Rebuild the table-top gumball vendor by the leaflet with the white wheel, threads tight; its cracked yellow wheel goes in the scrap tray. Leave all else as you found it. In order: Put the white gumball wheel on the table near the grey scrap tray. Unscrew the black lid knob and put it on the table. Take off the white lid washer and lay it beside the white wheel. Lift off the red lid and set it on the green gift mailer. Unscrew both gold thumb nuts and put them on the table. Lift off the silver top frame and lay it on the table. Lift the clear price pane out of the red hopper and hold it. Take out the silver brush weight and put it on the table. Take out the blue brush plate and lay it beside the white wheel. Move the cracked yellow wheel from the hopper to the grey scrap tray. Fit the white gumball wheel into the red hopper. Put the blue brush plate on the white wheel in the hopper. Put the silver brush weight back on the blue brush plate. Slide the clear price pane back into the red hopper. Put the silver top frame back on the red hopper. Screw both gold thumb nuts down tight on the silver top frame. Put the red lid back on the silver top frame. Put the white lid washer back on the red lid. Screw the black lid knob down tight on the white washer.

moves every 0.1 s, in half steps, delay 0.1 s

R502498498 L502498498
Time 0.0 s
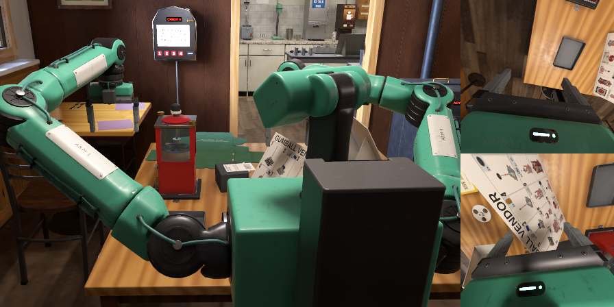C521 R541606545501600500400501495110e622564502 L414590530501600500600499505110e392556442

R502496498 L503494497
R502488498e498492502 L503486497e503488505
R503476497e498480502 L502474498e501476504
R503466497e498468502 L502464498e501466506
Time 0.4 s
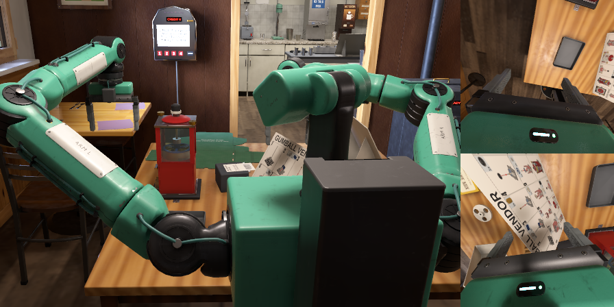C521 R541604545501600500400501495110e622563502 L414588530501600500600499505110e392555442

R503458497e498462502 L503456497e503460505
R500448498e496460501 L503450497e505456505
R500448498e496460501 L502448498e505456507
R502454498e496460501 L500452498e503458507
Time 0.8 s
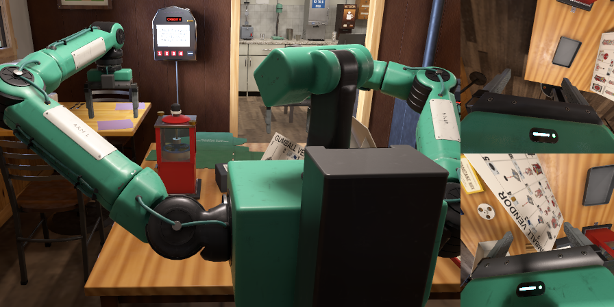C521 R541594545501600500400501495110e622554502 L414578530501600500600499506110e392547442

R502456498e498460502 L502456498e503458505
R503456497e498462502 L502456498e503458505
R503458497e498462502 L503458497e503460505
R502462498e498464502 L503460497e501462504
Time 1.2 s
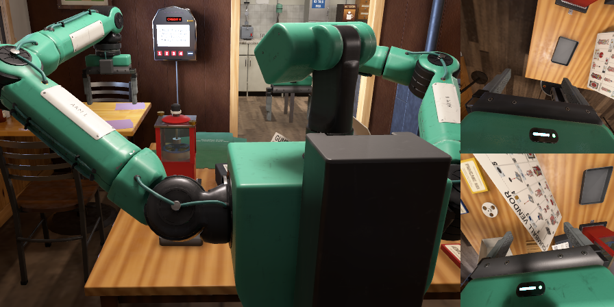C521 R541585545501600500400501495110e622545502 L414569530501600500600499506110e392537442

R502460498e497464503 L502460498e501462506
R502456498e497462503 L502456498e503458507
R503456497e498460502 L503454497e503458505
R503460497e498462502 L503456497e503458505
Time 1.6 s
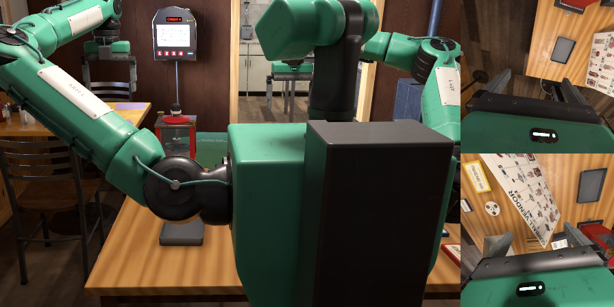C521 R541576545501600500400501495110e622536502 L414560530501600500600499506110e392529442

R503462497e497464503 L503460497e503460505
R502458498e497462503 L502456498e503460507
R502456498e496460501 L502456498e503458507
R502456498e496462501 L502456498e503458505
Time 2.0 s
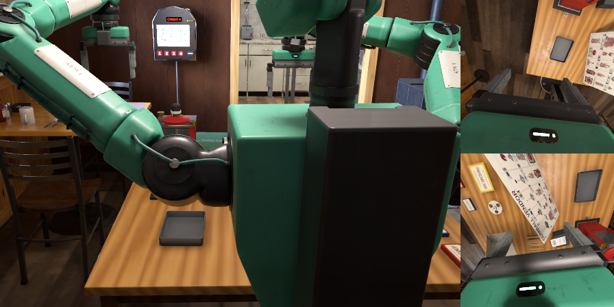C521 R541567545501600500400501495110e622527502 L414551530501600500600499506110e392520442

R503460497e497464503 L503460497e503460505
R503458497e497464503 L503458497e503460507
R502462498e497464503 L503460497e501460506
R502470498e499466504 L502468498e499462506
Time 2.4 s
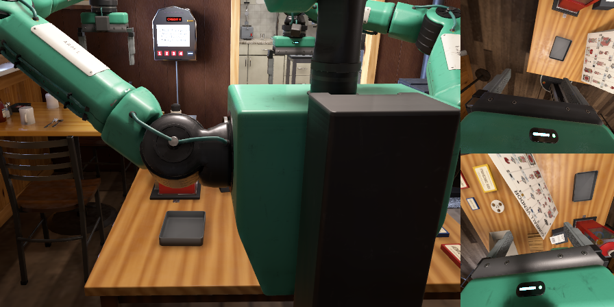C521 R541558545501600500400501495110e622518502 L414542530501600500600499505110e392511442

R503480497e499476504 L502480498e501474504
hold
L503496497
hold
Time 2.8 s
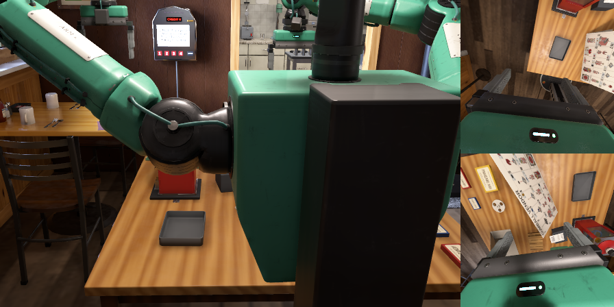C521 R541555545501600500400501495110e622513502 L414539530501600500600499506110e391505442

hold
hold
R511508498500500502460
R521522498500502502460
R537542500500504502460
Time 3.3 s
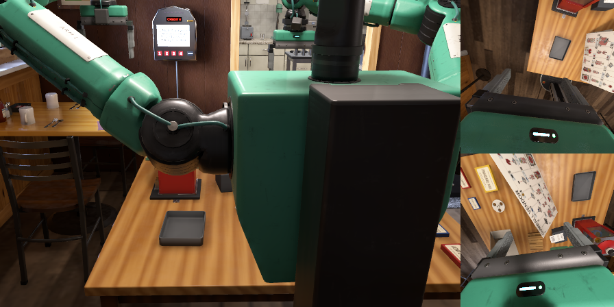C521 R541556545500600500400500495109e623514502 L414539530501600500600499505110e392505442

R551558499502506500462
R562570499500508500500
R568574498500508500500e557536490
R570576499500510500500e558536486
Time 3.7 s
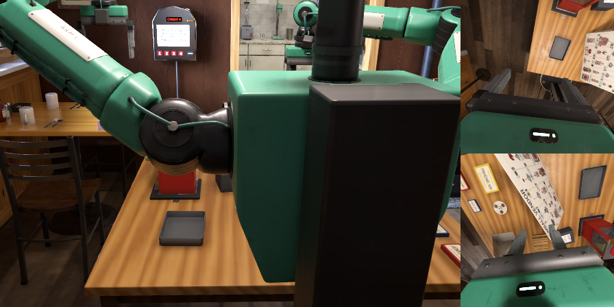C521 R551568545500600500400500500049e634520501 L414539530501600500600499505110e392505442

R570578499500510500500e556540486
R572578499500510500500e555542483
R574578500500512500500e553542481
R572576499500512500500e549542480
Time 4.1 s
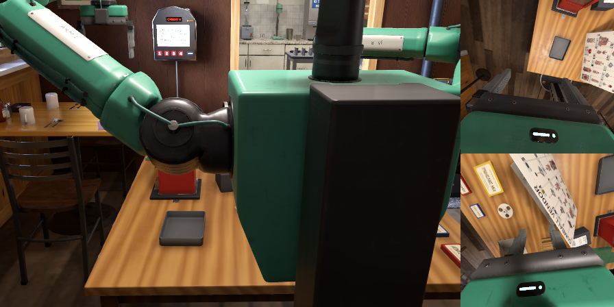C521 R566586545500600500400500507049e647528497 L414539530501600500600499506110e391505442

R572576499500512500500e548540478
R572578499500512500500e544540477
R571578501500512500500e540536476
R570580499500512500500e538538476
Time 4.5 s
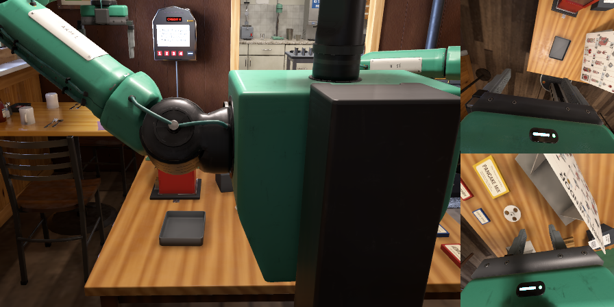C521 R582603545500600500401500516049e658537492 L414539530501600500600499506110e391505442

R568578498502512500500
R569580501502512500500
R567580500500512500500
R564580499500510498500
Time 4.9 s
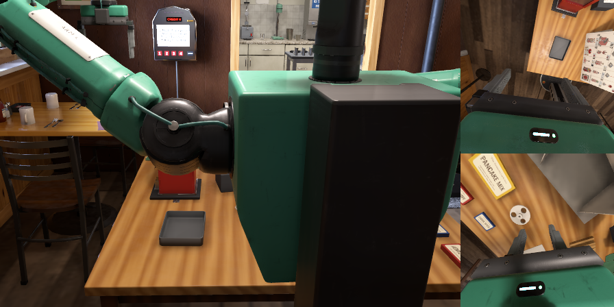C521 R597621546499600500403499525049e666546486 L414539530501600500600499505110e392505442

R562584499500510498500
R557586500500510500500e513534488
R553586499502510500500e508532493
R539580498502508500500e500530500
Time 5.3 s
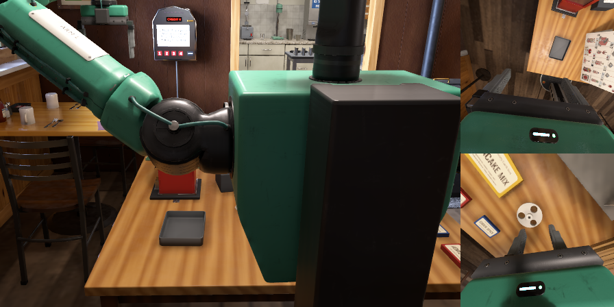C521 R611640546500600500405500533049e671554482 L414539530501600500600499506110e391505442

R527570500
R515554499500504500500
R506540499
R502528498
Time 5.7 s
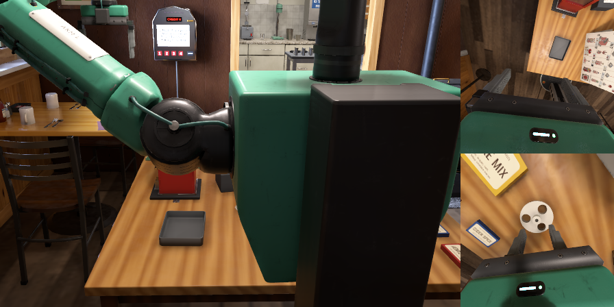C521 R617656546500600500407500537049e671560482 L414539530501600500600499506110e392505442

R500520498
hold
hold
R500498498
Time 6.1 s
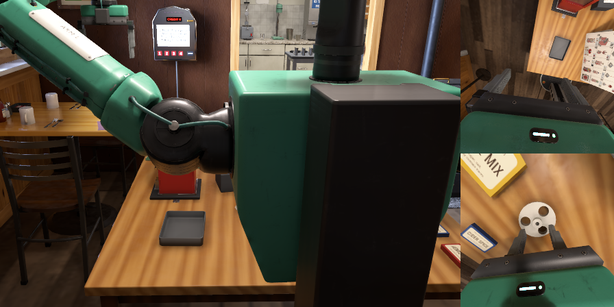C521 R617661546500600500407500537049e670562482 L414539530501600500600499505110e392505442

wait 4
R501496496
hold
hold
hold
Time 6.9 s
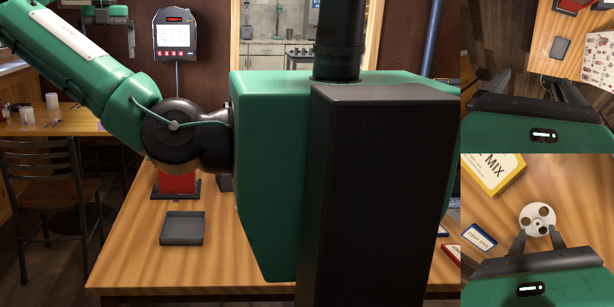C521 R618661546500600500407500537049e670562482 L414539530501600500600499506110e392505442

R497510495
R495522493
R495530493
R497530493
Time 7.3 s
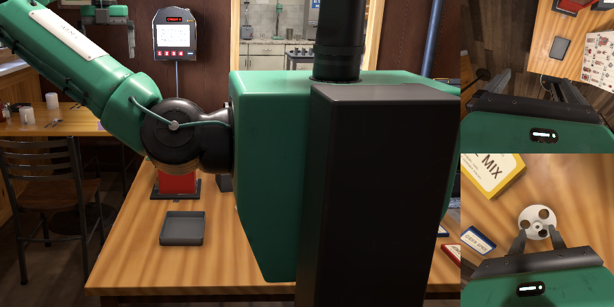C521 R617664545500600500407500537049e670563483 L414539530501600500600499506110e392505442

R499524496
R500518498
R500510498
hold
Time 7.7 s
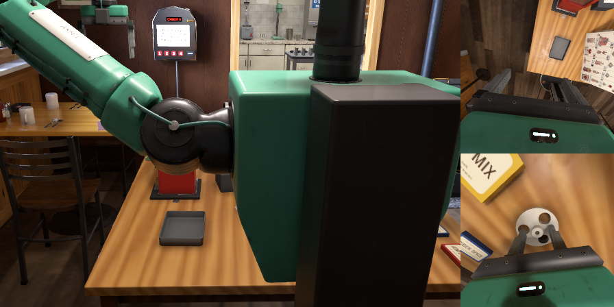C521 R617669545500600500407500537049e669566484 L414539530501600500600499505110e392505442

R500498498
R500498498500500500468
hold
R500498498
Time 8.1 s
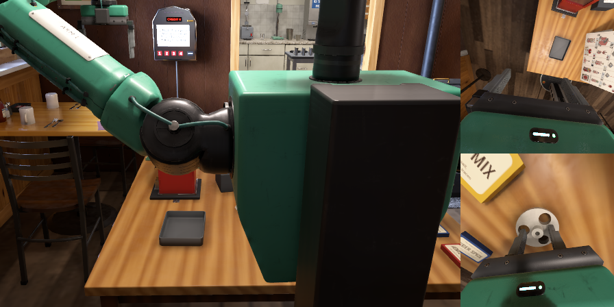C521 R617669545500600500407500537036e669566484 L414539530501600500600499505110e392505442

hold
hold
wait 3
R500484498
R500468498
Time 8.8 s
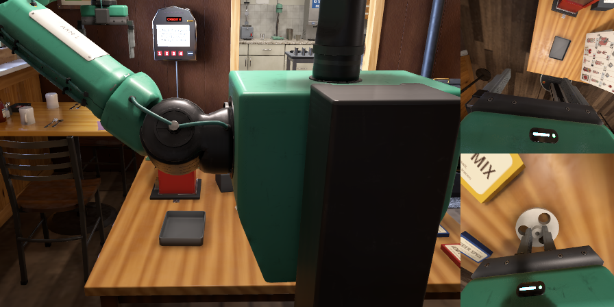C521 R617669545500600500407500537022e669566484 L414539530501600500600499506110e392505442

R498444498
R497422497e510464492
R497406495e513458488
R493398492e513458486 Le505500507
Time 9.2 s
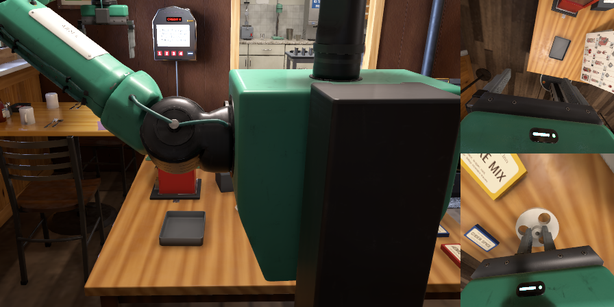C521 R616656544500600500407500537022e671561481 L414539530501600500600499505110e391505442

R492394490e511460486
R491394492e509464488
R491394492e506464489
R490392492e504462491
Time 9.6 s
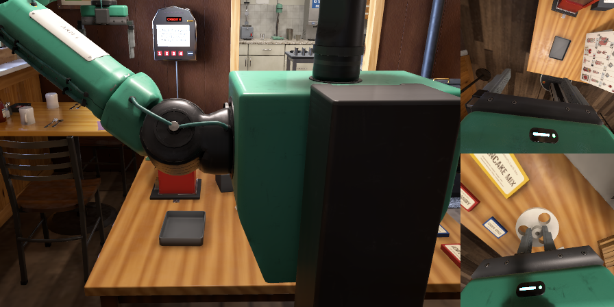C521 R614633543500600500407500537022e675552477 L414539530501600500600499506110e392505442

R490394492e499464496
R490394492e499462494
R491394492
R491394492
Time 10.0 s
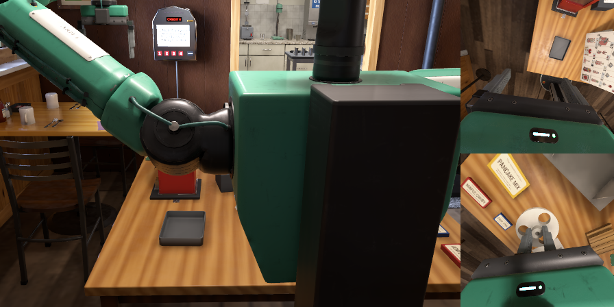C521 R612610542500600500407500537022e676543474 L414539530501600500600499506110e392505442

R490398490
R490406492
R493418492
R495434495e491472502
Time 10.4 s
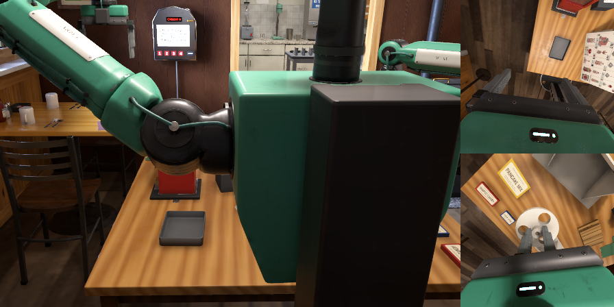C521 R610589540500600500407500537022e675537473 L414539530501600500600499506110e392505442

R497454495
R499472496
R499486496
R500494498
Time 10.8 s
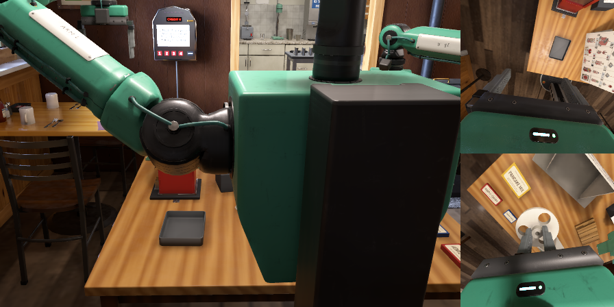C521 R609580540500600500407500537022e674533473 L414539530501600500600499506110e392505442

hold
R500498498
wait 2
B499502499
B497506496
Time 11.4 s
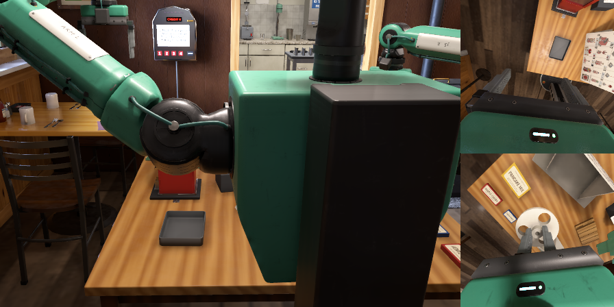C521 R609580540500600500407500537022e674532473 L414539530501600500600499505110e392505442

B495513492
B492521488
B490528485
B487535481
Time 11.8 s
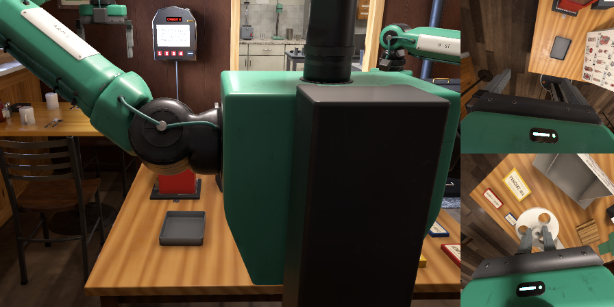C521 R607580535499600500408500540022e671532467 L412539530500600500600500503110e387505443

B485541477
B483546474
B481551471
B480556468
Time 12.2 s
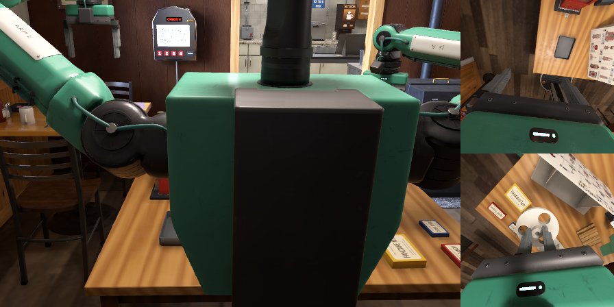C521 R598580521500600500412500547022e658532451 L404539531500600500600500495110e374505445

B479560466
B477563464
B477564464
B476567463
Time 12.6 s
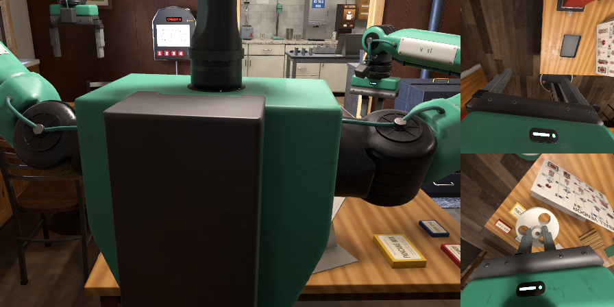C521 R585580504500600500417500556022e638532428 L392539534500600499599499485110e354505452

B476566463
B476567462
B477565463
B478564464
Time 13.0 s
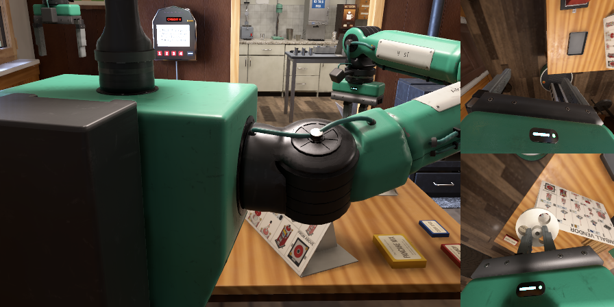C521 R568580486500600500424500565022e612532405 L380539538500600499596499474110e333505461

B478561466
B479557468
B481553470
B483547473
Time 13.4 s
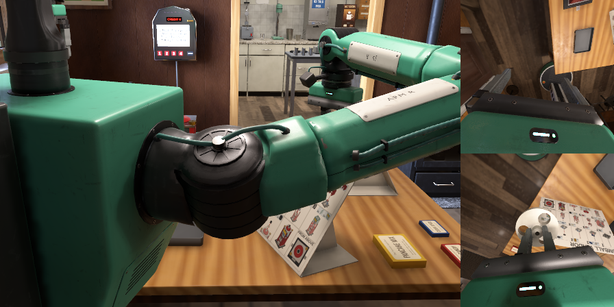C521 R551580472500600500431500572022e586532386 L369539543500600499593499464110e315505471

B484542476
B487536479
B489530483
B491524487
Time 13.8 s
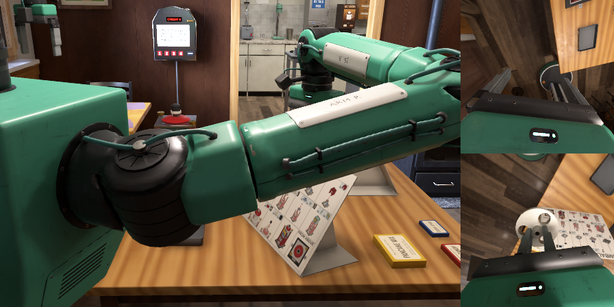C521 R539580463500600500436500577022e566532375 L363539547501600499590499457110e303505480

B494516491
B497508495
B499504497
B500507495
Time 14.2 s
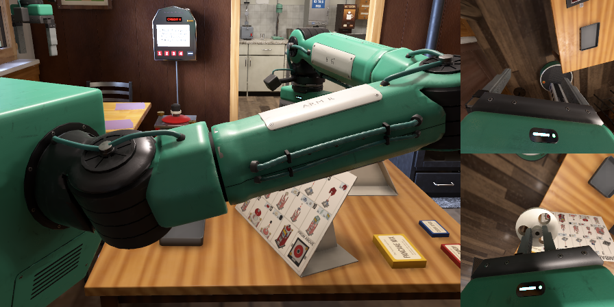C521 R535580461500600500438500579022e558532370 L360539549501600499589499455110e298505484

B500514490
B500522484
B500529479
B500537473
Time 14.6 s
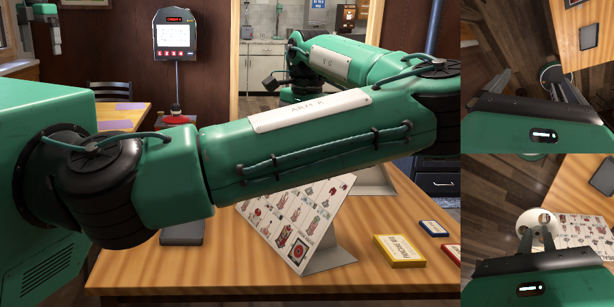C521 R533580458499600500441499581022e553532368 L362539553500600500588500452110e296505489

B500543468
B501549463
B501554460
B501559456
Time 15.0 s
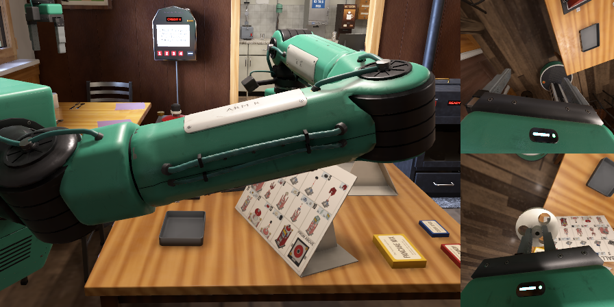C521 R523580454500600500450500586022e536532362 L363539565500600499582500443110e291505507

B502563453
B502567450
B502569449
B502570448
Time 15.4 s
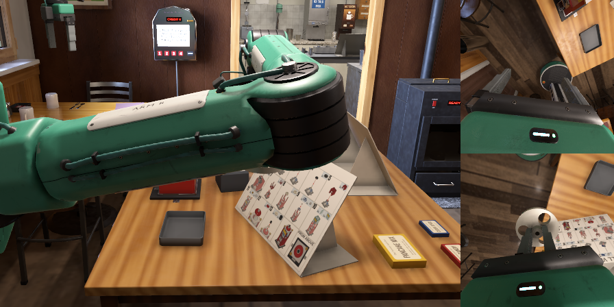C521 R509580449500600500463500593022e509532356 L367539583500600499573500432110e288505535

B502570448
B502571447
B502569449
B502567451
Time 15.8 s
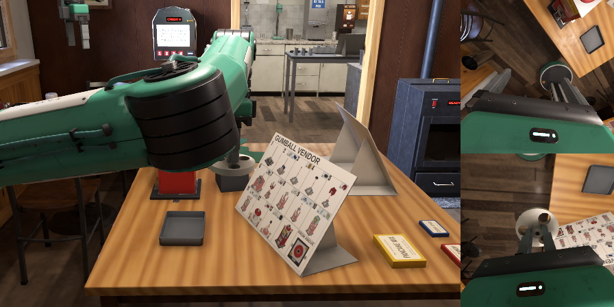C521 R493580446500600500478500598022e479532354 L374539601500600499561499421110e289505566

B502565452
B502560456
B501556458
B501550462
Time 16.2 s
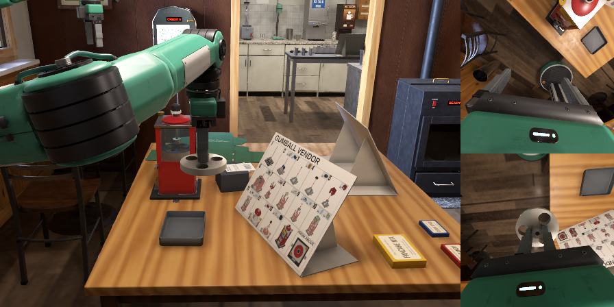C521 R479580446500600500492500600022e451532357 L383539616500600499549499413110e294505594

B501544467
B500538472
B500531477
B500524483
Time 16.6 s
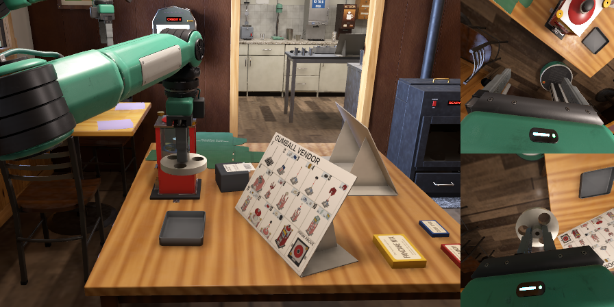C521 R469580447500600500502500600022e432532361 L390539625500600499541499409110e300505613

B500515489
B500508494
B500504497
B500507497
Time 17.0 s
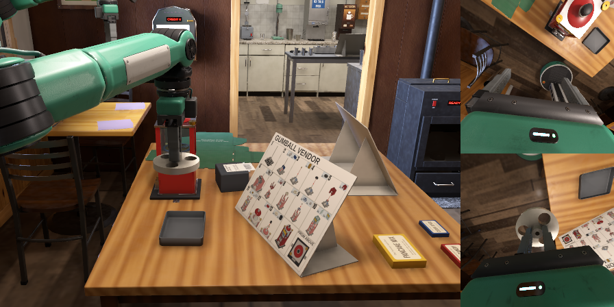C521 R466580447500600500505500600022e425532364 L393539628500600499538499408110e302505620

B500515495
B500523493
B500531490
B500538488
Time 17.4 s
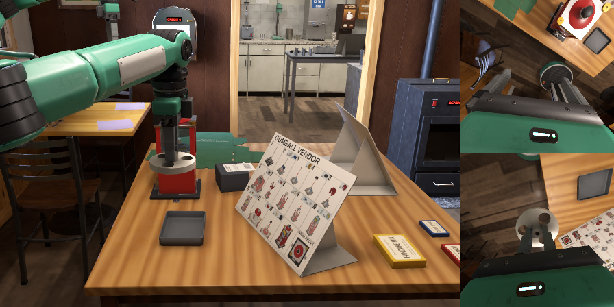C521 R463580450500600501507499600022e421532367 L393539633500600500536500407110e302505626

B500544485
B501550483
B501555481
B501560480
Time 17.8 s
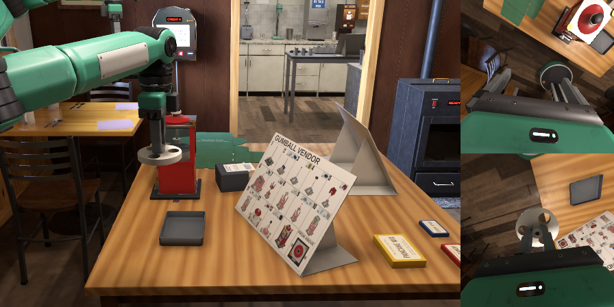C521 R455580462500600501511499599022e409532380 L393539647500600500532500405110e302505644

B501563479
B501567477
B501569476
B502571476
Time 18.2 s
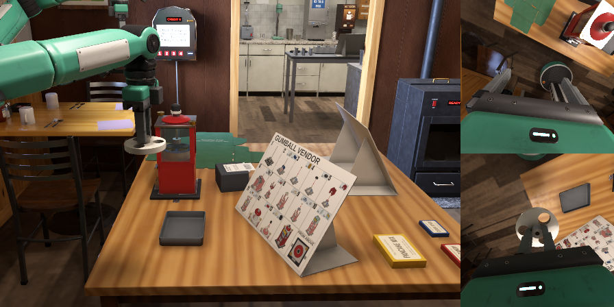C521 R444580479500600500518500598022e394532399 L395539668500600499525499403110e304505669

B502571476
B501571476
B501570477
B501567478
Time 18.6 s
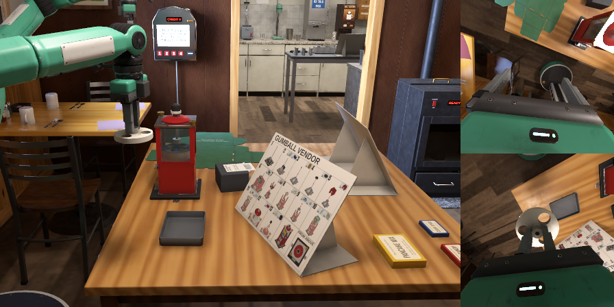C521 R434580498500600500525500597022e377532422 L399539690500600499518499402110e308505698

B501564478
B501560480
B501555482
B501550483
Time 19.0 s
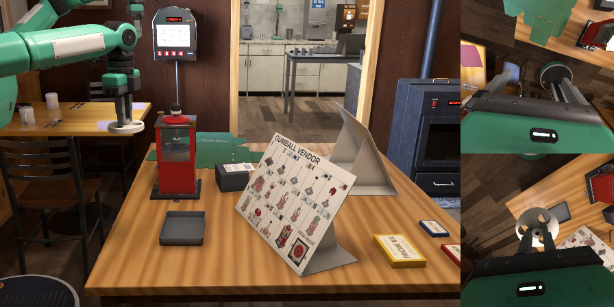C521 R426580516500600500531500595022e364532444 L403539710500600499512499401110e313505724

B501545484
B500539487
B500531490
B500524492
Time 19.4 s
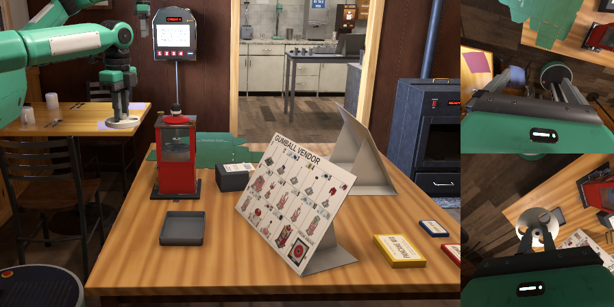C521 R421580528500600500536500593022e356532460 L407539723500600499507499400110e318505742

B500517494
B500509497
hold
hold
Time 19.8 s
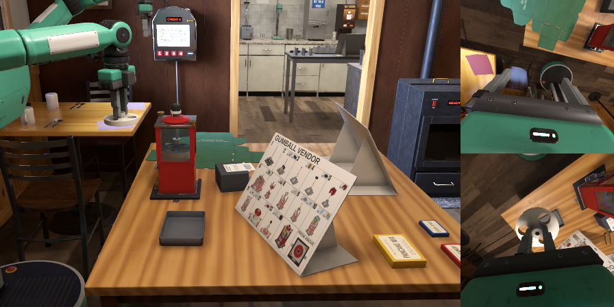C521 R419580532500600500537500593022e353532466 L408539727500600499506499400110e320505749

hold
hold
hold
R497510495 L500502490500506500460e515508499
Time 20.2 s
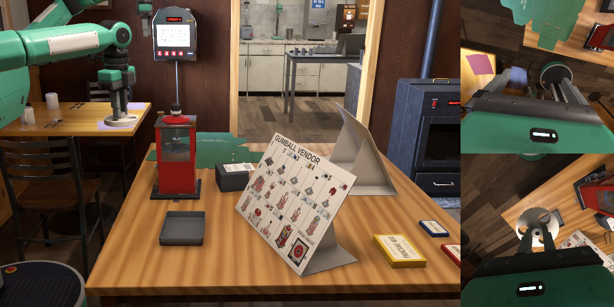C521 R419580532500600500537500593022e353532466 L408539726500600499506499400110e320505749

R497526487 L506508473500514500460e525516499
R497546475 L515514452500528500460
R497562467 L520518435500540500467
R495578458 L524520419500554500500
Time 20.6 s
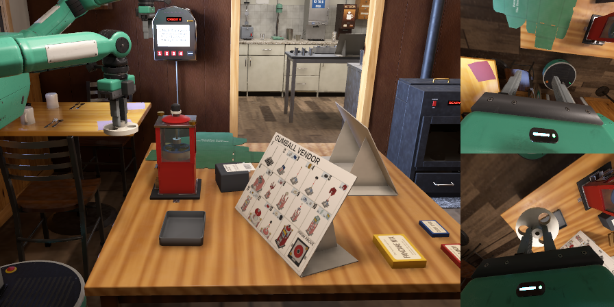C521 R419588528500600500537500593022e352535465 L411542719499600499490499400055e324507748

R494586454 L528522410500564498500e550492468
R494590452 L529522406500572498500e555492463
R494588452 L529522406500578500500e560498460
R496588452 L528522408498582500500e563502456
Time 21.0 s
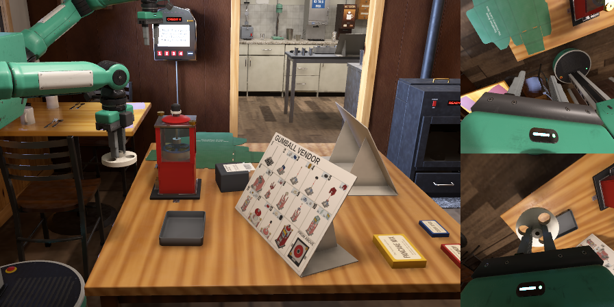C521 R418607518500600500537500593022e347543460 L418546700500600500443500418051e334506742

R496590452 L531520406498586500500e563506454
R496588454 L530518408500588500500e564508450
R494588454 L530520408500592500500e562510448
R495590456 L528520408498594500500e563514446
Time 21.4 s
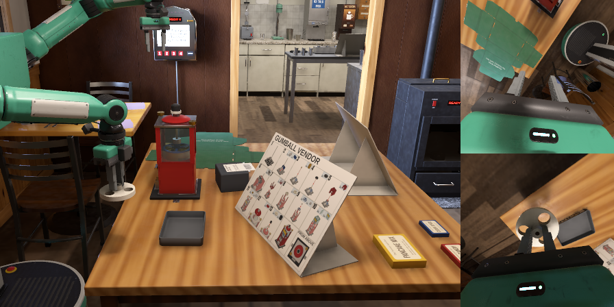C521 R418627507500600500537500593022e343550457 L425551679499600501405500470051e347507733

R495590458 L528520408498594500500e562518442
R494590462 L530520408498594500500e561520437
R495586466 L530522408498594498500e559522435
R497578477 L530522408500594498500e558524429
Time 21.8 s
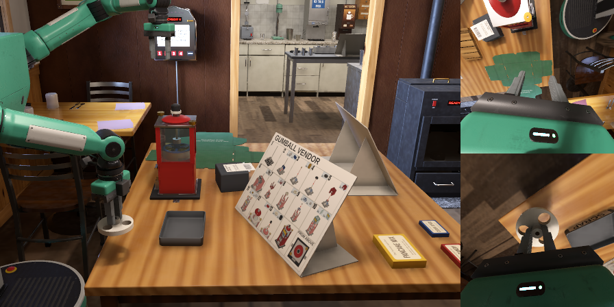C521 R417648498499600500537500593022e342556456 L432556658499600500408499540051e360510720

R499566487 L528524410500594498500e555526426
R497550495 L528524410498592500500e551528423
R498534502 L527526412498586500500e548532422
R498524502 L527530412498584498500e544534418
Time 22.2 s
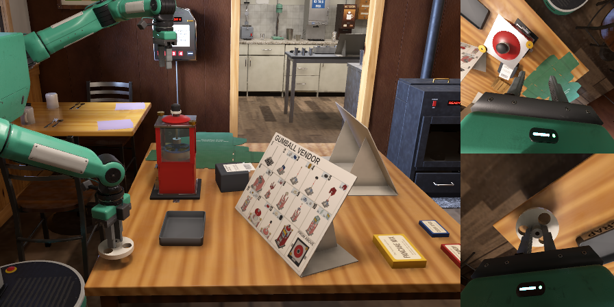C521 R417662495500600500537500593022e344560457 L440562638499600500456500590051e372515705

R498516502 L526534416498580498500e541536417
R498506502 L526540418500574498500e535538415
L524544425500566498500e530538418
L519546441498552498500e524538436
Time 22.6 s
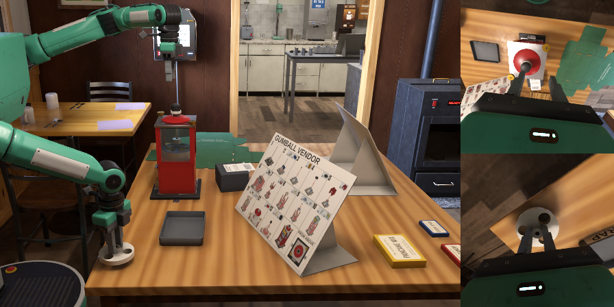C521 R417665495500600500537500593022e346562458 L446570619500600501513499599051e380522687

R497496503 L513546460498540500500e516534454
L507540479498528500500
L502532490500520498500
L498524498500512498500
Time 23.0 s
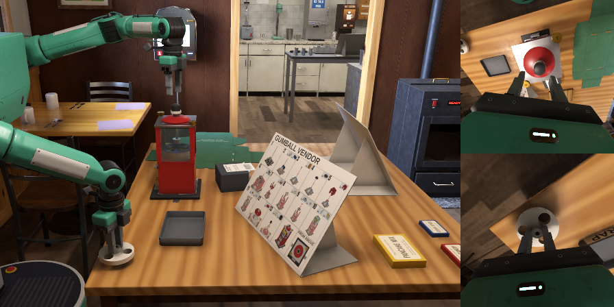C521 R417665495500600500537500593022e346562458 L449580611500600500540500592051e384528677

L496518499
hold
L497500503
hold
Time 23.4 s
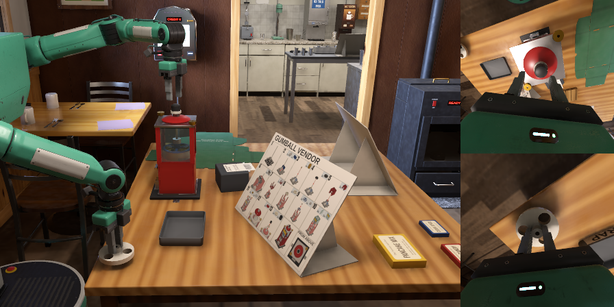C521 R417665495500600500537500593022e346562458 L449583610500600500543500590051e384531677

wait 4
R499496504 L495496505
hold
hold
hold
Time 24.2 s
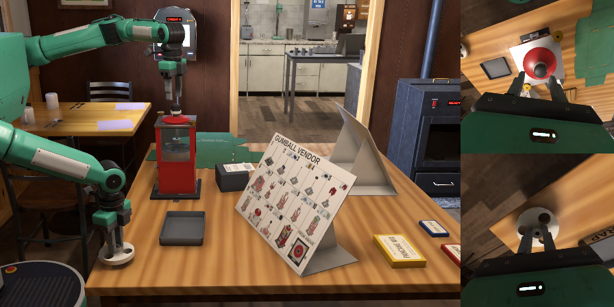C521 R417665496500600500537500593022e346562458 L449583611500600500543500590051e384531678

hold
R501498504
R505500505
R507500506498502500500
R507502506
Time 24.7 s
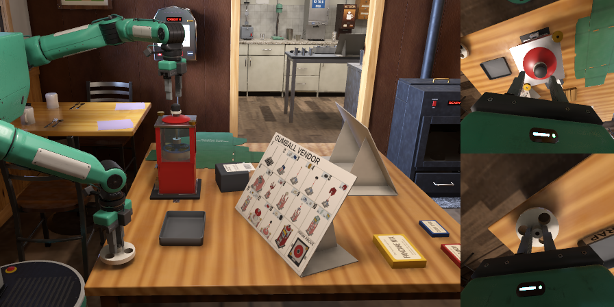C521 R418666496500600500537500593022e347562459 L449583610500600500543500590051e384531678

R507502506
R503504505 L495498503
R500506502
R498508502
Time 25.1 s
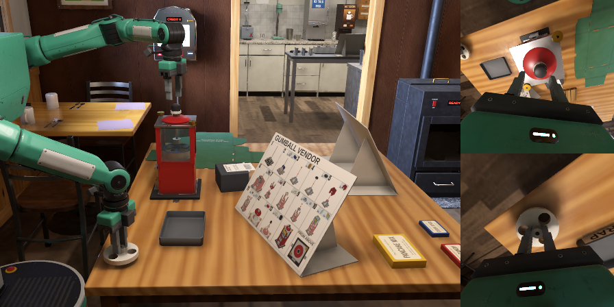C521 R420667497500600500537500593022e349563460 L449583611500600500543500590051e384531678

R498508502
R498506502
R500506502
R500508502
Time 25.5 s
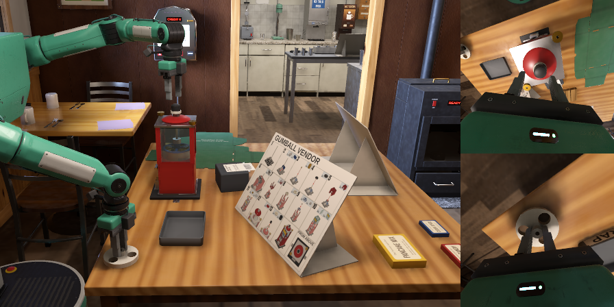C521 R419669497500600500537500593022e349564461 L449583611500600500543500590051e384531678

R498496502
hold
hold
hold
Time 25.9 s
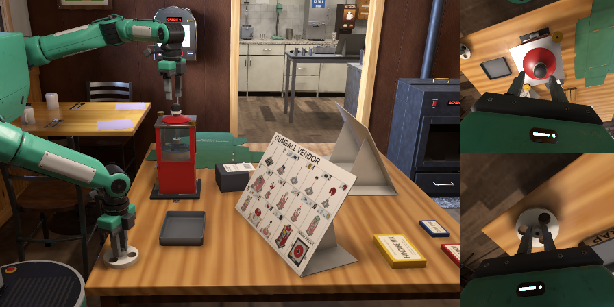C521 R420669497500600500537500593022e349564461 L449583611500600500543500590051e384531678

hold
hold
R498498502500500500521 L499506506
L502516509
R498496502 L502526509
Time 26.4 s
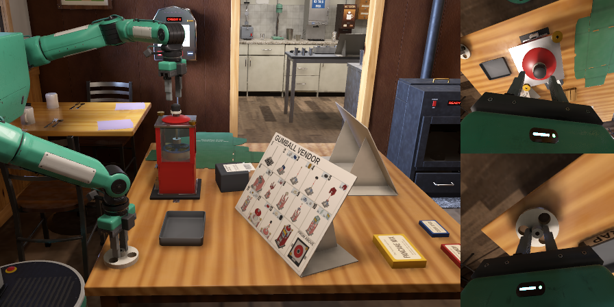C521 R419670497500600500537500593037e349564461 L449584611500600500543500590051e384531678

R498494502 L502532509
R498484502 L501530506
R500470502 L497522503
R500450502 L495518503
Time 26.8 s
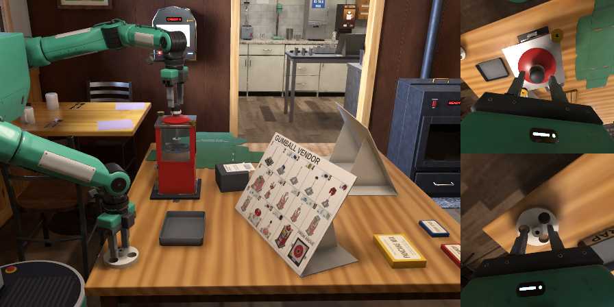C521 R419668497500600500537500593043e349564460 L450591612500600500543500590051e385535679

R499432506 L495514503498500500470
R504418517 L498506502
R509412533
R515412542500498500500e517472508
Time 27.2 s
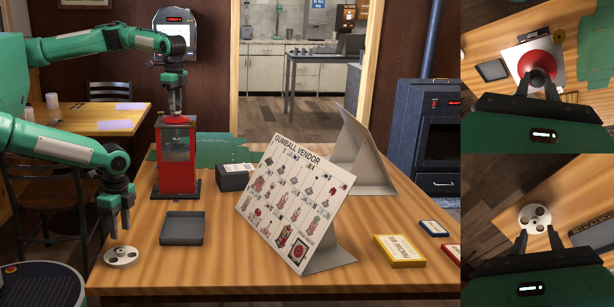C521 R421652499500600500537500593043e346559458 L450594612500600500543500590030e385537680

R518414549e523470515 L498498502500496500500
R519414555e531472519 L498498502500478500500e497496493
R521418554e530476521 L498498502500454500500
R523416556e535472526 L498498502500426500500
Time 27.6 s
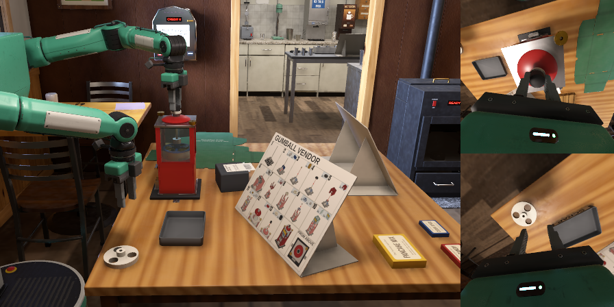C521 R425634510500600500537500593043e349553460 L450594612500600500533500594030e385536680

R522418558 L497498503500404500500
R522418560 L497498503500394500500e500492490
R522420558 L499498504500394500500
R522418558500498500500 L497498503500394500500e498492491
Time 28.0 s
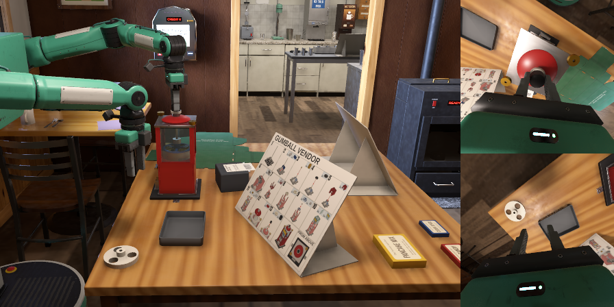C521 R430616522500600500537500593043e356547466 L450593612500600500462500593030e385534679

R522420558 L497498503500394500500
R522420560 L497498503500394500500e498492489
R520420560 L497498505500394500500
R521420556 L497498505500394502500e496490491
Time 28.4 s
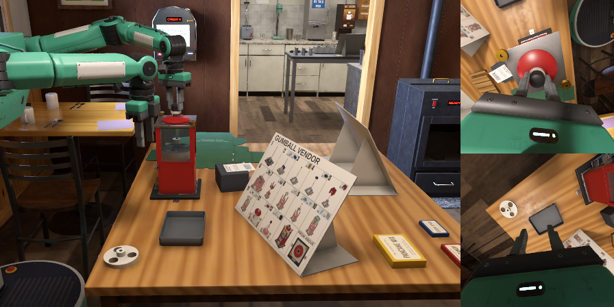C521 R436599535500600500536500593043e364540474 L450593612500600500407500537030e384531678

R518426551 L497498505498394500500
R515438544 L497498505500394500500e499490487
R511452535 L495498505500394502500
R507464524 L495498505500392502500e497490487
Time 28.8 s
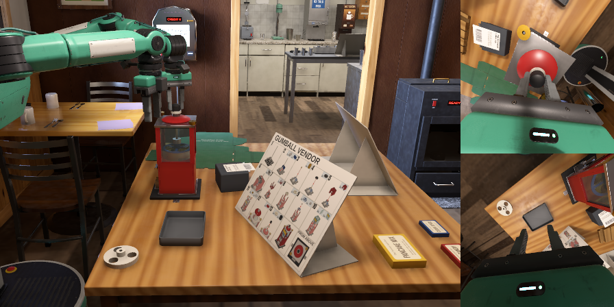C521 R440584545500600500536500593043e370533482 L450593612501600500409500458030e383528677

R503476515 L495498505500394502500
R498486508 L495498505500394502500e497490485
L493500505500394502500
L493500505500392502500e497490485
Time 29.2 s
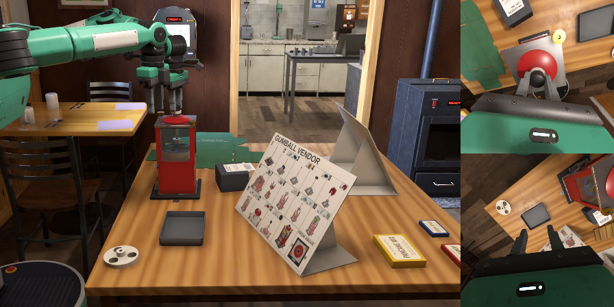C521 R441580547500600500536500593043e371531485 L451593612501600500467500405030e382524675

R497498503 L493500505500394502500
L493500505500394502500e497492485
L493500505498394502500
L493500503498394500500
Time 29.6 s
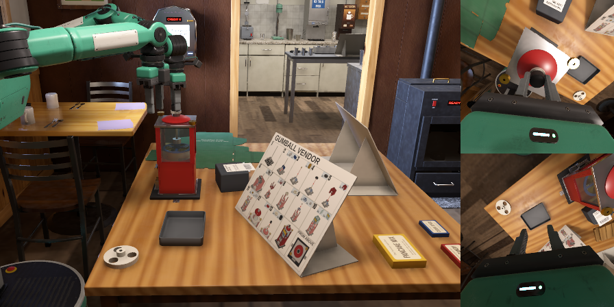C521 R441580547500600500536500593043e372531485 L451593612500600500545500411030e381521673

L493500503500394500500
L493500503500394500500e501504494
L493500503498392500500e506512501
L495500503498394500500
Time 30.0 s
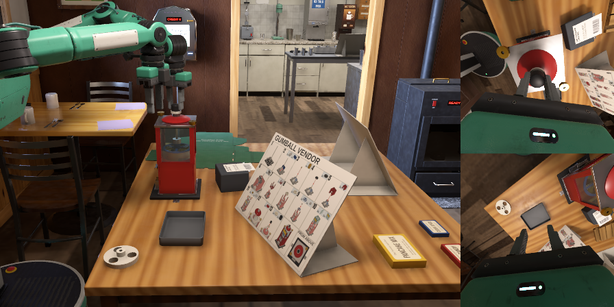C521 R441580547500600500536500593043e372530485 L450593612500600500596500472030e381519672

L495500503500398500500
L495500503500416500500
L495500503500440500500e499496485
L495500503500468500500
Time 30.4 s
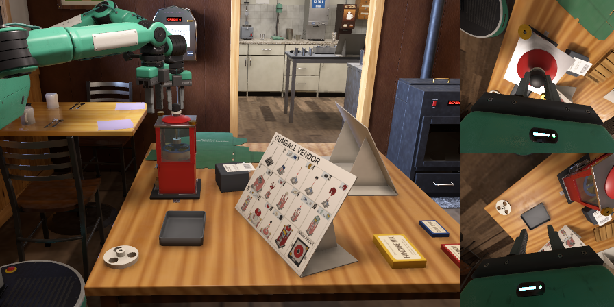C521 R441580547500600500536500593043e372531485 L450593612500600500592500539030e380518672

hold
hold
L497500503500522500512
L497500503500548500500
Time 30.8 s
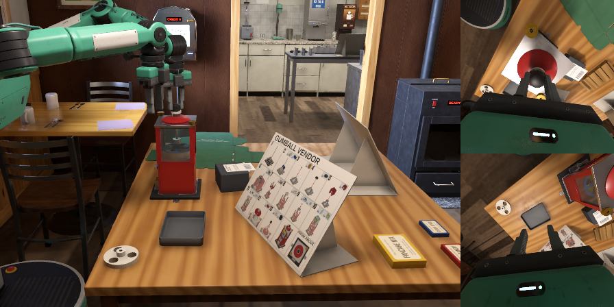C521 R441580547500600500536500593043e372531485 L450593612500600500589500546030e380516671

L498500502500576500500e507520504
R498498502 L496498501500598500500
L496498501500606500500e509524506
L498498502500606500500
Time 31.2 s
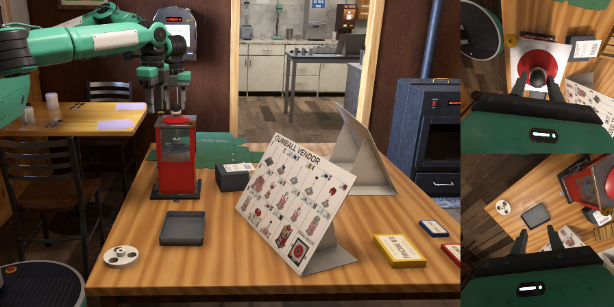C521 R441580547500600500536500593043e372530485 L450593612500600500599500486042e381519673

L498496502500606500500
L497498503500606500500e507524506
L497498503500606500500
L498498502500606500500e508524500
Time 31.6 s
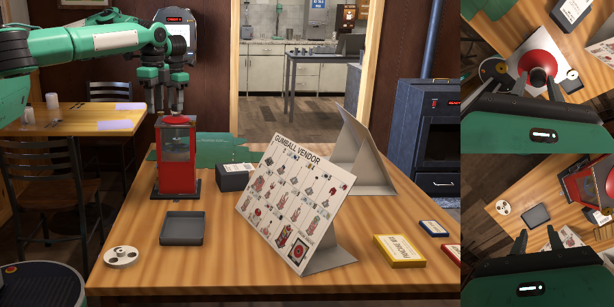C521 R441580547500600500536500593043e372531485 L450593612500600500558500419042e382524675

L498498502500606500500
L498498502498606498500e508518500
L498500502500606500500
L497496503500606500500
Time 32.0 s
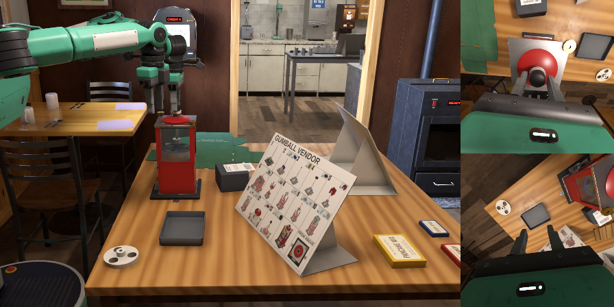C521 R441580547500600500536500593043e372531485 L450593612500600500481500402042e383527677

L496498501500606500500e507520497
L498498502500606498500
L498498502500606498500e505516497
L497498503500606500500
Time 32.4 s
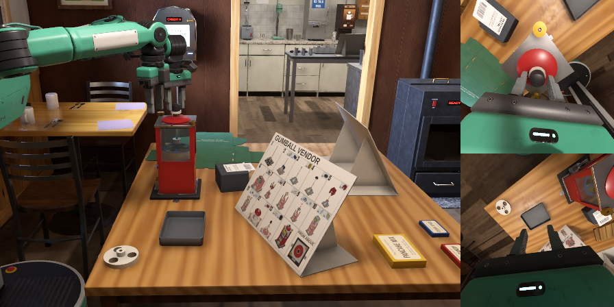C521 R441580547500600500536500593043e372531485 L450593612500600500416500446042e384531678

L497498503500606500500e505516497
L498498502500606500500
L496498501500606498500
L496498501500606498500e505514495
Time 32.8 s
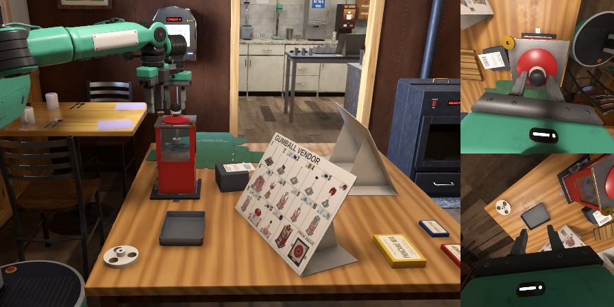C521 R441580547500600500536500593043e372531485 L450593612500600500403500523042e385533679

L498498502500606500500
L498498502500606500500e503514495
L497500503500606500500
L497498503500608498500e503512497
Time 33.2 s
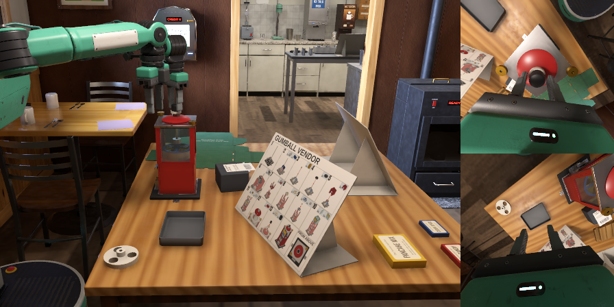C521 R441580547500600500536500593043e372531485 L450593612500600500449500586042e385536680

Re505496507 L498498502500604498500
L498496502500600500500
L498498502500584500500
L496500501500558500479
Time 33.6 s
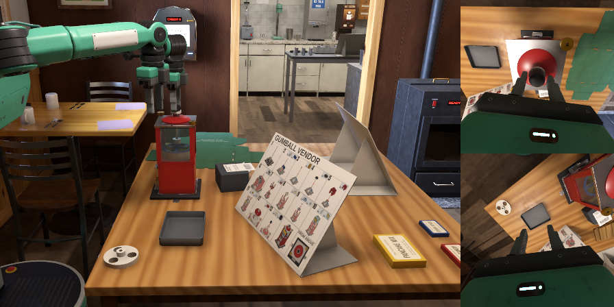C521 R441580547500600500536500593043e371530485 L450593612500600500524500597042e386538680

L497498503500510500500e499500496
L497498503498464500500e501498494
L497498503498426500500
L497496503500402500500e500494492
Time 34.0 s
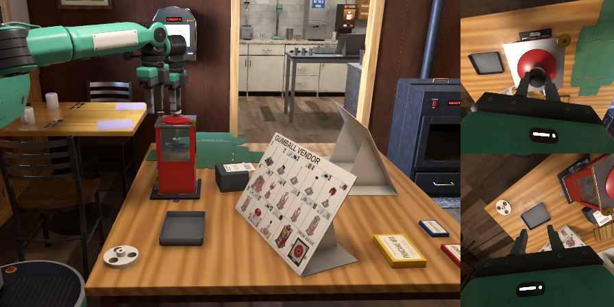C521 R441580547500600500536500593043e371530485 L450593612500600500520500598030e386538680

L497498503500396500500
L497498503498394500500e499492494
L497498503498394500500
L497498503498392500500
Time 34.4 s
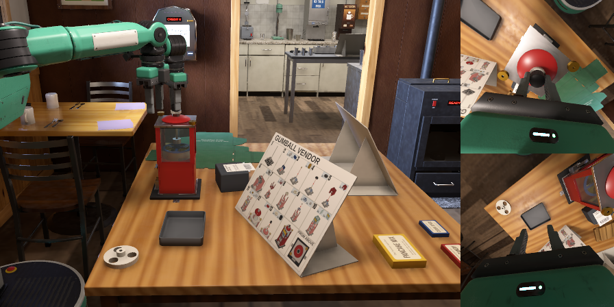C521 R441580547500600500536500593043e371530485 L450593612500600500445500583030e385536680

L497498503500394500500e498492491
L497498503500394500500
L497498503500392500500e498492491
L497498503500394500500
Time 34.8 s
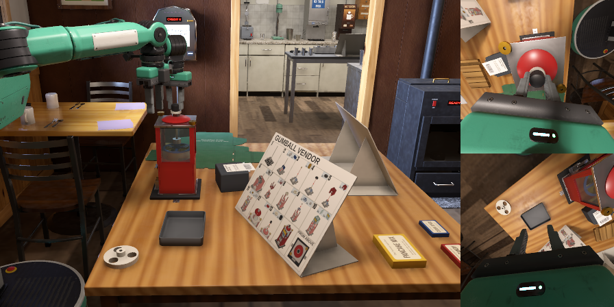C521 R441580547500600500536500593043e371530485 L450593612500600500402500518030e385534679

L497498505500392500500e498490491
L495498505500392500500
L495498505500394500500e498490491
L495498505500394500500
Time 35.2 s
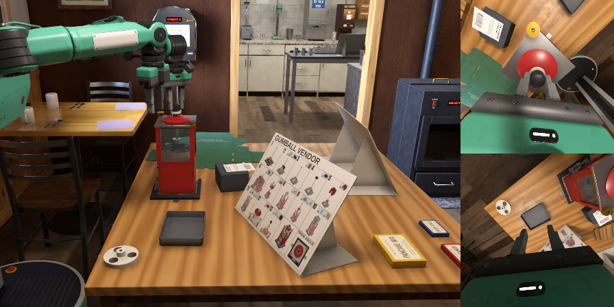C521 R442580547500600500536500593043e371530485 L450593612500600500419500441030e384531678

L495498505500394500500e498492489
L495498505500394500500
L495498503500392500500e496490489
L495498503498394500500
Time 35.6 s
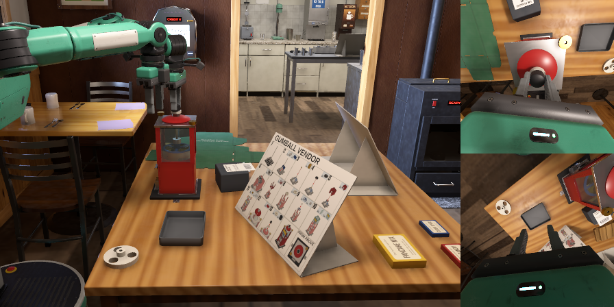C521 R441580547500600500536500593043e371530485 L450593612500600500487500401030e383528677

L495498503498394500500e497486487
L495498503498394500500
L495498503500394500500
L495498503498392500500e499490485
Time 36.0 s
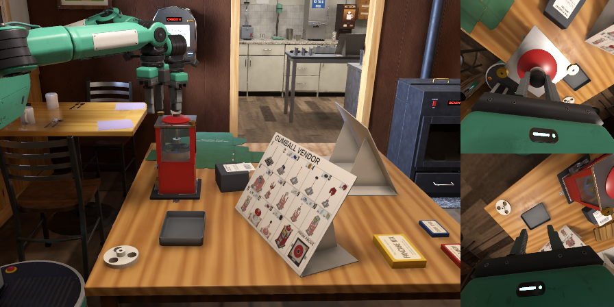C521 R441580547500600500536500593043e371530485 L450593612500600500563500422030e382524675

L495498503498394500500
L495498503500394500500e496486483
L495498503500394500500
L495498503500398500500e496488481
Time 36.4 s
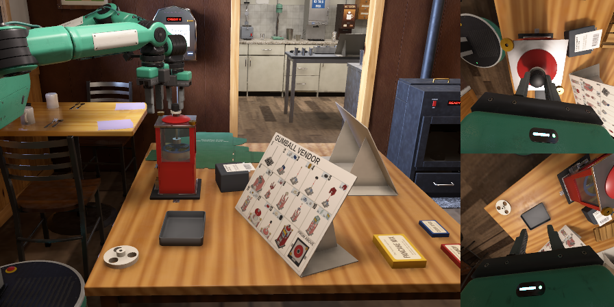C521 R441580547500600500536500593043e371530485 L450593612500600500600500492030e381520673

L495500503500416500500
L495500503500440500500
L495500503500468500500
hold
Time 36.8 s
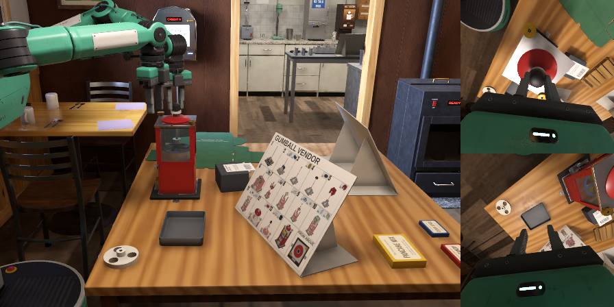C521 R441580547500600500536500593043e371530485 L450593612500600500589500546030e380517671

hold
L497498503500500500500
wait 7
L497498503500504500512
L497498503500524500500
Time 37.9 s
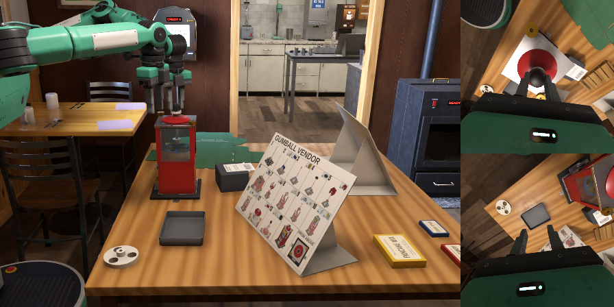C521 R441580547500600500536500593043e371530485 L450593612500600500588500548030e380517671

L495498503500546500500
L496500501500574500500e507520504
L498500502500596500500
L498498502500604500500e509526506
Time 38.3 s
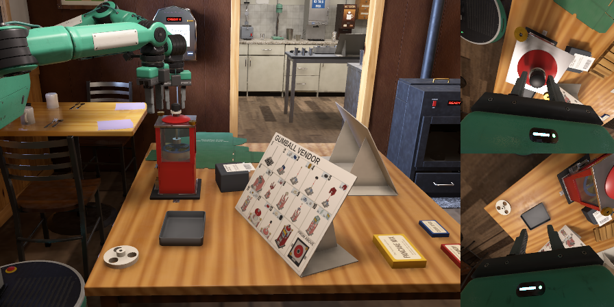C521 R441580547500600500536500593043e371530486 L450593612500600500599500515042e381519673

L498498502500606500500
L498498502500606500500e507524504
L497498503500606500500
L498498502500606500500e505522503
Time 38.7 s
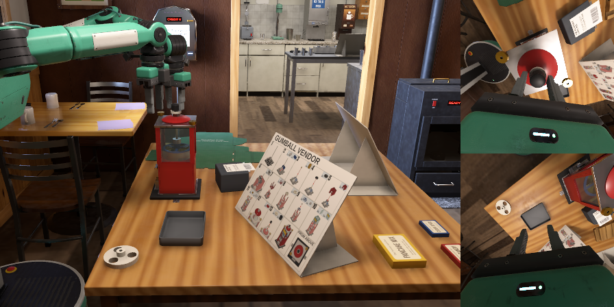C521 R441580547500600500536500593043e371530485 L450593612500600500580500440042e382523675

L496498501500606500500
L496496501500606500500e506520501
L498498502500606500500
L498498502500606500500e506522499
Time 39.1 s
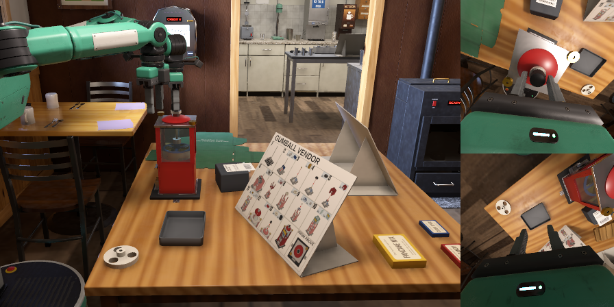C521 R441580547500600500536500593043e371530485 L450593612500600500512500401042e383527677

L497498503500606500500
L497498503500606500500e504518499
L498500502500606500500
L498498502500606498500e504516499
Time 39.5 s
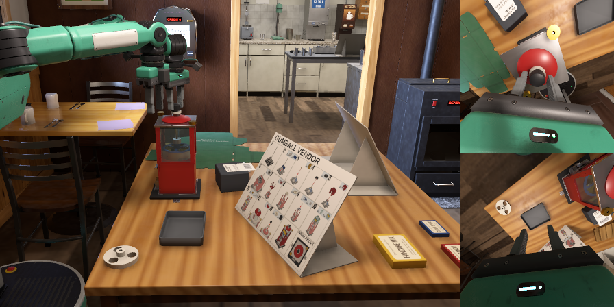C521 R441580547500600500536500593043e371530485 L450593612500600500436500423042e384530678

L498498502500606498500
L496498501500606500500e502516498
L497498503500606500500
L498496502500606500500e503514497
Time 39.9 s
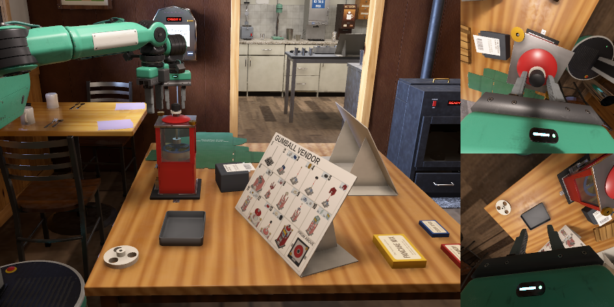C521 R441580547500600500536500593043e371530485 L450593612500600500400500493042e385533679

L498498502500608500500
L498498502500608498500e503514497
L498500502500606498500
L497498503500604500500e503514497
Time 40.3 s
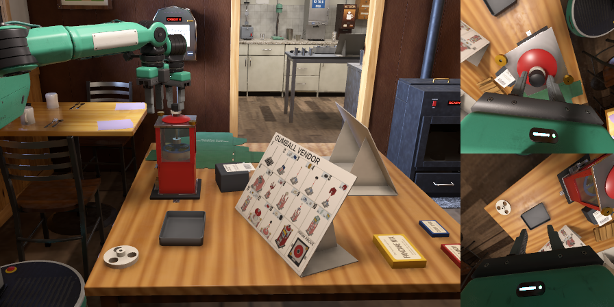C521 R441580547500600500536500593043e371530485 L450593612500600500426500568042e385535680

L495498503500604500500
L498498502500606498500e503512495
L498500502500604500500
L498496502500584500500
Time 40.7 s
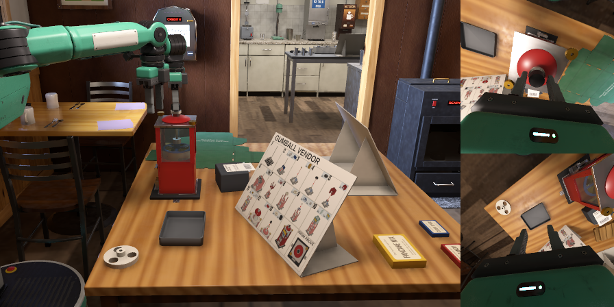C521 R441580547500600500536500593043e371530485 L450593612500600500498500600042e386538680

L498498502500556500479e499504496
L497498503500510500500
L497496503500464500500
L497496503500426500500
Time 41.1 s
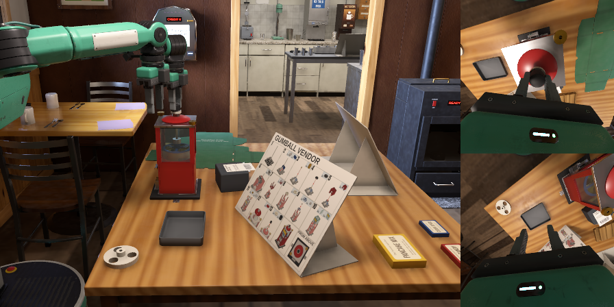C521 R441580547500600500536500593043e371530485 L450593612500600500537500593031e386538680

L497496503500404500500e500494492
L497496503500396500500
L497496503500394500500e497490493
L497496503500394500500
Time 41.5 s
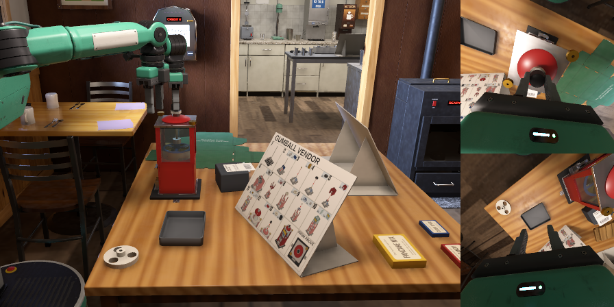C521 R441580547500600500536500593043e371530485 L450593612500600500472500596031e385537680

L497496503500392500500
L497496503500394500500e497494493
L497496503498394500500
L495496503500394500500e498490491
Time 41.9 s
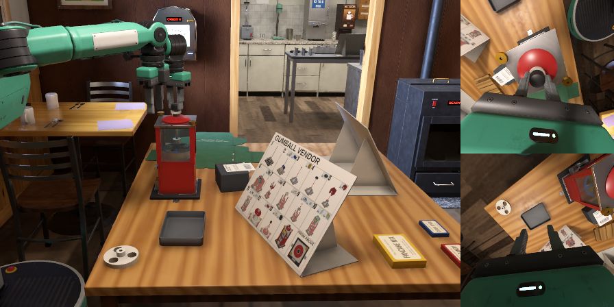C521 R441580547500600500536500593043e371530485 L450593612500600500411500546031e385535679

L495496503500394500500
L495496503500394500500e498492491
L495498503500394500500
L495498503500394500500e498490489
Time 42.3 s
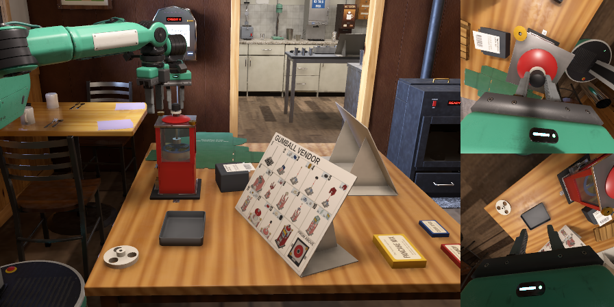C521 R442580547500600500536500593043e371530485 L450593612500600500405500468031e384532679

L495498503500394500500
L495498503500392500500e496488489
L495498503500392500500
L495498503500396500500
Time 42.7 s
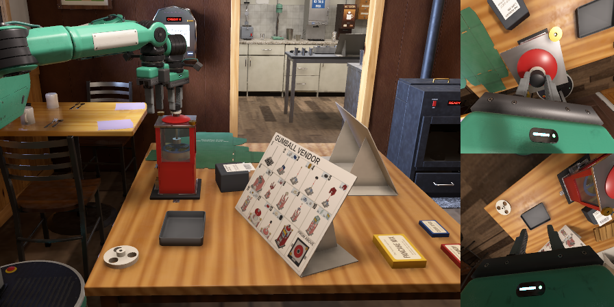C521 R441580547500600500536500593043e371530485 L450593612500600500459500409031e384529678

L495498503498396500500e498490489
L495498503498392500500
L495498503500394500500e497490487
L495498503498394500500
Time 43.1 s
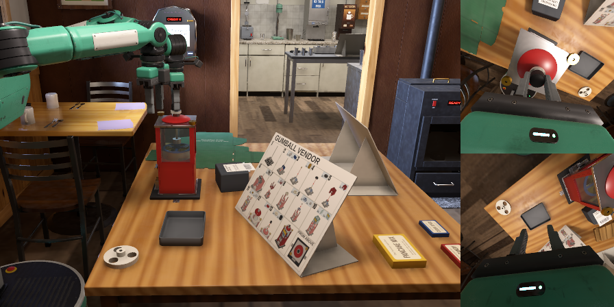C521 R441580547500600500536500593043e371530485 L450593612500600500537500407031e383526677

L495498503498392500500e497486485
L495498503500392500500
L495498503500394500500
L495498503498394500500e497488485
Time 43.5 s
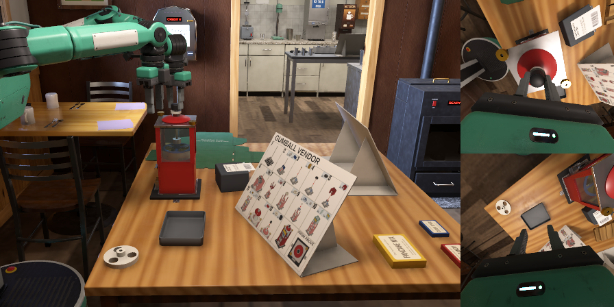C521 R441580547500600500536500593043e371530485 L450593612500600500593500462031e382522674

L495498505500398500500
L495498505500416500500
L495498505500440500500e499496485
L495498505500466500500
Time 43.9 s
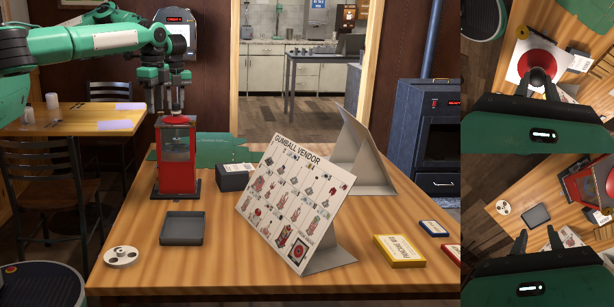C521 R441580547500600500536500593043e371530485 L450592612500600500594500534031e381519673

hold
hold
L497498503
L497498503500500500500
hold
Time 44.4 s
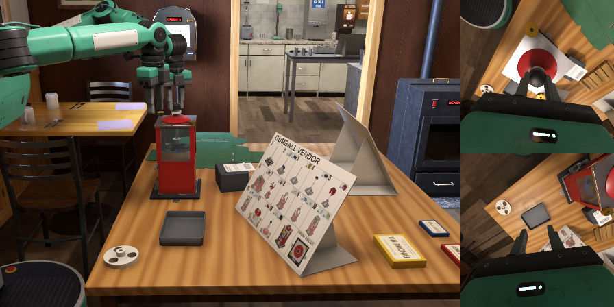C521 R441580547500600500536500593043e371530485 L450592612500600500588500548031e380518671

hold
hold
L497498503500500500500
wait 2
L497498503500504500512
L497498503500524500500
L495498503500548500500
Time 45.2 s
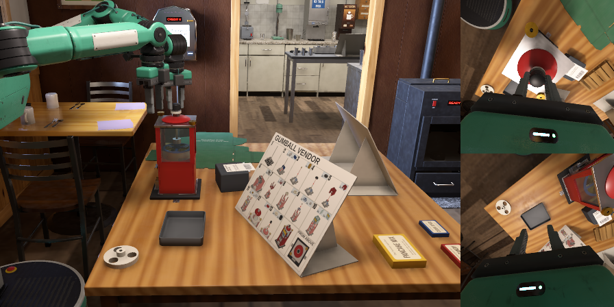C521 R441580547500600500536500593043e371530486 L450592612500600500589500545042e380518671

L495500503500576500500e507518504
L495498503500596500500
L498498502500604500500
L498498502500606498500e509526504
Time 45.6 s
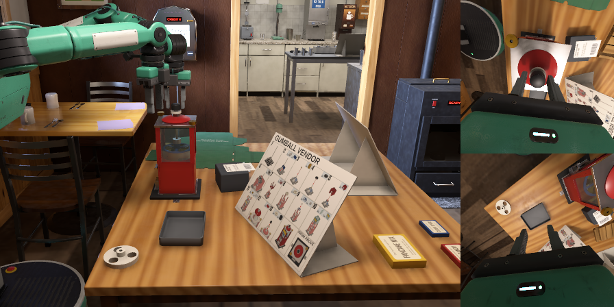C521 R441580547500600500536500593043e371530485 L450592612500600500599500486043e381520674

L498498502500604500500
L498496502500606500500e506520501
L498498502500608500500
L496498501500606500500e505522503
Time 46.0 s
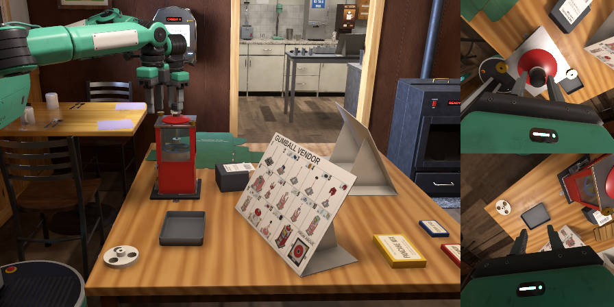C521 R441580547500600500536500593043e371530485 L450592612500600500558500418043e382524676

L497500503500606500500
L498498502500604500500e503520503
L498498502500606500500
L498496502500606500500e504518499
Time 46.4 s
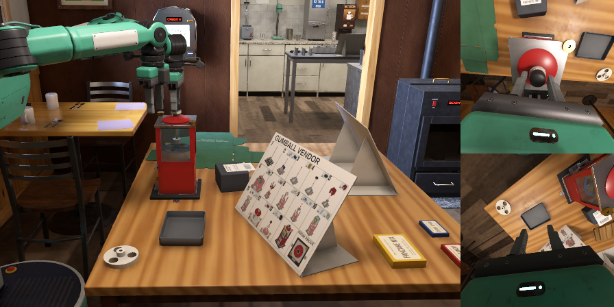C521 R441580547500600500536500593043e371530485 L450592612500600500481500402043e383528677

L497500503500606500500
L497498503500606500500e504518499
L498498502500606500500
L498498502500606498500e505516495
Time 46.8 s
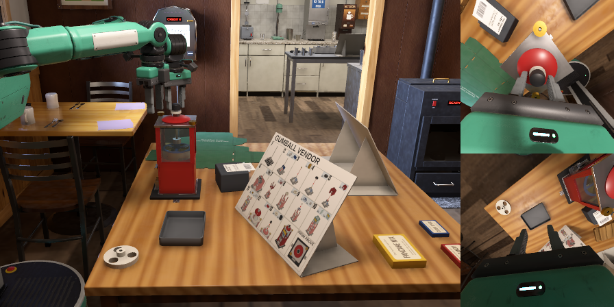C521 R441580547500600500536500593043e371530485 L450592612500600500416500445043e384531679

L496500501500608498500
L496498501500606500500e503514497
L498498502500606500500
L498496502500606498500
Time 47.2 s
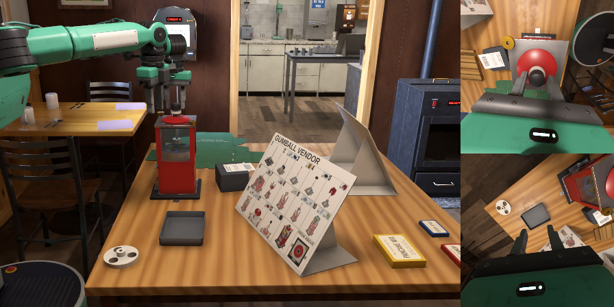C521 R441580547500600500536500593043e371530485 L450593612500600500403500523043e385534679

L497498503500606500500e503514497
L497498503500606500500
L498498502500606498500e503510495
L496498501500606498500
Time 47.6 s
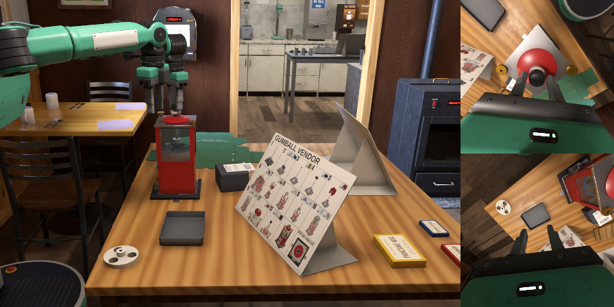C521 R441580547500600500536500593043e371530485 L450593612500600500449500586043e385536680

L498498502500606500500
L498498502500602500500e504514493
L497498503500584500500
L497496503500556500479
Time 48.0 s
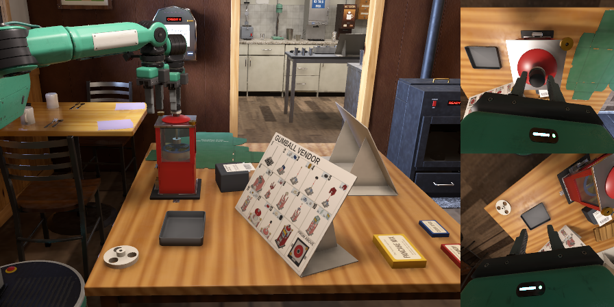C521 R441581547500600500536500593043e371530485 L450593612500600500524500597043e386538680

L498498502500510500500
L498498502498464500500e499496496
L498498502498426500500
L497498503500402500500
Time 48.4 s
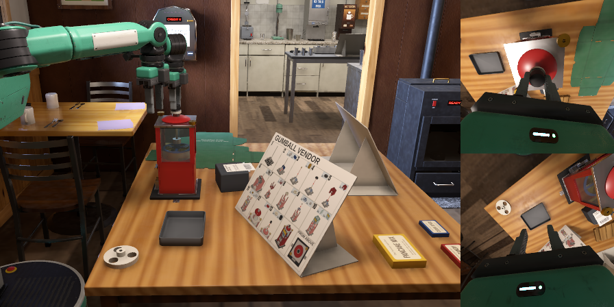C521 R441580547500600500536500593043e371530485 L450592612500600500520500598031e386538680

L497498503500394500500e500494492
L497498503500394500500
L497498503500396500500e500492492
L497498503500394500500
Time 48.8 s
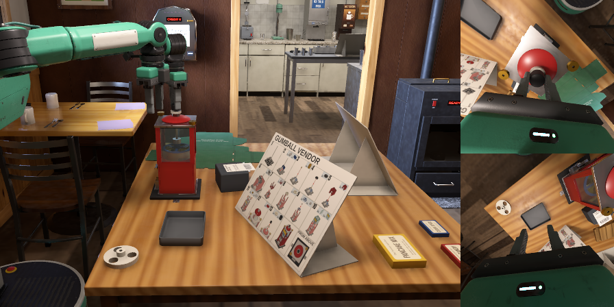C521 R441580547500600500536500593043e371530485 L450592612500600500445500583031e385537680

L497498503500394500500e497494493
L497498503500394500500
L497498503500394500500e498492491
L497498503498394500500
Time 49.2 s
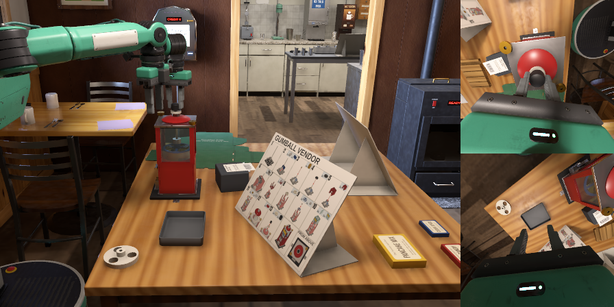C521 R441580547500600500536500593043e371530485 L450592612500600500402500517031e385535679

L497500503498394500500e500492492
L495500503500394500500
L495500503500394500500e498492489
L495500503500392500500
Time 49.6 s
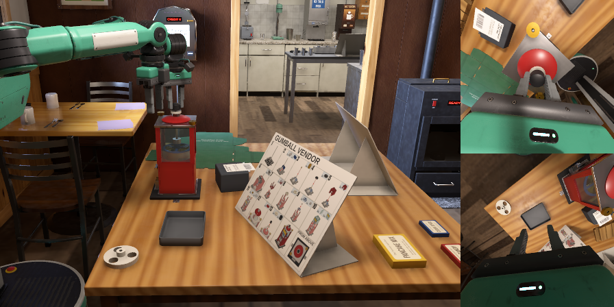C521 R441580547500600500536500593043e371530485 L450592612500600500419500441031e384532679

L495500503500392502500e498494489
L495500503498394502500
L495500503500394500500e498492489
L495500503500394500500e497488487
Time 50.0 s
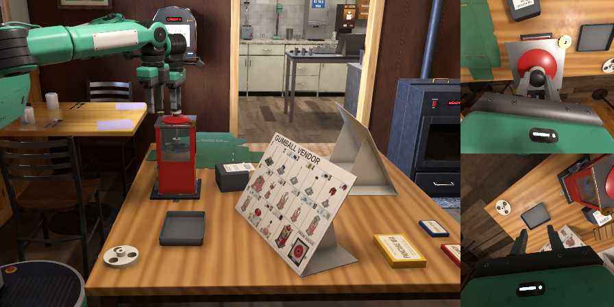C521 R441580547500600500536500593043e371530485 L450592612500600500487500401031e384529678

L495500503498394500500
L495500503498394500500e498490489
L495500503498394500500
L495500503498394500500e499490487
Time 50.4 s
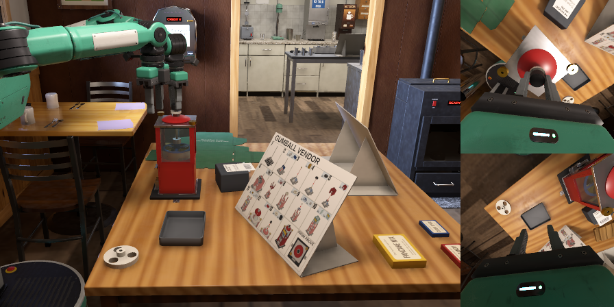C521 R441580547500600500536500593043e371530485 L450592612500600500563500422031e383525676

L495500503498394500500
L495500503498394500500e497488485
L495500503498394500500
L495500503500398500500e496488483
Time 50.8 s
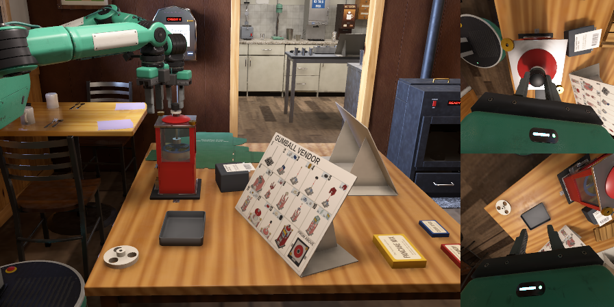C521 R441580547500600500536500593043e371530485 L450592612500600500600500491031e381521674

L495500503500416500500
L495500503500440500500
L495500503500466500500
hold
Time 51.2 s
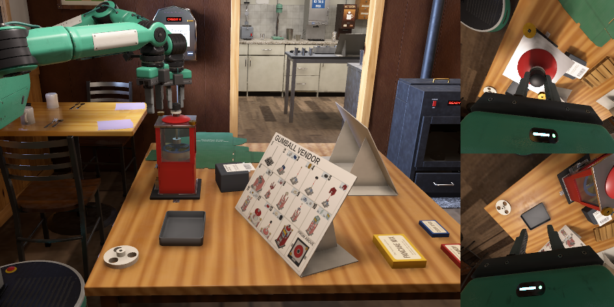C521 R441580547500600500536500593043e371530486 L450592612500600500589500546031e380518672

hold
L495500503500524500512
L495500503500550500500e506514499
L497500503500576500500
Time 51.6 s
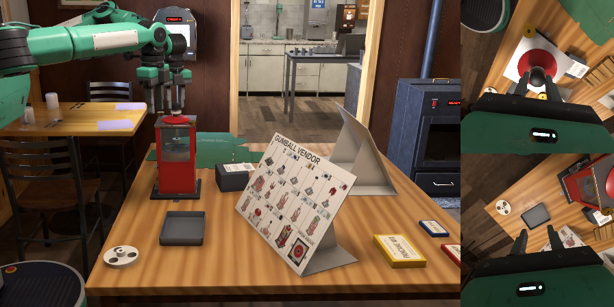C521 R441580547500600500536500593043e371530485 L450592612500600500593500537043e380519672

L498498502500596500500e507524504
L498498502500604500500
L498498502500604500500e507524506
L497498503500606500500
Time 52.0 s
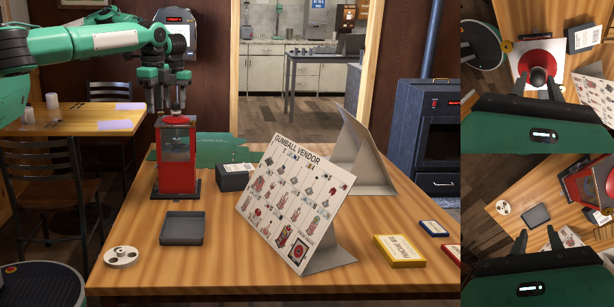C521 R441580547500600500536500593043e371530485 L450592612500600500594500466043e382522674

L498498502500606500500e505522503
L498500502500606500500
L498498502500606500500e503520503
L498498502500606500500
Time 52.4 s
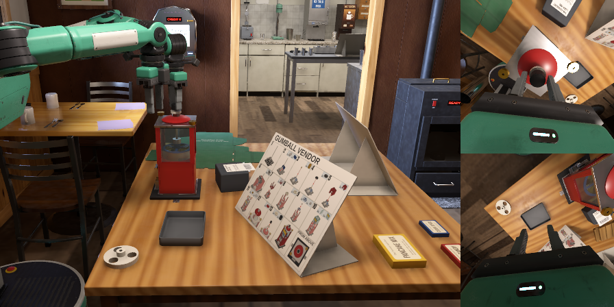C521 R441580547500600500536500593043e371530485 L450592612500600500541500409043e383526676

L496498501500606500500e503520503
L495498503500606500500
L497496503500606500500e504518499
L498498502500606500500
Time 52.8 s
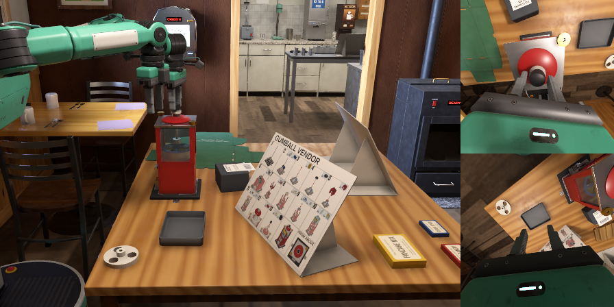C521 R441580547500600500536500593043e371530485 L450592612500600500462500407043e384529678

L498498502500606500500e505518497
L498498502500608500500
L497498503500608498500e504516499
L497500503500606498500
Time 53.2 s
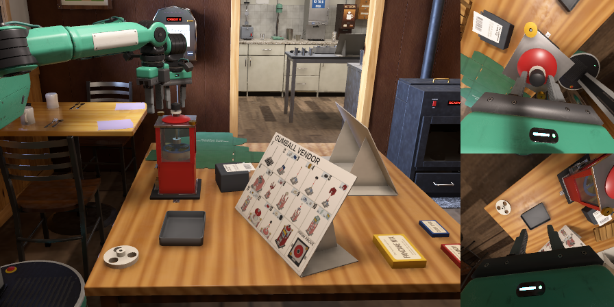C521 R441580547500600500536500593043e371530485 L450592612500600500407500463043e384532679

L498498502500606500500e503516497
L498498502500606500500
L498498502500606500500e503514497
L496498501500606500500
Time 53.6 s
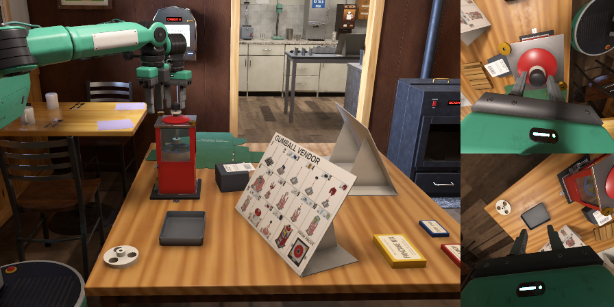C521 R441580547500600500536500593043e371530485 L450592612500600500409500542043e385535679

L498498502500606498500e503512495
L498498502500606500500
L498496502500606500500e501512496
L496498501500606500500
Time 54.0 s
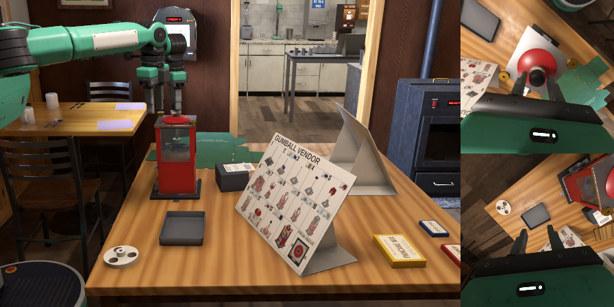C521 R441580547500600500536500593043e371530485 L450592612500600500467500595043e385537680

L495498503500602498500e502510498
L497500503498582500500
L500498502500558500479
L498498502500510500500
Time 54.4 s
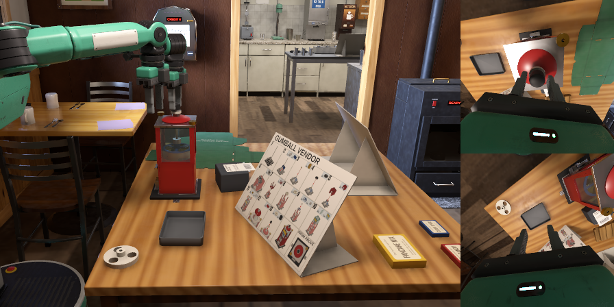C521 R441580547500600500536500593043e371530485 L450592612500600500535500594042e386538680

L498496502500464500500e499498494
L497496503498426500500
L497496503498404500500e499492496
L497498503500396500500
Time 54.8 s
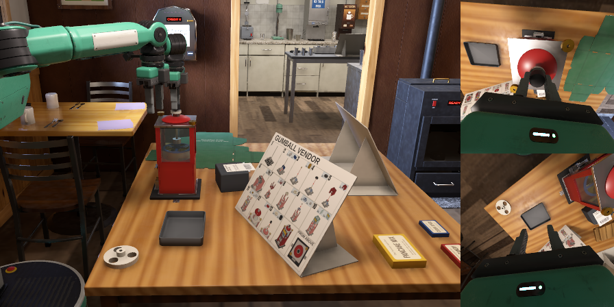C521 R441580547500600500536500593043e371530485 L450592612500600500502500600031e386538680

L497498503500394500500
L497498503500394500500e500496492
L497498503500392500500
L497498503500392500500e498490491
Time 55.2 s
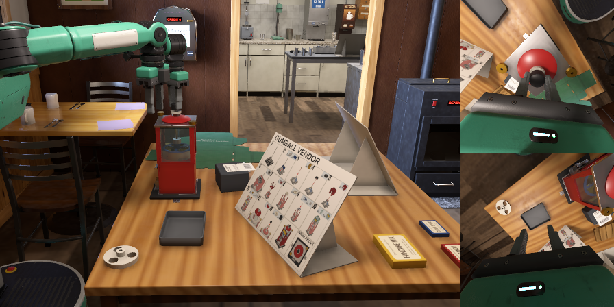C521 R441580547500600500536500593043e371530485 L450592612500600500429500571031e385536680

L497498503500394500500
L497498503498394500500
L497498503498392500500e500492492
L495498503500394500500
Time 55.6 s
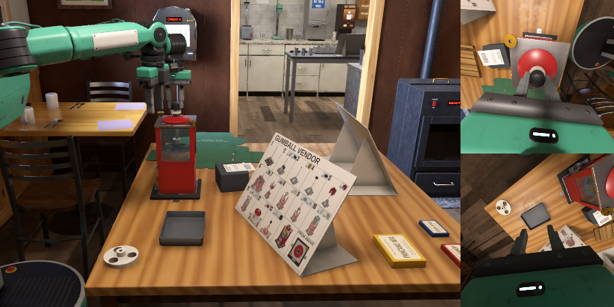C521 R441580547500600500536500593043e371530485 L450592612500600500400500497031e385534679

L495498503500394500500e498490489
L495498503500394500500
L495498503500394500500e498492489
L495498503500394500500
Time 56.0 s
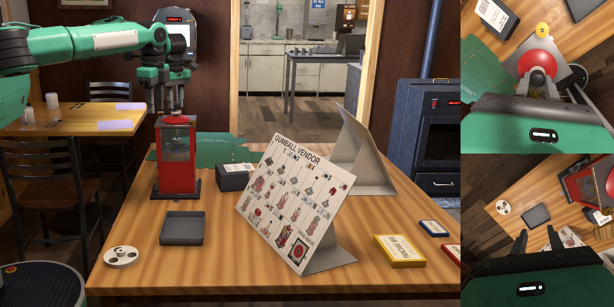C521 R442580547500600500536500593043e371530485 L450592612500600500433500426031e384531679

L495498503500394500500e498492489
L495498503498394502500
L495498503498394502500e499490487
L495498503500394500500
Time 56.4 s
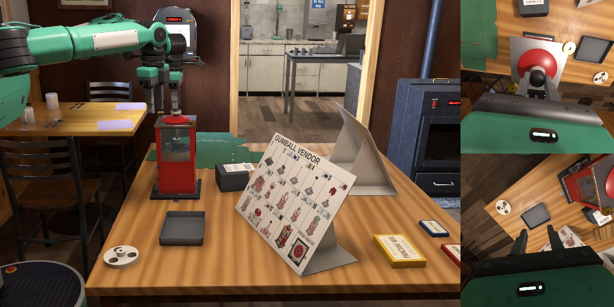C521 R442580547500600500536500593043e371530485 L450592612500600500507500400031e383528678

L495498503500394500500e499488484
L495498503500392500500
L495498503500394500500e497488485
L495498503500394500500
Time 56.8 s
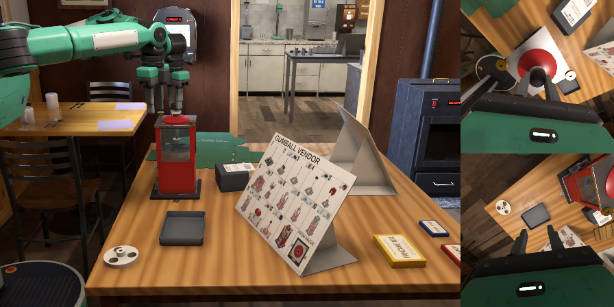C521 R441580547500600500536500593043e371530485 L450592612500600500577500436031e382524676

L495496503500392500500e498490483
L495496503500394500500
L497496503500398500500e496488483
L497496503500416500500
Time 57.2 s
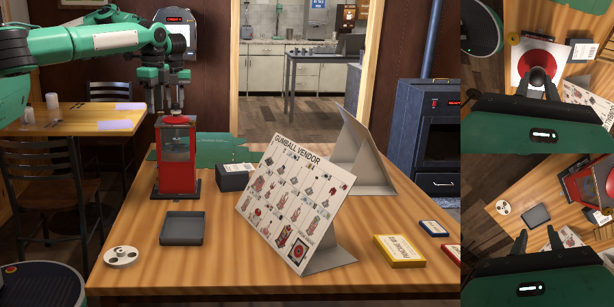C521 R441580547500600500536500593043e371530485 L450592612500600500599500511031e381521674

L495496503500438500500
L495498503500468500500
L497498503
hold
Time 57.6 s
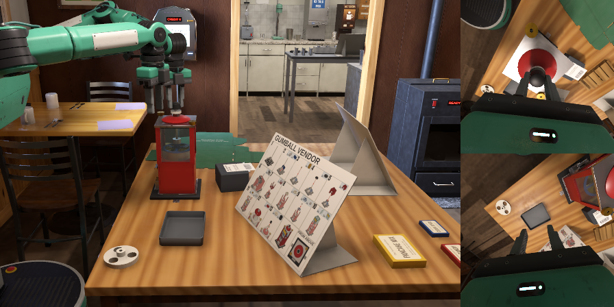C521 R441580547500600500536500593043e371530485 L450591612500600500588500547031e380518672

hold
L497484503
R497498503500500500514 L495472505
R499498514500504500500 L491462514498502500500e493484505
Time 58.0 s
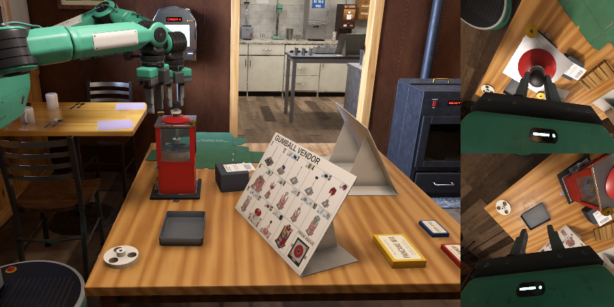C521 R441580547500600500536500593043e371530485 L450589612500600500588500547031e380518672

R501498531500512500500 L484460525498506500500
R504498556500526500500 L473474547500510500500
R508498577500542500500 L463500568500512500500
R510498594498556500500 L456524580500514500500
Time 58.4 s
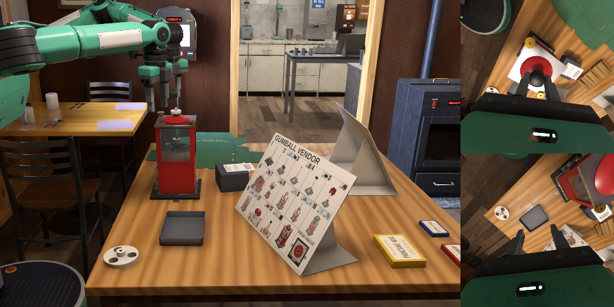C521 R443581556500600500549500587057e374529490 L446584620501600500591499542031e377512679

R510496603500568500500e539482582 L455538584500518500500e483498578
R510494605500576500500 L454548580500520502500e484506574
R511492601500578500500 L456554572500520502500e487516569
R510492603500580500500 L458562571500522500500e488524567
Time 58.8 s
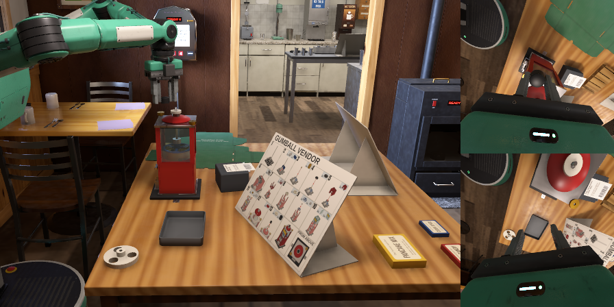C521 R446580578500600499586501550057e382525506 L437593637500600500596500529031e372511697

R512496603500580498500 L460566569500522500500e486528563
R512500603500576498500 L461570567500522500500e488530557
R510506596500568498500 L464570564500522500500e491548561
R507514579500556498500 L465574560500522500500e492562564
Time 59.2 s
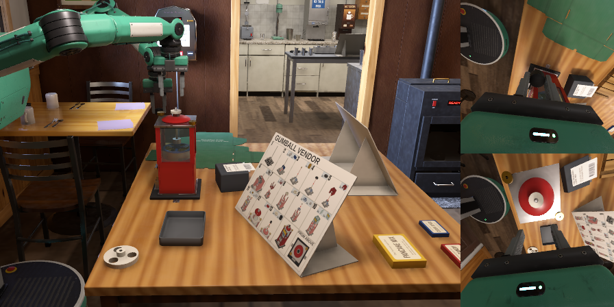C521 R449580600500600499600500494057e387523527 L429609652500600500599500513031e369515711

R505522560502542500500 L465580556500522500500e493576562
R504526538502528500500 L469582549500522500500e492576554
R500528518500518498500 L472584545500522500500e492578547
R499522504500510498500 L475586542500522500500e491580541
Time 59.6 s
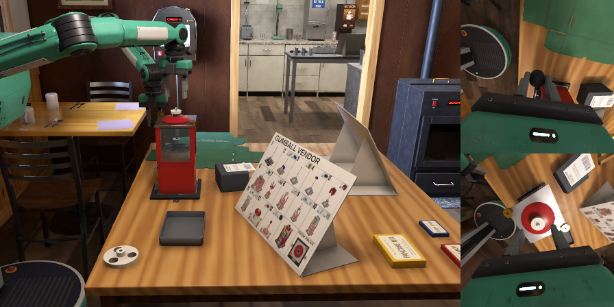C521 R450585613500600499594500466057e390525541 L422627664500600499600500496031e366530726

R496516499 L478588536500520500500
R497510497 L479594530500518500500
L483594523500516498500e499570512
L488586516500514498500e503570505
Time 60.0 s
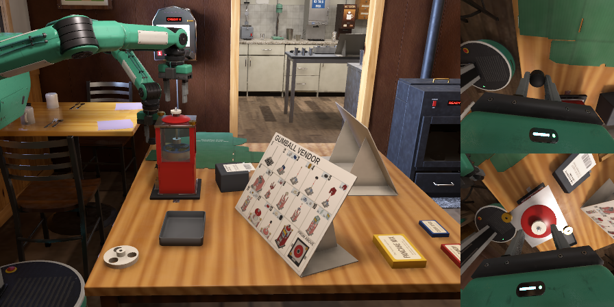C521 R450589613500600500593500463057e390527541 L417648673500600500598500481031e364545733

L492580510500512500500
L495564503500508500500
L498548500500504498500
L498532500
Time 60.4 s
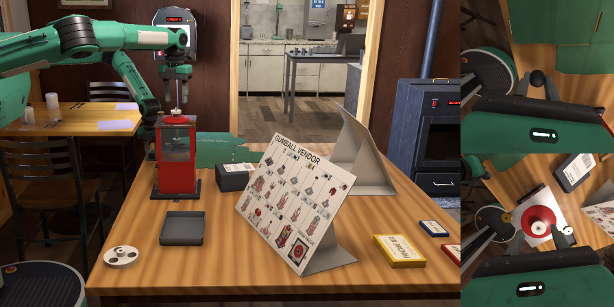C521 R450589613500600500593500463057e390526541 L416664675500600500596500473031e365557733

L498522500
L497516497
L497514497
hold
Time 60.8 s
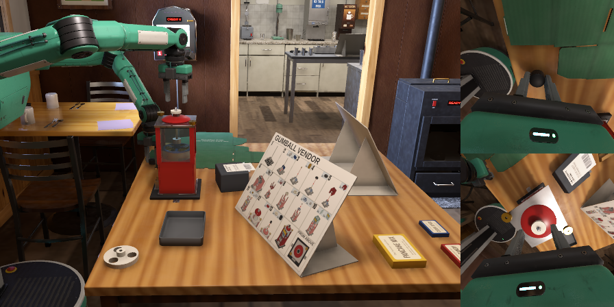C521 R450589613500600500593500463057e390526541 L416670675500600500596500473031e365561732

hold
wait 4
L498498498
R497498495 L499498494
R497498493
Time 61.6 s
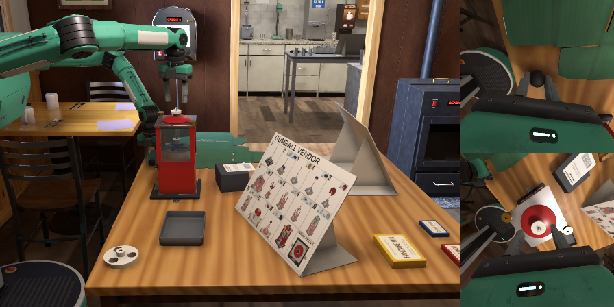C521 R450589613500600500593500463057e390526541 L416670675500600500596500473031e366561732

hold
hold
hold
hold
L498502498
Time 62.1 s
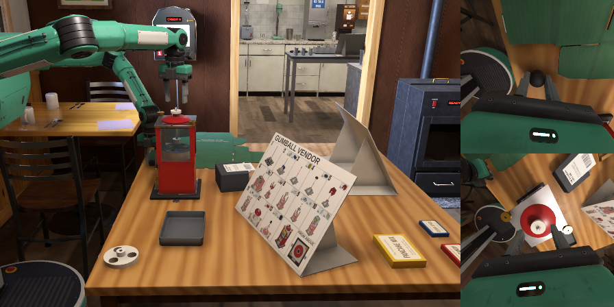C521 R450589612500600500593500463057e390526541 L416670674500600500596500473031e366562731

L498506498
L498508498
L500508500
L498508500
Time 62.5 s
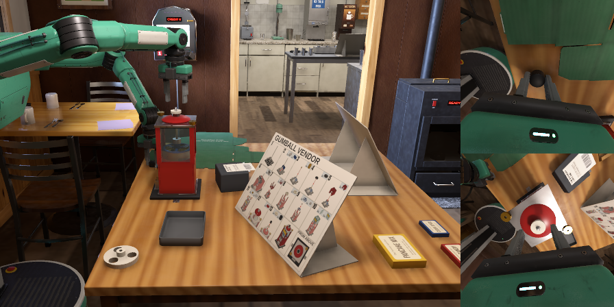C521 R450589612500600500593500463057e390526541 L416672674500600500596500473031e366563731

L497498497
hold
L500498500
hold
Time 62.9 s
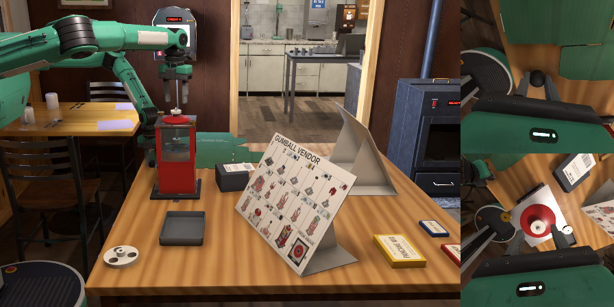C521 R451589612500600500593500463057e390526541 L416672674500600500596500473031e366563731

hold
hold
R495508493
R495520487
R497528487
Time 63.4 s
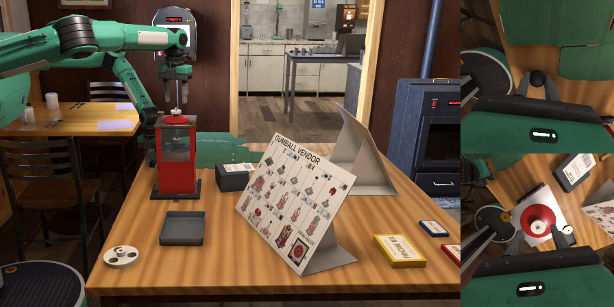C521 R450589612500600500593500463057e390527540 L416672674500600500596500473031e366563731

R496528491
R497524495
R497516497
R496508499
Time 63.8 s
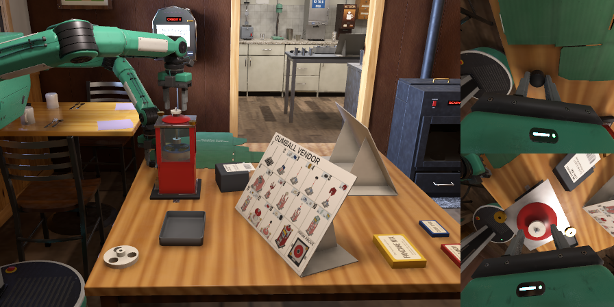C521 R450596610500600500593500463057e391529538 L416672674500600500596500473031e366563731

hold
hold
R498498498502500500473
hold
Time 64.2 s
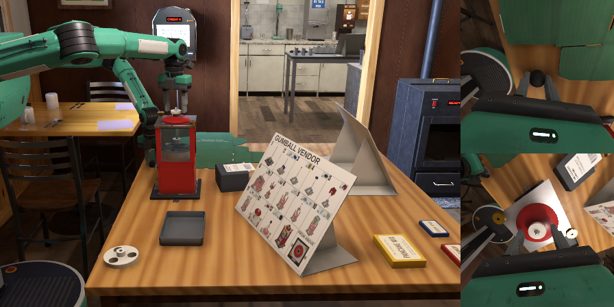C521 R450597610500600500593500463057e391530538 L416672674500600500596500473031e366563731

hold
hold
hold
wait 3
R497484497 L498498500500500500520
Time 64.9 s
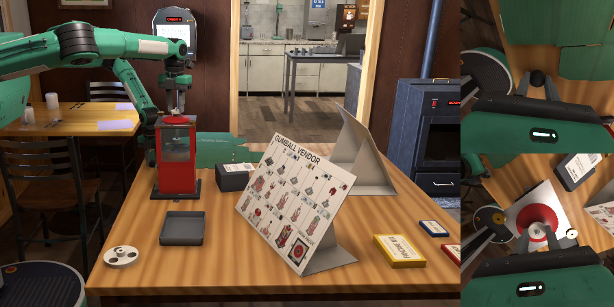C521 R450597610500600500593500463034e391530538 L416672674500600500596500473031e366563731

R497468497
R497450495
R497440487 L498494498
R495444466 L498484498
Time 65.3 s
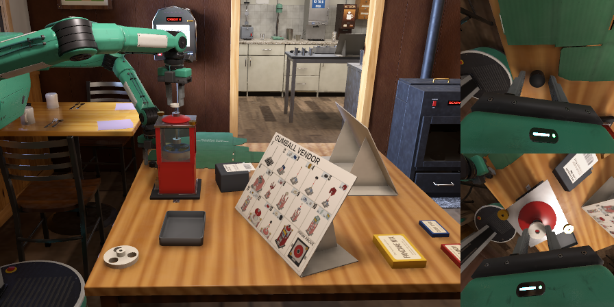C521 R450589610500600500593500463034e390528538 L416672674500600500596500473051e366563731

R492462443 L498468498500502500497
R491484420500500500500 L498444498500508500500
R491506402e486498425 L499422496502516500500e494458511
R490522395 L502406490502530500500e494452507
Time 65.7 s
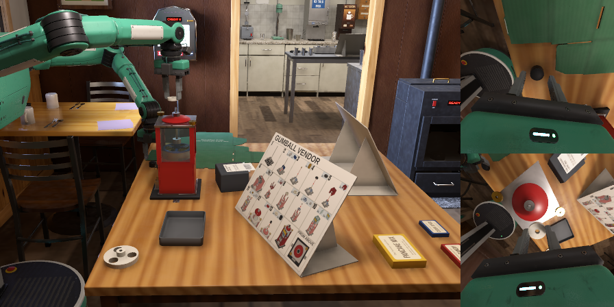C521 R449583597500600500593500463034e388523528 L416663674500600499595500469048e365560733

R490530397 L506398483500544500500e495448503
R491538402 L509398475500552500500
R490542404 L515400470500558500500
R492544406 L518404463500562500500
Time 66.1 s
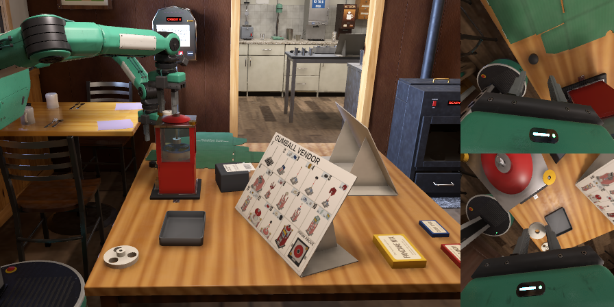C521 R447591574500600500593500463034e383525509 L418641670500600500579499439048e363548734

R491546408 L521404458502566500500e519460469
R491550408 L525406452502570500500e522460464
R491552408 L526412448500572500500e523468462
R491552410 L526416446500572500500e526474455
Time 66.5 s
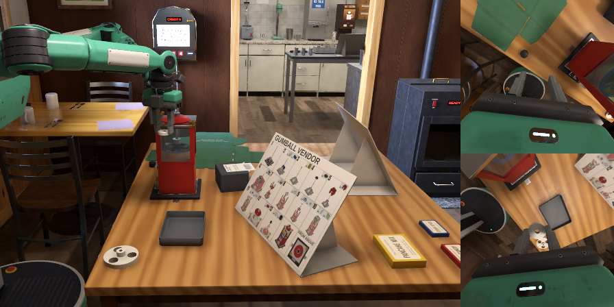C521 R446602554500600500593500463034e377531494 L424621660500600500539500408048e366539729

R490554412 L529416443500574498500e527476451
R490556414 L530420439500574498500e530480445
R492556414 L532424435500574500500e532482437
R492558416 L535428434500572500500e533484431
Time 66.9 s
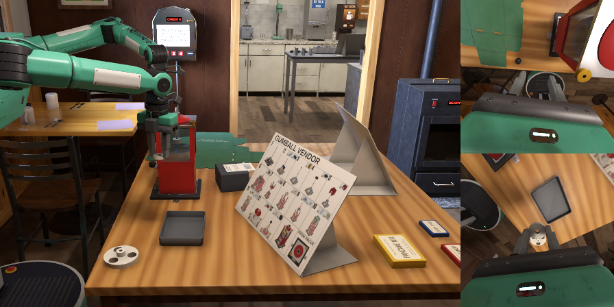C521 R444614535500600501593501463034e371537482 L431603647500600500484500401048e371533720

R492560416 L536430430500570500500e533488425
R491558418498500498500 L536436428500566498500e531490421
R491562418 L539440425500564498500e531494413
R491562420 L539450425500558498500e528494408
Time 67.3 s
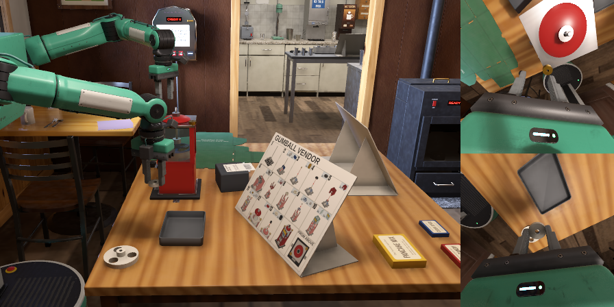C521 R442628516500600500593500463034e365544474 L439589632500600500437500423048e377529704

R493566421 L539462425500554498500
R492568425 L535480434500542498500
R491568427 L528500447500532500500
R493570429 L517518467500522500500
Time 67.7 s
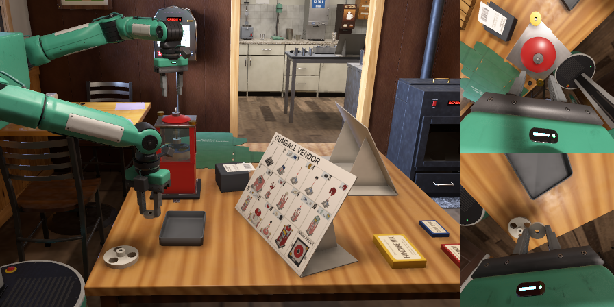C521 R441643499500600500593500464034e360551469 L448582616500600500413500451048e383529685

R494572435e505532503 L507526485498516498500
R493570447 L501526496498510498500
R495566458 L498520502
R495558474
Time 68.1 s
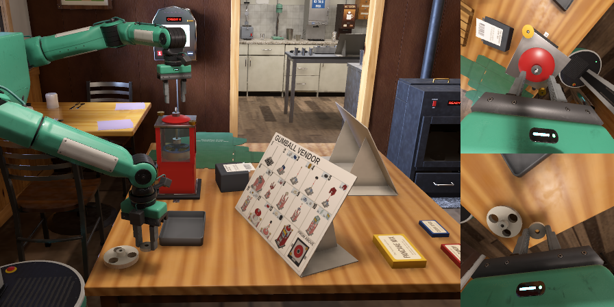C521 R440660485500600500593500464034e359558468 L450588612500600500408500460048e385533679

R498546489 L498502502
R498532500
R498522502 L497498503
R497516503
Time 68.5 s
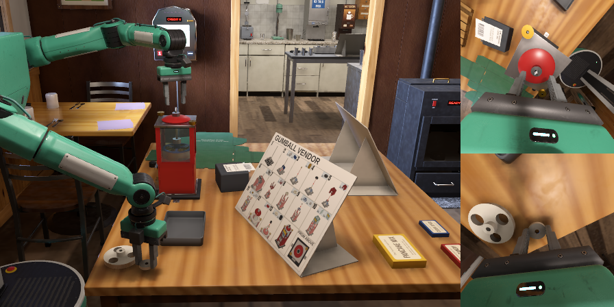C521 R440669482500600500593500464034e361564470 L450589612500600500408500460048e385534679

R498512502
R500504502
hold
hold
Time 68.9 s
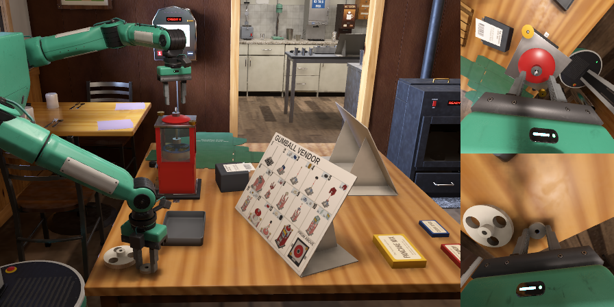C521 R440672482500600500593500464034e362566470 L450588612500600500408500460048e385534679

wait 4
R497496503 L497498505
hold
R497496503
hold
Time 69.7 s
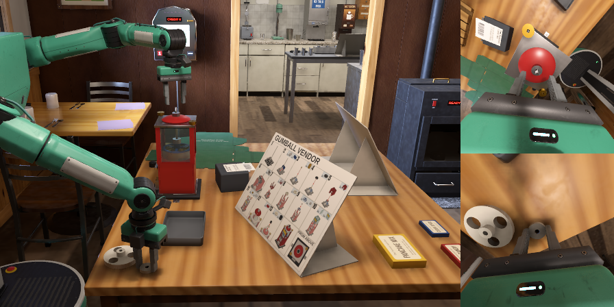C521 R440672483500600500593500464034e362566470 L450588612500600500408500460048e385534680

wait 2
R498500502
R498506502
R498508502
R498508502
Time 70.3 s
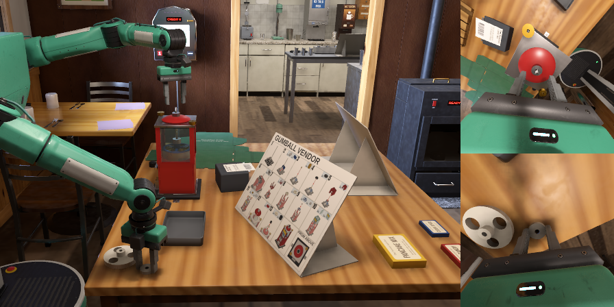C521 R440673483500600500593500464034e362566471 L450588612500600500408500460048e385534680

R498496502
hold
hold
hold
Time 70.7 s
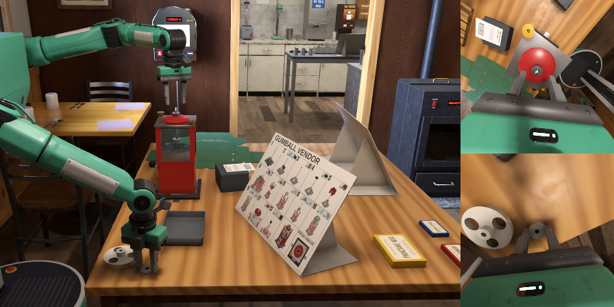C521 R440673483500600500593500464034e362567471 L450589612500600500408500460048e385534680

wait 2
L497506503
L497518503
L497530503
L499534504
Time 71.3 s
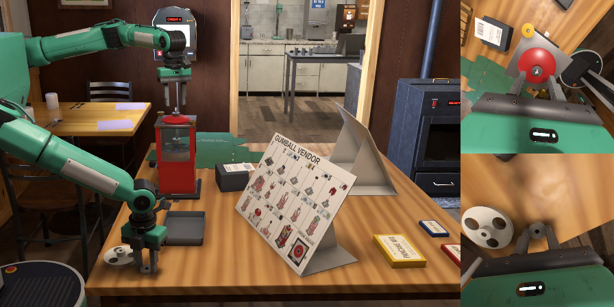C521 R440673483500600500593500464034e362567471 L450590612500600500408500460048e385535680

L498530502
L498524502
L498518502
L498512502
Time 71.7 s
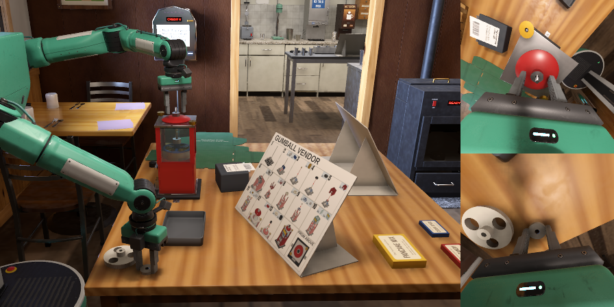C521 R440673483500600500593500464034e362567471 L450598612500600500408500460048e386539681

L496506501
hold
L497498503
L497498503500500500474
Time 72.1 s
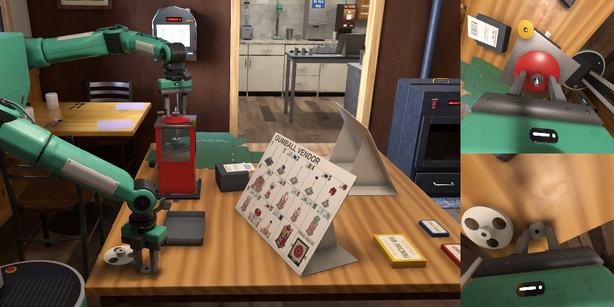C521 R440673483500600500593500464034e362567471 L450600612500600500408500460048e386540681

hold
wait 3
L498498502500500500496
hold
hold
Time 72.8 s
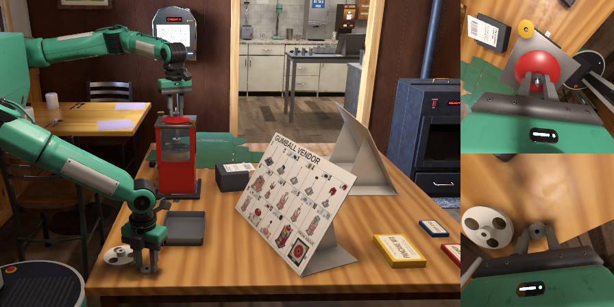C521 R440673483500600500593500464034e362567471 L450600612500600500408500460026e386540681

R498498502500500500522 L498486502
L498470502
L496444501e496472489
R497494503 L495426503e492462490
R498484502 L498424508e494468489
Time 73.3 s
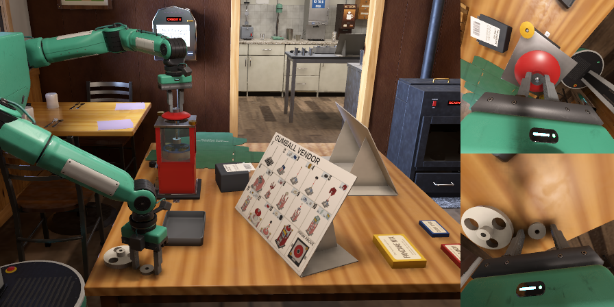C521 R440673483500600500593500464056e362567471 L450594612500600500408500460026e385537680

R497472503500502500489 L499434514e496476491
R500464510500506500500 L501454533e494484511
R504460521500512500500 L505476554e494494527
R507450542500524500500 L508500575e495506544
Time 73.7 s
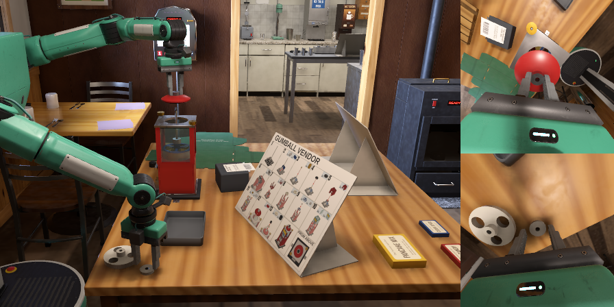C521 R440669483500600500592500462045e361564470 L450580615500600500408500460026e384530682

R512438558500536500500 L509522590e494516556
R512430568500546500500 L508538594e494524558
R513426574500552500500 L507546590e492528554
R513426574500558502500 L508552586e494532548
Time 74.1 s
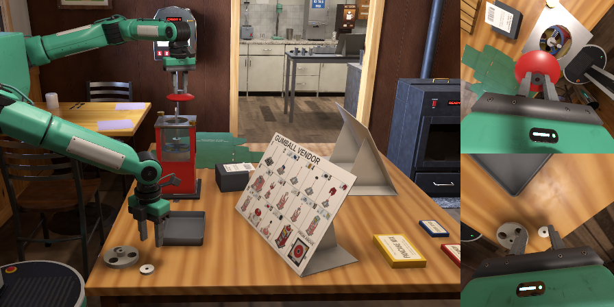C521 R443656495501600500579500439045e363557471 L453584634500600500408500460026e382532695

R514428575502562502500 L509556582e492534545
R516428577502566500500 L507562581e493538541
R516428579500570500500 L507566579e492538537
R514428579500572500500 L506568575e493538531
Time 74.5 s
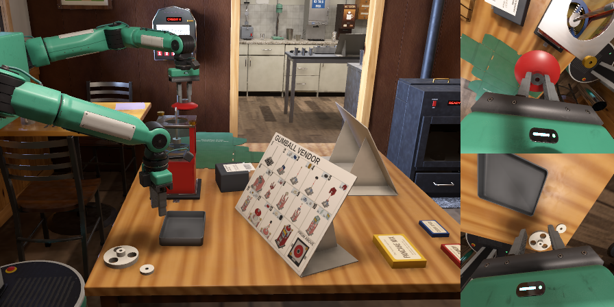C521 R446641511500600500544500410045e367549475 L455598651500600500408500460026e379539706

R514430579500572500500 L507568571
R516430579500574502500 L506574567
R515430581502576502500 L506578565
R515432581502576500500 L505580560e497544512
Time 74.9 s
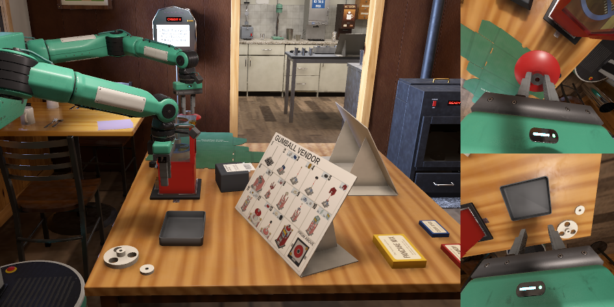C521 R450626528500600500490500401045e373541484 L457614667500600500408500460026e377548714

R516432579500576500500 L504582556e496540507
R515434581500576500500 L504584550
R515434581500576500500e530466568 L502588546
R517436583500574502500e529464576 L502590537
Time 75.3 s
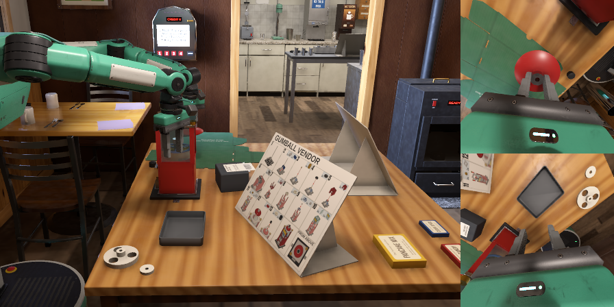C521 R454612546500600500437500422045e379533495 L459633680500600500408500460026e376557717

R515438583500572502500e526468577 L502590529
R516440585500570500500e524474579 L500586520
R516442585500568500500e523478585 L497576512
R516446587502562500500e522482589 L497560503
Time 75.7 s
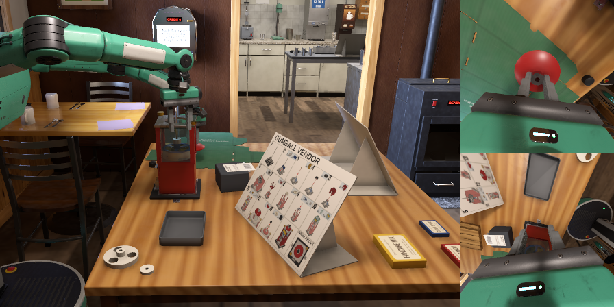C521 R459598564500600500406500467045e384525510 L460653687500600500408500460026e376568715

R516452587502558500500 L498544502
R516462585500554500500 L498530500
R516476579500546500500 L498520500
R513500564500534500500 L496514499
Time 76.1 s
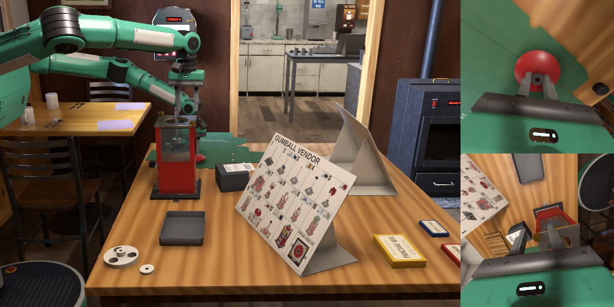C521 R463588584500600500401500512045e387521529 L460665687500600500408500460026e376575712

R508518547500526500500 L497510497
R503528525500520498500 L498506498
R502528509500514498500
R502526500
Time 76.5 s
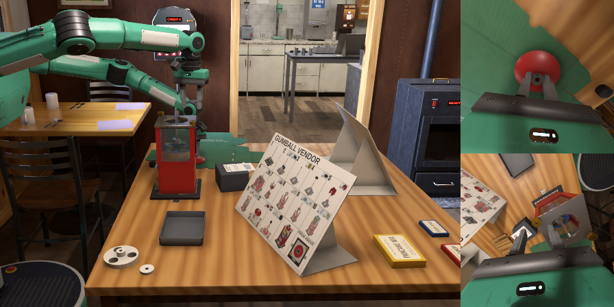C521 R465590595500600500406500533045e390524540 L460667688500600500408500460026e376577711

R500520500500502500500
R498510500500502500500
hold
hold
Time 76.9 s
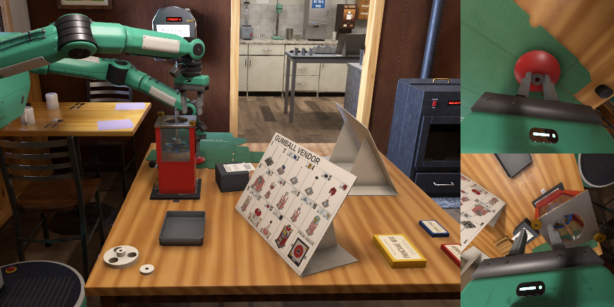C521 R465595595500600500407500537045e390526541 L460667688500600500408500460026e376577711

hold
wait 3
R499500496
hold
hold
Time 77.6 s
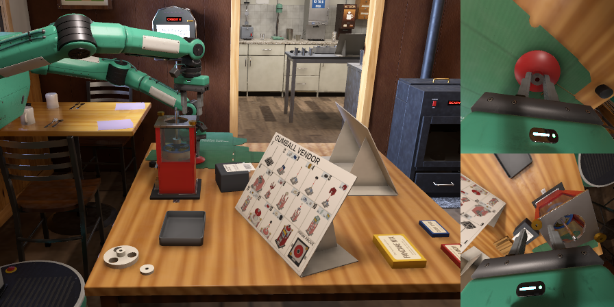C521 R465595595500600500407500537045e390526541 L460667688500600500408500460026e376577711

hold
L497502497500500500522
L497498497
hold
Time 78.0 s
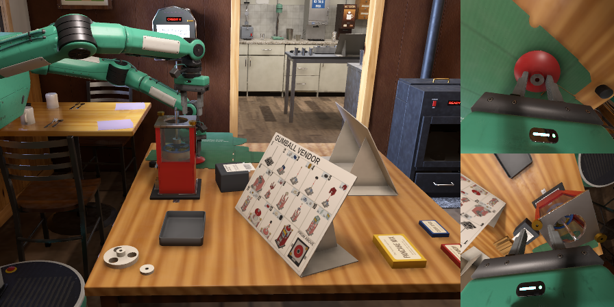C521 R466595595500600500407500537045e390526541 L460667687500600500408500460047e376577711

L496492499
L496482499
L498466500500500500497
L498442500
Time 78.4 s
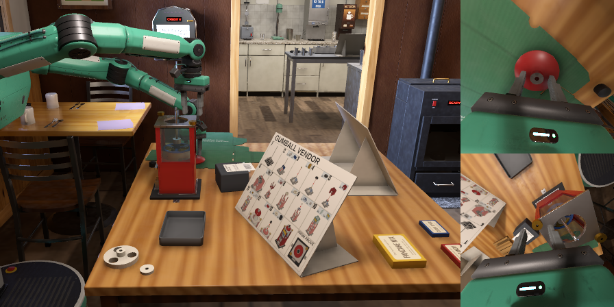C521 R466595595500600500407500537045e390526540 L460665687500600500408500460048e376576712

L497420497e499454514
L493406492
L493396486
L488396479500500500500
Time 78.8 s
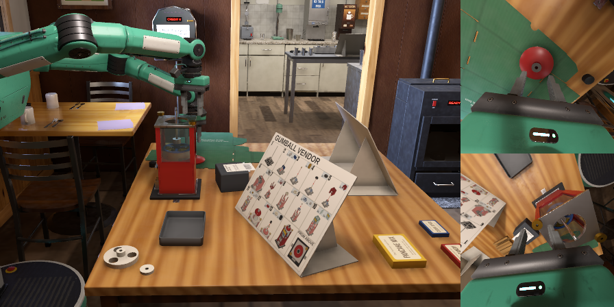C521 R466595595500600500407500537045e390526540 L459648686500600500408500460045e375566717

Re504512509 L486394472e498446508
L481400463e500444500
L479404457500504500500
L475406447500524500500
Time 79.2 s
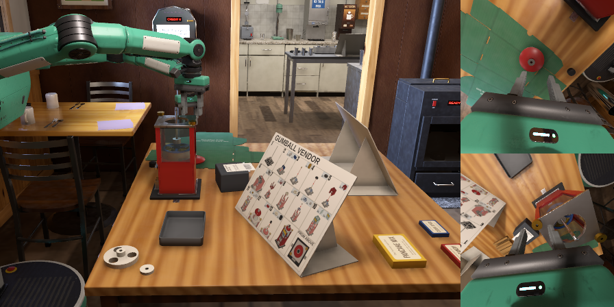C521 R466595595500600500407500537045e390526540 L456625680501600500408500461045e374554720

L473412443502548500500
L472420439502576500500e506466483
L473426437500598502500e507466479
L472434439500606502500
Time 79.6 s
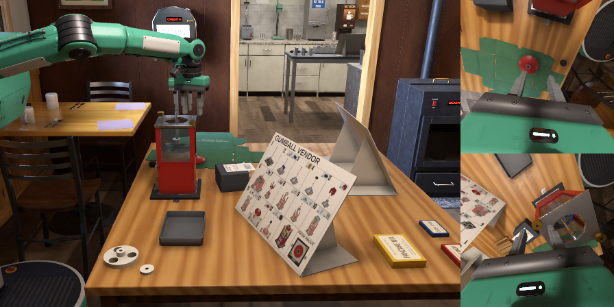C521 R466595595500600500407500537045e390526540 L451607667501600500400501504045e373545720

L472440441500606500500
L472446441500606500500e512484474
L470450438500606500500e510482473
L469456436500606498500e512488472
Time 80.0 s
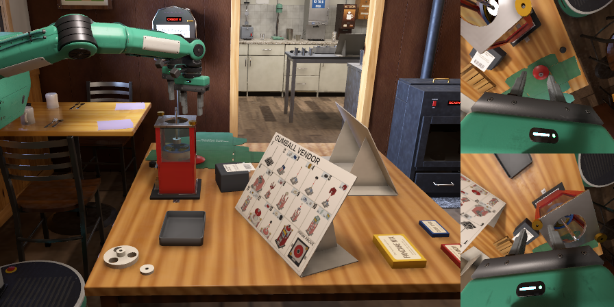C521 R466595595500600500407500537045e390526540 L445594654500600500434500575045e375539716

L470462432500606500500e516492465
L469468428500604500500e516494463
L465476425500600500500e517498461
L468494432500586500500e516506465
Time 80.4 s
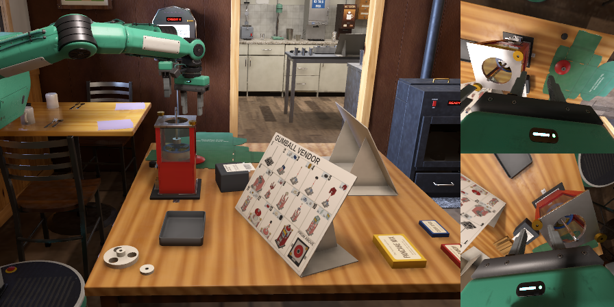C521 R466595595500600500407500537045e390526540 L439587639500600500508500600045e377536710

L472512443500570500500e515512468
L481526463500550500500
L490530481500534500500
L495526493500518500500
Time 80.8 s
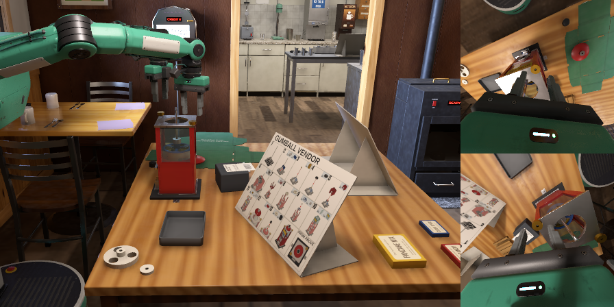C521 R466595595500600500407500537045e390526540 L434590628500600500554500584045e380538704

L496520499500508500500
hold
hold
L498498500
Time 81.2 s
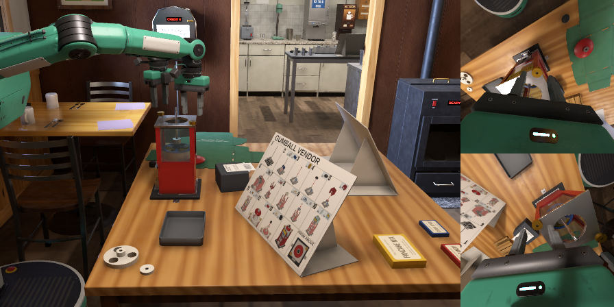C521 R466595595500600500407500537045e390526540 L434594628500600500559500581045e380541704

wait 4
L497498497
hold
hold
hold
R496510499 L498510498
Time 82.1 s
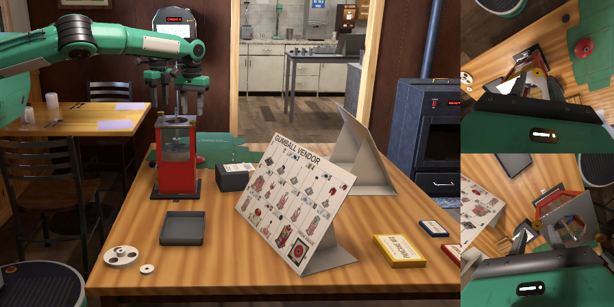C521 R466595595500600500407500537045e390526540 L434594628500600500559500581045e380541704

R497520497 L500522498498500498500
R497526497 L500528498
R496528499 L500528500
R496524499 L496524499
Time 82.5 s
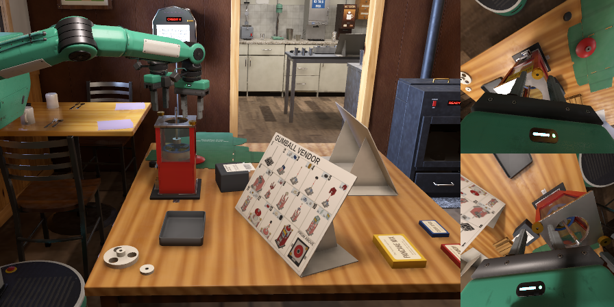C521 R466599595500600500407500537045e391528540 L435598628501600500559500581045e381543704

R498516500 L496518499
hold
R496500499 L498500500
R496498499500500500470 L498498500500500500471
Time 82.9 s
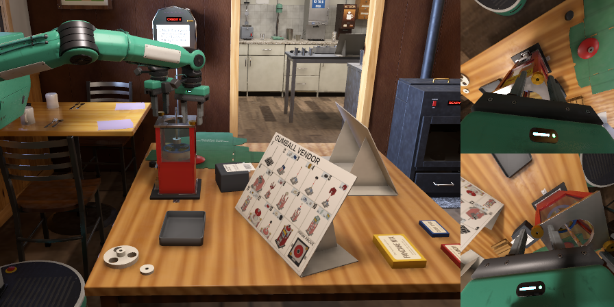C521 R466603595500600500407500537045e391530540 L435603627501600500559500581045e381546704

hold
hold
hold
hold
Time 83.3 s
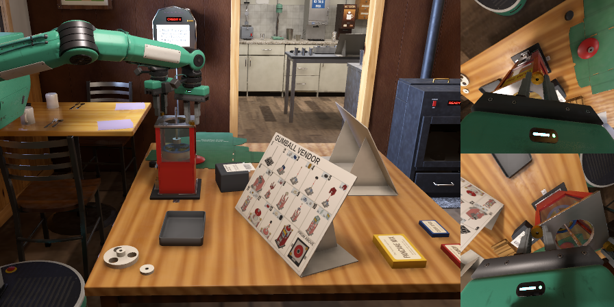C521 R465603595500600500407500537023e391530540 L435603628500600500559500581024e381546704

hold
R498498500500496500500 L498498498500496500500
R498498500500478500500 L498498498500478500500e501494494
R498498500500454498500 L498498500500456500500
R496498499500428498500 L496498499500428500500
R496498499500408498500 L496498499500408500500e501496494
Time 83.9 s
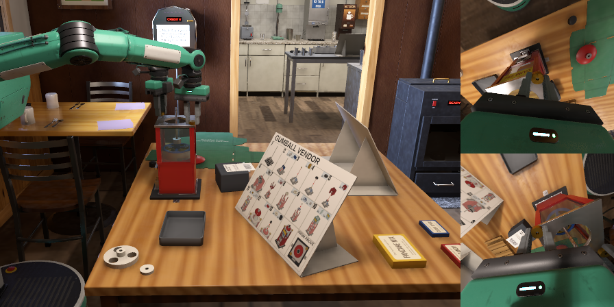C521 R466603595500600500402500520023e392531539 L435603627501600500544500590024e381544704

R496498499500398498500 L496498499500400502500
R496498499500398498500 L496498499498398502500e501496496
R496498499500396498500 L496498499498396500500
R496498499500396498500 L497498497498396500500
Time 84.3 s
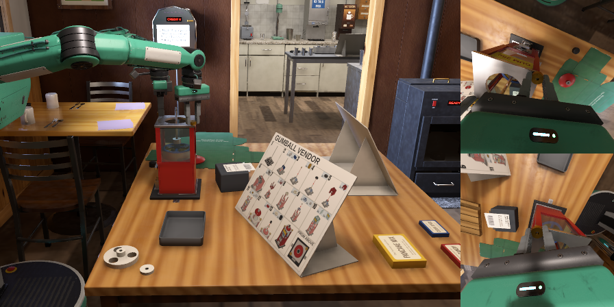C521 R466603595500600500414500449023e392533538 L435603628500600500472500596023e381543704

R496498499500398498500 L497498497498396502500e501494494
R496498499502398498500 L497498497498396502500
R496498499502396500500 L497498497500398500500
R496498499500396500500e503512507 L498498498500398500500e500494492
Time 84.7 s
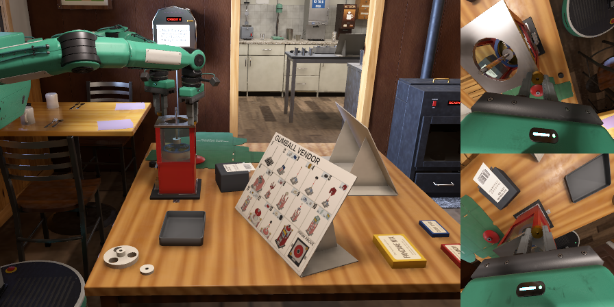C521 R466603595500600500475500403023e393536537 L435603628500600500412500547023e381541703

R496498499500396498500 L498498498498396500500
R496498499500396498500 L499498496498396500500e502490490
R497498497500398500500 L499498496498398500500
R497498497500398500500 L499498496498396500500e502492492
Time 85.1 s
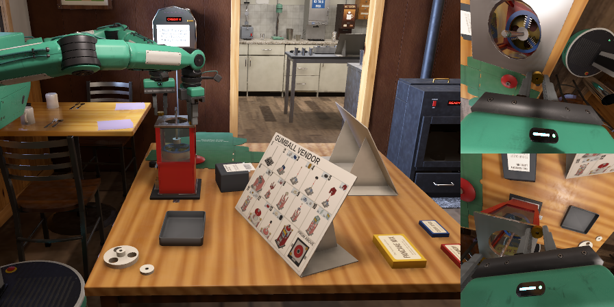C521 R466603595500600500551500414023e393538536 L434603628500600500404500472023e380538703

R497498497500398500500 L499498496498396500500
R497498497500396500500 L500498498498396500500e502494492
R497498497500396498500 L500498498498396500500
R497498497500396498500 L500498498498396500500e499490494
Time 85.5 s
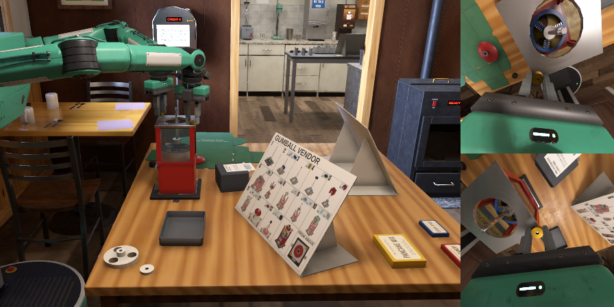C521 R466603595500600500597500475023e393540536 L434603628500600501452501412023e380536702

R497498497500396498500 L500498498498396500500
R497498497500396498500 L500498498498396500500e500488492
R498498498500396498500 L500498500498396500500
R498498498500396498500 L500498500498396500500e499488494
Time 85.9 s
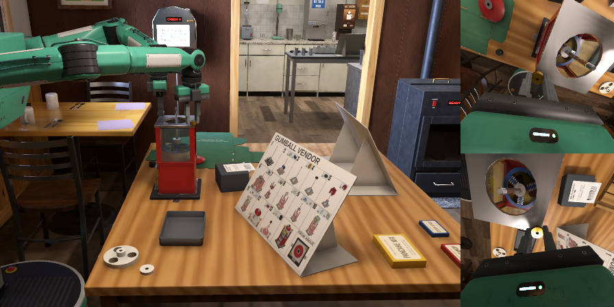C521 R465603595500600500586500551023e393542535 L434603627500600500528500404023e380533701

R498498498500396498500 L500498500498396500500
R498498498500396498500 L498498500498396500500e500486492
R498498500500396498500 L498498502498396500500
R498498500500400498500 L498498502500400500500
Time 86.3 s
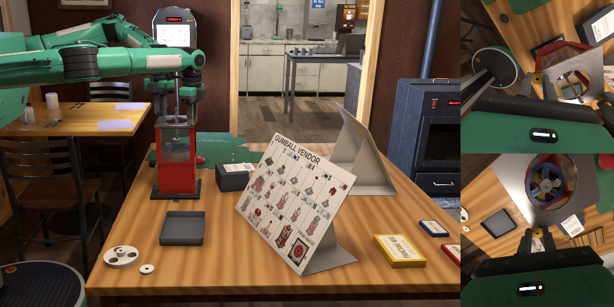C521 R465603595499600500525500597023e394543535 L435603627500600500588500452023e379529700

R498498500500420498500 L498498502500418500500e498486489
R498498500500442498500e499500506 L498498502500440500500
R498498500500468498500 L496498501500468500500
hold
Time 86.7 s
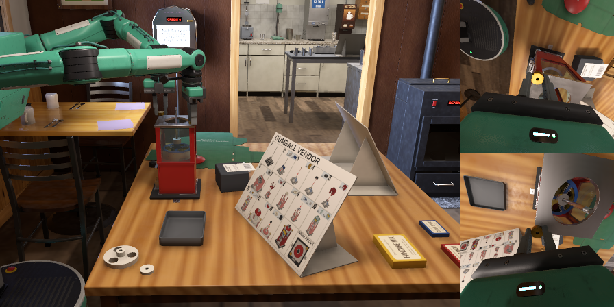C521 R465603595500600500464500593023e394544535 L435602627500600500599500512023e378525699

hold
R498498500500522498513 L496498501500524500513
R498498500500548498500 L496498501500548500500
R498498500500574500500 L498498502500574498500
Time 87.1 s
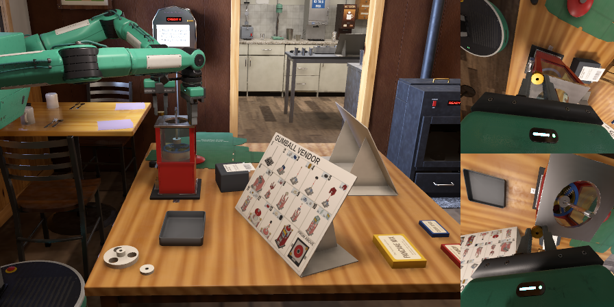C521 R465603595500600500466500594025e394543534 L435602627500600500599500510034e378526699

R498498500502592500500 L498498500500594498500e506520501
R498498500500602500500 L498498500500602500500
R496496499500604502500 L498498500502602500500e506522501
R496496501500604500500 L498498500500604498500
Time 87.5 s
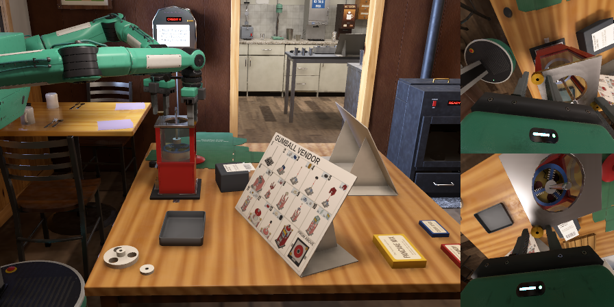C521 R466603594500600500529500596036e394543535 L435602627500600499585499448036e379529700

R496498501500602500500 L498498500500604498500e506520499
R496500499502602500500 L496498501502602500500
R498498500502604500500 L498498500500604500500e504518499
R498498500500604502500 L498500500500604500500
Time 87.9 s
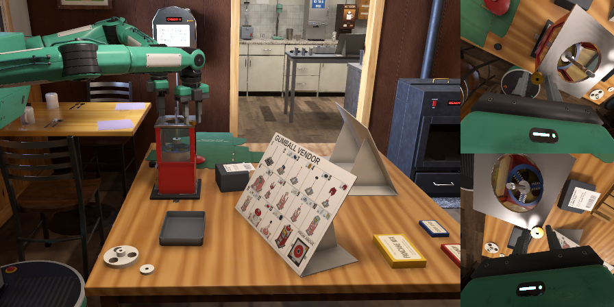C521 R465603595500600500589500546036e393541535 L435602627500600500523500403036e380533702

R498498500500604502500 L498498500500604498500
R496498499500604500500e500492510 L498498500500604498500e504516499
R496498501500604500500 L496498499502604498500
R496496499500602500500 L496496499502602498500e505514495
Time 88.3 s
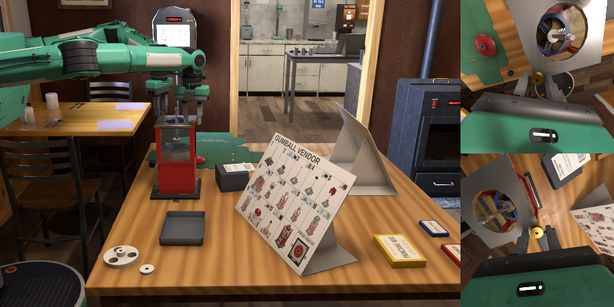C521 R466603595500600500595500470036e393540535 L435603627500600499447500415036e380536703

R496498499500602500500 L498498502500602500500
R498498500500604500500 L500498500500604500500e502512498
R498498502500602502500 L498500500500602498500
R496496499500602502500 L496498499500602498500
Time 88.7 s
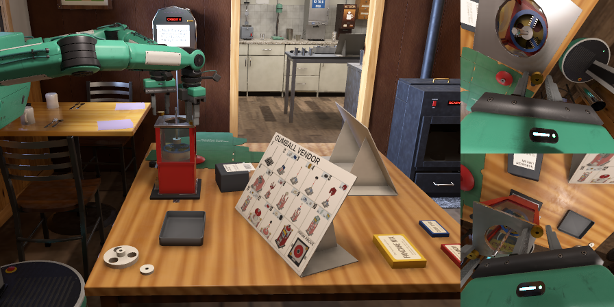C521 R466603595500600500546500411036e393538536 L435602627500600500403500477036e380539703

R496498499500604500500 L496498501502604498500e502512498
R498498500500604500500 L498498500502604498500
R498498500500604500500 L498498498500604500500
R498498500500604500500 L498500500500604500500e503512497
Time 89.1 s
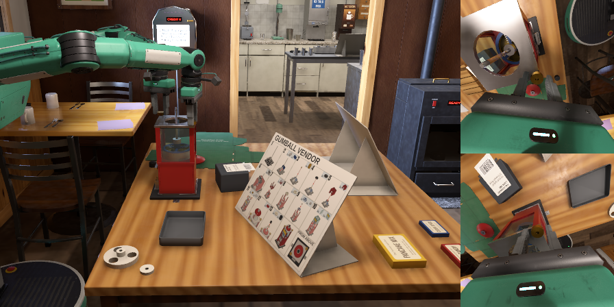C521 R466603595500600500470500405036e393536537 L435602628501600500415501553036e381541703

R496498499500602502500 L498498502500602498500
R496496499500602502500e499492516 L498496500500602498500
R496496499500604500500 L498498500500602498500
R496498499500604500500 L497498497500604498500e503508495
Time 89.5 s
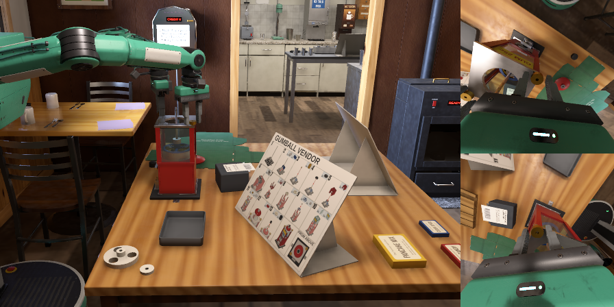C521 R466603595500600500411500454036e392533538 L435602628500600500477500597036e381543704

R496500499500598502500 L496500499502600500500
R498498500500582500500 L498498500500582500500
R498498500500556500479 L498498500500554500479
R496498499500510500500 L498498500500510498500
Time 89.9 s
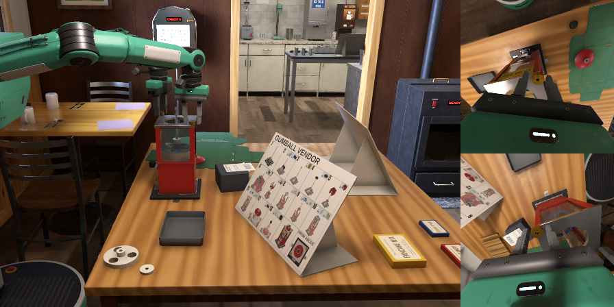C521 R466603595500600500403500523036e391531539 L435603627500600500546500589036e381545704

R496498499500464500500 L498498500500466500500e501494494
R496498499500428500500 L496498499500430500500
R496498499500406500500 L496498499500406500500
R496498499500400498500 L496498499498398500500e501494496
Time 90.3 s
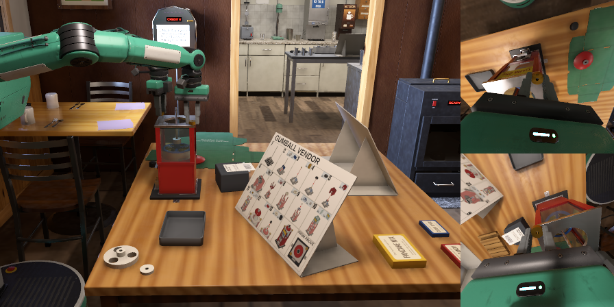C521 R466603595500600500400500504023e392532539 L435602627500600500529500596023e381544704

R496498499500396498500 L496498499498396500500
R498498500500396498500e503514505 L496498499498396502500
R498498500500396498500 L496498499498396502500
R498498498500396498500 L498498500498396502500e501494494
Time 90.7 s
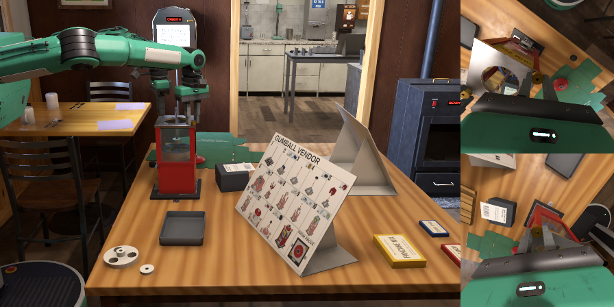C521 R465603595500600500426500433023e392534538 L435602628501600500454500589023e381542704

R498496498500396498500 L498498498498396500500
R498496498500396498500 L498498498500396500500
R498496500502398498500 L498498500500396500500e502492492
R498496500502396498500 L498498500498396500500
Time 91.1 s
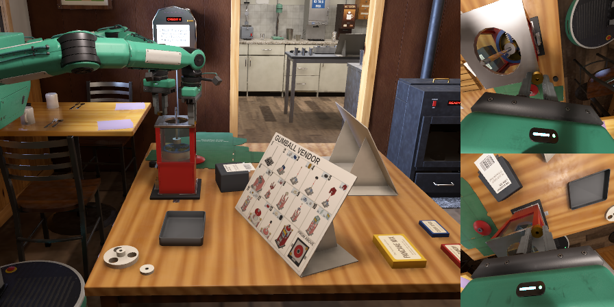C521 R465603595500600499495499400023e393536537 L435602628500600500405500530023e381541703

R498496500502396498500 L498498500498398502500e501492494
R498496500502396498500 L498498500498398502500
R498496500502398498500 L498498498500396500500e502492490
R498496500500396498500 L498498500500394502500
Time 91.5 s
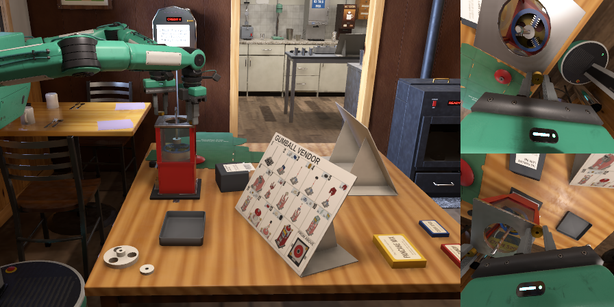C521 R466603595500600500567500426023e393539536 L435602628501600500411500454023e380538703

R496496499500396498500 L498498500498396502500e502490490
R496496499500396498500 L498498500498396500500
R496496501500396498500 L498498500498396500500
R496496501500396498500e502506509 L498498500498396500500e502490492
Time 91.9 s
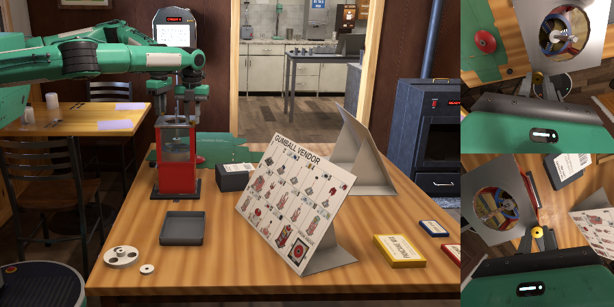C521 R466603594500600500600500494023e393541535 L435602627500600500470500405023e380535702

R496496501500398498500 L498498500498398500500
R496496501500398498500 L498498500498398500500e500488492
R496496501500396500500 L498498500498396500500
R496496499500396500500 L498498500498396500500
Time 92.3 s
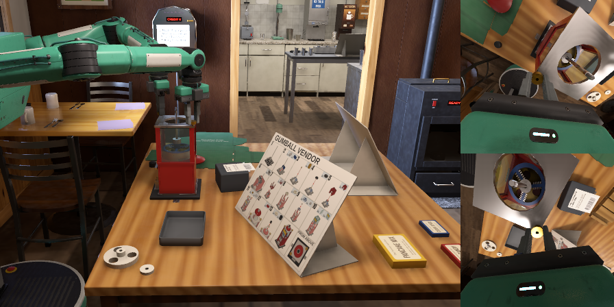C521 R466603595500600500575500566023e393542535 L435602627500600500546500411023e379532701

R496496499500396498500 L498498500498398500500e500488490
R496496499500396498500 L498498500498398500500
R496496499500400498500 L498498500500400500500e498486491
R496496499500418500500 L496498499500418500500
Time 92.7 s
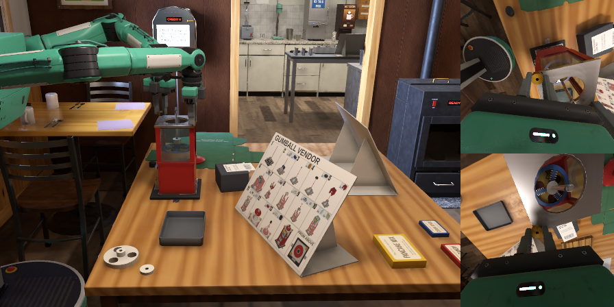C521 R466603595500600500505500600023e394543534 L435602627500600500595500470023e379528700

R496496499500442500500 L496498499500442500500
R496496499500470500500 L496498501500468500500
hold
R496496499500498500500
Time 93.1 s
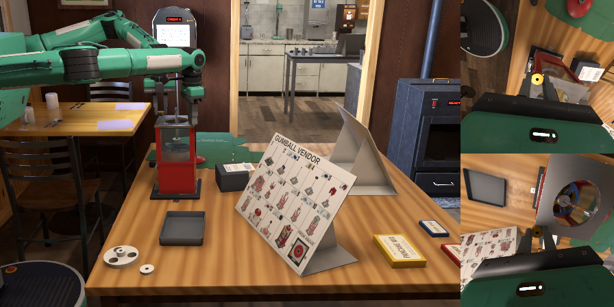C521 R466603595500600500461500592023e394544534 L435602627500600500599500515023e378526699

hold
hold
R496496499500522500513 L496498499500522500513
R496496499500548500500 L496498499500548500500e502508498
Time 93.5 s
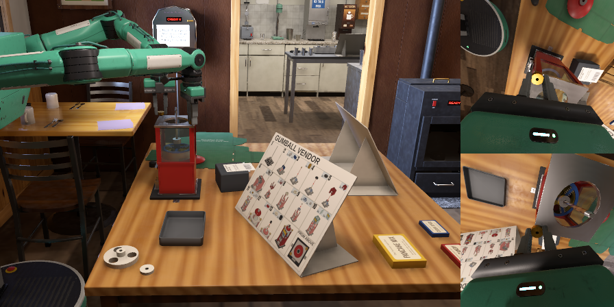C521 R466603595500600500460500592023e394544534 L435602627500600500599500516023e378526699

R496496499500574500500 L498498500500574500500
R496498499500592500500 L498498500500594500500
R498500500502600500500e501494513 L498500502500600500500e505522507
R498500502502602500500 L500498502500602498500
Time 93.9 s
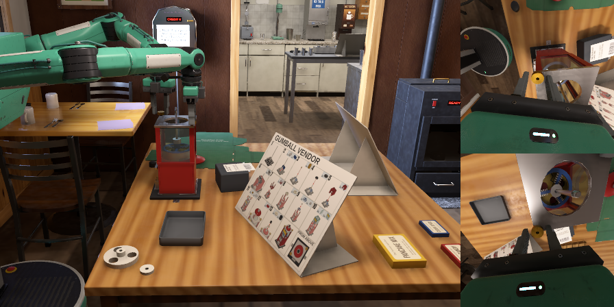C521 R465603594500600500511500599036e394543534 L434602627500600500593500464036e379529700

R496496499500604502500 L498498500500604498500
R496496499500604502500 L496498499500604500500e506522499
R498498500500602500500 L498498500500602500500
R498500500500602500500 L498498500500602498500e507518495
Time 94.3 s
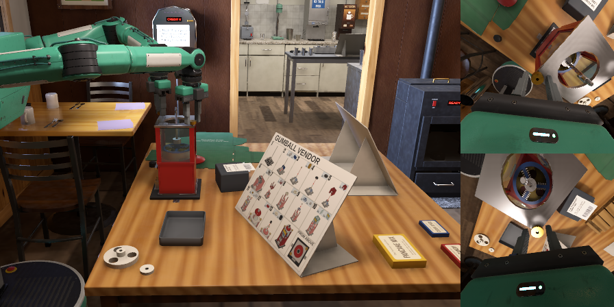C521 R466603595500600500578500562036e393541535 L435602627500600500541499409036e379532702

R496498499500604500500 L496498499502602498500
R496498499500604500500 L496496499502602498500
R496498499500602500500 L498498500500604500500e505516497
R498496502500602500500 L498500500500602500500
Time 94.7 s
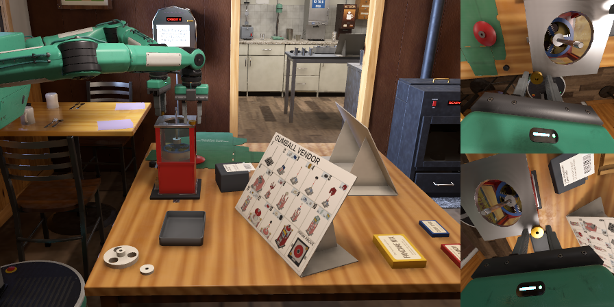C521 R465603595500600500599500489036e393540535 L434602627501600500465500406036e380536702

R498496502500604500500 L498498500500604498500
R498498500500602500500 L498498502500602498500e505514497
R496498499502604500500 L498498500502604500500
R496498499502604500500e499492512 L498498500502604498500e505512495
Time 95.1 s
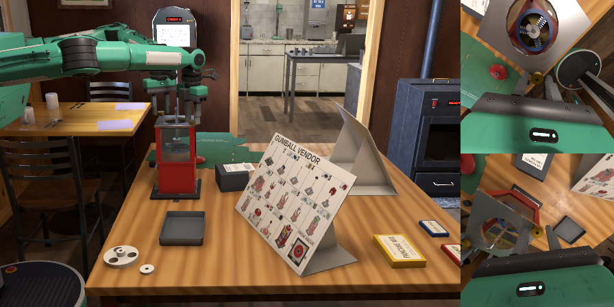C521 R466603595500600500563500422036e393539536 L435602627501600499409500458036e380538703

R497500497500604502500 L496498499500604498500
R498496500500604502500 L498496500500604498500e502512498
R498496502500602500500 L498500500500602500500
R496498499500602500500 L498500500500602500500e503510497
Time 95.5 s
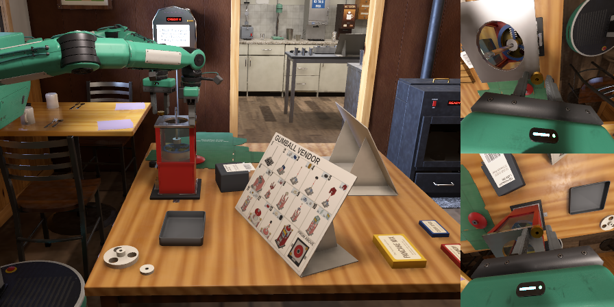C521 R466603595500600500489500401036e393536537 L435602627501600500407501535036e381541703

R496498499500602500500 L498498500500602498500
R496498499500604502500 L496496499500604498500
R496498499500604502500 L496498499502604498500e503512495
R498498500500602500500 L498498500500602498500
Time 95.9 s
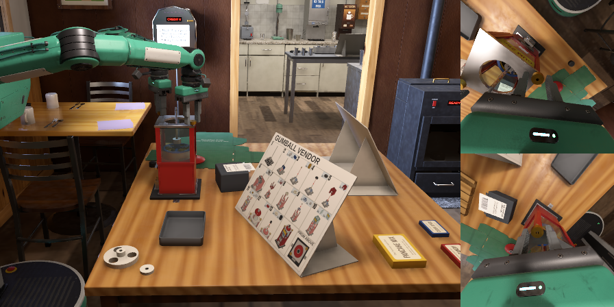C521 R465603595500600500422500437036e392534537 L434602627500600500459501591036e381543704

R498498500500604500500 L498498500500604500500e503510497
R496498499500600502500 L498498500500602500500
R496496499500580502500 L498498500500580498500
R498498500500556500479 L498500500500554498479
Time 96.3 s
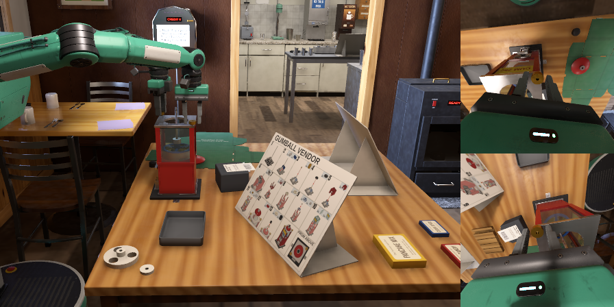C521 R466603595500600500400500509036e392531539 L435602627500600500534500594036e381544704

R498498500500510498500 L498498500500510500500e501500496
R496498499500464500500 L496498499500466500500e501494494
R496498499500428500500 L498496500500428500500
R496498499500408498500 L498496500500406500500
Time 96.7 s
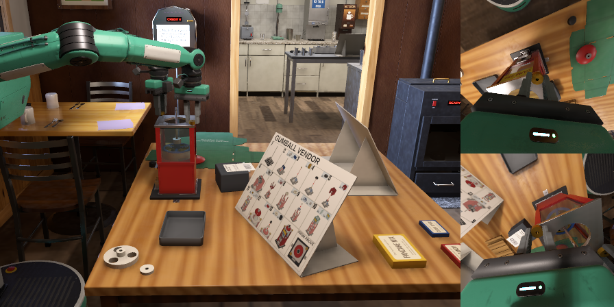C521 R466603595500600500402500520023e392531539 L435602627500600500544500590023e381544704

R496498499500398498500e503512505 L496496499500398500500e503494497
R496498499500396500500 L496496499500398500500
R496498499500396498500 L496496499498396502500e501492494
R498498500500398498500 L496496499498398502500
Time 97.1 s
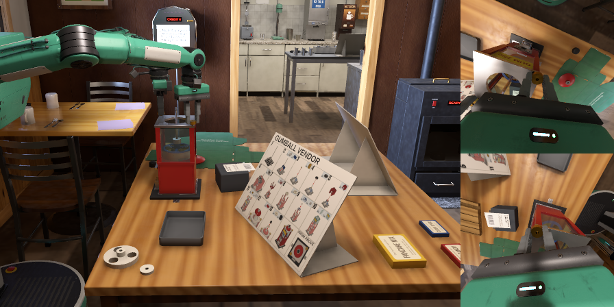C521 R466603595500600500414500448023e392533538 L435602627501600500471500596023e381543704

R498498500500398498500 L496496499500398500500
R498498498500398498500 L498496500500398500500e502492492
R498498498500396498500 L498496500498396500500
R498498498500396498500 L498496500498396500500e501492494
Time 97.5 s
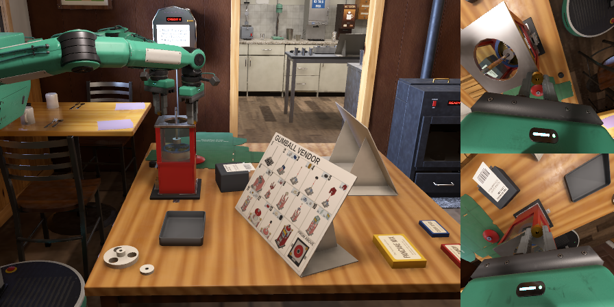C521 R465603595499600500475500403023e393536537 L435602628501600500412500548023e381541703

R498498500500396498500 L498496500498396502500
R498498500502398498500 L498496500498398502500e501492494
R498498500502398498500 L498496500500398500500
R498498500502398498500 L498498500500396500500e502490490
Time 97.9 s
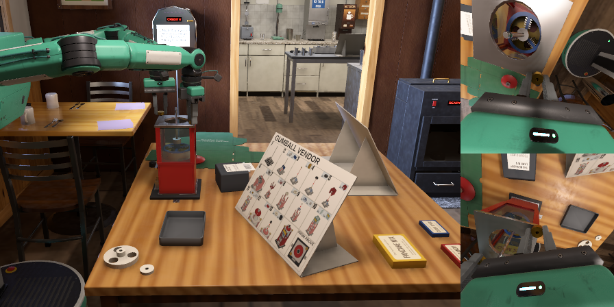C521 R465603595500600500551500414023e393538536 L435602628500600500404500472023e380539703

R496496499500396498500 L498498500500396500500
R496496499500396498500 L498498500498396502500e502492492
R496496499500396498500 L498498500498396502500
R496496501500396500500 L498498500500398500500
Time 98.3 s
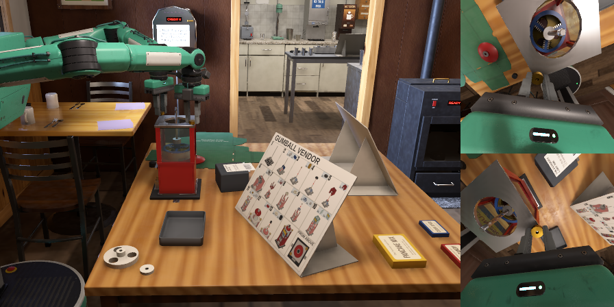C521 R466603595500600500597500475023e393540535 L435602627500600500452500412023e380536702

R496496501500398500500 L498496500500398500500e500490492
R496496501500396498500 L498498500498396500500
R496496501500396498500e502506509 L498498500498396500500e500486492
R496496501500396500500 L498498500498396500500
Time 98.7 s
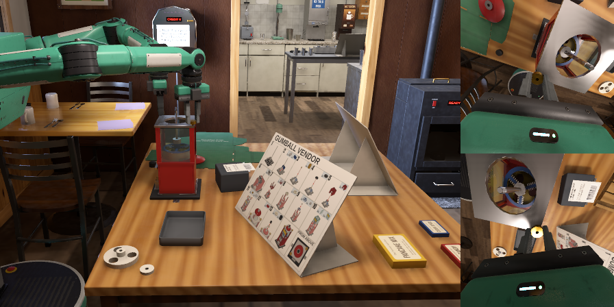C521 R466603595500600500586500551023e393542535 L435602627500600500528500404023e380533702

R496496501500396500500 L498498500498396500500
R496496499500398498500 L498498500498396500500e500488490
R496496499500398498500 L496498499498398500500
R496496499500400500500 L496498499498402500500e500486490
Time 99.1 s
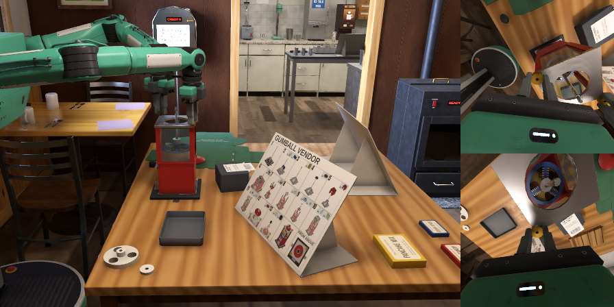C521 R466603595500600500525500597023e394543534 L435602627500600500588500453023e379529700

R496496499500418500500 L498498500498418500500
R496496499500442500500 L496498499500440500500
R496496499500468500500 L496498499500468500500
hold
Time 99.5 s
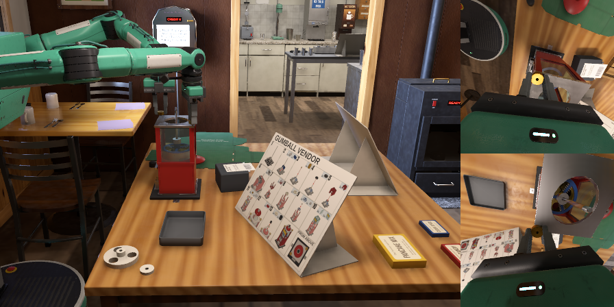C521 R466603595500600500464500593023e394544534 L435602627500600500599500512023e378526699

hold
R496496499500522500513 L496498499500522500513
R496496499500548500500 L496498499500548500500
R496498499500574500500 L496498499500574500500e504516501
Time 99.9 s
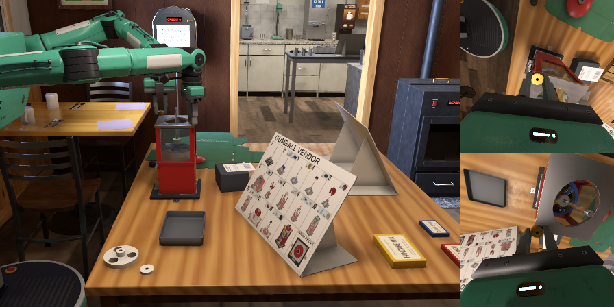C521 R466602595500600500466500594036e394544534 L435602627501600500600499510025e379526699

R498500500500594500500 L498498502500594500500
R498500500502600500500 L500498502500600500500e505522503
R498498502502604500500 L500498500500602500500
R496496499500602500500e499492512 L498498500500602498500e506520499
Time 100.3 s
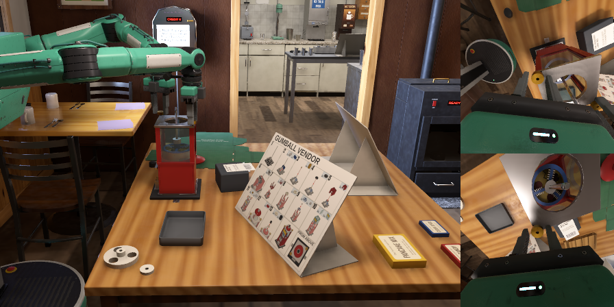C521 R466603595500600500530500595036e394543534 L435602627500600500585500447036e379530701

R496496499500602502500 L496498499500604498500
R496496499500604502500 L496496499500604498500e504516501
R498500500500604500500 L498498500500604500500
R498498500500604500500 L498500500502604500500
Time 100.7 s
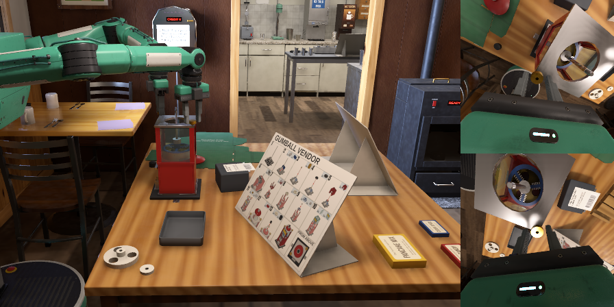C521 R465602595500600500589500546036e393541535 L434602627501600499523499403036e379533702

R496498499500604500500 L498500500502604498500e505518497
R496498499500604500500 L498498500500604498500
R496498501500604500500 L496496499500604500500e505516497
R498496502500604500500 L498498502500602500500
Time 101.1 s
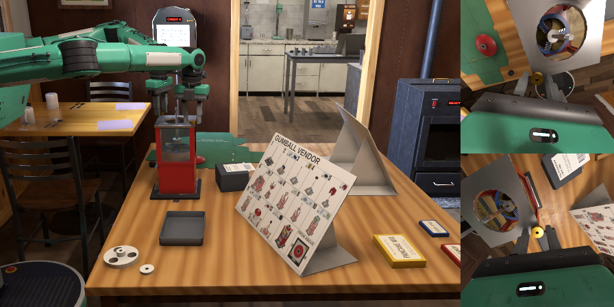C521 R466603595500600500595500470036e393540535 L435602627501600500447500415036e380537703

R498498500500602500500 L500498500500602498500e502512498
R496498499502602500500 L498500500502604498500
R496498499502602500500e500492510 L496498499502602498500
R498498498500604502500 L496498499500602500500
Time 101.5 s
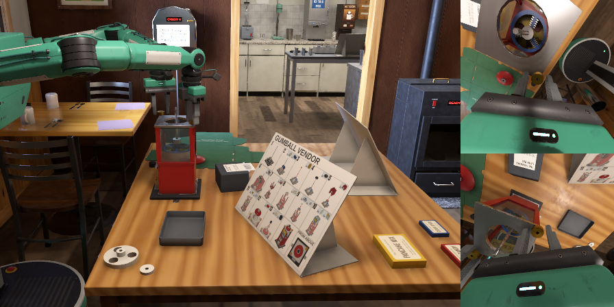C521 R465603595500600500546500411036e393538535 L435602627500600500403500477036e380539703

R498496502500602502500 L498496500500602500500e503510497
R496498501500602500500 L498498502500604498500
R496498499500602500500 L498498500500604498500
R497498497500604502500 L496500499500604498500e502512498
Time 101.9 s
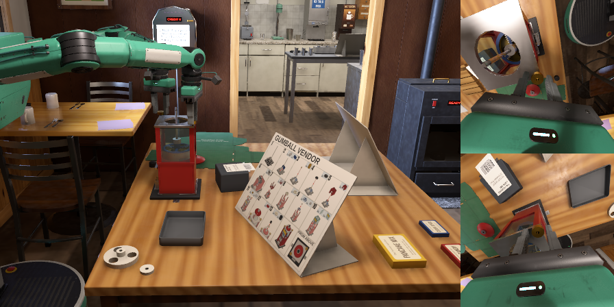C521 R466603595500600500471500404036e392535537 L435602627500600500415500552036e381541703

R498498500500604502500 L498498498500602498500
R498498500500604500500 L498496500500602498500
R496498499500602500500 L498498500500604500500e503510495
R496498499500602502500 L498500500502604500500
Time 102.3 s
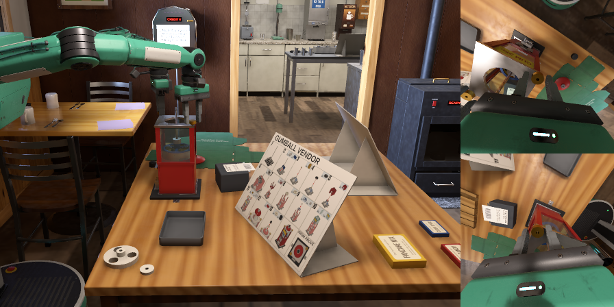C521 R466603595500600500411500454036e392533538 L435602627501600499477501597036e381544704

R498496500500600502500 L498498500502598498500
R498496500500582500500 L496498499500580498500e503508497
R496498501500554500479 L498498500500554500479
R496498499500510500500 L498498500500510500500
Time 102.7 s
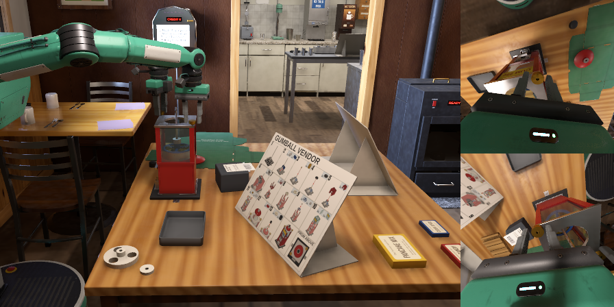C521 R466602595500600500403500523036e392531539 L435602627500600500546500589036e381545704

R496498499500466500500 L498498500498466500500
R496498499500428500500 L498498500498430500500e501492496
R496498499500406498500 L496498499500406500500
R498498500500398498500 L496498499500398500500
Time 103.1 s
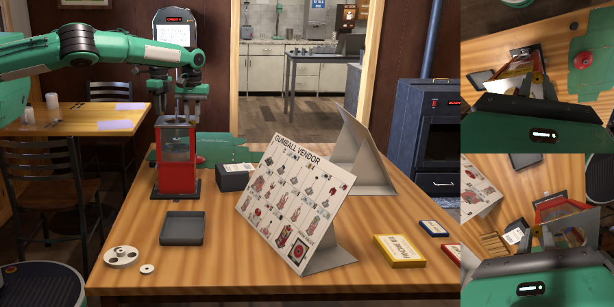C521 R466602595500600500400500505023e392532538 L435602627500600500529500596023e381544704

R498498500500398500500e503514507 L496498499500398502500e499498494
R498498498500396498500 L496498499500396502500
R498498498500396498500 L496498499498396500500e501494496
R498498498500396498500 L498498500498396500500
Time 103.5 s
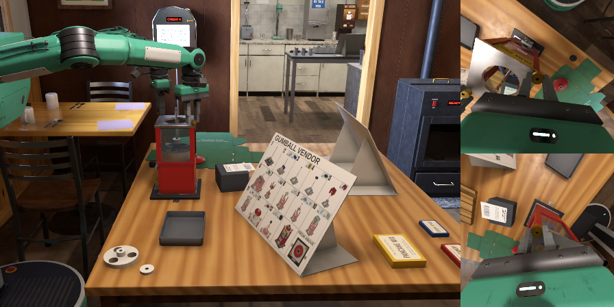C521 R465602595500600500426500433023e392534538 L435602628500600500454500589023e381543703

R498498498500396498500 L498498500498396502500e501494494
R498498500500398498500 L498498500498398502500
R498498500500396498500 L498498500500396500500
R498498500502398498500 L498498500500398500500e502492492
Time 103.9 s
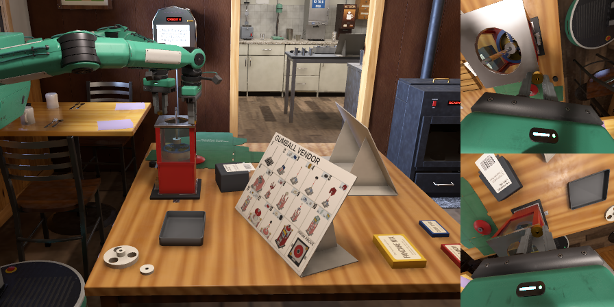C521 R465602595500600499495499400023e393536537 L435602628500600500404500530023e380541703

R498498500502396498500 L498498498498396500500
R498498500502396498500 L498498498500396500500e502490490
R498498500500396498500 L498498498498396502500
R498498500500398498500 L498498500498398502500e501494494
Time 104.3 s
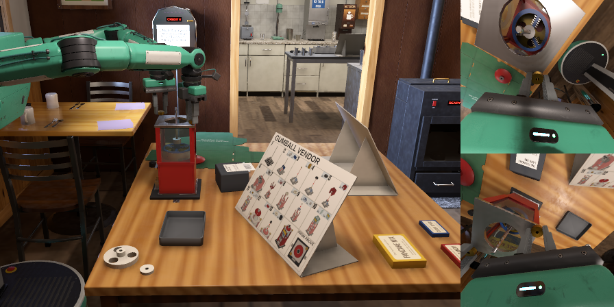C521 R465602595500600500567500426023e393539536 L434602628501600500412501453023e380538703

R498498502502396498500 L498498500498396500500
R498498502502396498500 L498498500500396500500e499490494
R498498502500396498500 L498498500498396502500
R496498499500398500500e502506509 L498498500498398500500e500488492
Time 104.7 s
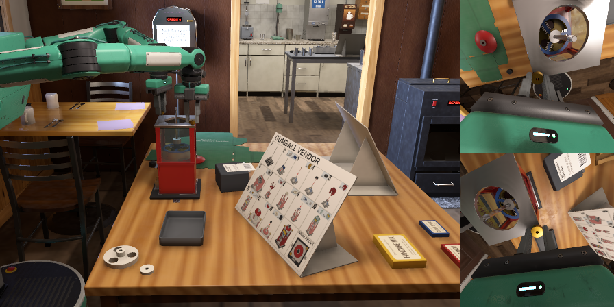C521 R466602595500600500600500495023e393541535 L434602627500600500470500404023e380535702

R496498501500396498500 L498498500500396500500
R496498501500396498500 L498498500498396500500
R496498499500396500500 L498498500498396500500e500488492
R496498499500396500500 L498498500498396500500
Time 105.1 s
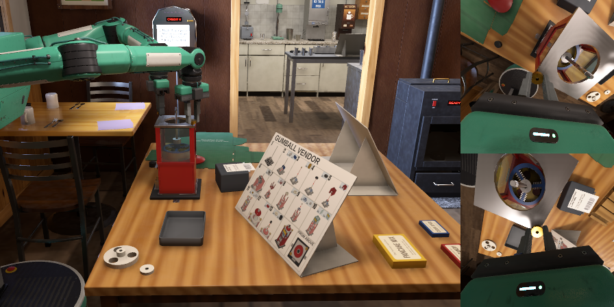C521 R466602595500600500574500567023e393541535 L434602627500600500546500411023e380533702

R496498499500398498500 L498498500498398500500
R496498499500396498500 L498498500498396500500e500486490
R496498499500400500500 L498498500500400500500
R496498499500420500500 L498498502500420500500
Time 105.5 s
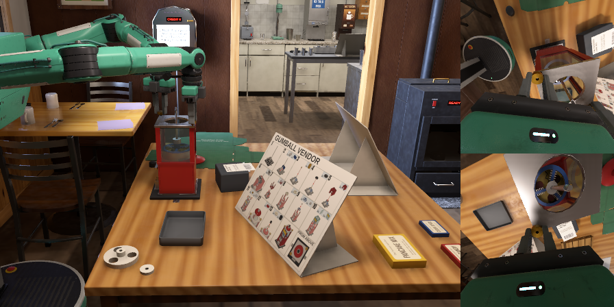C521 R466602595500600500505500600023e394543534 L435602627500600500596500470023e379528700

R496498499500442500500 L498498502498442500500e499492494
R496498499500468500500 L498498502500468500500
hold
L498498500500498500500
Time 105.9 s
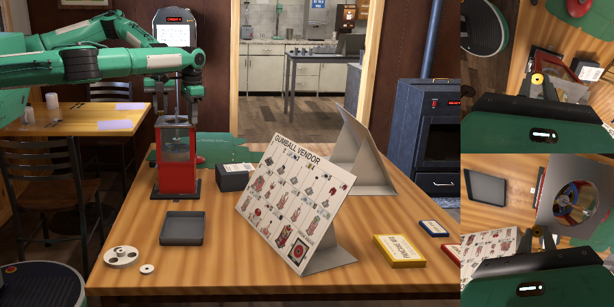C521 R466602595500600500461500592023e394544535 L435601627500600500599500515023e378526699

hold
hold
R496498499500522500513 L498498502500522500513
R496498499500546500500 L498498502500548500500
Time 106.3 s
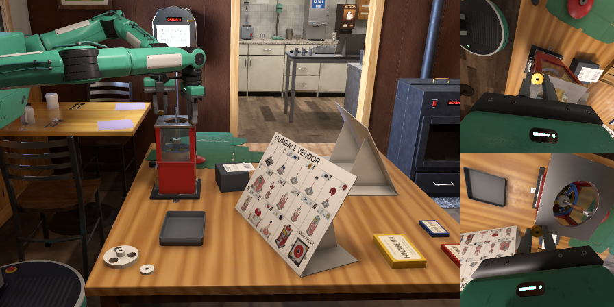C521 R466602595500600500460500592023e394544535 L435601627500600500599500516023e378526699

R496498499500572500500 L496498499500574500500
R498498500500594500500 L496498499500594500500e506520501
R498498500500602500500 L498498500500600498500
R496496499500604500500e500492510 L498498500500602498500
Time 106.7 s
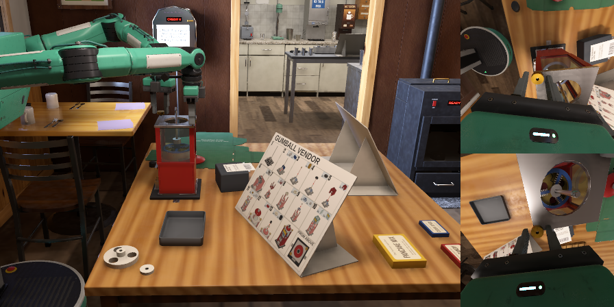C521 R466602595500600500511500599036e394543534 L434601627500600500594500465036e379529700

R496496499502602500500 L496500499500604500500
R498496502502602500500 L498498500500604500500e504518499
R498498500500602502500 L498498500500602498500
R498498500500604502500 L498498500502602498500
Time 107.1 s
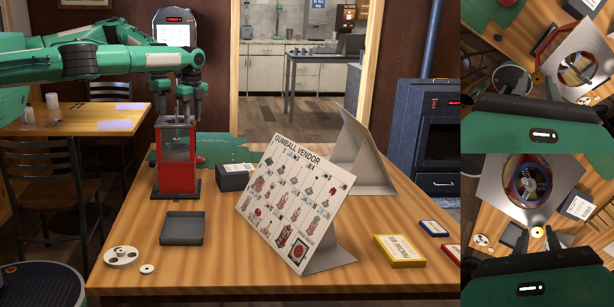C521 R466602595500600500578500563036e393542535 L435601627500600499541499409036e379533702

R496498499500604500500 L498498500502604498500e504518499
R496498499500604500500 L498498500500604500500
R496498499500604500500 L496498499500604500500e504516499
R498498500500602500500 L498500500500602498500
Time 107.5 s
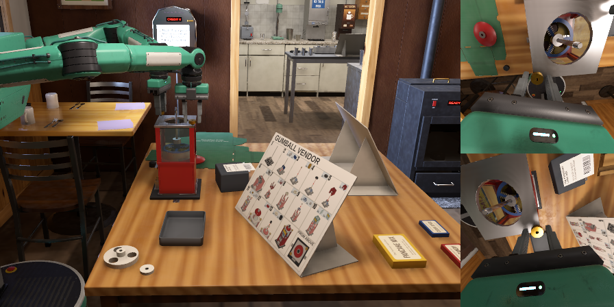C521 R466602595500600500599500489036e393540535 L435601627500600500465500406036e380536702

R498498502500602500500 L498498500500602498500e502512498
R496498499500604500500e499492512 L498498502502604498500
R496498499500602500500 L498498500502602498500
R496496499500602500500 L496498499500602500500
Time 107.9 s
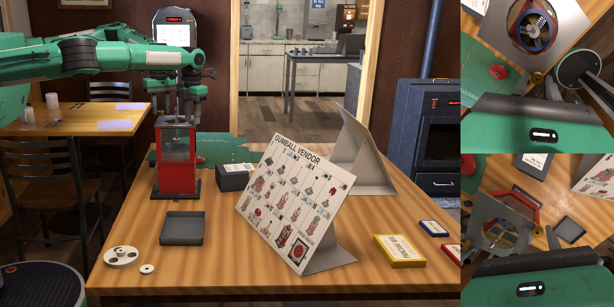C521 R466602595500600500562500422036e393538535 L435602627501600500409500459036e380538703

R498496500500604502500 L498498500500604500500e502512498
R498498502500604502500 L498498500500604498500
R496498499500604500500 L498498500500604498500
R496498499500604500500 L498498500502604498500e503512497
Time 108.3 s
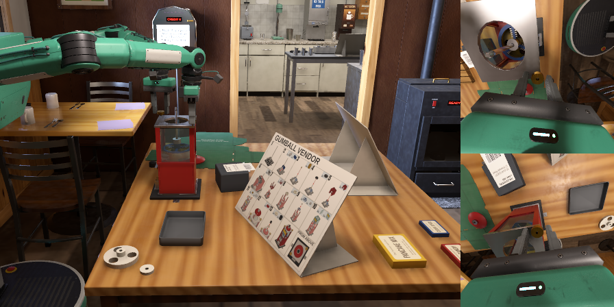C521 R466602595500600500489500401036e393536537 L435601627500600499406501535036e381541703

R498498498500604500500 L498498500502604498500
R498498500500602500500 L496498499500602498500e503508497
R496498499500604500500 L496498499500602500500
R496498499500604500500 L498496500500604500500
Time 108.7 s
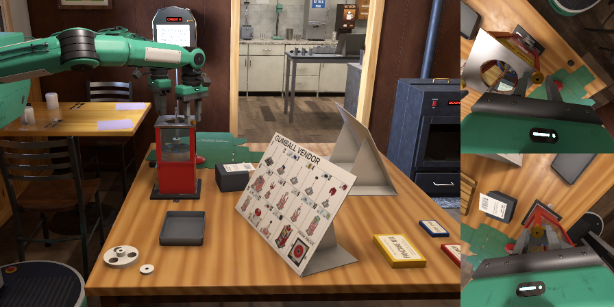C521 R466602595500600500422500437036e392534537 L435602627501600500458500591036e381543704

R496498499502604502500e499492516 L498498500500604500500e503510497
R498498500502600502500 L498500500500600498500
R498496500500582500500 L498498500500582498500
R496498499500556500479 L496498499500556500479
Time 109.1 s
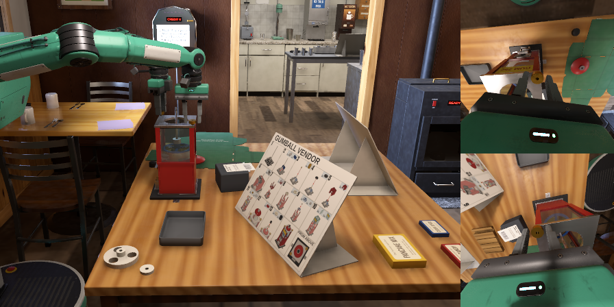C521 R466602595500600501400500510036e392531539 L435601627500600500534500594036e381544704

R496498501500510500500 L498498500500510500500
R496498499500464500500 L498498500500466500500e501498496
R498498500500428500500 L498498500500430500500
R498498500500406498500 L498498500500406500500e501492494
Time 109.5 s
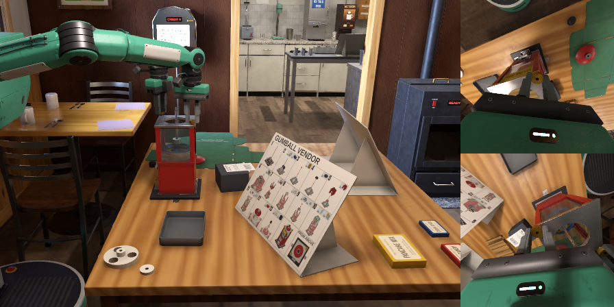C521 R466602595500600500402500520023e391531539 L435601627500600500544500590023e381545704

R498498500500398498500 L498498500500396500500
R496498499500398498500 L498498500500396500500e501494494
R496498499500396498500 L498498500498396500500
R496498499500396498500 L498498500498398502500e501494494
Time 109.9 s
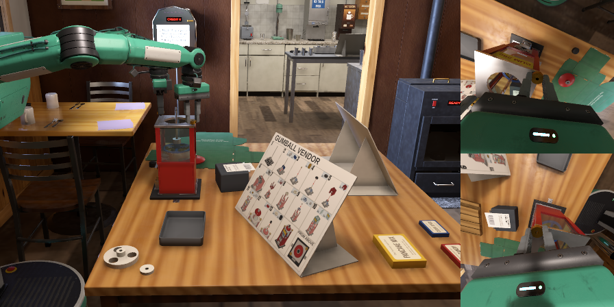C521 R466602595500600500414500449023e392533537 L435601627501600500471500596023e381543704

R498498500500398498500 L498498500498398502500
R498498500500396498500 L498498500500396500500
R498498500500396498500 L498498500500396500500e501494494
R496498499500396498500 L498498498498396500500
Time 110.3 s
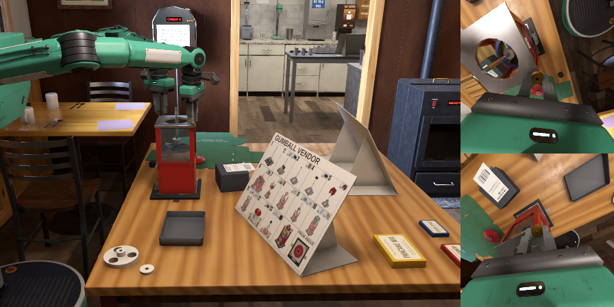C521 R466602595499600500475500403023e393536537 L435601628500600500412500548023e381542703

R496498499500396498500 L498498498500396500500e499490496
R496498499502396498500 L498498498498396500500
R496498499502398498500 L498498500498398500500e501492494
R496498499500396498500 L498498500498396502500
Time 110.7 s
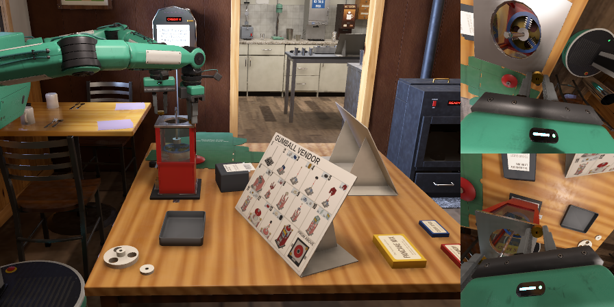C521 R466602595500600500551500414023e393538536 L434601628501600500404501472023e380539703

R496498499500396500500 L498498500498396502500e502492492
R498498500500396500500 L498498500500396500500
R498498500500396498500e502508509 L498498500500396500500
R496498499500398498500 L498498500498398500500e502492492
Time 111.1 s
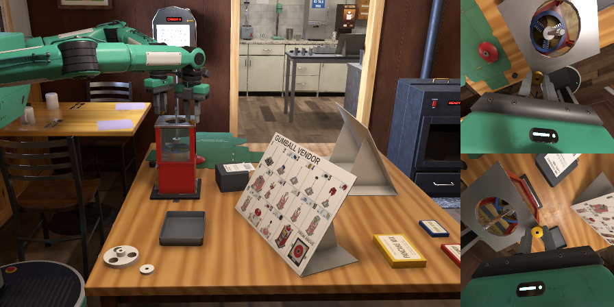C521 R466602595500600500597500476023e393540535 L434601627500600500452500412023e380536702

R496498499500396500500 L498498500498396500500
R498498498500396500500 L498498500500396502500e500486490
R498496500500396498500 L498498500500396502500
R496496499500398498500 L498498500500396500500
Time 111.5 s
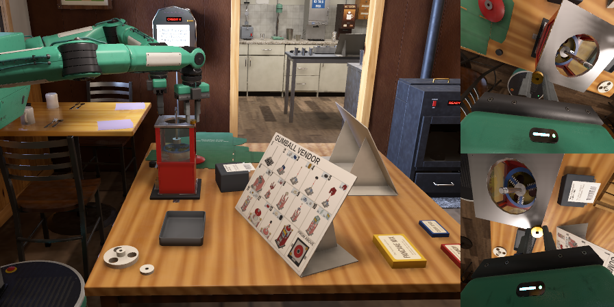C521 R466602595500600500586500551023e393541535 L435601627500600500528500404023e380533702

R496498499498398500500 L498498500500398500500e500488492
R498498500498396500500 L498496500500398500500
R498496500500398498500 L498496500500398500500
R496494499500400498500 L498496500498400500500e498486491
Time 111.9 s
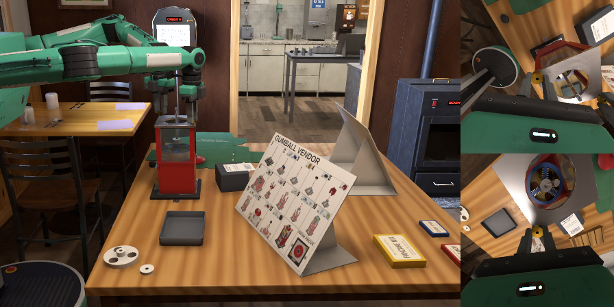C521 R466602595500600500525500597023e394543535 L435601627500600500588500452023e379530700

R496496499500418500500 L498496500500418500500
R498496500500440500500 L498496502500440498500
R498498500500470500500 L498498502500468498500
R496498499500490500500 L498498502500490500500
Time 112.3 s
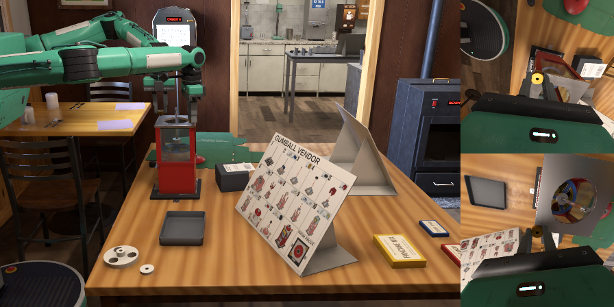C521 R466601595500600500464500593023e394544534 L435601627500600500599500512023e378526699

hold
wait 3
R496498501
hold
R496496501
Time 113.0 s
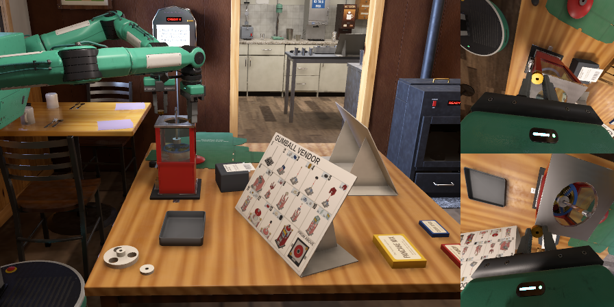C521 R465601595500600500460500592023e394544534 L435601627500600500599500516023e378526699

hold
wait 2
R498484500 L498484502
R497472497500502500500 L497472503500502500500
R493464484500504500500 L496460520500506500500
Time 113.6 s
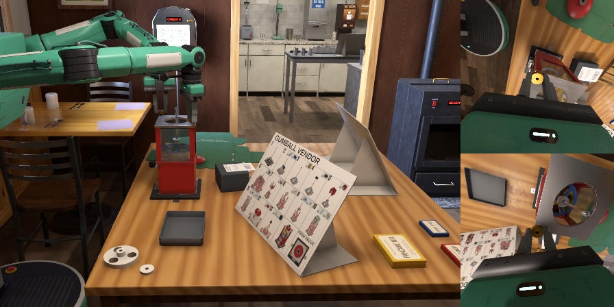C521 R465600595500600500460500592023e394543534 L435600627500600500599500516023e378526700

R493464466500506500500 L493456540500510500500e484482527
R491478439500508500500 L490470557500512500500
R487498417500512500500e486492433 L489492567500516500500
R488516403500514500500e485502427 L493526570500520500500
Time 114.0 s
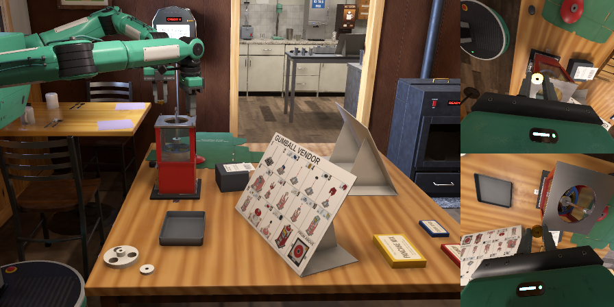C521 R464594587500600500464500593023e392540527 L434592635500600500600500510023e374522706

R489526401500516500500 L494554566500522500500
R489538401500518500500 L494576556500524500500
R490540404500518500500 L494586546500526500500e500548527
R489544408500520500500 L492592535502528500500e505548515
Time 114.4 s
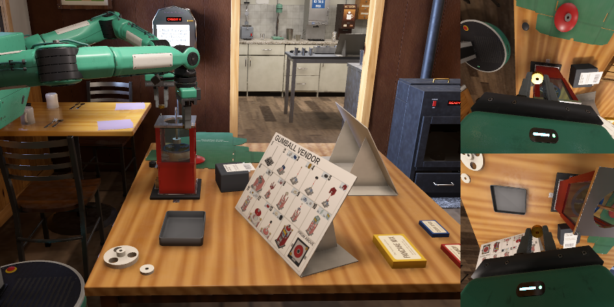C521 R462600566500600500476500597023e387541509 L433603650500600499600500493023e371529718

R487548407500520502500 L494596527500528498500e508552510
R487550409500520502500 L496600520500528498500e509556506
R490550414500520500500 L497598516500528500500e513558497
R488556414500522500500 L497600512500528500500e514558491
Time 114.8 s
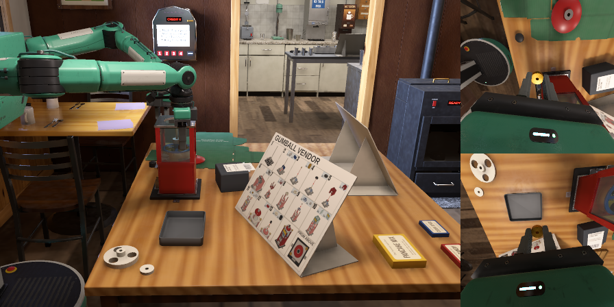C521 R460611546500600500490500600023e382546495 L432625656500600500596500472023e372539721

R490558414500522500500 L498598510500526498500e512558490
R490560414498522500500 L496600507500526498500e513562486
R491560420498520500500 L497596505498522500500e514560485
R490564422500520498500 L497588503498518500500e510552482
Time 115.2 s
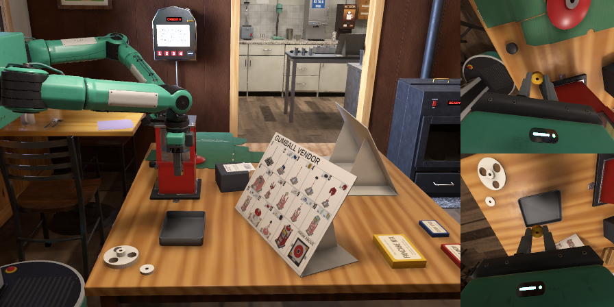C521 R459624526500600500507500600023e376552486 L432647658500600500588500452023e374552720

R490570422500520498500 L497578503500516498500
R489572426500518500500 L498562502500510498500
R490574432500518500500 L498548500500506500500
R491578437500518500500 L498536502
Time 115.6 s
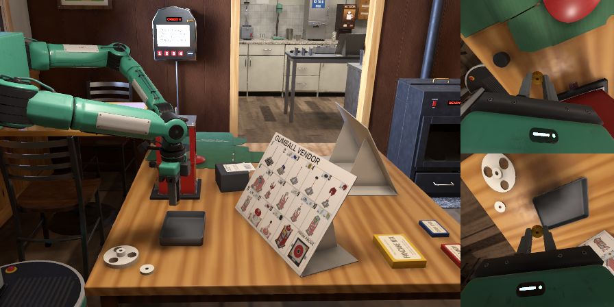C521 R457640510500600500521500598023e371559480 L432665659500600500582500443023e376562717

R493582445498516500500 L498524500
R493582458498512500500 L498516502
R494576472500510498500 L498512502
R497562487500508498500 L498506502
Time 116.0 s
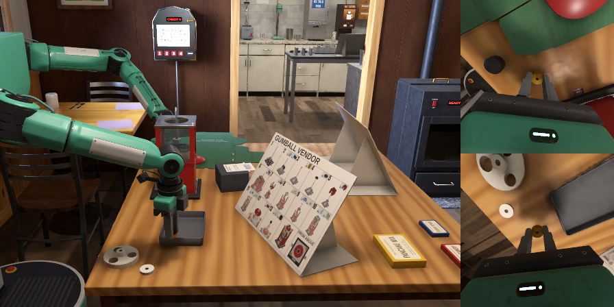C521 R456658497499600500533500594023e370568480 L432671659500600500581500441023e376566715

R497548495
R500532502
R499522504
R498514502
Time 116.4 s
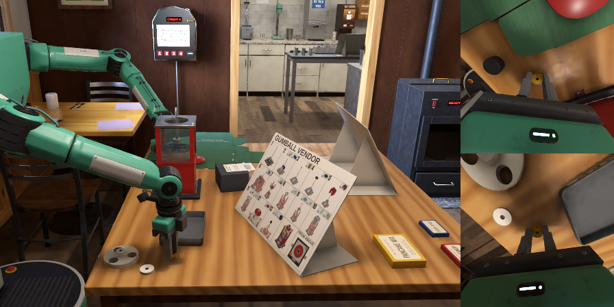C521 R455670495500600500536500593023e371575482 L432672659500600500581500441023e376567715

R498512502
R498506502
hold
hold
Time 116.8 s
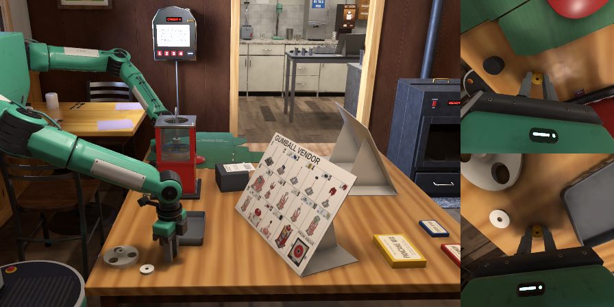C521 R455672495500600500536500593023e372577484 L432672659500600500581500441023e376567715

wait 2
R500500502500502500522 L498500502498500500522
L498498502
hold
R498492502 L500494502
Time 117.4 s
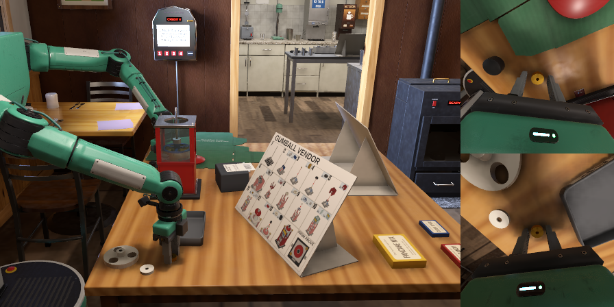C521 R455673495500600500537500593045e372577484 L432672659500600499581500441045e376567715

R496480501 L498484502
R496472501500500500503 L498472502e502484500
R497466505e504480499 L498452502e500470502
R497462512 L499432504e498462510
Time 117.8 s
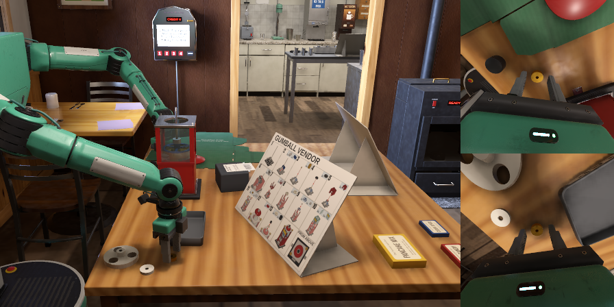C521 R455670495500600500537500593048e371575482 L432669659500600499581499441045e376565716

R496454528 L502416511e492456519
R495446544e504490499 L504406517e489452520
R493436560e509468504 L506402520
R493430568e514458509 L506402522502500500500
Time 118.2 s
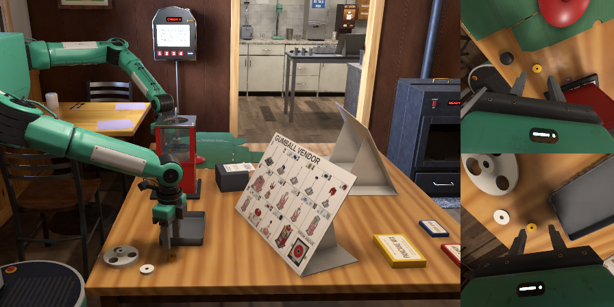C521 R455661501500600500537500593048e371570480 L433652661501600499581499441045e374554720

R494426574 L505404524
R494428574 L507404524
R494428574 L507404524
R494428576500498500500 L507402524
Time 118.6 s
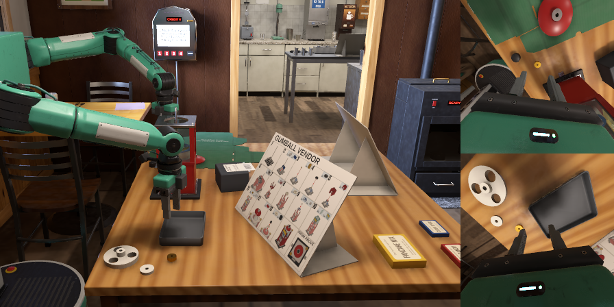C521 R454646516500600500537500593048e372561481 L434631665501600500581500441045e370544725

R494428576 L507402524e484458509
R494430576500502500500 L507404524e487460503
R494432576500508500500 L509406524e487464503
R494432576502516502500 L509406523e490466500
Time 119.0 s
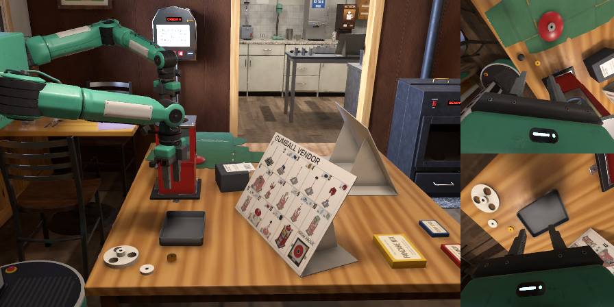C521 R453631533501600500537500593048e375554485 L436610670500600500581500441045e365534729

R494432576502524502500 L506410522e490466498
R494434576500530500500 L506416520
R493434578500536500500 L505428515
R493434578500538500500e524464550 L503444513
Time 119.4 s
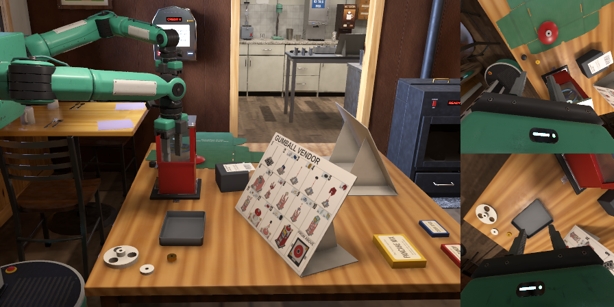C521 R453616549500600500553500585048e380547492 L438590675500600500581499441045e362527729

R493436578500540500500 L500462508
R493436580500542500500 L499474506
R495436581502544500500
R494438583502544500500 L498496502
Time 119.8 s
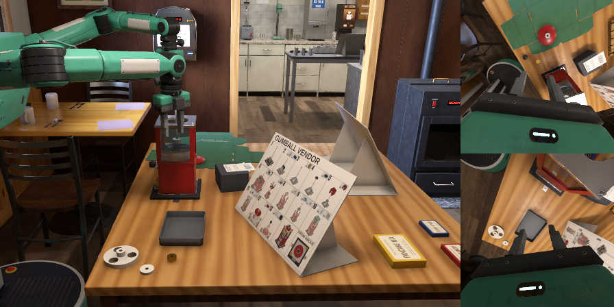C521 R452602567500600500576500565048e384539502 L439581677500600499581500441045e361524729

R492442582500542500500 L498498500
R492444584500542500500
R494448585500540500500
R493454587500538500500e515474583
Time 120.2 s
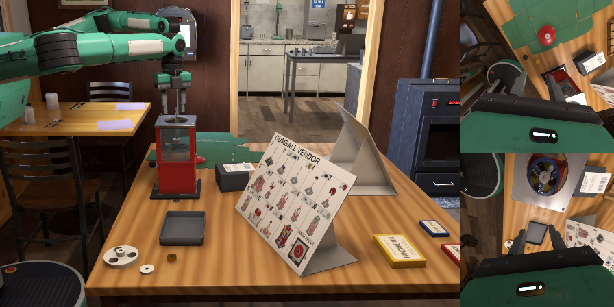C521 R451589585500600500593500537048e388533516 L439581677500600500581500441045e361524729

R492466582500534500500e512482578
R492480576500528500500e509490573
R496502558502520500500
R497518540502514500500
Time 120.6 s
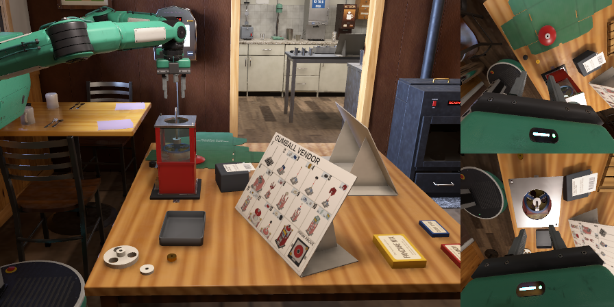C521 R450582604500600500599500512048e390528532 L439581678500600500581500441045e361524729

R497526522500510500500
R496526507500508498500
R496522501
R497518497500502500500
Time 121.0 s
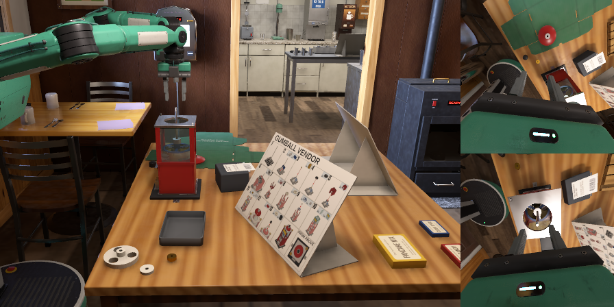C521 R450587610500600500600500503048e391530537 L439581678500600499581500441045e361524729

hold
R498502500
hold
hold
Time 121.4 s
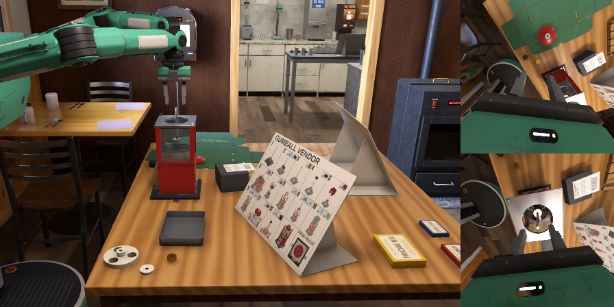C521 R450590610500600500600500502048e392531537 L439581678500600500581500441045e361524729

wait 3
R497498495 L497498495
R497498493
hold
R498498498
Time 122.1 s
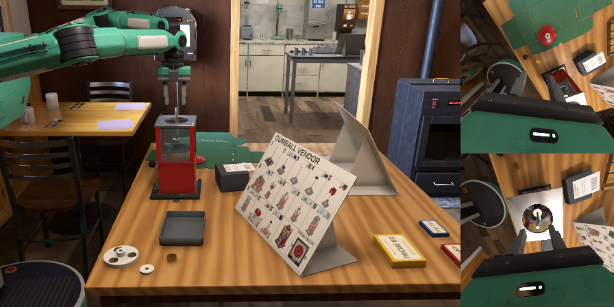C521 R450590610500600500600500502048e391531537 L439581677500600499581500441045e361524729

hold
R498502500
R498512500
R498526498502502498500
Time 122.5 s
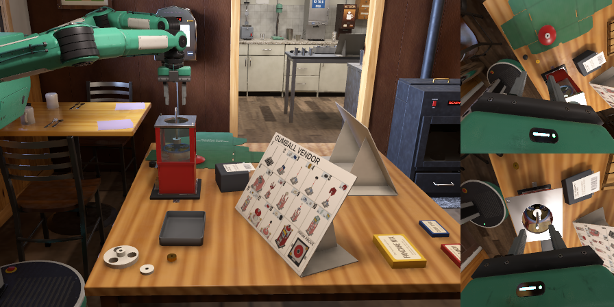C521 R450590610500600500600500502048e392532537 L439581677500600499581500441045e361524729

R498542498
R498552498500502500500
R498548500
R498536500
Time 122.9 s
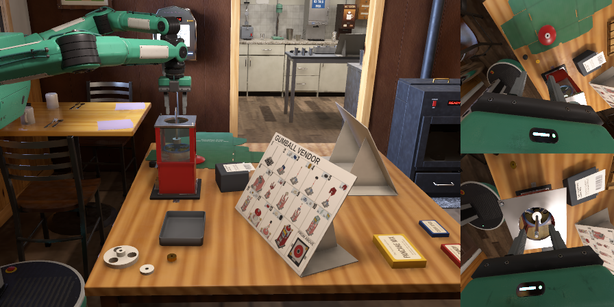C521 R450600610500600500600500501048e392536536 L439581677500600500581500441045e361524729

R498524498
R497516497500500500529
R497508497
R498504498
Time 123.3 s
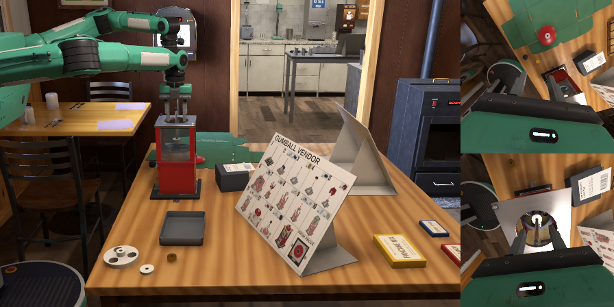C521 R450606610500600500600500500059e393539536 L439581677500600500581500441045e361524729

hold
hold
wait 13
R498488498
R498472498
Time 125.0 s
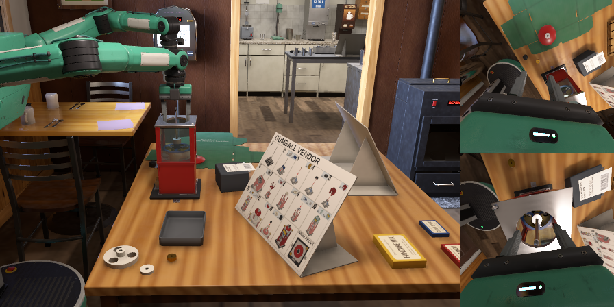C521 R450606610500600500600500501071e393540537 L439581677500600499581500441045e361524729

R498446500
R497430497
R495426495
R494432490
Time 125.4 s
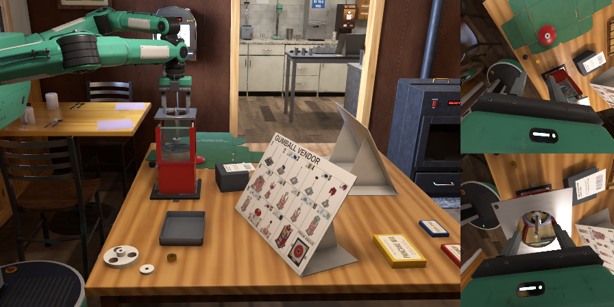C521 R450597610500600500600500501071e392535536 L439581677500600500581500441045e361524729

R486442472
R474456451e486472452 L499498496500500500481
R462476428 L498500483500498500500
R455494415 L495504468500494498500
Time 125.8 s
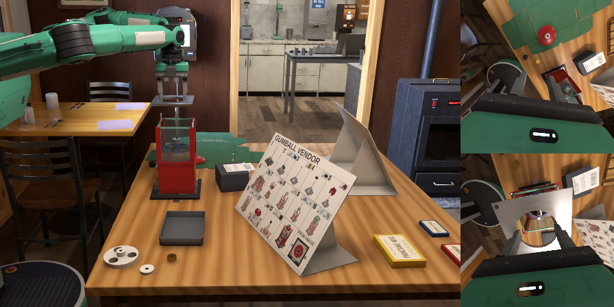C521 R447585605500600500600500500071e390528530 L439581677500600499581500441041e361524729

R454514410 L494508443500488500500
R455532415 L492512423500484500500e530492455
R462550422 L491514408500478500500
R464562429 L491512398500472500500
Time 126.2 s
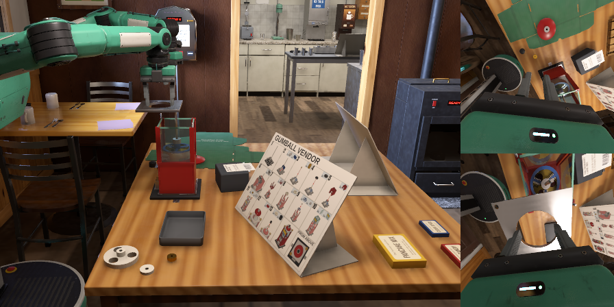C521 R438588587500600500600500500071e385528510 L438583666500600499586500448026e365523724

R466570437 L492512396500470500500
R471576447e482532451 L490512395500468500500e536494428
R473582453 L490512397500468500500e533492423
R476584460 L490514397498468500500e531498421
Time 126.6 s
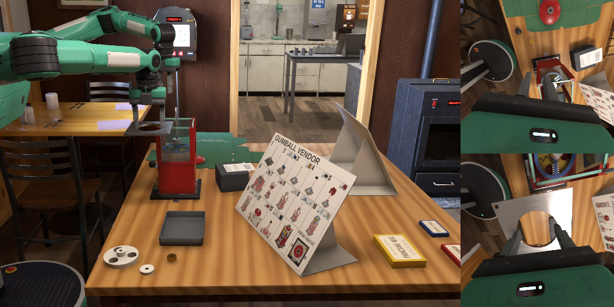C521 R431604573500600500600500500071e380535496 L437586643500600500595500469026e372521710

R479588467500502500500 L491518400498470500500e529506422
R484590472 L492522406498472498500e527508424
R487592477 L493528421500478498500
R488594481 L493534439500484500500
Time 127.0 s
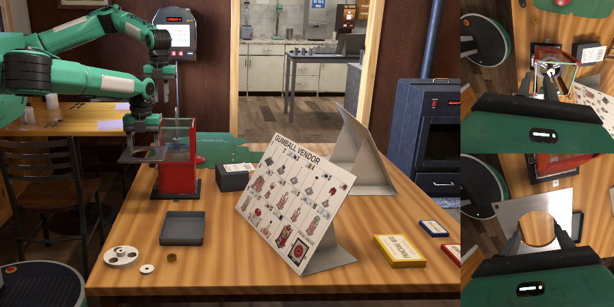C521 R427624565500600501600500500071e378544489 L436590621500600500600500492026e378520693

R490594488 L495532464498490500500
R492594490e509546508 L495528485498494500500
R493592494e510542512 L497524497498496500500
R493590496 L496520499e504512493
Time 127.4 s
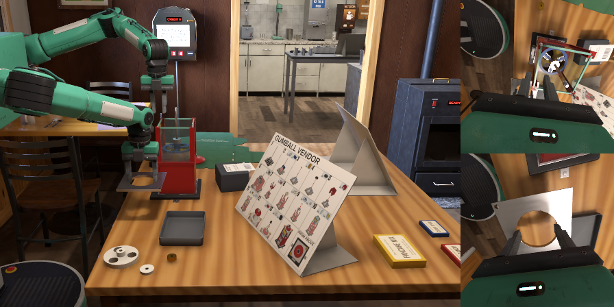C521 R426646561500600500600500500071e378554489 L435597611500600500600500501026e381524686

R495584497 Le504506493
R498570498
R496558499 L495500503
R498542502 L497498503
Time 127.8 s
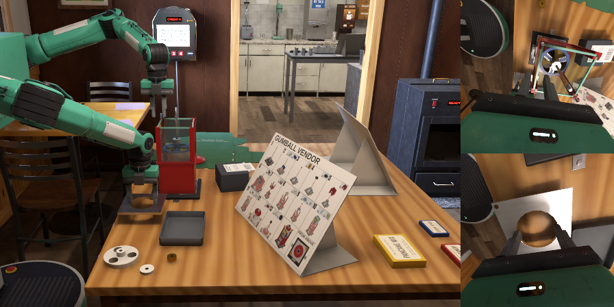C521 R425665560500600500600500500071e380563492 L435600611500600500600500501026e381525685

R497530503
R498520502
R498512502
R498510502
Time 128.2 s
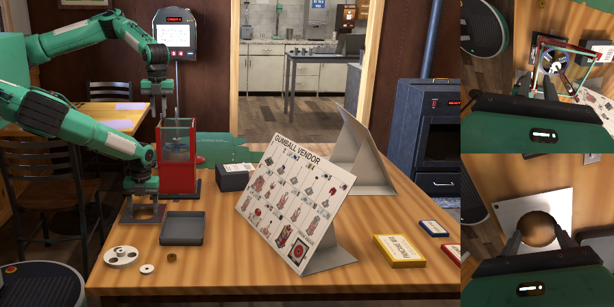C521 R425673560500600500600500500071e381568494 L435600611500600500600500501026e381525685

R498512502
hold
hold
hold
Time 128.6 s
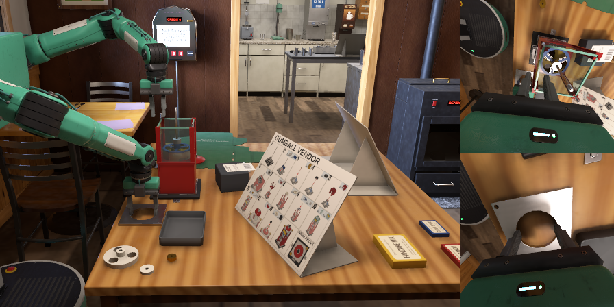C521 R425673560500600500600500500071e381568494 L435600611500600499600500501026e382525685

hold
L501500504
L503500507
hold
hold
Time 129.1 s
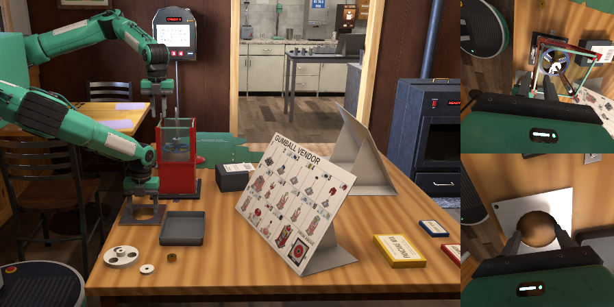C521 R425673560500600500600500500071e381568494 L435600612500600499600500501026e382525685

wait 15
L498508502
L498518500502500500500
L500530500
L500536500
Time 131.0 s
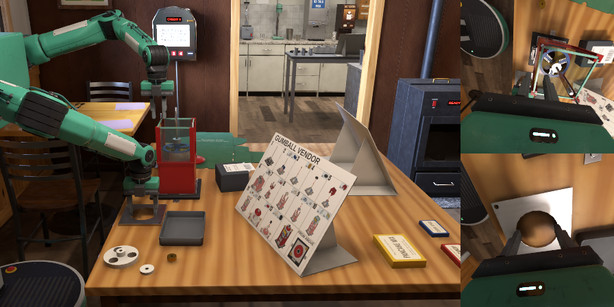C521 R425673560500600500600500500071e381568494 L435602612500600500600500501026e382526685

L500532502
L500524502
L498520502
L498516502
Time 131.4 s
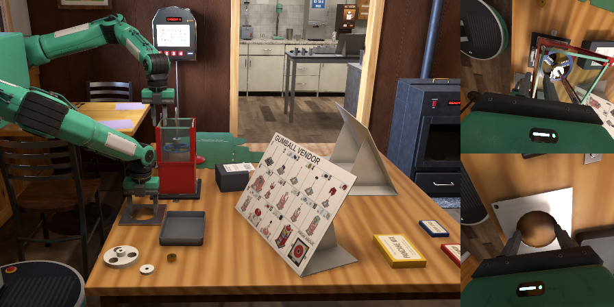C521 R425673560500600500600500500071e381568494 L435609612500600501600500501026e383530684

hold
hold
L500498502500500500474
hold
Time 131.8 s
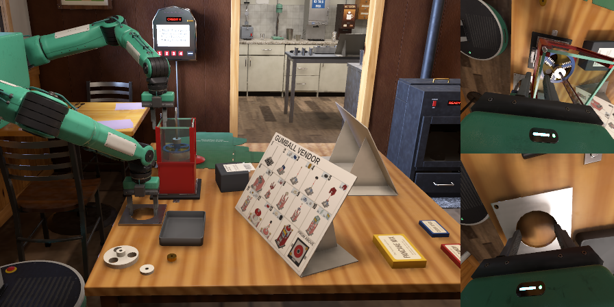C521 R425673560500600500600500500071e381568494 L435611612500600501600500501026e383531684

hold
hold
hold
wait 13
R498506502500500498490 L500486502
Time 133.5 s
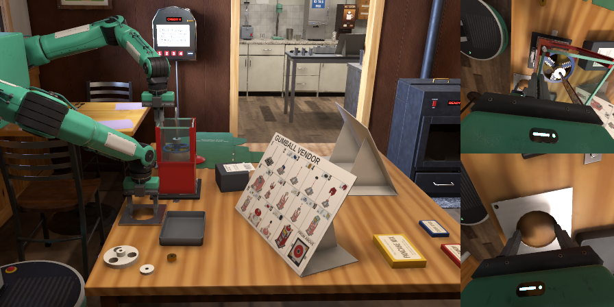C521 R425673560500600500600500500071e381568494 L435611612500600501600500501003e383531684

R498502502500500498490 L500470502
R498500502500500500490 L498448502e494478501
R498492502500500500487 L498430502e490466500
R498482502 L498422502e488464497
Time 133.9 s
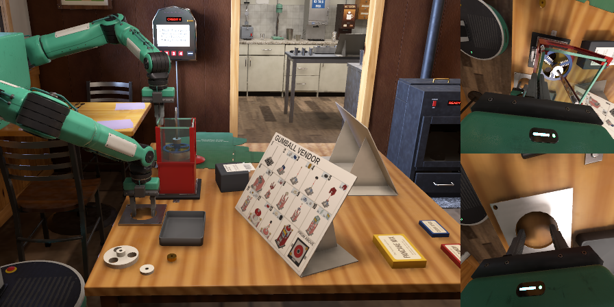C521 R425674560500600500600500500052e381569494 L436606612500600500600500501003e383528685

R498472502502500498500 L498420502e488468499
R494462509513500497500 L498420502e488470497
R492452519525500497500 L498420502e489472494
R490452528540504496500 L498424502e489474494
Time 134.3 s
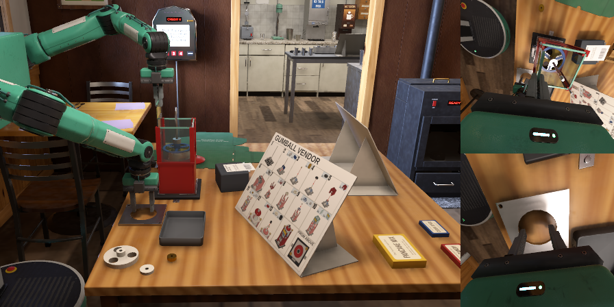C521 R425669561501600505600499500048e379566491 L436588612500600500600500501003e380520685

R488454536550508495500 L497428503e491476494
R487456542557510494500 L499440516e491480504
R488454545557510490500 L501452535e490486516
R488454545555510483500 L505470562e488494538
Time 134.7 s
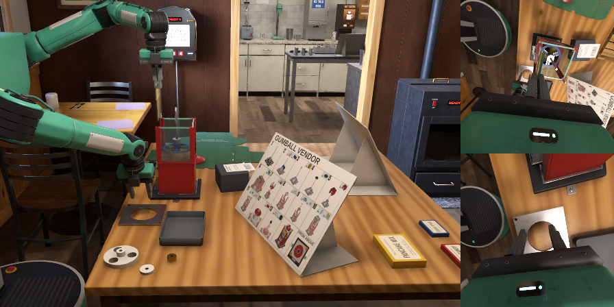C521 R422659568505592539600497494048e370568479 L436573613500600500600500501003e377513685

R488454545552510477500 L507482590e485500558
R491456543547506471500 L507496602e483506568
R491456543542504466500 L506504606e483510568
R489456541537506461500 L508508606e482514566
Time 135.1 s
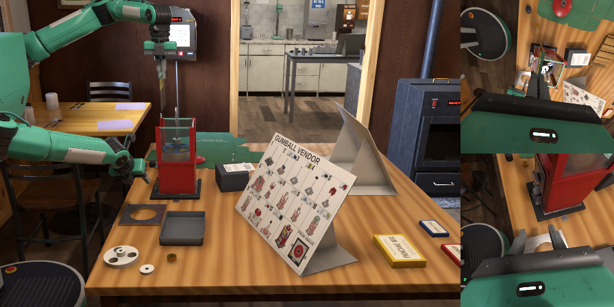C521 R420649577522569569598485485048e359575469 L437569630500600500600500501003e373512698

R489456541536506459500 L508510604e480516563
R489456543534506458500 L508512604e479518559
R487458540532508458500 L508512604e479520557
R487454542532510458500e477570511 L507510600e479518551
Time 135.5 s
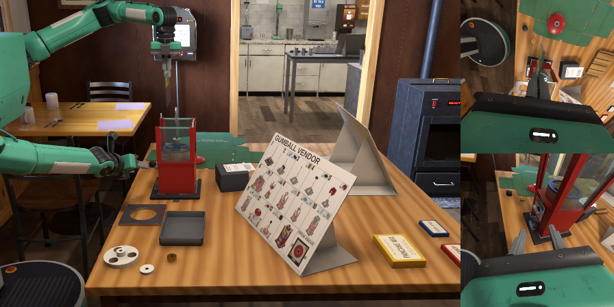C521 R419640586541538583589462474048e352583467 L439572653500600500600500501003e368515713

R487454542531514460500 L506510595e480516545
R487456540532520466500 L505506581e484516535
R490458539536526477500 L504502564e489512524
R492462535539534490500 L503502544
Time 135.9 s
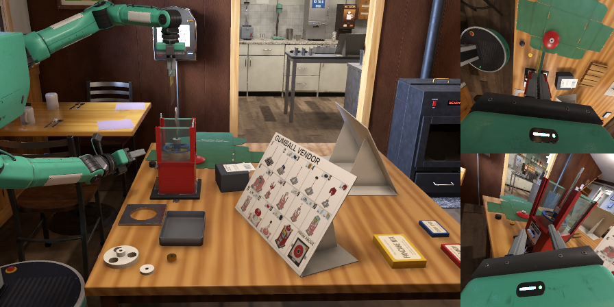C521 R417630594557504582571446454048e348596470 L441574673500600500600500501003e363518724

R495462532539540500500 L500498529
R498466528538544514500
R500470529536548524500 L497496503
R502474529532550532500
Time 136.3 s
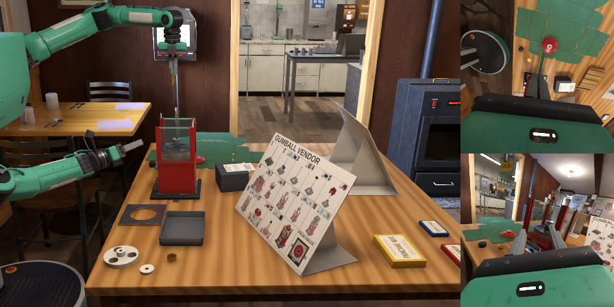C521 R417622601578484561553464423048e348611480 L442574680500600500600500501003e361519727

R504478529525550536500e527566604
R508480530518548539500e523564620
R514482532514546540500e519560629 L498498500
R523488527511540533500
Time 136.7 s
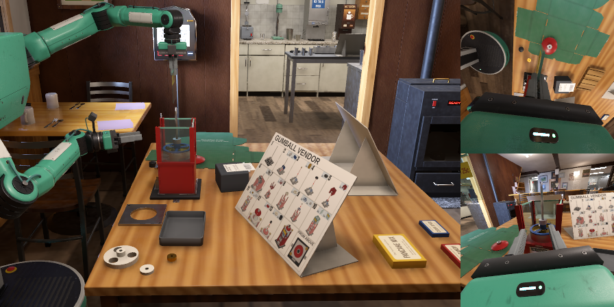C521 R418617607597498525525491404048e352627502 L442574680500600500600500501003e361519727

R530492521511534527500
R541496511507520516500
R546500506
R541502501
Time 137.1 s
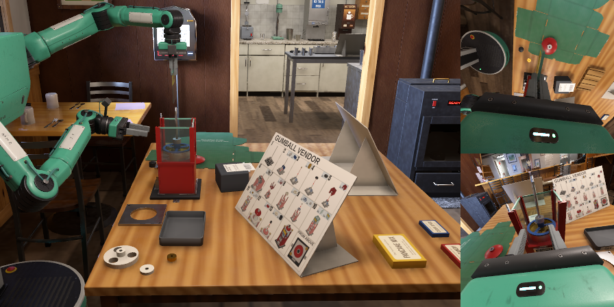C521 R425616612598517502502500400048e356632523 L442574681500600500600500501003e361519727

R531502499
R525500499
R518500500
R509500498
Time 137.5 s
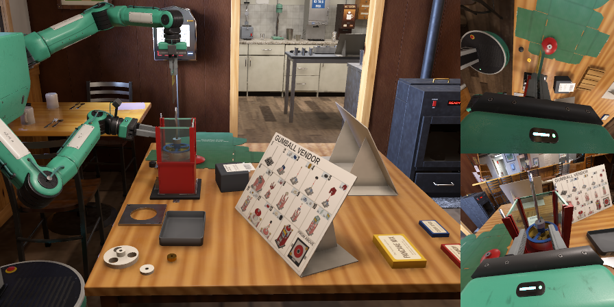C521 R433617612598517502502500400048e359630524 L442574680500600500600500501003e361519727

hold
hold
hold
R498498500
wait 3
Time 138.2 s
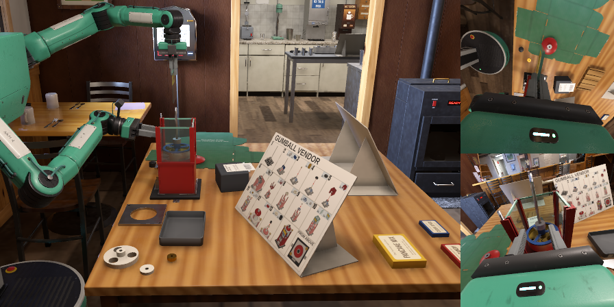C521 R435617612598517502502500400048e359630524 L442574680500600500600500501003e361519727

hold
hold
R498498500 L497496495
L495496493
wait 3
R509500498500502500500
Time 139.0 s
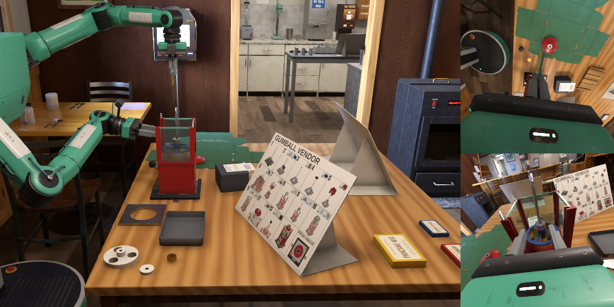C521 R435617612598517502502500400048e359630524 L441574680500600500600500501003e361519727

R519502496
R536506495
R548510494
R553510493
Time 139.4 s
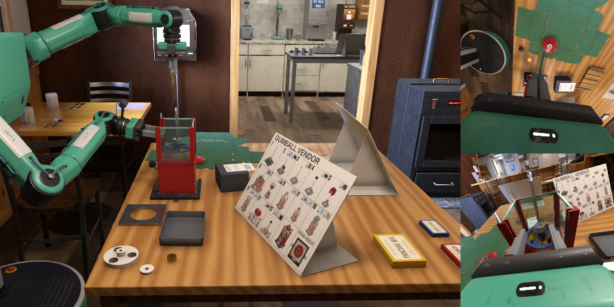C521 R440618612598517501501500400048e360629525 L441574680500600500600500501003e361519727

R546510494500502500500
R534510495
R523508497
R513508497
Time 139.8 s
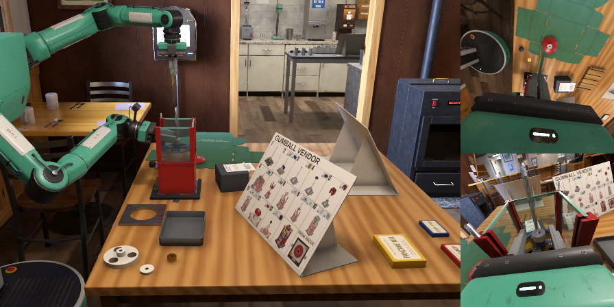C521 R450621611598517500500500400048e363627526 L441574680500600500600500501003e361519727

R507510497
hold
hold
hold
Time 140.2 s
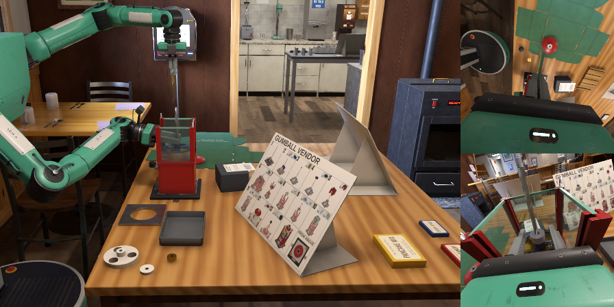C521 R452623611598518500500500400048e363627526 L441574680500600500600500501003e361519727

R497498497500500500475
hold
hold
hold
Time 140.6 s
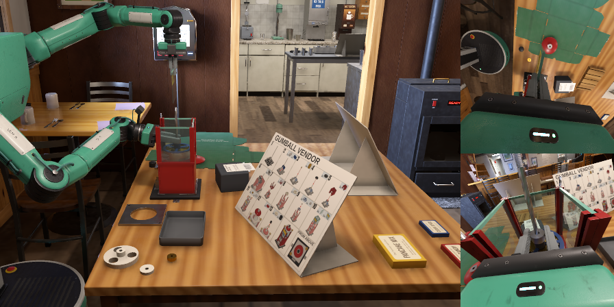C521 R452623611598518500500500400029e363627526 L441574680500600500600500501003e361519727

hold
R498498498500500498493
R498498498500500498504
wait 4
R498486500
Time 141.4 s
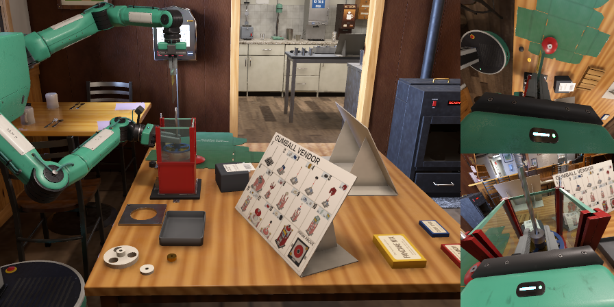C521 R452623611599517500500500400029e363627526 L441574680500600500600500501003e361519727

R498470500
R498446498
R498426498
R497410497
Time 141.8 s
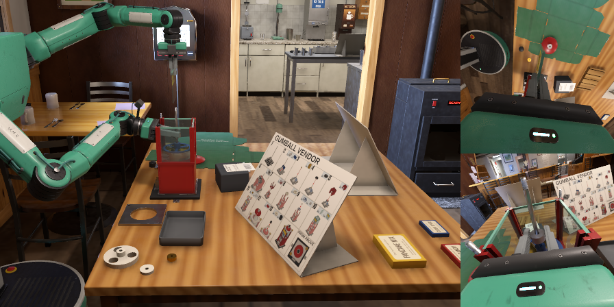C521 R452615611599517500500500400029e365625526 L441574680500600500600500501003e361519727

R496400499500500500500
R498400498
R496408499
R491418502
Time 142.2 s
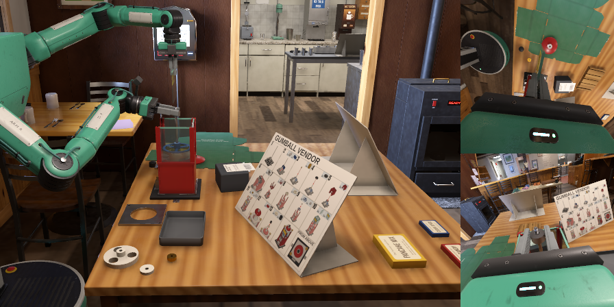C521 R452594611598517500500500400029e371619528 L441574680500600500600500501003e361519727

R484434509
R466450523
R451464538
R436488550
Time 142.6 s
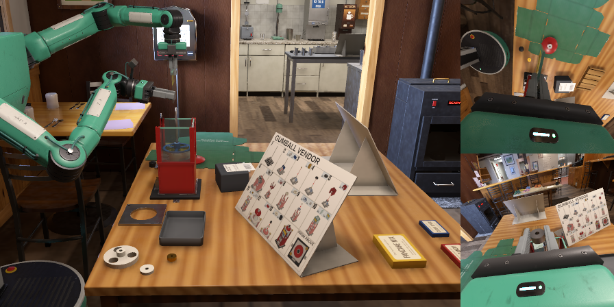C521 R447582615598517500500500400029e376613532 L441574680500600500600500501003e361519727

R428512556
R431536555
R436554550
R444570541
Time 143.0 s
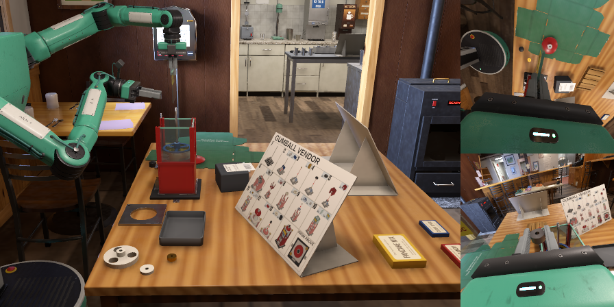C521 R433586627599517500500500400029e375616543 L441574680500600500600500501003e361519727

R452580535
R461586530
R465590527
R471592522
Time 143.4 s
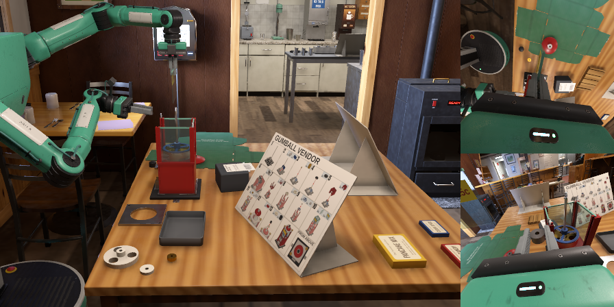C521 R423604635599517500500500400029e368625547 L441574680500600500600500501003e361519727

R476594517
R481596512
R482598508
R486598507
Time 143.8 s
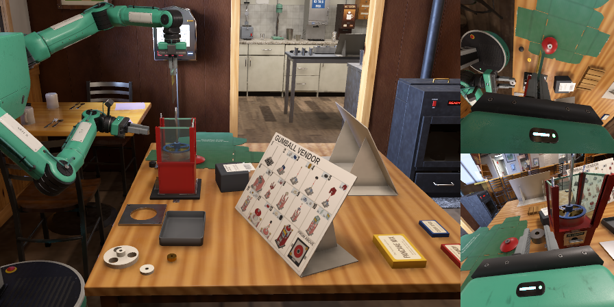C521 R418625639599517500500500400029e360632548 L441574680500600500600500501003e361519727

R489598506
R491596504
R493596503e480514506
R494586501
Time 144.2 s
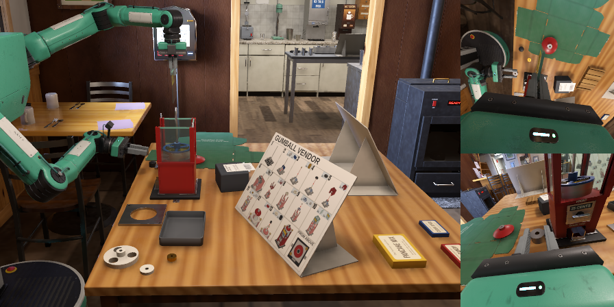C521 R416648641599517500500500400029e353638548 L441574680500600500600500501003e361519726

R496574499
R496560499
R498546500
R498532500
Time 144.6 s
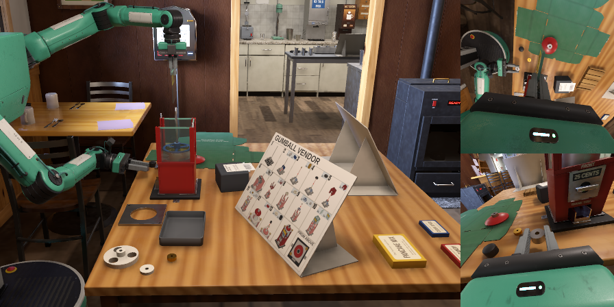C521 R416663641599517500500500400029e349640549 L441574680500600500600500501003e361519726

R498522498
R498516498
R498512498
R498506498
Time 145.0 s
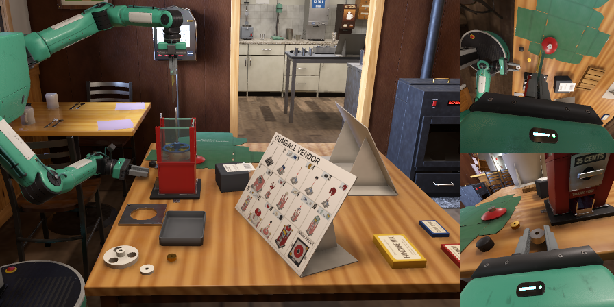C521 R416669641599517501501500400029e348641550 L441574680500600500600500501003e361519726

hold
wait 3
R498500498
R498504498
R498506500
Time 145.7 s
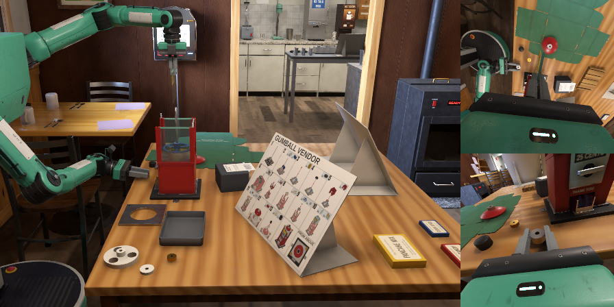C521 R416670641599517501501500400029e347641551 L441574680500600500600500501003e361519726

R498508500
R498508498
R498498498
hold
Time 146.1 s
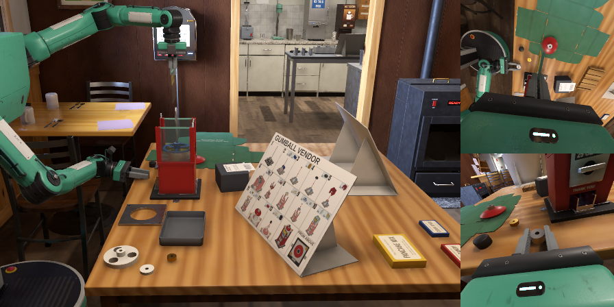C521 R416671641599516501501500400029e347641551 L441574680500600500600500501003e361519726

hold
hold
hold
hold
R498498498500500500520
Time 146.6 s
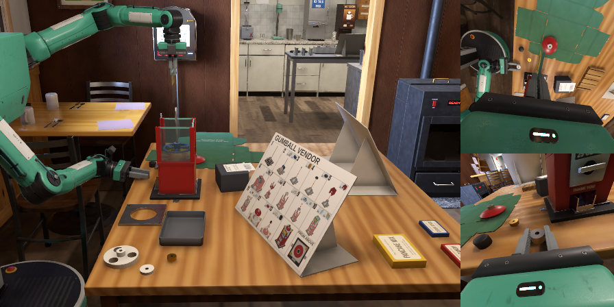C521 R416671641599517501501500400029e347641551 L441574680500600500600500501003e361519726

hold
hold
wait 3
R498494500
R498482500
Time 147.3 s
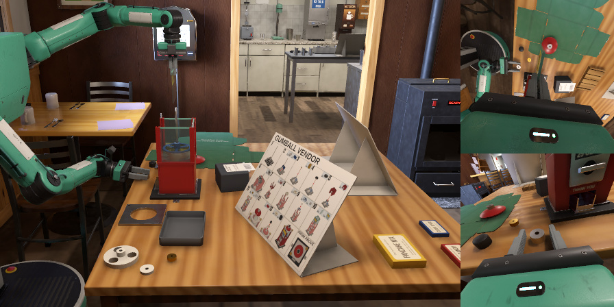C521 R416671641599517501501500400049e347641551 L441574680500600500600500501003e361519726

R497466497500500500494
R498446491
R498430483
R495420468
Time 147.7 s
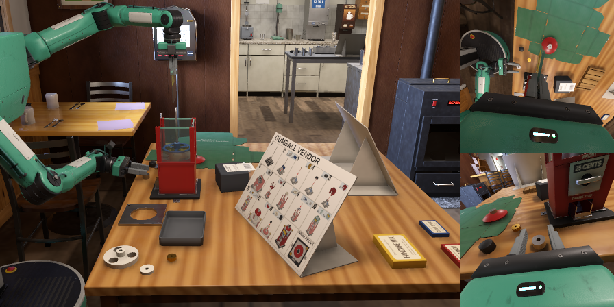C521 R416664640599517501501500400043e348641549 L441574680500600500600500501003e361519726

R492414453
R492418443
R498420436e519482441
R500422433e522478437
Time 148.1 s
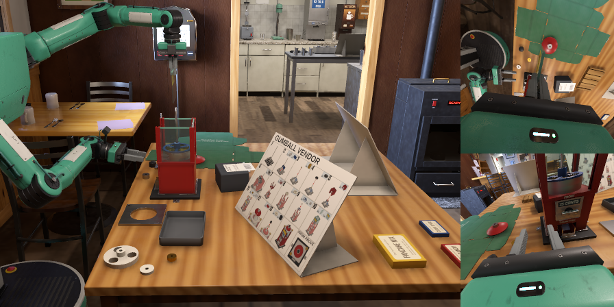C521 R415646631598518501501500400043e351639539 L441574680500600500600500501003e361519726

R505428431
R514434434
R525442440
R538460457
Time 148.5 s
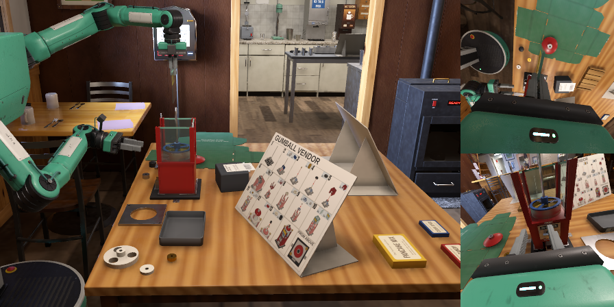C521 R416631617598518501501500400043e355634525 L441574680500600500600500501003e361519727

R551476474
R566488488
R579496495
R582498497
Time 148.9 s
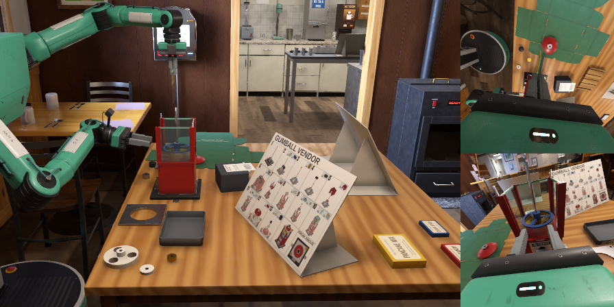C521 R428625611598517500500500400043e359629520 L441574680500600500600500501003e361519727

R578498499
R566498500
R549498500
R535500499
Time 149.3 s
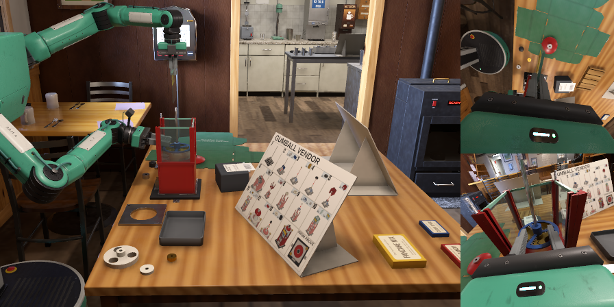C521 R445625611599517500500500400043e364625522 L441574680500600500600500501003e361519727

R523502499
R515506499
R507510497
hold
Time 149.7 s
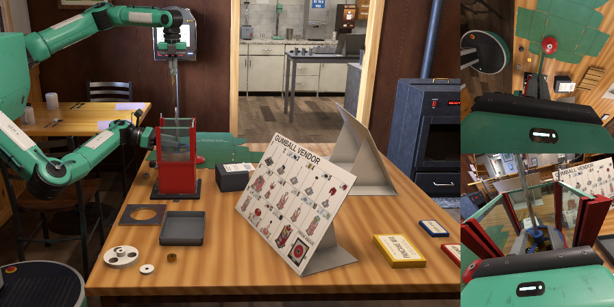C521 R452626611599517500500500400043e366624523 L441574680500600500600500501003e361519727

hold
R498498500500500500473
hold
hold
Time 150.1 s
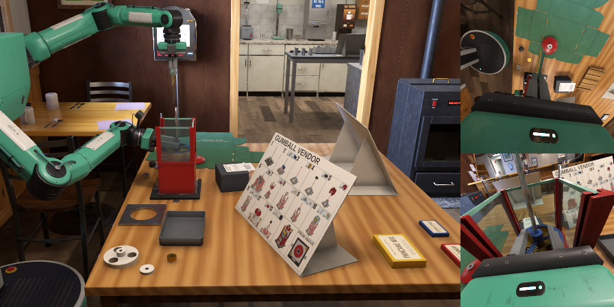C521 R452627611598517500500500400035e366624523 L441574680500600500600500501003e361519727

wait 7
R499498496
hold
hold
R499484496
R498468498
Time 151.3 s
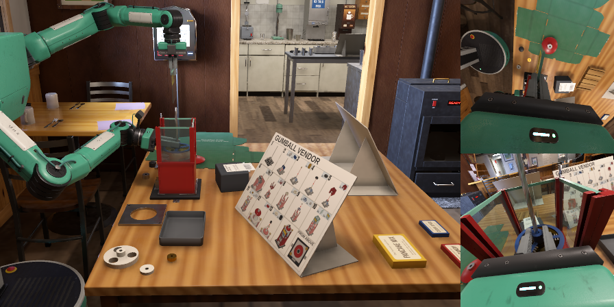C521 R452627611598517501501500400023e366624523 L441574680500600500600500501003e361519727

R497444497e519478498
R497422497
R499404496
R497396497
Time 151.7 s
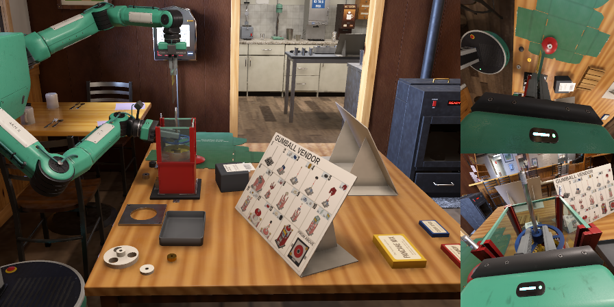C521 R452616611598517500500500400023e369620523 L441574680500600500600500501003e361519727

R497392497
R497396495
R497408495
R494420490
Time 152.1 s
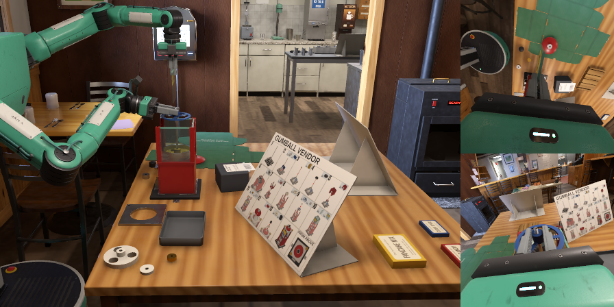C521 R452594611598518500500500400023e376612525 L441574680500600500600500501003e361519727

R487442473
R479466455
R472488432
R467506417
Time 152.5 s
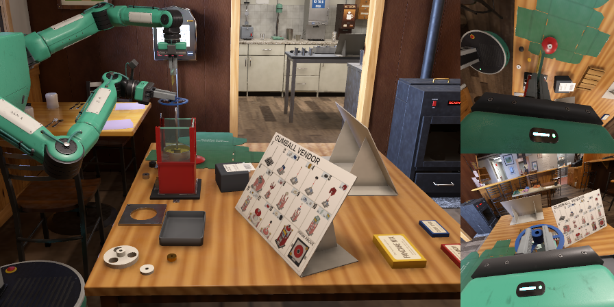C521 R450582605598517500500500400023e378607521 L441574680500600500600500501003e361519727

R463524408
R463534408
R462542410
R464548412
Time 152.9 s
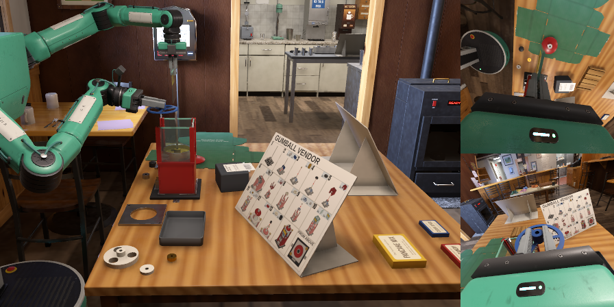C521 R442586587598517500500500400023e369609502 L441574679500600500600500501003e361519727

R467552415
R467556417
R466558419
R468560421
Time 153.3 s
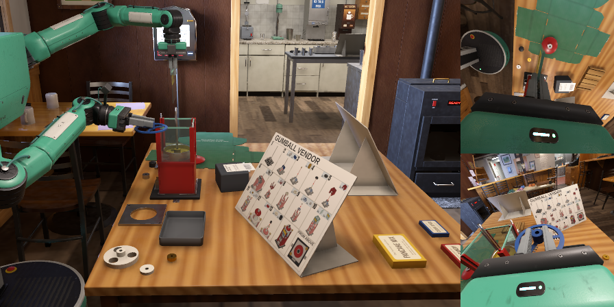C521 R435598568598517500500500400023e352610482 L441574679500600500600500501003e361519727

R469564426
R471568428
R470570430
R472574432
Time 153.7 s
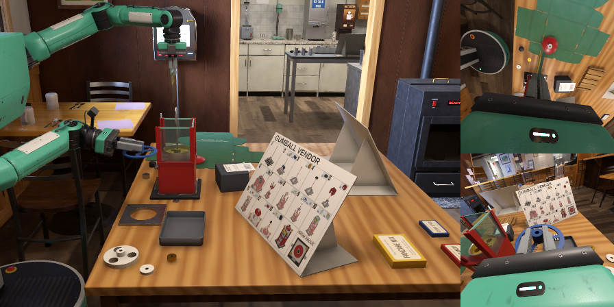C521 R428612551598517500500500400023e335606467 L441574679500600500600500501003e361519727

R475576437
R476580440
R477584444
R478588450
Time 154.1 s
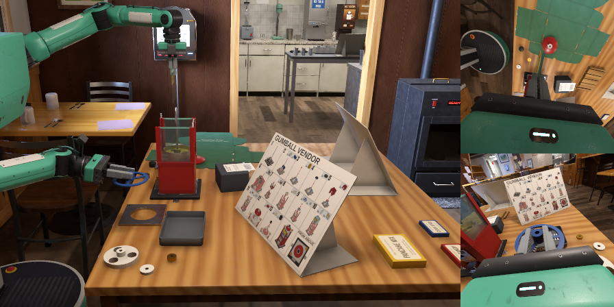C521 R423629537598517501501500400023e322601459 L441574679500600500600500501003e361519726

R480592459e480508500
R483592466e487516505
R489588475e491528512
R491582484e494534517
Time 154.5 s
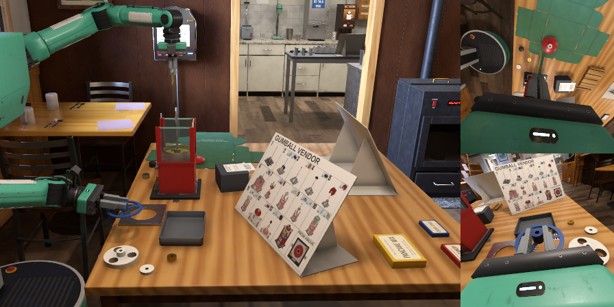C521 R419649528598517501501500400023e316602458 L441574679500600500600500501003e361519726

R495566493e498534520
R497550497e500528518
R498534502e503520515
R498522502
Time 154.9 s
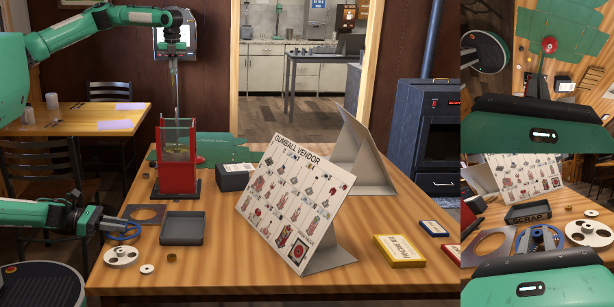C521 R418665525598517501501500400023e314609461 L441574679500600500600500501003e361519726

R498516502
R498514500
hold
hold
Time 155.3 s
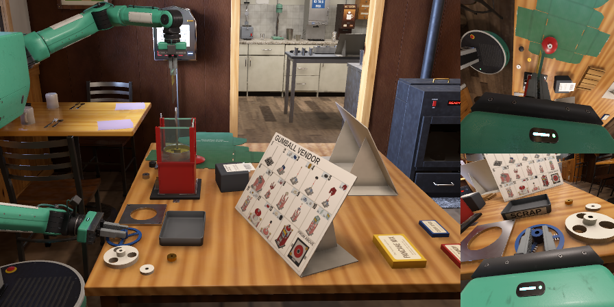C521 R418669525598518501501500400023e315611463 L441574679500600500600500501003e361519726

hold
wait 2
R498500502500500500520
R498498502
hold
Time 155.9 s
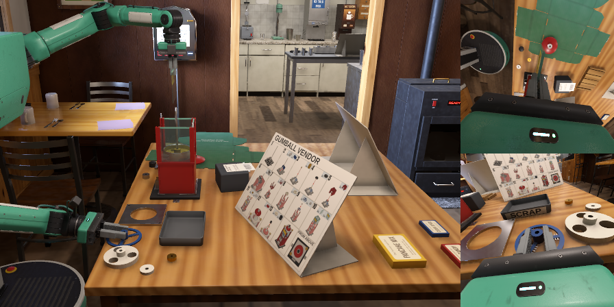C521 R418670525598517501501500400036e315611463 L441574679500600500600500501003e361519726

R500494500
R498484500
R498470502500500500493
R497450503
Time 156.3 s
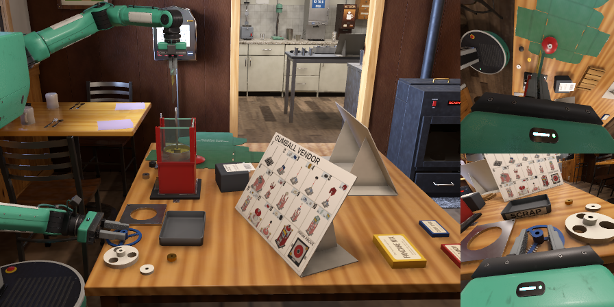C521 R418668525598517501501500400043e314610463 L441574679500600500600500501003e361519726

R496436509
R494428529
R491428553
R486436573500500500500
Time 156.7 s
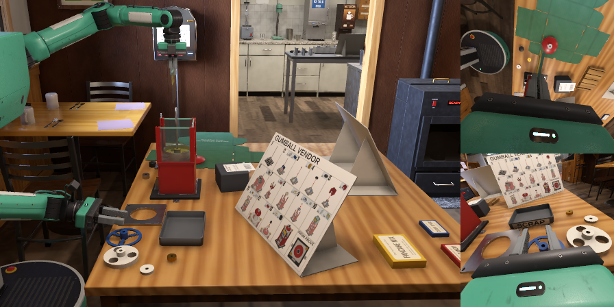C521 R417656528598518501501500400036e315606460 L441574679500600500600500501003e361519726

R484446584
R484452591500500502500e535542538
R486458593e541548546
R488462594
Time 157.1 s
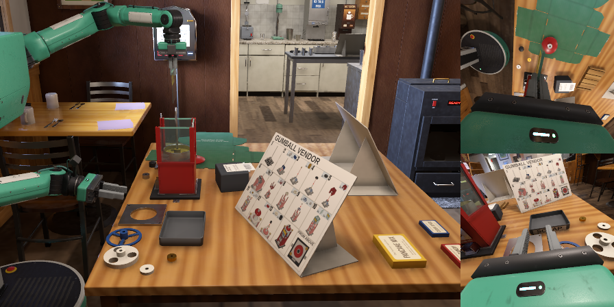C521 R415644546598519500500500400036e320612465 L441574679500600500600500501003e361519726

R489466598500500500500
R491470598502500502500
R491472598
R492472601500500502500
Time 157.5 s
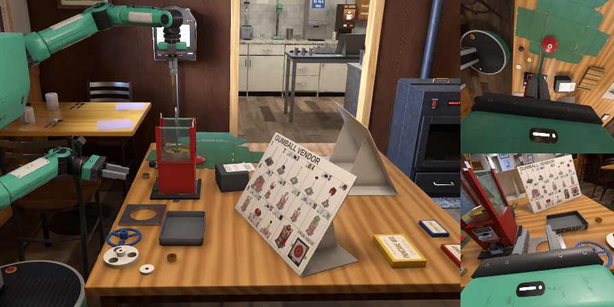C521 R413637567598520500500500400036e328625479 L441574679500600500600500501003e361519726

R497474598
R503476599
R507480600500498502500
R517480594e547518594
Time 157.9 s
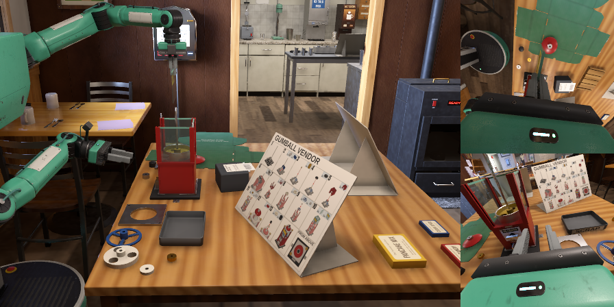C521 R412631589598521500500500400036e337636500 L441574679500600500600500501003e361519726

R526482586e548508590
R540486568502500500500e542500572
R552492544
R568494519
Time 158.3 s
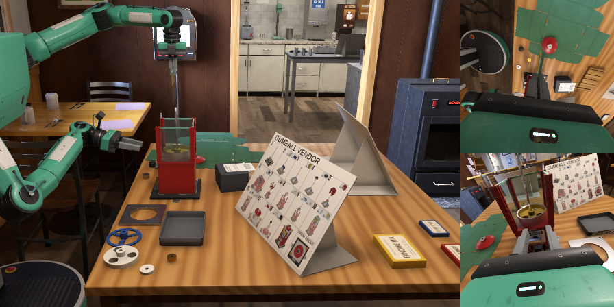C521 R419628608598522500500500400036e346638519 L441574680500600500600500501003e361519726

R581496503
R591496497
R587498496
R575500496
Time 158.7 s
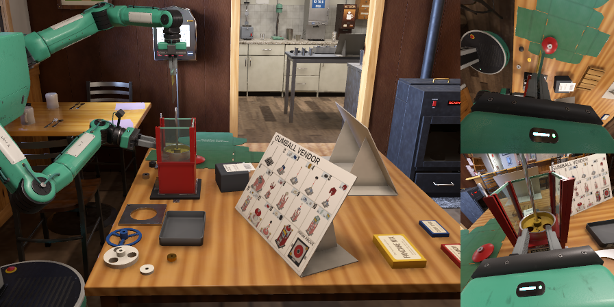C521 R436627611598522500500500400036e354634524 L441574680500600500600500501003e361519727

R558504496
R540508496
R524512495
R511514496
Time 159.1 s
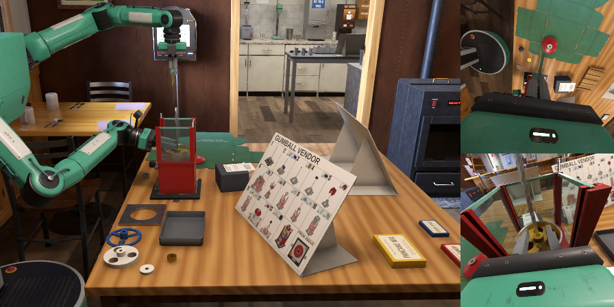C521 R450629611598522500500500400036e359631527 L441574680500600500600500501003e361519727

R503514497
R498510500
hold
hold
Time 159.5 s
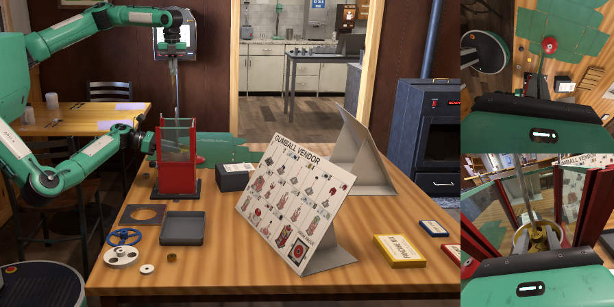C521 R452631610598522500500500400036e359631527 L441574680500600500600500501003e361519727

R498502500500500502481
hold
hold
hold
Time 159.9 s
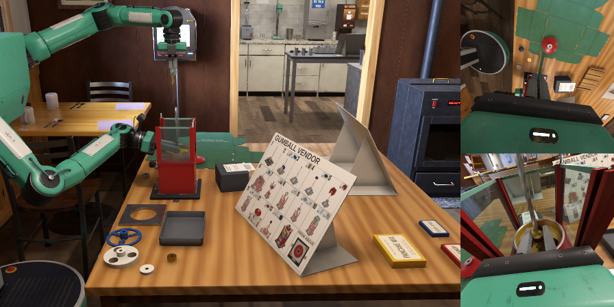C521 R452631611597522500501500400023e359631527 L441574680500600500600500501003e361519727

hold
R497500495502500500493
R497500495502500500504
hold
hold
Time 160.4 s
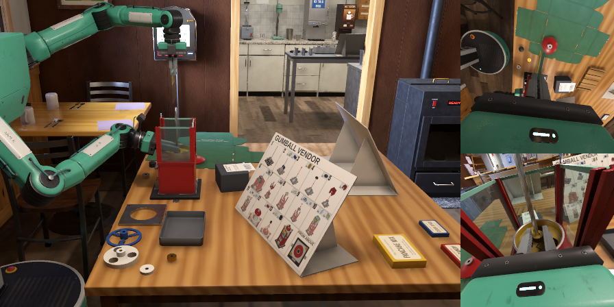C521 R452631611598522501501500400023e359631527 L441574680500600500600500501003e361519727

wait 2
R499488496
R499472496
R497442495
R497420495
R497406495
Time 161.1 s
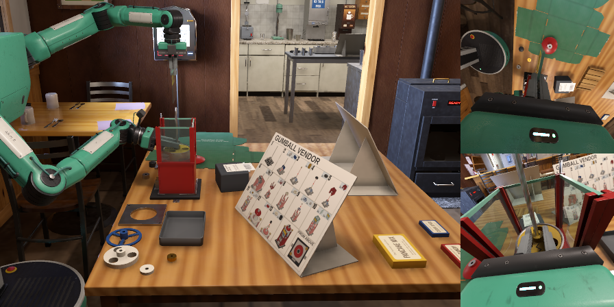C521 R452625611597523501501500400023e361630527 L441574680500600500600500501003e361519727

R497396495
R497390495
R497392495
R497394495
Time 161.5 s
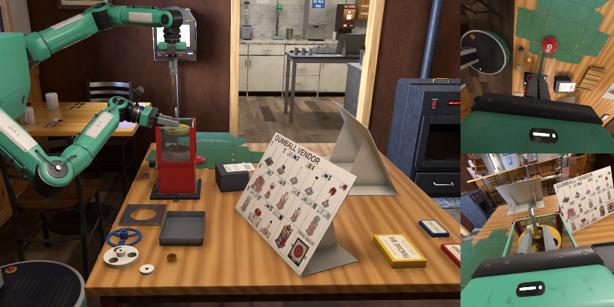C521 R452604611597523501501500400023e368623528 L441574680500600500600500501003e361519727

R495400495
R496414489
R498434481
R503456460
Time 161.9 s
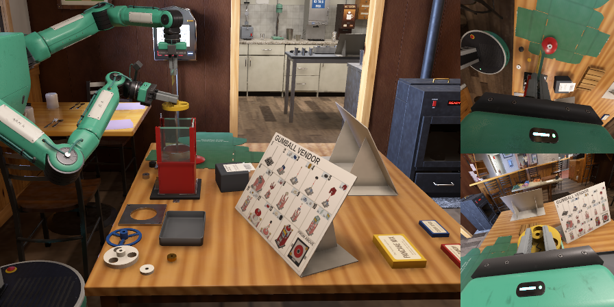C521 R452584610597523501501501400023e375615531 L441574680500600500600500501003e361519727

R505480440500500500500
R510504418
R510524408
R511538404500502502500
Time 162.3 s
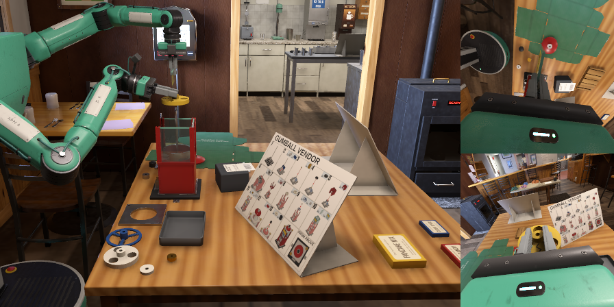C521 R453579598597523500500500400023e374612521 L441574680500600500600500501003e361519727

R511544404e453516422
R510550408500502502500
R509554412
R508558416500500502500
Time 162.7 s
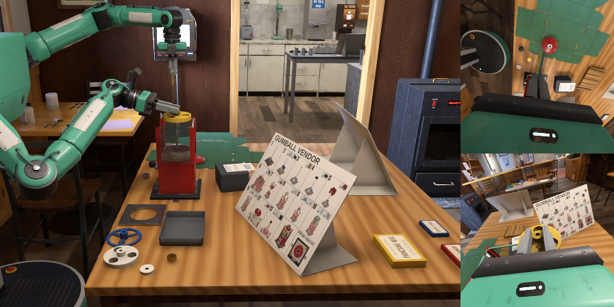C521 R456589578597524499499500400023e364615503 L441574680500600500600500501003e361519727

R508564416
R507566420502502502500
R509568422
R508570426500502502500
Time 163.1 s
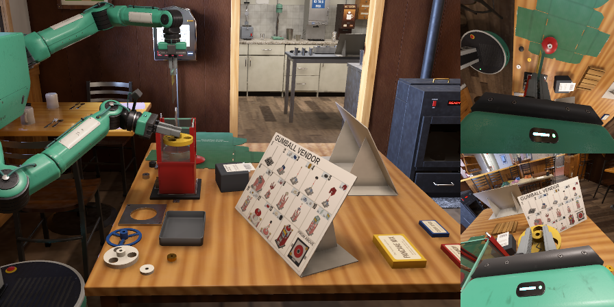C521 R458603559597526499499500400023e352616489 L441574679500600500600500501003e361519727

R507574430
R506578434500502502500
R505580438e461512483
R505582448500500502500e465518492
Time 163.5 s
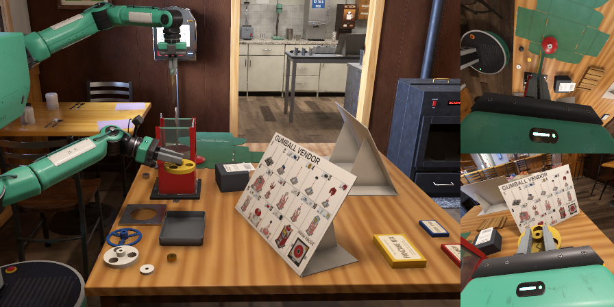C521 R460620544596528498498500400023e342616480 L441574679500600500600500501003e361519727

R503586458500500502500
R502580470
R500568482
R498552489
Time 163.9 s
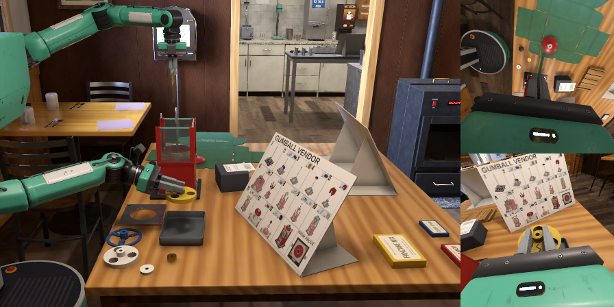C521 R462639534596529498498500400023e335621479 L441574679500600500600500501003e361519727

R499536496
R498526502
R498518502
R498510500
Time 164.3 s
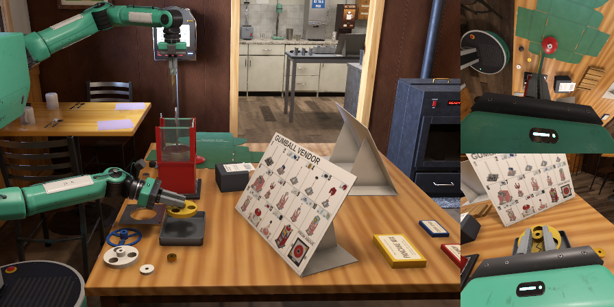C521 R462648533596529498498500400023e333624481 L441574679500600500600500501003e361519727

hold
hold
hold
R498496502
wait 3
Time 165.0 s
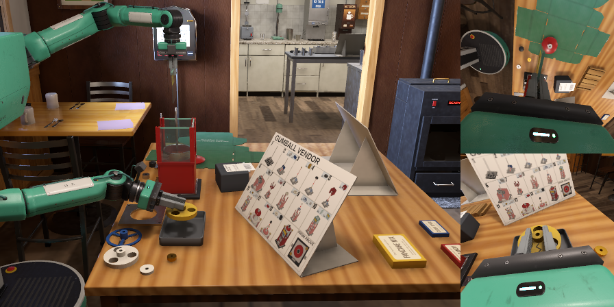C521 R462650533596529498498500400023e333625482 L441574679500600500600500501003e361519727

hold
hold
R498496502
R497496503
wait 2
R498498500
R498500500
R498508502
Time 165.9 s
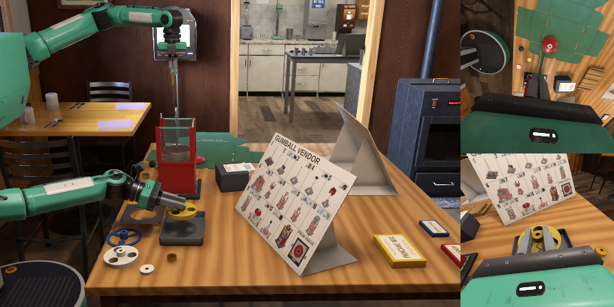C521 R462650533596529498498500400023e333625482 L441574679500600500600500501003e361519727

R497520503
R495536505
R495546505
R497542503500502500500
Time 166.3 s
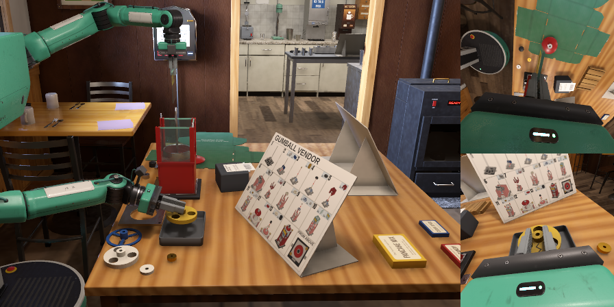C521 R462655534596529498498500400023e332627484 L441574679500600500600500501003e361519727

R498534502
R498524500
R498516500
R498512500
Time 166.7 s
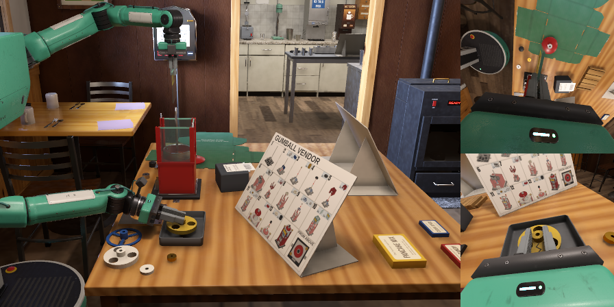C521 R461663534596529497497500400023e330631488 L441574679500600500600500501003e361519727

R498512500
hold
hold
hold
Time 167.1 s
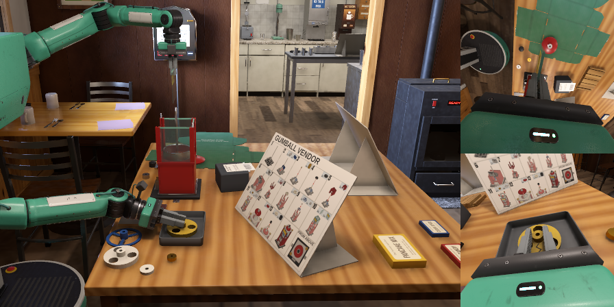C521 R461665534596529497497500400023e330632489 L441574679500600500600500501003e361519727

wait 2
R498500500500500502513
hold
R498498500
hold
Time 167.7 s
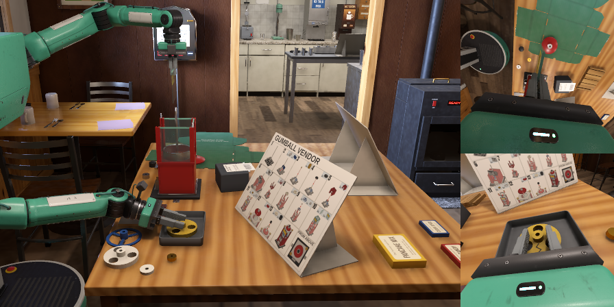C521 R461666534596529497497500400036e330632489 L441574679500600500600500501003e361519727

hold
hold
R498490500
R498480500
R498462500500500500513
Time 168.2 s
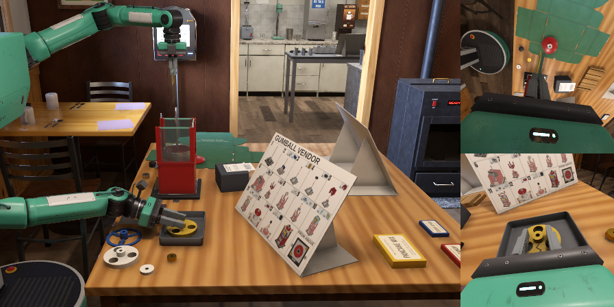C521 R461665534595530497497500400036e330631488 L441574679500600500600500501003e361519727

R498442502
R489432496500498498500
R472432486
R455438474
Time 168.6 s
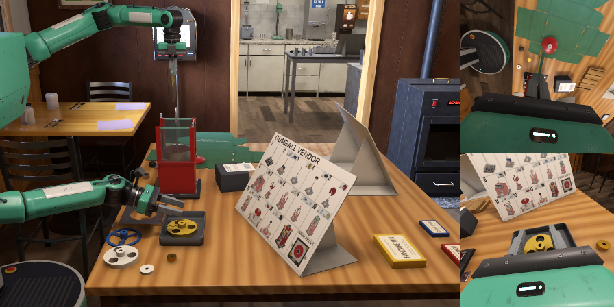C521 R460652533596529498498500400049e331627483 L441574679500600500600500501003e361519727

R436448464500500498500
R423462457501498496500
R418472452499498496500e430464446
R415482449
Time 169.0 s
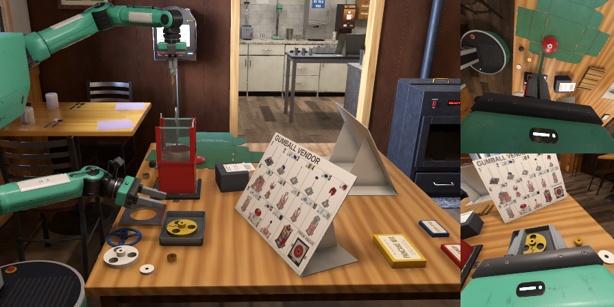C521 R445643525596528499499500400049e322618470 L441574679500600500600500501003e361519727

R415490449501500496500
R415496447
R416504445499498496500
R420512446499498496500
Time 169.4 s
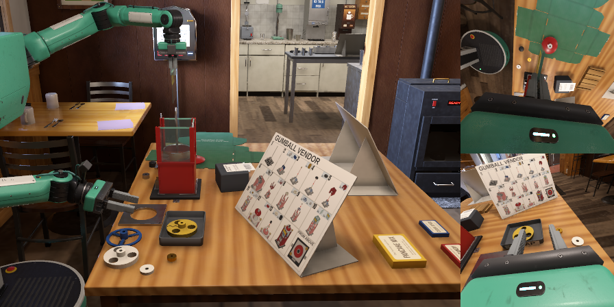C521 R427641513597526499499500400049e305607459 L441574679500600500600500501003e361519726

R422520446499500496500
R431528448
R447538454500500498500
R469546463500500498500
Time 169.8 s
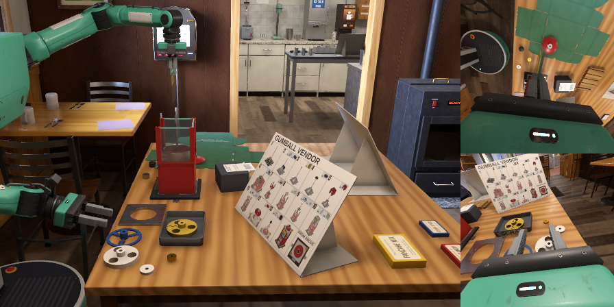C521 R411646502597524500500500400049e291595452 L441574679500600500600500501003e361519726

R493548478
R506540489
R513530497
R513522499
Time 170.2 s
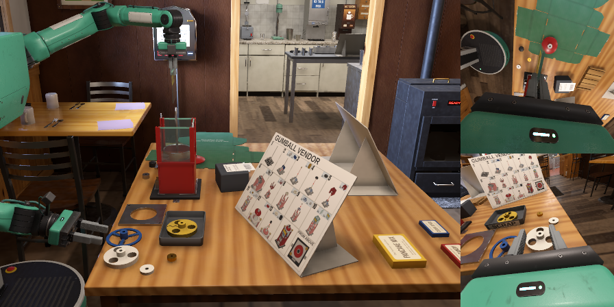C521 R411656498597523500500500400049e286599454 L441574679500600500600500501003e361519726

R510516500
R506510501
hold
hold
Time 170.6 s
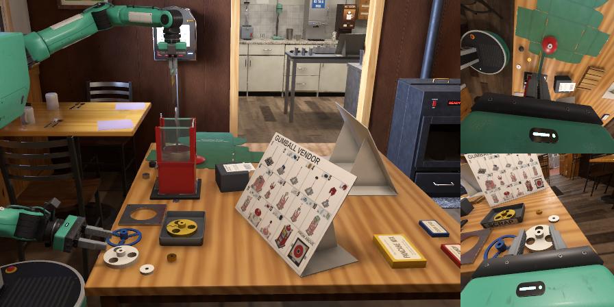C521 R413659498597523500500500400049e287604457 L441574679500600500600500501003e361519726

hold
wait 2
R508502500498498498500
R518508500
R526516502
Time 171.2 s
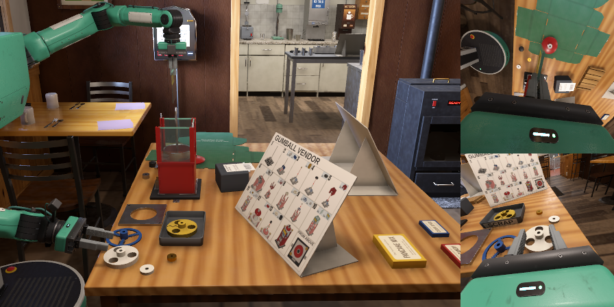C521 R414660497597522501501500400049e287605457 L441574679500600500600500501003e361519726

R533520501
R529520500
R520516500
R510514502
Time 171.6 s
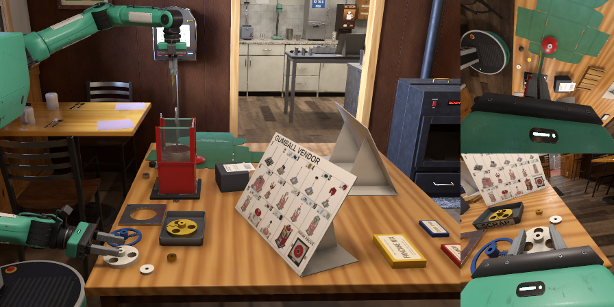C521 R421665497598522501501500400049e290612461 L441574679500600500600500501003e361519726

R504512501
hold
R498500500
hold
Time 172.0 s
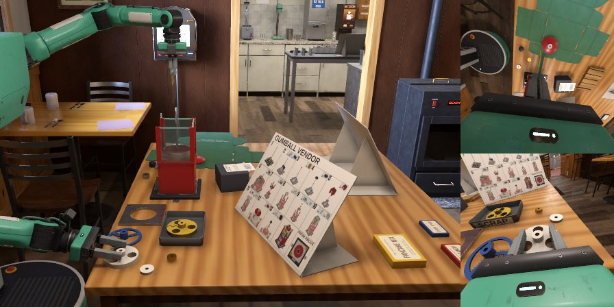C521 R422667498598522501501500400049e291615463 L441574679500600500600500501003e361519726

R498498502500500500467
R498498502
hold
hold
hold
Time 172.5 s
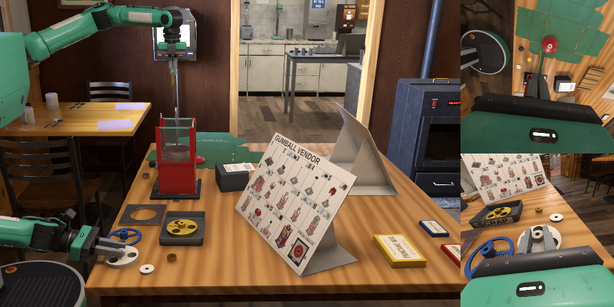C521 R422667498597522501501500400023e291615463 L441574679500600500600500501003e361519726

hold
hold
R498498500500500500504
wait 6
R498486502
R498470502
R500446508
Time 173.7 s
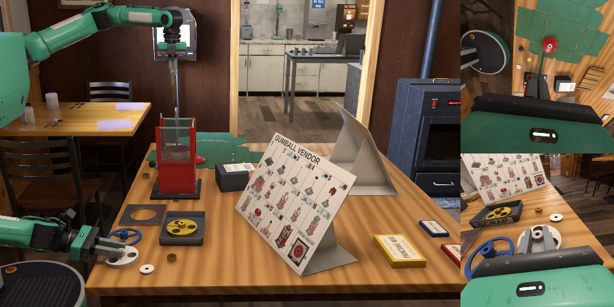C521 R422666497597522501501500400023e291614463 L441574679500600500600500501003e361519726

R502426519
R505412532
R509408543
R511410552
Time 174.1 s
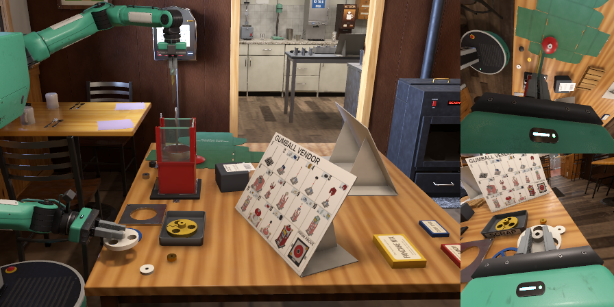C521 R423652501597522501501500400023e295604457 L441574679500600500600500501003e361519726

R514412560
R513418564
R514420567
R515422571
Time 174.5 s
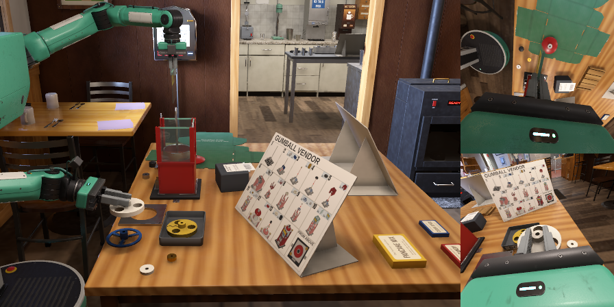C521 R426634513597522500501500400023e303599454 L441574679500600500600500501003e361519726

R515424573
R516426575
R516428575
R516430577
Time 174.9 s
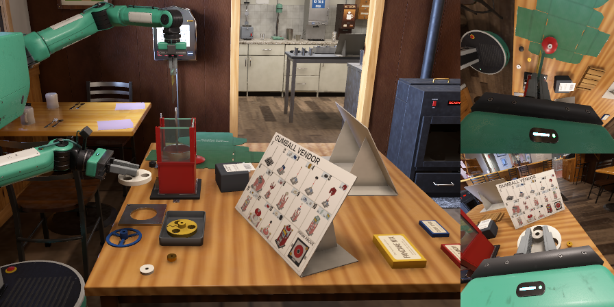C521 R430617529597522500501499400023e315604459 L441574679500600500600500501003e361519726

R518432580
R518434580
R517434581
R519436582
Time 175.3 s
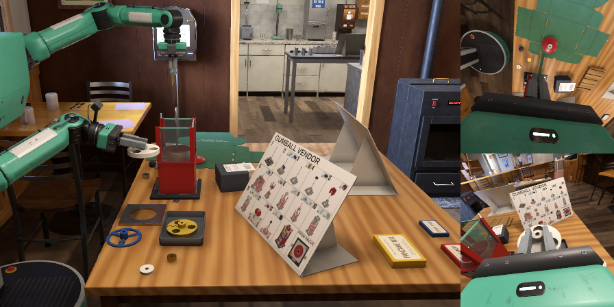C521 R434603546597522500501499400023e331613470 L441574679500600500600500501003e361519726

R519440582
R519442584
R519442584
R518444586e578502595
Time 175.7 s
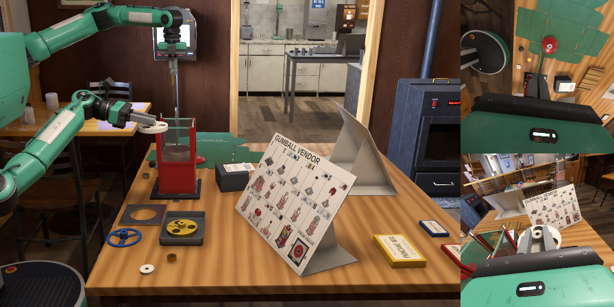C521 R439590564598522500501499400023e351617487 L441574679500600500600500501003e361519727

R520448588e571498597
R520454588
R519456590
R521464593
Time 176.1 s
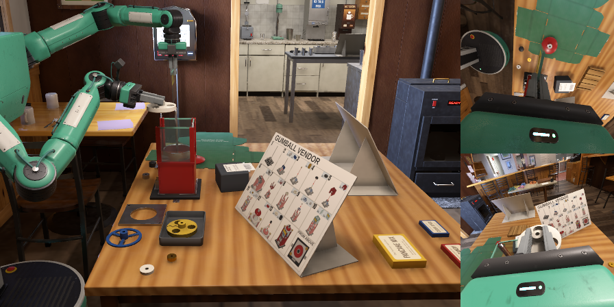C521 R444579584598522500500499400023e367615508 L441574680500600500600500501003e361519727

R521472593
R519490582
R515506571
R510522547
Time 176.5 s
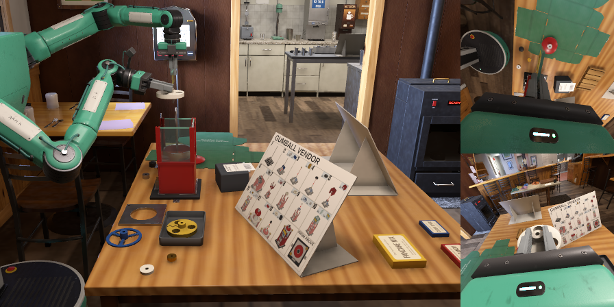C521 R449574604598522500500499400023e377611528 L441574680500600500600500501003e361519727

R504532528
R500530510
R498526502
R498522498
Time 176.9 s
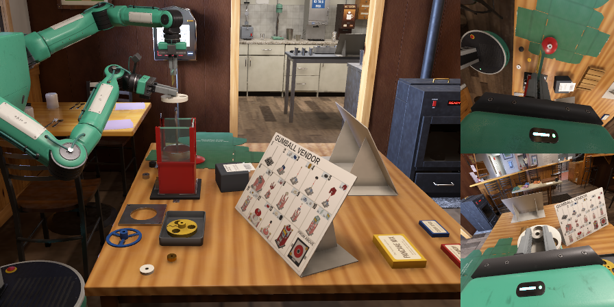C521 R451580612598522500501499400023e376613533 L441574680500600500600500501003e361519727

R498518498e490514500
R498510498
hold
hold
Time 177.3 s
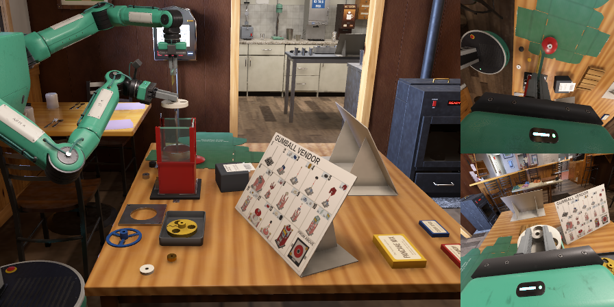C521 R451584612598522501501499400023e375615533 L441574680500600500600500501003e361519727

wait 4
R497498495
hold
hold
hold
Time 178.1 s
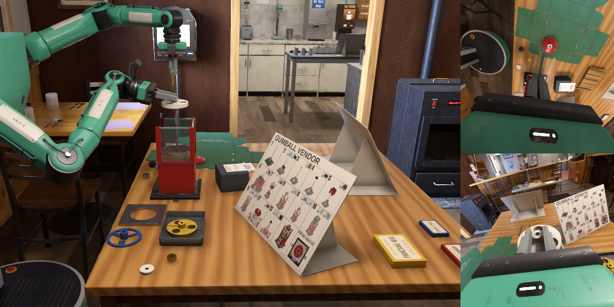C521 R451584611598522501501499400023e374615532 L441574680500600500600500501003e361519727

R498500498
R501504496502500500500
R501506496
R499508496
R498508498
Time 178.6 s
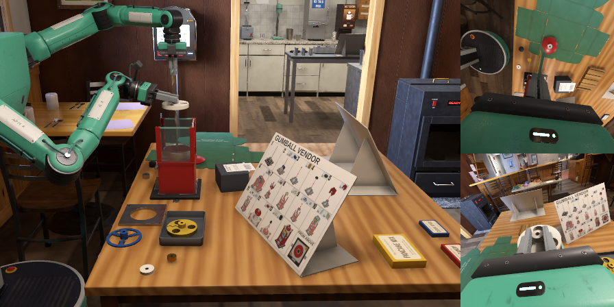C521 R452585611598522501501500400023e374616532 L441574680500600500600500501003e361519727

R498510498
R497510497
R497510497
R497508497
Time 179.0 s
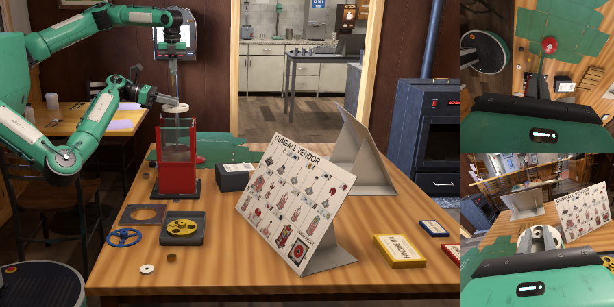C521 R452588611598522501501500400023e373617531 L441574680500600500600500501003e361519727

R497508497
R498506498
hold
hold
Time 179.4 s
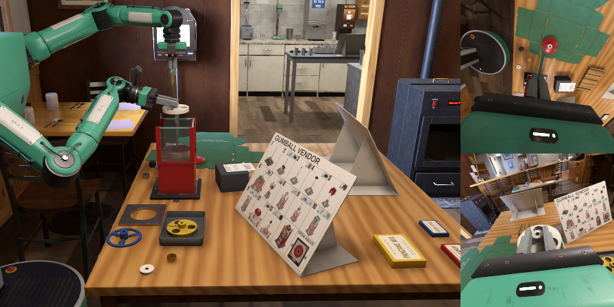C521 R452589611598521501501501400023e372618531 L441574680500600500600500501003e361519727

R498520498
R498538498
R498560498
R497572497
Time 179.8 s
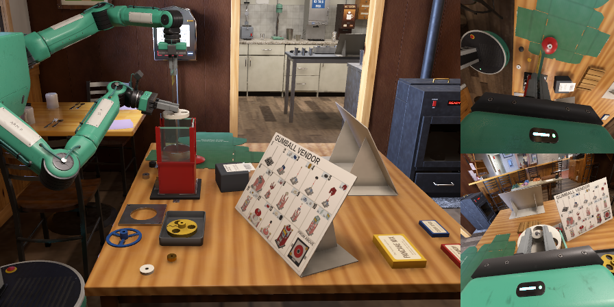C521 R452595611598522501501500400023e371619530 L442575680500600500600500501003e361519727

R497584497
R497590497
R498578498
R498562498
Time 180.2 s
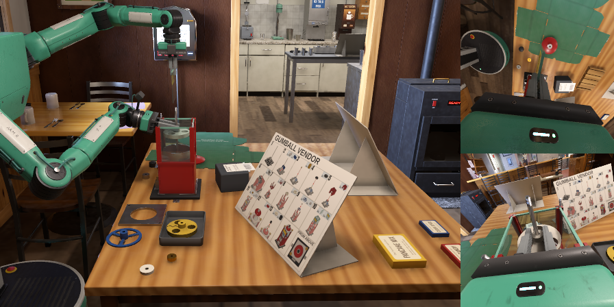C521 R452614611598522501501500400023e365626528 L441574680500600500600500501003e361519727

R497544497
R497528497
R498512498
hold
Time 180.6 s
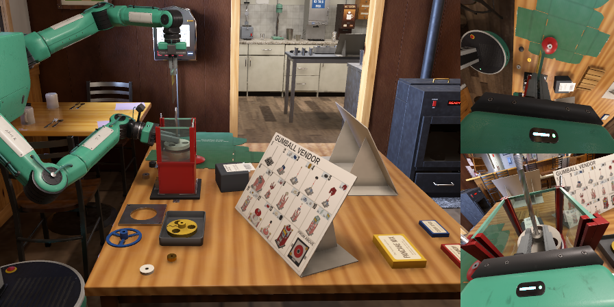C521 R452623611598522501501500400023e361629527 L441574680500600500600500501003e361519727

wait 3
R497498497500500500500
R497504497
R498508498
R498508498
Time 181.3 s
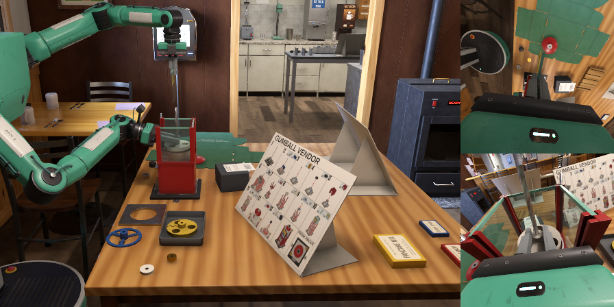C521 R452624611597522501501500400023e361629527 L441574680500600500600500501003e361519727

R497508497
R497510497
R498508498
R498508498
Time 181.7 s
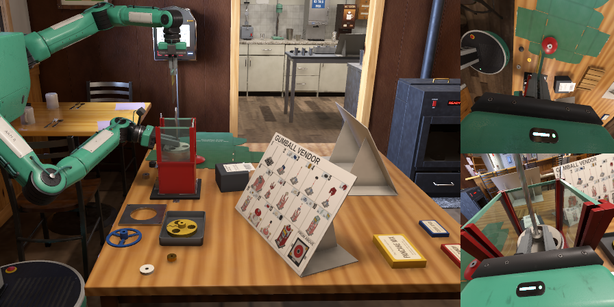C521 R452626611597522501501500400023e360630527 L441574680500600500600500501003e361519727

R497508497
R497508497
R498508498
R498508498
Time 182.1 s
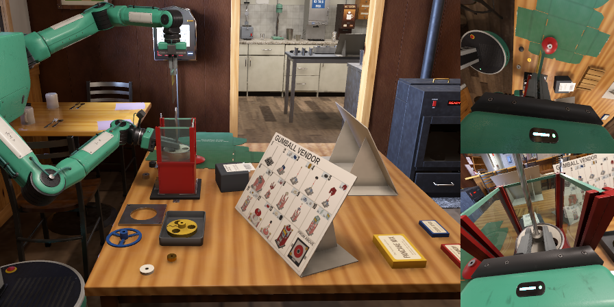C521 R452628611597522501501500400023e360630527 L441574680500600500600500501003e361519727

R497508497
R497508497
R498508498
R498508498
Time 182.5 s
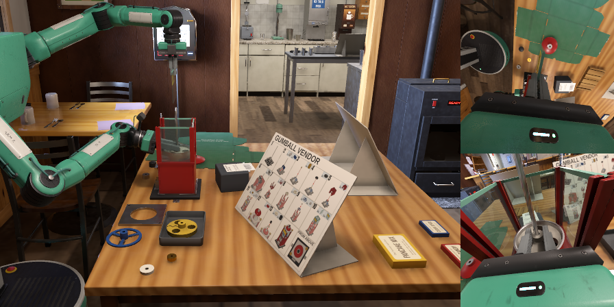C521 R452631611597522501501500400023e359631527 L441574680500600500600500501003e361519727

R497506497
hold
hold
R498498498
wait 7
R498498498500500500520
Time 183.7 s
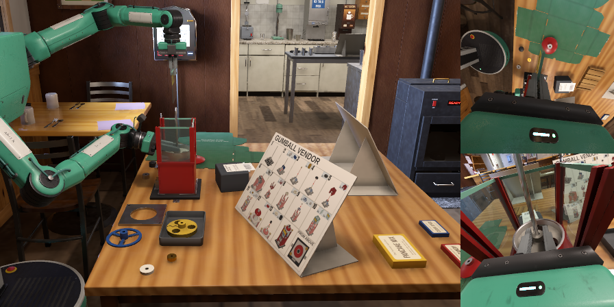C521 R452632611597523501501500400023e359631527 L441574680500600500600500501003e361519727

hold
R497500497
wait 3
R497500497
R495490497
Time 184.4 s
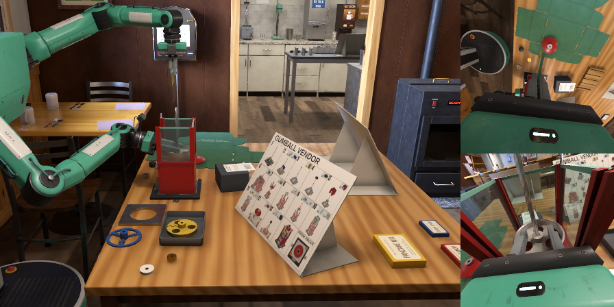C521 R452631611597523501501500400043e359631527 L441574680500600500600500501003e361519727

R486480497
R464476498
R439482497
R415490498
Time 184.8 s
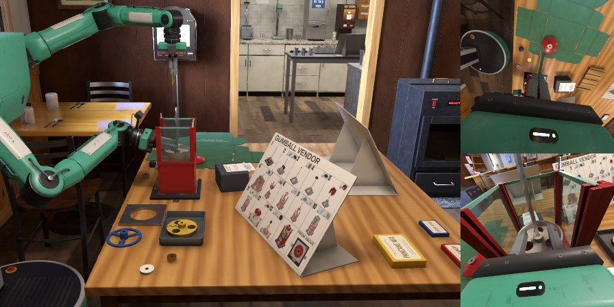C521 R448628611597523501501500400043e358631526 L441574680500600500600500501003e361519727

R402496497500500500506
R400498497
R406500492
R416502474500502498500
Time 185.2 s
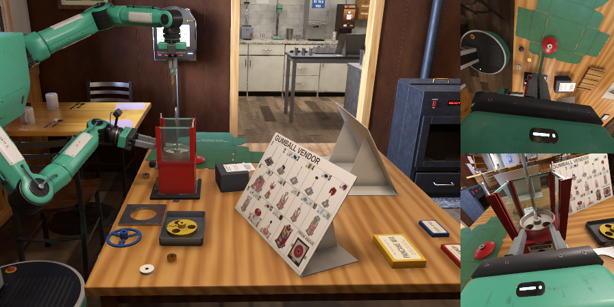C521 R428627611597523501501500400049e351636523 L441574680500600500600500501003e361519727

R427506451
R436510429500500498500
R448512411
R458516401498500498500
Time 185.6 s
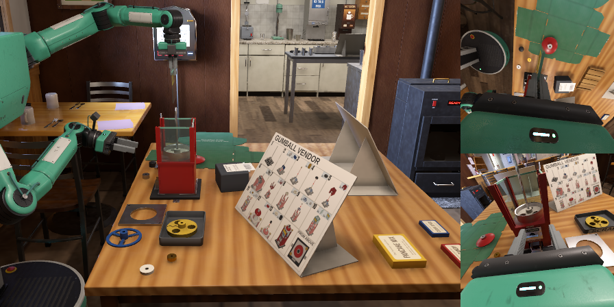C521 R412629601597522501501500400049e341639512 L441574680500600500600500501003e361519727

R465516398
R471518398501502496500
R477520397e453444398
R481520398e456434400
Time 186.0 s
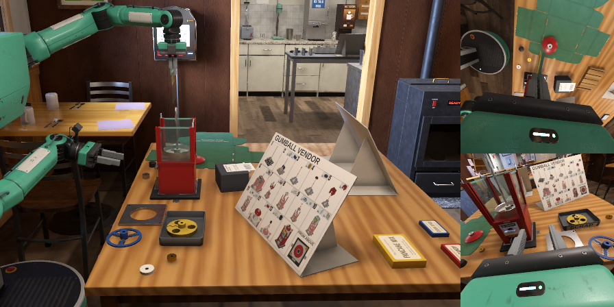C521 R404632579598521501501500400049e329632489 L441574679500600500600500501003e361519727

R484522396498500498500e455428406
R490526397
R493528398500500498500
R497532401500500498500
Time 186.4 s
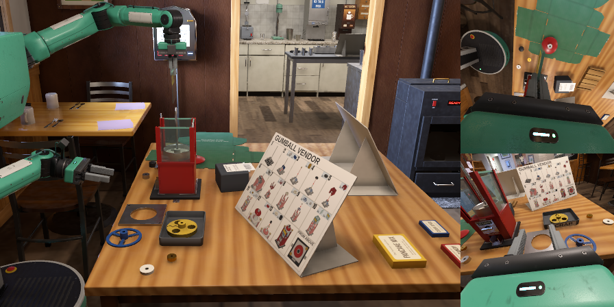C521 R401638556598519501501500400049e318616468 L441574679500600500600500501003e361519726

R501536402
R506540407500502498500
R514548415
R522550435498500498500
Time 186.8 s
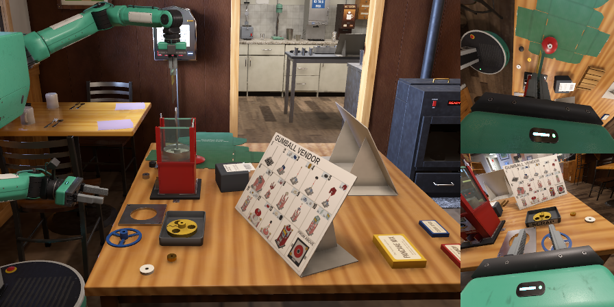C521 R402646535598518501501501400049e311601456 L441574679500600500600500501003e361519726

R526548456
R523542480
R517532496
R512522501
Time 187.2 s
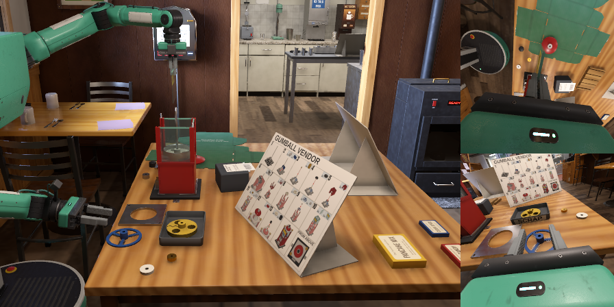C521 R407657525599517501501500400049e310601456 L441574679500600500600500501003e361519726

R508514502
R504506501
hold
hold
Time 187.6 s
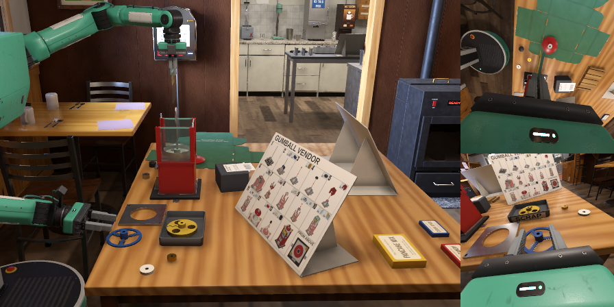C521 R409661525599517501501500400049e311604458 L441574679500600500600500501003e361519726

R498498502
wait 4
R500498502
R499498504e510500502
hold
hold
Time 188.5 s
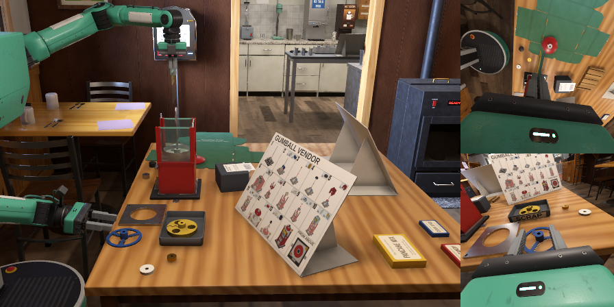C521 R410661525599517501501500400049e311604458 L441574679500600500600500501003e361519726

hold
R506504501
R516512501
R528518502
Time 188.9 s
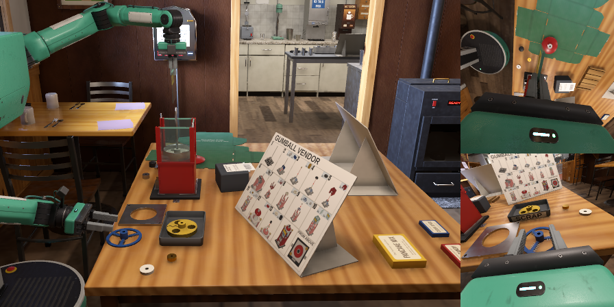C521 R411662525598517501501500400049e312604458 L441574679500600500600500501003e361519726

R533522501
R529524500
R518520500
R510516500
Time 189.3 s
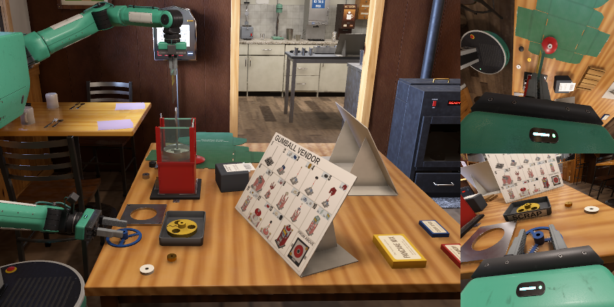C521 R417667525599517501501500400049e315608461 L441574679500600500600500501003e361519726

R504512501
R500508500
hold
hold
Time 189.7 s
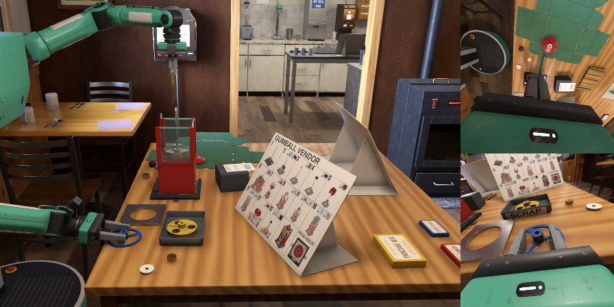C521 R419670525599517501501500400049e315611463 L441574679500600500600500501003e361519726

R498498502500502500467
hold
hold
hold
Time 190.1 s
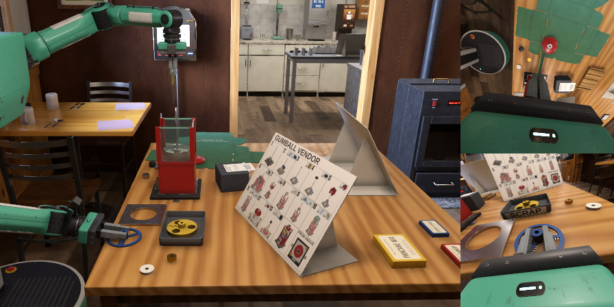C521 R418670525598517500500500400023e315611463 L441574679500600500600500501003e361519726

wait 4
R498484500
R498468502
R502444511
R506426520
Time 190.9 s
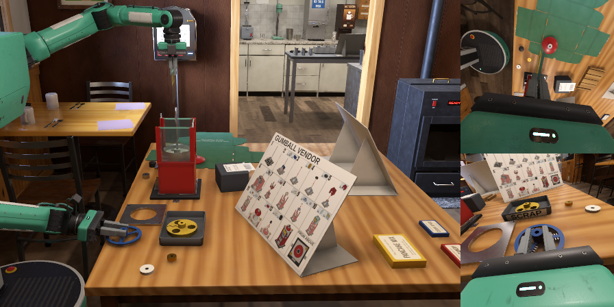C521 R418667525598517500500500400023e315609462 L441574679500600500600500501003e361519726

R511416533
R515410544
R520410551e534492503
R521410556
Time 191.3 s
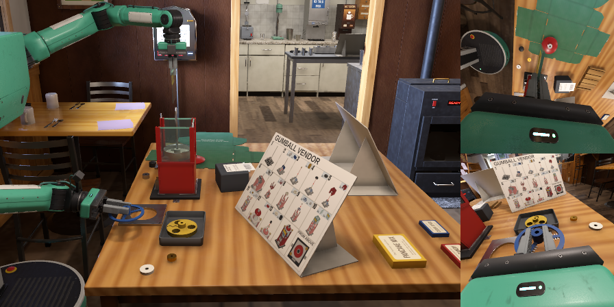C521 R421650532598518500500500400023e318606461 L441574679500600500600500501003e361519726

R520412560500498500500
R521416562
R523416562
R523420562
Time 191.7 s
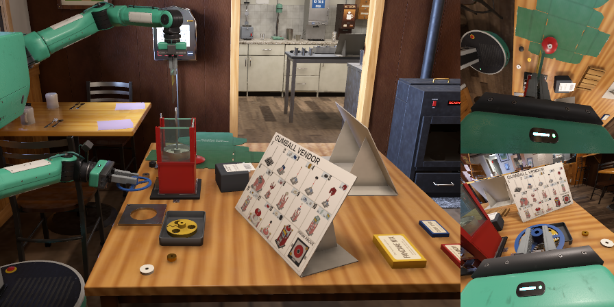C521 R426631545598518501501500400023e327607464 L441574679500600500600500501003e361519726

R522420566
R522420566
R524422567
R524424569
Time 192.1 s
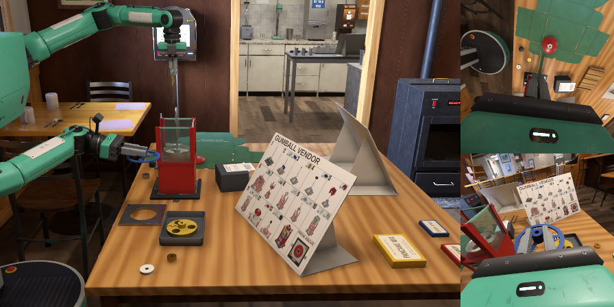C521 R432614559598518501501500400023e340610474 L441574679500600500600500501003e361519726

R526424571
R526426571
R525428573
R525432573
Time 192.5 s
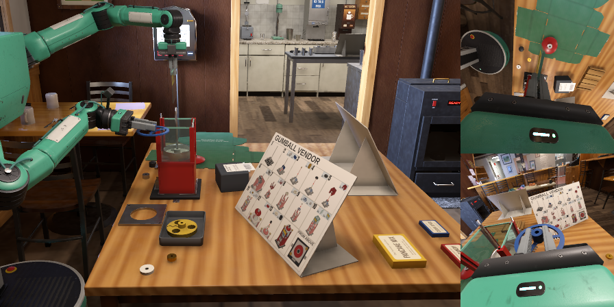C521 R438597574598517501501500400023e357612489 L441574679500600500600500501003e361519727

R527434575
R528436578
R528444580
R528454580
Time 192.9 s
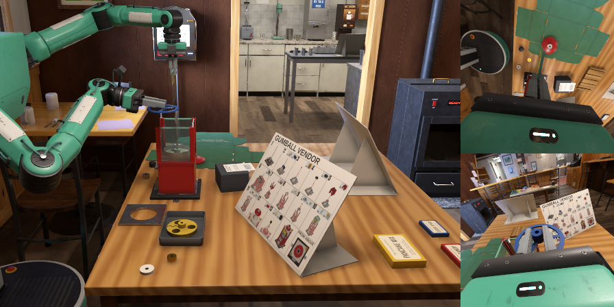C521 R445583591598517500500500400023e372608507 L441574680500600500600500501003e361519727

R526472571
R522492560
R514514540
R507528524
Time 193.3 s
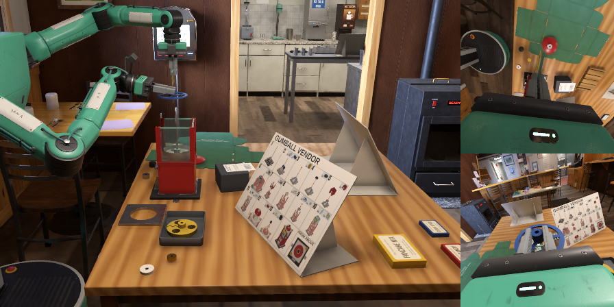C521 R451577607598517500500499400023e380605524 L441574680500600500600500501003e361519727

R502532511
R500526502
R498522498
R498518498
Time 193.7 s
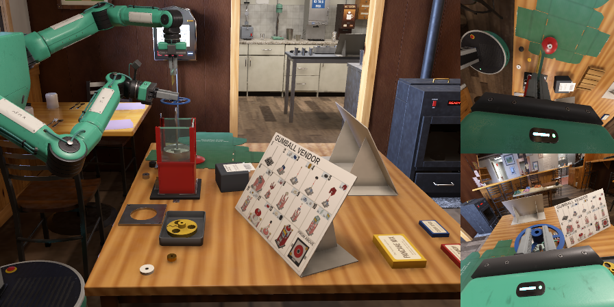C521 R452584611598517501501500400023e379607526 L441574680500600500600500501003e361519727

R496510499
R496502499
hold
hold
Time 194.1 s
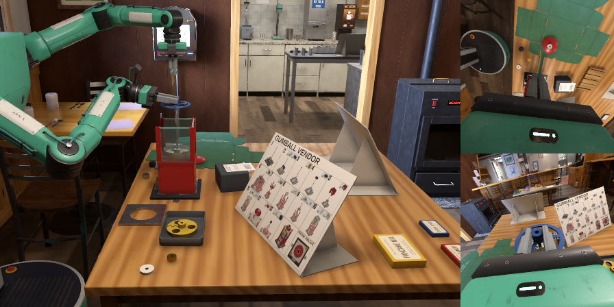C521 R452587611598517501501500400023e378608526 L441574680500600500600500501003e361519727

hold
hold
hold
R497498495
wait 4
R498504500502500500500
R498508500
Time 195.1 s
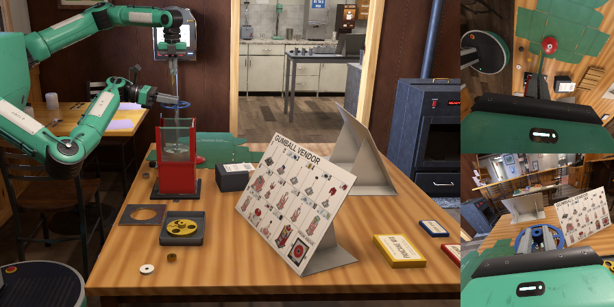C521 R452587611598517501501500400023e378608525 L441574680500600500600500501003e361519727

R498508500
R497506497
R497506497
R498506498
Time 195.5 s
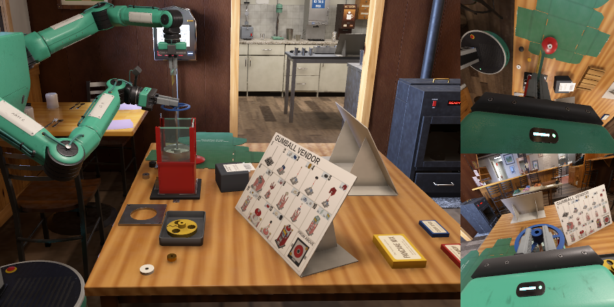C521 R452589611598518501501500400023e377609525 L441574680500600500600500501003e361519727

R498510498
R498508498
R496506499
R496506499
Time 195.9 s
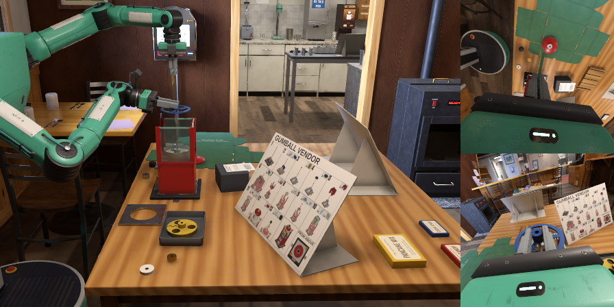C521 R452591611598518501501500400023e377610525 L441574680500600500600500501003e361519727

R498508498
R498506498
hold
hold
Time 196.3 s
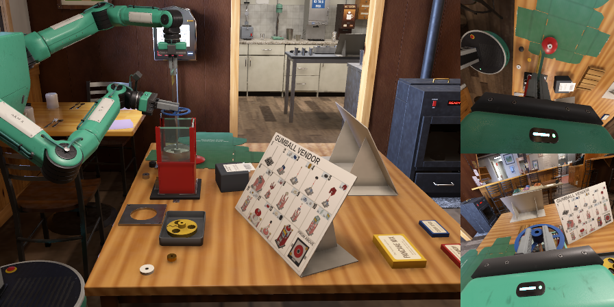C521 R452593611598517501501500400023e376611525 L441574680500600500600500501003e361519727

hold
R497510497
R497522497
R498542498
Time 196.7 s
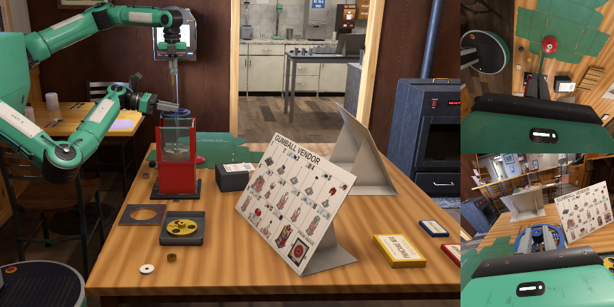C521 R452595611598518501501500400023e376612525 L441574680500600500600500501003e361519727

R498560498
R496576499
R498582498
R498576498
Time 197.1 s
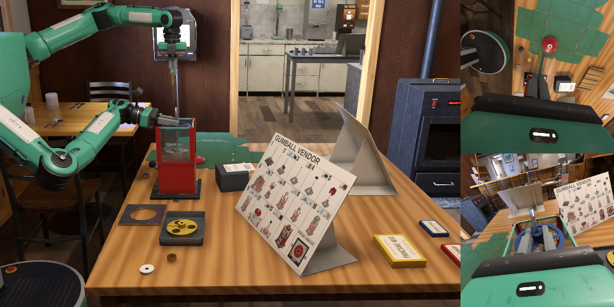C521 R452609611598517501501500400023e372617524 L441574680500600500600500501003e361519727

R498564498
R497548497
R496536499
R498524498
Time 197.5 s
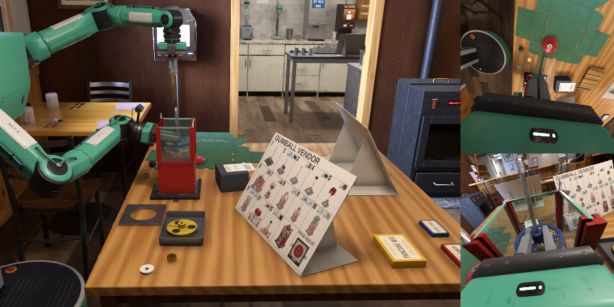C521 R452622611598517501501500400023e367622523 L441574680500600500600500501003e361519727

R498516498
R498514500
R498512500
R498506498
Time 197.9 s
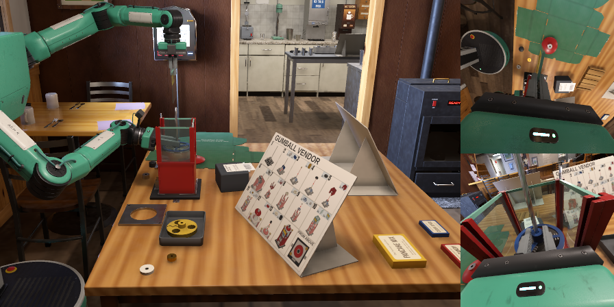C521 R452627611598518501501500400023e366623523 L441574680500600500600500501003e361519727

R497500497
hold
hold
R498498498
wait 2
R498498498500500500520
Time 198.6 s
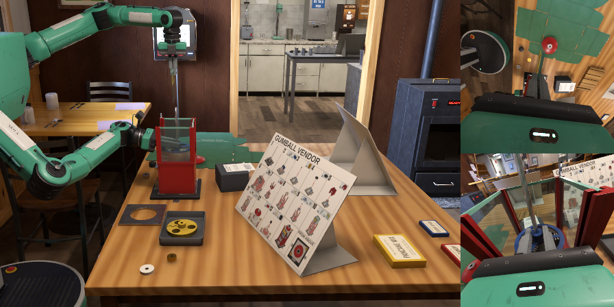C521 R452627611598518501501500400023e366624523 L441574680500600500600500501003e361519727

hold
R498496500
hold
hold
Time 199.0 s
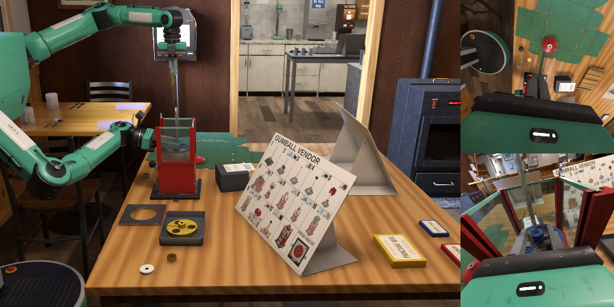C521 R452627611598518501501500400043e366623523 L441574680500600500600500501003e361519727

hold
R495494497
R490488498
R474488498
R449490499
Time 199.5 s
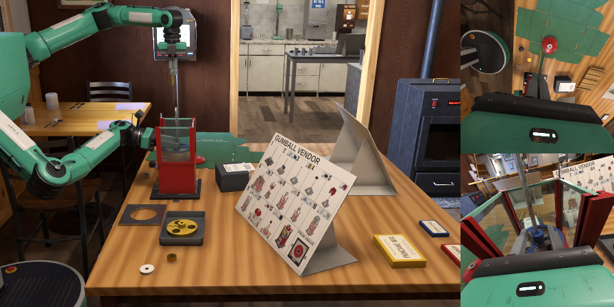C521 R451626611598518501501500400043e366623523 L441574680500600500600500501003e361519727

R425496498
R406496498
R402498497500500500512e475520491
R408500499e477518493
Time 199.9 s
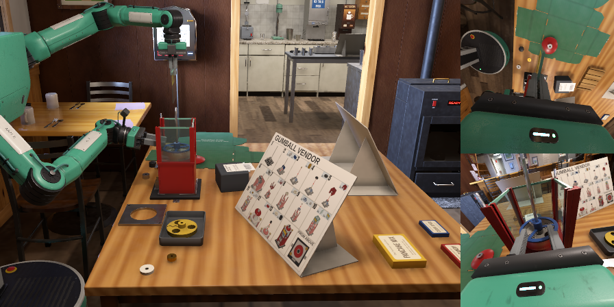C521 R436625611598518501501500400043e361627521 L441574680500600500600500501003e361519727

R416506508
R421520526
R427532544
R436544558
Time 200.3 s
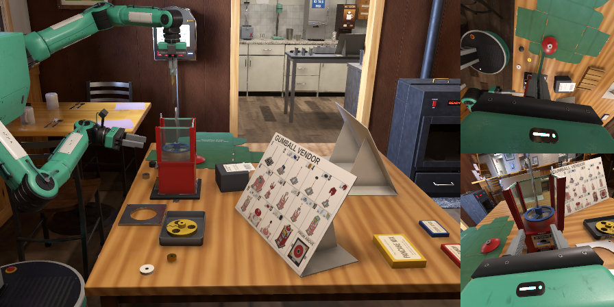C521 R418627613598518501501500400055e355632521 L441574680500600500600500501003e361519727

R445554566
R454562570
R465566568
R476570564500500500500
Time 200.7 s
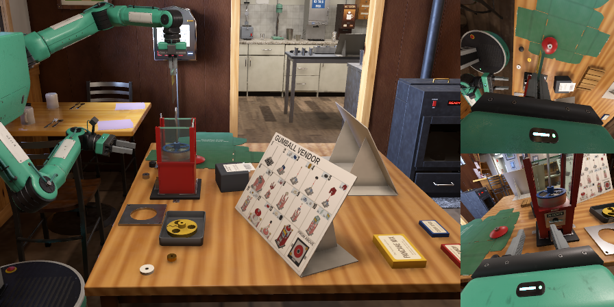C521 R405639628598518501501500400055e349639535 L441574680500600500600500501003e361519727

R488568555e486510554
R502564539e493504541
R511554523500500500500e496502526
R515540507
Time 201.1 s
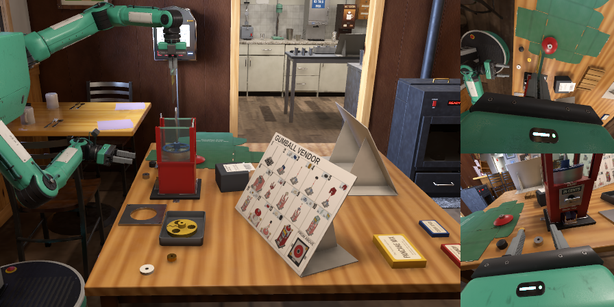C521 R403654640599517501501500400055e345642547 L441574680500600500600500501003e361519726

R515528499
R513518499
R509510498
hold
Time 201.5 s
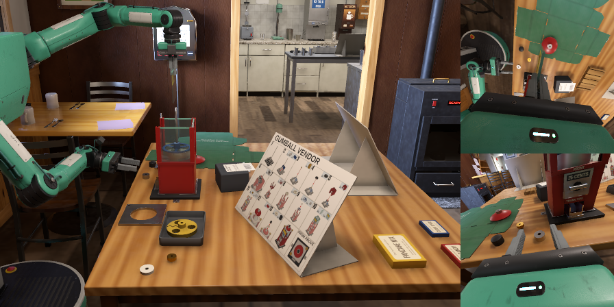C521 R406661641599517500500500400055e345642549 L441574680500600500600500501003e361519726

hold
hold
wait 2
R506504499
R516512499
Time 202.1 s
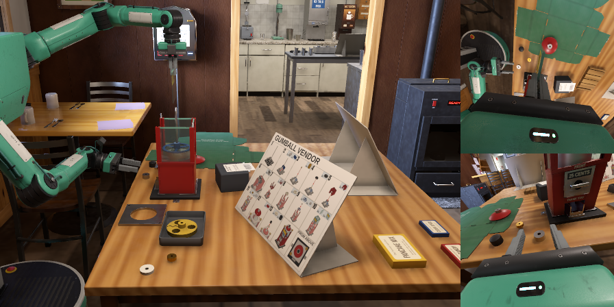C521 R407662641598517501501500400055e345642548 L441574680500600500600500501003e361519726

R527518498
R533524497
R529524498
R519520498
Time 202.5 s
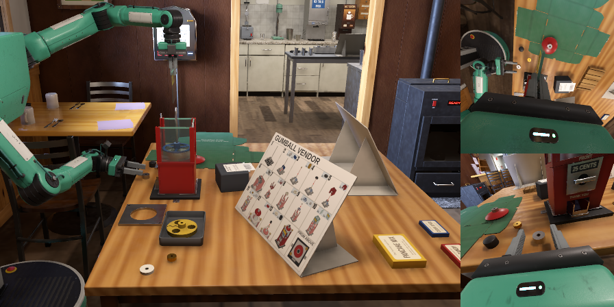C521 R413666641599517500501500400055e346642550 L441574680500600500600500501003e361519726

R511516498
R504514499
hold
hold
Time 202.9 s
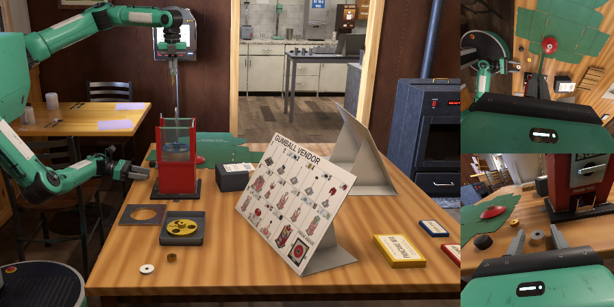C521 R416670641599517501501500400055e347641551 L441574680500600500600500501003e361519726

R497498497500500500468
hold
hold
hold
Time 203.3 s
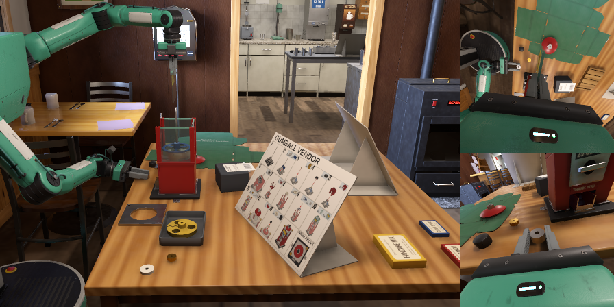C521 R416671641598517501501500400029e347641551 L441574680500600500600500501003e361519726

hold
R498498498500500500493
R498498498500500500504
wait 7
R498486500
R498470498
R500448498
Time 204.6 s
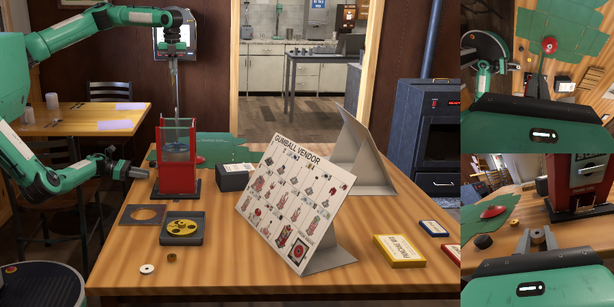C521 R416669641598518501501500400029e347641551 L441574680500600500600500501003e361519726

R500428498
R500412498e527484489
R501402496e531480490
R504398493
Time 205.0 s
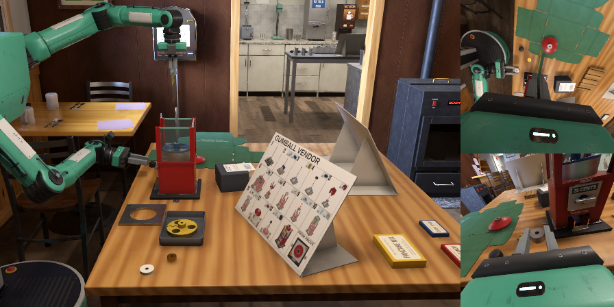C521 R416653641598518501501500400029e350639548 L441574680500600500600500501003e361519726

R506398491
R510398490
R511400488
R513400486
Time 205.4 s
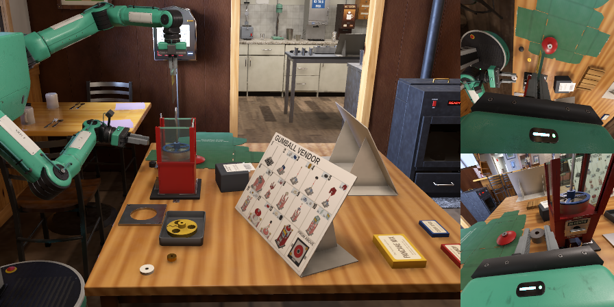C521 R418631639598518501501500400029e356635547 L441574680500600500600500501003e361519726

R516398483
R519400480
R524404476
R528406473
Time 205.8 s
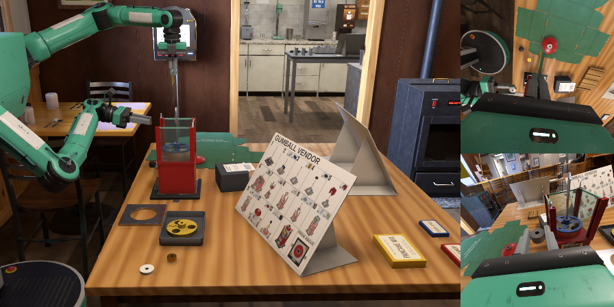C521 R422610636598518501501500400029e363629547 L441574680500600500600500501003e361519727

R531408470
R537414463
R544418458
R553428452
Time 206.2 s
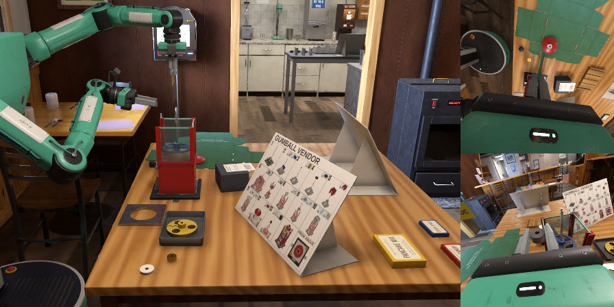C521 R431591629598518500500500400029e371621545 L441574680500600500600500501003e361519727

R559440447
R562460442
R562480442
R551502452
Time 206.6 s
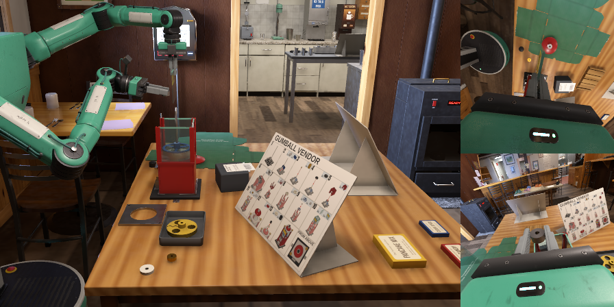C521 R444580617598518500500500400029e376614538 L441574680500600500600500501003e361519727

R537520463
R519528480
R508526490
R501522496
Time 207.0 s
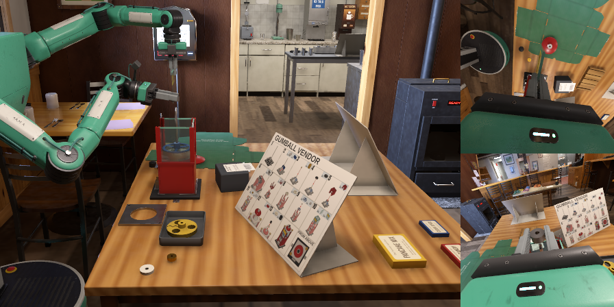C521 R452584611598518500500500400029e375614530 L441574680500600500600500501003e361519727

R498518498
R497510497
hold
hold
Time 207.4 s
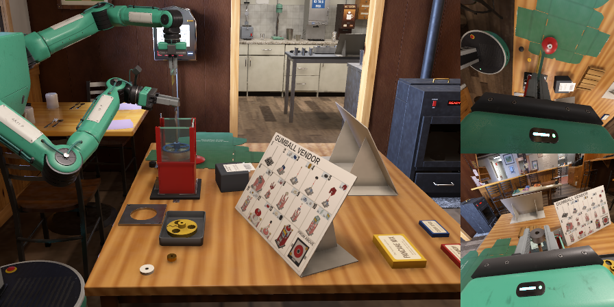C521 R452588611598518500500500400029e374616529 L441574680500600500600500501003e361519727

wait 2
R498500500
R498504500502498498500
R496508499
R497508497
R496508499
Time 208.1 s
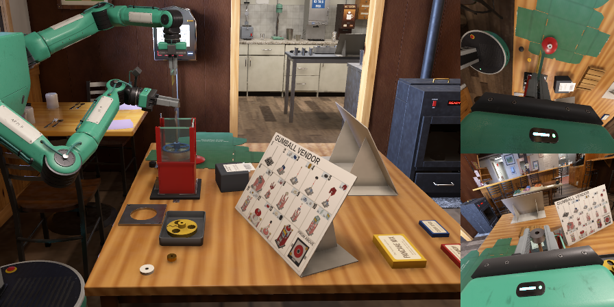C521 R452589611599517501501501400029e373616529 L441574680500600500600500501003e361519727

R498508500
R498510498
R497508497
R497508497
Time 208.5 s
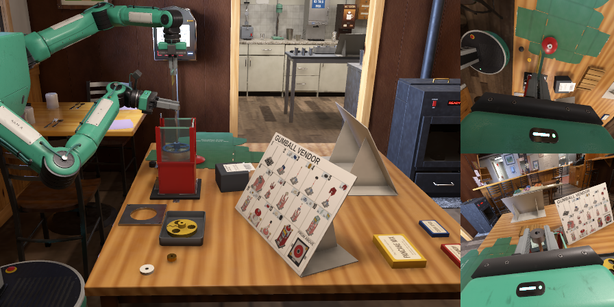C521 R452592611599517501501501400029e372617528 L441574680500600500600500501003e361519727

R498508498
R498506498
hold
hold
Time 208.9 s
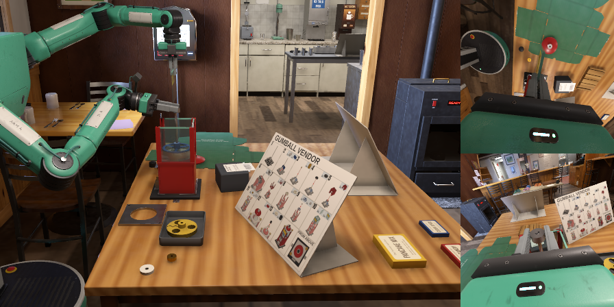C521 R452594611599517501501501400029e371618528 L441574680500600500600500501003e361519727

hold
R496510499
R496526499
R498550498
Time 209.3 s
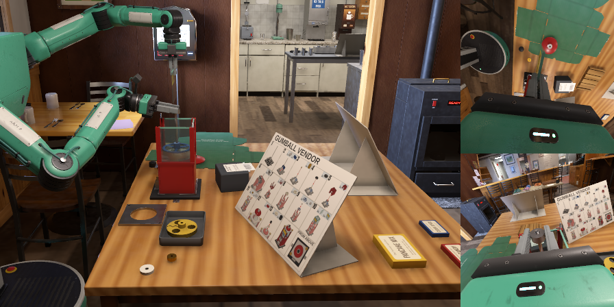C521 R452596611599517501501501400029e371619528 L441574680500600500600500501003e361519727

R498566498
R498574498
R498572498
R497560497
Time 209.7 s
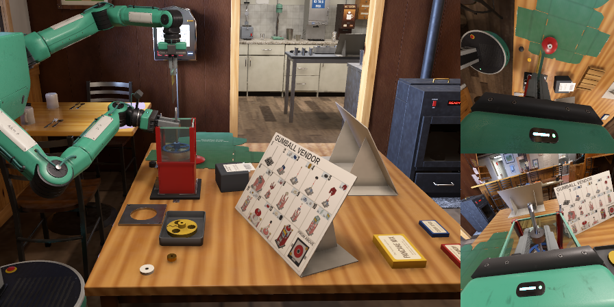C521 R452611611599517501501501400029e367623526 L441574680500600500600500501003e361519727

R497544497
R498532500
R498520498
R498516498
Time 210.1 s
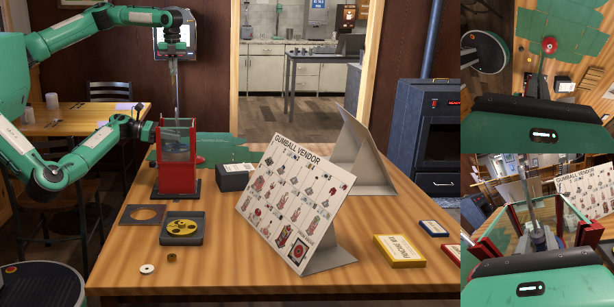C521 R452620611599517501501501400029e363627526 L441574680500600500600500501003e361519727

R498514498
hold
R496500499
hold
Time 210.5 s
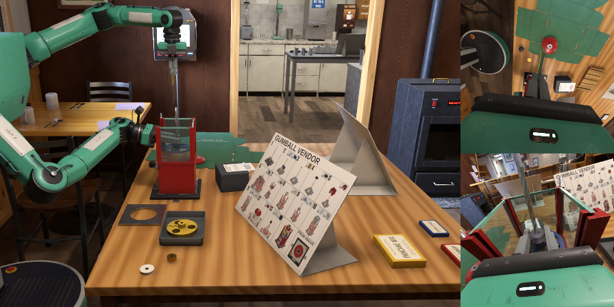C521 R452623611599517501501501400029e362628526 L441574680500600500600500501003e361519727

hold
R498498498
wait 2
R498498498500500500520 L497496485
L494496470
L491492445
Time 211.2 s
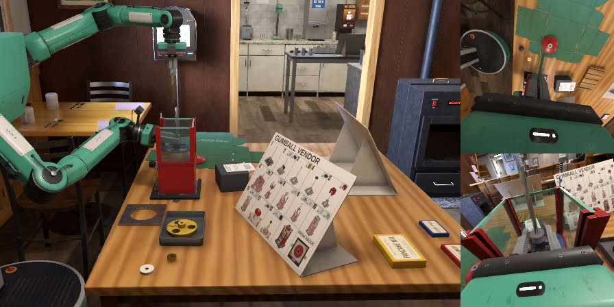C521 R452623611599517501501500400046e362628526 L441574678500600500600500501003e361519726

R498496498 L489488426
R492490498 L488482412e525484450
R482486498 L489478401e527480440
R460488497 L488474397e528482437
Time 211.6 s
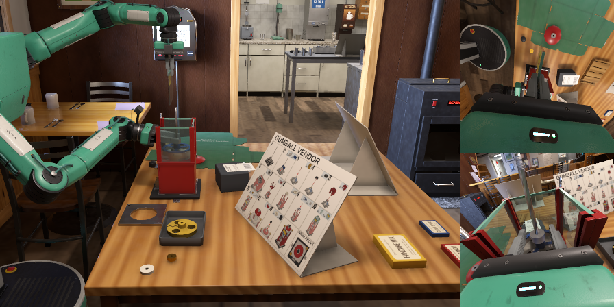C521 R451622611599517501501501400049e362628526 L440572662500600500600500501003e365516719

R437492497 L487472399e527484434
R418496499 L487474401e525486432
R408498499 L487476401e525490430
R416498498 L487482399e524492425
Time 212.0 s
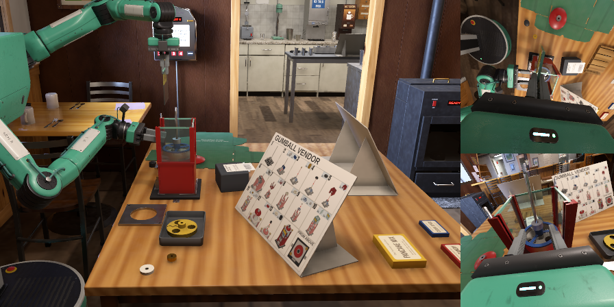C521 R436621611598517502502501400049e358631523 L438566639500600500600500501003e370512705

R431500499 L489488401e522496425
R443500500502492492500 L489502408e522502429
R453498498505482485500 L491516420e519510439
R461500490505474479500 L492530441e518516457
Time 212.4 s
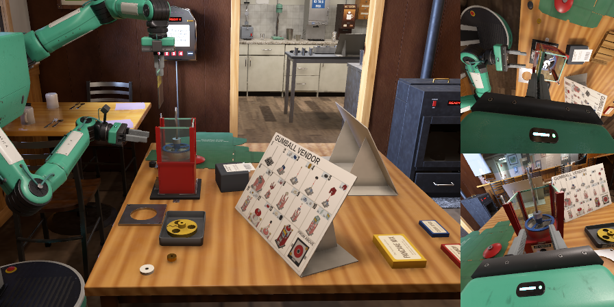C521 R422621611599513506506502400049e352635520 L436566618500600500600500501003e374510690

R467500481502470472500 L494538464
R476504476497464467500 L495536485
R485508476489460465500e488450397 L497528495
R489510473481456467500e495434401 L498522502
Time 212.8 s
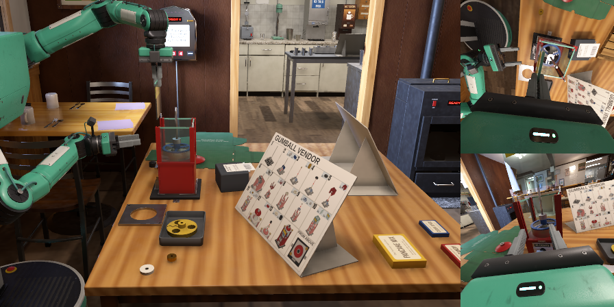C521 R416622606595493530530498405049e346631502 L435573611500600500600500501003e377513684

R494514472471454471500e498426407 L497518503
R498518473468454477500e499424418 L498508502
R500520473466454487500
R502524472464456498500
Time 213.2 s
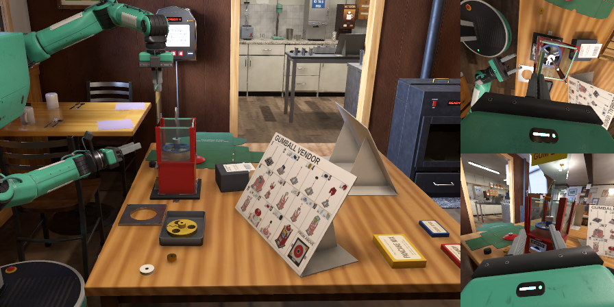C521 R415626600577486563557471423049e345616481 L435577611500600500600500501003e378515684

R502524472465460509500
R504526470467464519500
R507526469468468526500 L497498503
R507528469469474530500e492478482
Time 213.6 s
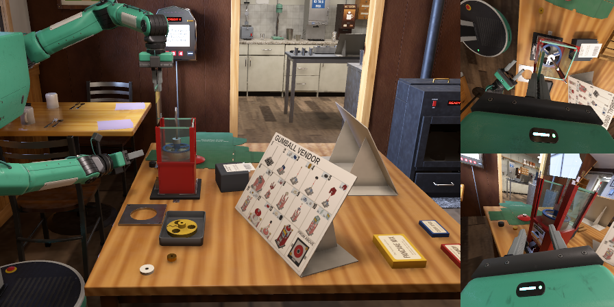C521 R416632593555510583579462452049e345600470 L435577611500600500600500501003e378515684

R507530467468476534500e490496492
R506532464467478538500e507488497
R503526468469480538500e526474504
R505530466466482536500
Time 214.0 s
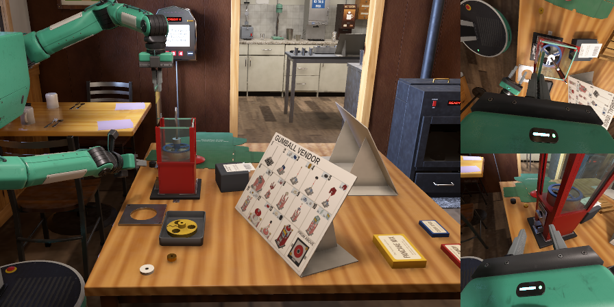C521 R418639585533542584594477475049e344595467 L435577611500600500600500501003e378515684

R506532464460482532500
R506532462451482526500
R507532460444482521500
R509534459435484515500
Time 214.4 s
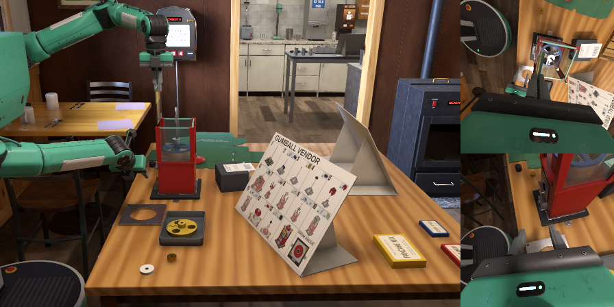C521 R420646576510572568599493492049e353588469 L435577611500600500600500501003e378515684

R510534455429486507500
R512532455429490505500
R513532458434496504500
R512534462445502500500
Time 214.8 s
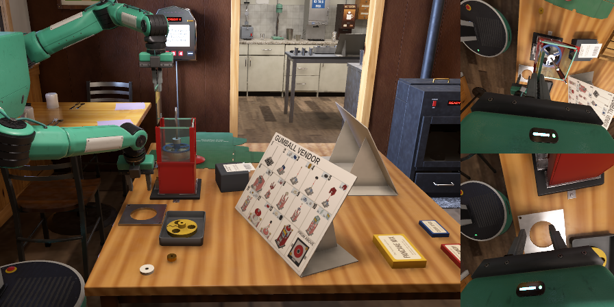C521 R423654566500597525600499502049e366581478 L435577611500600500600500501003e378515684

R511534470459506499500
R506534481477504501500
R504532491
R498526498498500500500
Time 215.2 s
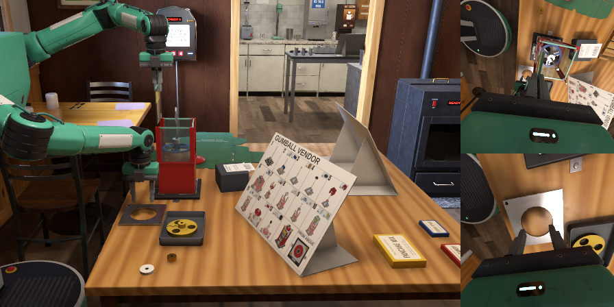C521 R425662560500600501600500500049e373580487 L435577611500600500600500501003e378515684

R498520502
hold
R498500502
hold
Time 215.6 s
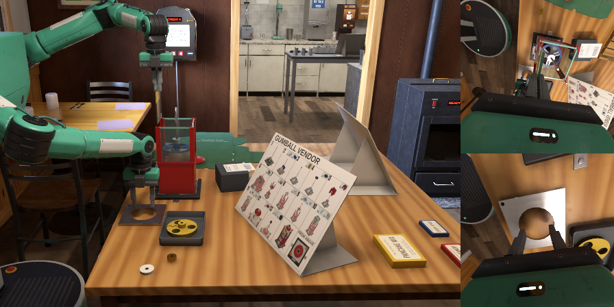C521 R425665560500600500600500500049e373582488 L435577611500600500600500501003e378515684

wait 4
R499498504 L497498505
L496498507
hold
hold
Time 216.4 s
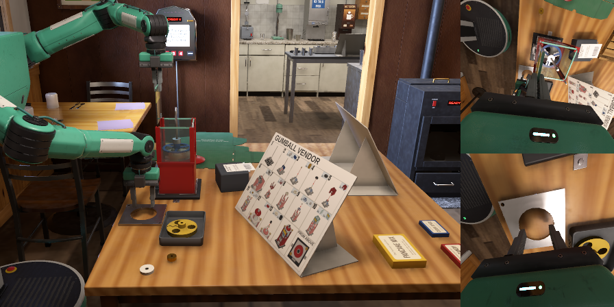C521 R425665560500600500600500500049e373582488 L435577612500600500600500501003e378515685

hold
hold
L498502502
L498508502
L498510502
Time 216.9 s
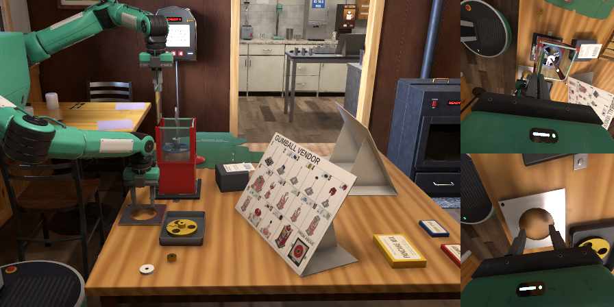C521 R425665560500600500600500500049e373582488 L435578612500600500600500501003e378515685

L498508502
L496506501
L496506501
L498508502
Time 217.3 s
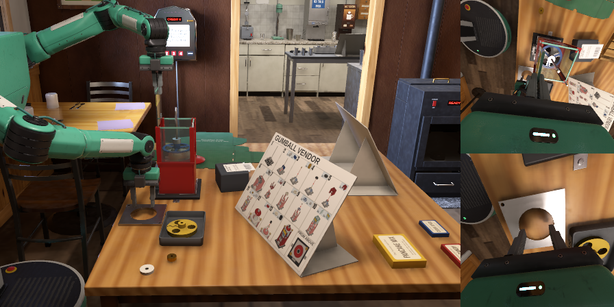C521 R425665560500600500600500500049e373582488 L435580612500600500600500501003e378516685

L498508502
L498508502
L497508503
L497508503498500500500
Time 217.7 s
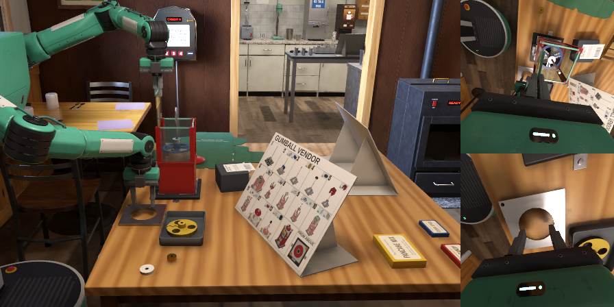C521 R425665560500600500600500500049e373582488 L435582612500600500600500501003e379517685

L498506502
hold
hold
hold
L495508503
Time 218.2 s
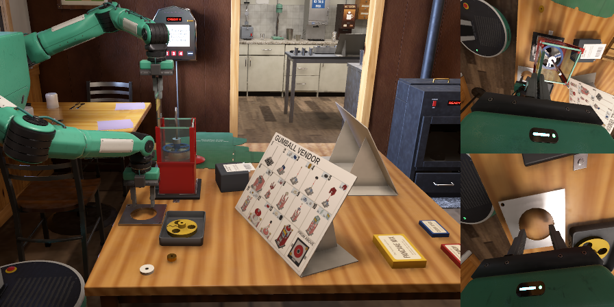C521 R425665560500600500600500500049e373582488 L435584612500600500600500501003e379518686

L497524503
L498548502e510522494
Re505494505 L498566502e512530492
L496574501e513538495
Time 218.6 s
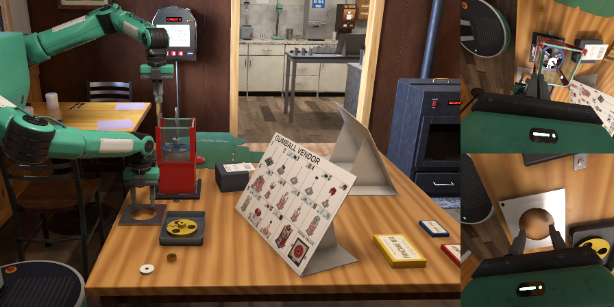C521 R425665560500600500600500500049e373582488 L435589612500600500600500501003e380520686

L496570501e513538495
L497556503
L498542502
L497530503
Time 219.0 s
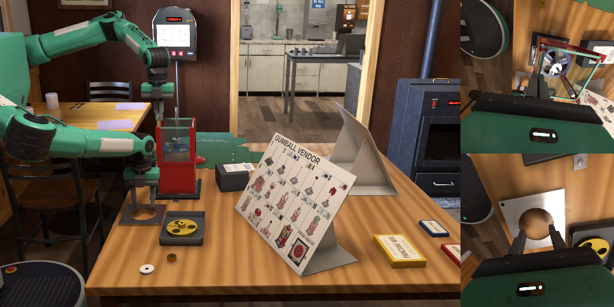C521 R425665560500600500600500500049e374581488 L435605612500600500600500501003e382527685

L498520502
L498516502
L496512501
L497506503
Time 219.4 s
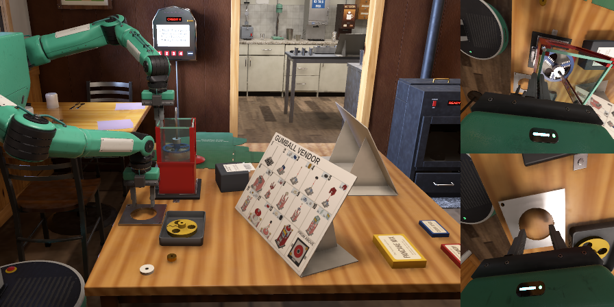C521 R425665560500600500600500500049e374581488 L435611612500600500600500501003e383531685

hold
hold
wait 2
R497508503
R495520503
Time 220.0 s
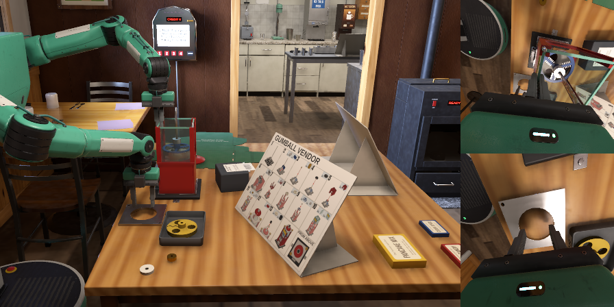C521 R425665560500600500600500500049e374581488 L435611612500600500600500501003e383531685

R496526501
R498526500
R498522502
R498514502500500500528
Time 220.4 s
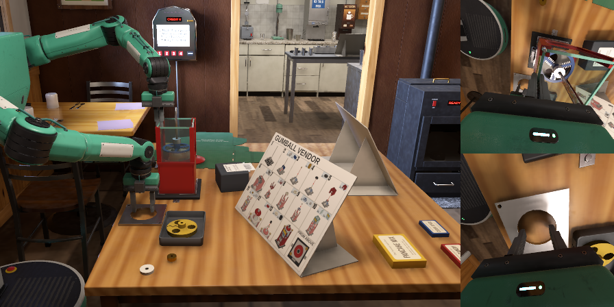C521 R425671560500600500600500500049e374584489 L435611612500600500600500501003e383531685

R498506502
R498502502
hold
L498500502
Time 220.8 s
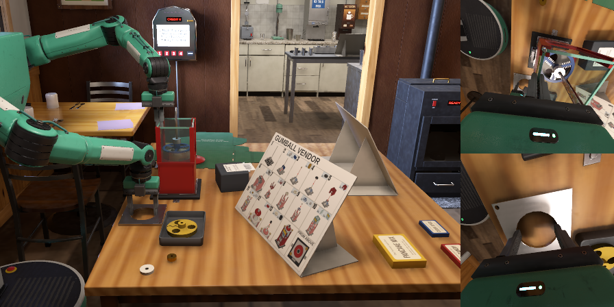C521 R425673560500600500600500500071e374585490 L435611612500600500600500501003e383531685

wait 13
R498498502 L498500502500500500523
R498488502
R498470502 L497498503
R500442502 L497496503498500500500
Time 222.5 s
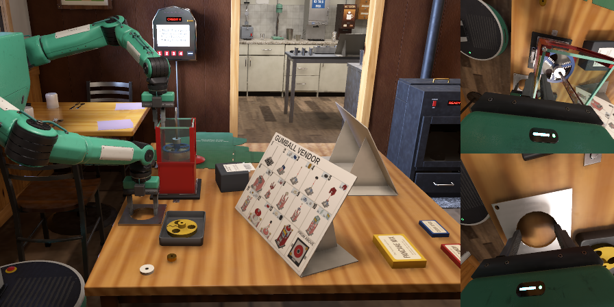C521 R425673560500600500600500500071e374585490 L435612611500600501600500501024e383531685

R499420504 L496492501
R499404506 L496484501
R501398506 L498470502500500500525
R502394511 L497452503e495478497
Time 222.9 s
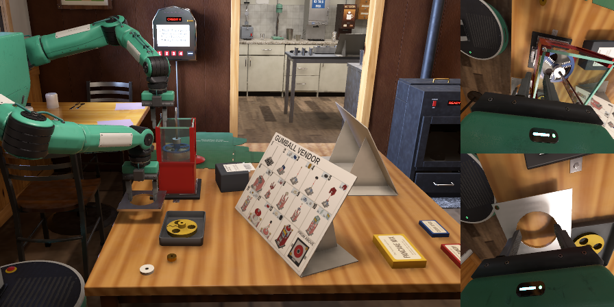C521 R425657561500600500600500500071e374578487 L435610612500600500600500501026e383531685

R503394515 L497438505e492470498
R506394518 L497438516500504500500e490474508
R507394522 L496448530500508500500
R511396527 L494468558500510500500
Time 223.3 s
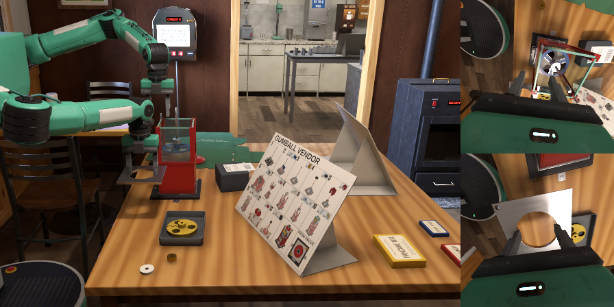C521 R426635563500600500600500499071e375568486 L435599613500600500600500500051e381524687

R514398532e523452527 L492486582500514500500
R516400538 L492512594500518500500
R517404545500498498500 L491532596500520500500e482520572
R522408550 L491552588500520500500e484528564
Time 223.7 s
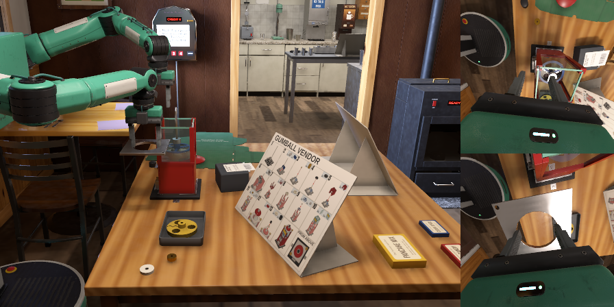C521 R430613570500600500600500499071e380558491 L434596628500600500599500489051e377523700

R525414556 L491564578500522500500e488538557
R529422564 L491578568500522500500e495546544
R533430573 L493584560500522500500e496548536
R536444579 L493588550500524500500e501552525
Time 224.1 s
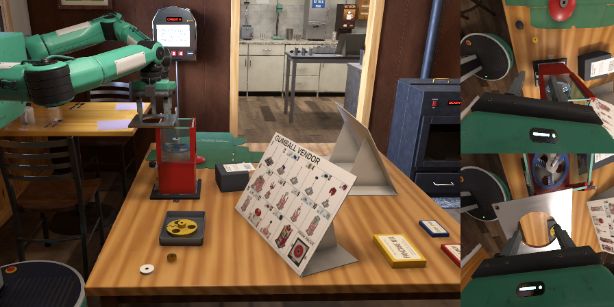C521 R436595582500600501600500500071e386549503 L433610646500600500596500473051e374530714

R537456584 L495592542500524500500e502554519
R539474584 L495596532500522500500e506558510
R538490580 L495598523500520500500e507560504
R529506564 L496598518500520498500e509558498
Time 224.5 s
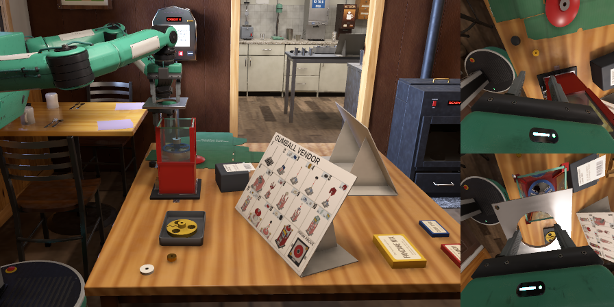C521 R444585600500600500600500500071e392544523 L432631655499600500590500457051e373541719

R521518545 L497594514500518498500e510556492
R511532523500500500500 L497582505500514500500e511552486
R503542507 L496570501500512500500e512548484
R498540498 L498552500500508498500e510536484
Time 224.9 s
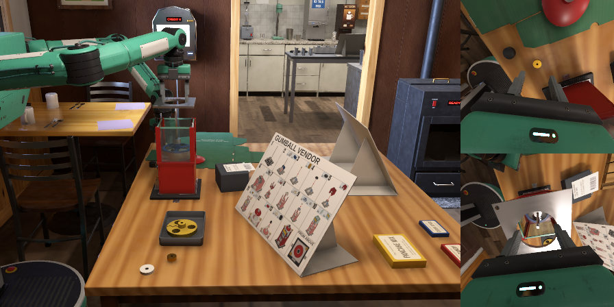C521 R450590611500600500600500500071e394545536 L432652659499600500583500445051e375553718

R499536496 L496540499500504498500e507530487
R498524498 L498526498e507522487
R496516499 L498518500
R496508499 L496510499
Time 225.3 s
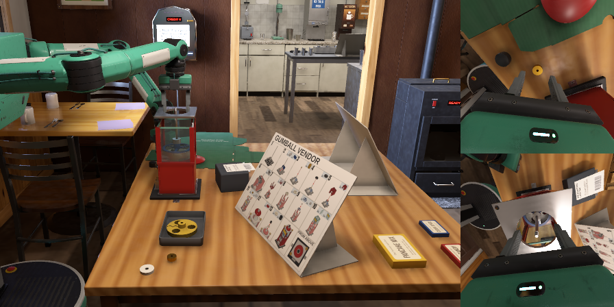C521 R450598611500600500600500500071e394550536 L432662659500600500581500442051e376558716

hold
hold
hold
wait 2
L499496496
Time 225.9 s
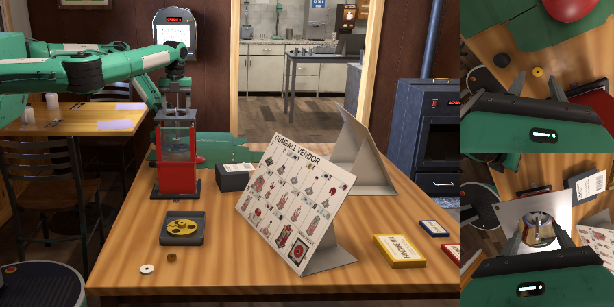C521 R450599611500600500600500500071e394550536 L432663659500600500581500442051e376559716

hold
hold
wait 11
R497500497
R497504495
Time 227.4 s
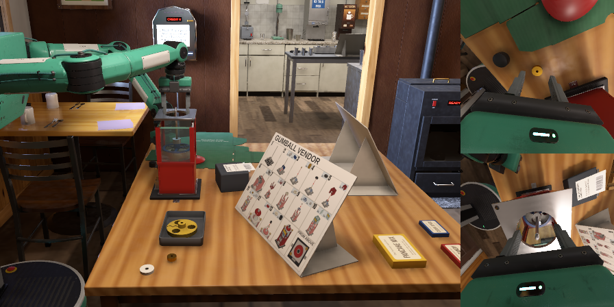C521 R450599611500600500600500500071e394550536 L432663659500600500581500442051e376559716

R499506494
R499506496
R497506497
R496506499
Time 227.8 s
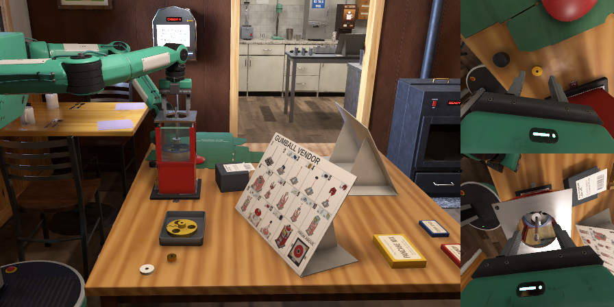C521 R450601611500600500600500500071e394551535 L432663659500600500581500442051e376559716

R498508500
R498506500
R497506497
R497506497
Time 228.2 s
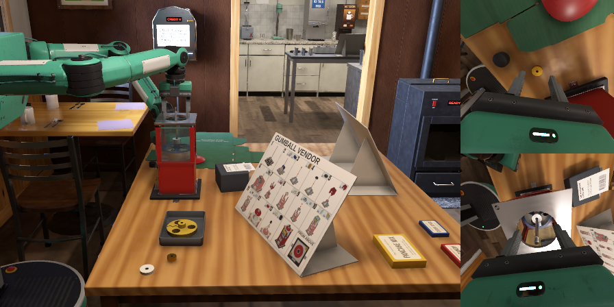C521 R450604611500600500600500500071e394552535 L432663659500600500581500442051e376559716

R498506498
R498506500
hold
R498500500
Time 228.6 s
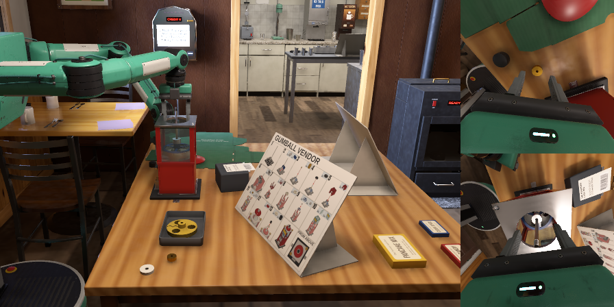C521 R450606610500600500600500500071e394554535 L432663659500600500581500442051e376559716

hold
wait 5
R498500498500500498490
R498498500500500498490
R498498500500500500490
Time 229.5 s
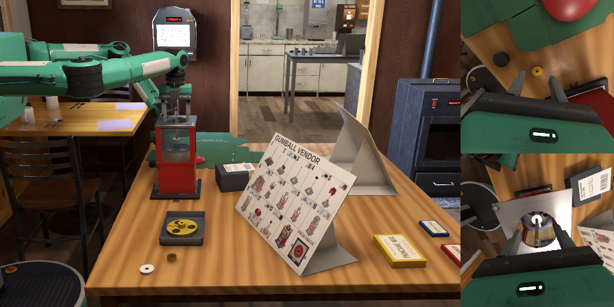C521 R450606611500600500600500500067e394554535 L432663659500600500581500442051e376559716

R497498497500500500487
L498498500
hold
hold
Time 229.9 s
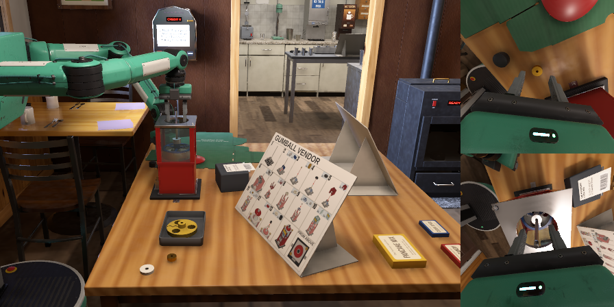C521 R450606610500600500600500500048e394554535 L432663659500600500581500442051e376559716

hold
R498494500
R498482500
R496466499
R496444499
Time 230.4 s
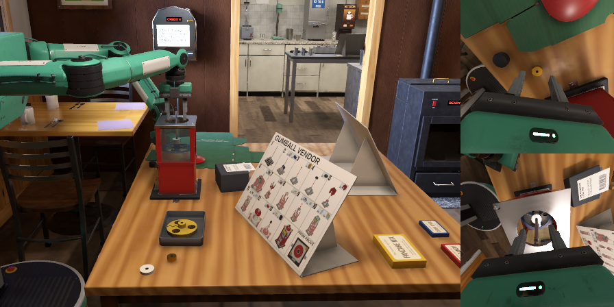C521 R450603611500600500600500500048e394553535 L432663659500600500581500442051e376559716

R497426497500500500503
R498418491
R498426481
R498446461
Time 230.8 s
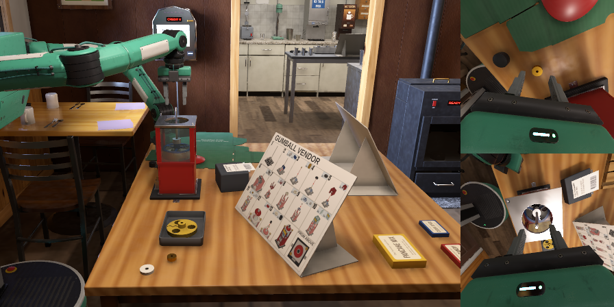C521 R450588610500600500600500500051e394546536 L432663659500600500581500442051e376559716

R499468438
R502492415
R503512402
R503528400
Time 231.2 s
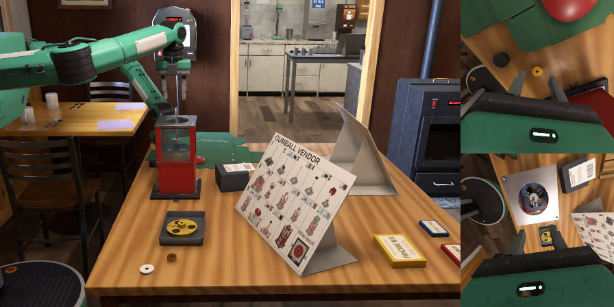C521 R451583595500600500600500500051e392542526 L432663659500600500581500442051e376559716

R503536402
R500542404
R502544406
R503548409500498500500
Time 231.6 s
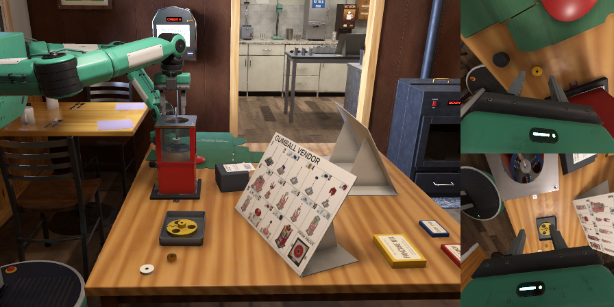C521 R452592574500600500600500500051e388547508 L432663659500600500581500442051e376559716

R503550411500492500500
R501552412500482500500
R501554412498474500500
R502556415498468498500
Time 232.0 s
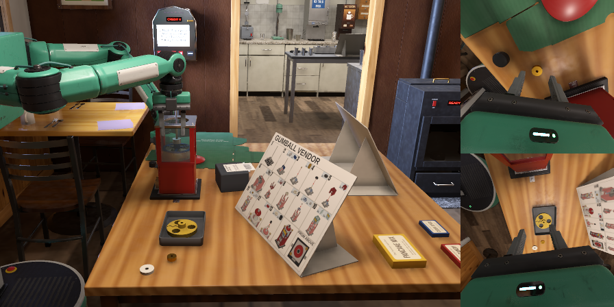C521 R453603554500600500600500510051e382553495 L432663658500600500581500442051e376559716

R502556415500464498500
R502560415500460500500
R501560418500458500500
R503562419498456500500
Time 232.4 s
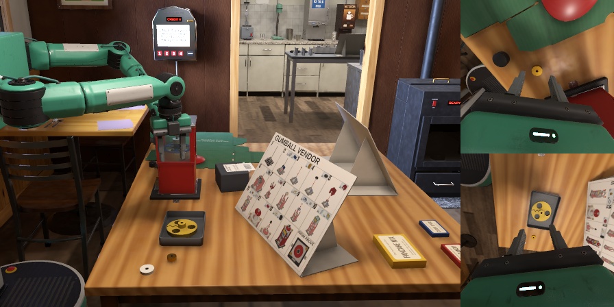C521 R454617535500600500593500537051e375559485 L432663658500600500581500442051e376559716

R503564421498454500500
R502564423500454498500
R500566424500454498500e485518484
R500570424498456500500e488522491
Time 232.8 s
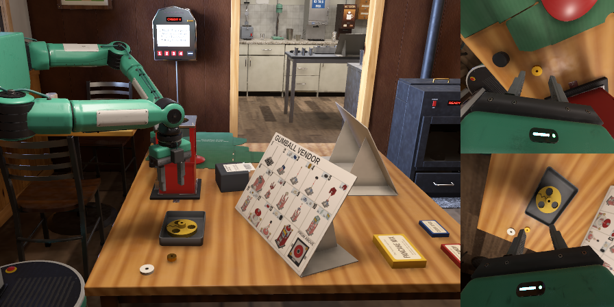C521 R455631517500600501574499567051e370565479 L432663658500600500581500442051e376559716

R503570429498458500500e492526498
R502574433500462500500e497532503
R501572439500466498500
R500566453498472498500
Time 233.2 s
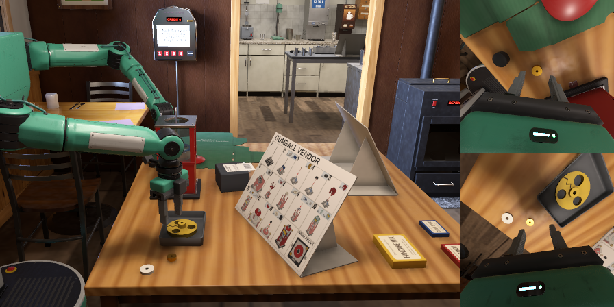C521 R455648502500600501551500586051e368570477 L432663658500600500581500442051e376559716

R499558467498478498500
R500546482500486500500
R500534492500492500500
R498526500
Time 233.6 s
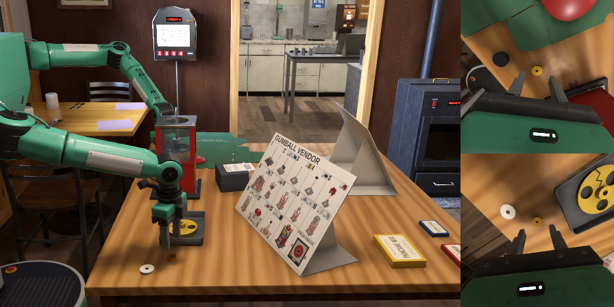C521 R456660495500600501537499593051e367576478 L432663658500600500581500442051e376559716

R498518502
hold
hold
hold
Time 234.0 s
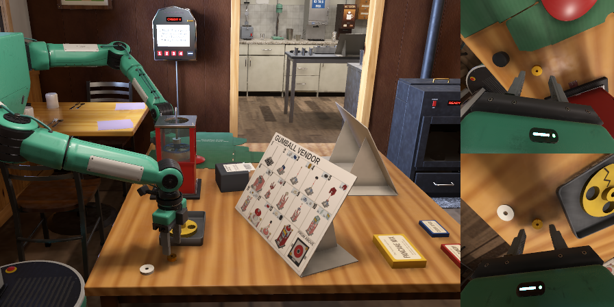C521 R456664495500600501536499593051e368578480 L432663658500600500581500442051e376559716

hold
R498498502
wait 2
R498498502 L498500502
R495510503498500500500 L498510502
R495522505 L497524503
R495528503 L497530503
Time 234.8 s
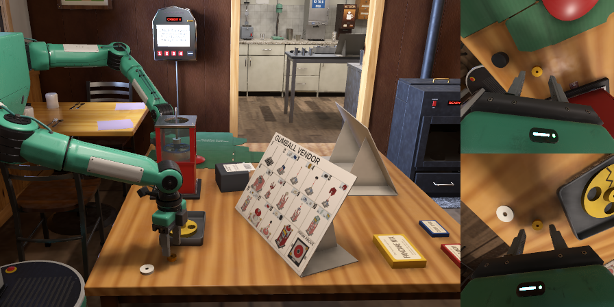C521 R455666495500600500536500593051e368579480 L432665658500600500581500442051e376560715

R498528502 L498532502
R497524503 L498526502
R497518503 L498518502
R498508502 L498510502
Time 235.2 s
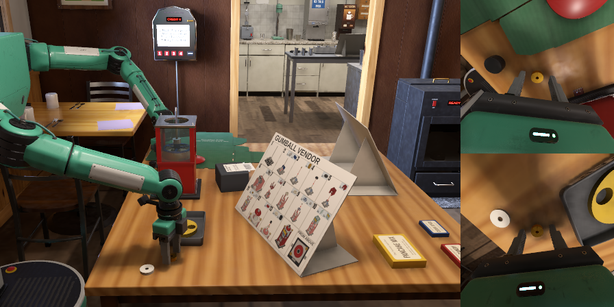C521 R455672495500600500536500593051e369582482 L432671659500600500581500442051e377564714

hold
hold
R498496502500500500468 L498498502500500500468
hold
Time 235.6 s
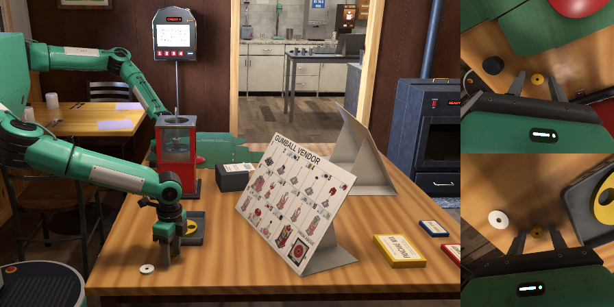C521 R455673495500600500536500593051e369583483 L432672659500600500581500442051e377566714

hold
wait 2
R498496502500500500495
L498498500500500500495
hold
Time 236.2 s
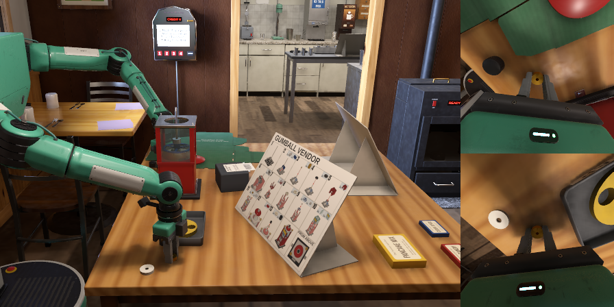C521 R455673495500600500536500593023e369583483 L432672659500600500581500442023e377566714

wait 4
L499498504
hold
hold
hold
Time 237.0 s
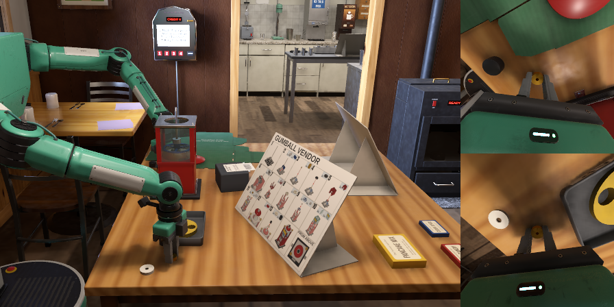C521 R455673495500600500536500593023e369583483 L432672659500600500581500442023e377566714

R496484501 L498486502
R498468502 L498468502e499482504
R497444512500496500500 L498444502498496500500e498464508
R499426524500492500500 L496424501500490500500
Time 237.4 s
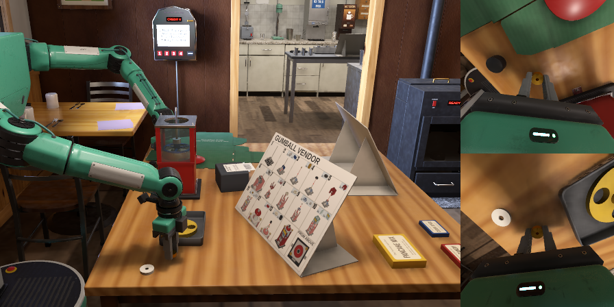C521 R455669495500600500536500593023e368581481 L432668659500600500581500442023e377563715

R501416541500490500500 L498408502500484500500
R503412554500488500500 L498400498500480500500
R505414562500484500500 L500398498500476502500e492444509
R504416568500482500500 L499396494500474502500e493442503
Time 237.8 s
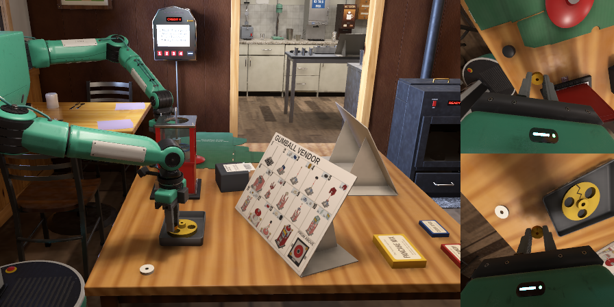C521 R456651505501600500528500596023e369573479 L432648658500600500588500453023e375552719

R503420570500482500500 L498396489500474500500e494450501
R505420573500482500500 L499396487500472500500e492446498
R504424575500482502500 L499398487500472502500
R504424577500482500500 L502396482502472502500
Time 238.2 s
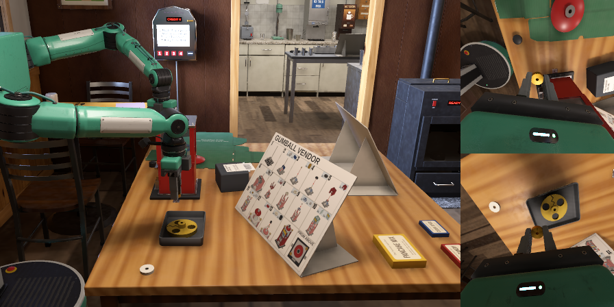C521 R458634520500600500515500599023e372567481 L432625656500600499596500472023e372539720

R505426579500480500500 L501398476502472500500
R505428579500480500500 L501402467500472500500e499452475
R503430579500480500500 L501408457500474500500e504452464
R505432579500480500500 L501414449500476500500e510460455
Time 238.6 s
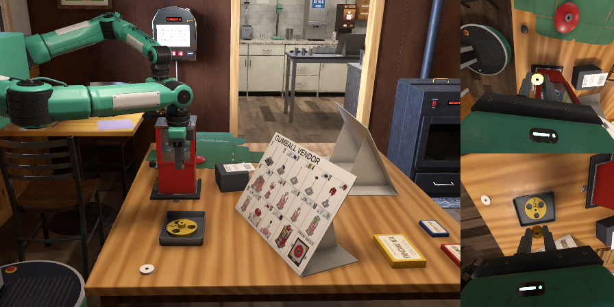C521 R459618537500600500500500600023e378561488 L433603650500600500600500494023e371528717

R505434581500480500500 L501434437500478500500e516470446
R505436583500480500500 L505458431500480500500
R506436585500480500500 L505486431500484500500
R506440587500482500500 L503510441500488500500
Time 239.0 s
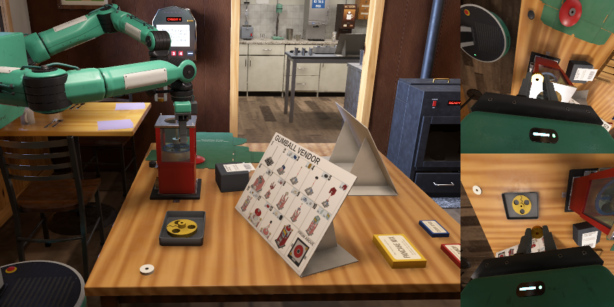C521 R461604555500600500484500599023e384554499 L434591635500600500600501510023e373520707

R505442589500482500500 L500524461500492500500
R507448592500482500500 L498528481498494498500
R506454595500484498500 L497524493
R505462597500486498500 L498518500
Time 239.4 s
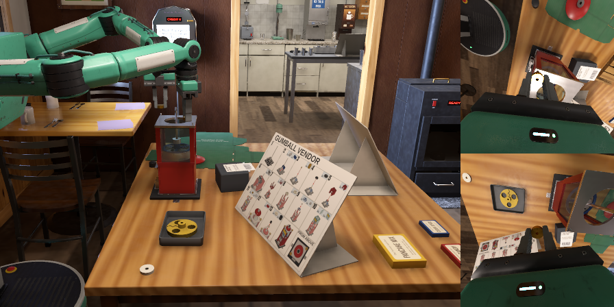C521 R463593575500600500471500596023e390548514 L434597628500600500599500516023e377522699

R504480587500488500500 L498510502500500500500
R503502572500490500500
R502522549500492498500
R500532527500494498500
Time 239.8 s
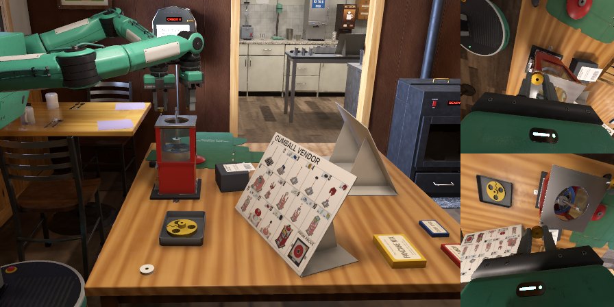C521 R465591592500600500463500593023e393546531 L435599628500600500599500516023e378524699

R500532510500496500500
R499526504
R498522502
R496518499
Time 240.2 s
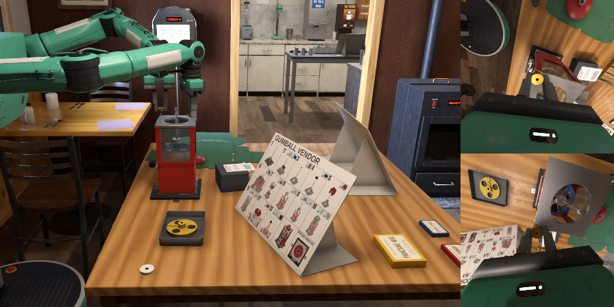C521 R465598595500600500461500592023e394549534 L435599628500600500599500516023e378524699

R496510499
hold
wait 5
R497496497
L496498499
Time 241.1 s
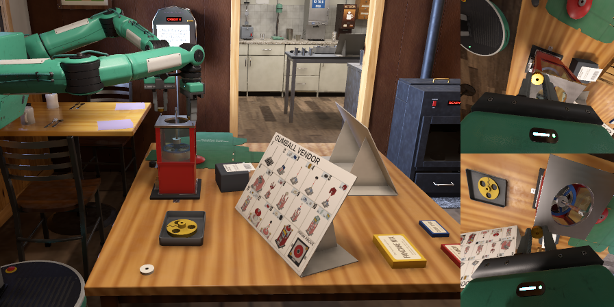C521 R465600595500600500461500592023e394551534 L435599628500600500599500516023e378524699

hold
R496498499500498500500
hold
L498498500
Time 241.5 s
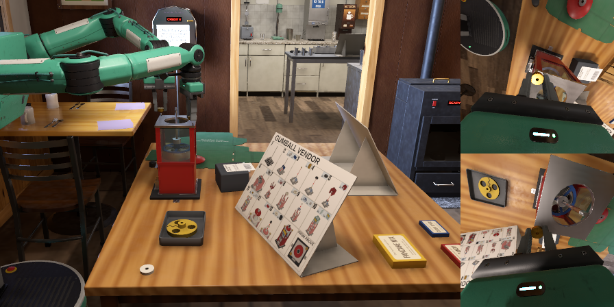C521 R465600595500600500460500592023e394551534 L434599628500600500599500516023e378524699

R498502500 L500502498
R500506498 L501506496
R500508498 L500508498e504502489
R498508500 L498508500e504502491
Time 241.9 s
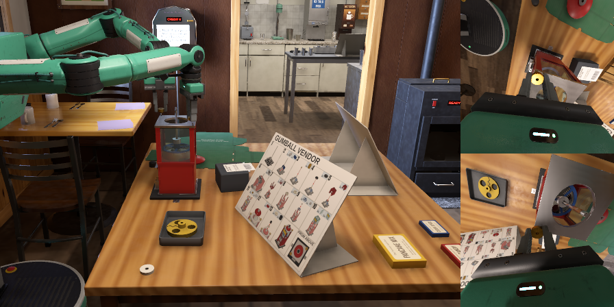C521 R465600595500600500460500592023e394551534 L435600627500600500599500516023e378524699

R496508501 L498506500
R496508499 L498508500
hold
R496506499 L498500498
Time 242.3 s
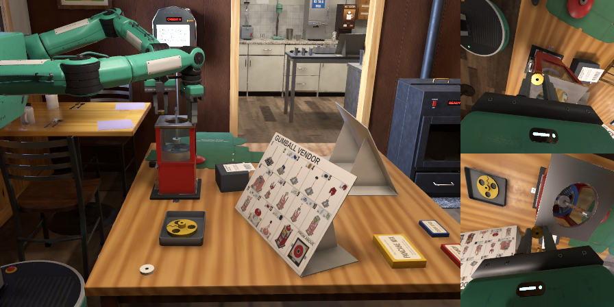C521 R465602595500600500460500592023e394552534 L435602627500600500599500516023e378524698

hold
hold
R496498499502522500492 L498500498500522500492
R496498499502548500500 L498500498500548500500
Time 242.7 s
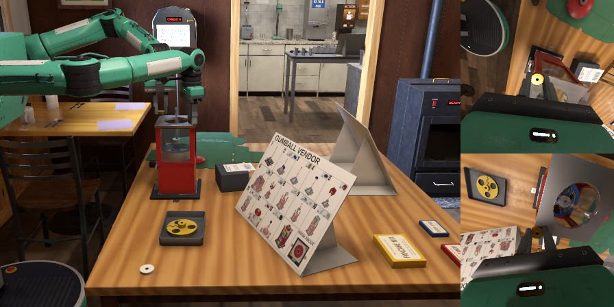C521 R465603595500600500462500592023e394552534 L435602627500600500599500514023e378524698

R496498499500574500500 L498500498500574498500
R496498499500592500500 L498500498500594498500e506520501
R496498499502602502500 L498500498500602500500
R496498499502604502500 L498500498498604500500
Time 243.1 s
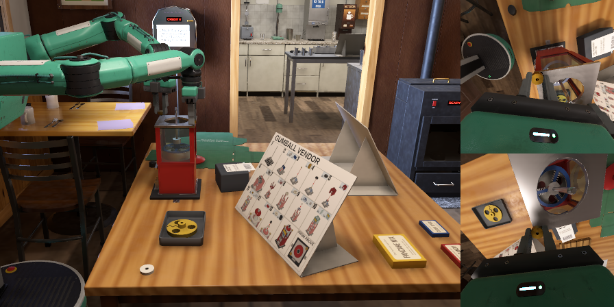C521 R465603595501600500520500598023e394552533 L435602627500600500590500456023e379527699

R496498499500604500500 L498500498498604500500e506522501
R496498499500602500500 L500500498500604500500
R496498499502604500500 L501500496500606498500
R496498499502604500500 L501500496498606498500e506522501
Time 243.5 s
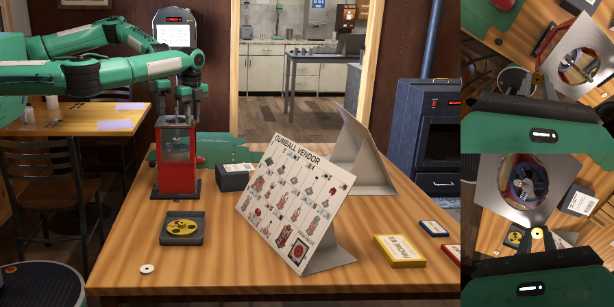C521 R465603595501600500584500555023e394552534 L435602628500600500533501406023e380531700

R496498499502602502500 L499500496498604500500
R496498499502604502500 L499500496498606500500e504518499
R496498499502604500500e499496504 L499500496498606498500
R494498499502604500500 L499500496498604498500
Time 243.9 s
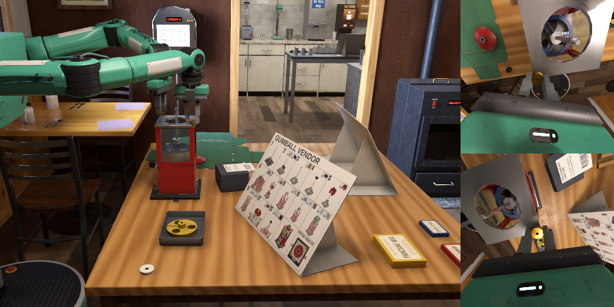C521 R466603595500600500598500479023e394552534 L435602628500600500456500410023e380535701

R494498499502602502500 L499500496498604500500
R494498499500604502500 L499500496498606500500e505516497
R494498499500602502500 L499500496498604498500
R494498499502602502500 L499500496498604498500
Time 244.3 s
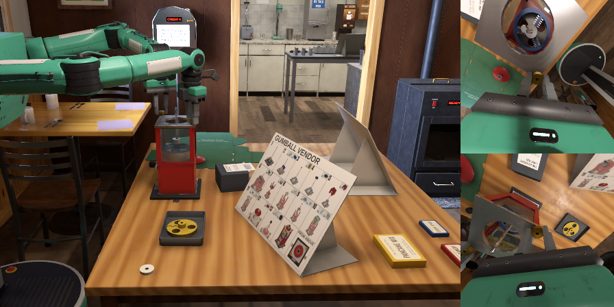C521 R466603595501600500554499416023e394551533 L435602628500600500405500467023e380537702

R494498499502602502500 L499500496498604500500e505518497
R494498499502604502500 L499500496498606500500
R494498499502604502500 L499500496498606498500
R494498499502604502500 L499500496498604498500e506514493
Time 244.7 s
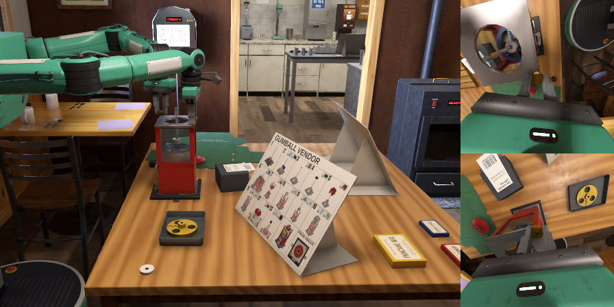C521 R466603595501600500480500402023e394551533 L435602628500600500410499544023e381540703

R494498499502602502500 L499500496498604500500
R494498499502602502500 L499500496498604498500e506512493
R494500499502604502500 L499500496498606498500
R496500499502602500500 L499500496498604500500
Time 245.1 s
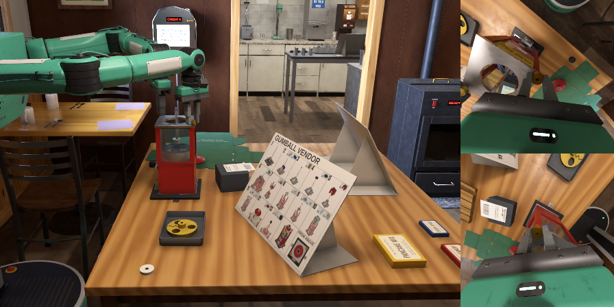C521 R466603594500600500417500445023e394551533 L435602628500600500467499594023e381542703

R496500501502604502500 L499500496498606500500e503514497
R496500499502600502500 L499500496498602498500
R496500499500580500500 L499500496498582498500
R496498499500558500500 L499500496498560500500e503508495
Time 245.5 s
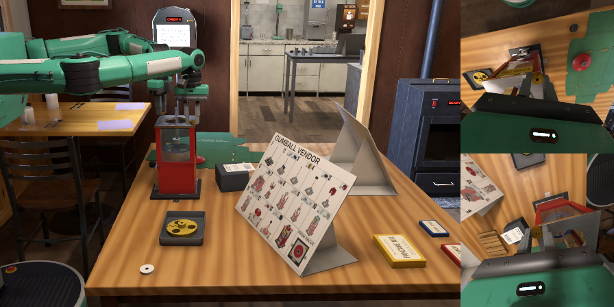C521 R465603594501600500401501517023e394551533 L435602628500600501541500591023e381544703

R496498499502532500500 L499500496498532500500
hold
hold
L498498500500500500500
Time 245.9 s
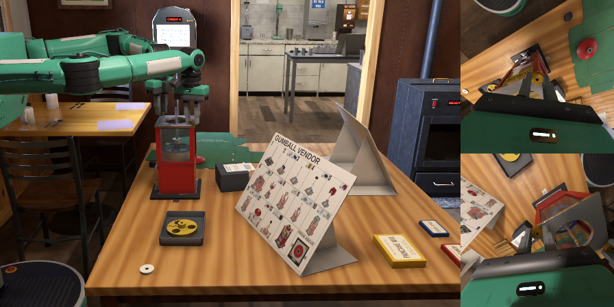C521 R465603594501600500407501537023e394551533 L435602628500600501558500581023e381545703

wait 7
R496498499500496500513 L498498500500496500513
R496500499500478500500 L498498498498480500500
R496498499500454500500 L499500496498458500500
R498498500500428500500 L498500498500428500500
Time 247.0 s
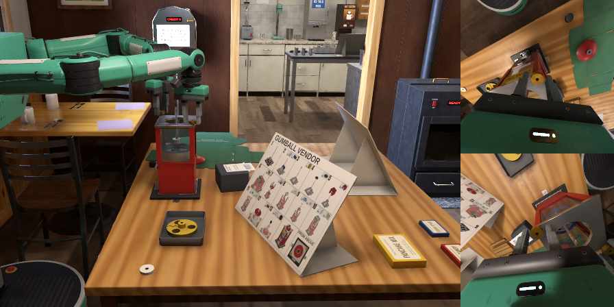C521 R465603594500600500405500530036e394551533 L435602627500600500553500585036e381545703

R498498502500408500500 L496498499500406500500e501492494
R496498501500398498500 L496498499500398500500
R496498499500396498500 L498498502500396500500
R498498498500398500500 L498498500500398500500e501494494
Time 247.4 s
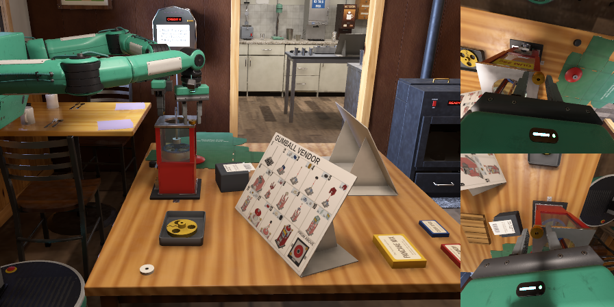C521 R465603595500600500406500466036e394551533 L435602627500600500490500600036e381543703

R498498500500396500500 L498498500500398500500
R498498502500396498500 L496498499500396500500e502492492
R496498499500398498500 L496500501500396502500
R496498499500398498500 L498498500500398502500e502494492
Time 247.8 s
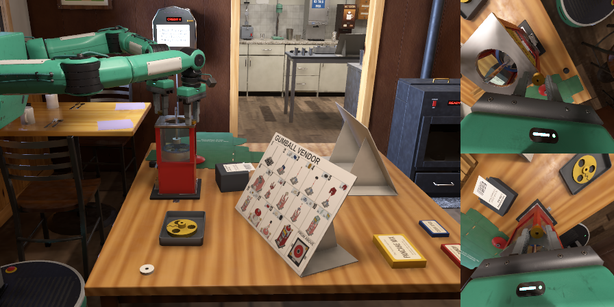C521 R465603595500600500457500410036e394551533 L435602627500600500423500564036e381542703

R498498500500396498500 L498498500500398500500
R498498500500396500500 L498498500500396500500e502492492
R496498499500396500500 L498498502500396500500
R496498499500396498500 L498496500500396500500e502492492
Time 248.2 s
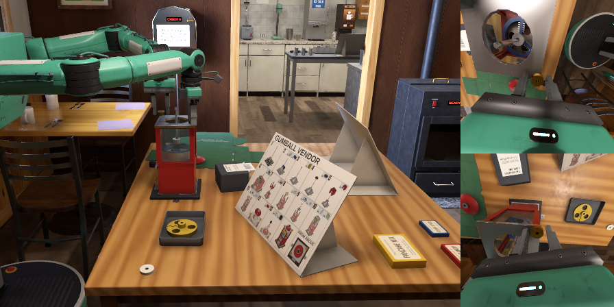C521 R465603595500600500534500406036e394552534 L435602627500600500400500491036e381540702

R498498500500398498500 L496498499500396500500
R498498500500396498500 L496498499500396502500e502492490
R496498499500396498500 L498500502500396502500
R496498499500398500500 L500498500500398500500e499490494
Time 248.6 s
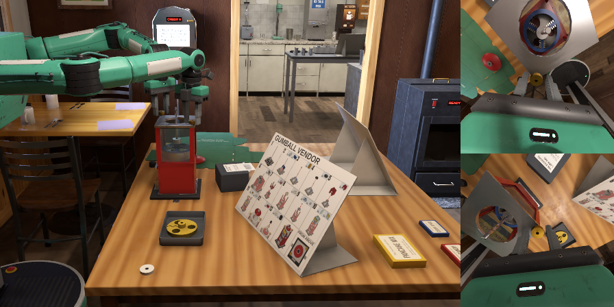C521 R465603595500600500590500457036e394552533 L435602627500600500436500423036e380537702

R498498500498396500500 L498498500500398500500
R498498502500396498500 L496496499500398500500e500488492
R496498499500398498500 L496498501500396500500
R497498497500398500500 L496498499500396500500e500488492
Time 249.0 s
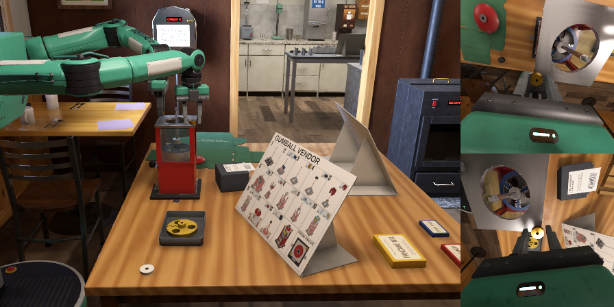C521 R465603595500600500594500534036e394552533 L435602627500600500508500400036e380534701

R498498500500396500500 L498500500500396500500
R498498502500396498500 L498498500500398500500e500488490
R496498499500396498500 L498498500500398500500
R496498499500398500500 L498496500500398500500e500488490
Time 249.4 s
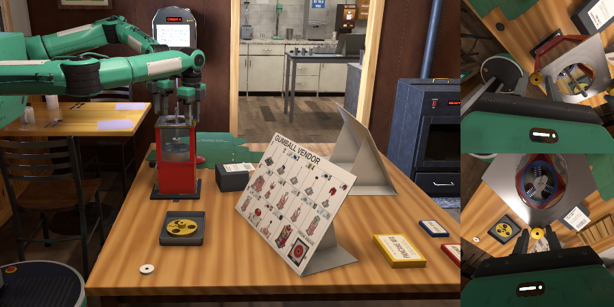C521 R465603595500600500542500591036e394552533 L435602627500600500577500436036e379530700

R496498499498400500500 L498498502500400500500
R498498502498418498500 L498498502500418500500e500490492
R498498500500446500480 L496498499500446500480
R496498499500492500500 L496498499500490500500
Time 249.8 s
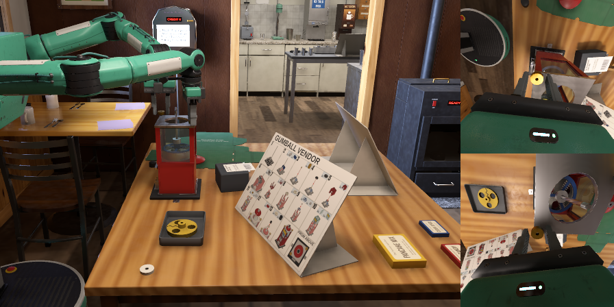C521 R465603595500600500473500596036e394552533 L435602627500600500600500502036e379527699

R496498499500536500500 L498498500500534500500
R496498499500570500500 L498498500500570498500e504516501
R496498499500594500500 L498498500498594498500
R496498499500604500492 L500498500500604500492e506522501
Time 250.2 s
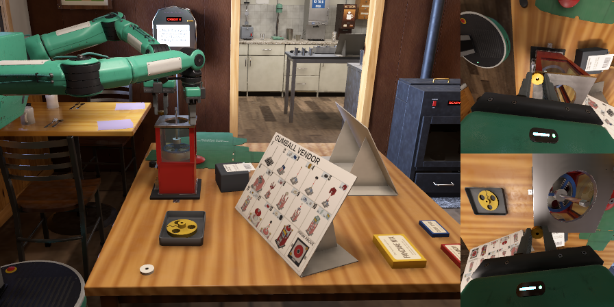C521 R465603595500600500491500600023e394552533 L435602627500600500599500484023e379528699

R496498499502604502500 L500498500500604500500
R496498499502602502500 L500498498498602500500e506520499
R496498499500604500500 L500498498498604500500
R496498499500604500500 L500498498498604498500
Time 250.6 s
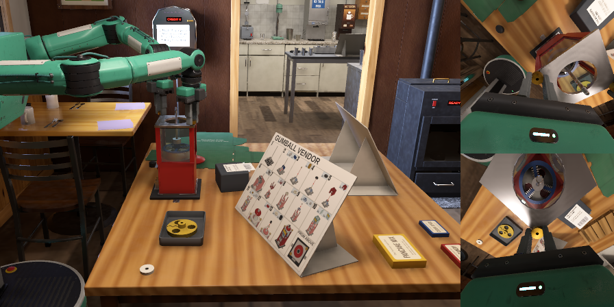C521 R465603595500600500564500577023e394552533 L435602627499600500559500419023e380532701

R496498499500604502500 L501498496498604498500e504516499
R496498499500602502500 L501498496498604498500
R496498499502602500500 L501498496498604498500
R496498499502604500500 L501498494498604498500e505516497
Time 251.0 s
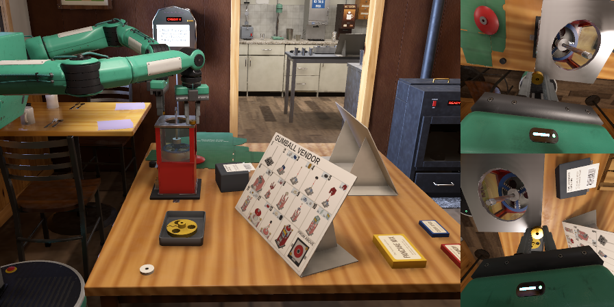C521 R465603595500600500600500509023e394552534 L435602628499600500484500401023e380535702

R496498499502604502500 L501498494498604498500
R494498499502604502500 L501498494498604500500
R494498499502602502500 L501498494498602500500e505518497
R494498499502602502500 L499498494498604498500
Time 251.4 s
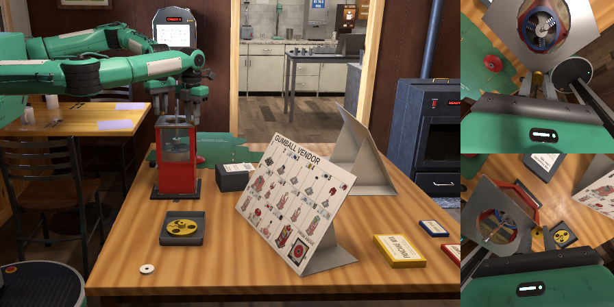C521 R466603595501600500577499436023e394552533 L435602628499600501419500441023e381538702

R494498501502602502500 L499498494498604498500e502512498
R494498501502602502500 L499500494498604500500
R494498501502602500500 L498498491498602500500
R494498501502602500500 L498498491498602500500e503514497
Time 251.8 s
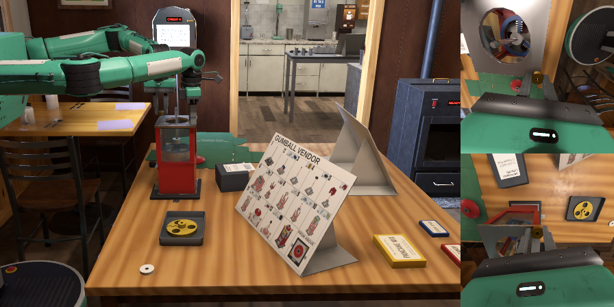C521 R466603594500600500509500400023e394552533 L435602628500600501401499517023e381540703

R494498501502604502500 L497498493498604500500e503510497
R496498501502604502500 L497498493498604500500
R496500501502604500500 L497498493498606500500e503514497
R496500499502604500500 L497498493498604500500
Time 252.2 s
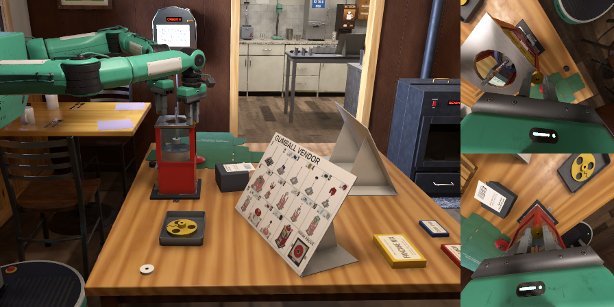C521 R466603594500600500436500423023e394552533 L435602628500600501441499581023e381542703

R496500499502604500500 L497498493498604500500
R496500499502604500500 L497498495498606500500e502514498
R496500499502600502500 L497498495498602500500
R496500499502582500500 L497498497500582500500e503508495
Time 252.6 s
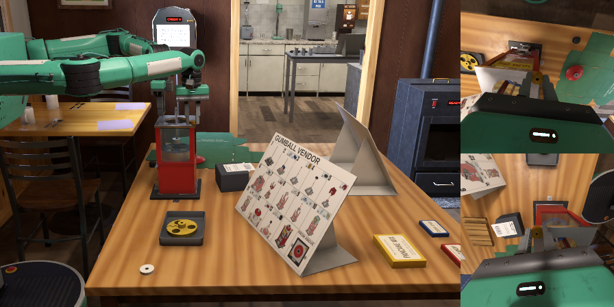C521 R465603594500600500400500491023e394552533 L435603628500600501516499599023e381545703

R496498499500558500500 L497498497500558500500
R496498499500530502500 L497498497498530500500
hold
R496498499500502500500 L498498498500502500500
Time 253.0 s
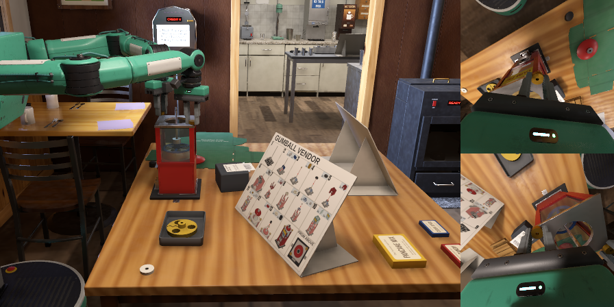C521 R465603595500600500407500536023e394552533 L435603627500600500558500582023e381546703

hold
hold
R496498499500478500513 L498498498500478500513
R496498499500452500500 L498498498500452500500e501496494
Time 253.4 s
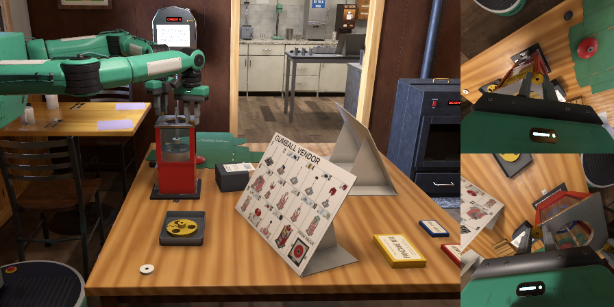C521 R465603594500600500407501537023e394552533 L435603627500600500559500581023e381546703

R496498499500426500500 L498498500498426500500
R496498499500408500500 L498498502498406500500e500496498
R498498502500398500500 L496498501500398502500
R498498502500398498500 L498498502500398502500e501494494
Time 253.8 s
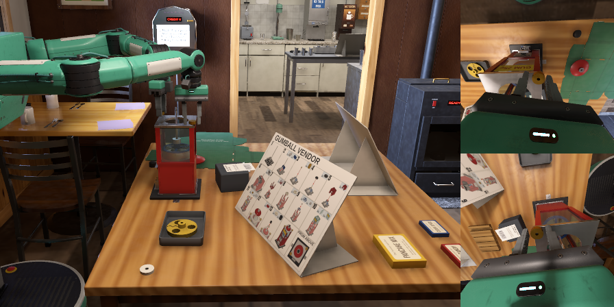C521 R465604594500600500401500485036e394552533 L435603627500600500510500599036e381544703

R498498500500396498500 L498500500500396500500
R497498497500396498500 L498498500500396500500
R496498499500396500500 L496498499500396500500e502492492
R498498500500396500500 L498498502500396500500
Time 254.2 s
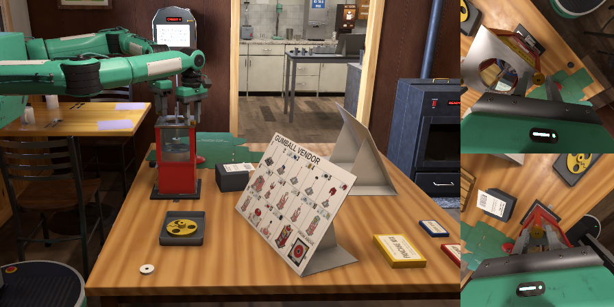C521 R465604595500600500440500420036e394552533 L435603627500600500438500578036e381543703

R498498502500396498500 L498496500500396500500
R496498499500396498500 L496498499500396502500e502492492
R497498497500396498500 L496498499500396502500
R498498500500398498500 L498498500500398500500
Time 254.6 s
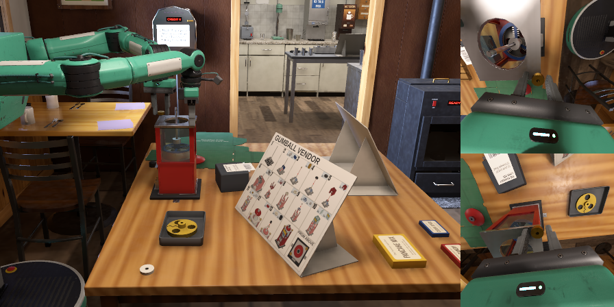C521 R465604595500600500515500401036e394552533 L435603627500600500401500510036e381540703

R498498500500396500500 L498498500500396500500e502492492
R498498502500398500500 L498498502500398500500
R496498499500398498500 L498498502500398500500e502490490
R496498499500398498500 L498500500500398502500
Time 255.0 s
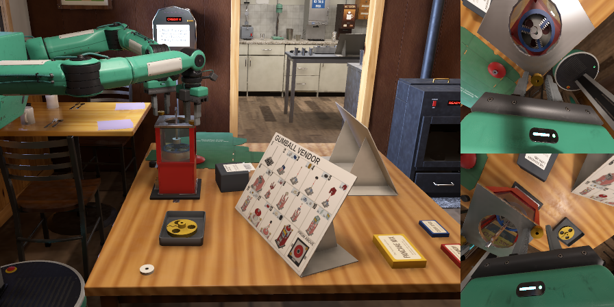C521 R465604595500600500580500440036e394552534 L435602627500600500422500437036e381538702

R496496499500396498500 L498498500500396500500e499490494
R498498500500396500500 L496498499500396500500
R498498500500396500500 L496496499500396500500e499490494
R496498501500398498500 L498498500500398500500
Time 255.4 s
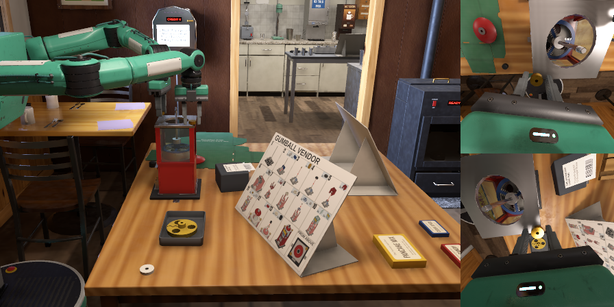C521 R465604594500600500599500515036e394552533 L435603627500600500489500401036e380535701

R496498499500396498500 L498498500500396500500e500488492
R498498500500396500500 L498498500498396500500
R498498500500396500500 L498498500500398500500e500490492
R496498499500398498500 L498498502500398500500
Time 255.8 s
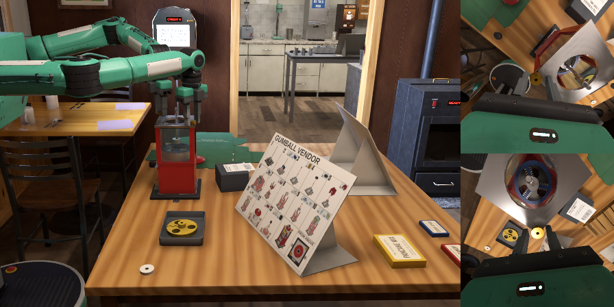C521 R465604594500600500559500580036e394552533 L435603627500600500563500422036e380532701

R496498499500398498500 L498498500500396500500e498484489
R496498499498400498500 L496498499500398500500
R496498499498418500500 L496498499500420500500
R498498500500444500480 L498498502500446500480e502496492
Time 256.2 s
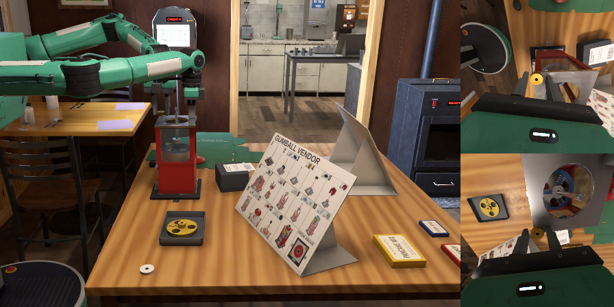C521 R465604594500600500487500599036e394552533 L435603627500600500599500488036e379528699

R498498502500490500500 L498498502500490500500
R498498500500536500500 L498498500500534500500
R496498499500572500500 L498498500498572500500e504514501
R496498499500594500500 L498498500498594500500
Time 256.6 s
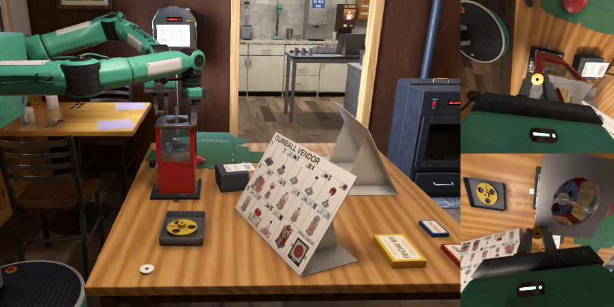C521 R465604595500600500476500597023e394552533 L435603627500600500600500499023e379528699

R496498499500602500492 L498498500500602498492
R498498500500602500500 L498498500500604498500e505524503
R496498499502604502500 L500498498500604500500
R496498499502602502500 L500498498500602500500e507522497
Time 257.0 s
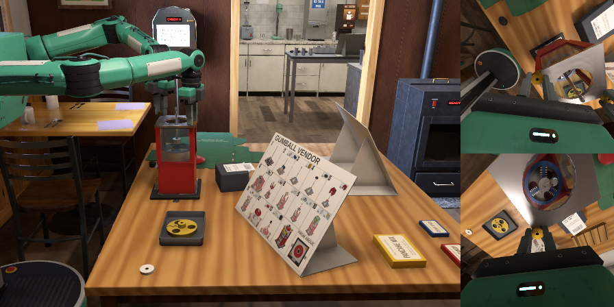C521 R465604595501600500548500588023e394552533 L435603627500600500573500432023e380531700

R496498499500604502500 L500498498498606498500
R496498499500604500500 L501498496498606498500e504516499
R496498499500602500500 L501498496498602498500
R496498499500604502500 L501498496498604498500
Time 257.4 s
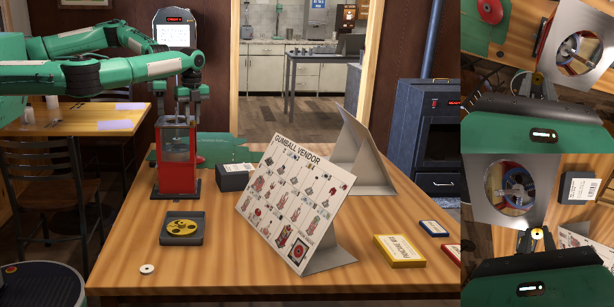C521 R465604595500600500596500529023e394552533 L435603628500600500504500400023e380535701

R496498499502604502500 L501498494498604500500e505518497
R496498499502604500500 L501498494498604500500
R494498499502602500500 L501498494498604498500e505514495
R494498499500602502500 L501498494498604498500
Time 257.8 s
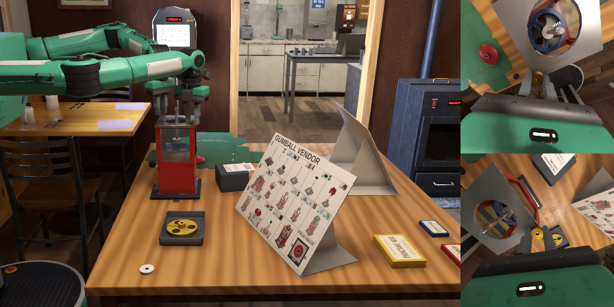C521 R466604595501600500588499452023e394552533 L435603628499600501432500427023e380538702

R494498499502604502500 L499498494498604498500
R494498501502604502500 L499498494498604498500e505516495
R494498501502604502500 L499498494498604500500
R494498501502602502500 L497498493498604500500e502514498
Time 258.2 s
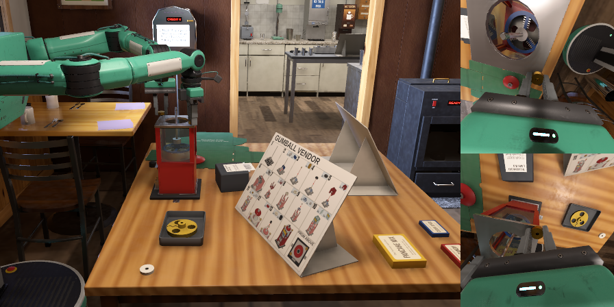C521 R466604594501600500528500404023e394552533 L435603628499600501400500496023e381540703

R494498501502602502500 L497498493498604500500
R494498501502602500500 L497498493498604500500e503510495
R494498501502604500500 L497498493498604500500
R494498501502604502500e500496510 L497498493498604500500
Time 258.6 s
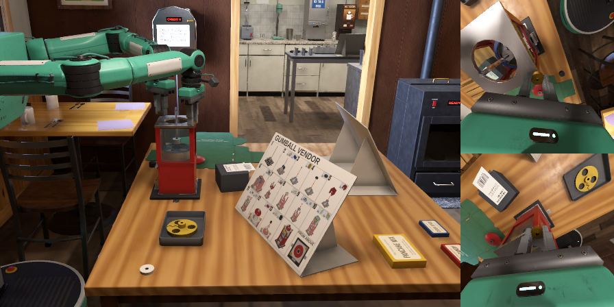C521 R466604594501600499453500412023e394552533 L435603628500600501427499568023e381542703

R496498501502604502500 L497498493498606500500
R496498501502602500500 L497498495498604500500e503512497
R496498501502602500500 L497498495498604500500
R496498499502600500500 L497498495498600500500
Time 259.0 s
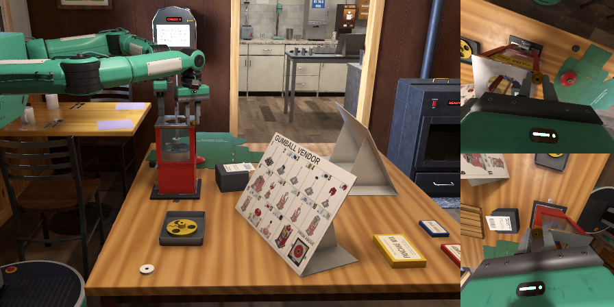C521 R465604594500600500404500472023e394551533 L435603628500600501497499600023e381544703

R496498499502582500500 L497498495498580500500e503508495
R496498499502558500500 L498498498498560500500
R496498499502530500500 L498498498498532500500
hold
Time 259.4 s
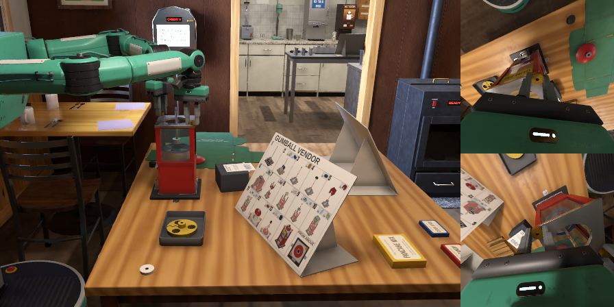C521 R465604594501600500405501532023e394551533 L435603627500600501555500584023e381545703

R496498499500502500500
hold
hold
R496498499500478500513 L498498498498478500513
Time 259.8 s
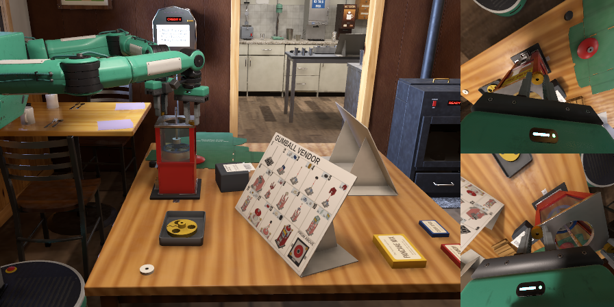C521 R465604594501600500407501537023e394551533 L435603627500600500559500581023e381545703

R496498499500452500500 L498498498498452500500
R496498499500426500500 L498498498498426500500e501498496
R498498500500406500500 L498498500500406500500
R498498502500400500500 L498496502500398500500e501496496
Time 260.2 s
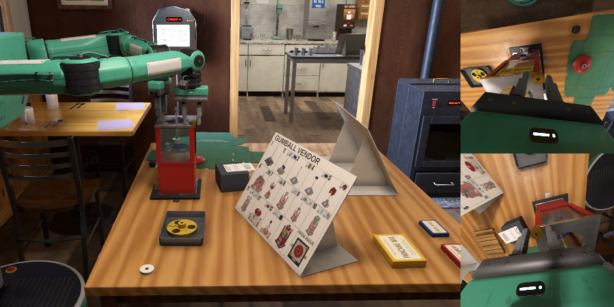C521 R465604594500600500400500495036e394551533 L435603627500600500520500598036e381545703

R498498502500398498500 L496498501500398500500
R496498499500396498500 L496500501500398502500e501492494
R497498497500398498500 L498500500500398502500
R498498498500398498500 L498496498500396500500
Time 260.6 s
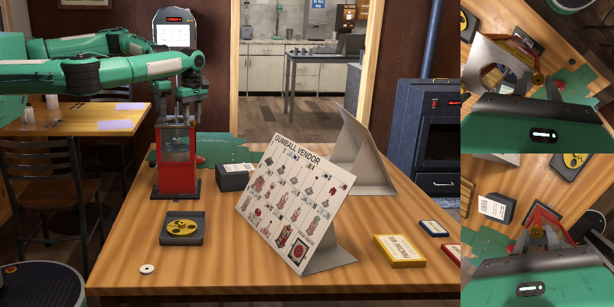C521 R465604595500600500433500426036e394552533 L435603627500600500446500584036e381543703

R498498500498396498500 L498498500500396500500e501496494
R496498501498396498500 L498498502500396500500
R496498501500396500500 L498498502500396500500e502492492
R498498500500396500500 L496498499500396500500
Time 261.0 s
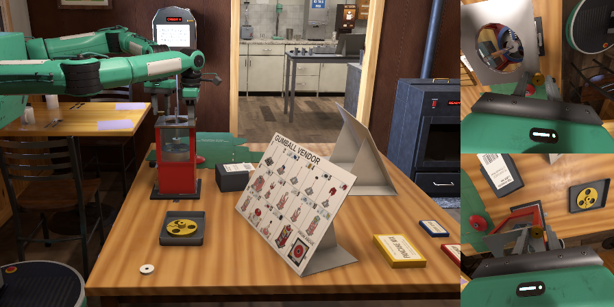C521 R465604595500600500505500400036e394552533 L435603627500600500402500520036e381542703

R498498500500398498500 L496498499500398500500e502492492
R498498498500398498500 L498498500500398500500
R497498497500396500500 L498496500500396500500e502490490
R496498499500396500500 L498498500500396502500
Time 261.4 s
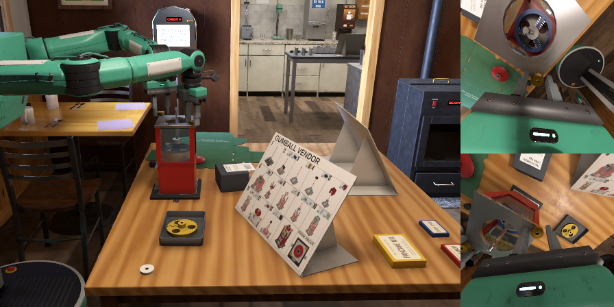C521 R465604594500600500574500433036e394552533 L435603627500600500416500445036e381539702

R498498502500396498500 L498498500498396502500e502492492
R498498500500398498500 L498500502500398500500
R496498499500396500500 L496498501500396500500
R496498499500396500500 L496498499500396500500e499490494
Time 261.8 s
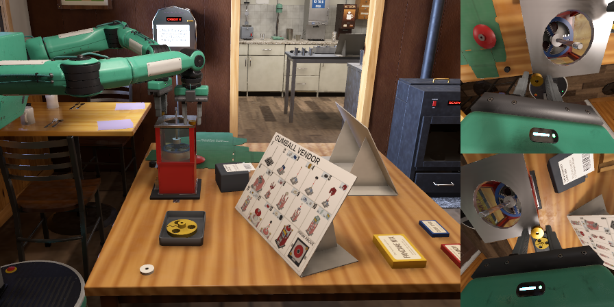C521 R465604594500600500600500505036e394552533 L435603627500600500479500402036e380536702

R498498502500396498500 L498498500500396500500
R498498500500396498500 L498498500500396500500e500488492
R496498499500396500500 L498498500500396500500
R496498499500398500500 L498498500500398500500e500486490
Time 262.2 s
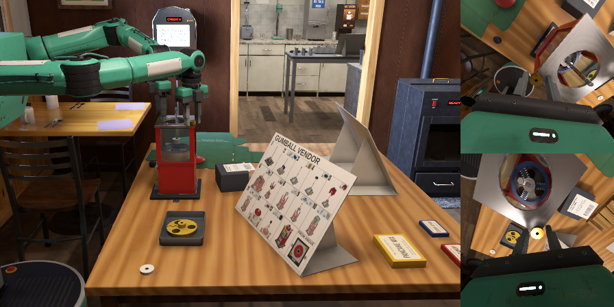C521 R465604595500600500567500574036e394552533 L435603627500600500555500417036e380533701

R498498500500398498500 L496498499500398500500
R498498500500398498500 L496498499500398500500
R496498499498402498500 L498498500500402500500e500490490
R496498499498420500500 L498498502500420500500
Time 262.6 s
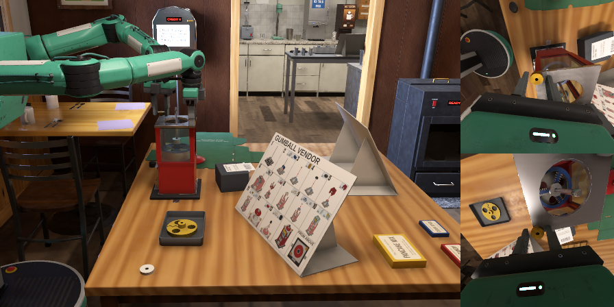C521 R465604595500600500496500600036e394552533 L435603627500600500598500479036e380530700

R496498499500444500480 L498498502500444500480
R498498502500490500500 L498498502500490500500
R498498500500534500500 L498498500500534500500e503506497
R498498500500570500500 L498498500500570498500
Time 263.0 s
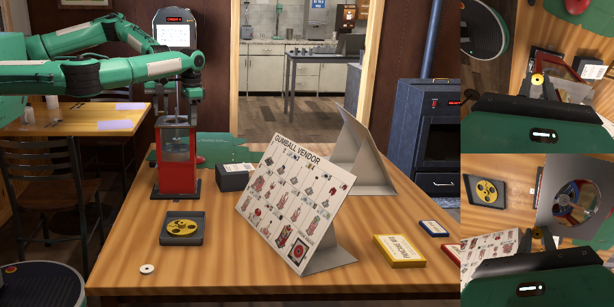C521 R465604595500600500471500596023e394552533 L435603627500600500600500504023e379528699

R498498500500594500500 L498498500498594498500
R498498500500604500492 L498498500498604500492e505522503
R498498500500604500500 L498498500500604500500
R496498499502604500500 L498498498500604500500
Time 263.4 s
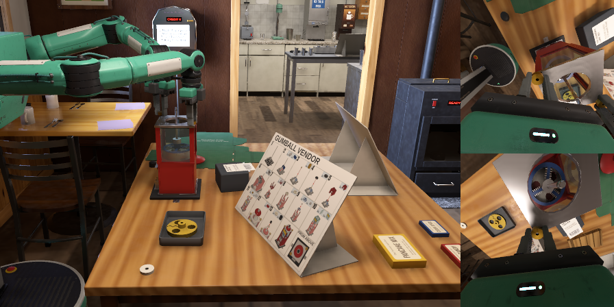C521 R465604595500600500539500592023e394552533 L435603627500600500579500439023e380531700

R496498499502602502500 L500498498500602500500e505518497
R496498499502602502500 L500498498500602498500
R496498499502604500500 L500498498500604498500
R496498499500604500500 L501498496500604498500e505516497
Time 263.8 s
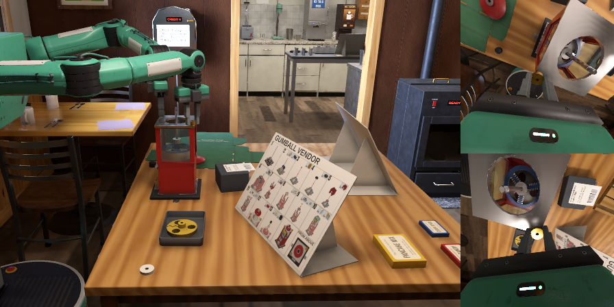C521 R465604595500600500593500538023e394552534 L435603628500600500513500401023e380535701

R496498499500604502500 L501498496498604498500
R496498499502604502500 L501496496498604500500
R494498499502604500500 L501496494498604500500e506514493
R494498499502604502500 L501498494498604498500
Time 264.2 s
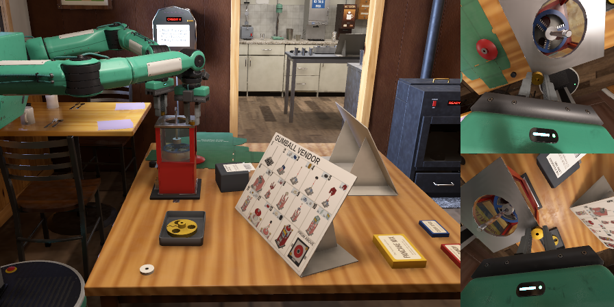C521 R466604595500600500592499461023e394552534 L435603628499600500440500420023e380538702

R494498499502604502500 L501498494498604498500
R494498499500602502500 L499498494498604498500e502512498
R494498501500602502500 L499498494498604498500
R494498499502604502500 L499498494498602498500
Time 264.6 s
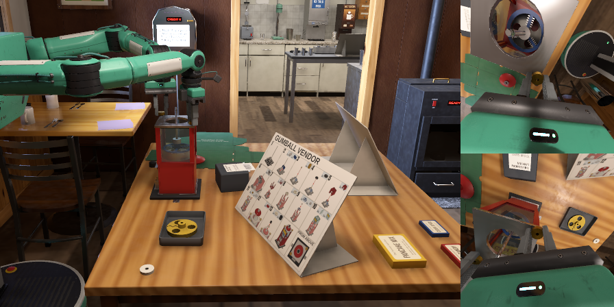C521 R466604595501600500538499407023e394552533 L435603628499600501401500487023e381540703

R494498499502604502500 L499498494498604500500e503512497
R494498501502602502500 L497498493498604500500
R494498501502604500500 L497498493498604500500
R494498501502604500500 L497498493498604500500e503514497
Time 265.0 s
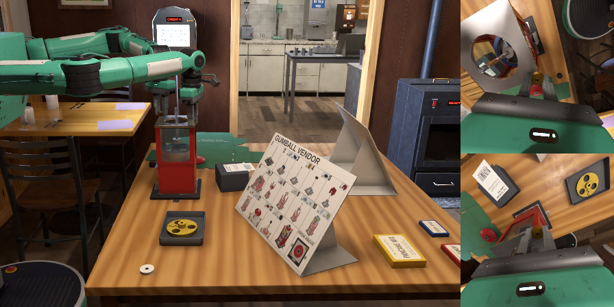C521 R466604594500600499461500408023e394552533 L435603628500600501420499561023e381542703

R494498501502604500500 L497498493498604500500
R494498501502604500500 L497496493498604500500
R494498501502602500500 L497496495498604500500e503508495
R494498501502602500500 L497496495498604500500
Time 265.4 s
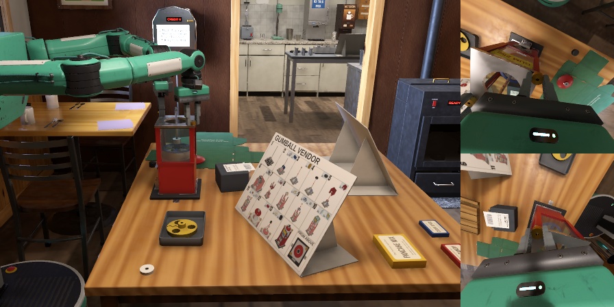C521 R466604594501600499407500463023e394552533 L435603628500600501487499599023e381544703

R496500501502600500500 L497496495498600500500
R496498501502582500500 L497496497498580500500
R496498501502558500500 L497496497498558500500e503504495
R496498501502532500500 L497496497498532500500
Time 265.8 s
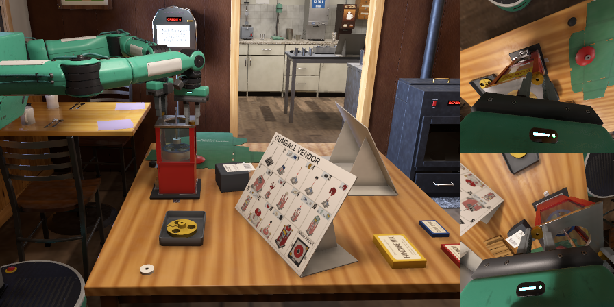C521 R465604594500600499404501528023e394552533 L435603627500600501551500586023e381546703

hold
hold
R496498501502478500513 L497496497498478500513
R496498501502452500500 L497496497498452500500
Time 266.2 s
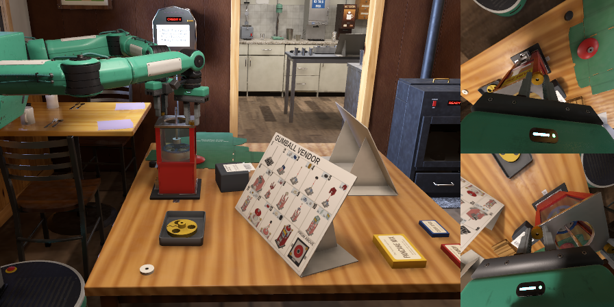C521 R465604594501600499406501535023e394552533 L435603627500600501557500582023e381546703

R496498499500426500500 L498496498498426500500e501498496
R498498498500406500500 L498500500500406500500
R498498500500398500500 L498500502500398500500e501496496
R498498500500398498500 L498498502500398500500
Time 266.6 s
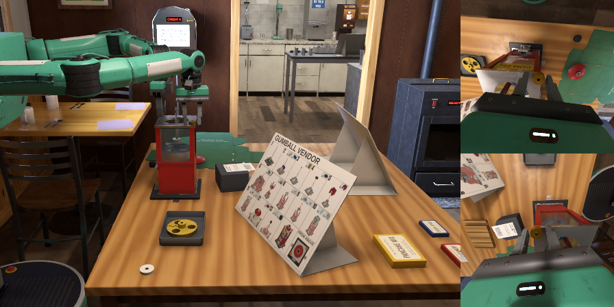C521 R465604595500600500403500476036e394552534 L435603627500600500501500600036e381545703

R496498499500396498500 L498498502500396500500e501494494
R496498499500396498500 L496498499500396502500
R498498500500396498500 L496498499500396502500e501494494
R498498500500398500500 L498498500500398500500
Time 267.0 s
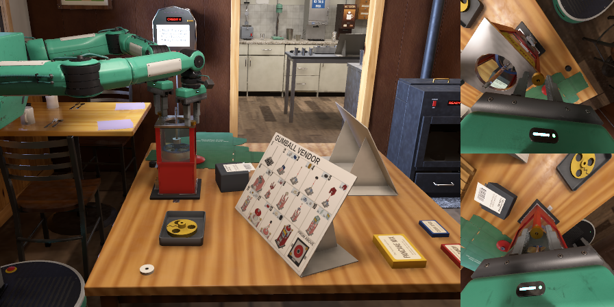C521 R465604595500600500449500414036e394552533 L435603627500600500430500571036e381543703

R496498499500398500500 L498498500500398500500
R496498499500396498500 L498498500500396500500e502494492
R498498500500396498500 L498498502500396500500
R498498500500398498500 L498498500500398500500e502492492
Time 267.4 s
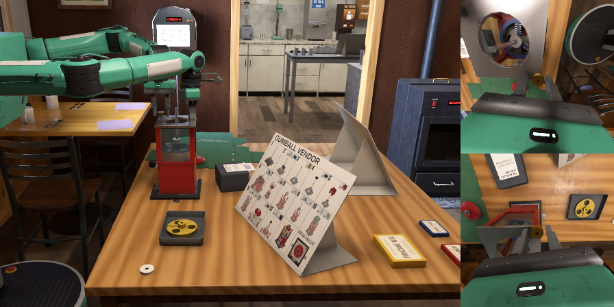C521 R465604595500600500524500403036e394552533 L435603627500600500400500501036e381541703

R496498499500396498500 L498500502500396502500
R496498499500396500500 L498498500500396500500e502490490
R498498500500396500500 L498498500500396500500
R498496502500396498500 L496496499500398500500e499488494
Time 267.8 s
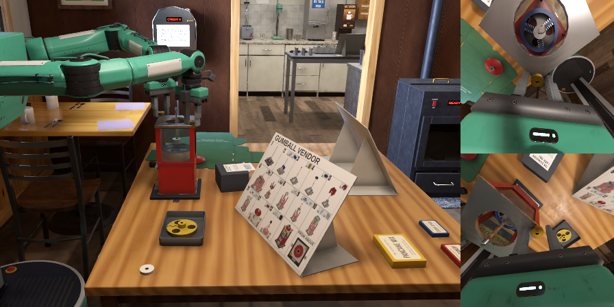C521 R465604595500600500586500449036e394553533 L435603627500600500429500430036e381539702

R496498499500398498500 L496498501500398500500
R496498499500396498500 L498498500500396500500
R498498500500396500500 L498498500500396500500e502492490
R498498500498396500500 L498498500500396500500
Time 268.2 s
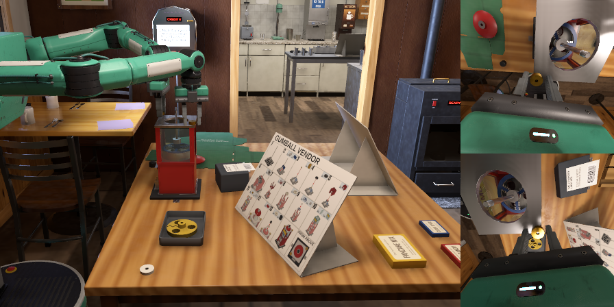C521 R465604594500600500597500524036e394553533 L435603627500600500499500400036e380537702

R496498501500398498500 L498498500498396500500e500486492
R496498499500398498500 L496498499498398500500
R496498499500396500500 L496496499500398500500
R498498500500396500500 L498498500500396500500e500490492
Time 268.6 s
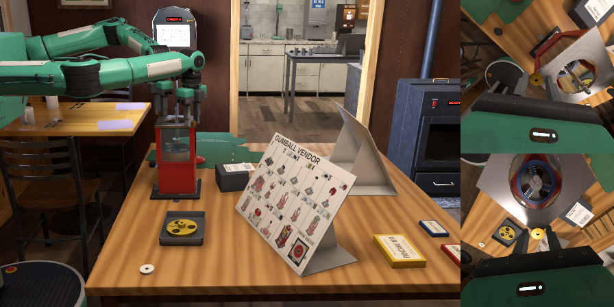C521 R465604594500600500552500586036e394553533 L435603627500600500570500428036e380533701

R498498500500398498500 L498500500500396500500
R498498500500400498500 L498498502500400500500e500488490
R496498499498418500500 L498498502500418500500
R496496501498446500480 L498498500500446500480
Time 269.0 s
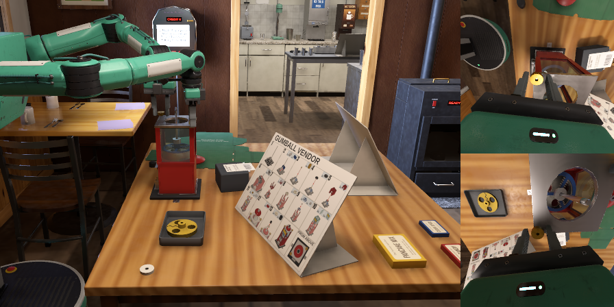C521 R465604594500600500479500598036e394553533 L435603627500600500600500496036e379530699

R498496502500490500500 L498498500498492500500e501498494
R498498500500536500500 L498498500498536500500
R496498499500574500500 L498498502500572500500
R496498499500596500500 L498498502500596500500
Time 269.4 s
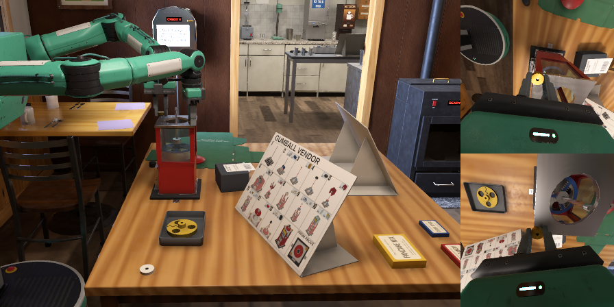C521 R465604595500600500483500599023e394553534 L435603627500600500600500492023e379529699

R498498500500606500492 L498498500500606498492e506522501
R498500500502606500500 L500498500500606498500
R497500497502608500500 L500498500500608498500e504518501
R497500497502606502500 L500498498500608498500
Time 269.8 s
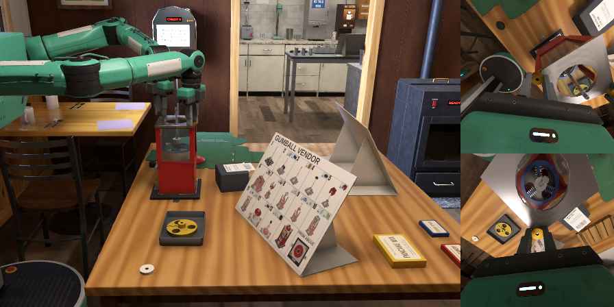C521 R465604595500600500558500581023e394553534 L435603627500600500565500424023e380533701

R497500497502606502500 L502498498500610498500e504518499
R497500497500606500500 L502498498498608498500
R497500497500608500500 L503498497498608498500
R497500497500606502500 L503496497498606498500e505514497
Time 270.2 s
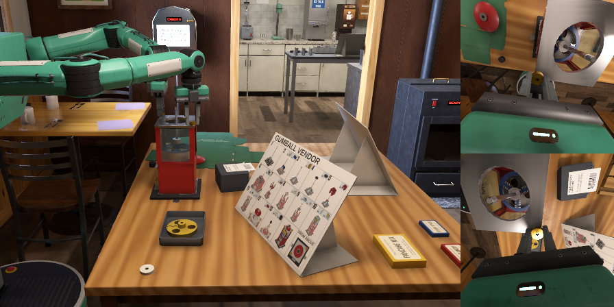C521 R465604595500600500599500514023e394553534 L434603628500600500489500401023e380536702

R496500499502598502500 L503496495498598498500
R494500499502586500500 L501498494498588498500
R494500499500582502500 L501498494498584498500
R494500499500580502500 L502498492498582500500e503510495
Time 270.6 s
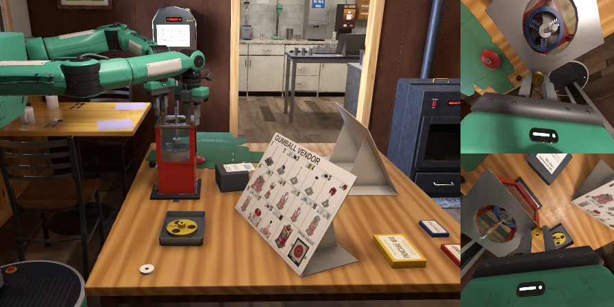C521 R466604595501600500584499446023e394553533 L435603628500600501426500432023e381539702

R494498499502580502500 L502498492498582500500e503510495
R494498499502582500500 L500496492498582500500e503512497
R494498501502582500500 L500498492498582500500e503512497
R494498501502580502500 L500498492498582500500e503512497
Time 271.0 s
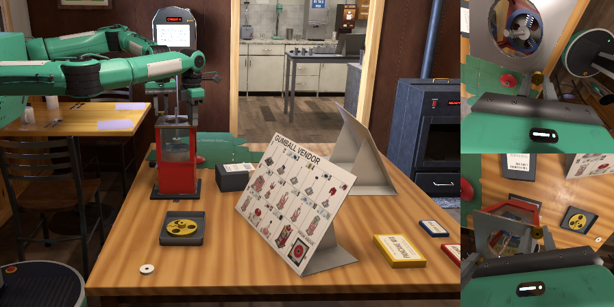C521 R466604594501600500537500407023e394553533 L435603628499600501401500487023e381540703

R494498501502580502500 L498498491498584500500e503514497
R494498501502582500500 L498498491498584500500e503514497
R494498501500584500500 L498498491498584500500e503514497
R497498497500500500500 L497498497500500500500e504504493
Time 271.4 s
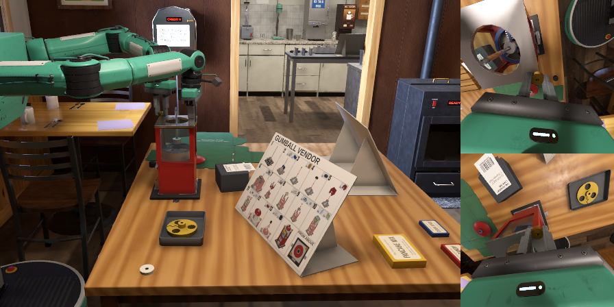C521 R466604594501600500477500403023e394553533 L435603628500600501411499546023e381542703

hold
hold
hold
hold
R495498495500498500490 L498496498500498500490
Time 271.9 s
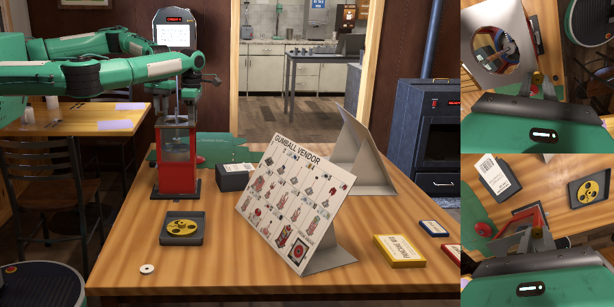C521 R466604595501600500483500401023e394553533 L435603628499600501408499540023e381542703

R495496495500504500500 L499496496498504498500
R493494496500512502500 L497494493498512498500
R495492497500522502500 L497494493498524500500
R494492499500530500500 L495494493498534500500
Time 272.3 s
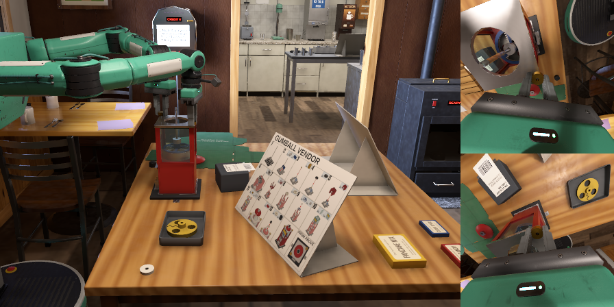C521 R466604594500600500477500403023e394553533 L435603628500600501411500545023e381542703

R494492499500538500500 L495494493498538500500
R494494499500540500500 L495494493498542500500
R496494499500538500500 L495494493498540498500
R496494499500532500500 L495494493498532498500
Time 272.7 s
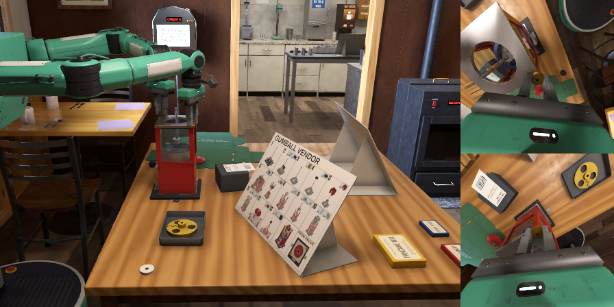C521 R465604594500600500454500411023e394553533 L435603628500600501425499566023e381543703

R496494499500520500500 L495494495500522500500
Le501498494
hold
hold
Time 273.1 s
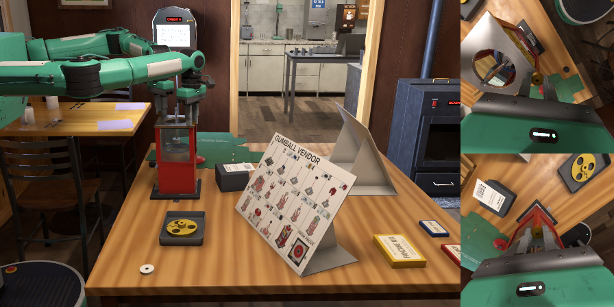C521 R465604594500600500445500416024e394553533 L435603628500600501432499573024e381543703

R496498499500500500500 L496498499500500500500
hold
hold
hold
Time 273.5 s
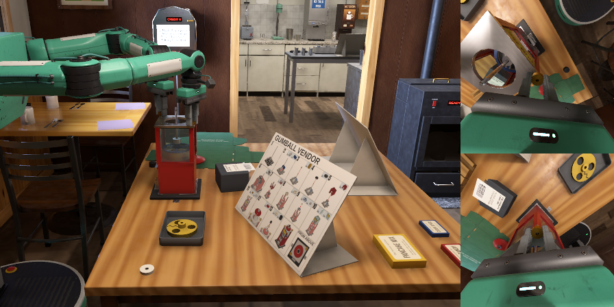C521 R465604594500600500446500416024e394553533 L435603628500600500432500573024e381543703

L496498499500500500500
hold
hold
hold
R497498497500500500521 L497496497500500500521
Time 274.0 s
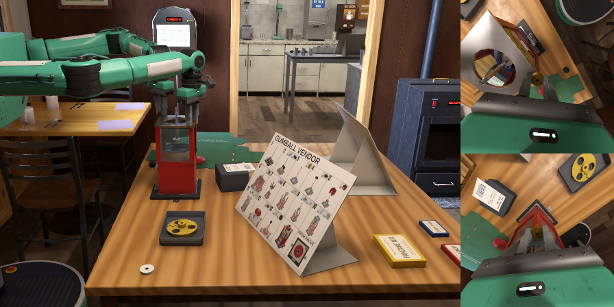C521 R465604594500600500446499416024e394553533 L435604628500600500432500573024e381543703

R497496497500502500500 L497496495500502500500
R497494495500506498500 L497492493500504500500
R498494498 L499494496500504498500
R498496500
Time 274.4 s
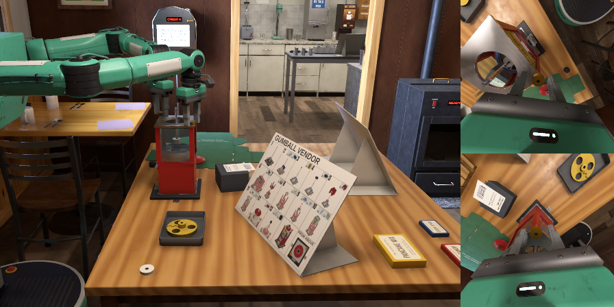C521 R465604594500600500444500417045e394552533 L435603627500600500433500574045e381543703

L498498502
hold
R496490499 L498488500
R496478499500500500518 L498476500500500500509
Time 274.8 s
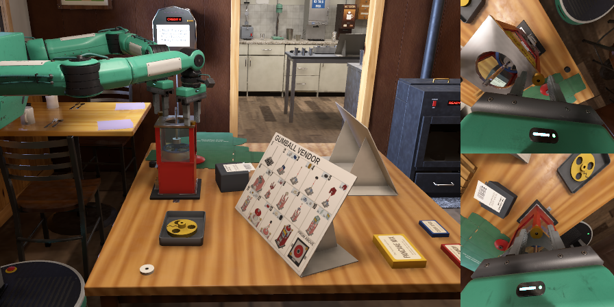C521 R465603594500600500444500417045e394552533 L435603627500600500433500574045e381543703

R497458497500498500500 L498460502500498500500
R495440495500494500500 L499446506500494500500
R492438480500488500500 L506448520500490500500
R489452459500484500500 L512466537500486500500e494484511
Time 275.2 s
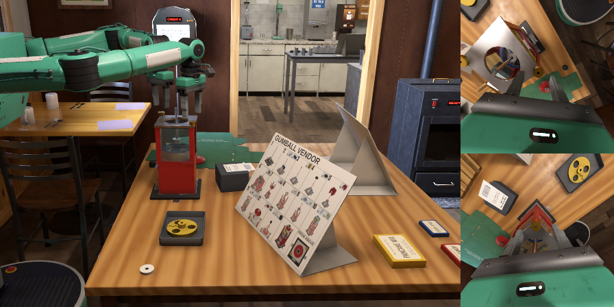C521 R465594593500600500447500415063e394548533 L435593628500600500431500572054e380540703

R485472435500480500500 L522490558500480500500e491496523
R480494414500474500500 L531514576500472500500e489510532
R478512405500470500500 L533534583500466500500
R478524403500466500500 L533546585500462500500
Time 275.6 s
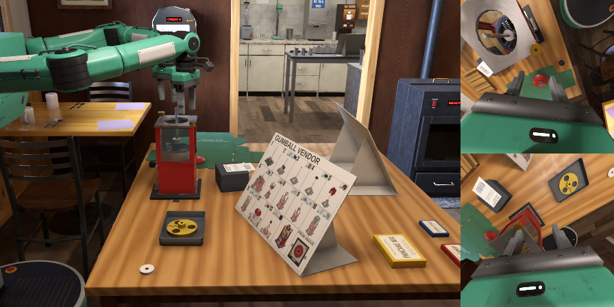C521 R462590578501600500462500407063e391546520 L441593642500600500419500559054e378538709

R477532407500464500500 L529554582500460500500
R479538407500462500500 L528558578500458500500
R479542407500460500500 L529564576500456500500e494528517
R478544411500460500500 L527566571500458500500
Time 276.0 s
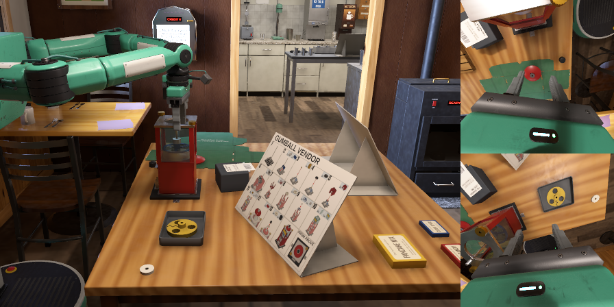C521 R457597557501600500490500401063e385550501 L448606660500600500405500531054e375545717

R478546411500458500500 L526570567500458498500
R480550412500458500500 L524576567500456498500
R481552416500458500500 L523578562500456500500
R481554416498456500500 L520582558500458500500
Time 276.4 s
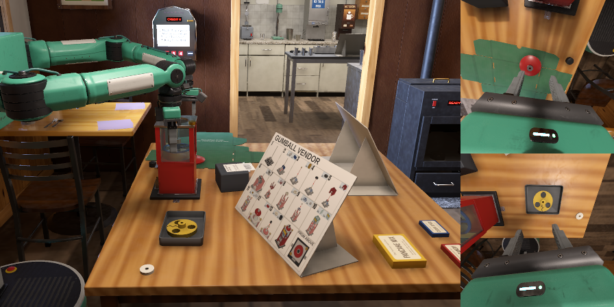C521 R453608537500600500522500402063e376556486 L454622675500600500400500498054e374553720

R481554416498456500500 L518586549500462498500e506546489
R479556418500458500500e465520462 L515588542500466498500e508546483
R481556420500458500500e468516467 L512582531500472500500e507544477
R481560420500458500500 L505574524500476500500
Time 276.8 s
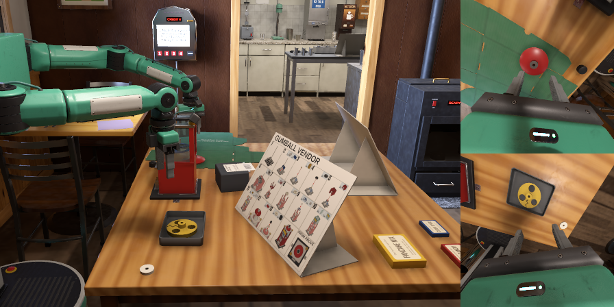C521 R450621519500600500552500415063e368561476 L459642685500600500404500471054e374562720

R482564422500460500500 L501560513500482498500
R482562422500462500500 L501544506500490498500
R482564424498462500500 L499532504
R483566429498464498500 L498522500500498500500
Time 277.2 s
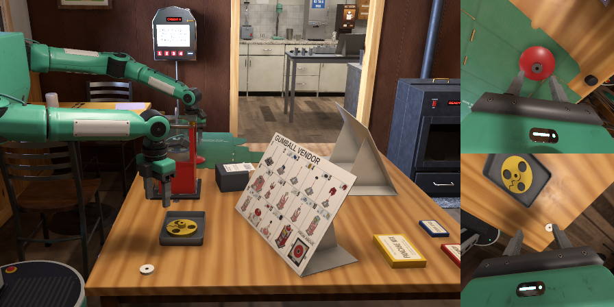C521 R446635502500600500576500434063e360565469 L459654688500600500408500460054e375570717

R484570433500466498500 L496512499
R485572435500470500500
R487568446500474500500 L498498502
R490562461500478500500
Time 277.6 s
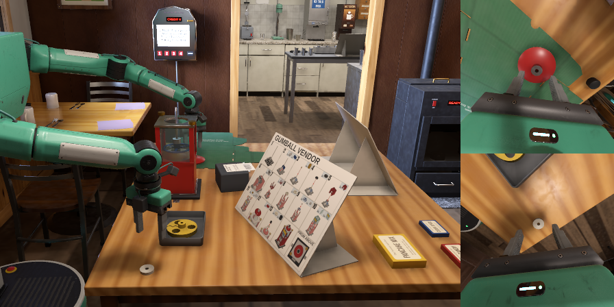C521 R443651487500600500589500455063e355570466 L459657688500600500409500459054e375572716

R493552476498486498500
R494538490498492498500
R495528497500494500500
R498520500500498500500
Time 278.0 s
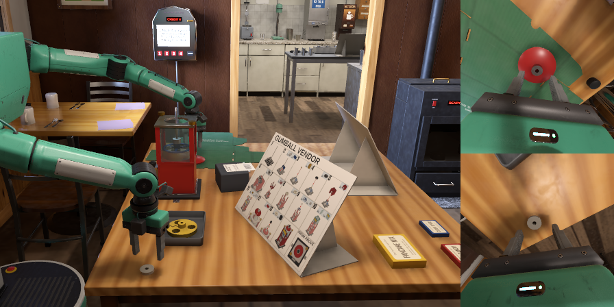C521 R442662482500600500593500464063e355575466 L459657688500600500409500459054e375572715

R498512502
R498504502
hold
hold
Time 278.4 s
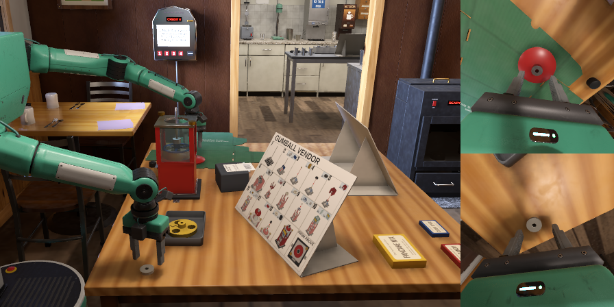C521 R442665482500600500594500465063e355577467 L459657688500600500409500459054e375572715

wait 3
R500496502
hold
R499496504
hold
hold
L498500502
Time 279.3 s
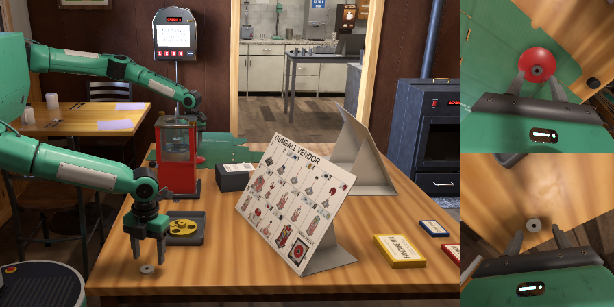C521 R442665482500600500594500465063e355577467 L459657688500600500409500459054e375572715

L498508502
L498516500500502500500
L500524500
L500530502
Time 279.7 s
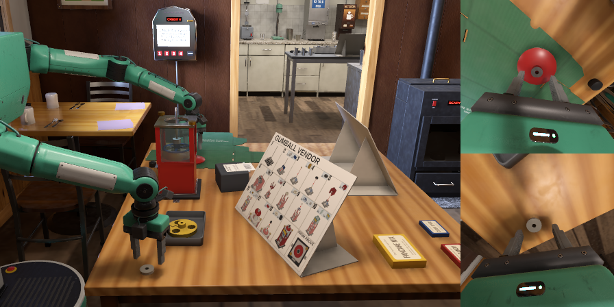C521 R442665482500600500594500465063e355577467 L460659687500600500408500460054e375573715

L498530502
L498522502500500498500
L496516501
L498512502
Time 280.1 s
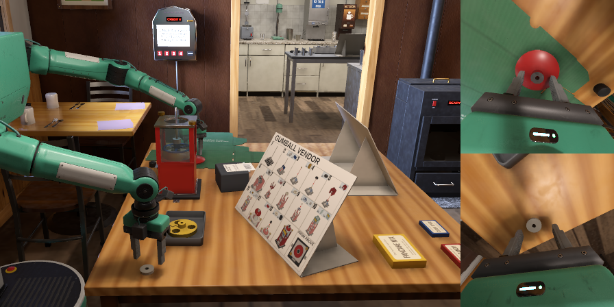C521 R442665482500600500594500465063e355577467 L460666688500600500408500460054e376577712

L498506502
hold
L498498502500500500468
hold
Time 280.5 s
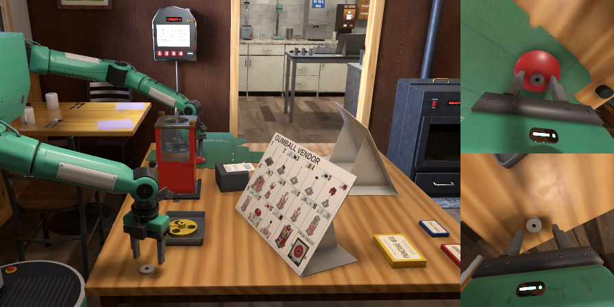C521 R442665482500600500594500465063e355577467 L460667688500600500408500460053e375578712

hold
hold
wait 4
L498486502
L498470502e504482501
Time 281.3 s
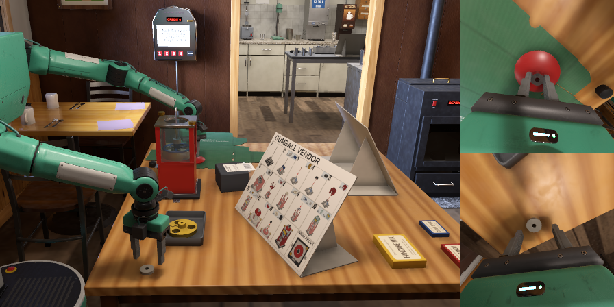C521 R442665482500600500594500465063e355577467 L460667687500600500408500460026e376578712

L498446500e505466507
L495424493
L495408487
L494402480
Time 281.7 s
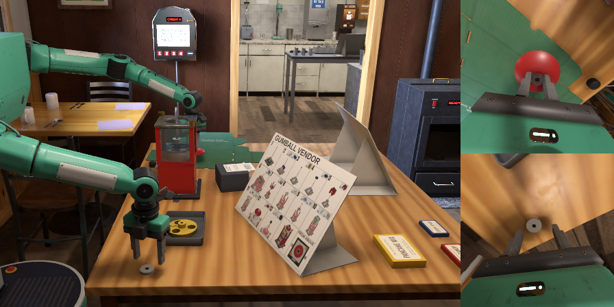C521 R442665482500600500594500465063e355577467 L460654686500600500408501460026e375571715

L494400470
L494404464e508454493
L491404457e511450488
L490408453e510456484
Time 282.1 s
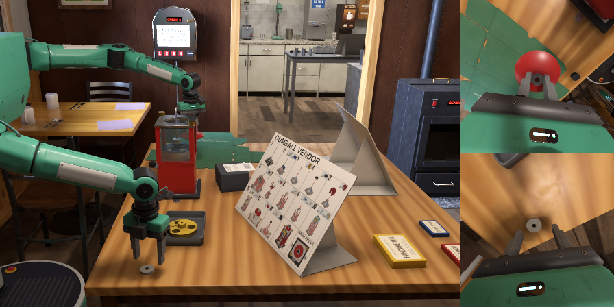C521 R442665482500600500594500465063e355577467 L459633679500600500408500460026e375561718

L491412449e511458478
Re509496506 L490416445
L488418440
L489418436
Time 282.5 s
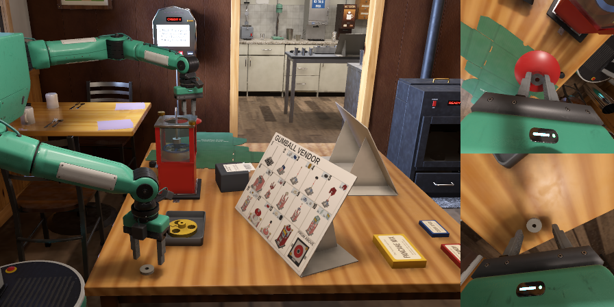C521 R442665482500600500594500465063e355576467 L457614667500600500408500460026e376550715

L488422434
L488426434
L489428430
R498496502 L487430428
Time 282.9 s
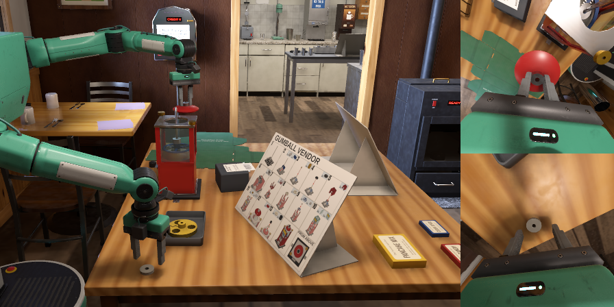C521 R442665482500600500594500465063e356576467 L455598652500600500408500460026e379542708

L486434423
L486436421e514466436
L485442417
L485448417
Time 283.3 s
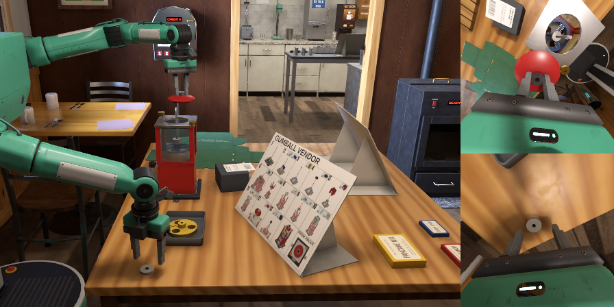C521 R442665482500600500594500465063e356576467 L453584635500600500408500460026e382535697

L485462417
L488474424
L490496441e508498444
L490514459e507504460
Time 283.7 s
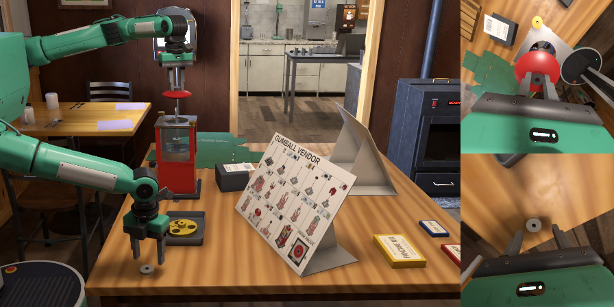C521 R442665482500600500594500465063e356576467 L451577617500600500408500460026e384532683

L492522480
L495524493
L498520500
L496516501
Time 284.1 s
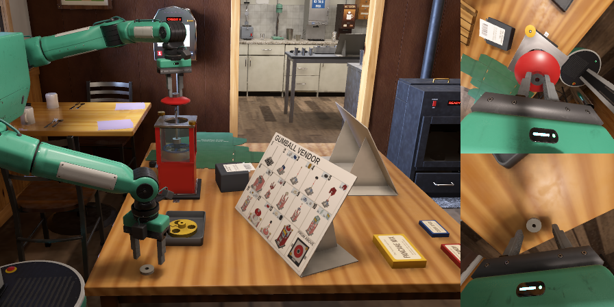C521 R442665482500600500594500465063e356576467 L450583612500600500408500460026e385533679

L495508503
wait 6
L497496503
hold
hold
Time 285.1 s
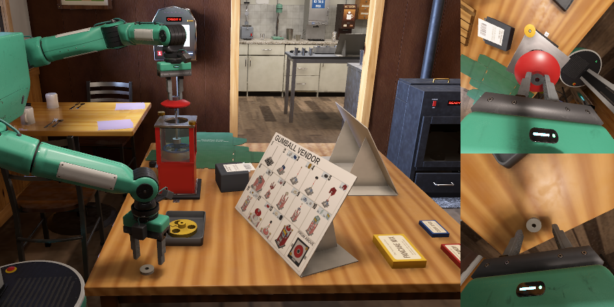C521 R442665482500600500594500465063e356576467 L450585612500600500408500460026e385534680

hold
L497500503
L497504503
L497506503
L497506503
L498508502
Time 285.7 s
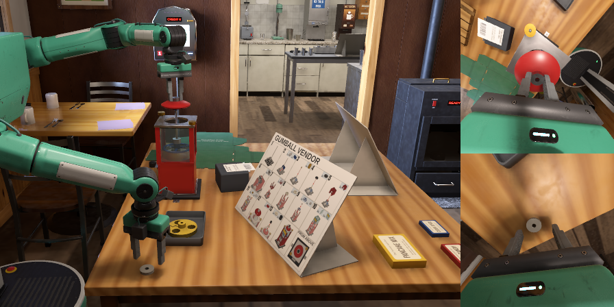C521 R442665482500600500594500465063e356576467 L450586612500600500408500460026e385535680

L498508502
L496506501
L495506503
L497508503
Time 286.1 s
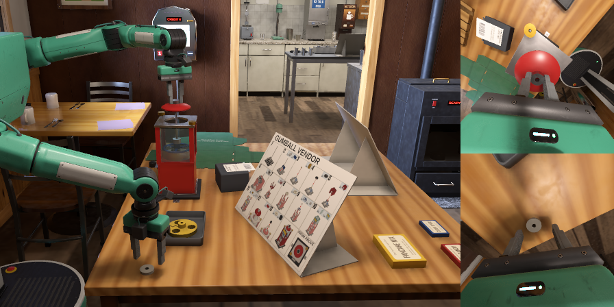C521 R442665482500600500594500465063e356576467 L450588612500600500408500460026e385536680

L497508503
L498508502
L498508502
L497508503
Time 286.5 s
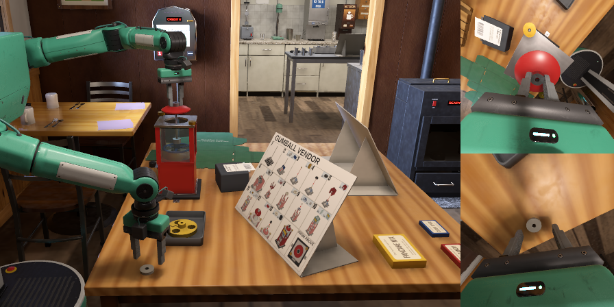C521 R442665482500600500594500465063e356576467 L450591612500600500408500460026e386538680

L495506503
L495506503
L498506502
L498508502
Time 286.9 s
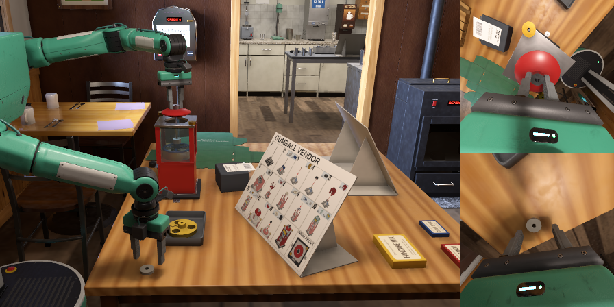C521 R442665482500600500594500465063e356576467 L450593613500600500408500460026e386539681

L498508502
L497508503
L497506503e502502492
L495506503e502502492
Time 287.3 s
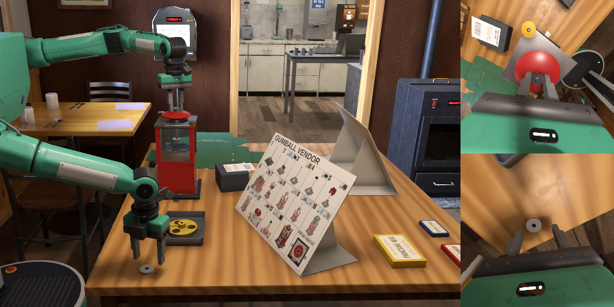C521 R442665482500600500594500465063e356576467 L450595612500600500408500460026e386540681

L496506501e502506492
L498508502e504510489
L498508502e502506492
L495508503e504508493
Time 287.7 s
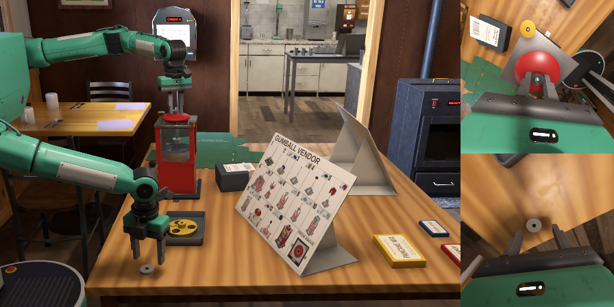C521 R442665482500600500594500465063e356576467 L450598613500600500408500460026e386541681

L495506503
L497504503
hold
L498500502
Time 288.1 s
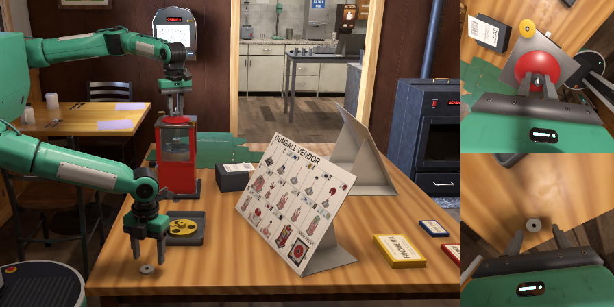C521 R442665482500600500594500465063e356576467 L450600613500600500408500460026e386541681

hold
hold
R493508505
R489518506500502500500
R489526506
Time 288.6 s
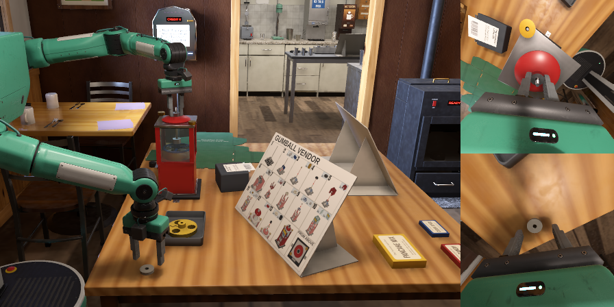C521 R441667483500600500593500465063e356576467 L450600613500600500408500460026e386542681

R491528504
R495522503
R498516502
R498508502
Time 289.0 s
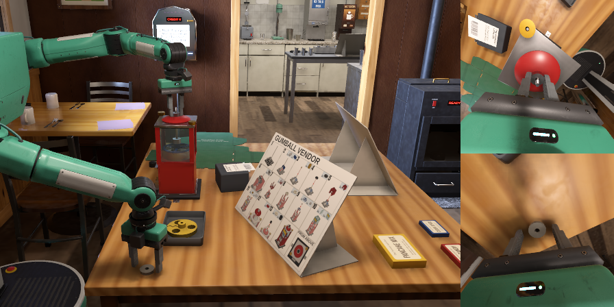C521 R440672483500600500593500464063e356578468 L450600613500600500408500460026e386542681

hold
hold
R500496502500500500468
hold
hold
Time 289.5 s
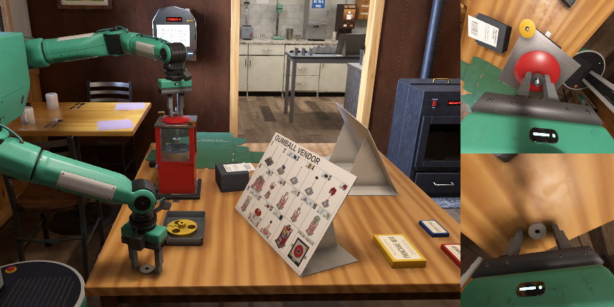C521 R440673483500600500593500464054e356579469 L450600613500600500408500460026e386542681

R498498502
hold
R498498502500500500495
hold
hold
hold
hold
L498498502
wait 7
R498486502 L497498503500500500522
R498474502 L497500503
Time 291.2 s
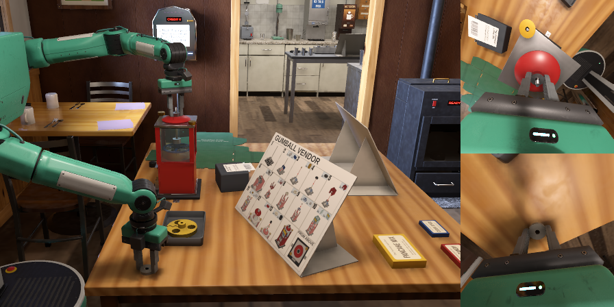C521 R440673483500600500593500464034e356579469 L450600612500600500408500460026e386542681

R499466512
R499462524 L496496501
R501452541 L498484502
R502440558 L498470502500500500509
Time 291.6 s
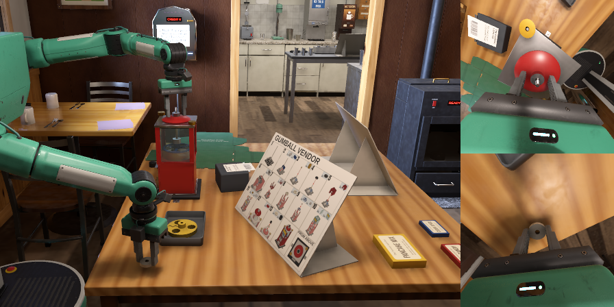C521 R440667485500600500593500464034e355577467 L450600612500600500408500460048e386542681

R501434570 L497450503500496500500
R502430576 L495436505500492500500
R504430577 L488440516500478500500
R503430579 L483452531500460500500e488470526
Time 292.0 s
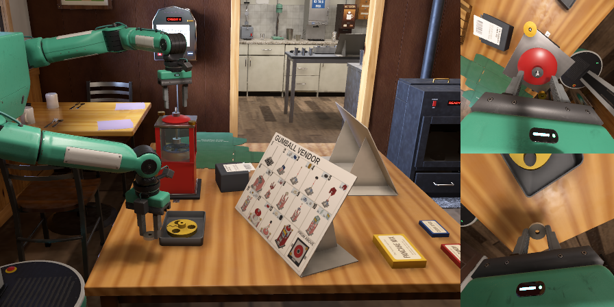C521 R441654499500600500593500464034e357572467 L450590613500600500409500458057e385537680

R503430579 L472476555500440500500e487476552
R503430580 L460498571500424500500e482488576
R503432580 L456518580498410500500e480498584
R503434579 L456532579498400500500e476504581
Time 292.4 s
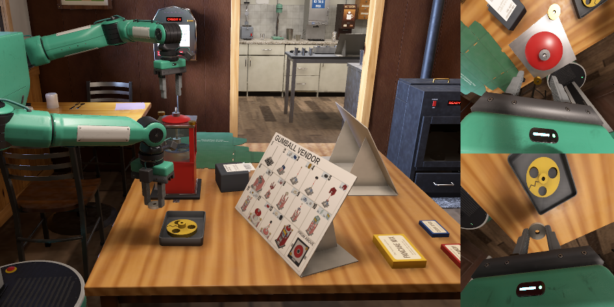C521 R442639516500600500593500464034e362567471 L444585623500600501436501423057e382532693

R503434579 L458540573500396502500e477506569
R503436579 L461544567500396502500e477506560
R503436579 L462548563500396502500e475508558
R503436580 L463552566500394500500e473512558
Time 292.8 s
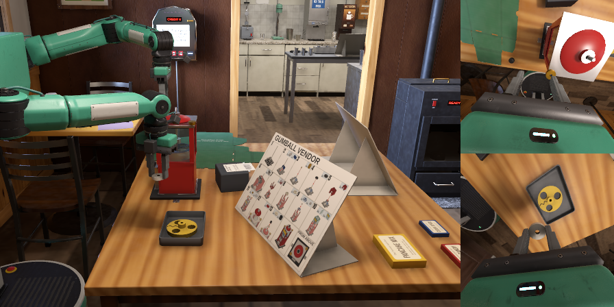C521 R444625533500600500593500464034e369563477 L436593639500600500508500400057e376532710

R503436582 L463558566500394500500e474518556
R503436582 L464564564498398500500e472518553
R503438580 L464570562498406500500
R503438582 L465576560500418500500
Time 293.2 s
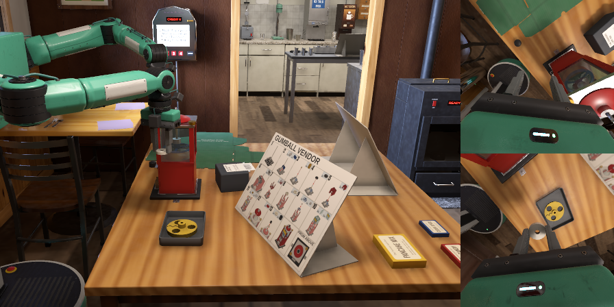C521 R445611551500600500593500464034e377558487 L428606653500600500577500436057e369534723

R505440583 L467580556500448502500
R503442582 L470582553500478500500e480536535
R505442583 L474586545500494500500e487534524
R504444585 L475590540500498500500
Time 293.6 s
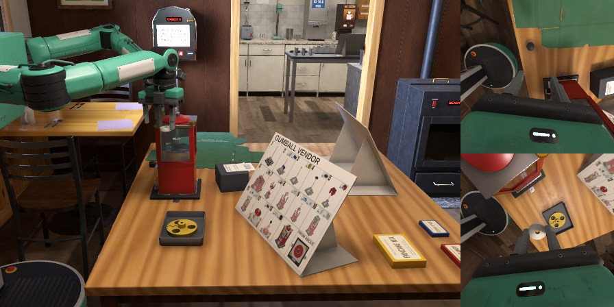C521 R446598569500600500593500464034e384552500 L421624666500600500596500472057e363541733

R504446587 L479594532
R504450587 L484592525
R503454589 L488582518e507542495
R504464587 L492568509e508536493
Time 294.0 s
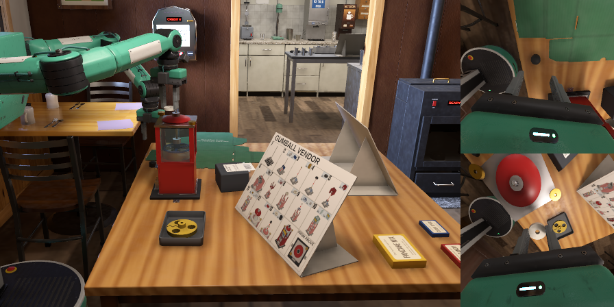C521 R448587589500600500593500464034e390546516 L417645673500600500596500473057e362551737

R503478580 L495552503e508530491
R501494570 L496542501e511524488
R502510547e507498553 L498526498
R500524529 L498516498
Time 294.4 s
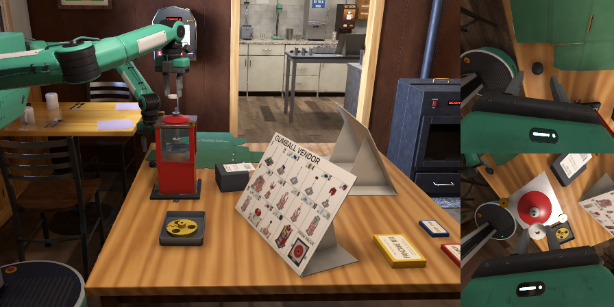C521 R449582607500600500593500464034e393542533 L416658675500600500596500473057e363557735

R499526512 L498508498
R498528502
R498522500
R497516497
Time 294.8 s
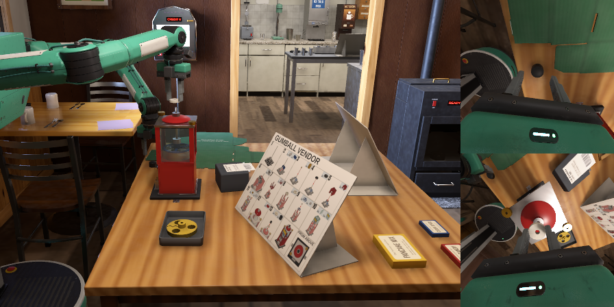C521 R449588611500600500593500464034e394544536 L416661675500600501596500473057e364558735

R497508497
hold
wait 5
R497500495 L499498496
hold
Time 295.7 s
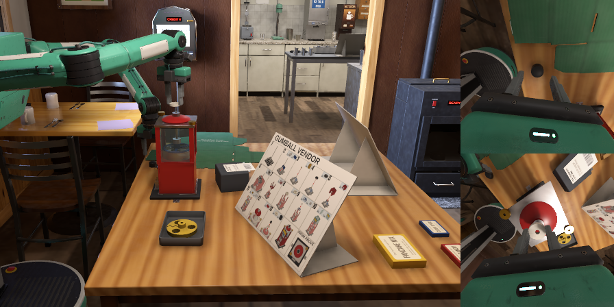C521 R449590611500600500593500464034e394545536 L416661675500600500596500473057e363558735

hold
hold
hold
R501502496
R503504495
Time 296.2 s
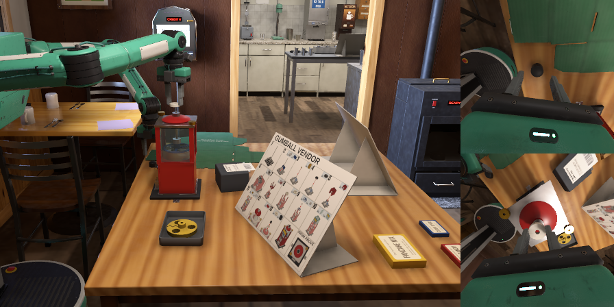C521 R449591611500600500593500464034e394546536 L416661674500600500596500473057e364558734

R503506497
R498508498
R497508497
R498508498 L498496498
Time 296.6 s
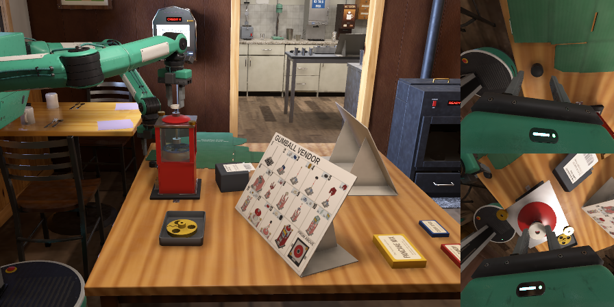C521 R450592610500600500593500464034e394546536 L416661674500600500596500473057e364558734

R499512496
R499512496
R499508496
R497508495
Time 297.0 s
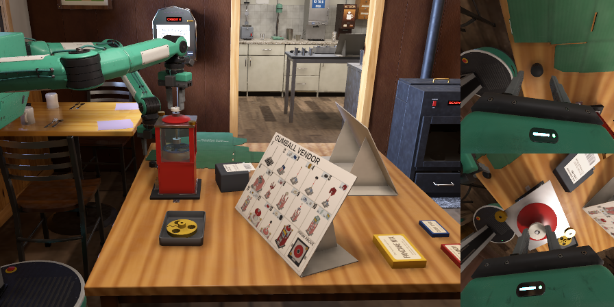C521 R450595611500600500593500464034e394548536 L417661674500600500596500473057e364558734

R497508495
R499508496
R499508496
hold
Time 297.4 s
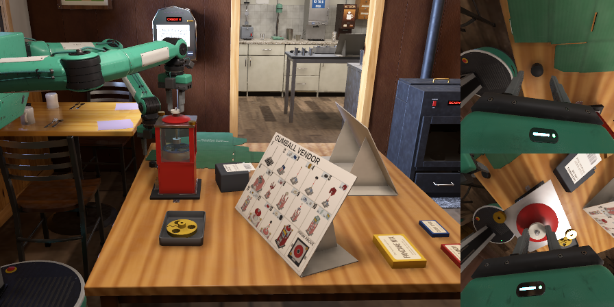C521 R450597611500600500593500464034e394549535 L416661674500600500596500473057e364558734

hold
L497508497
L497520497498500500500
L498530498
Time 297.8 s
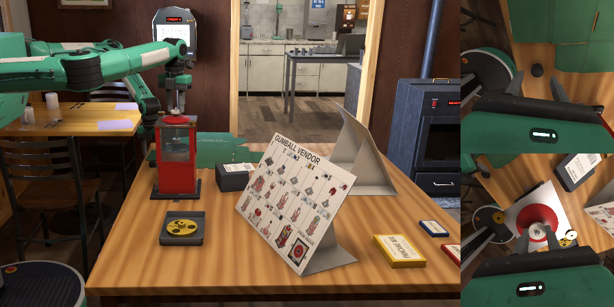C521 R450597611500600500593500464034e394549535 L416662674500600500596500473057e364559734

L498534498
L499532496
L498526498
L498518500
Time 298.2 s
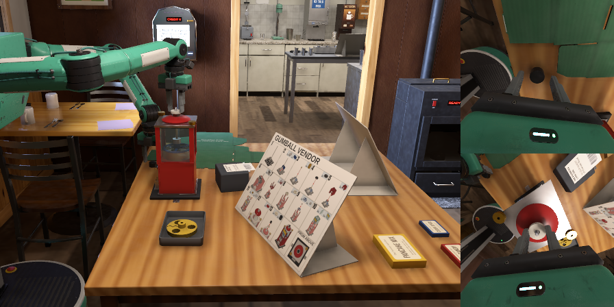C521 R450597611500600500593500464034e394549535 L416670674500600499596500473057e365563733

L498514500
hold
hold
L498498498500502500468
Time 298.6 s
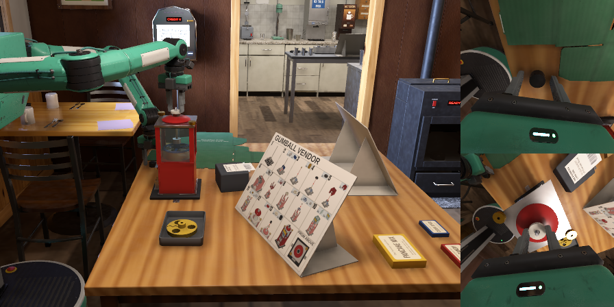C521 R450597611500600500593500464034e394549535 L416673674500600500596500473057e365566732

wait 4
L498498498500500500493
L498498498500500500504
hold
hold
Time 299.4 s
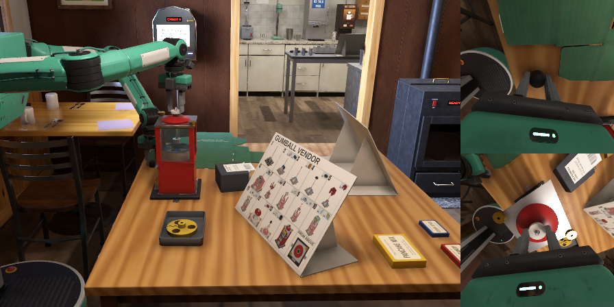C521 R450597611500600500593500464034e394549535 L416673674500600499596500472031e365566732

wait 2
R499500496498500500522 L498484498
R499498496 L498470498502498500500
R497498495500500500500 L499448496502496500500e499472504
R497496497 L501428494500492500500e496460507
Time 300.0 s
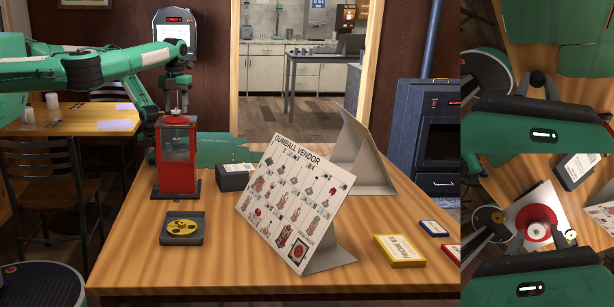C521 R450597610500600500593500464056e394549536 L416669674500600500596500473031e365564733

R496486499 L504412489500488500500e496454507
R496472499e500502508 L508406483500486500500e500456500
R497452497e499482512 L510404473500484500500e508460493
R497432495 L515404468502484500500e509456486
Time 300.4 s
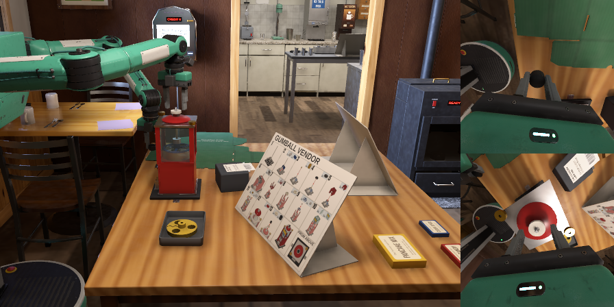C521 R450593610500600500593500464056e394548536 L418650671500600499598500482031e363554735

R496416489 L516406463502482500500e515458477
R496408483 L519408459500480500500
R493414468 L522412456500480500500
R490430453 L525414452500480500500
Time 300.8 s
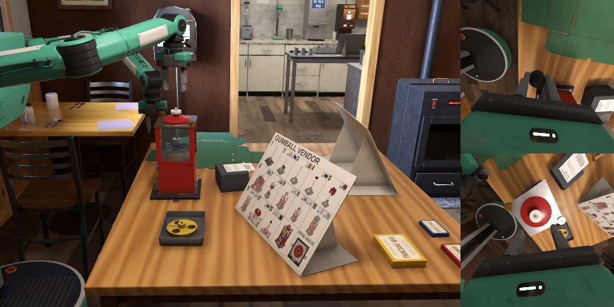C521 R450575608500600500593500464056e393539536 L422629663500600500600500497031e365545731

R490454434 L526416448500480500500e524460456
R489476420e487484438 L526418444500478500500
R487498411e480484424 L527420440500478500500
R483514406e477496417 L530422439500480500500
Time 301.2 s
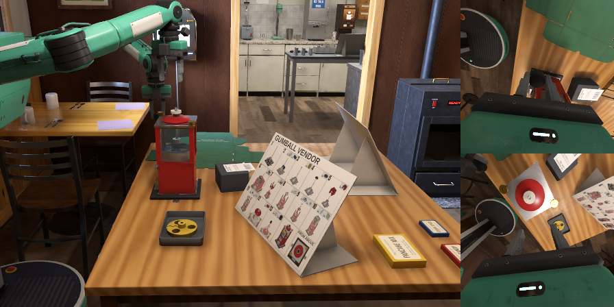C521 R448567593500600500593500464056e390533525 L428611652500600500599500513031e370536723

R483526406e479518420 L530428437500480500500
R485532409 L532430437500480500500
R487536409 L534434436500480500500
R487536411 L535434432500480498500
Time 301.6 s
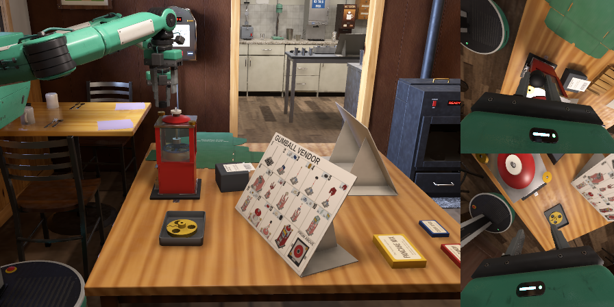C521 R445573573500600500593500464056e385535506 L436596638500600500596501528031e375529710

R486530415 L534442430500482498500
R486522421 L536448428500484500500
R488514434 L536460430500486500500
R489508446 L532476437500488498500e517500414
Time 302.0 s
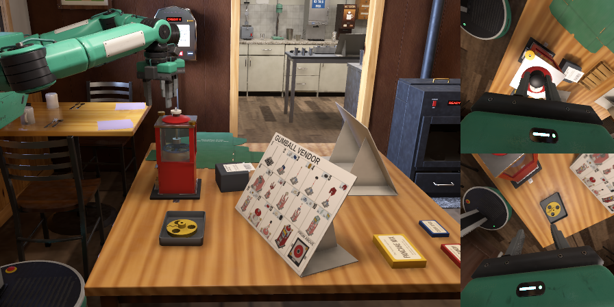C521 R443580554500600500593500464056e378540491 L444583622499600500591501541031e380525693

R492500463 L525498452500492498500e513508431
R494496478 L517514467500494498500e511518449
R495496493 L507524485498494500500e508518473
L501526496e507518487
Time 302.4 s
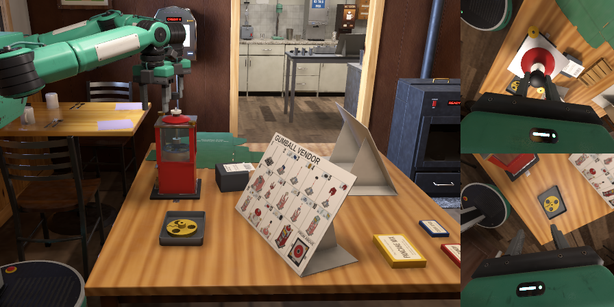C521 R442580547500600500593500464056e374541485 L450584612500600500589500546031e383526678

R497496503 L500520502e506518493
L498516502
L496508501
hold
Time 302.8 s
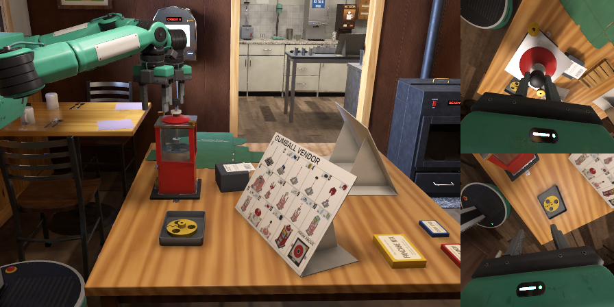C521 R442580547500600500593500464056e374542485 L450589612500600500588500547031e384528677

hold
L497498503
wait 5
R497498505 L495498505
hold
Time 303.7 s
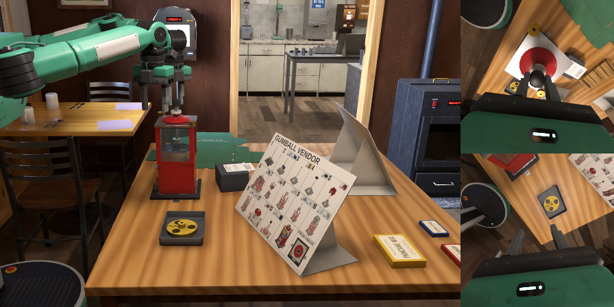C521 R441580547500600500593500464056e374542485 L450589612500600500588500547031e384529678

R497496505
hold
R498498502
hold
L499502504
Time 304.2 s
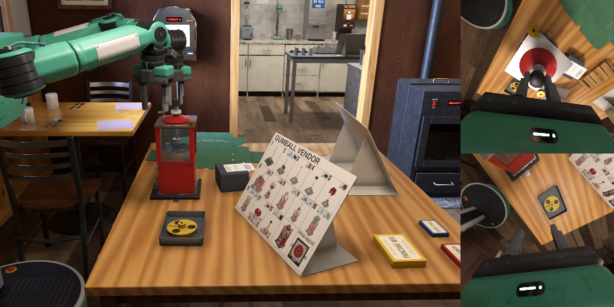C521 R441580547500600500593500464056e374541485 L450589612500600500588500547031e384528678

L499506506500500498500
L499508506
L497506503
L498506502
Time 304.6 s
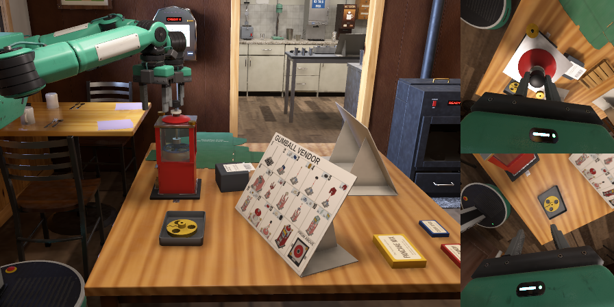C521 R441580547500600500593500464056e374542485 L450591613500600500588500547031e384529678

L498506502
L498506502
L497506503
L497504503
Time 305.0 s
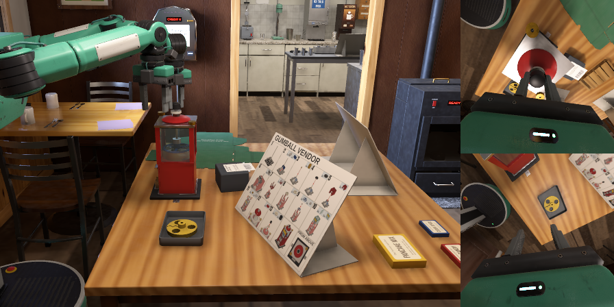C521 R441580547500600500593500464056e374542485 L450592612500600500588500547031e384530678

hold
hold
L497500503502522500490
L497500503502548500500
L497500503500574500500e505514495
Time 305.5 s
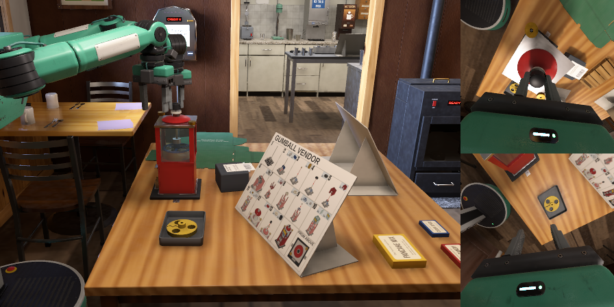C521 R441580547500600500593500464056e374542485 L450593612500600500591500541031e384531678

L497500503500596500500
L497500503500606500500
L497500503500606500500e506514493
L497500503500606498500
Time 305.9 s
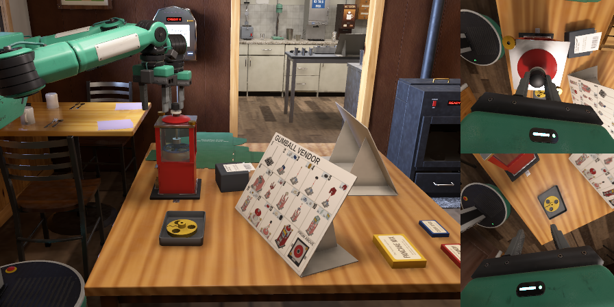C521 R441580547500600500593500464056e374541485 L450593612500600500597500476031e385534679

L497500503500606498500
L497500503500606498500e505516495
L497500503500606498500
L495500503500606498500e505514495
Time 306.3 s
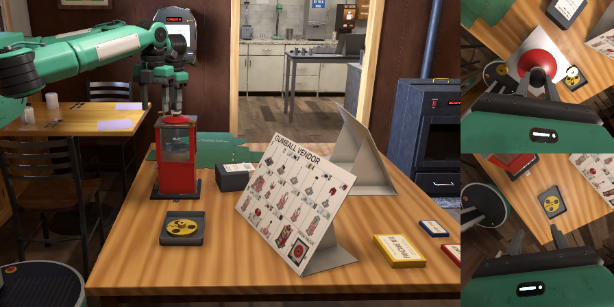C521 R441580547500600500593500464056e374541485 L450593612500600500550500413031e385535680

L495500503500606498500
L495500503500606498500e506512493
L497500503500608500500
L497500503502608500500e502512492
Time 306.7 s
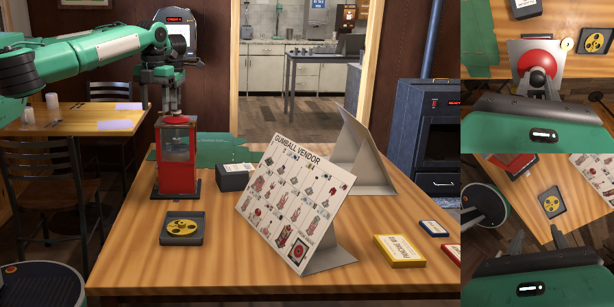C521 R442580547500600500593500464056e374541485 L450593612500600500472500404031e386538680

L497500503502606498500
L497500503500606498500
L497500503500606498500e504508493
L497500503502608498500
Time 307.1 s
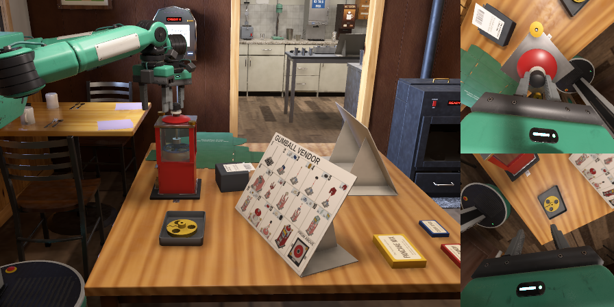C521 R441580547500600500593500464056e374541485 L450593612500600500411500454031e386540680

L497500503500608498500
L497500503500606498500e500508498
L497500503500604498500
L497500503500606498500
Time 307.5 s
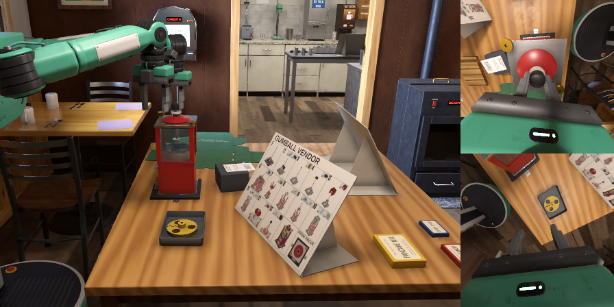C521 R441580547500600500593500464056e374541485 L450593612500600500405500532031e386541680

L497500503500606498500e501508496
L497500503500608498500
L497500503500608498500
L497500503500606498500e500506498
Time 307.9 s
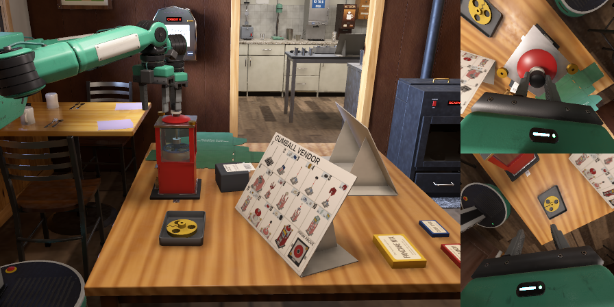C521 R441580547500600500593500464056e374542485 L450593612500600500458499591031e386542680

L497500503500604498500
L497500503500584498500
L497500503500560500500
L497500503500532500500
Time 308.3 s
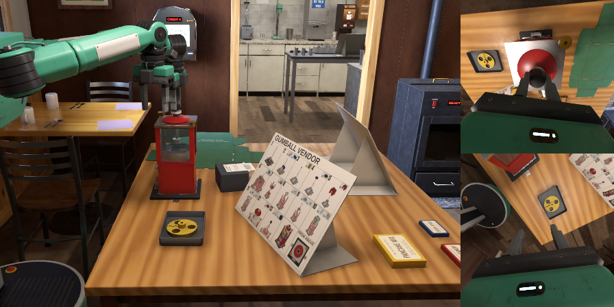C521 R441580547500600500593500464056e374541485 L450593612500600501530500595031e386543680

hold
hold
L497498503500500500500
hold
hold
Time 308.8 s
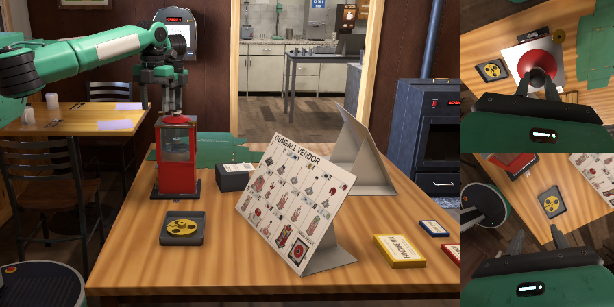C521 R441580547500600500593500464056e374541485 L450593612500600500544500590031e387544680

hold
L497498503500500500500
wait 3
L497498503500496500512
L497498503500476500500
L498498502498452500500
L498498502498426498500
L498500502500406500500e499496494
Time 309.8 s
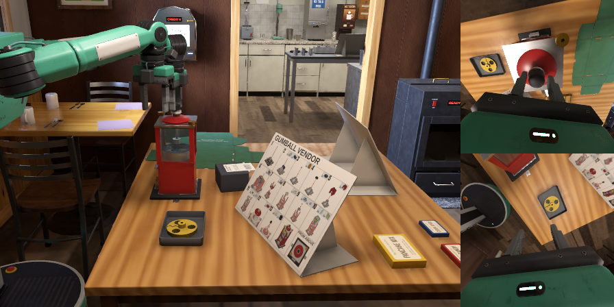C521 R441580547500600500593500464056e374541485 L450593613500600500527500596043e386544681

L498498502500396500500
L496496501500394500500
L496498501500392500500e499500494
L497500503500394500500
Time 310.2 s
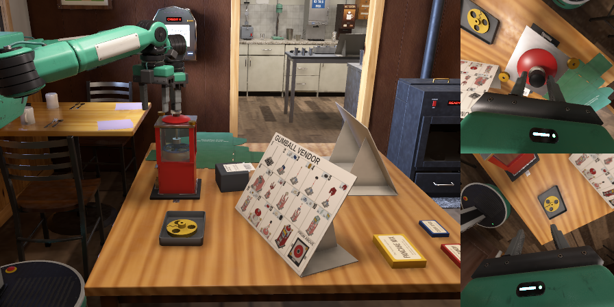C521 R441580547500600500593500464056e374541485 L450593612500600500453500588043e386543681

L497498503498394500500e501496494
L498498502498394500500
L498498502500394500500
L496498501500394502500e500496490
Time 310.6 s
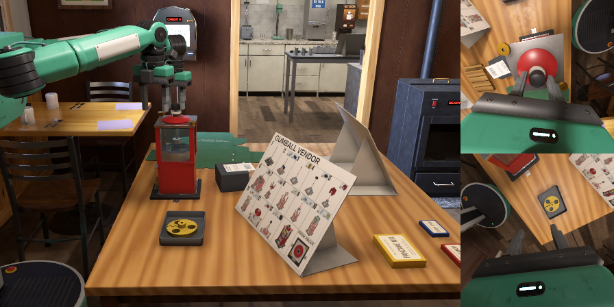C521 R441580547500600500593500464056e374541485 L450593612501600500404501527043e386542681

L497498503498394500500
L497496503498396500500
L497498503500394500500e500496492
L498498502500392500500
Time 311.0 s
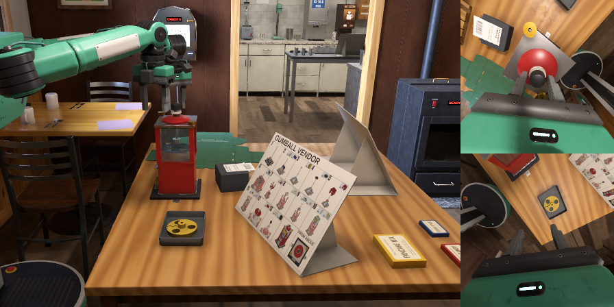C521 R441580547500600500593500464056e374541485 L450593612500600500414500449043e386541681

L496498501500394500500
L496500501498394500500e502496492
L498498502498394500500
L497496503498394500500e502496492
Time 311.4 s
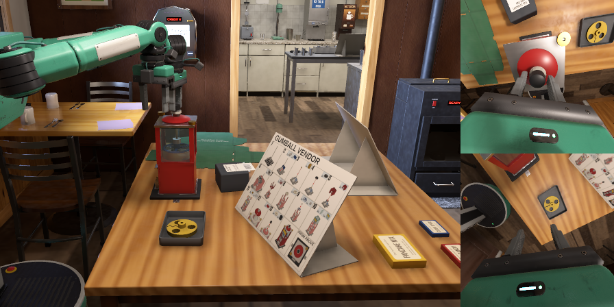C521 R442580547500600500593500464056e374541485 L450593612500600500477501403043e386540680

L497498503498394500500
L497498503500394500500e500494492
L498498502500394502500
L498498502498394500500e500494492
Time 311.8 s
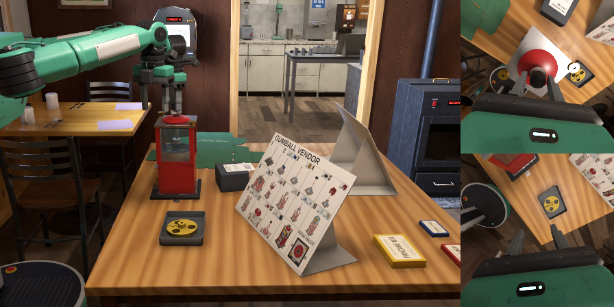C521 R441580547500600500593500464056e374541485 L450593613500600501555500416043e386538680

L496500501498394500500
L497498503500394500500
L498496502500394500500e501492488
L496498501500398500500
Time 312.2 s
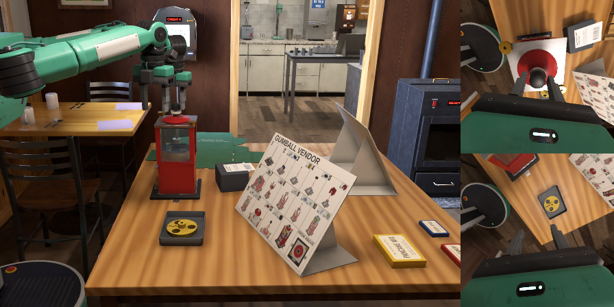C521 R441580547500600500593500464056e374542485 L450593613500600500598500481043e385536680

L496498501500418500500
L497500503498444500479
L497498503498490498500e501498496
L497498503500534498500
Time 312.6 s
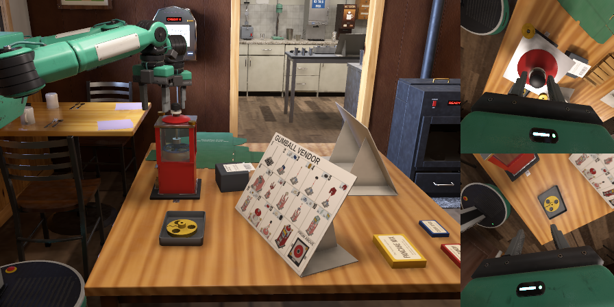C521 R441580547500600500593500464056e374541485 L450593612500600500591500542043e385535680

L498496502500572500500
L498496502500596500500e503514495
L498496502500604498500
L498496502500608498500
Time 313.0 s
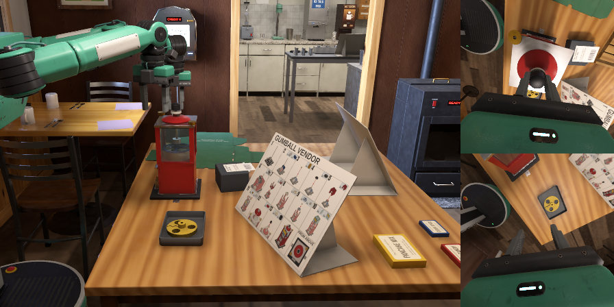C521 R442580547500600500593500464056e374541485 L450593612500600500600500497031e385535680

L496496501500606498500e503510495
L496496501500606498500
L496496501500606498500
L495496503500606500500e501510496
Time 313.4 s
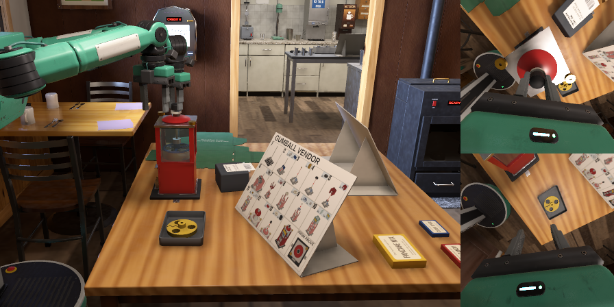C521 R442580547500600500593500464056e374541485 L450593612500600500566500425031e386538680

L495496503500606500500
L495496503500606498500
L495496503500606500500e501508494
L495496503500606500500
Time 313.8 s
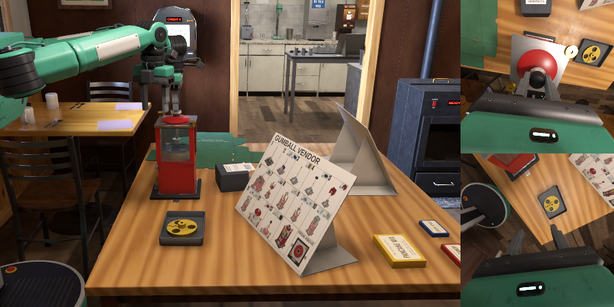C521 R442580547500600500593500464056e374541485 L450594612500600500492500400031e386540680

L495496503500608498500
L495496505500608500500e504510493
L495496505500606500500
L495496505500606498500
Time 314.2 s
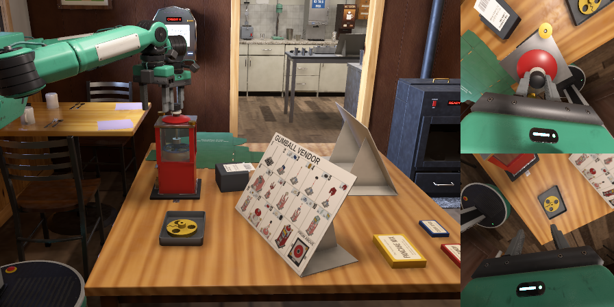C521 R442580547500600500593500464056e374541485 L450594612500600500422500437031e386541680

L497496505500606498500e501506496
L497496505500606498500
L497496505500606498500
L497496505500606498500e501504496
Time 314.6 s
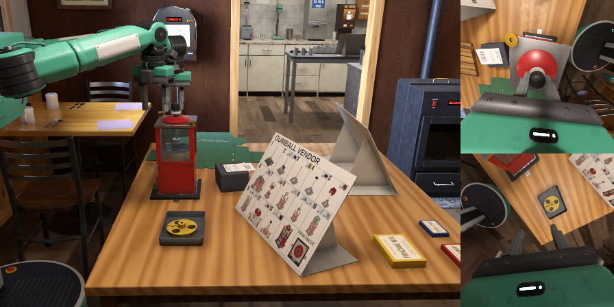C521 R441580547500600500593500464056e374541485 L450594612500600500401500513031e386542681

L499496506500606498500
L499496506500606498500
L499496506500606498500e501506494
L499496504500606498500
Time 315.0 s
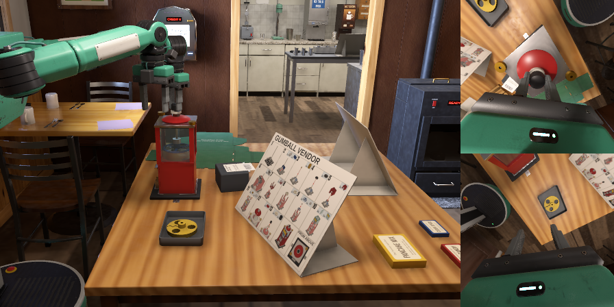C521 R441580547500600500593500464056e374541485 L450594612499600500440499580031e386544680

L499496504500606498500
L499496504498604498500e500502498
L499496504498584498500
L499496504500558498500
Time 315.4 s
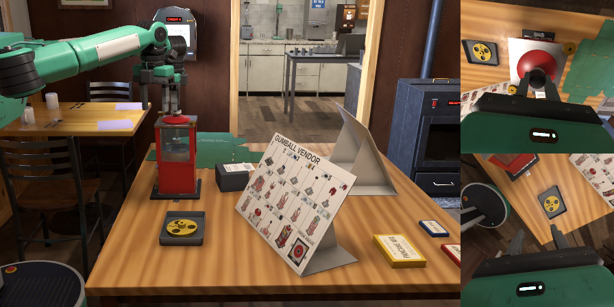C521 R442580547500600500593500464056e374541485 L450594612499600500517500599031e386544680

L499496504500532498500
hold
hold
L500496502498476498512
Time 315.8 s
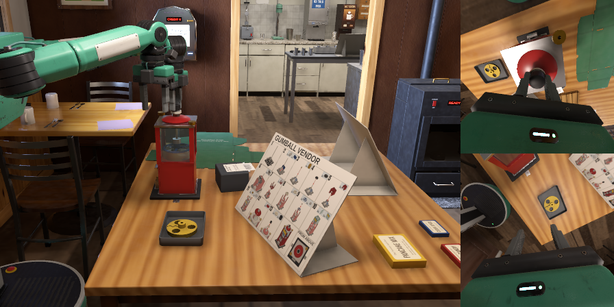C521 R441580547500600500593500464056e374541485 L450594612500600501544500590031e387545681

L500496502498450498500
L500496502500424500500e497494495
L497498503500404500500
L496498501500394500500
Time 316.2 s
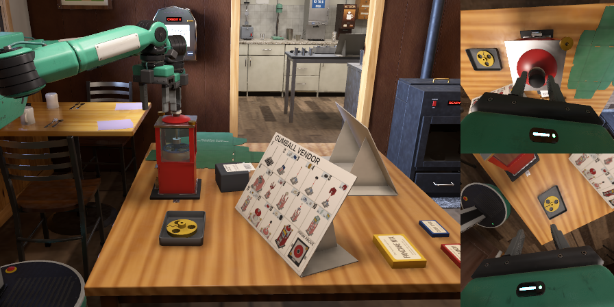C521 R442580547500600500593500464056e374541485 L450594612500600500511500599043e387544681

L496498501500394500500e499498494
L497498503500394500500
L497498503500394500500
L498500502498394500500e502498492
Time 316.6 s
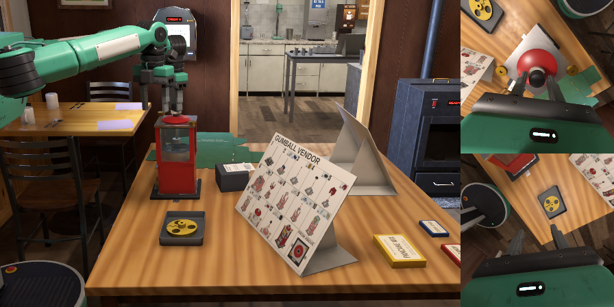C521 R442580547500600500593500464056e374541485 L450593612500600500436500577043e386543681

L498498502498394500500
L497496503500394500500
L495498503500394500500e502496490
L496500501500394500500
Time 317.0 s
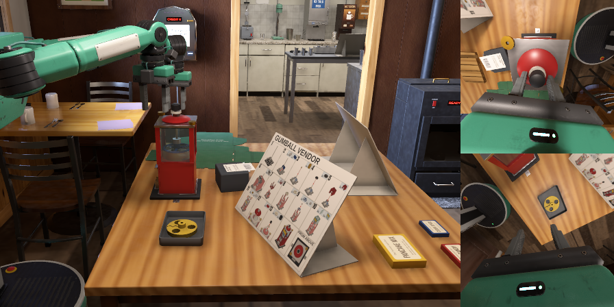C521 R441580547500600500593500464056e374541485 L450593613500600500400500507043e386543681

L498498502498394500500
L498498502498394500500e499496496
L497498503500394500500
L497496503500394500500
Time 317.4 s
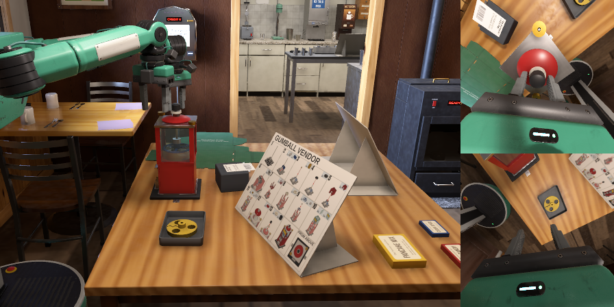C521 R442580547500600500593500464056e374541485 L450594612501600500426500433043e386541681

L498498502498396500500e502496490
L498498502498394500500
L496498501498394500500e499492494
L495498503498392500500
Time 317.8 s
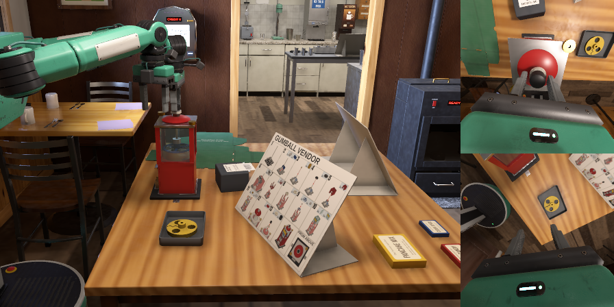C521 R441580547500600500593500464056e374541485 L450593612501600501497501400043e386539680

L497496503500394500500
L498498502500394502500e501498488
L498498502498394500500
L498498502498396500500
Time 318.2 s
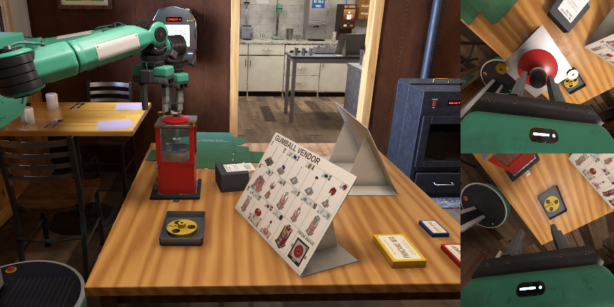C521 R441580547500600500593500464056e374541485 L450594612500600501571501429043e386538680

L497500503500394500500e500494490
L497500503500394500500
L496496501498398500500
L496498501498416500500e499494494
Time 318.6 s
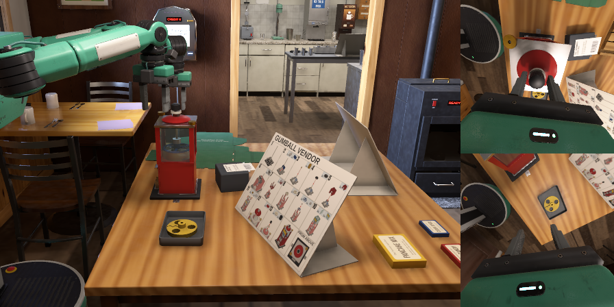C521 R441580547500600500593500464056e374541485 L450594613500600500600500502043e385536680

L497498503500442500479
L498496502500490500500
L498498502500536500500
L498498502500572500500
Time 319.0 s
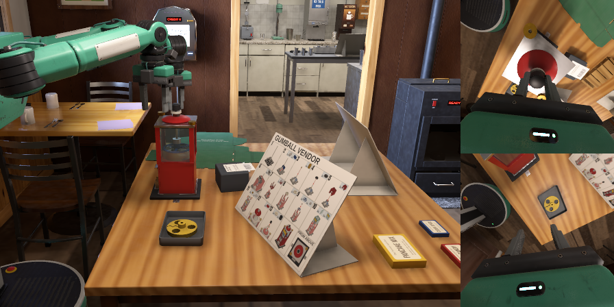C521 R441580547500600500593500464056e374541485 L450594613500600500591500541031e385534679

L498498502500596498500e506512493
L498498502500606498500
L496498501500606500500e503512495
L496498501500606500500
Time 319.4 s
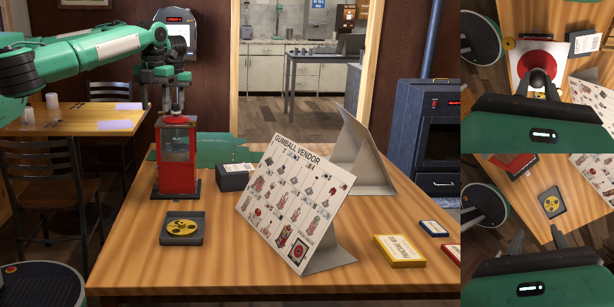C521 R442580547500600500593500464056e374541485 L450594613500600500597500476031e385536680

L496498501500608500500
L496498501500606500500e501510494
L496498501500606500500
L495498503500606500500
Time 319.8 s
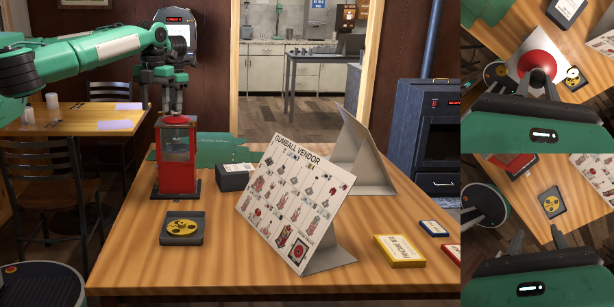C521 R442580547500600500593500464056e374541485 L450594612500600500550500413031e386538680

L495498503500606498500e503510497
L495498503500608498500
L495498503500606500500
L495498505500606500500e501506496
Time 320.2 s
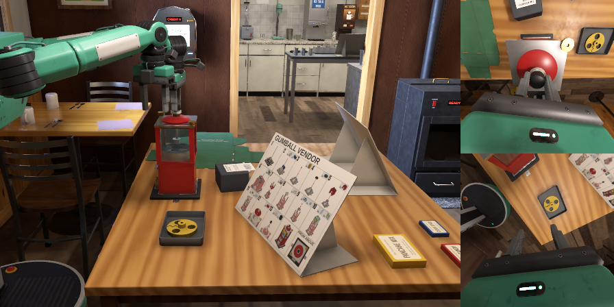C521 R442580547500600500593500464056e374541485 L451594612500600500472500404031e386540680

L495498505500606500500
L495498505502606500500
L495498505502606498500
L497498505500606498500e501506496
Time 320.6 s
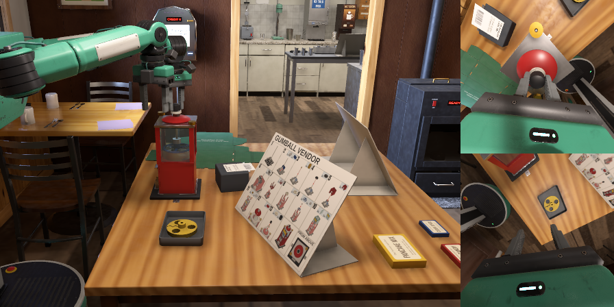C521 R442580547500600500593500464056e374541485 L450594612500600500411500454031e386542680

L497498505500606498500
L497498505500606498500
L497498505500606498500e501504496
L499498506500606498500
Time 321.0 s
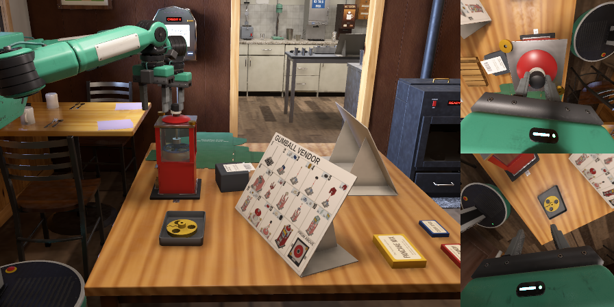C521 R441580547500600500593500464056e374541485 L450594612499600500406500533031e386543681

L499498506500606498500
L499498506500606498500
L499498506500606498500e501504496
L499498504500606498500
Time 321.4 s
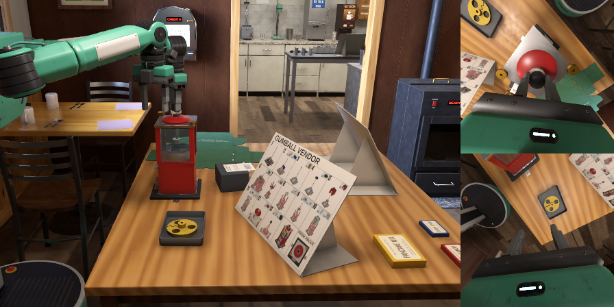C521 R441580547500600500593500464056e374541485 L450594612499600500458499591031e387545680

L499498504498602498500
L499496504498584498500e500502498
L499496504498558498500
L500496502498532498500
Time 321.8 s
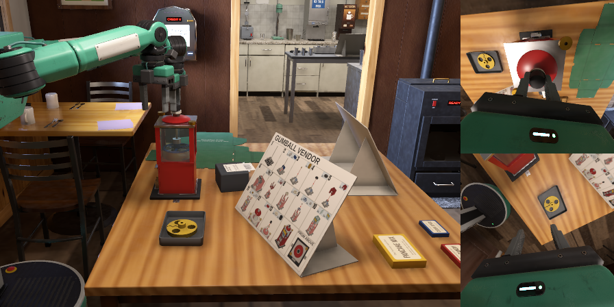C521 R441580547500600500593500464056e374541485 L450594612499600500530500595031e387545681

hold
hold
L500496502500476498512
L500496502500450500500
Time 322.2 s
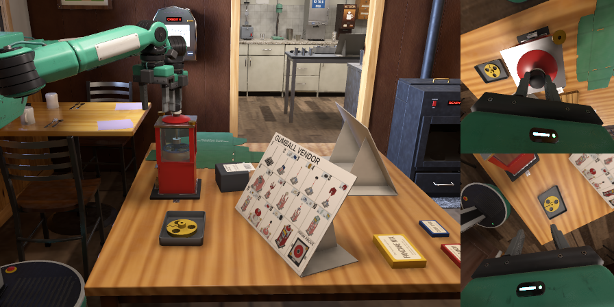C521 R441580547500600500593500464056e374541485 L450594612500600500544500590031e387545681

L500496502498424500500e502496492
L498500502498404498500
L495498503500394498500
L495498503500394500500e499496494
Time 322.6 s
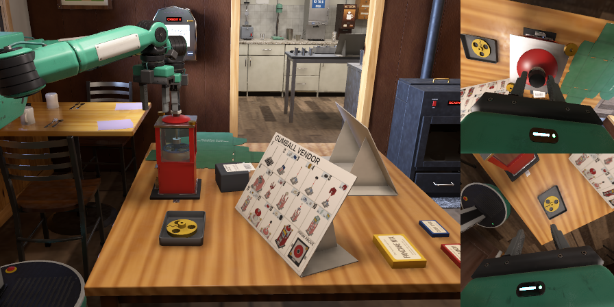C521 R442580547500600500593500464056e374541485 L450594612500600500491500600043e386544681

L498498502500394500500
L498498502498394500500
L498498502498392500500e501500494
L497498503500394502500
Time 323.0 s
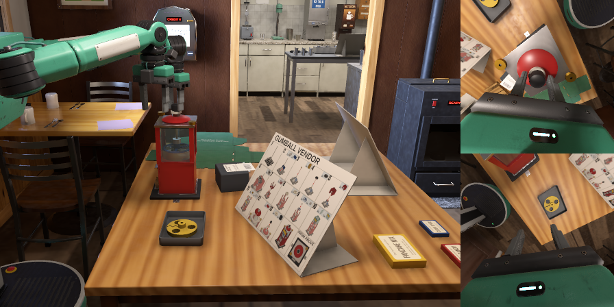C521 R441580547500600500593500464056e374542485 L450594612501600500422500563043e386543681

L497498503500396500500e500496492
L496500501500394500500
L498496502498394500500
L498498502498396500500e502496492
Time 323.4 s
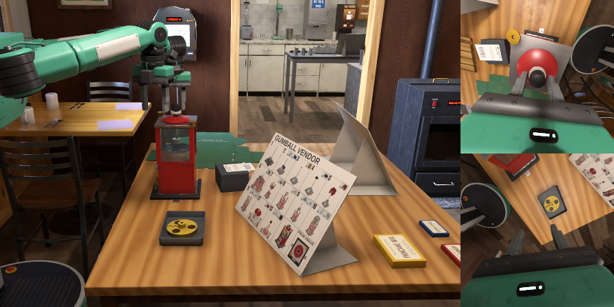C521 R441580547500600500593500464056e374542485 L450594612500600501401500486043e386542680

L497498503498396500500
L497496503500394500500
L495498503500394500500e499496494
L496498501498394500500
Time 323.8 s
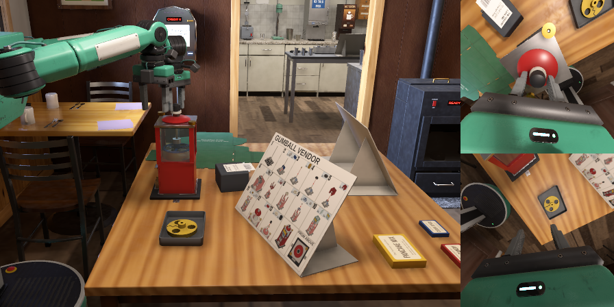C521 R441580547500600500593500464056e374541485 L450594613500600500441501419043e386541681

L498498502498394500500e499494494
L497500503500394502500
L498498502500394500500
L498498502498394500500e499494494
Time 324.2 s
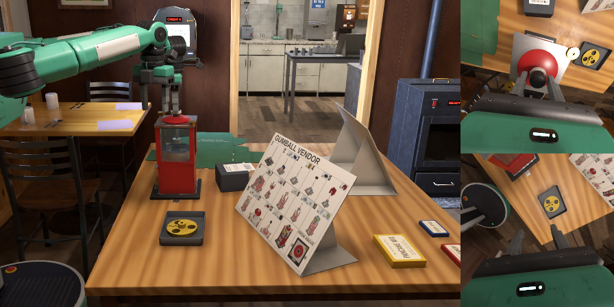C521 R441580547500600500593500464056e374541485 L450594613500600501518501402043e386539680

L498498502498392500500
L497496503500394500500
L496498501500394500500e500496492
L496498501498394500500
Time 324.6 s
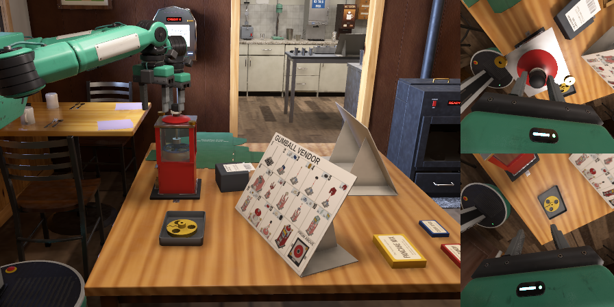C521 R441580547500600500593500464056e374542485 L450594612500600501583500445043e386538680

L498498502498394500500e499492494
L497498503500398500500
L497498503500418500500
L498498502500444500479
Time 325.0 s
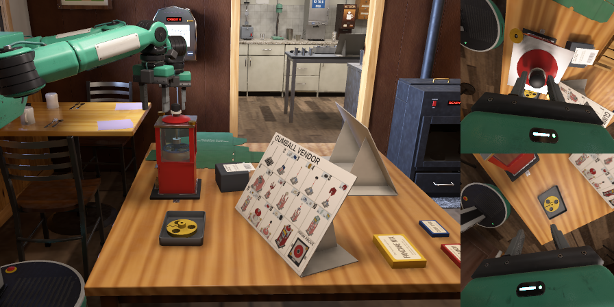C521 R441580547500600500593500464056e374541485 L450594612500600500598500521043e385535680

L498498502500490500500
L498498502500536498500e502502492
L498498502500572498500
L498498502500596500500
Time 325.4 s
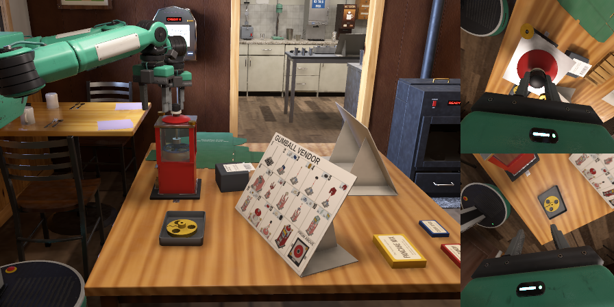C521 R441580547500600500593500464056e374541485 L450594612500600500595500531031e385535679

L498498502500604500500e501510496
L498498502500606500500
L495498503500606500500
L495498503500608500500
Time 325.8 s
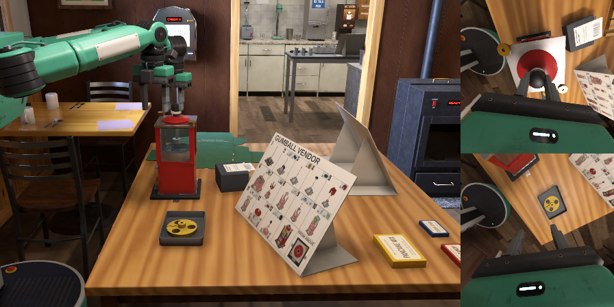C521 R441580547500600500593500464056e374541485 L450594612500600500591500458030e385537680

L495498503500606500500e500510498
L495498503500606500500
L495498503500604500500
L495498503500606500500e501510496
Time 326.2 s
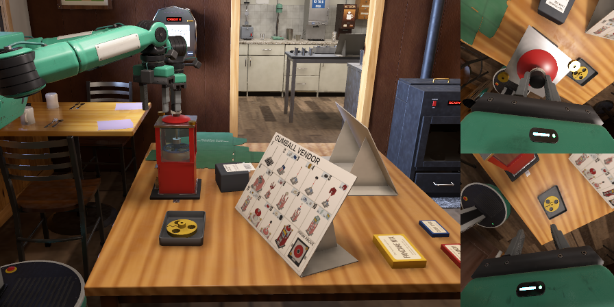C521 R442580547500600500593500464056e374541485 L450594612500600500531500405030e386539680

L495498503500606500500
L495498503500606500500
L495498503500606498500e503510495
L495498503500606498500
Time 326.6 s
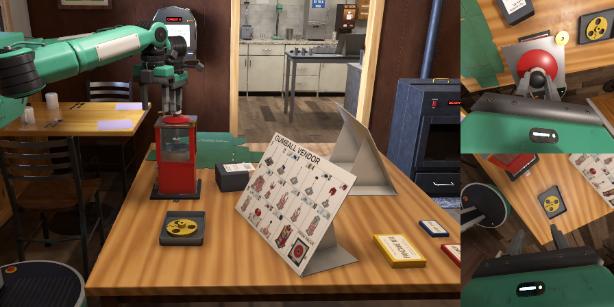C521 R442580547500600500593500464056e374541485 L450594612500600500453500412030e386541680

L495498505500608500500e501508496
L497496505500606498500
L497496505500606498500
L497496505500606498500e504508493
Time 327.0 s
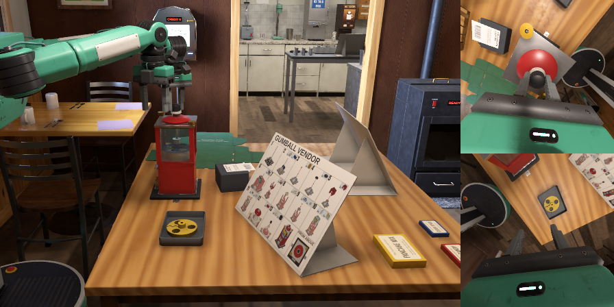C521 R442580547500600500593500464056e374541485 L450594612500600500404500473030e386542681

L497496505500606498500
L497496505500606498500e501502494
L497496505500606498500
L497496503500604498500
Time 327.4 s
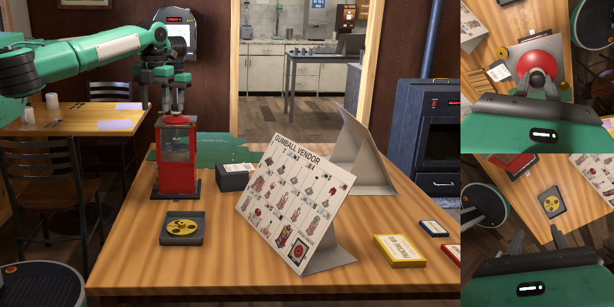C521 R442580547500600500593500464056e374541485 L450594612499600500414500551030e386543681

L499496504500606498500e502506492
L499496504500606498500
L499496504500606498500e498502498
L499496504500602498500
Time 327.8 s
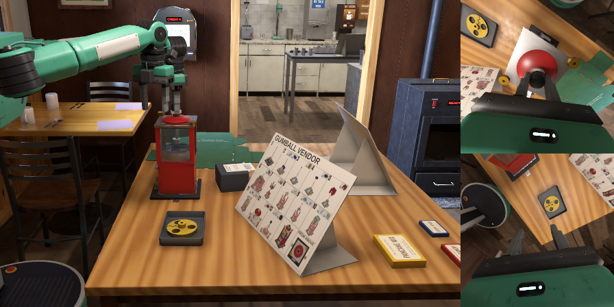C521 R441580547500600500593500464056e374541485 L450594612499600500477499597030e387545680

L499496504498584498500
L499496504498560498500
L499496504498532498500
hold
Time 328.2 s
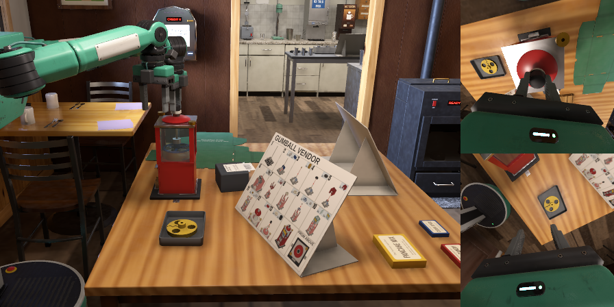C521 R441580547500600500593500464056e374541485 L450594612500600500539500592030e387546681

hold
L497496503500478500512e499494494
L499496504500452500500
L498498502498426500500
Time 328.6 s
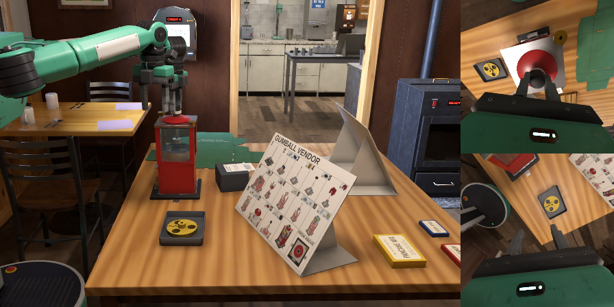C521 R441580547500600500593500464056e374541485 L450594612500600500538500593037e387545681

L496500501498406500500
L498498502500398500500e499496494
L498498502500396500500
L498498502500396500500
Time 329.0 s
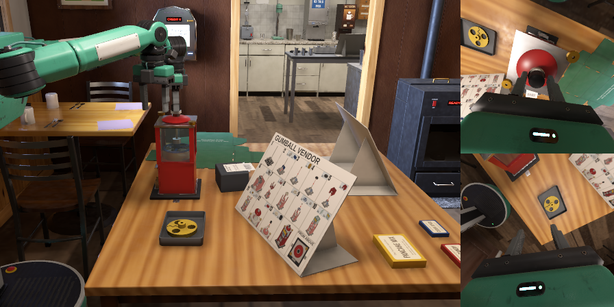C521 R442580547500600500593500464056e374541485 L450594613500600500474500596042e387545681

L497498503500398500500e499498494
L497498503500398500500
L496496501500398500500e499496494
L496498501500398500500
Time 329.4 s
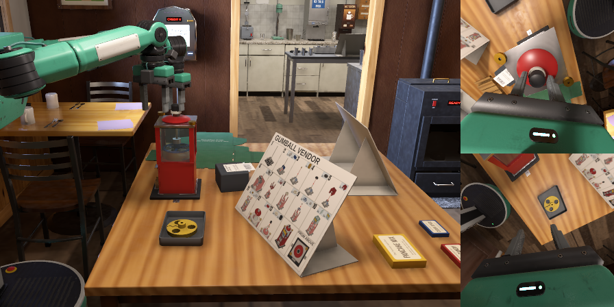C521 R442580547500600500593500464056e374542485 L450594613500600500413500549042e386544681

L498498502498396500500e499494496
L498500502498396500500
L497498503500398500500
L497498503500396500500
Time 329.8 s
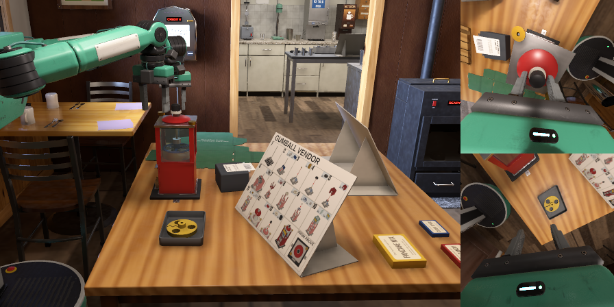C521 R441580547500600500593500464056e374541485 L450594612501600500404500474042e386542681

L497498503498396500500e501496494
L496498501498396500500
L498496502500398500500
L498498502500398502500e501498488
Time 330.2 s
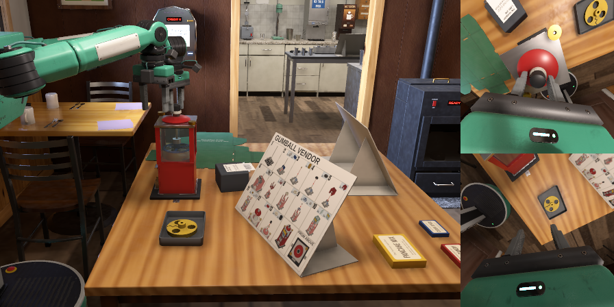C521 R441580547500600500593500464056e374541485 L450594612501600500451501413042e386541681

L498498502498396500500
L497498503498396500500e498494498
L495498503498398500500
L495498503500398500500
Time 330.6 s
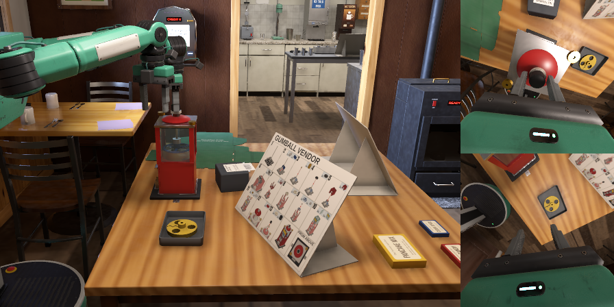C521 R442580547500600500593500464056e374541485 L450594612500600500527500404042e386539680

L498498502500396500500e500494490
L498498502498398500500
L498496502498396500500
L497498503500396500500e501494488
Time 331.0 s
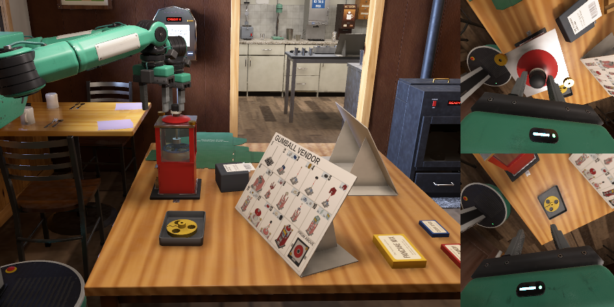C521 R442580547500600500593500464056e374541485 L450594612500600500587500450042e386538680

L498498502500402500500
L498498502498420500500
L495498503498446500479
L497498503500490500500e500496492
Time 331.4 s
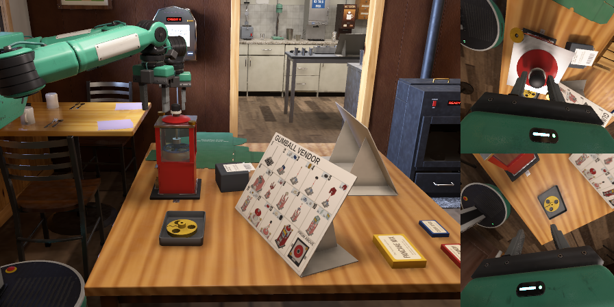C521 R441580547500600500593500464056e374541485 L450594612500600500598500519042e385536680

L498498502500536500500
L498498502500574500500
L498498502500596500500
L498498502500606498500e503512495
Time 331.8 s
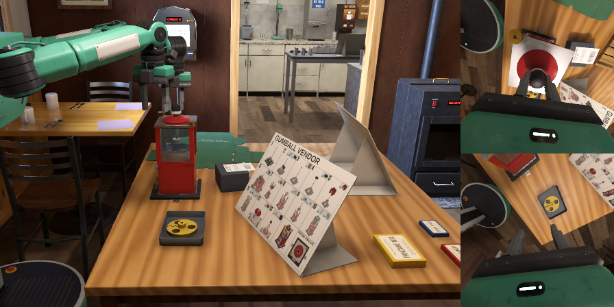C521 R441580547500600500593500464056e374541485 L450594612500600500600500500031e385536680

L496498501500606498500
L496498501500606498500
L495498503500606498500e503508497
L495498503500608498500
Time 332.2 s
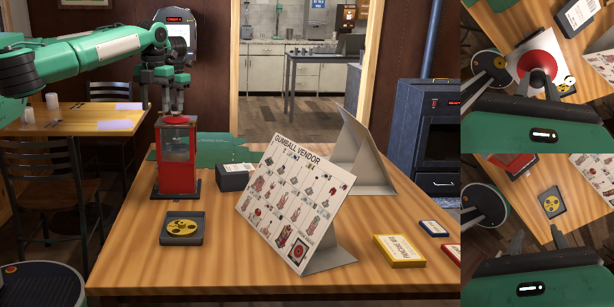C521 R442580547500600500593500464056e374542485 L450594612500600500570500428031e386539680

L495498503500608498500
L495498503500606500500e504514493
L495498503500604500500
L495498503500596500500
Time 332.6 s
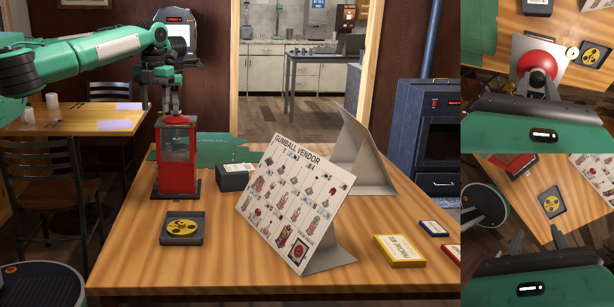C521 R442580547500600500593500464056e374541485 L450594612500600500496500400031e386540680

L495498503500586500500e501506494
L495498503500582500500
L495498505500582498500
L495498505500582498500
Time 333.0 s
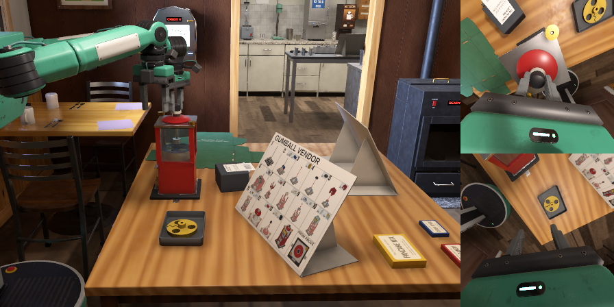C521 R442580547500600500593500464056e374541485 L450594612500600500434500425031e386541680

L495498505500582500500e501506494
L497498505502580498500
L497498505502580498500
L497498505500582498500e501502496
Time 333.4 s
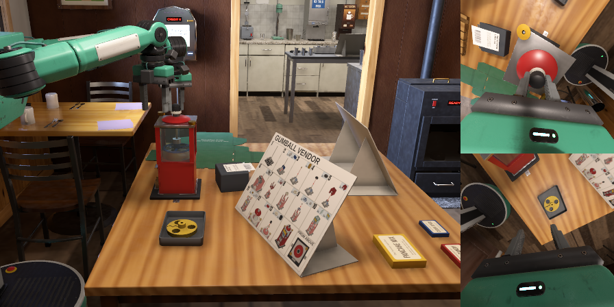C521 R441580547500600500593500464056e374541485 L450594612500600500403500477031e386543681

L497498505500580498500
L498498502500490500500
L496498499
hold
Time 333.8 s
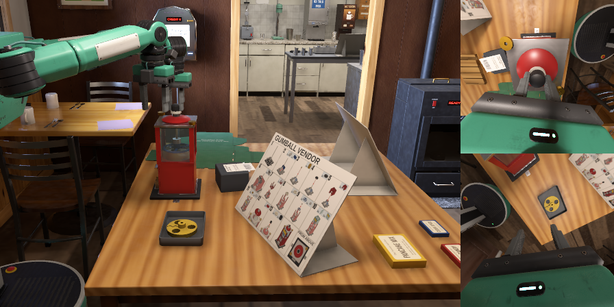C521 R441580547500600500593500464056e374541485 L450594613500600500401500511031e386543681

hold
hold
L497496497498504500500
L495496495498512500500
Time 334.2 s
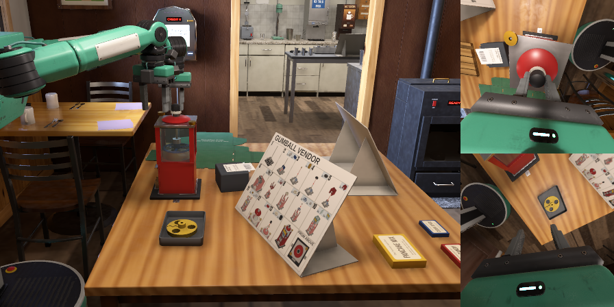C521 R442580547500600500593500464056e374541485 L450594613500600500400500504031e386543681

L495496495498524500500
L495496497500532500500
L496496499500536500500
L496496499500540500500
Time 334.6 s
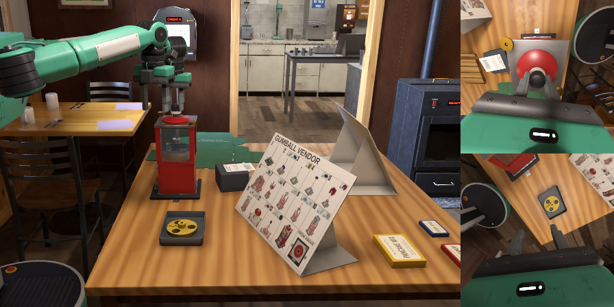C521 R442580547500600500593500464056e374541485 L450594612500600500402500522031e386544680

L496496499498536500500
L496496501498530500500e501498494
L496496501500518500500
L498496502500508498500
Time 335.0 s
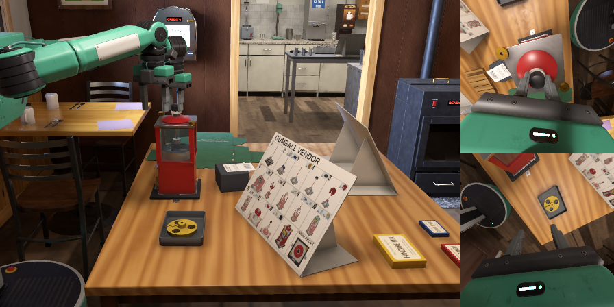C521 R442580547500600500593500464056e374541485 L450594612500600500410500543030e386544680

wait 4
L498494500
hold
hold
L498498502500500500500
hold
hold
hold
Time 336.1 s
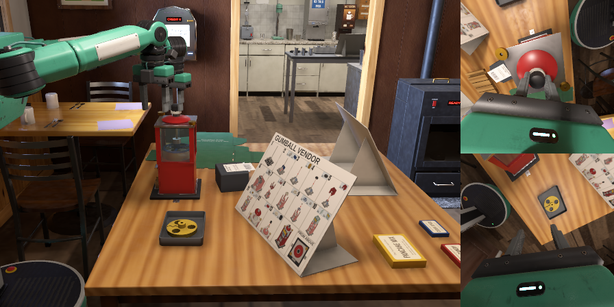C521 R441580547500600500593500464056e374541485 L450594612500600500410500544030e386544680

L498496502500500500521
L498494502500502500500
L498492500
L496496501498502500500
hold
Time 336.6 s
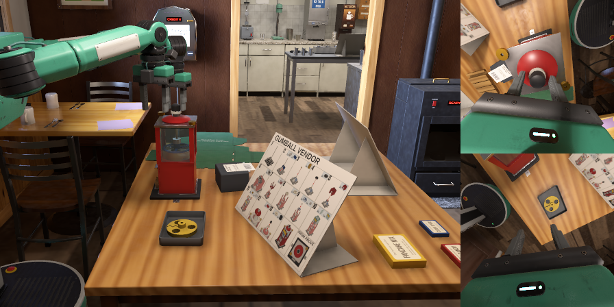C521 R442580547500600500593500464056e374542485 L450594612500600500410500545051e386543680

hold
L497494503
L498484502
L498468502
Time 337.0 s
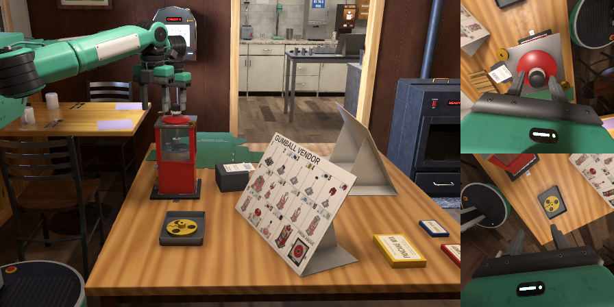C521 R441580547500600500593500464056e374542485 L450593612500600499411500545051e386543680

L497452503
L496446511
L492452529
L489462553e492480537
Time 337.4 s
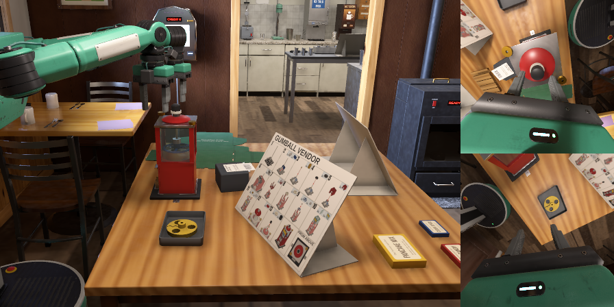C521 R441580547500600500593500464056e374542485 L450585612500600499411500545051e386539680

L485474577500498500500e487486561
L482484592e484496574
L480494600e481502580
L481498598
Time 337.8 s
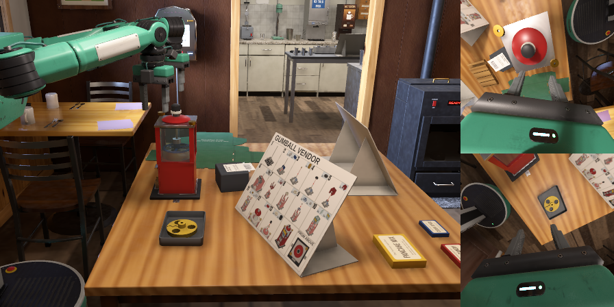C521 R441580547500600500593500464056e374542485 L447579627500600499410500544051e383536694

L479502598
L479504596
L481506598500498500500e469508569
L482506594e466504564
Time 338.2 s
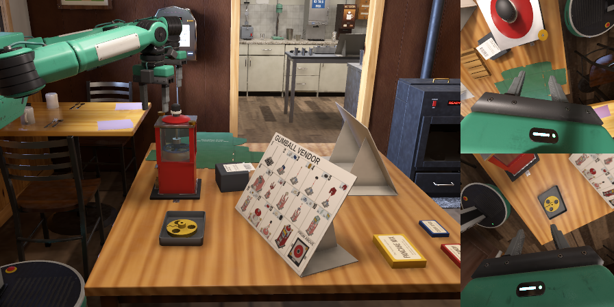C521 R441580547500600500593500464056e374542485 L443579649500600499410500544051e376538713

L482502590
L482500582
L486500566502500500500
L489498551
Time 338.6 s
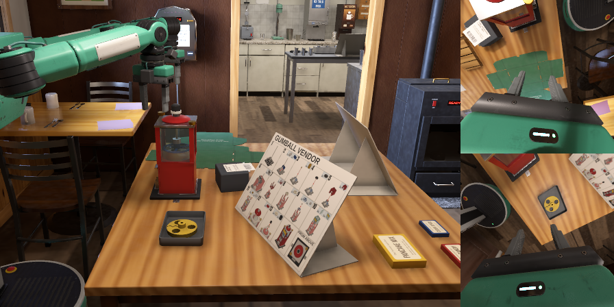C521 R441580547500600500593500464056e374542485 L440581668500600499410501544051e368539727

L493496533
L494496519
L496498509
hold
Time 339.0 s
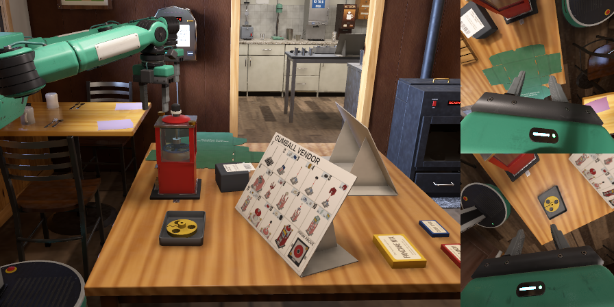C521 R441580547500600500593500464056e374542485 L438580676500600500410500544051e364540732

hold
hold
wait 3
L497500497
hold
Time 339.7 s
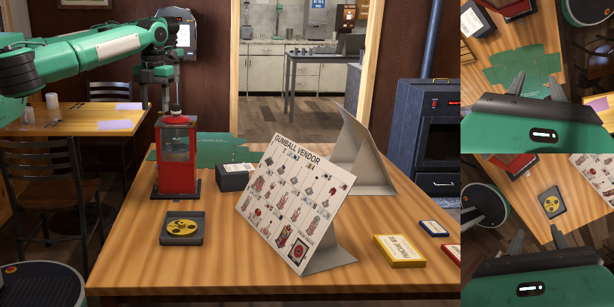C521 R441580547500600500593500464056e374542485 L438581677500600500410500544051e364540732

hold
hold
hold
hold
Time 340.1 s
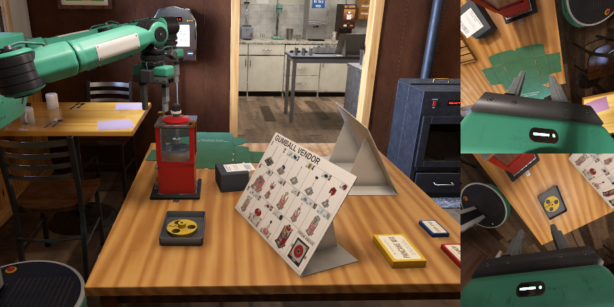C521 R441580547500600500593500464056e374542485 L438581676500600500410500544051e364540732

hold
hold
hold
hold
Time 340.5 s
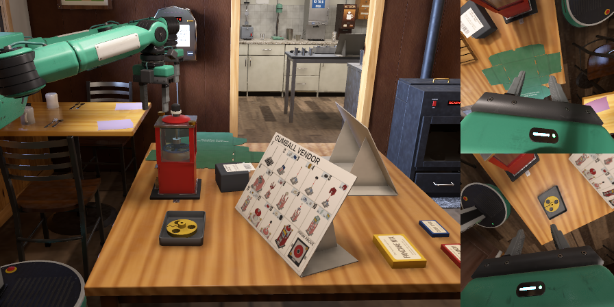C521 R441580547500600500593500464056e374542485 L438581677500600500410500544051e364540732

done
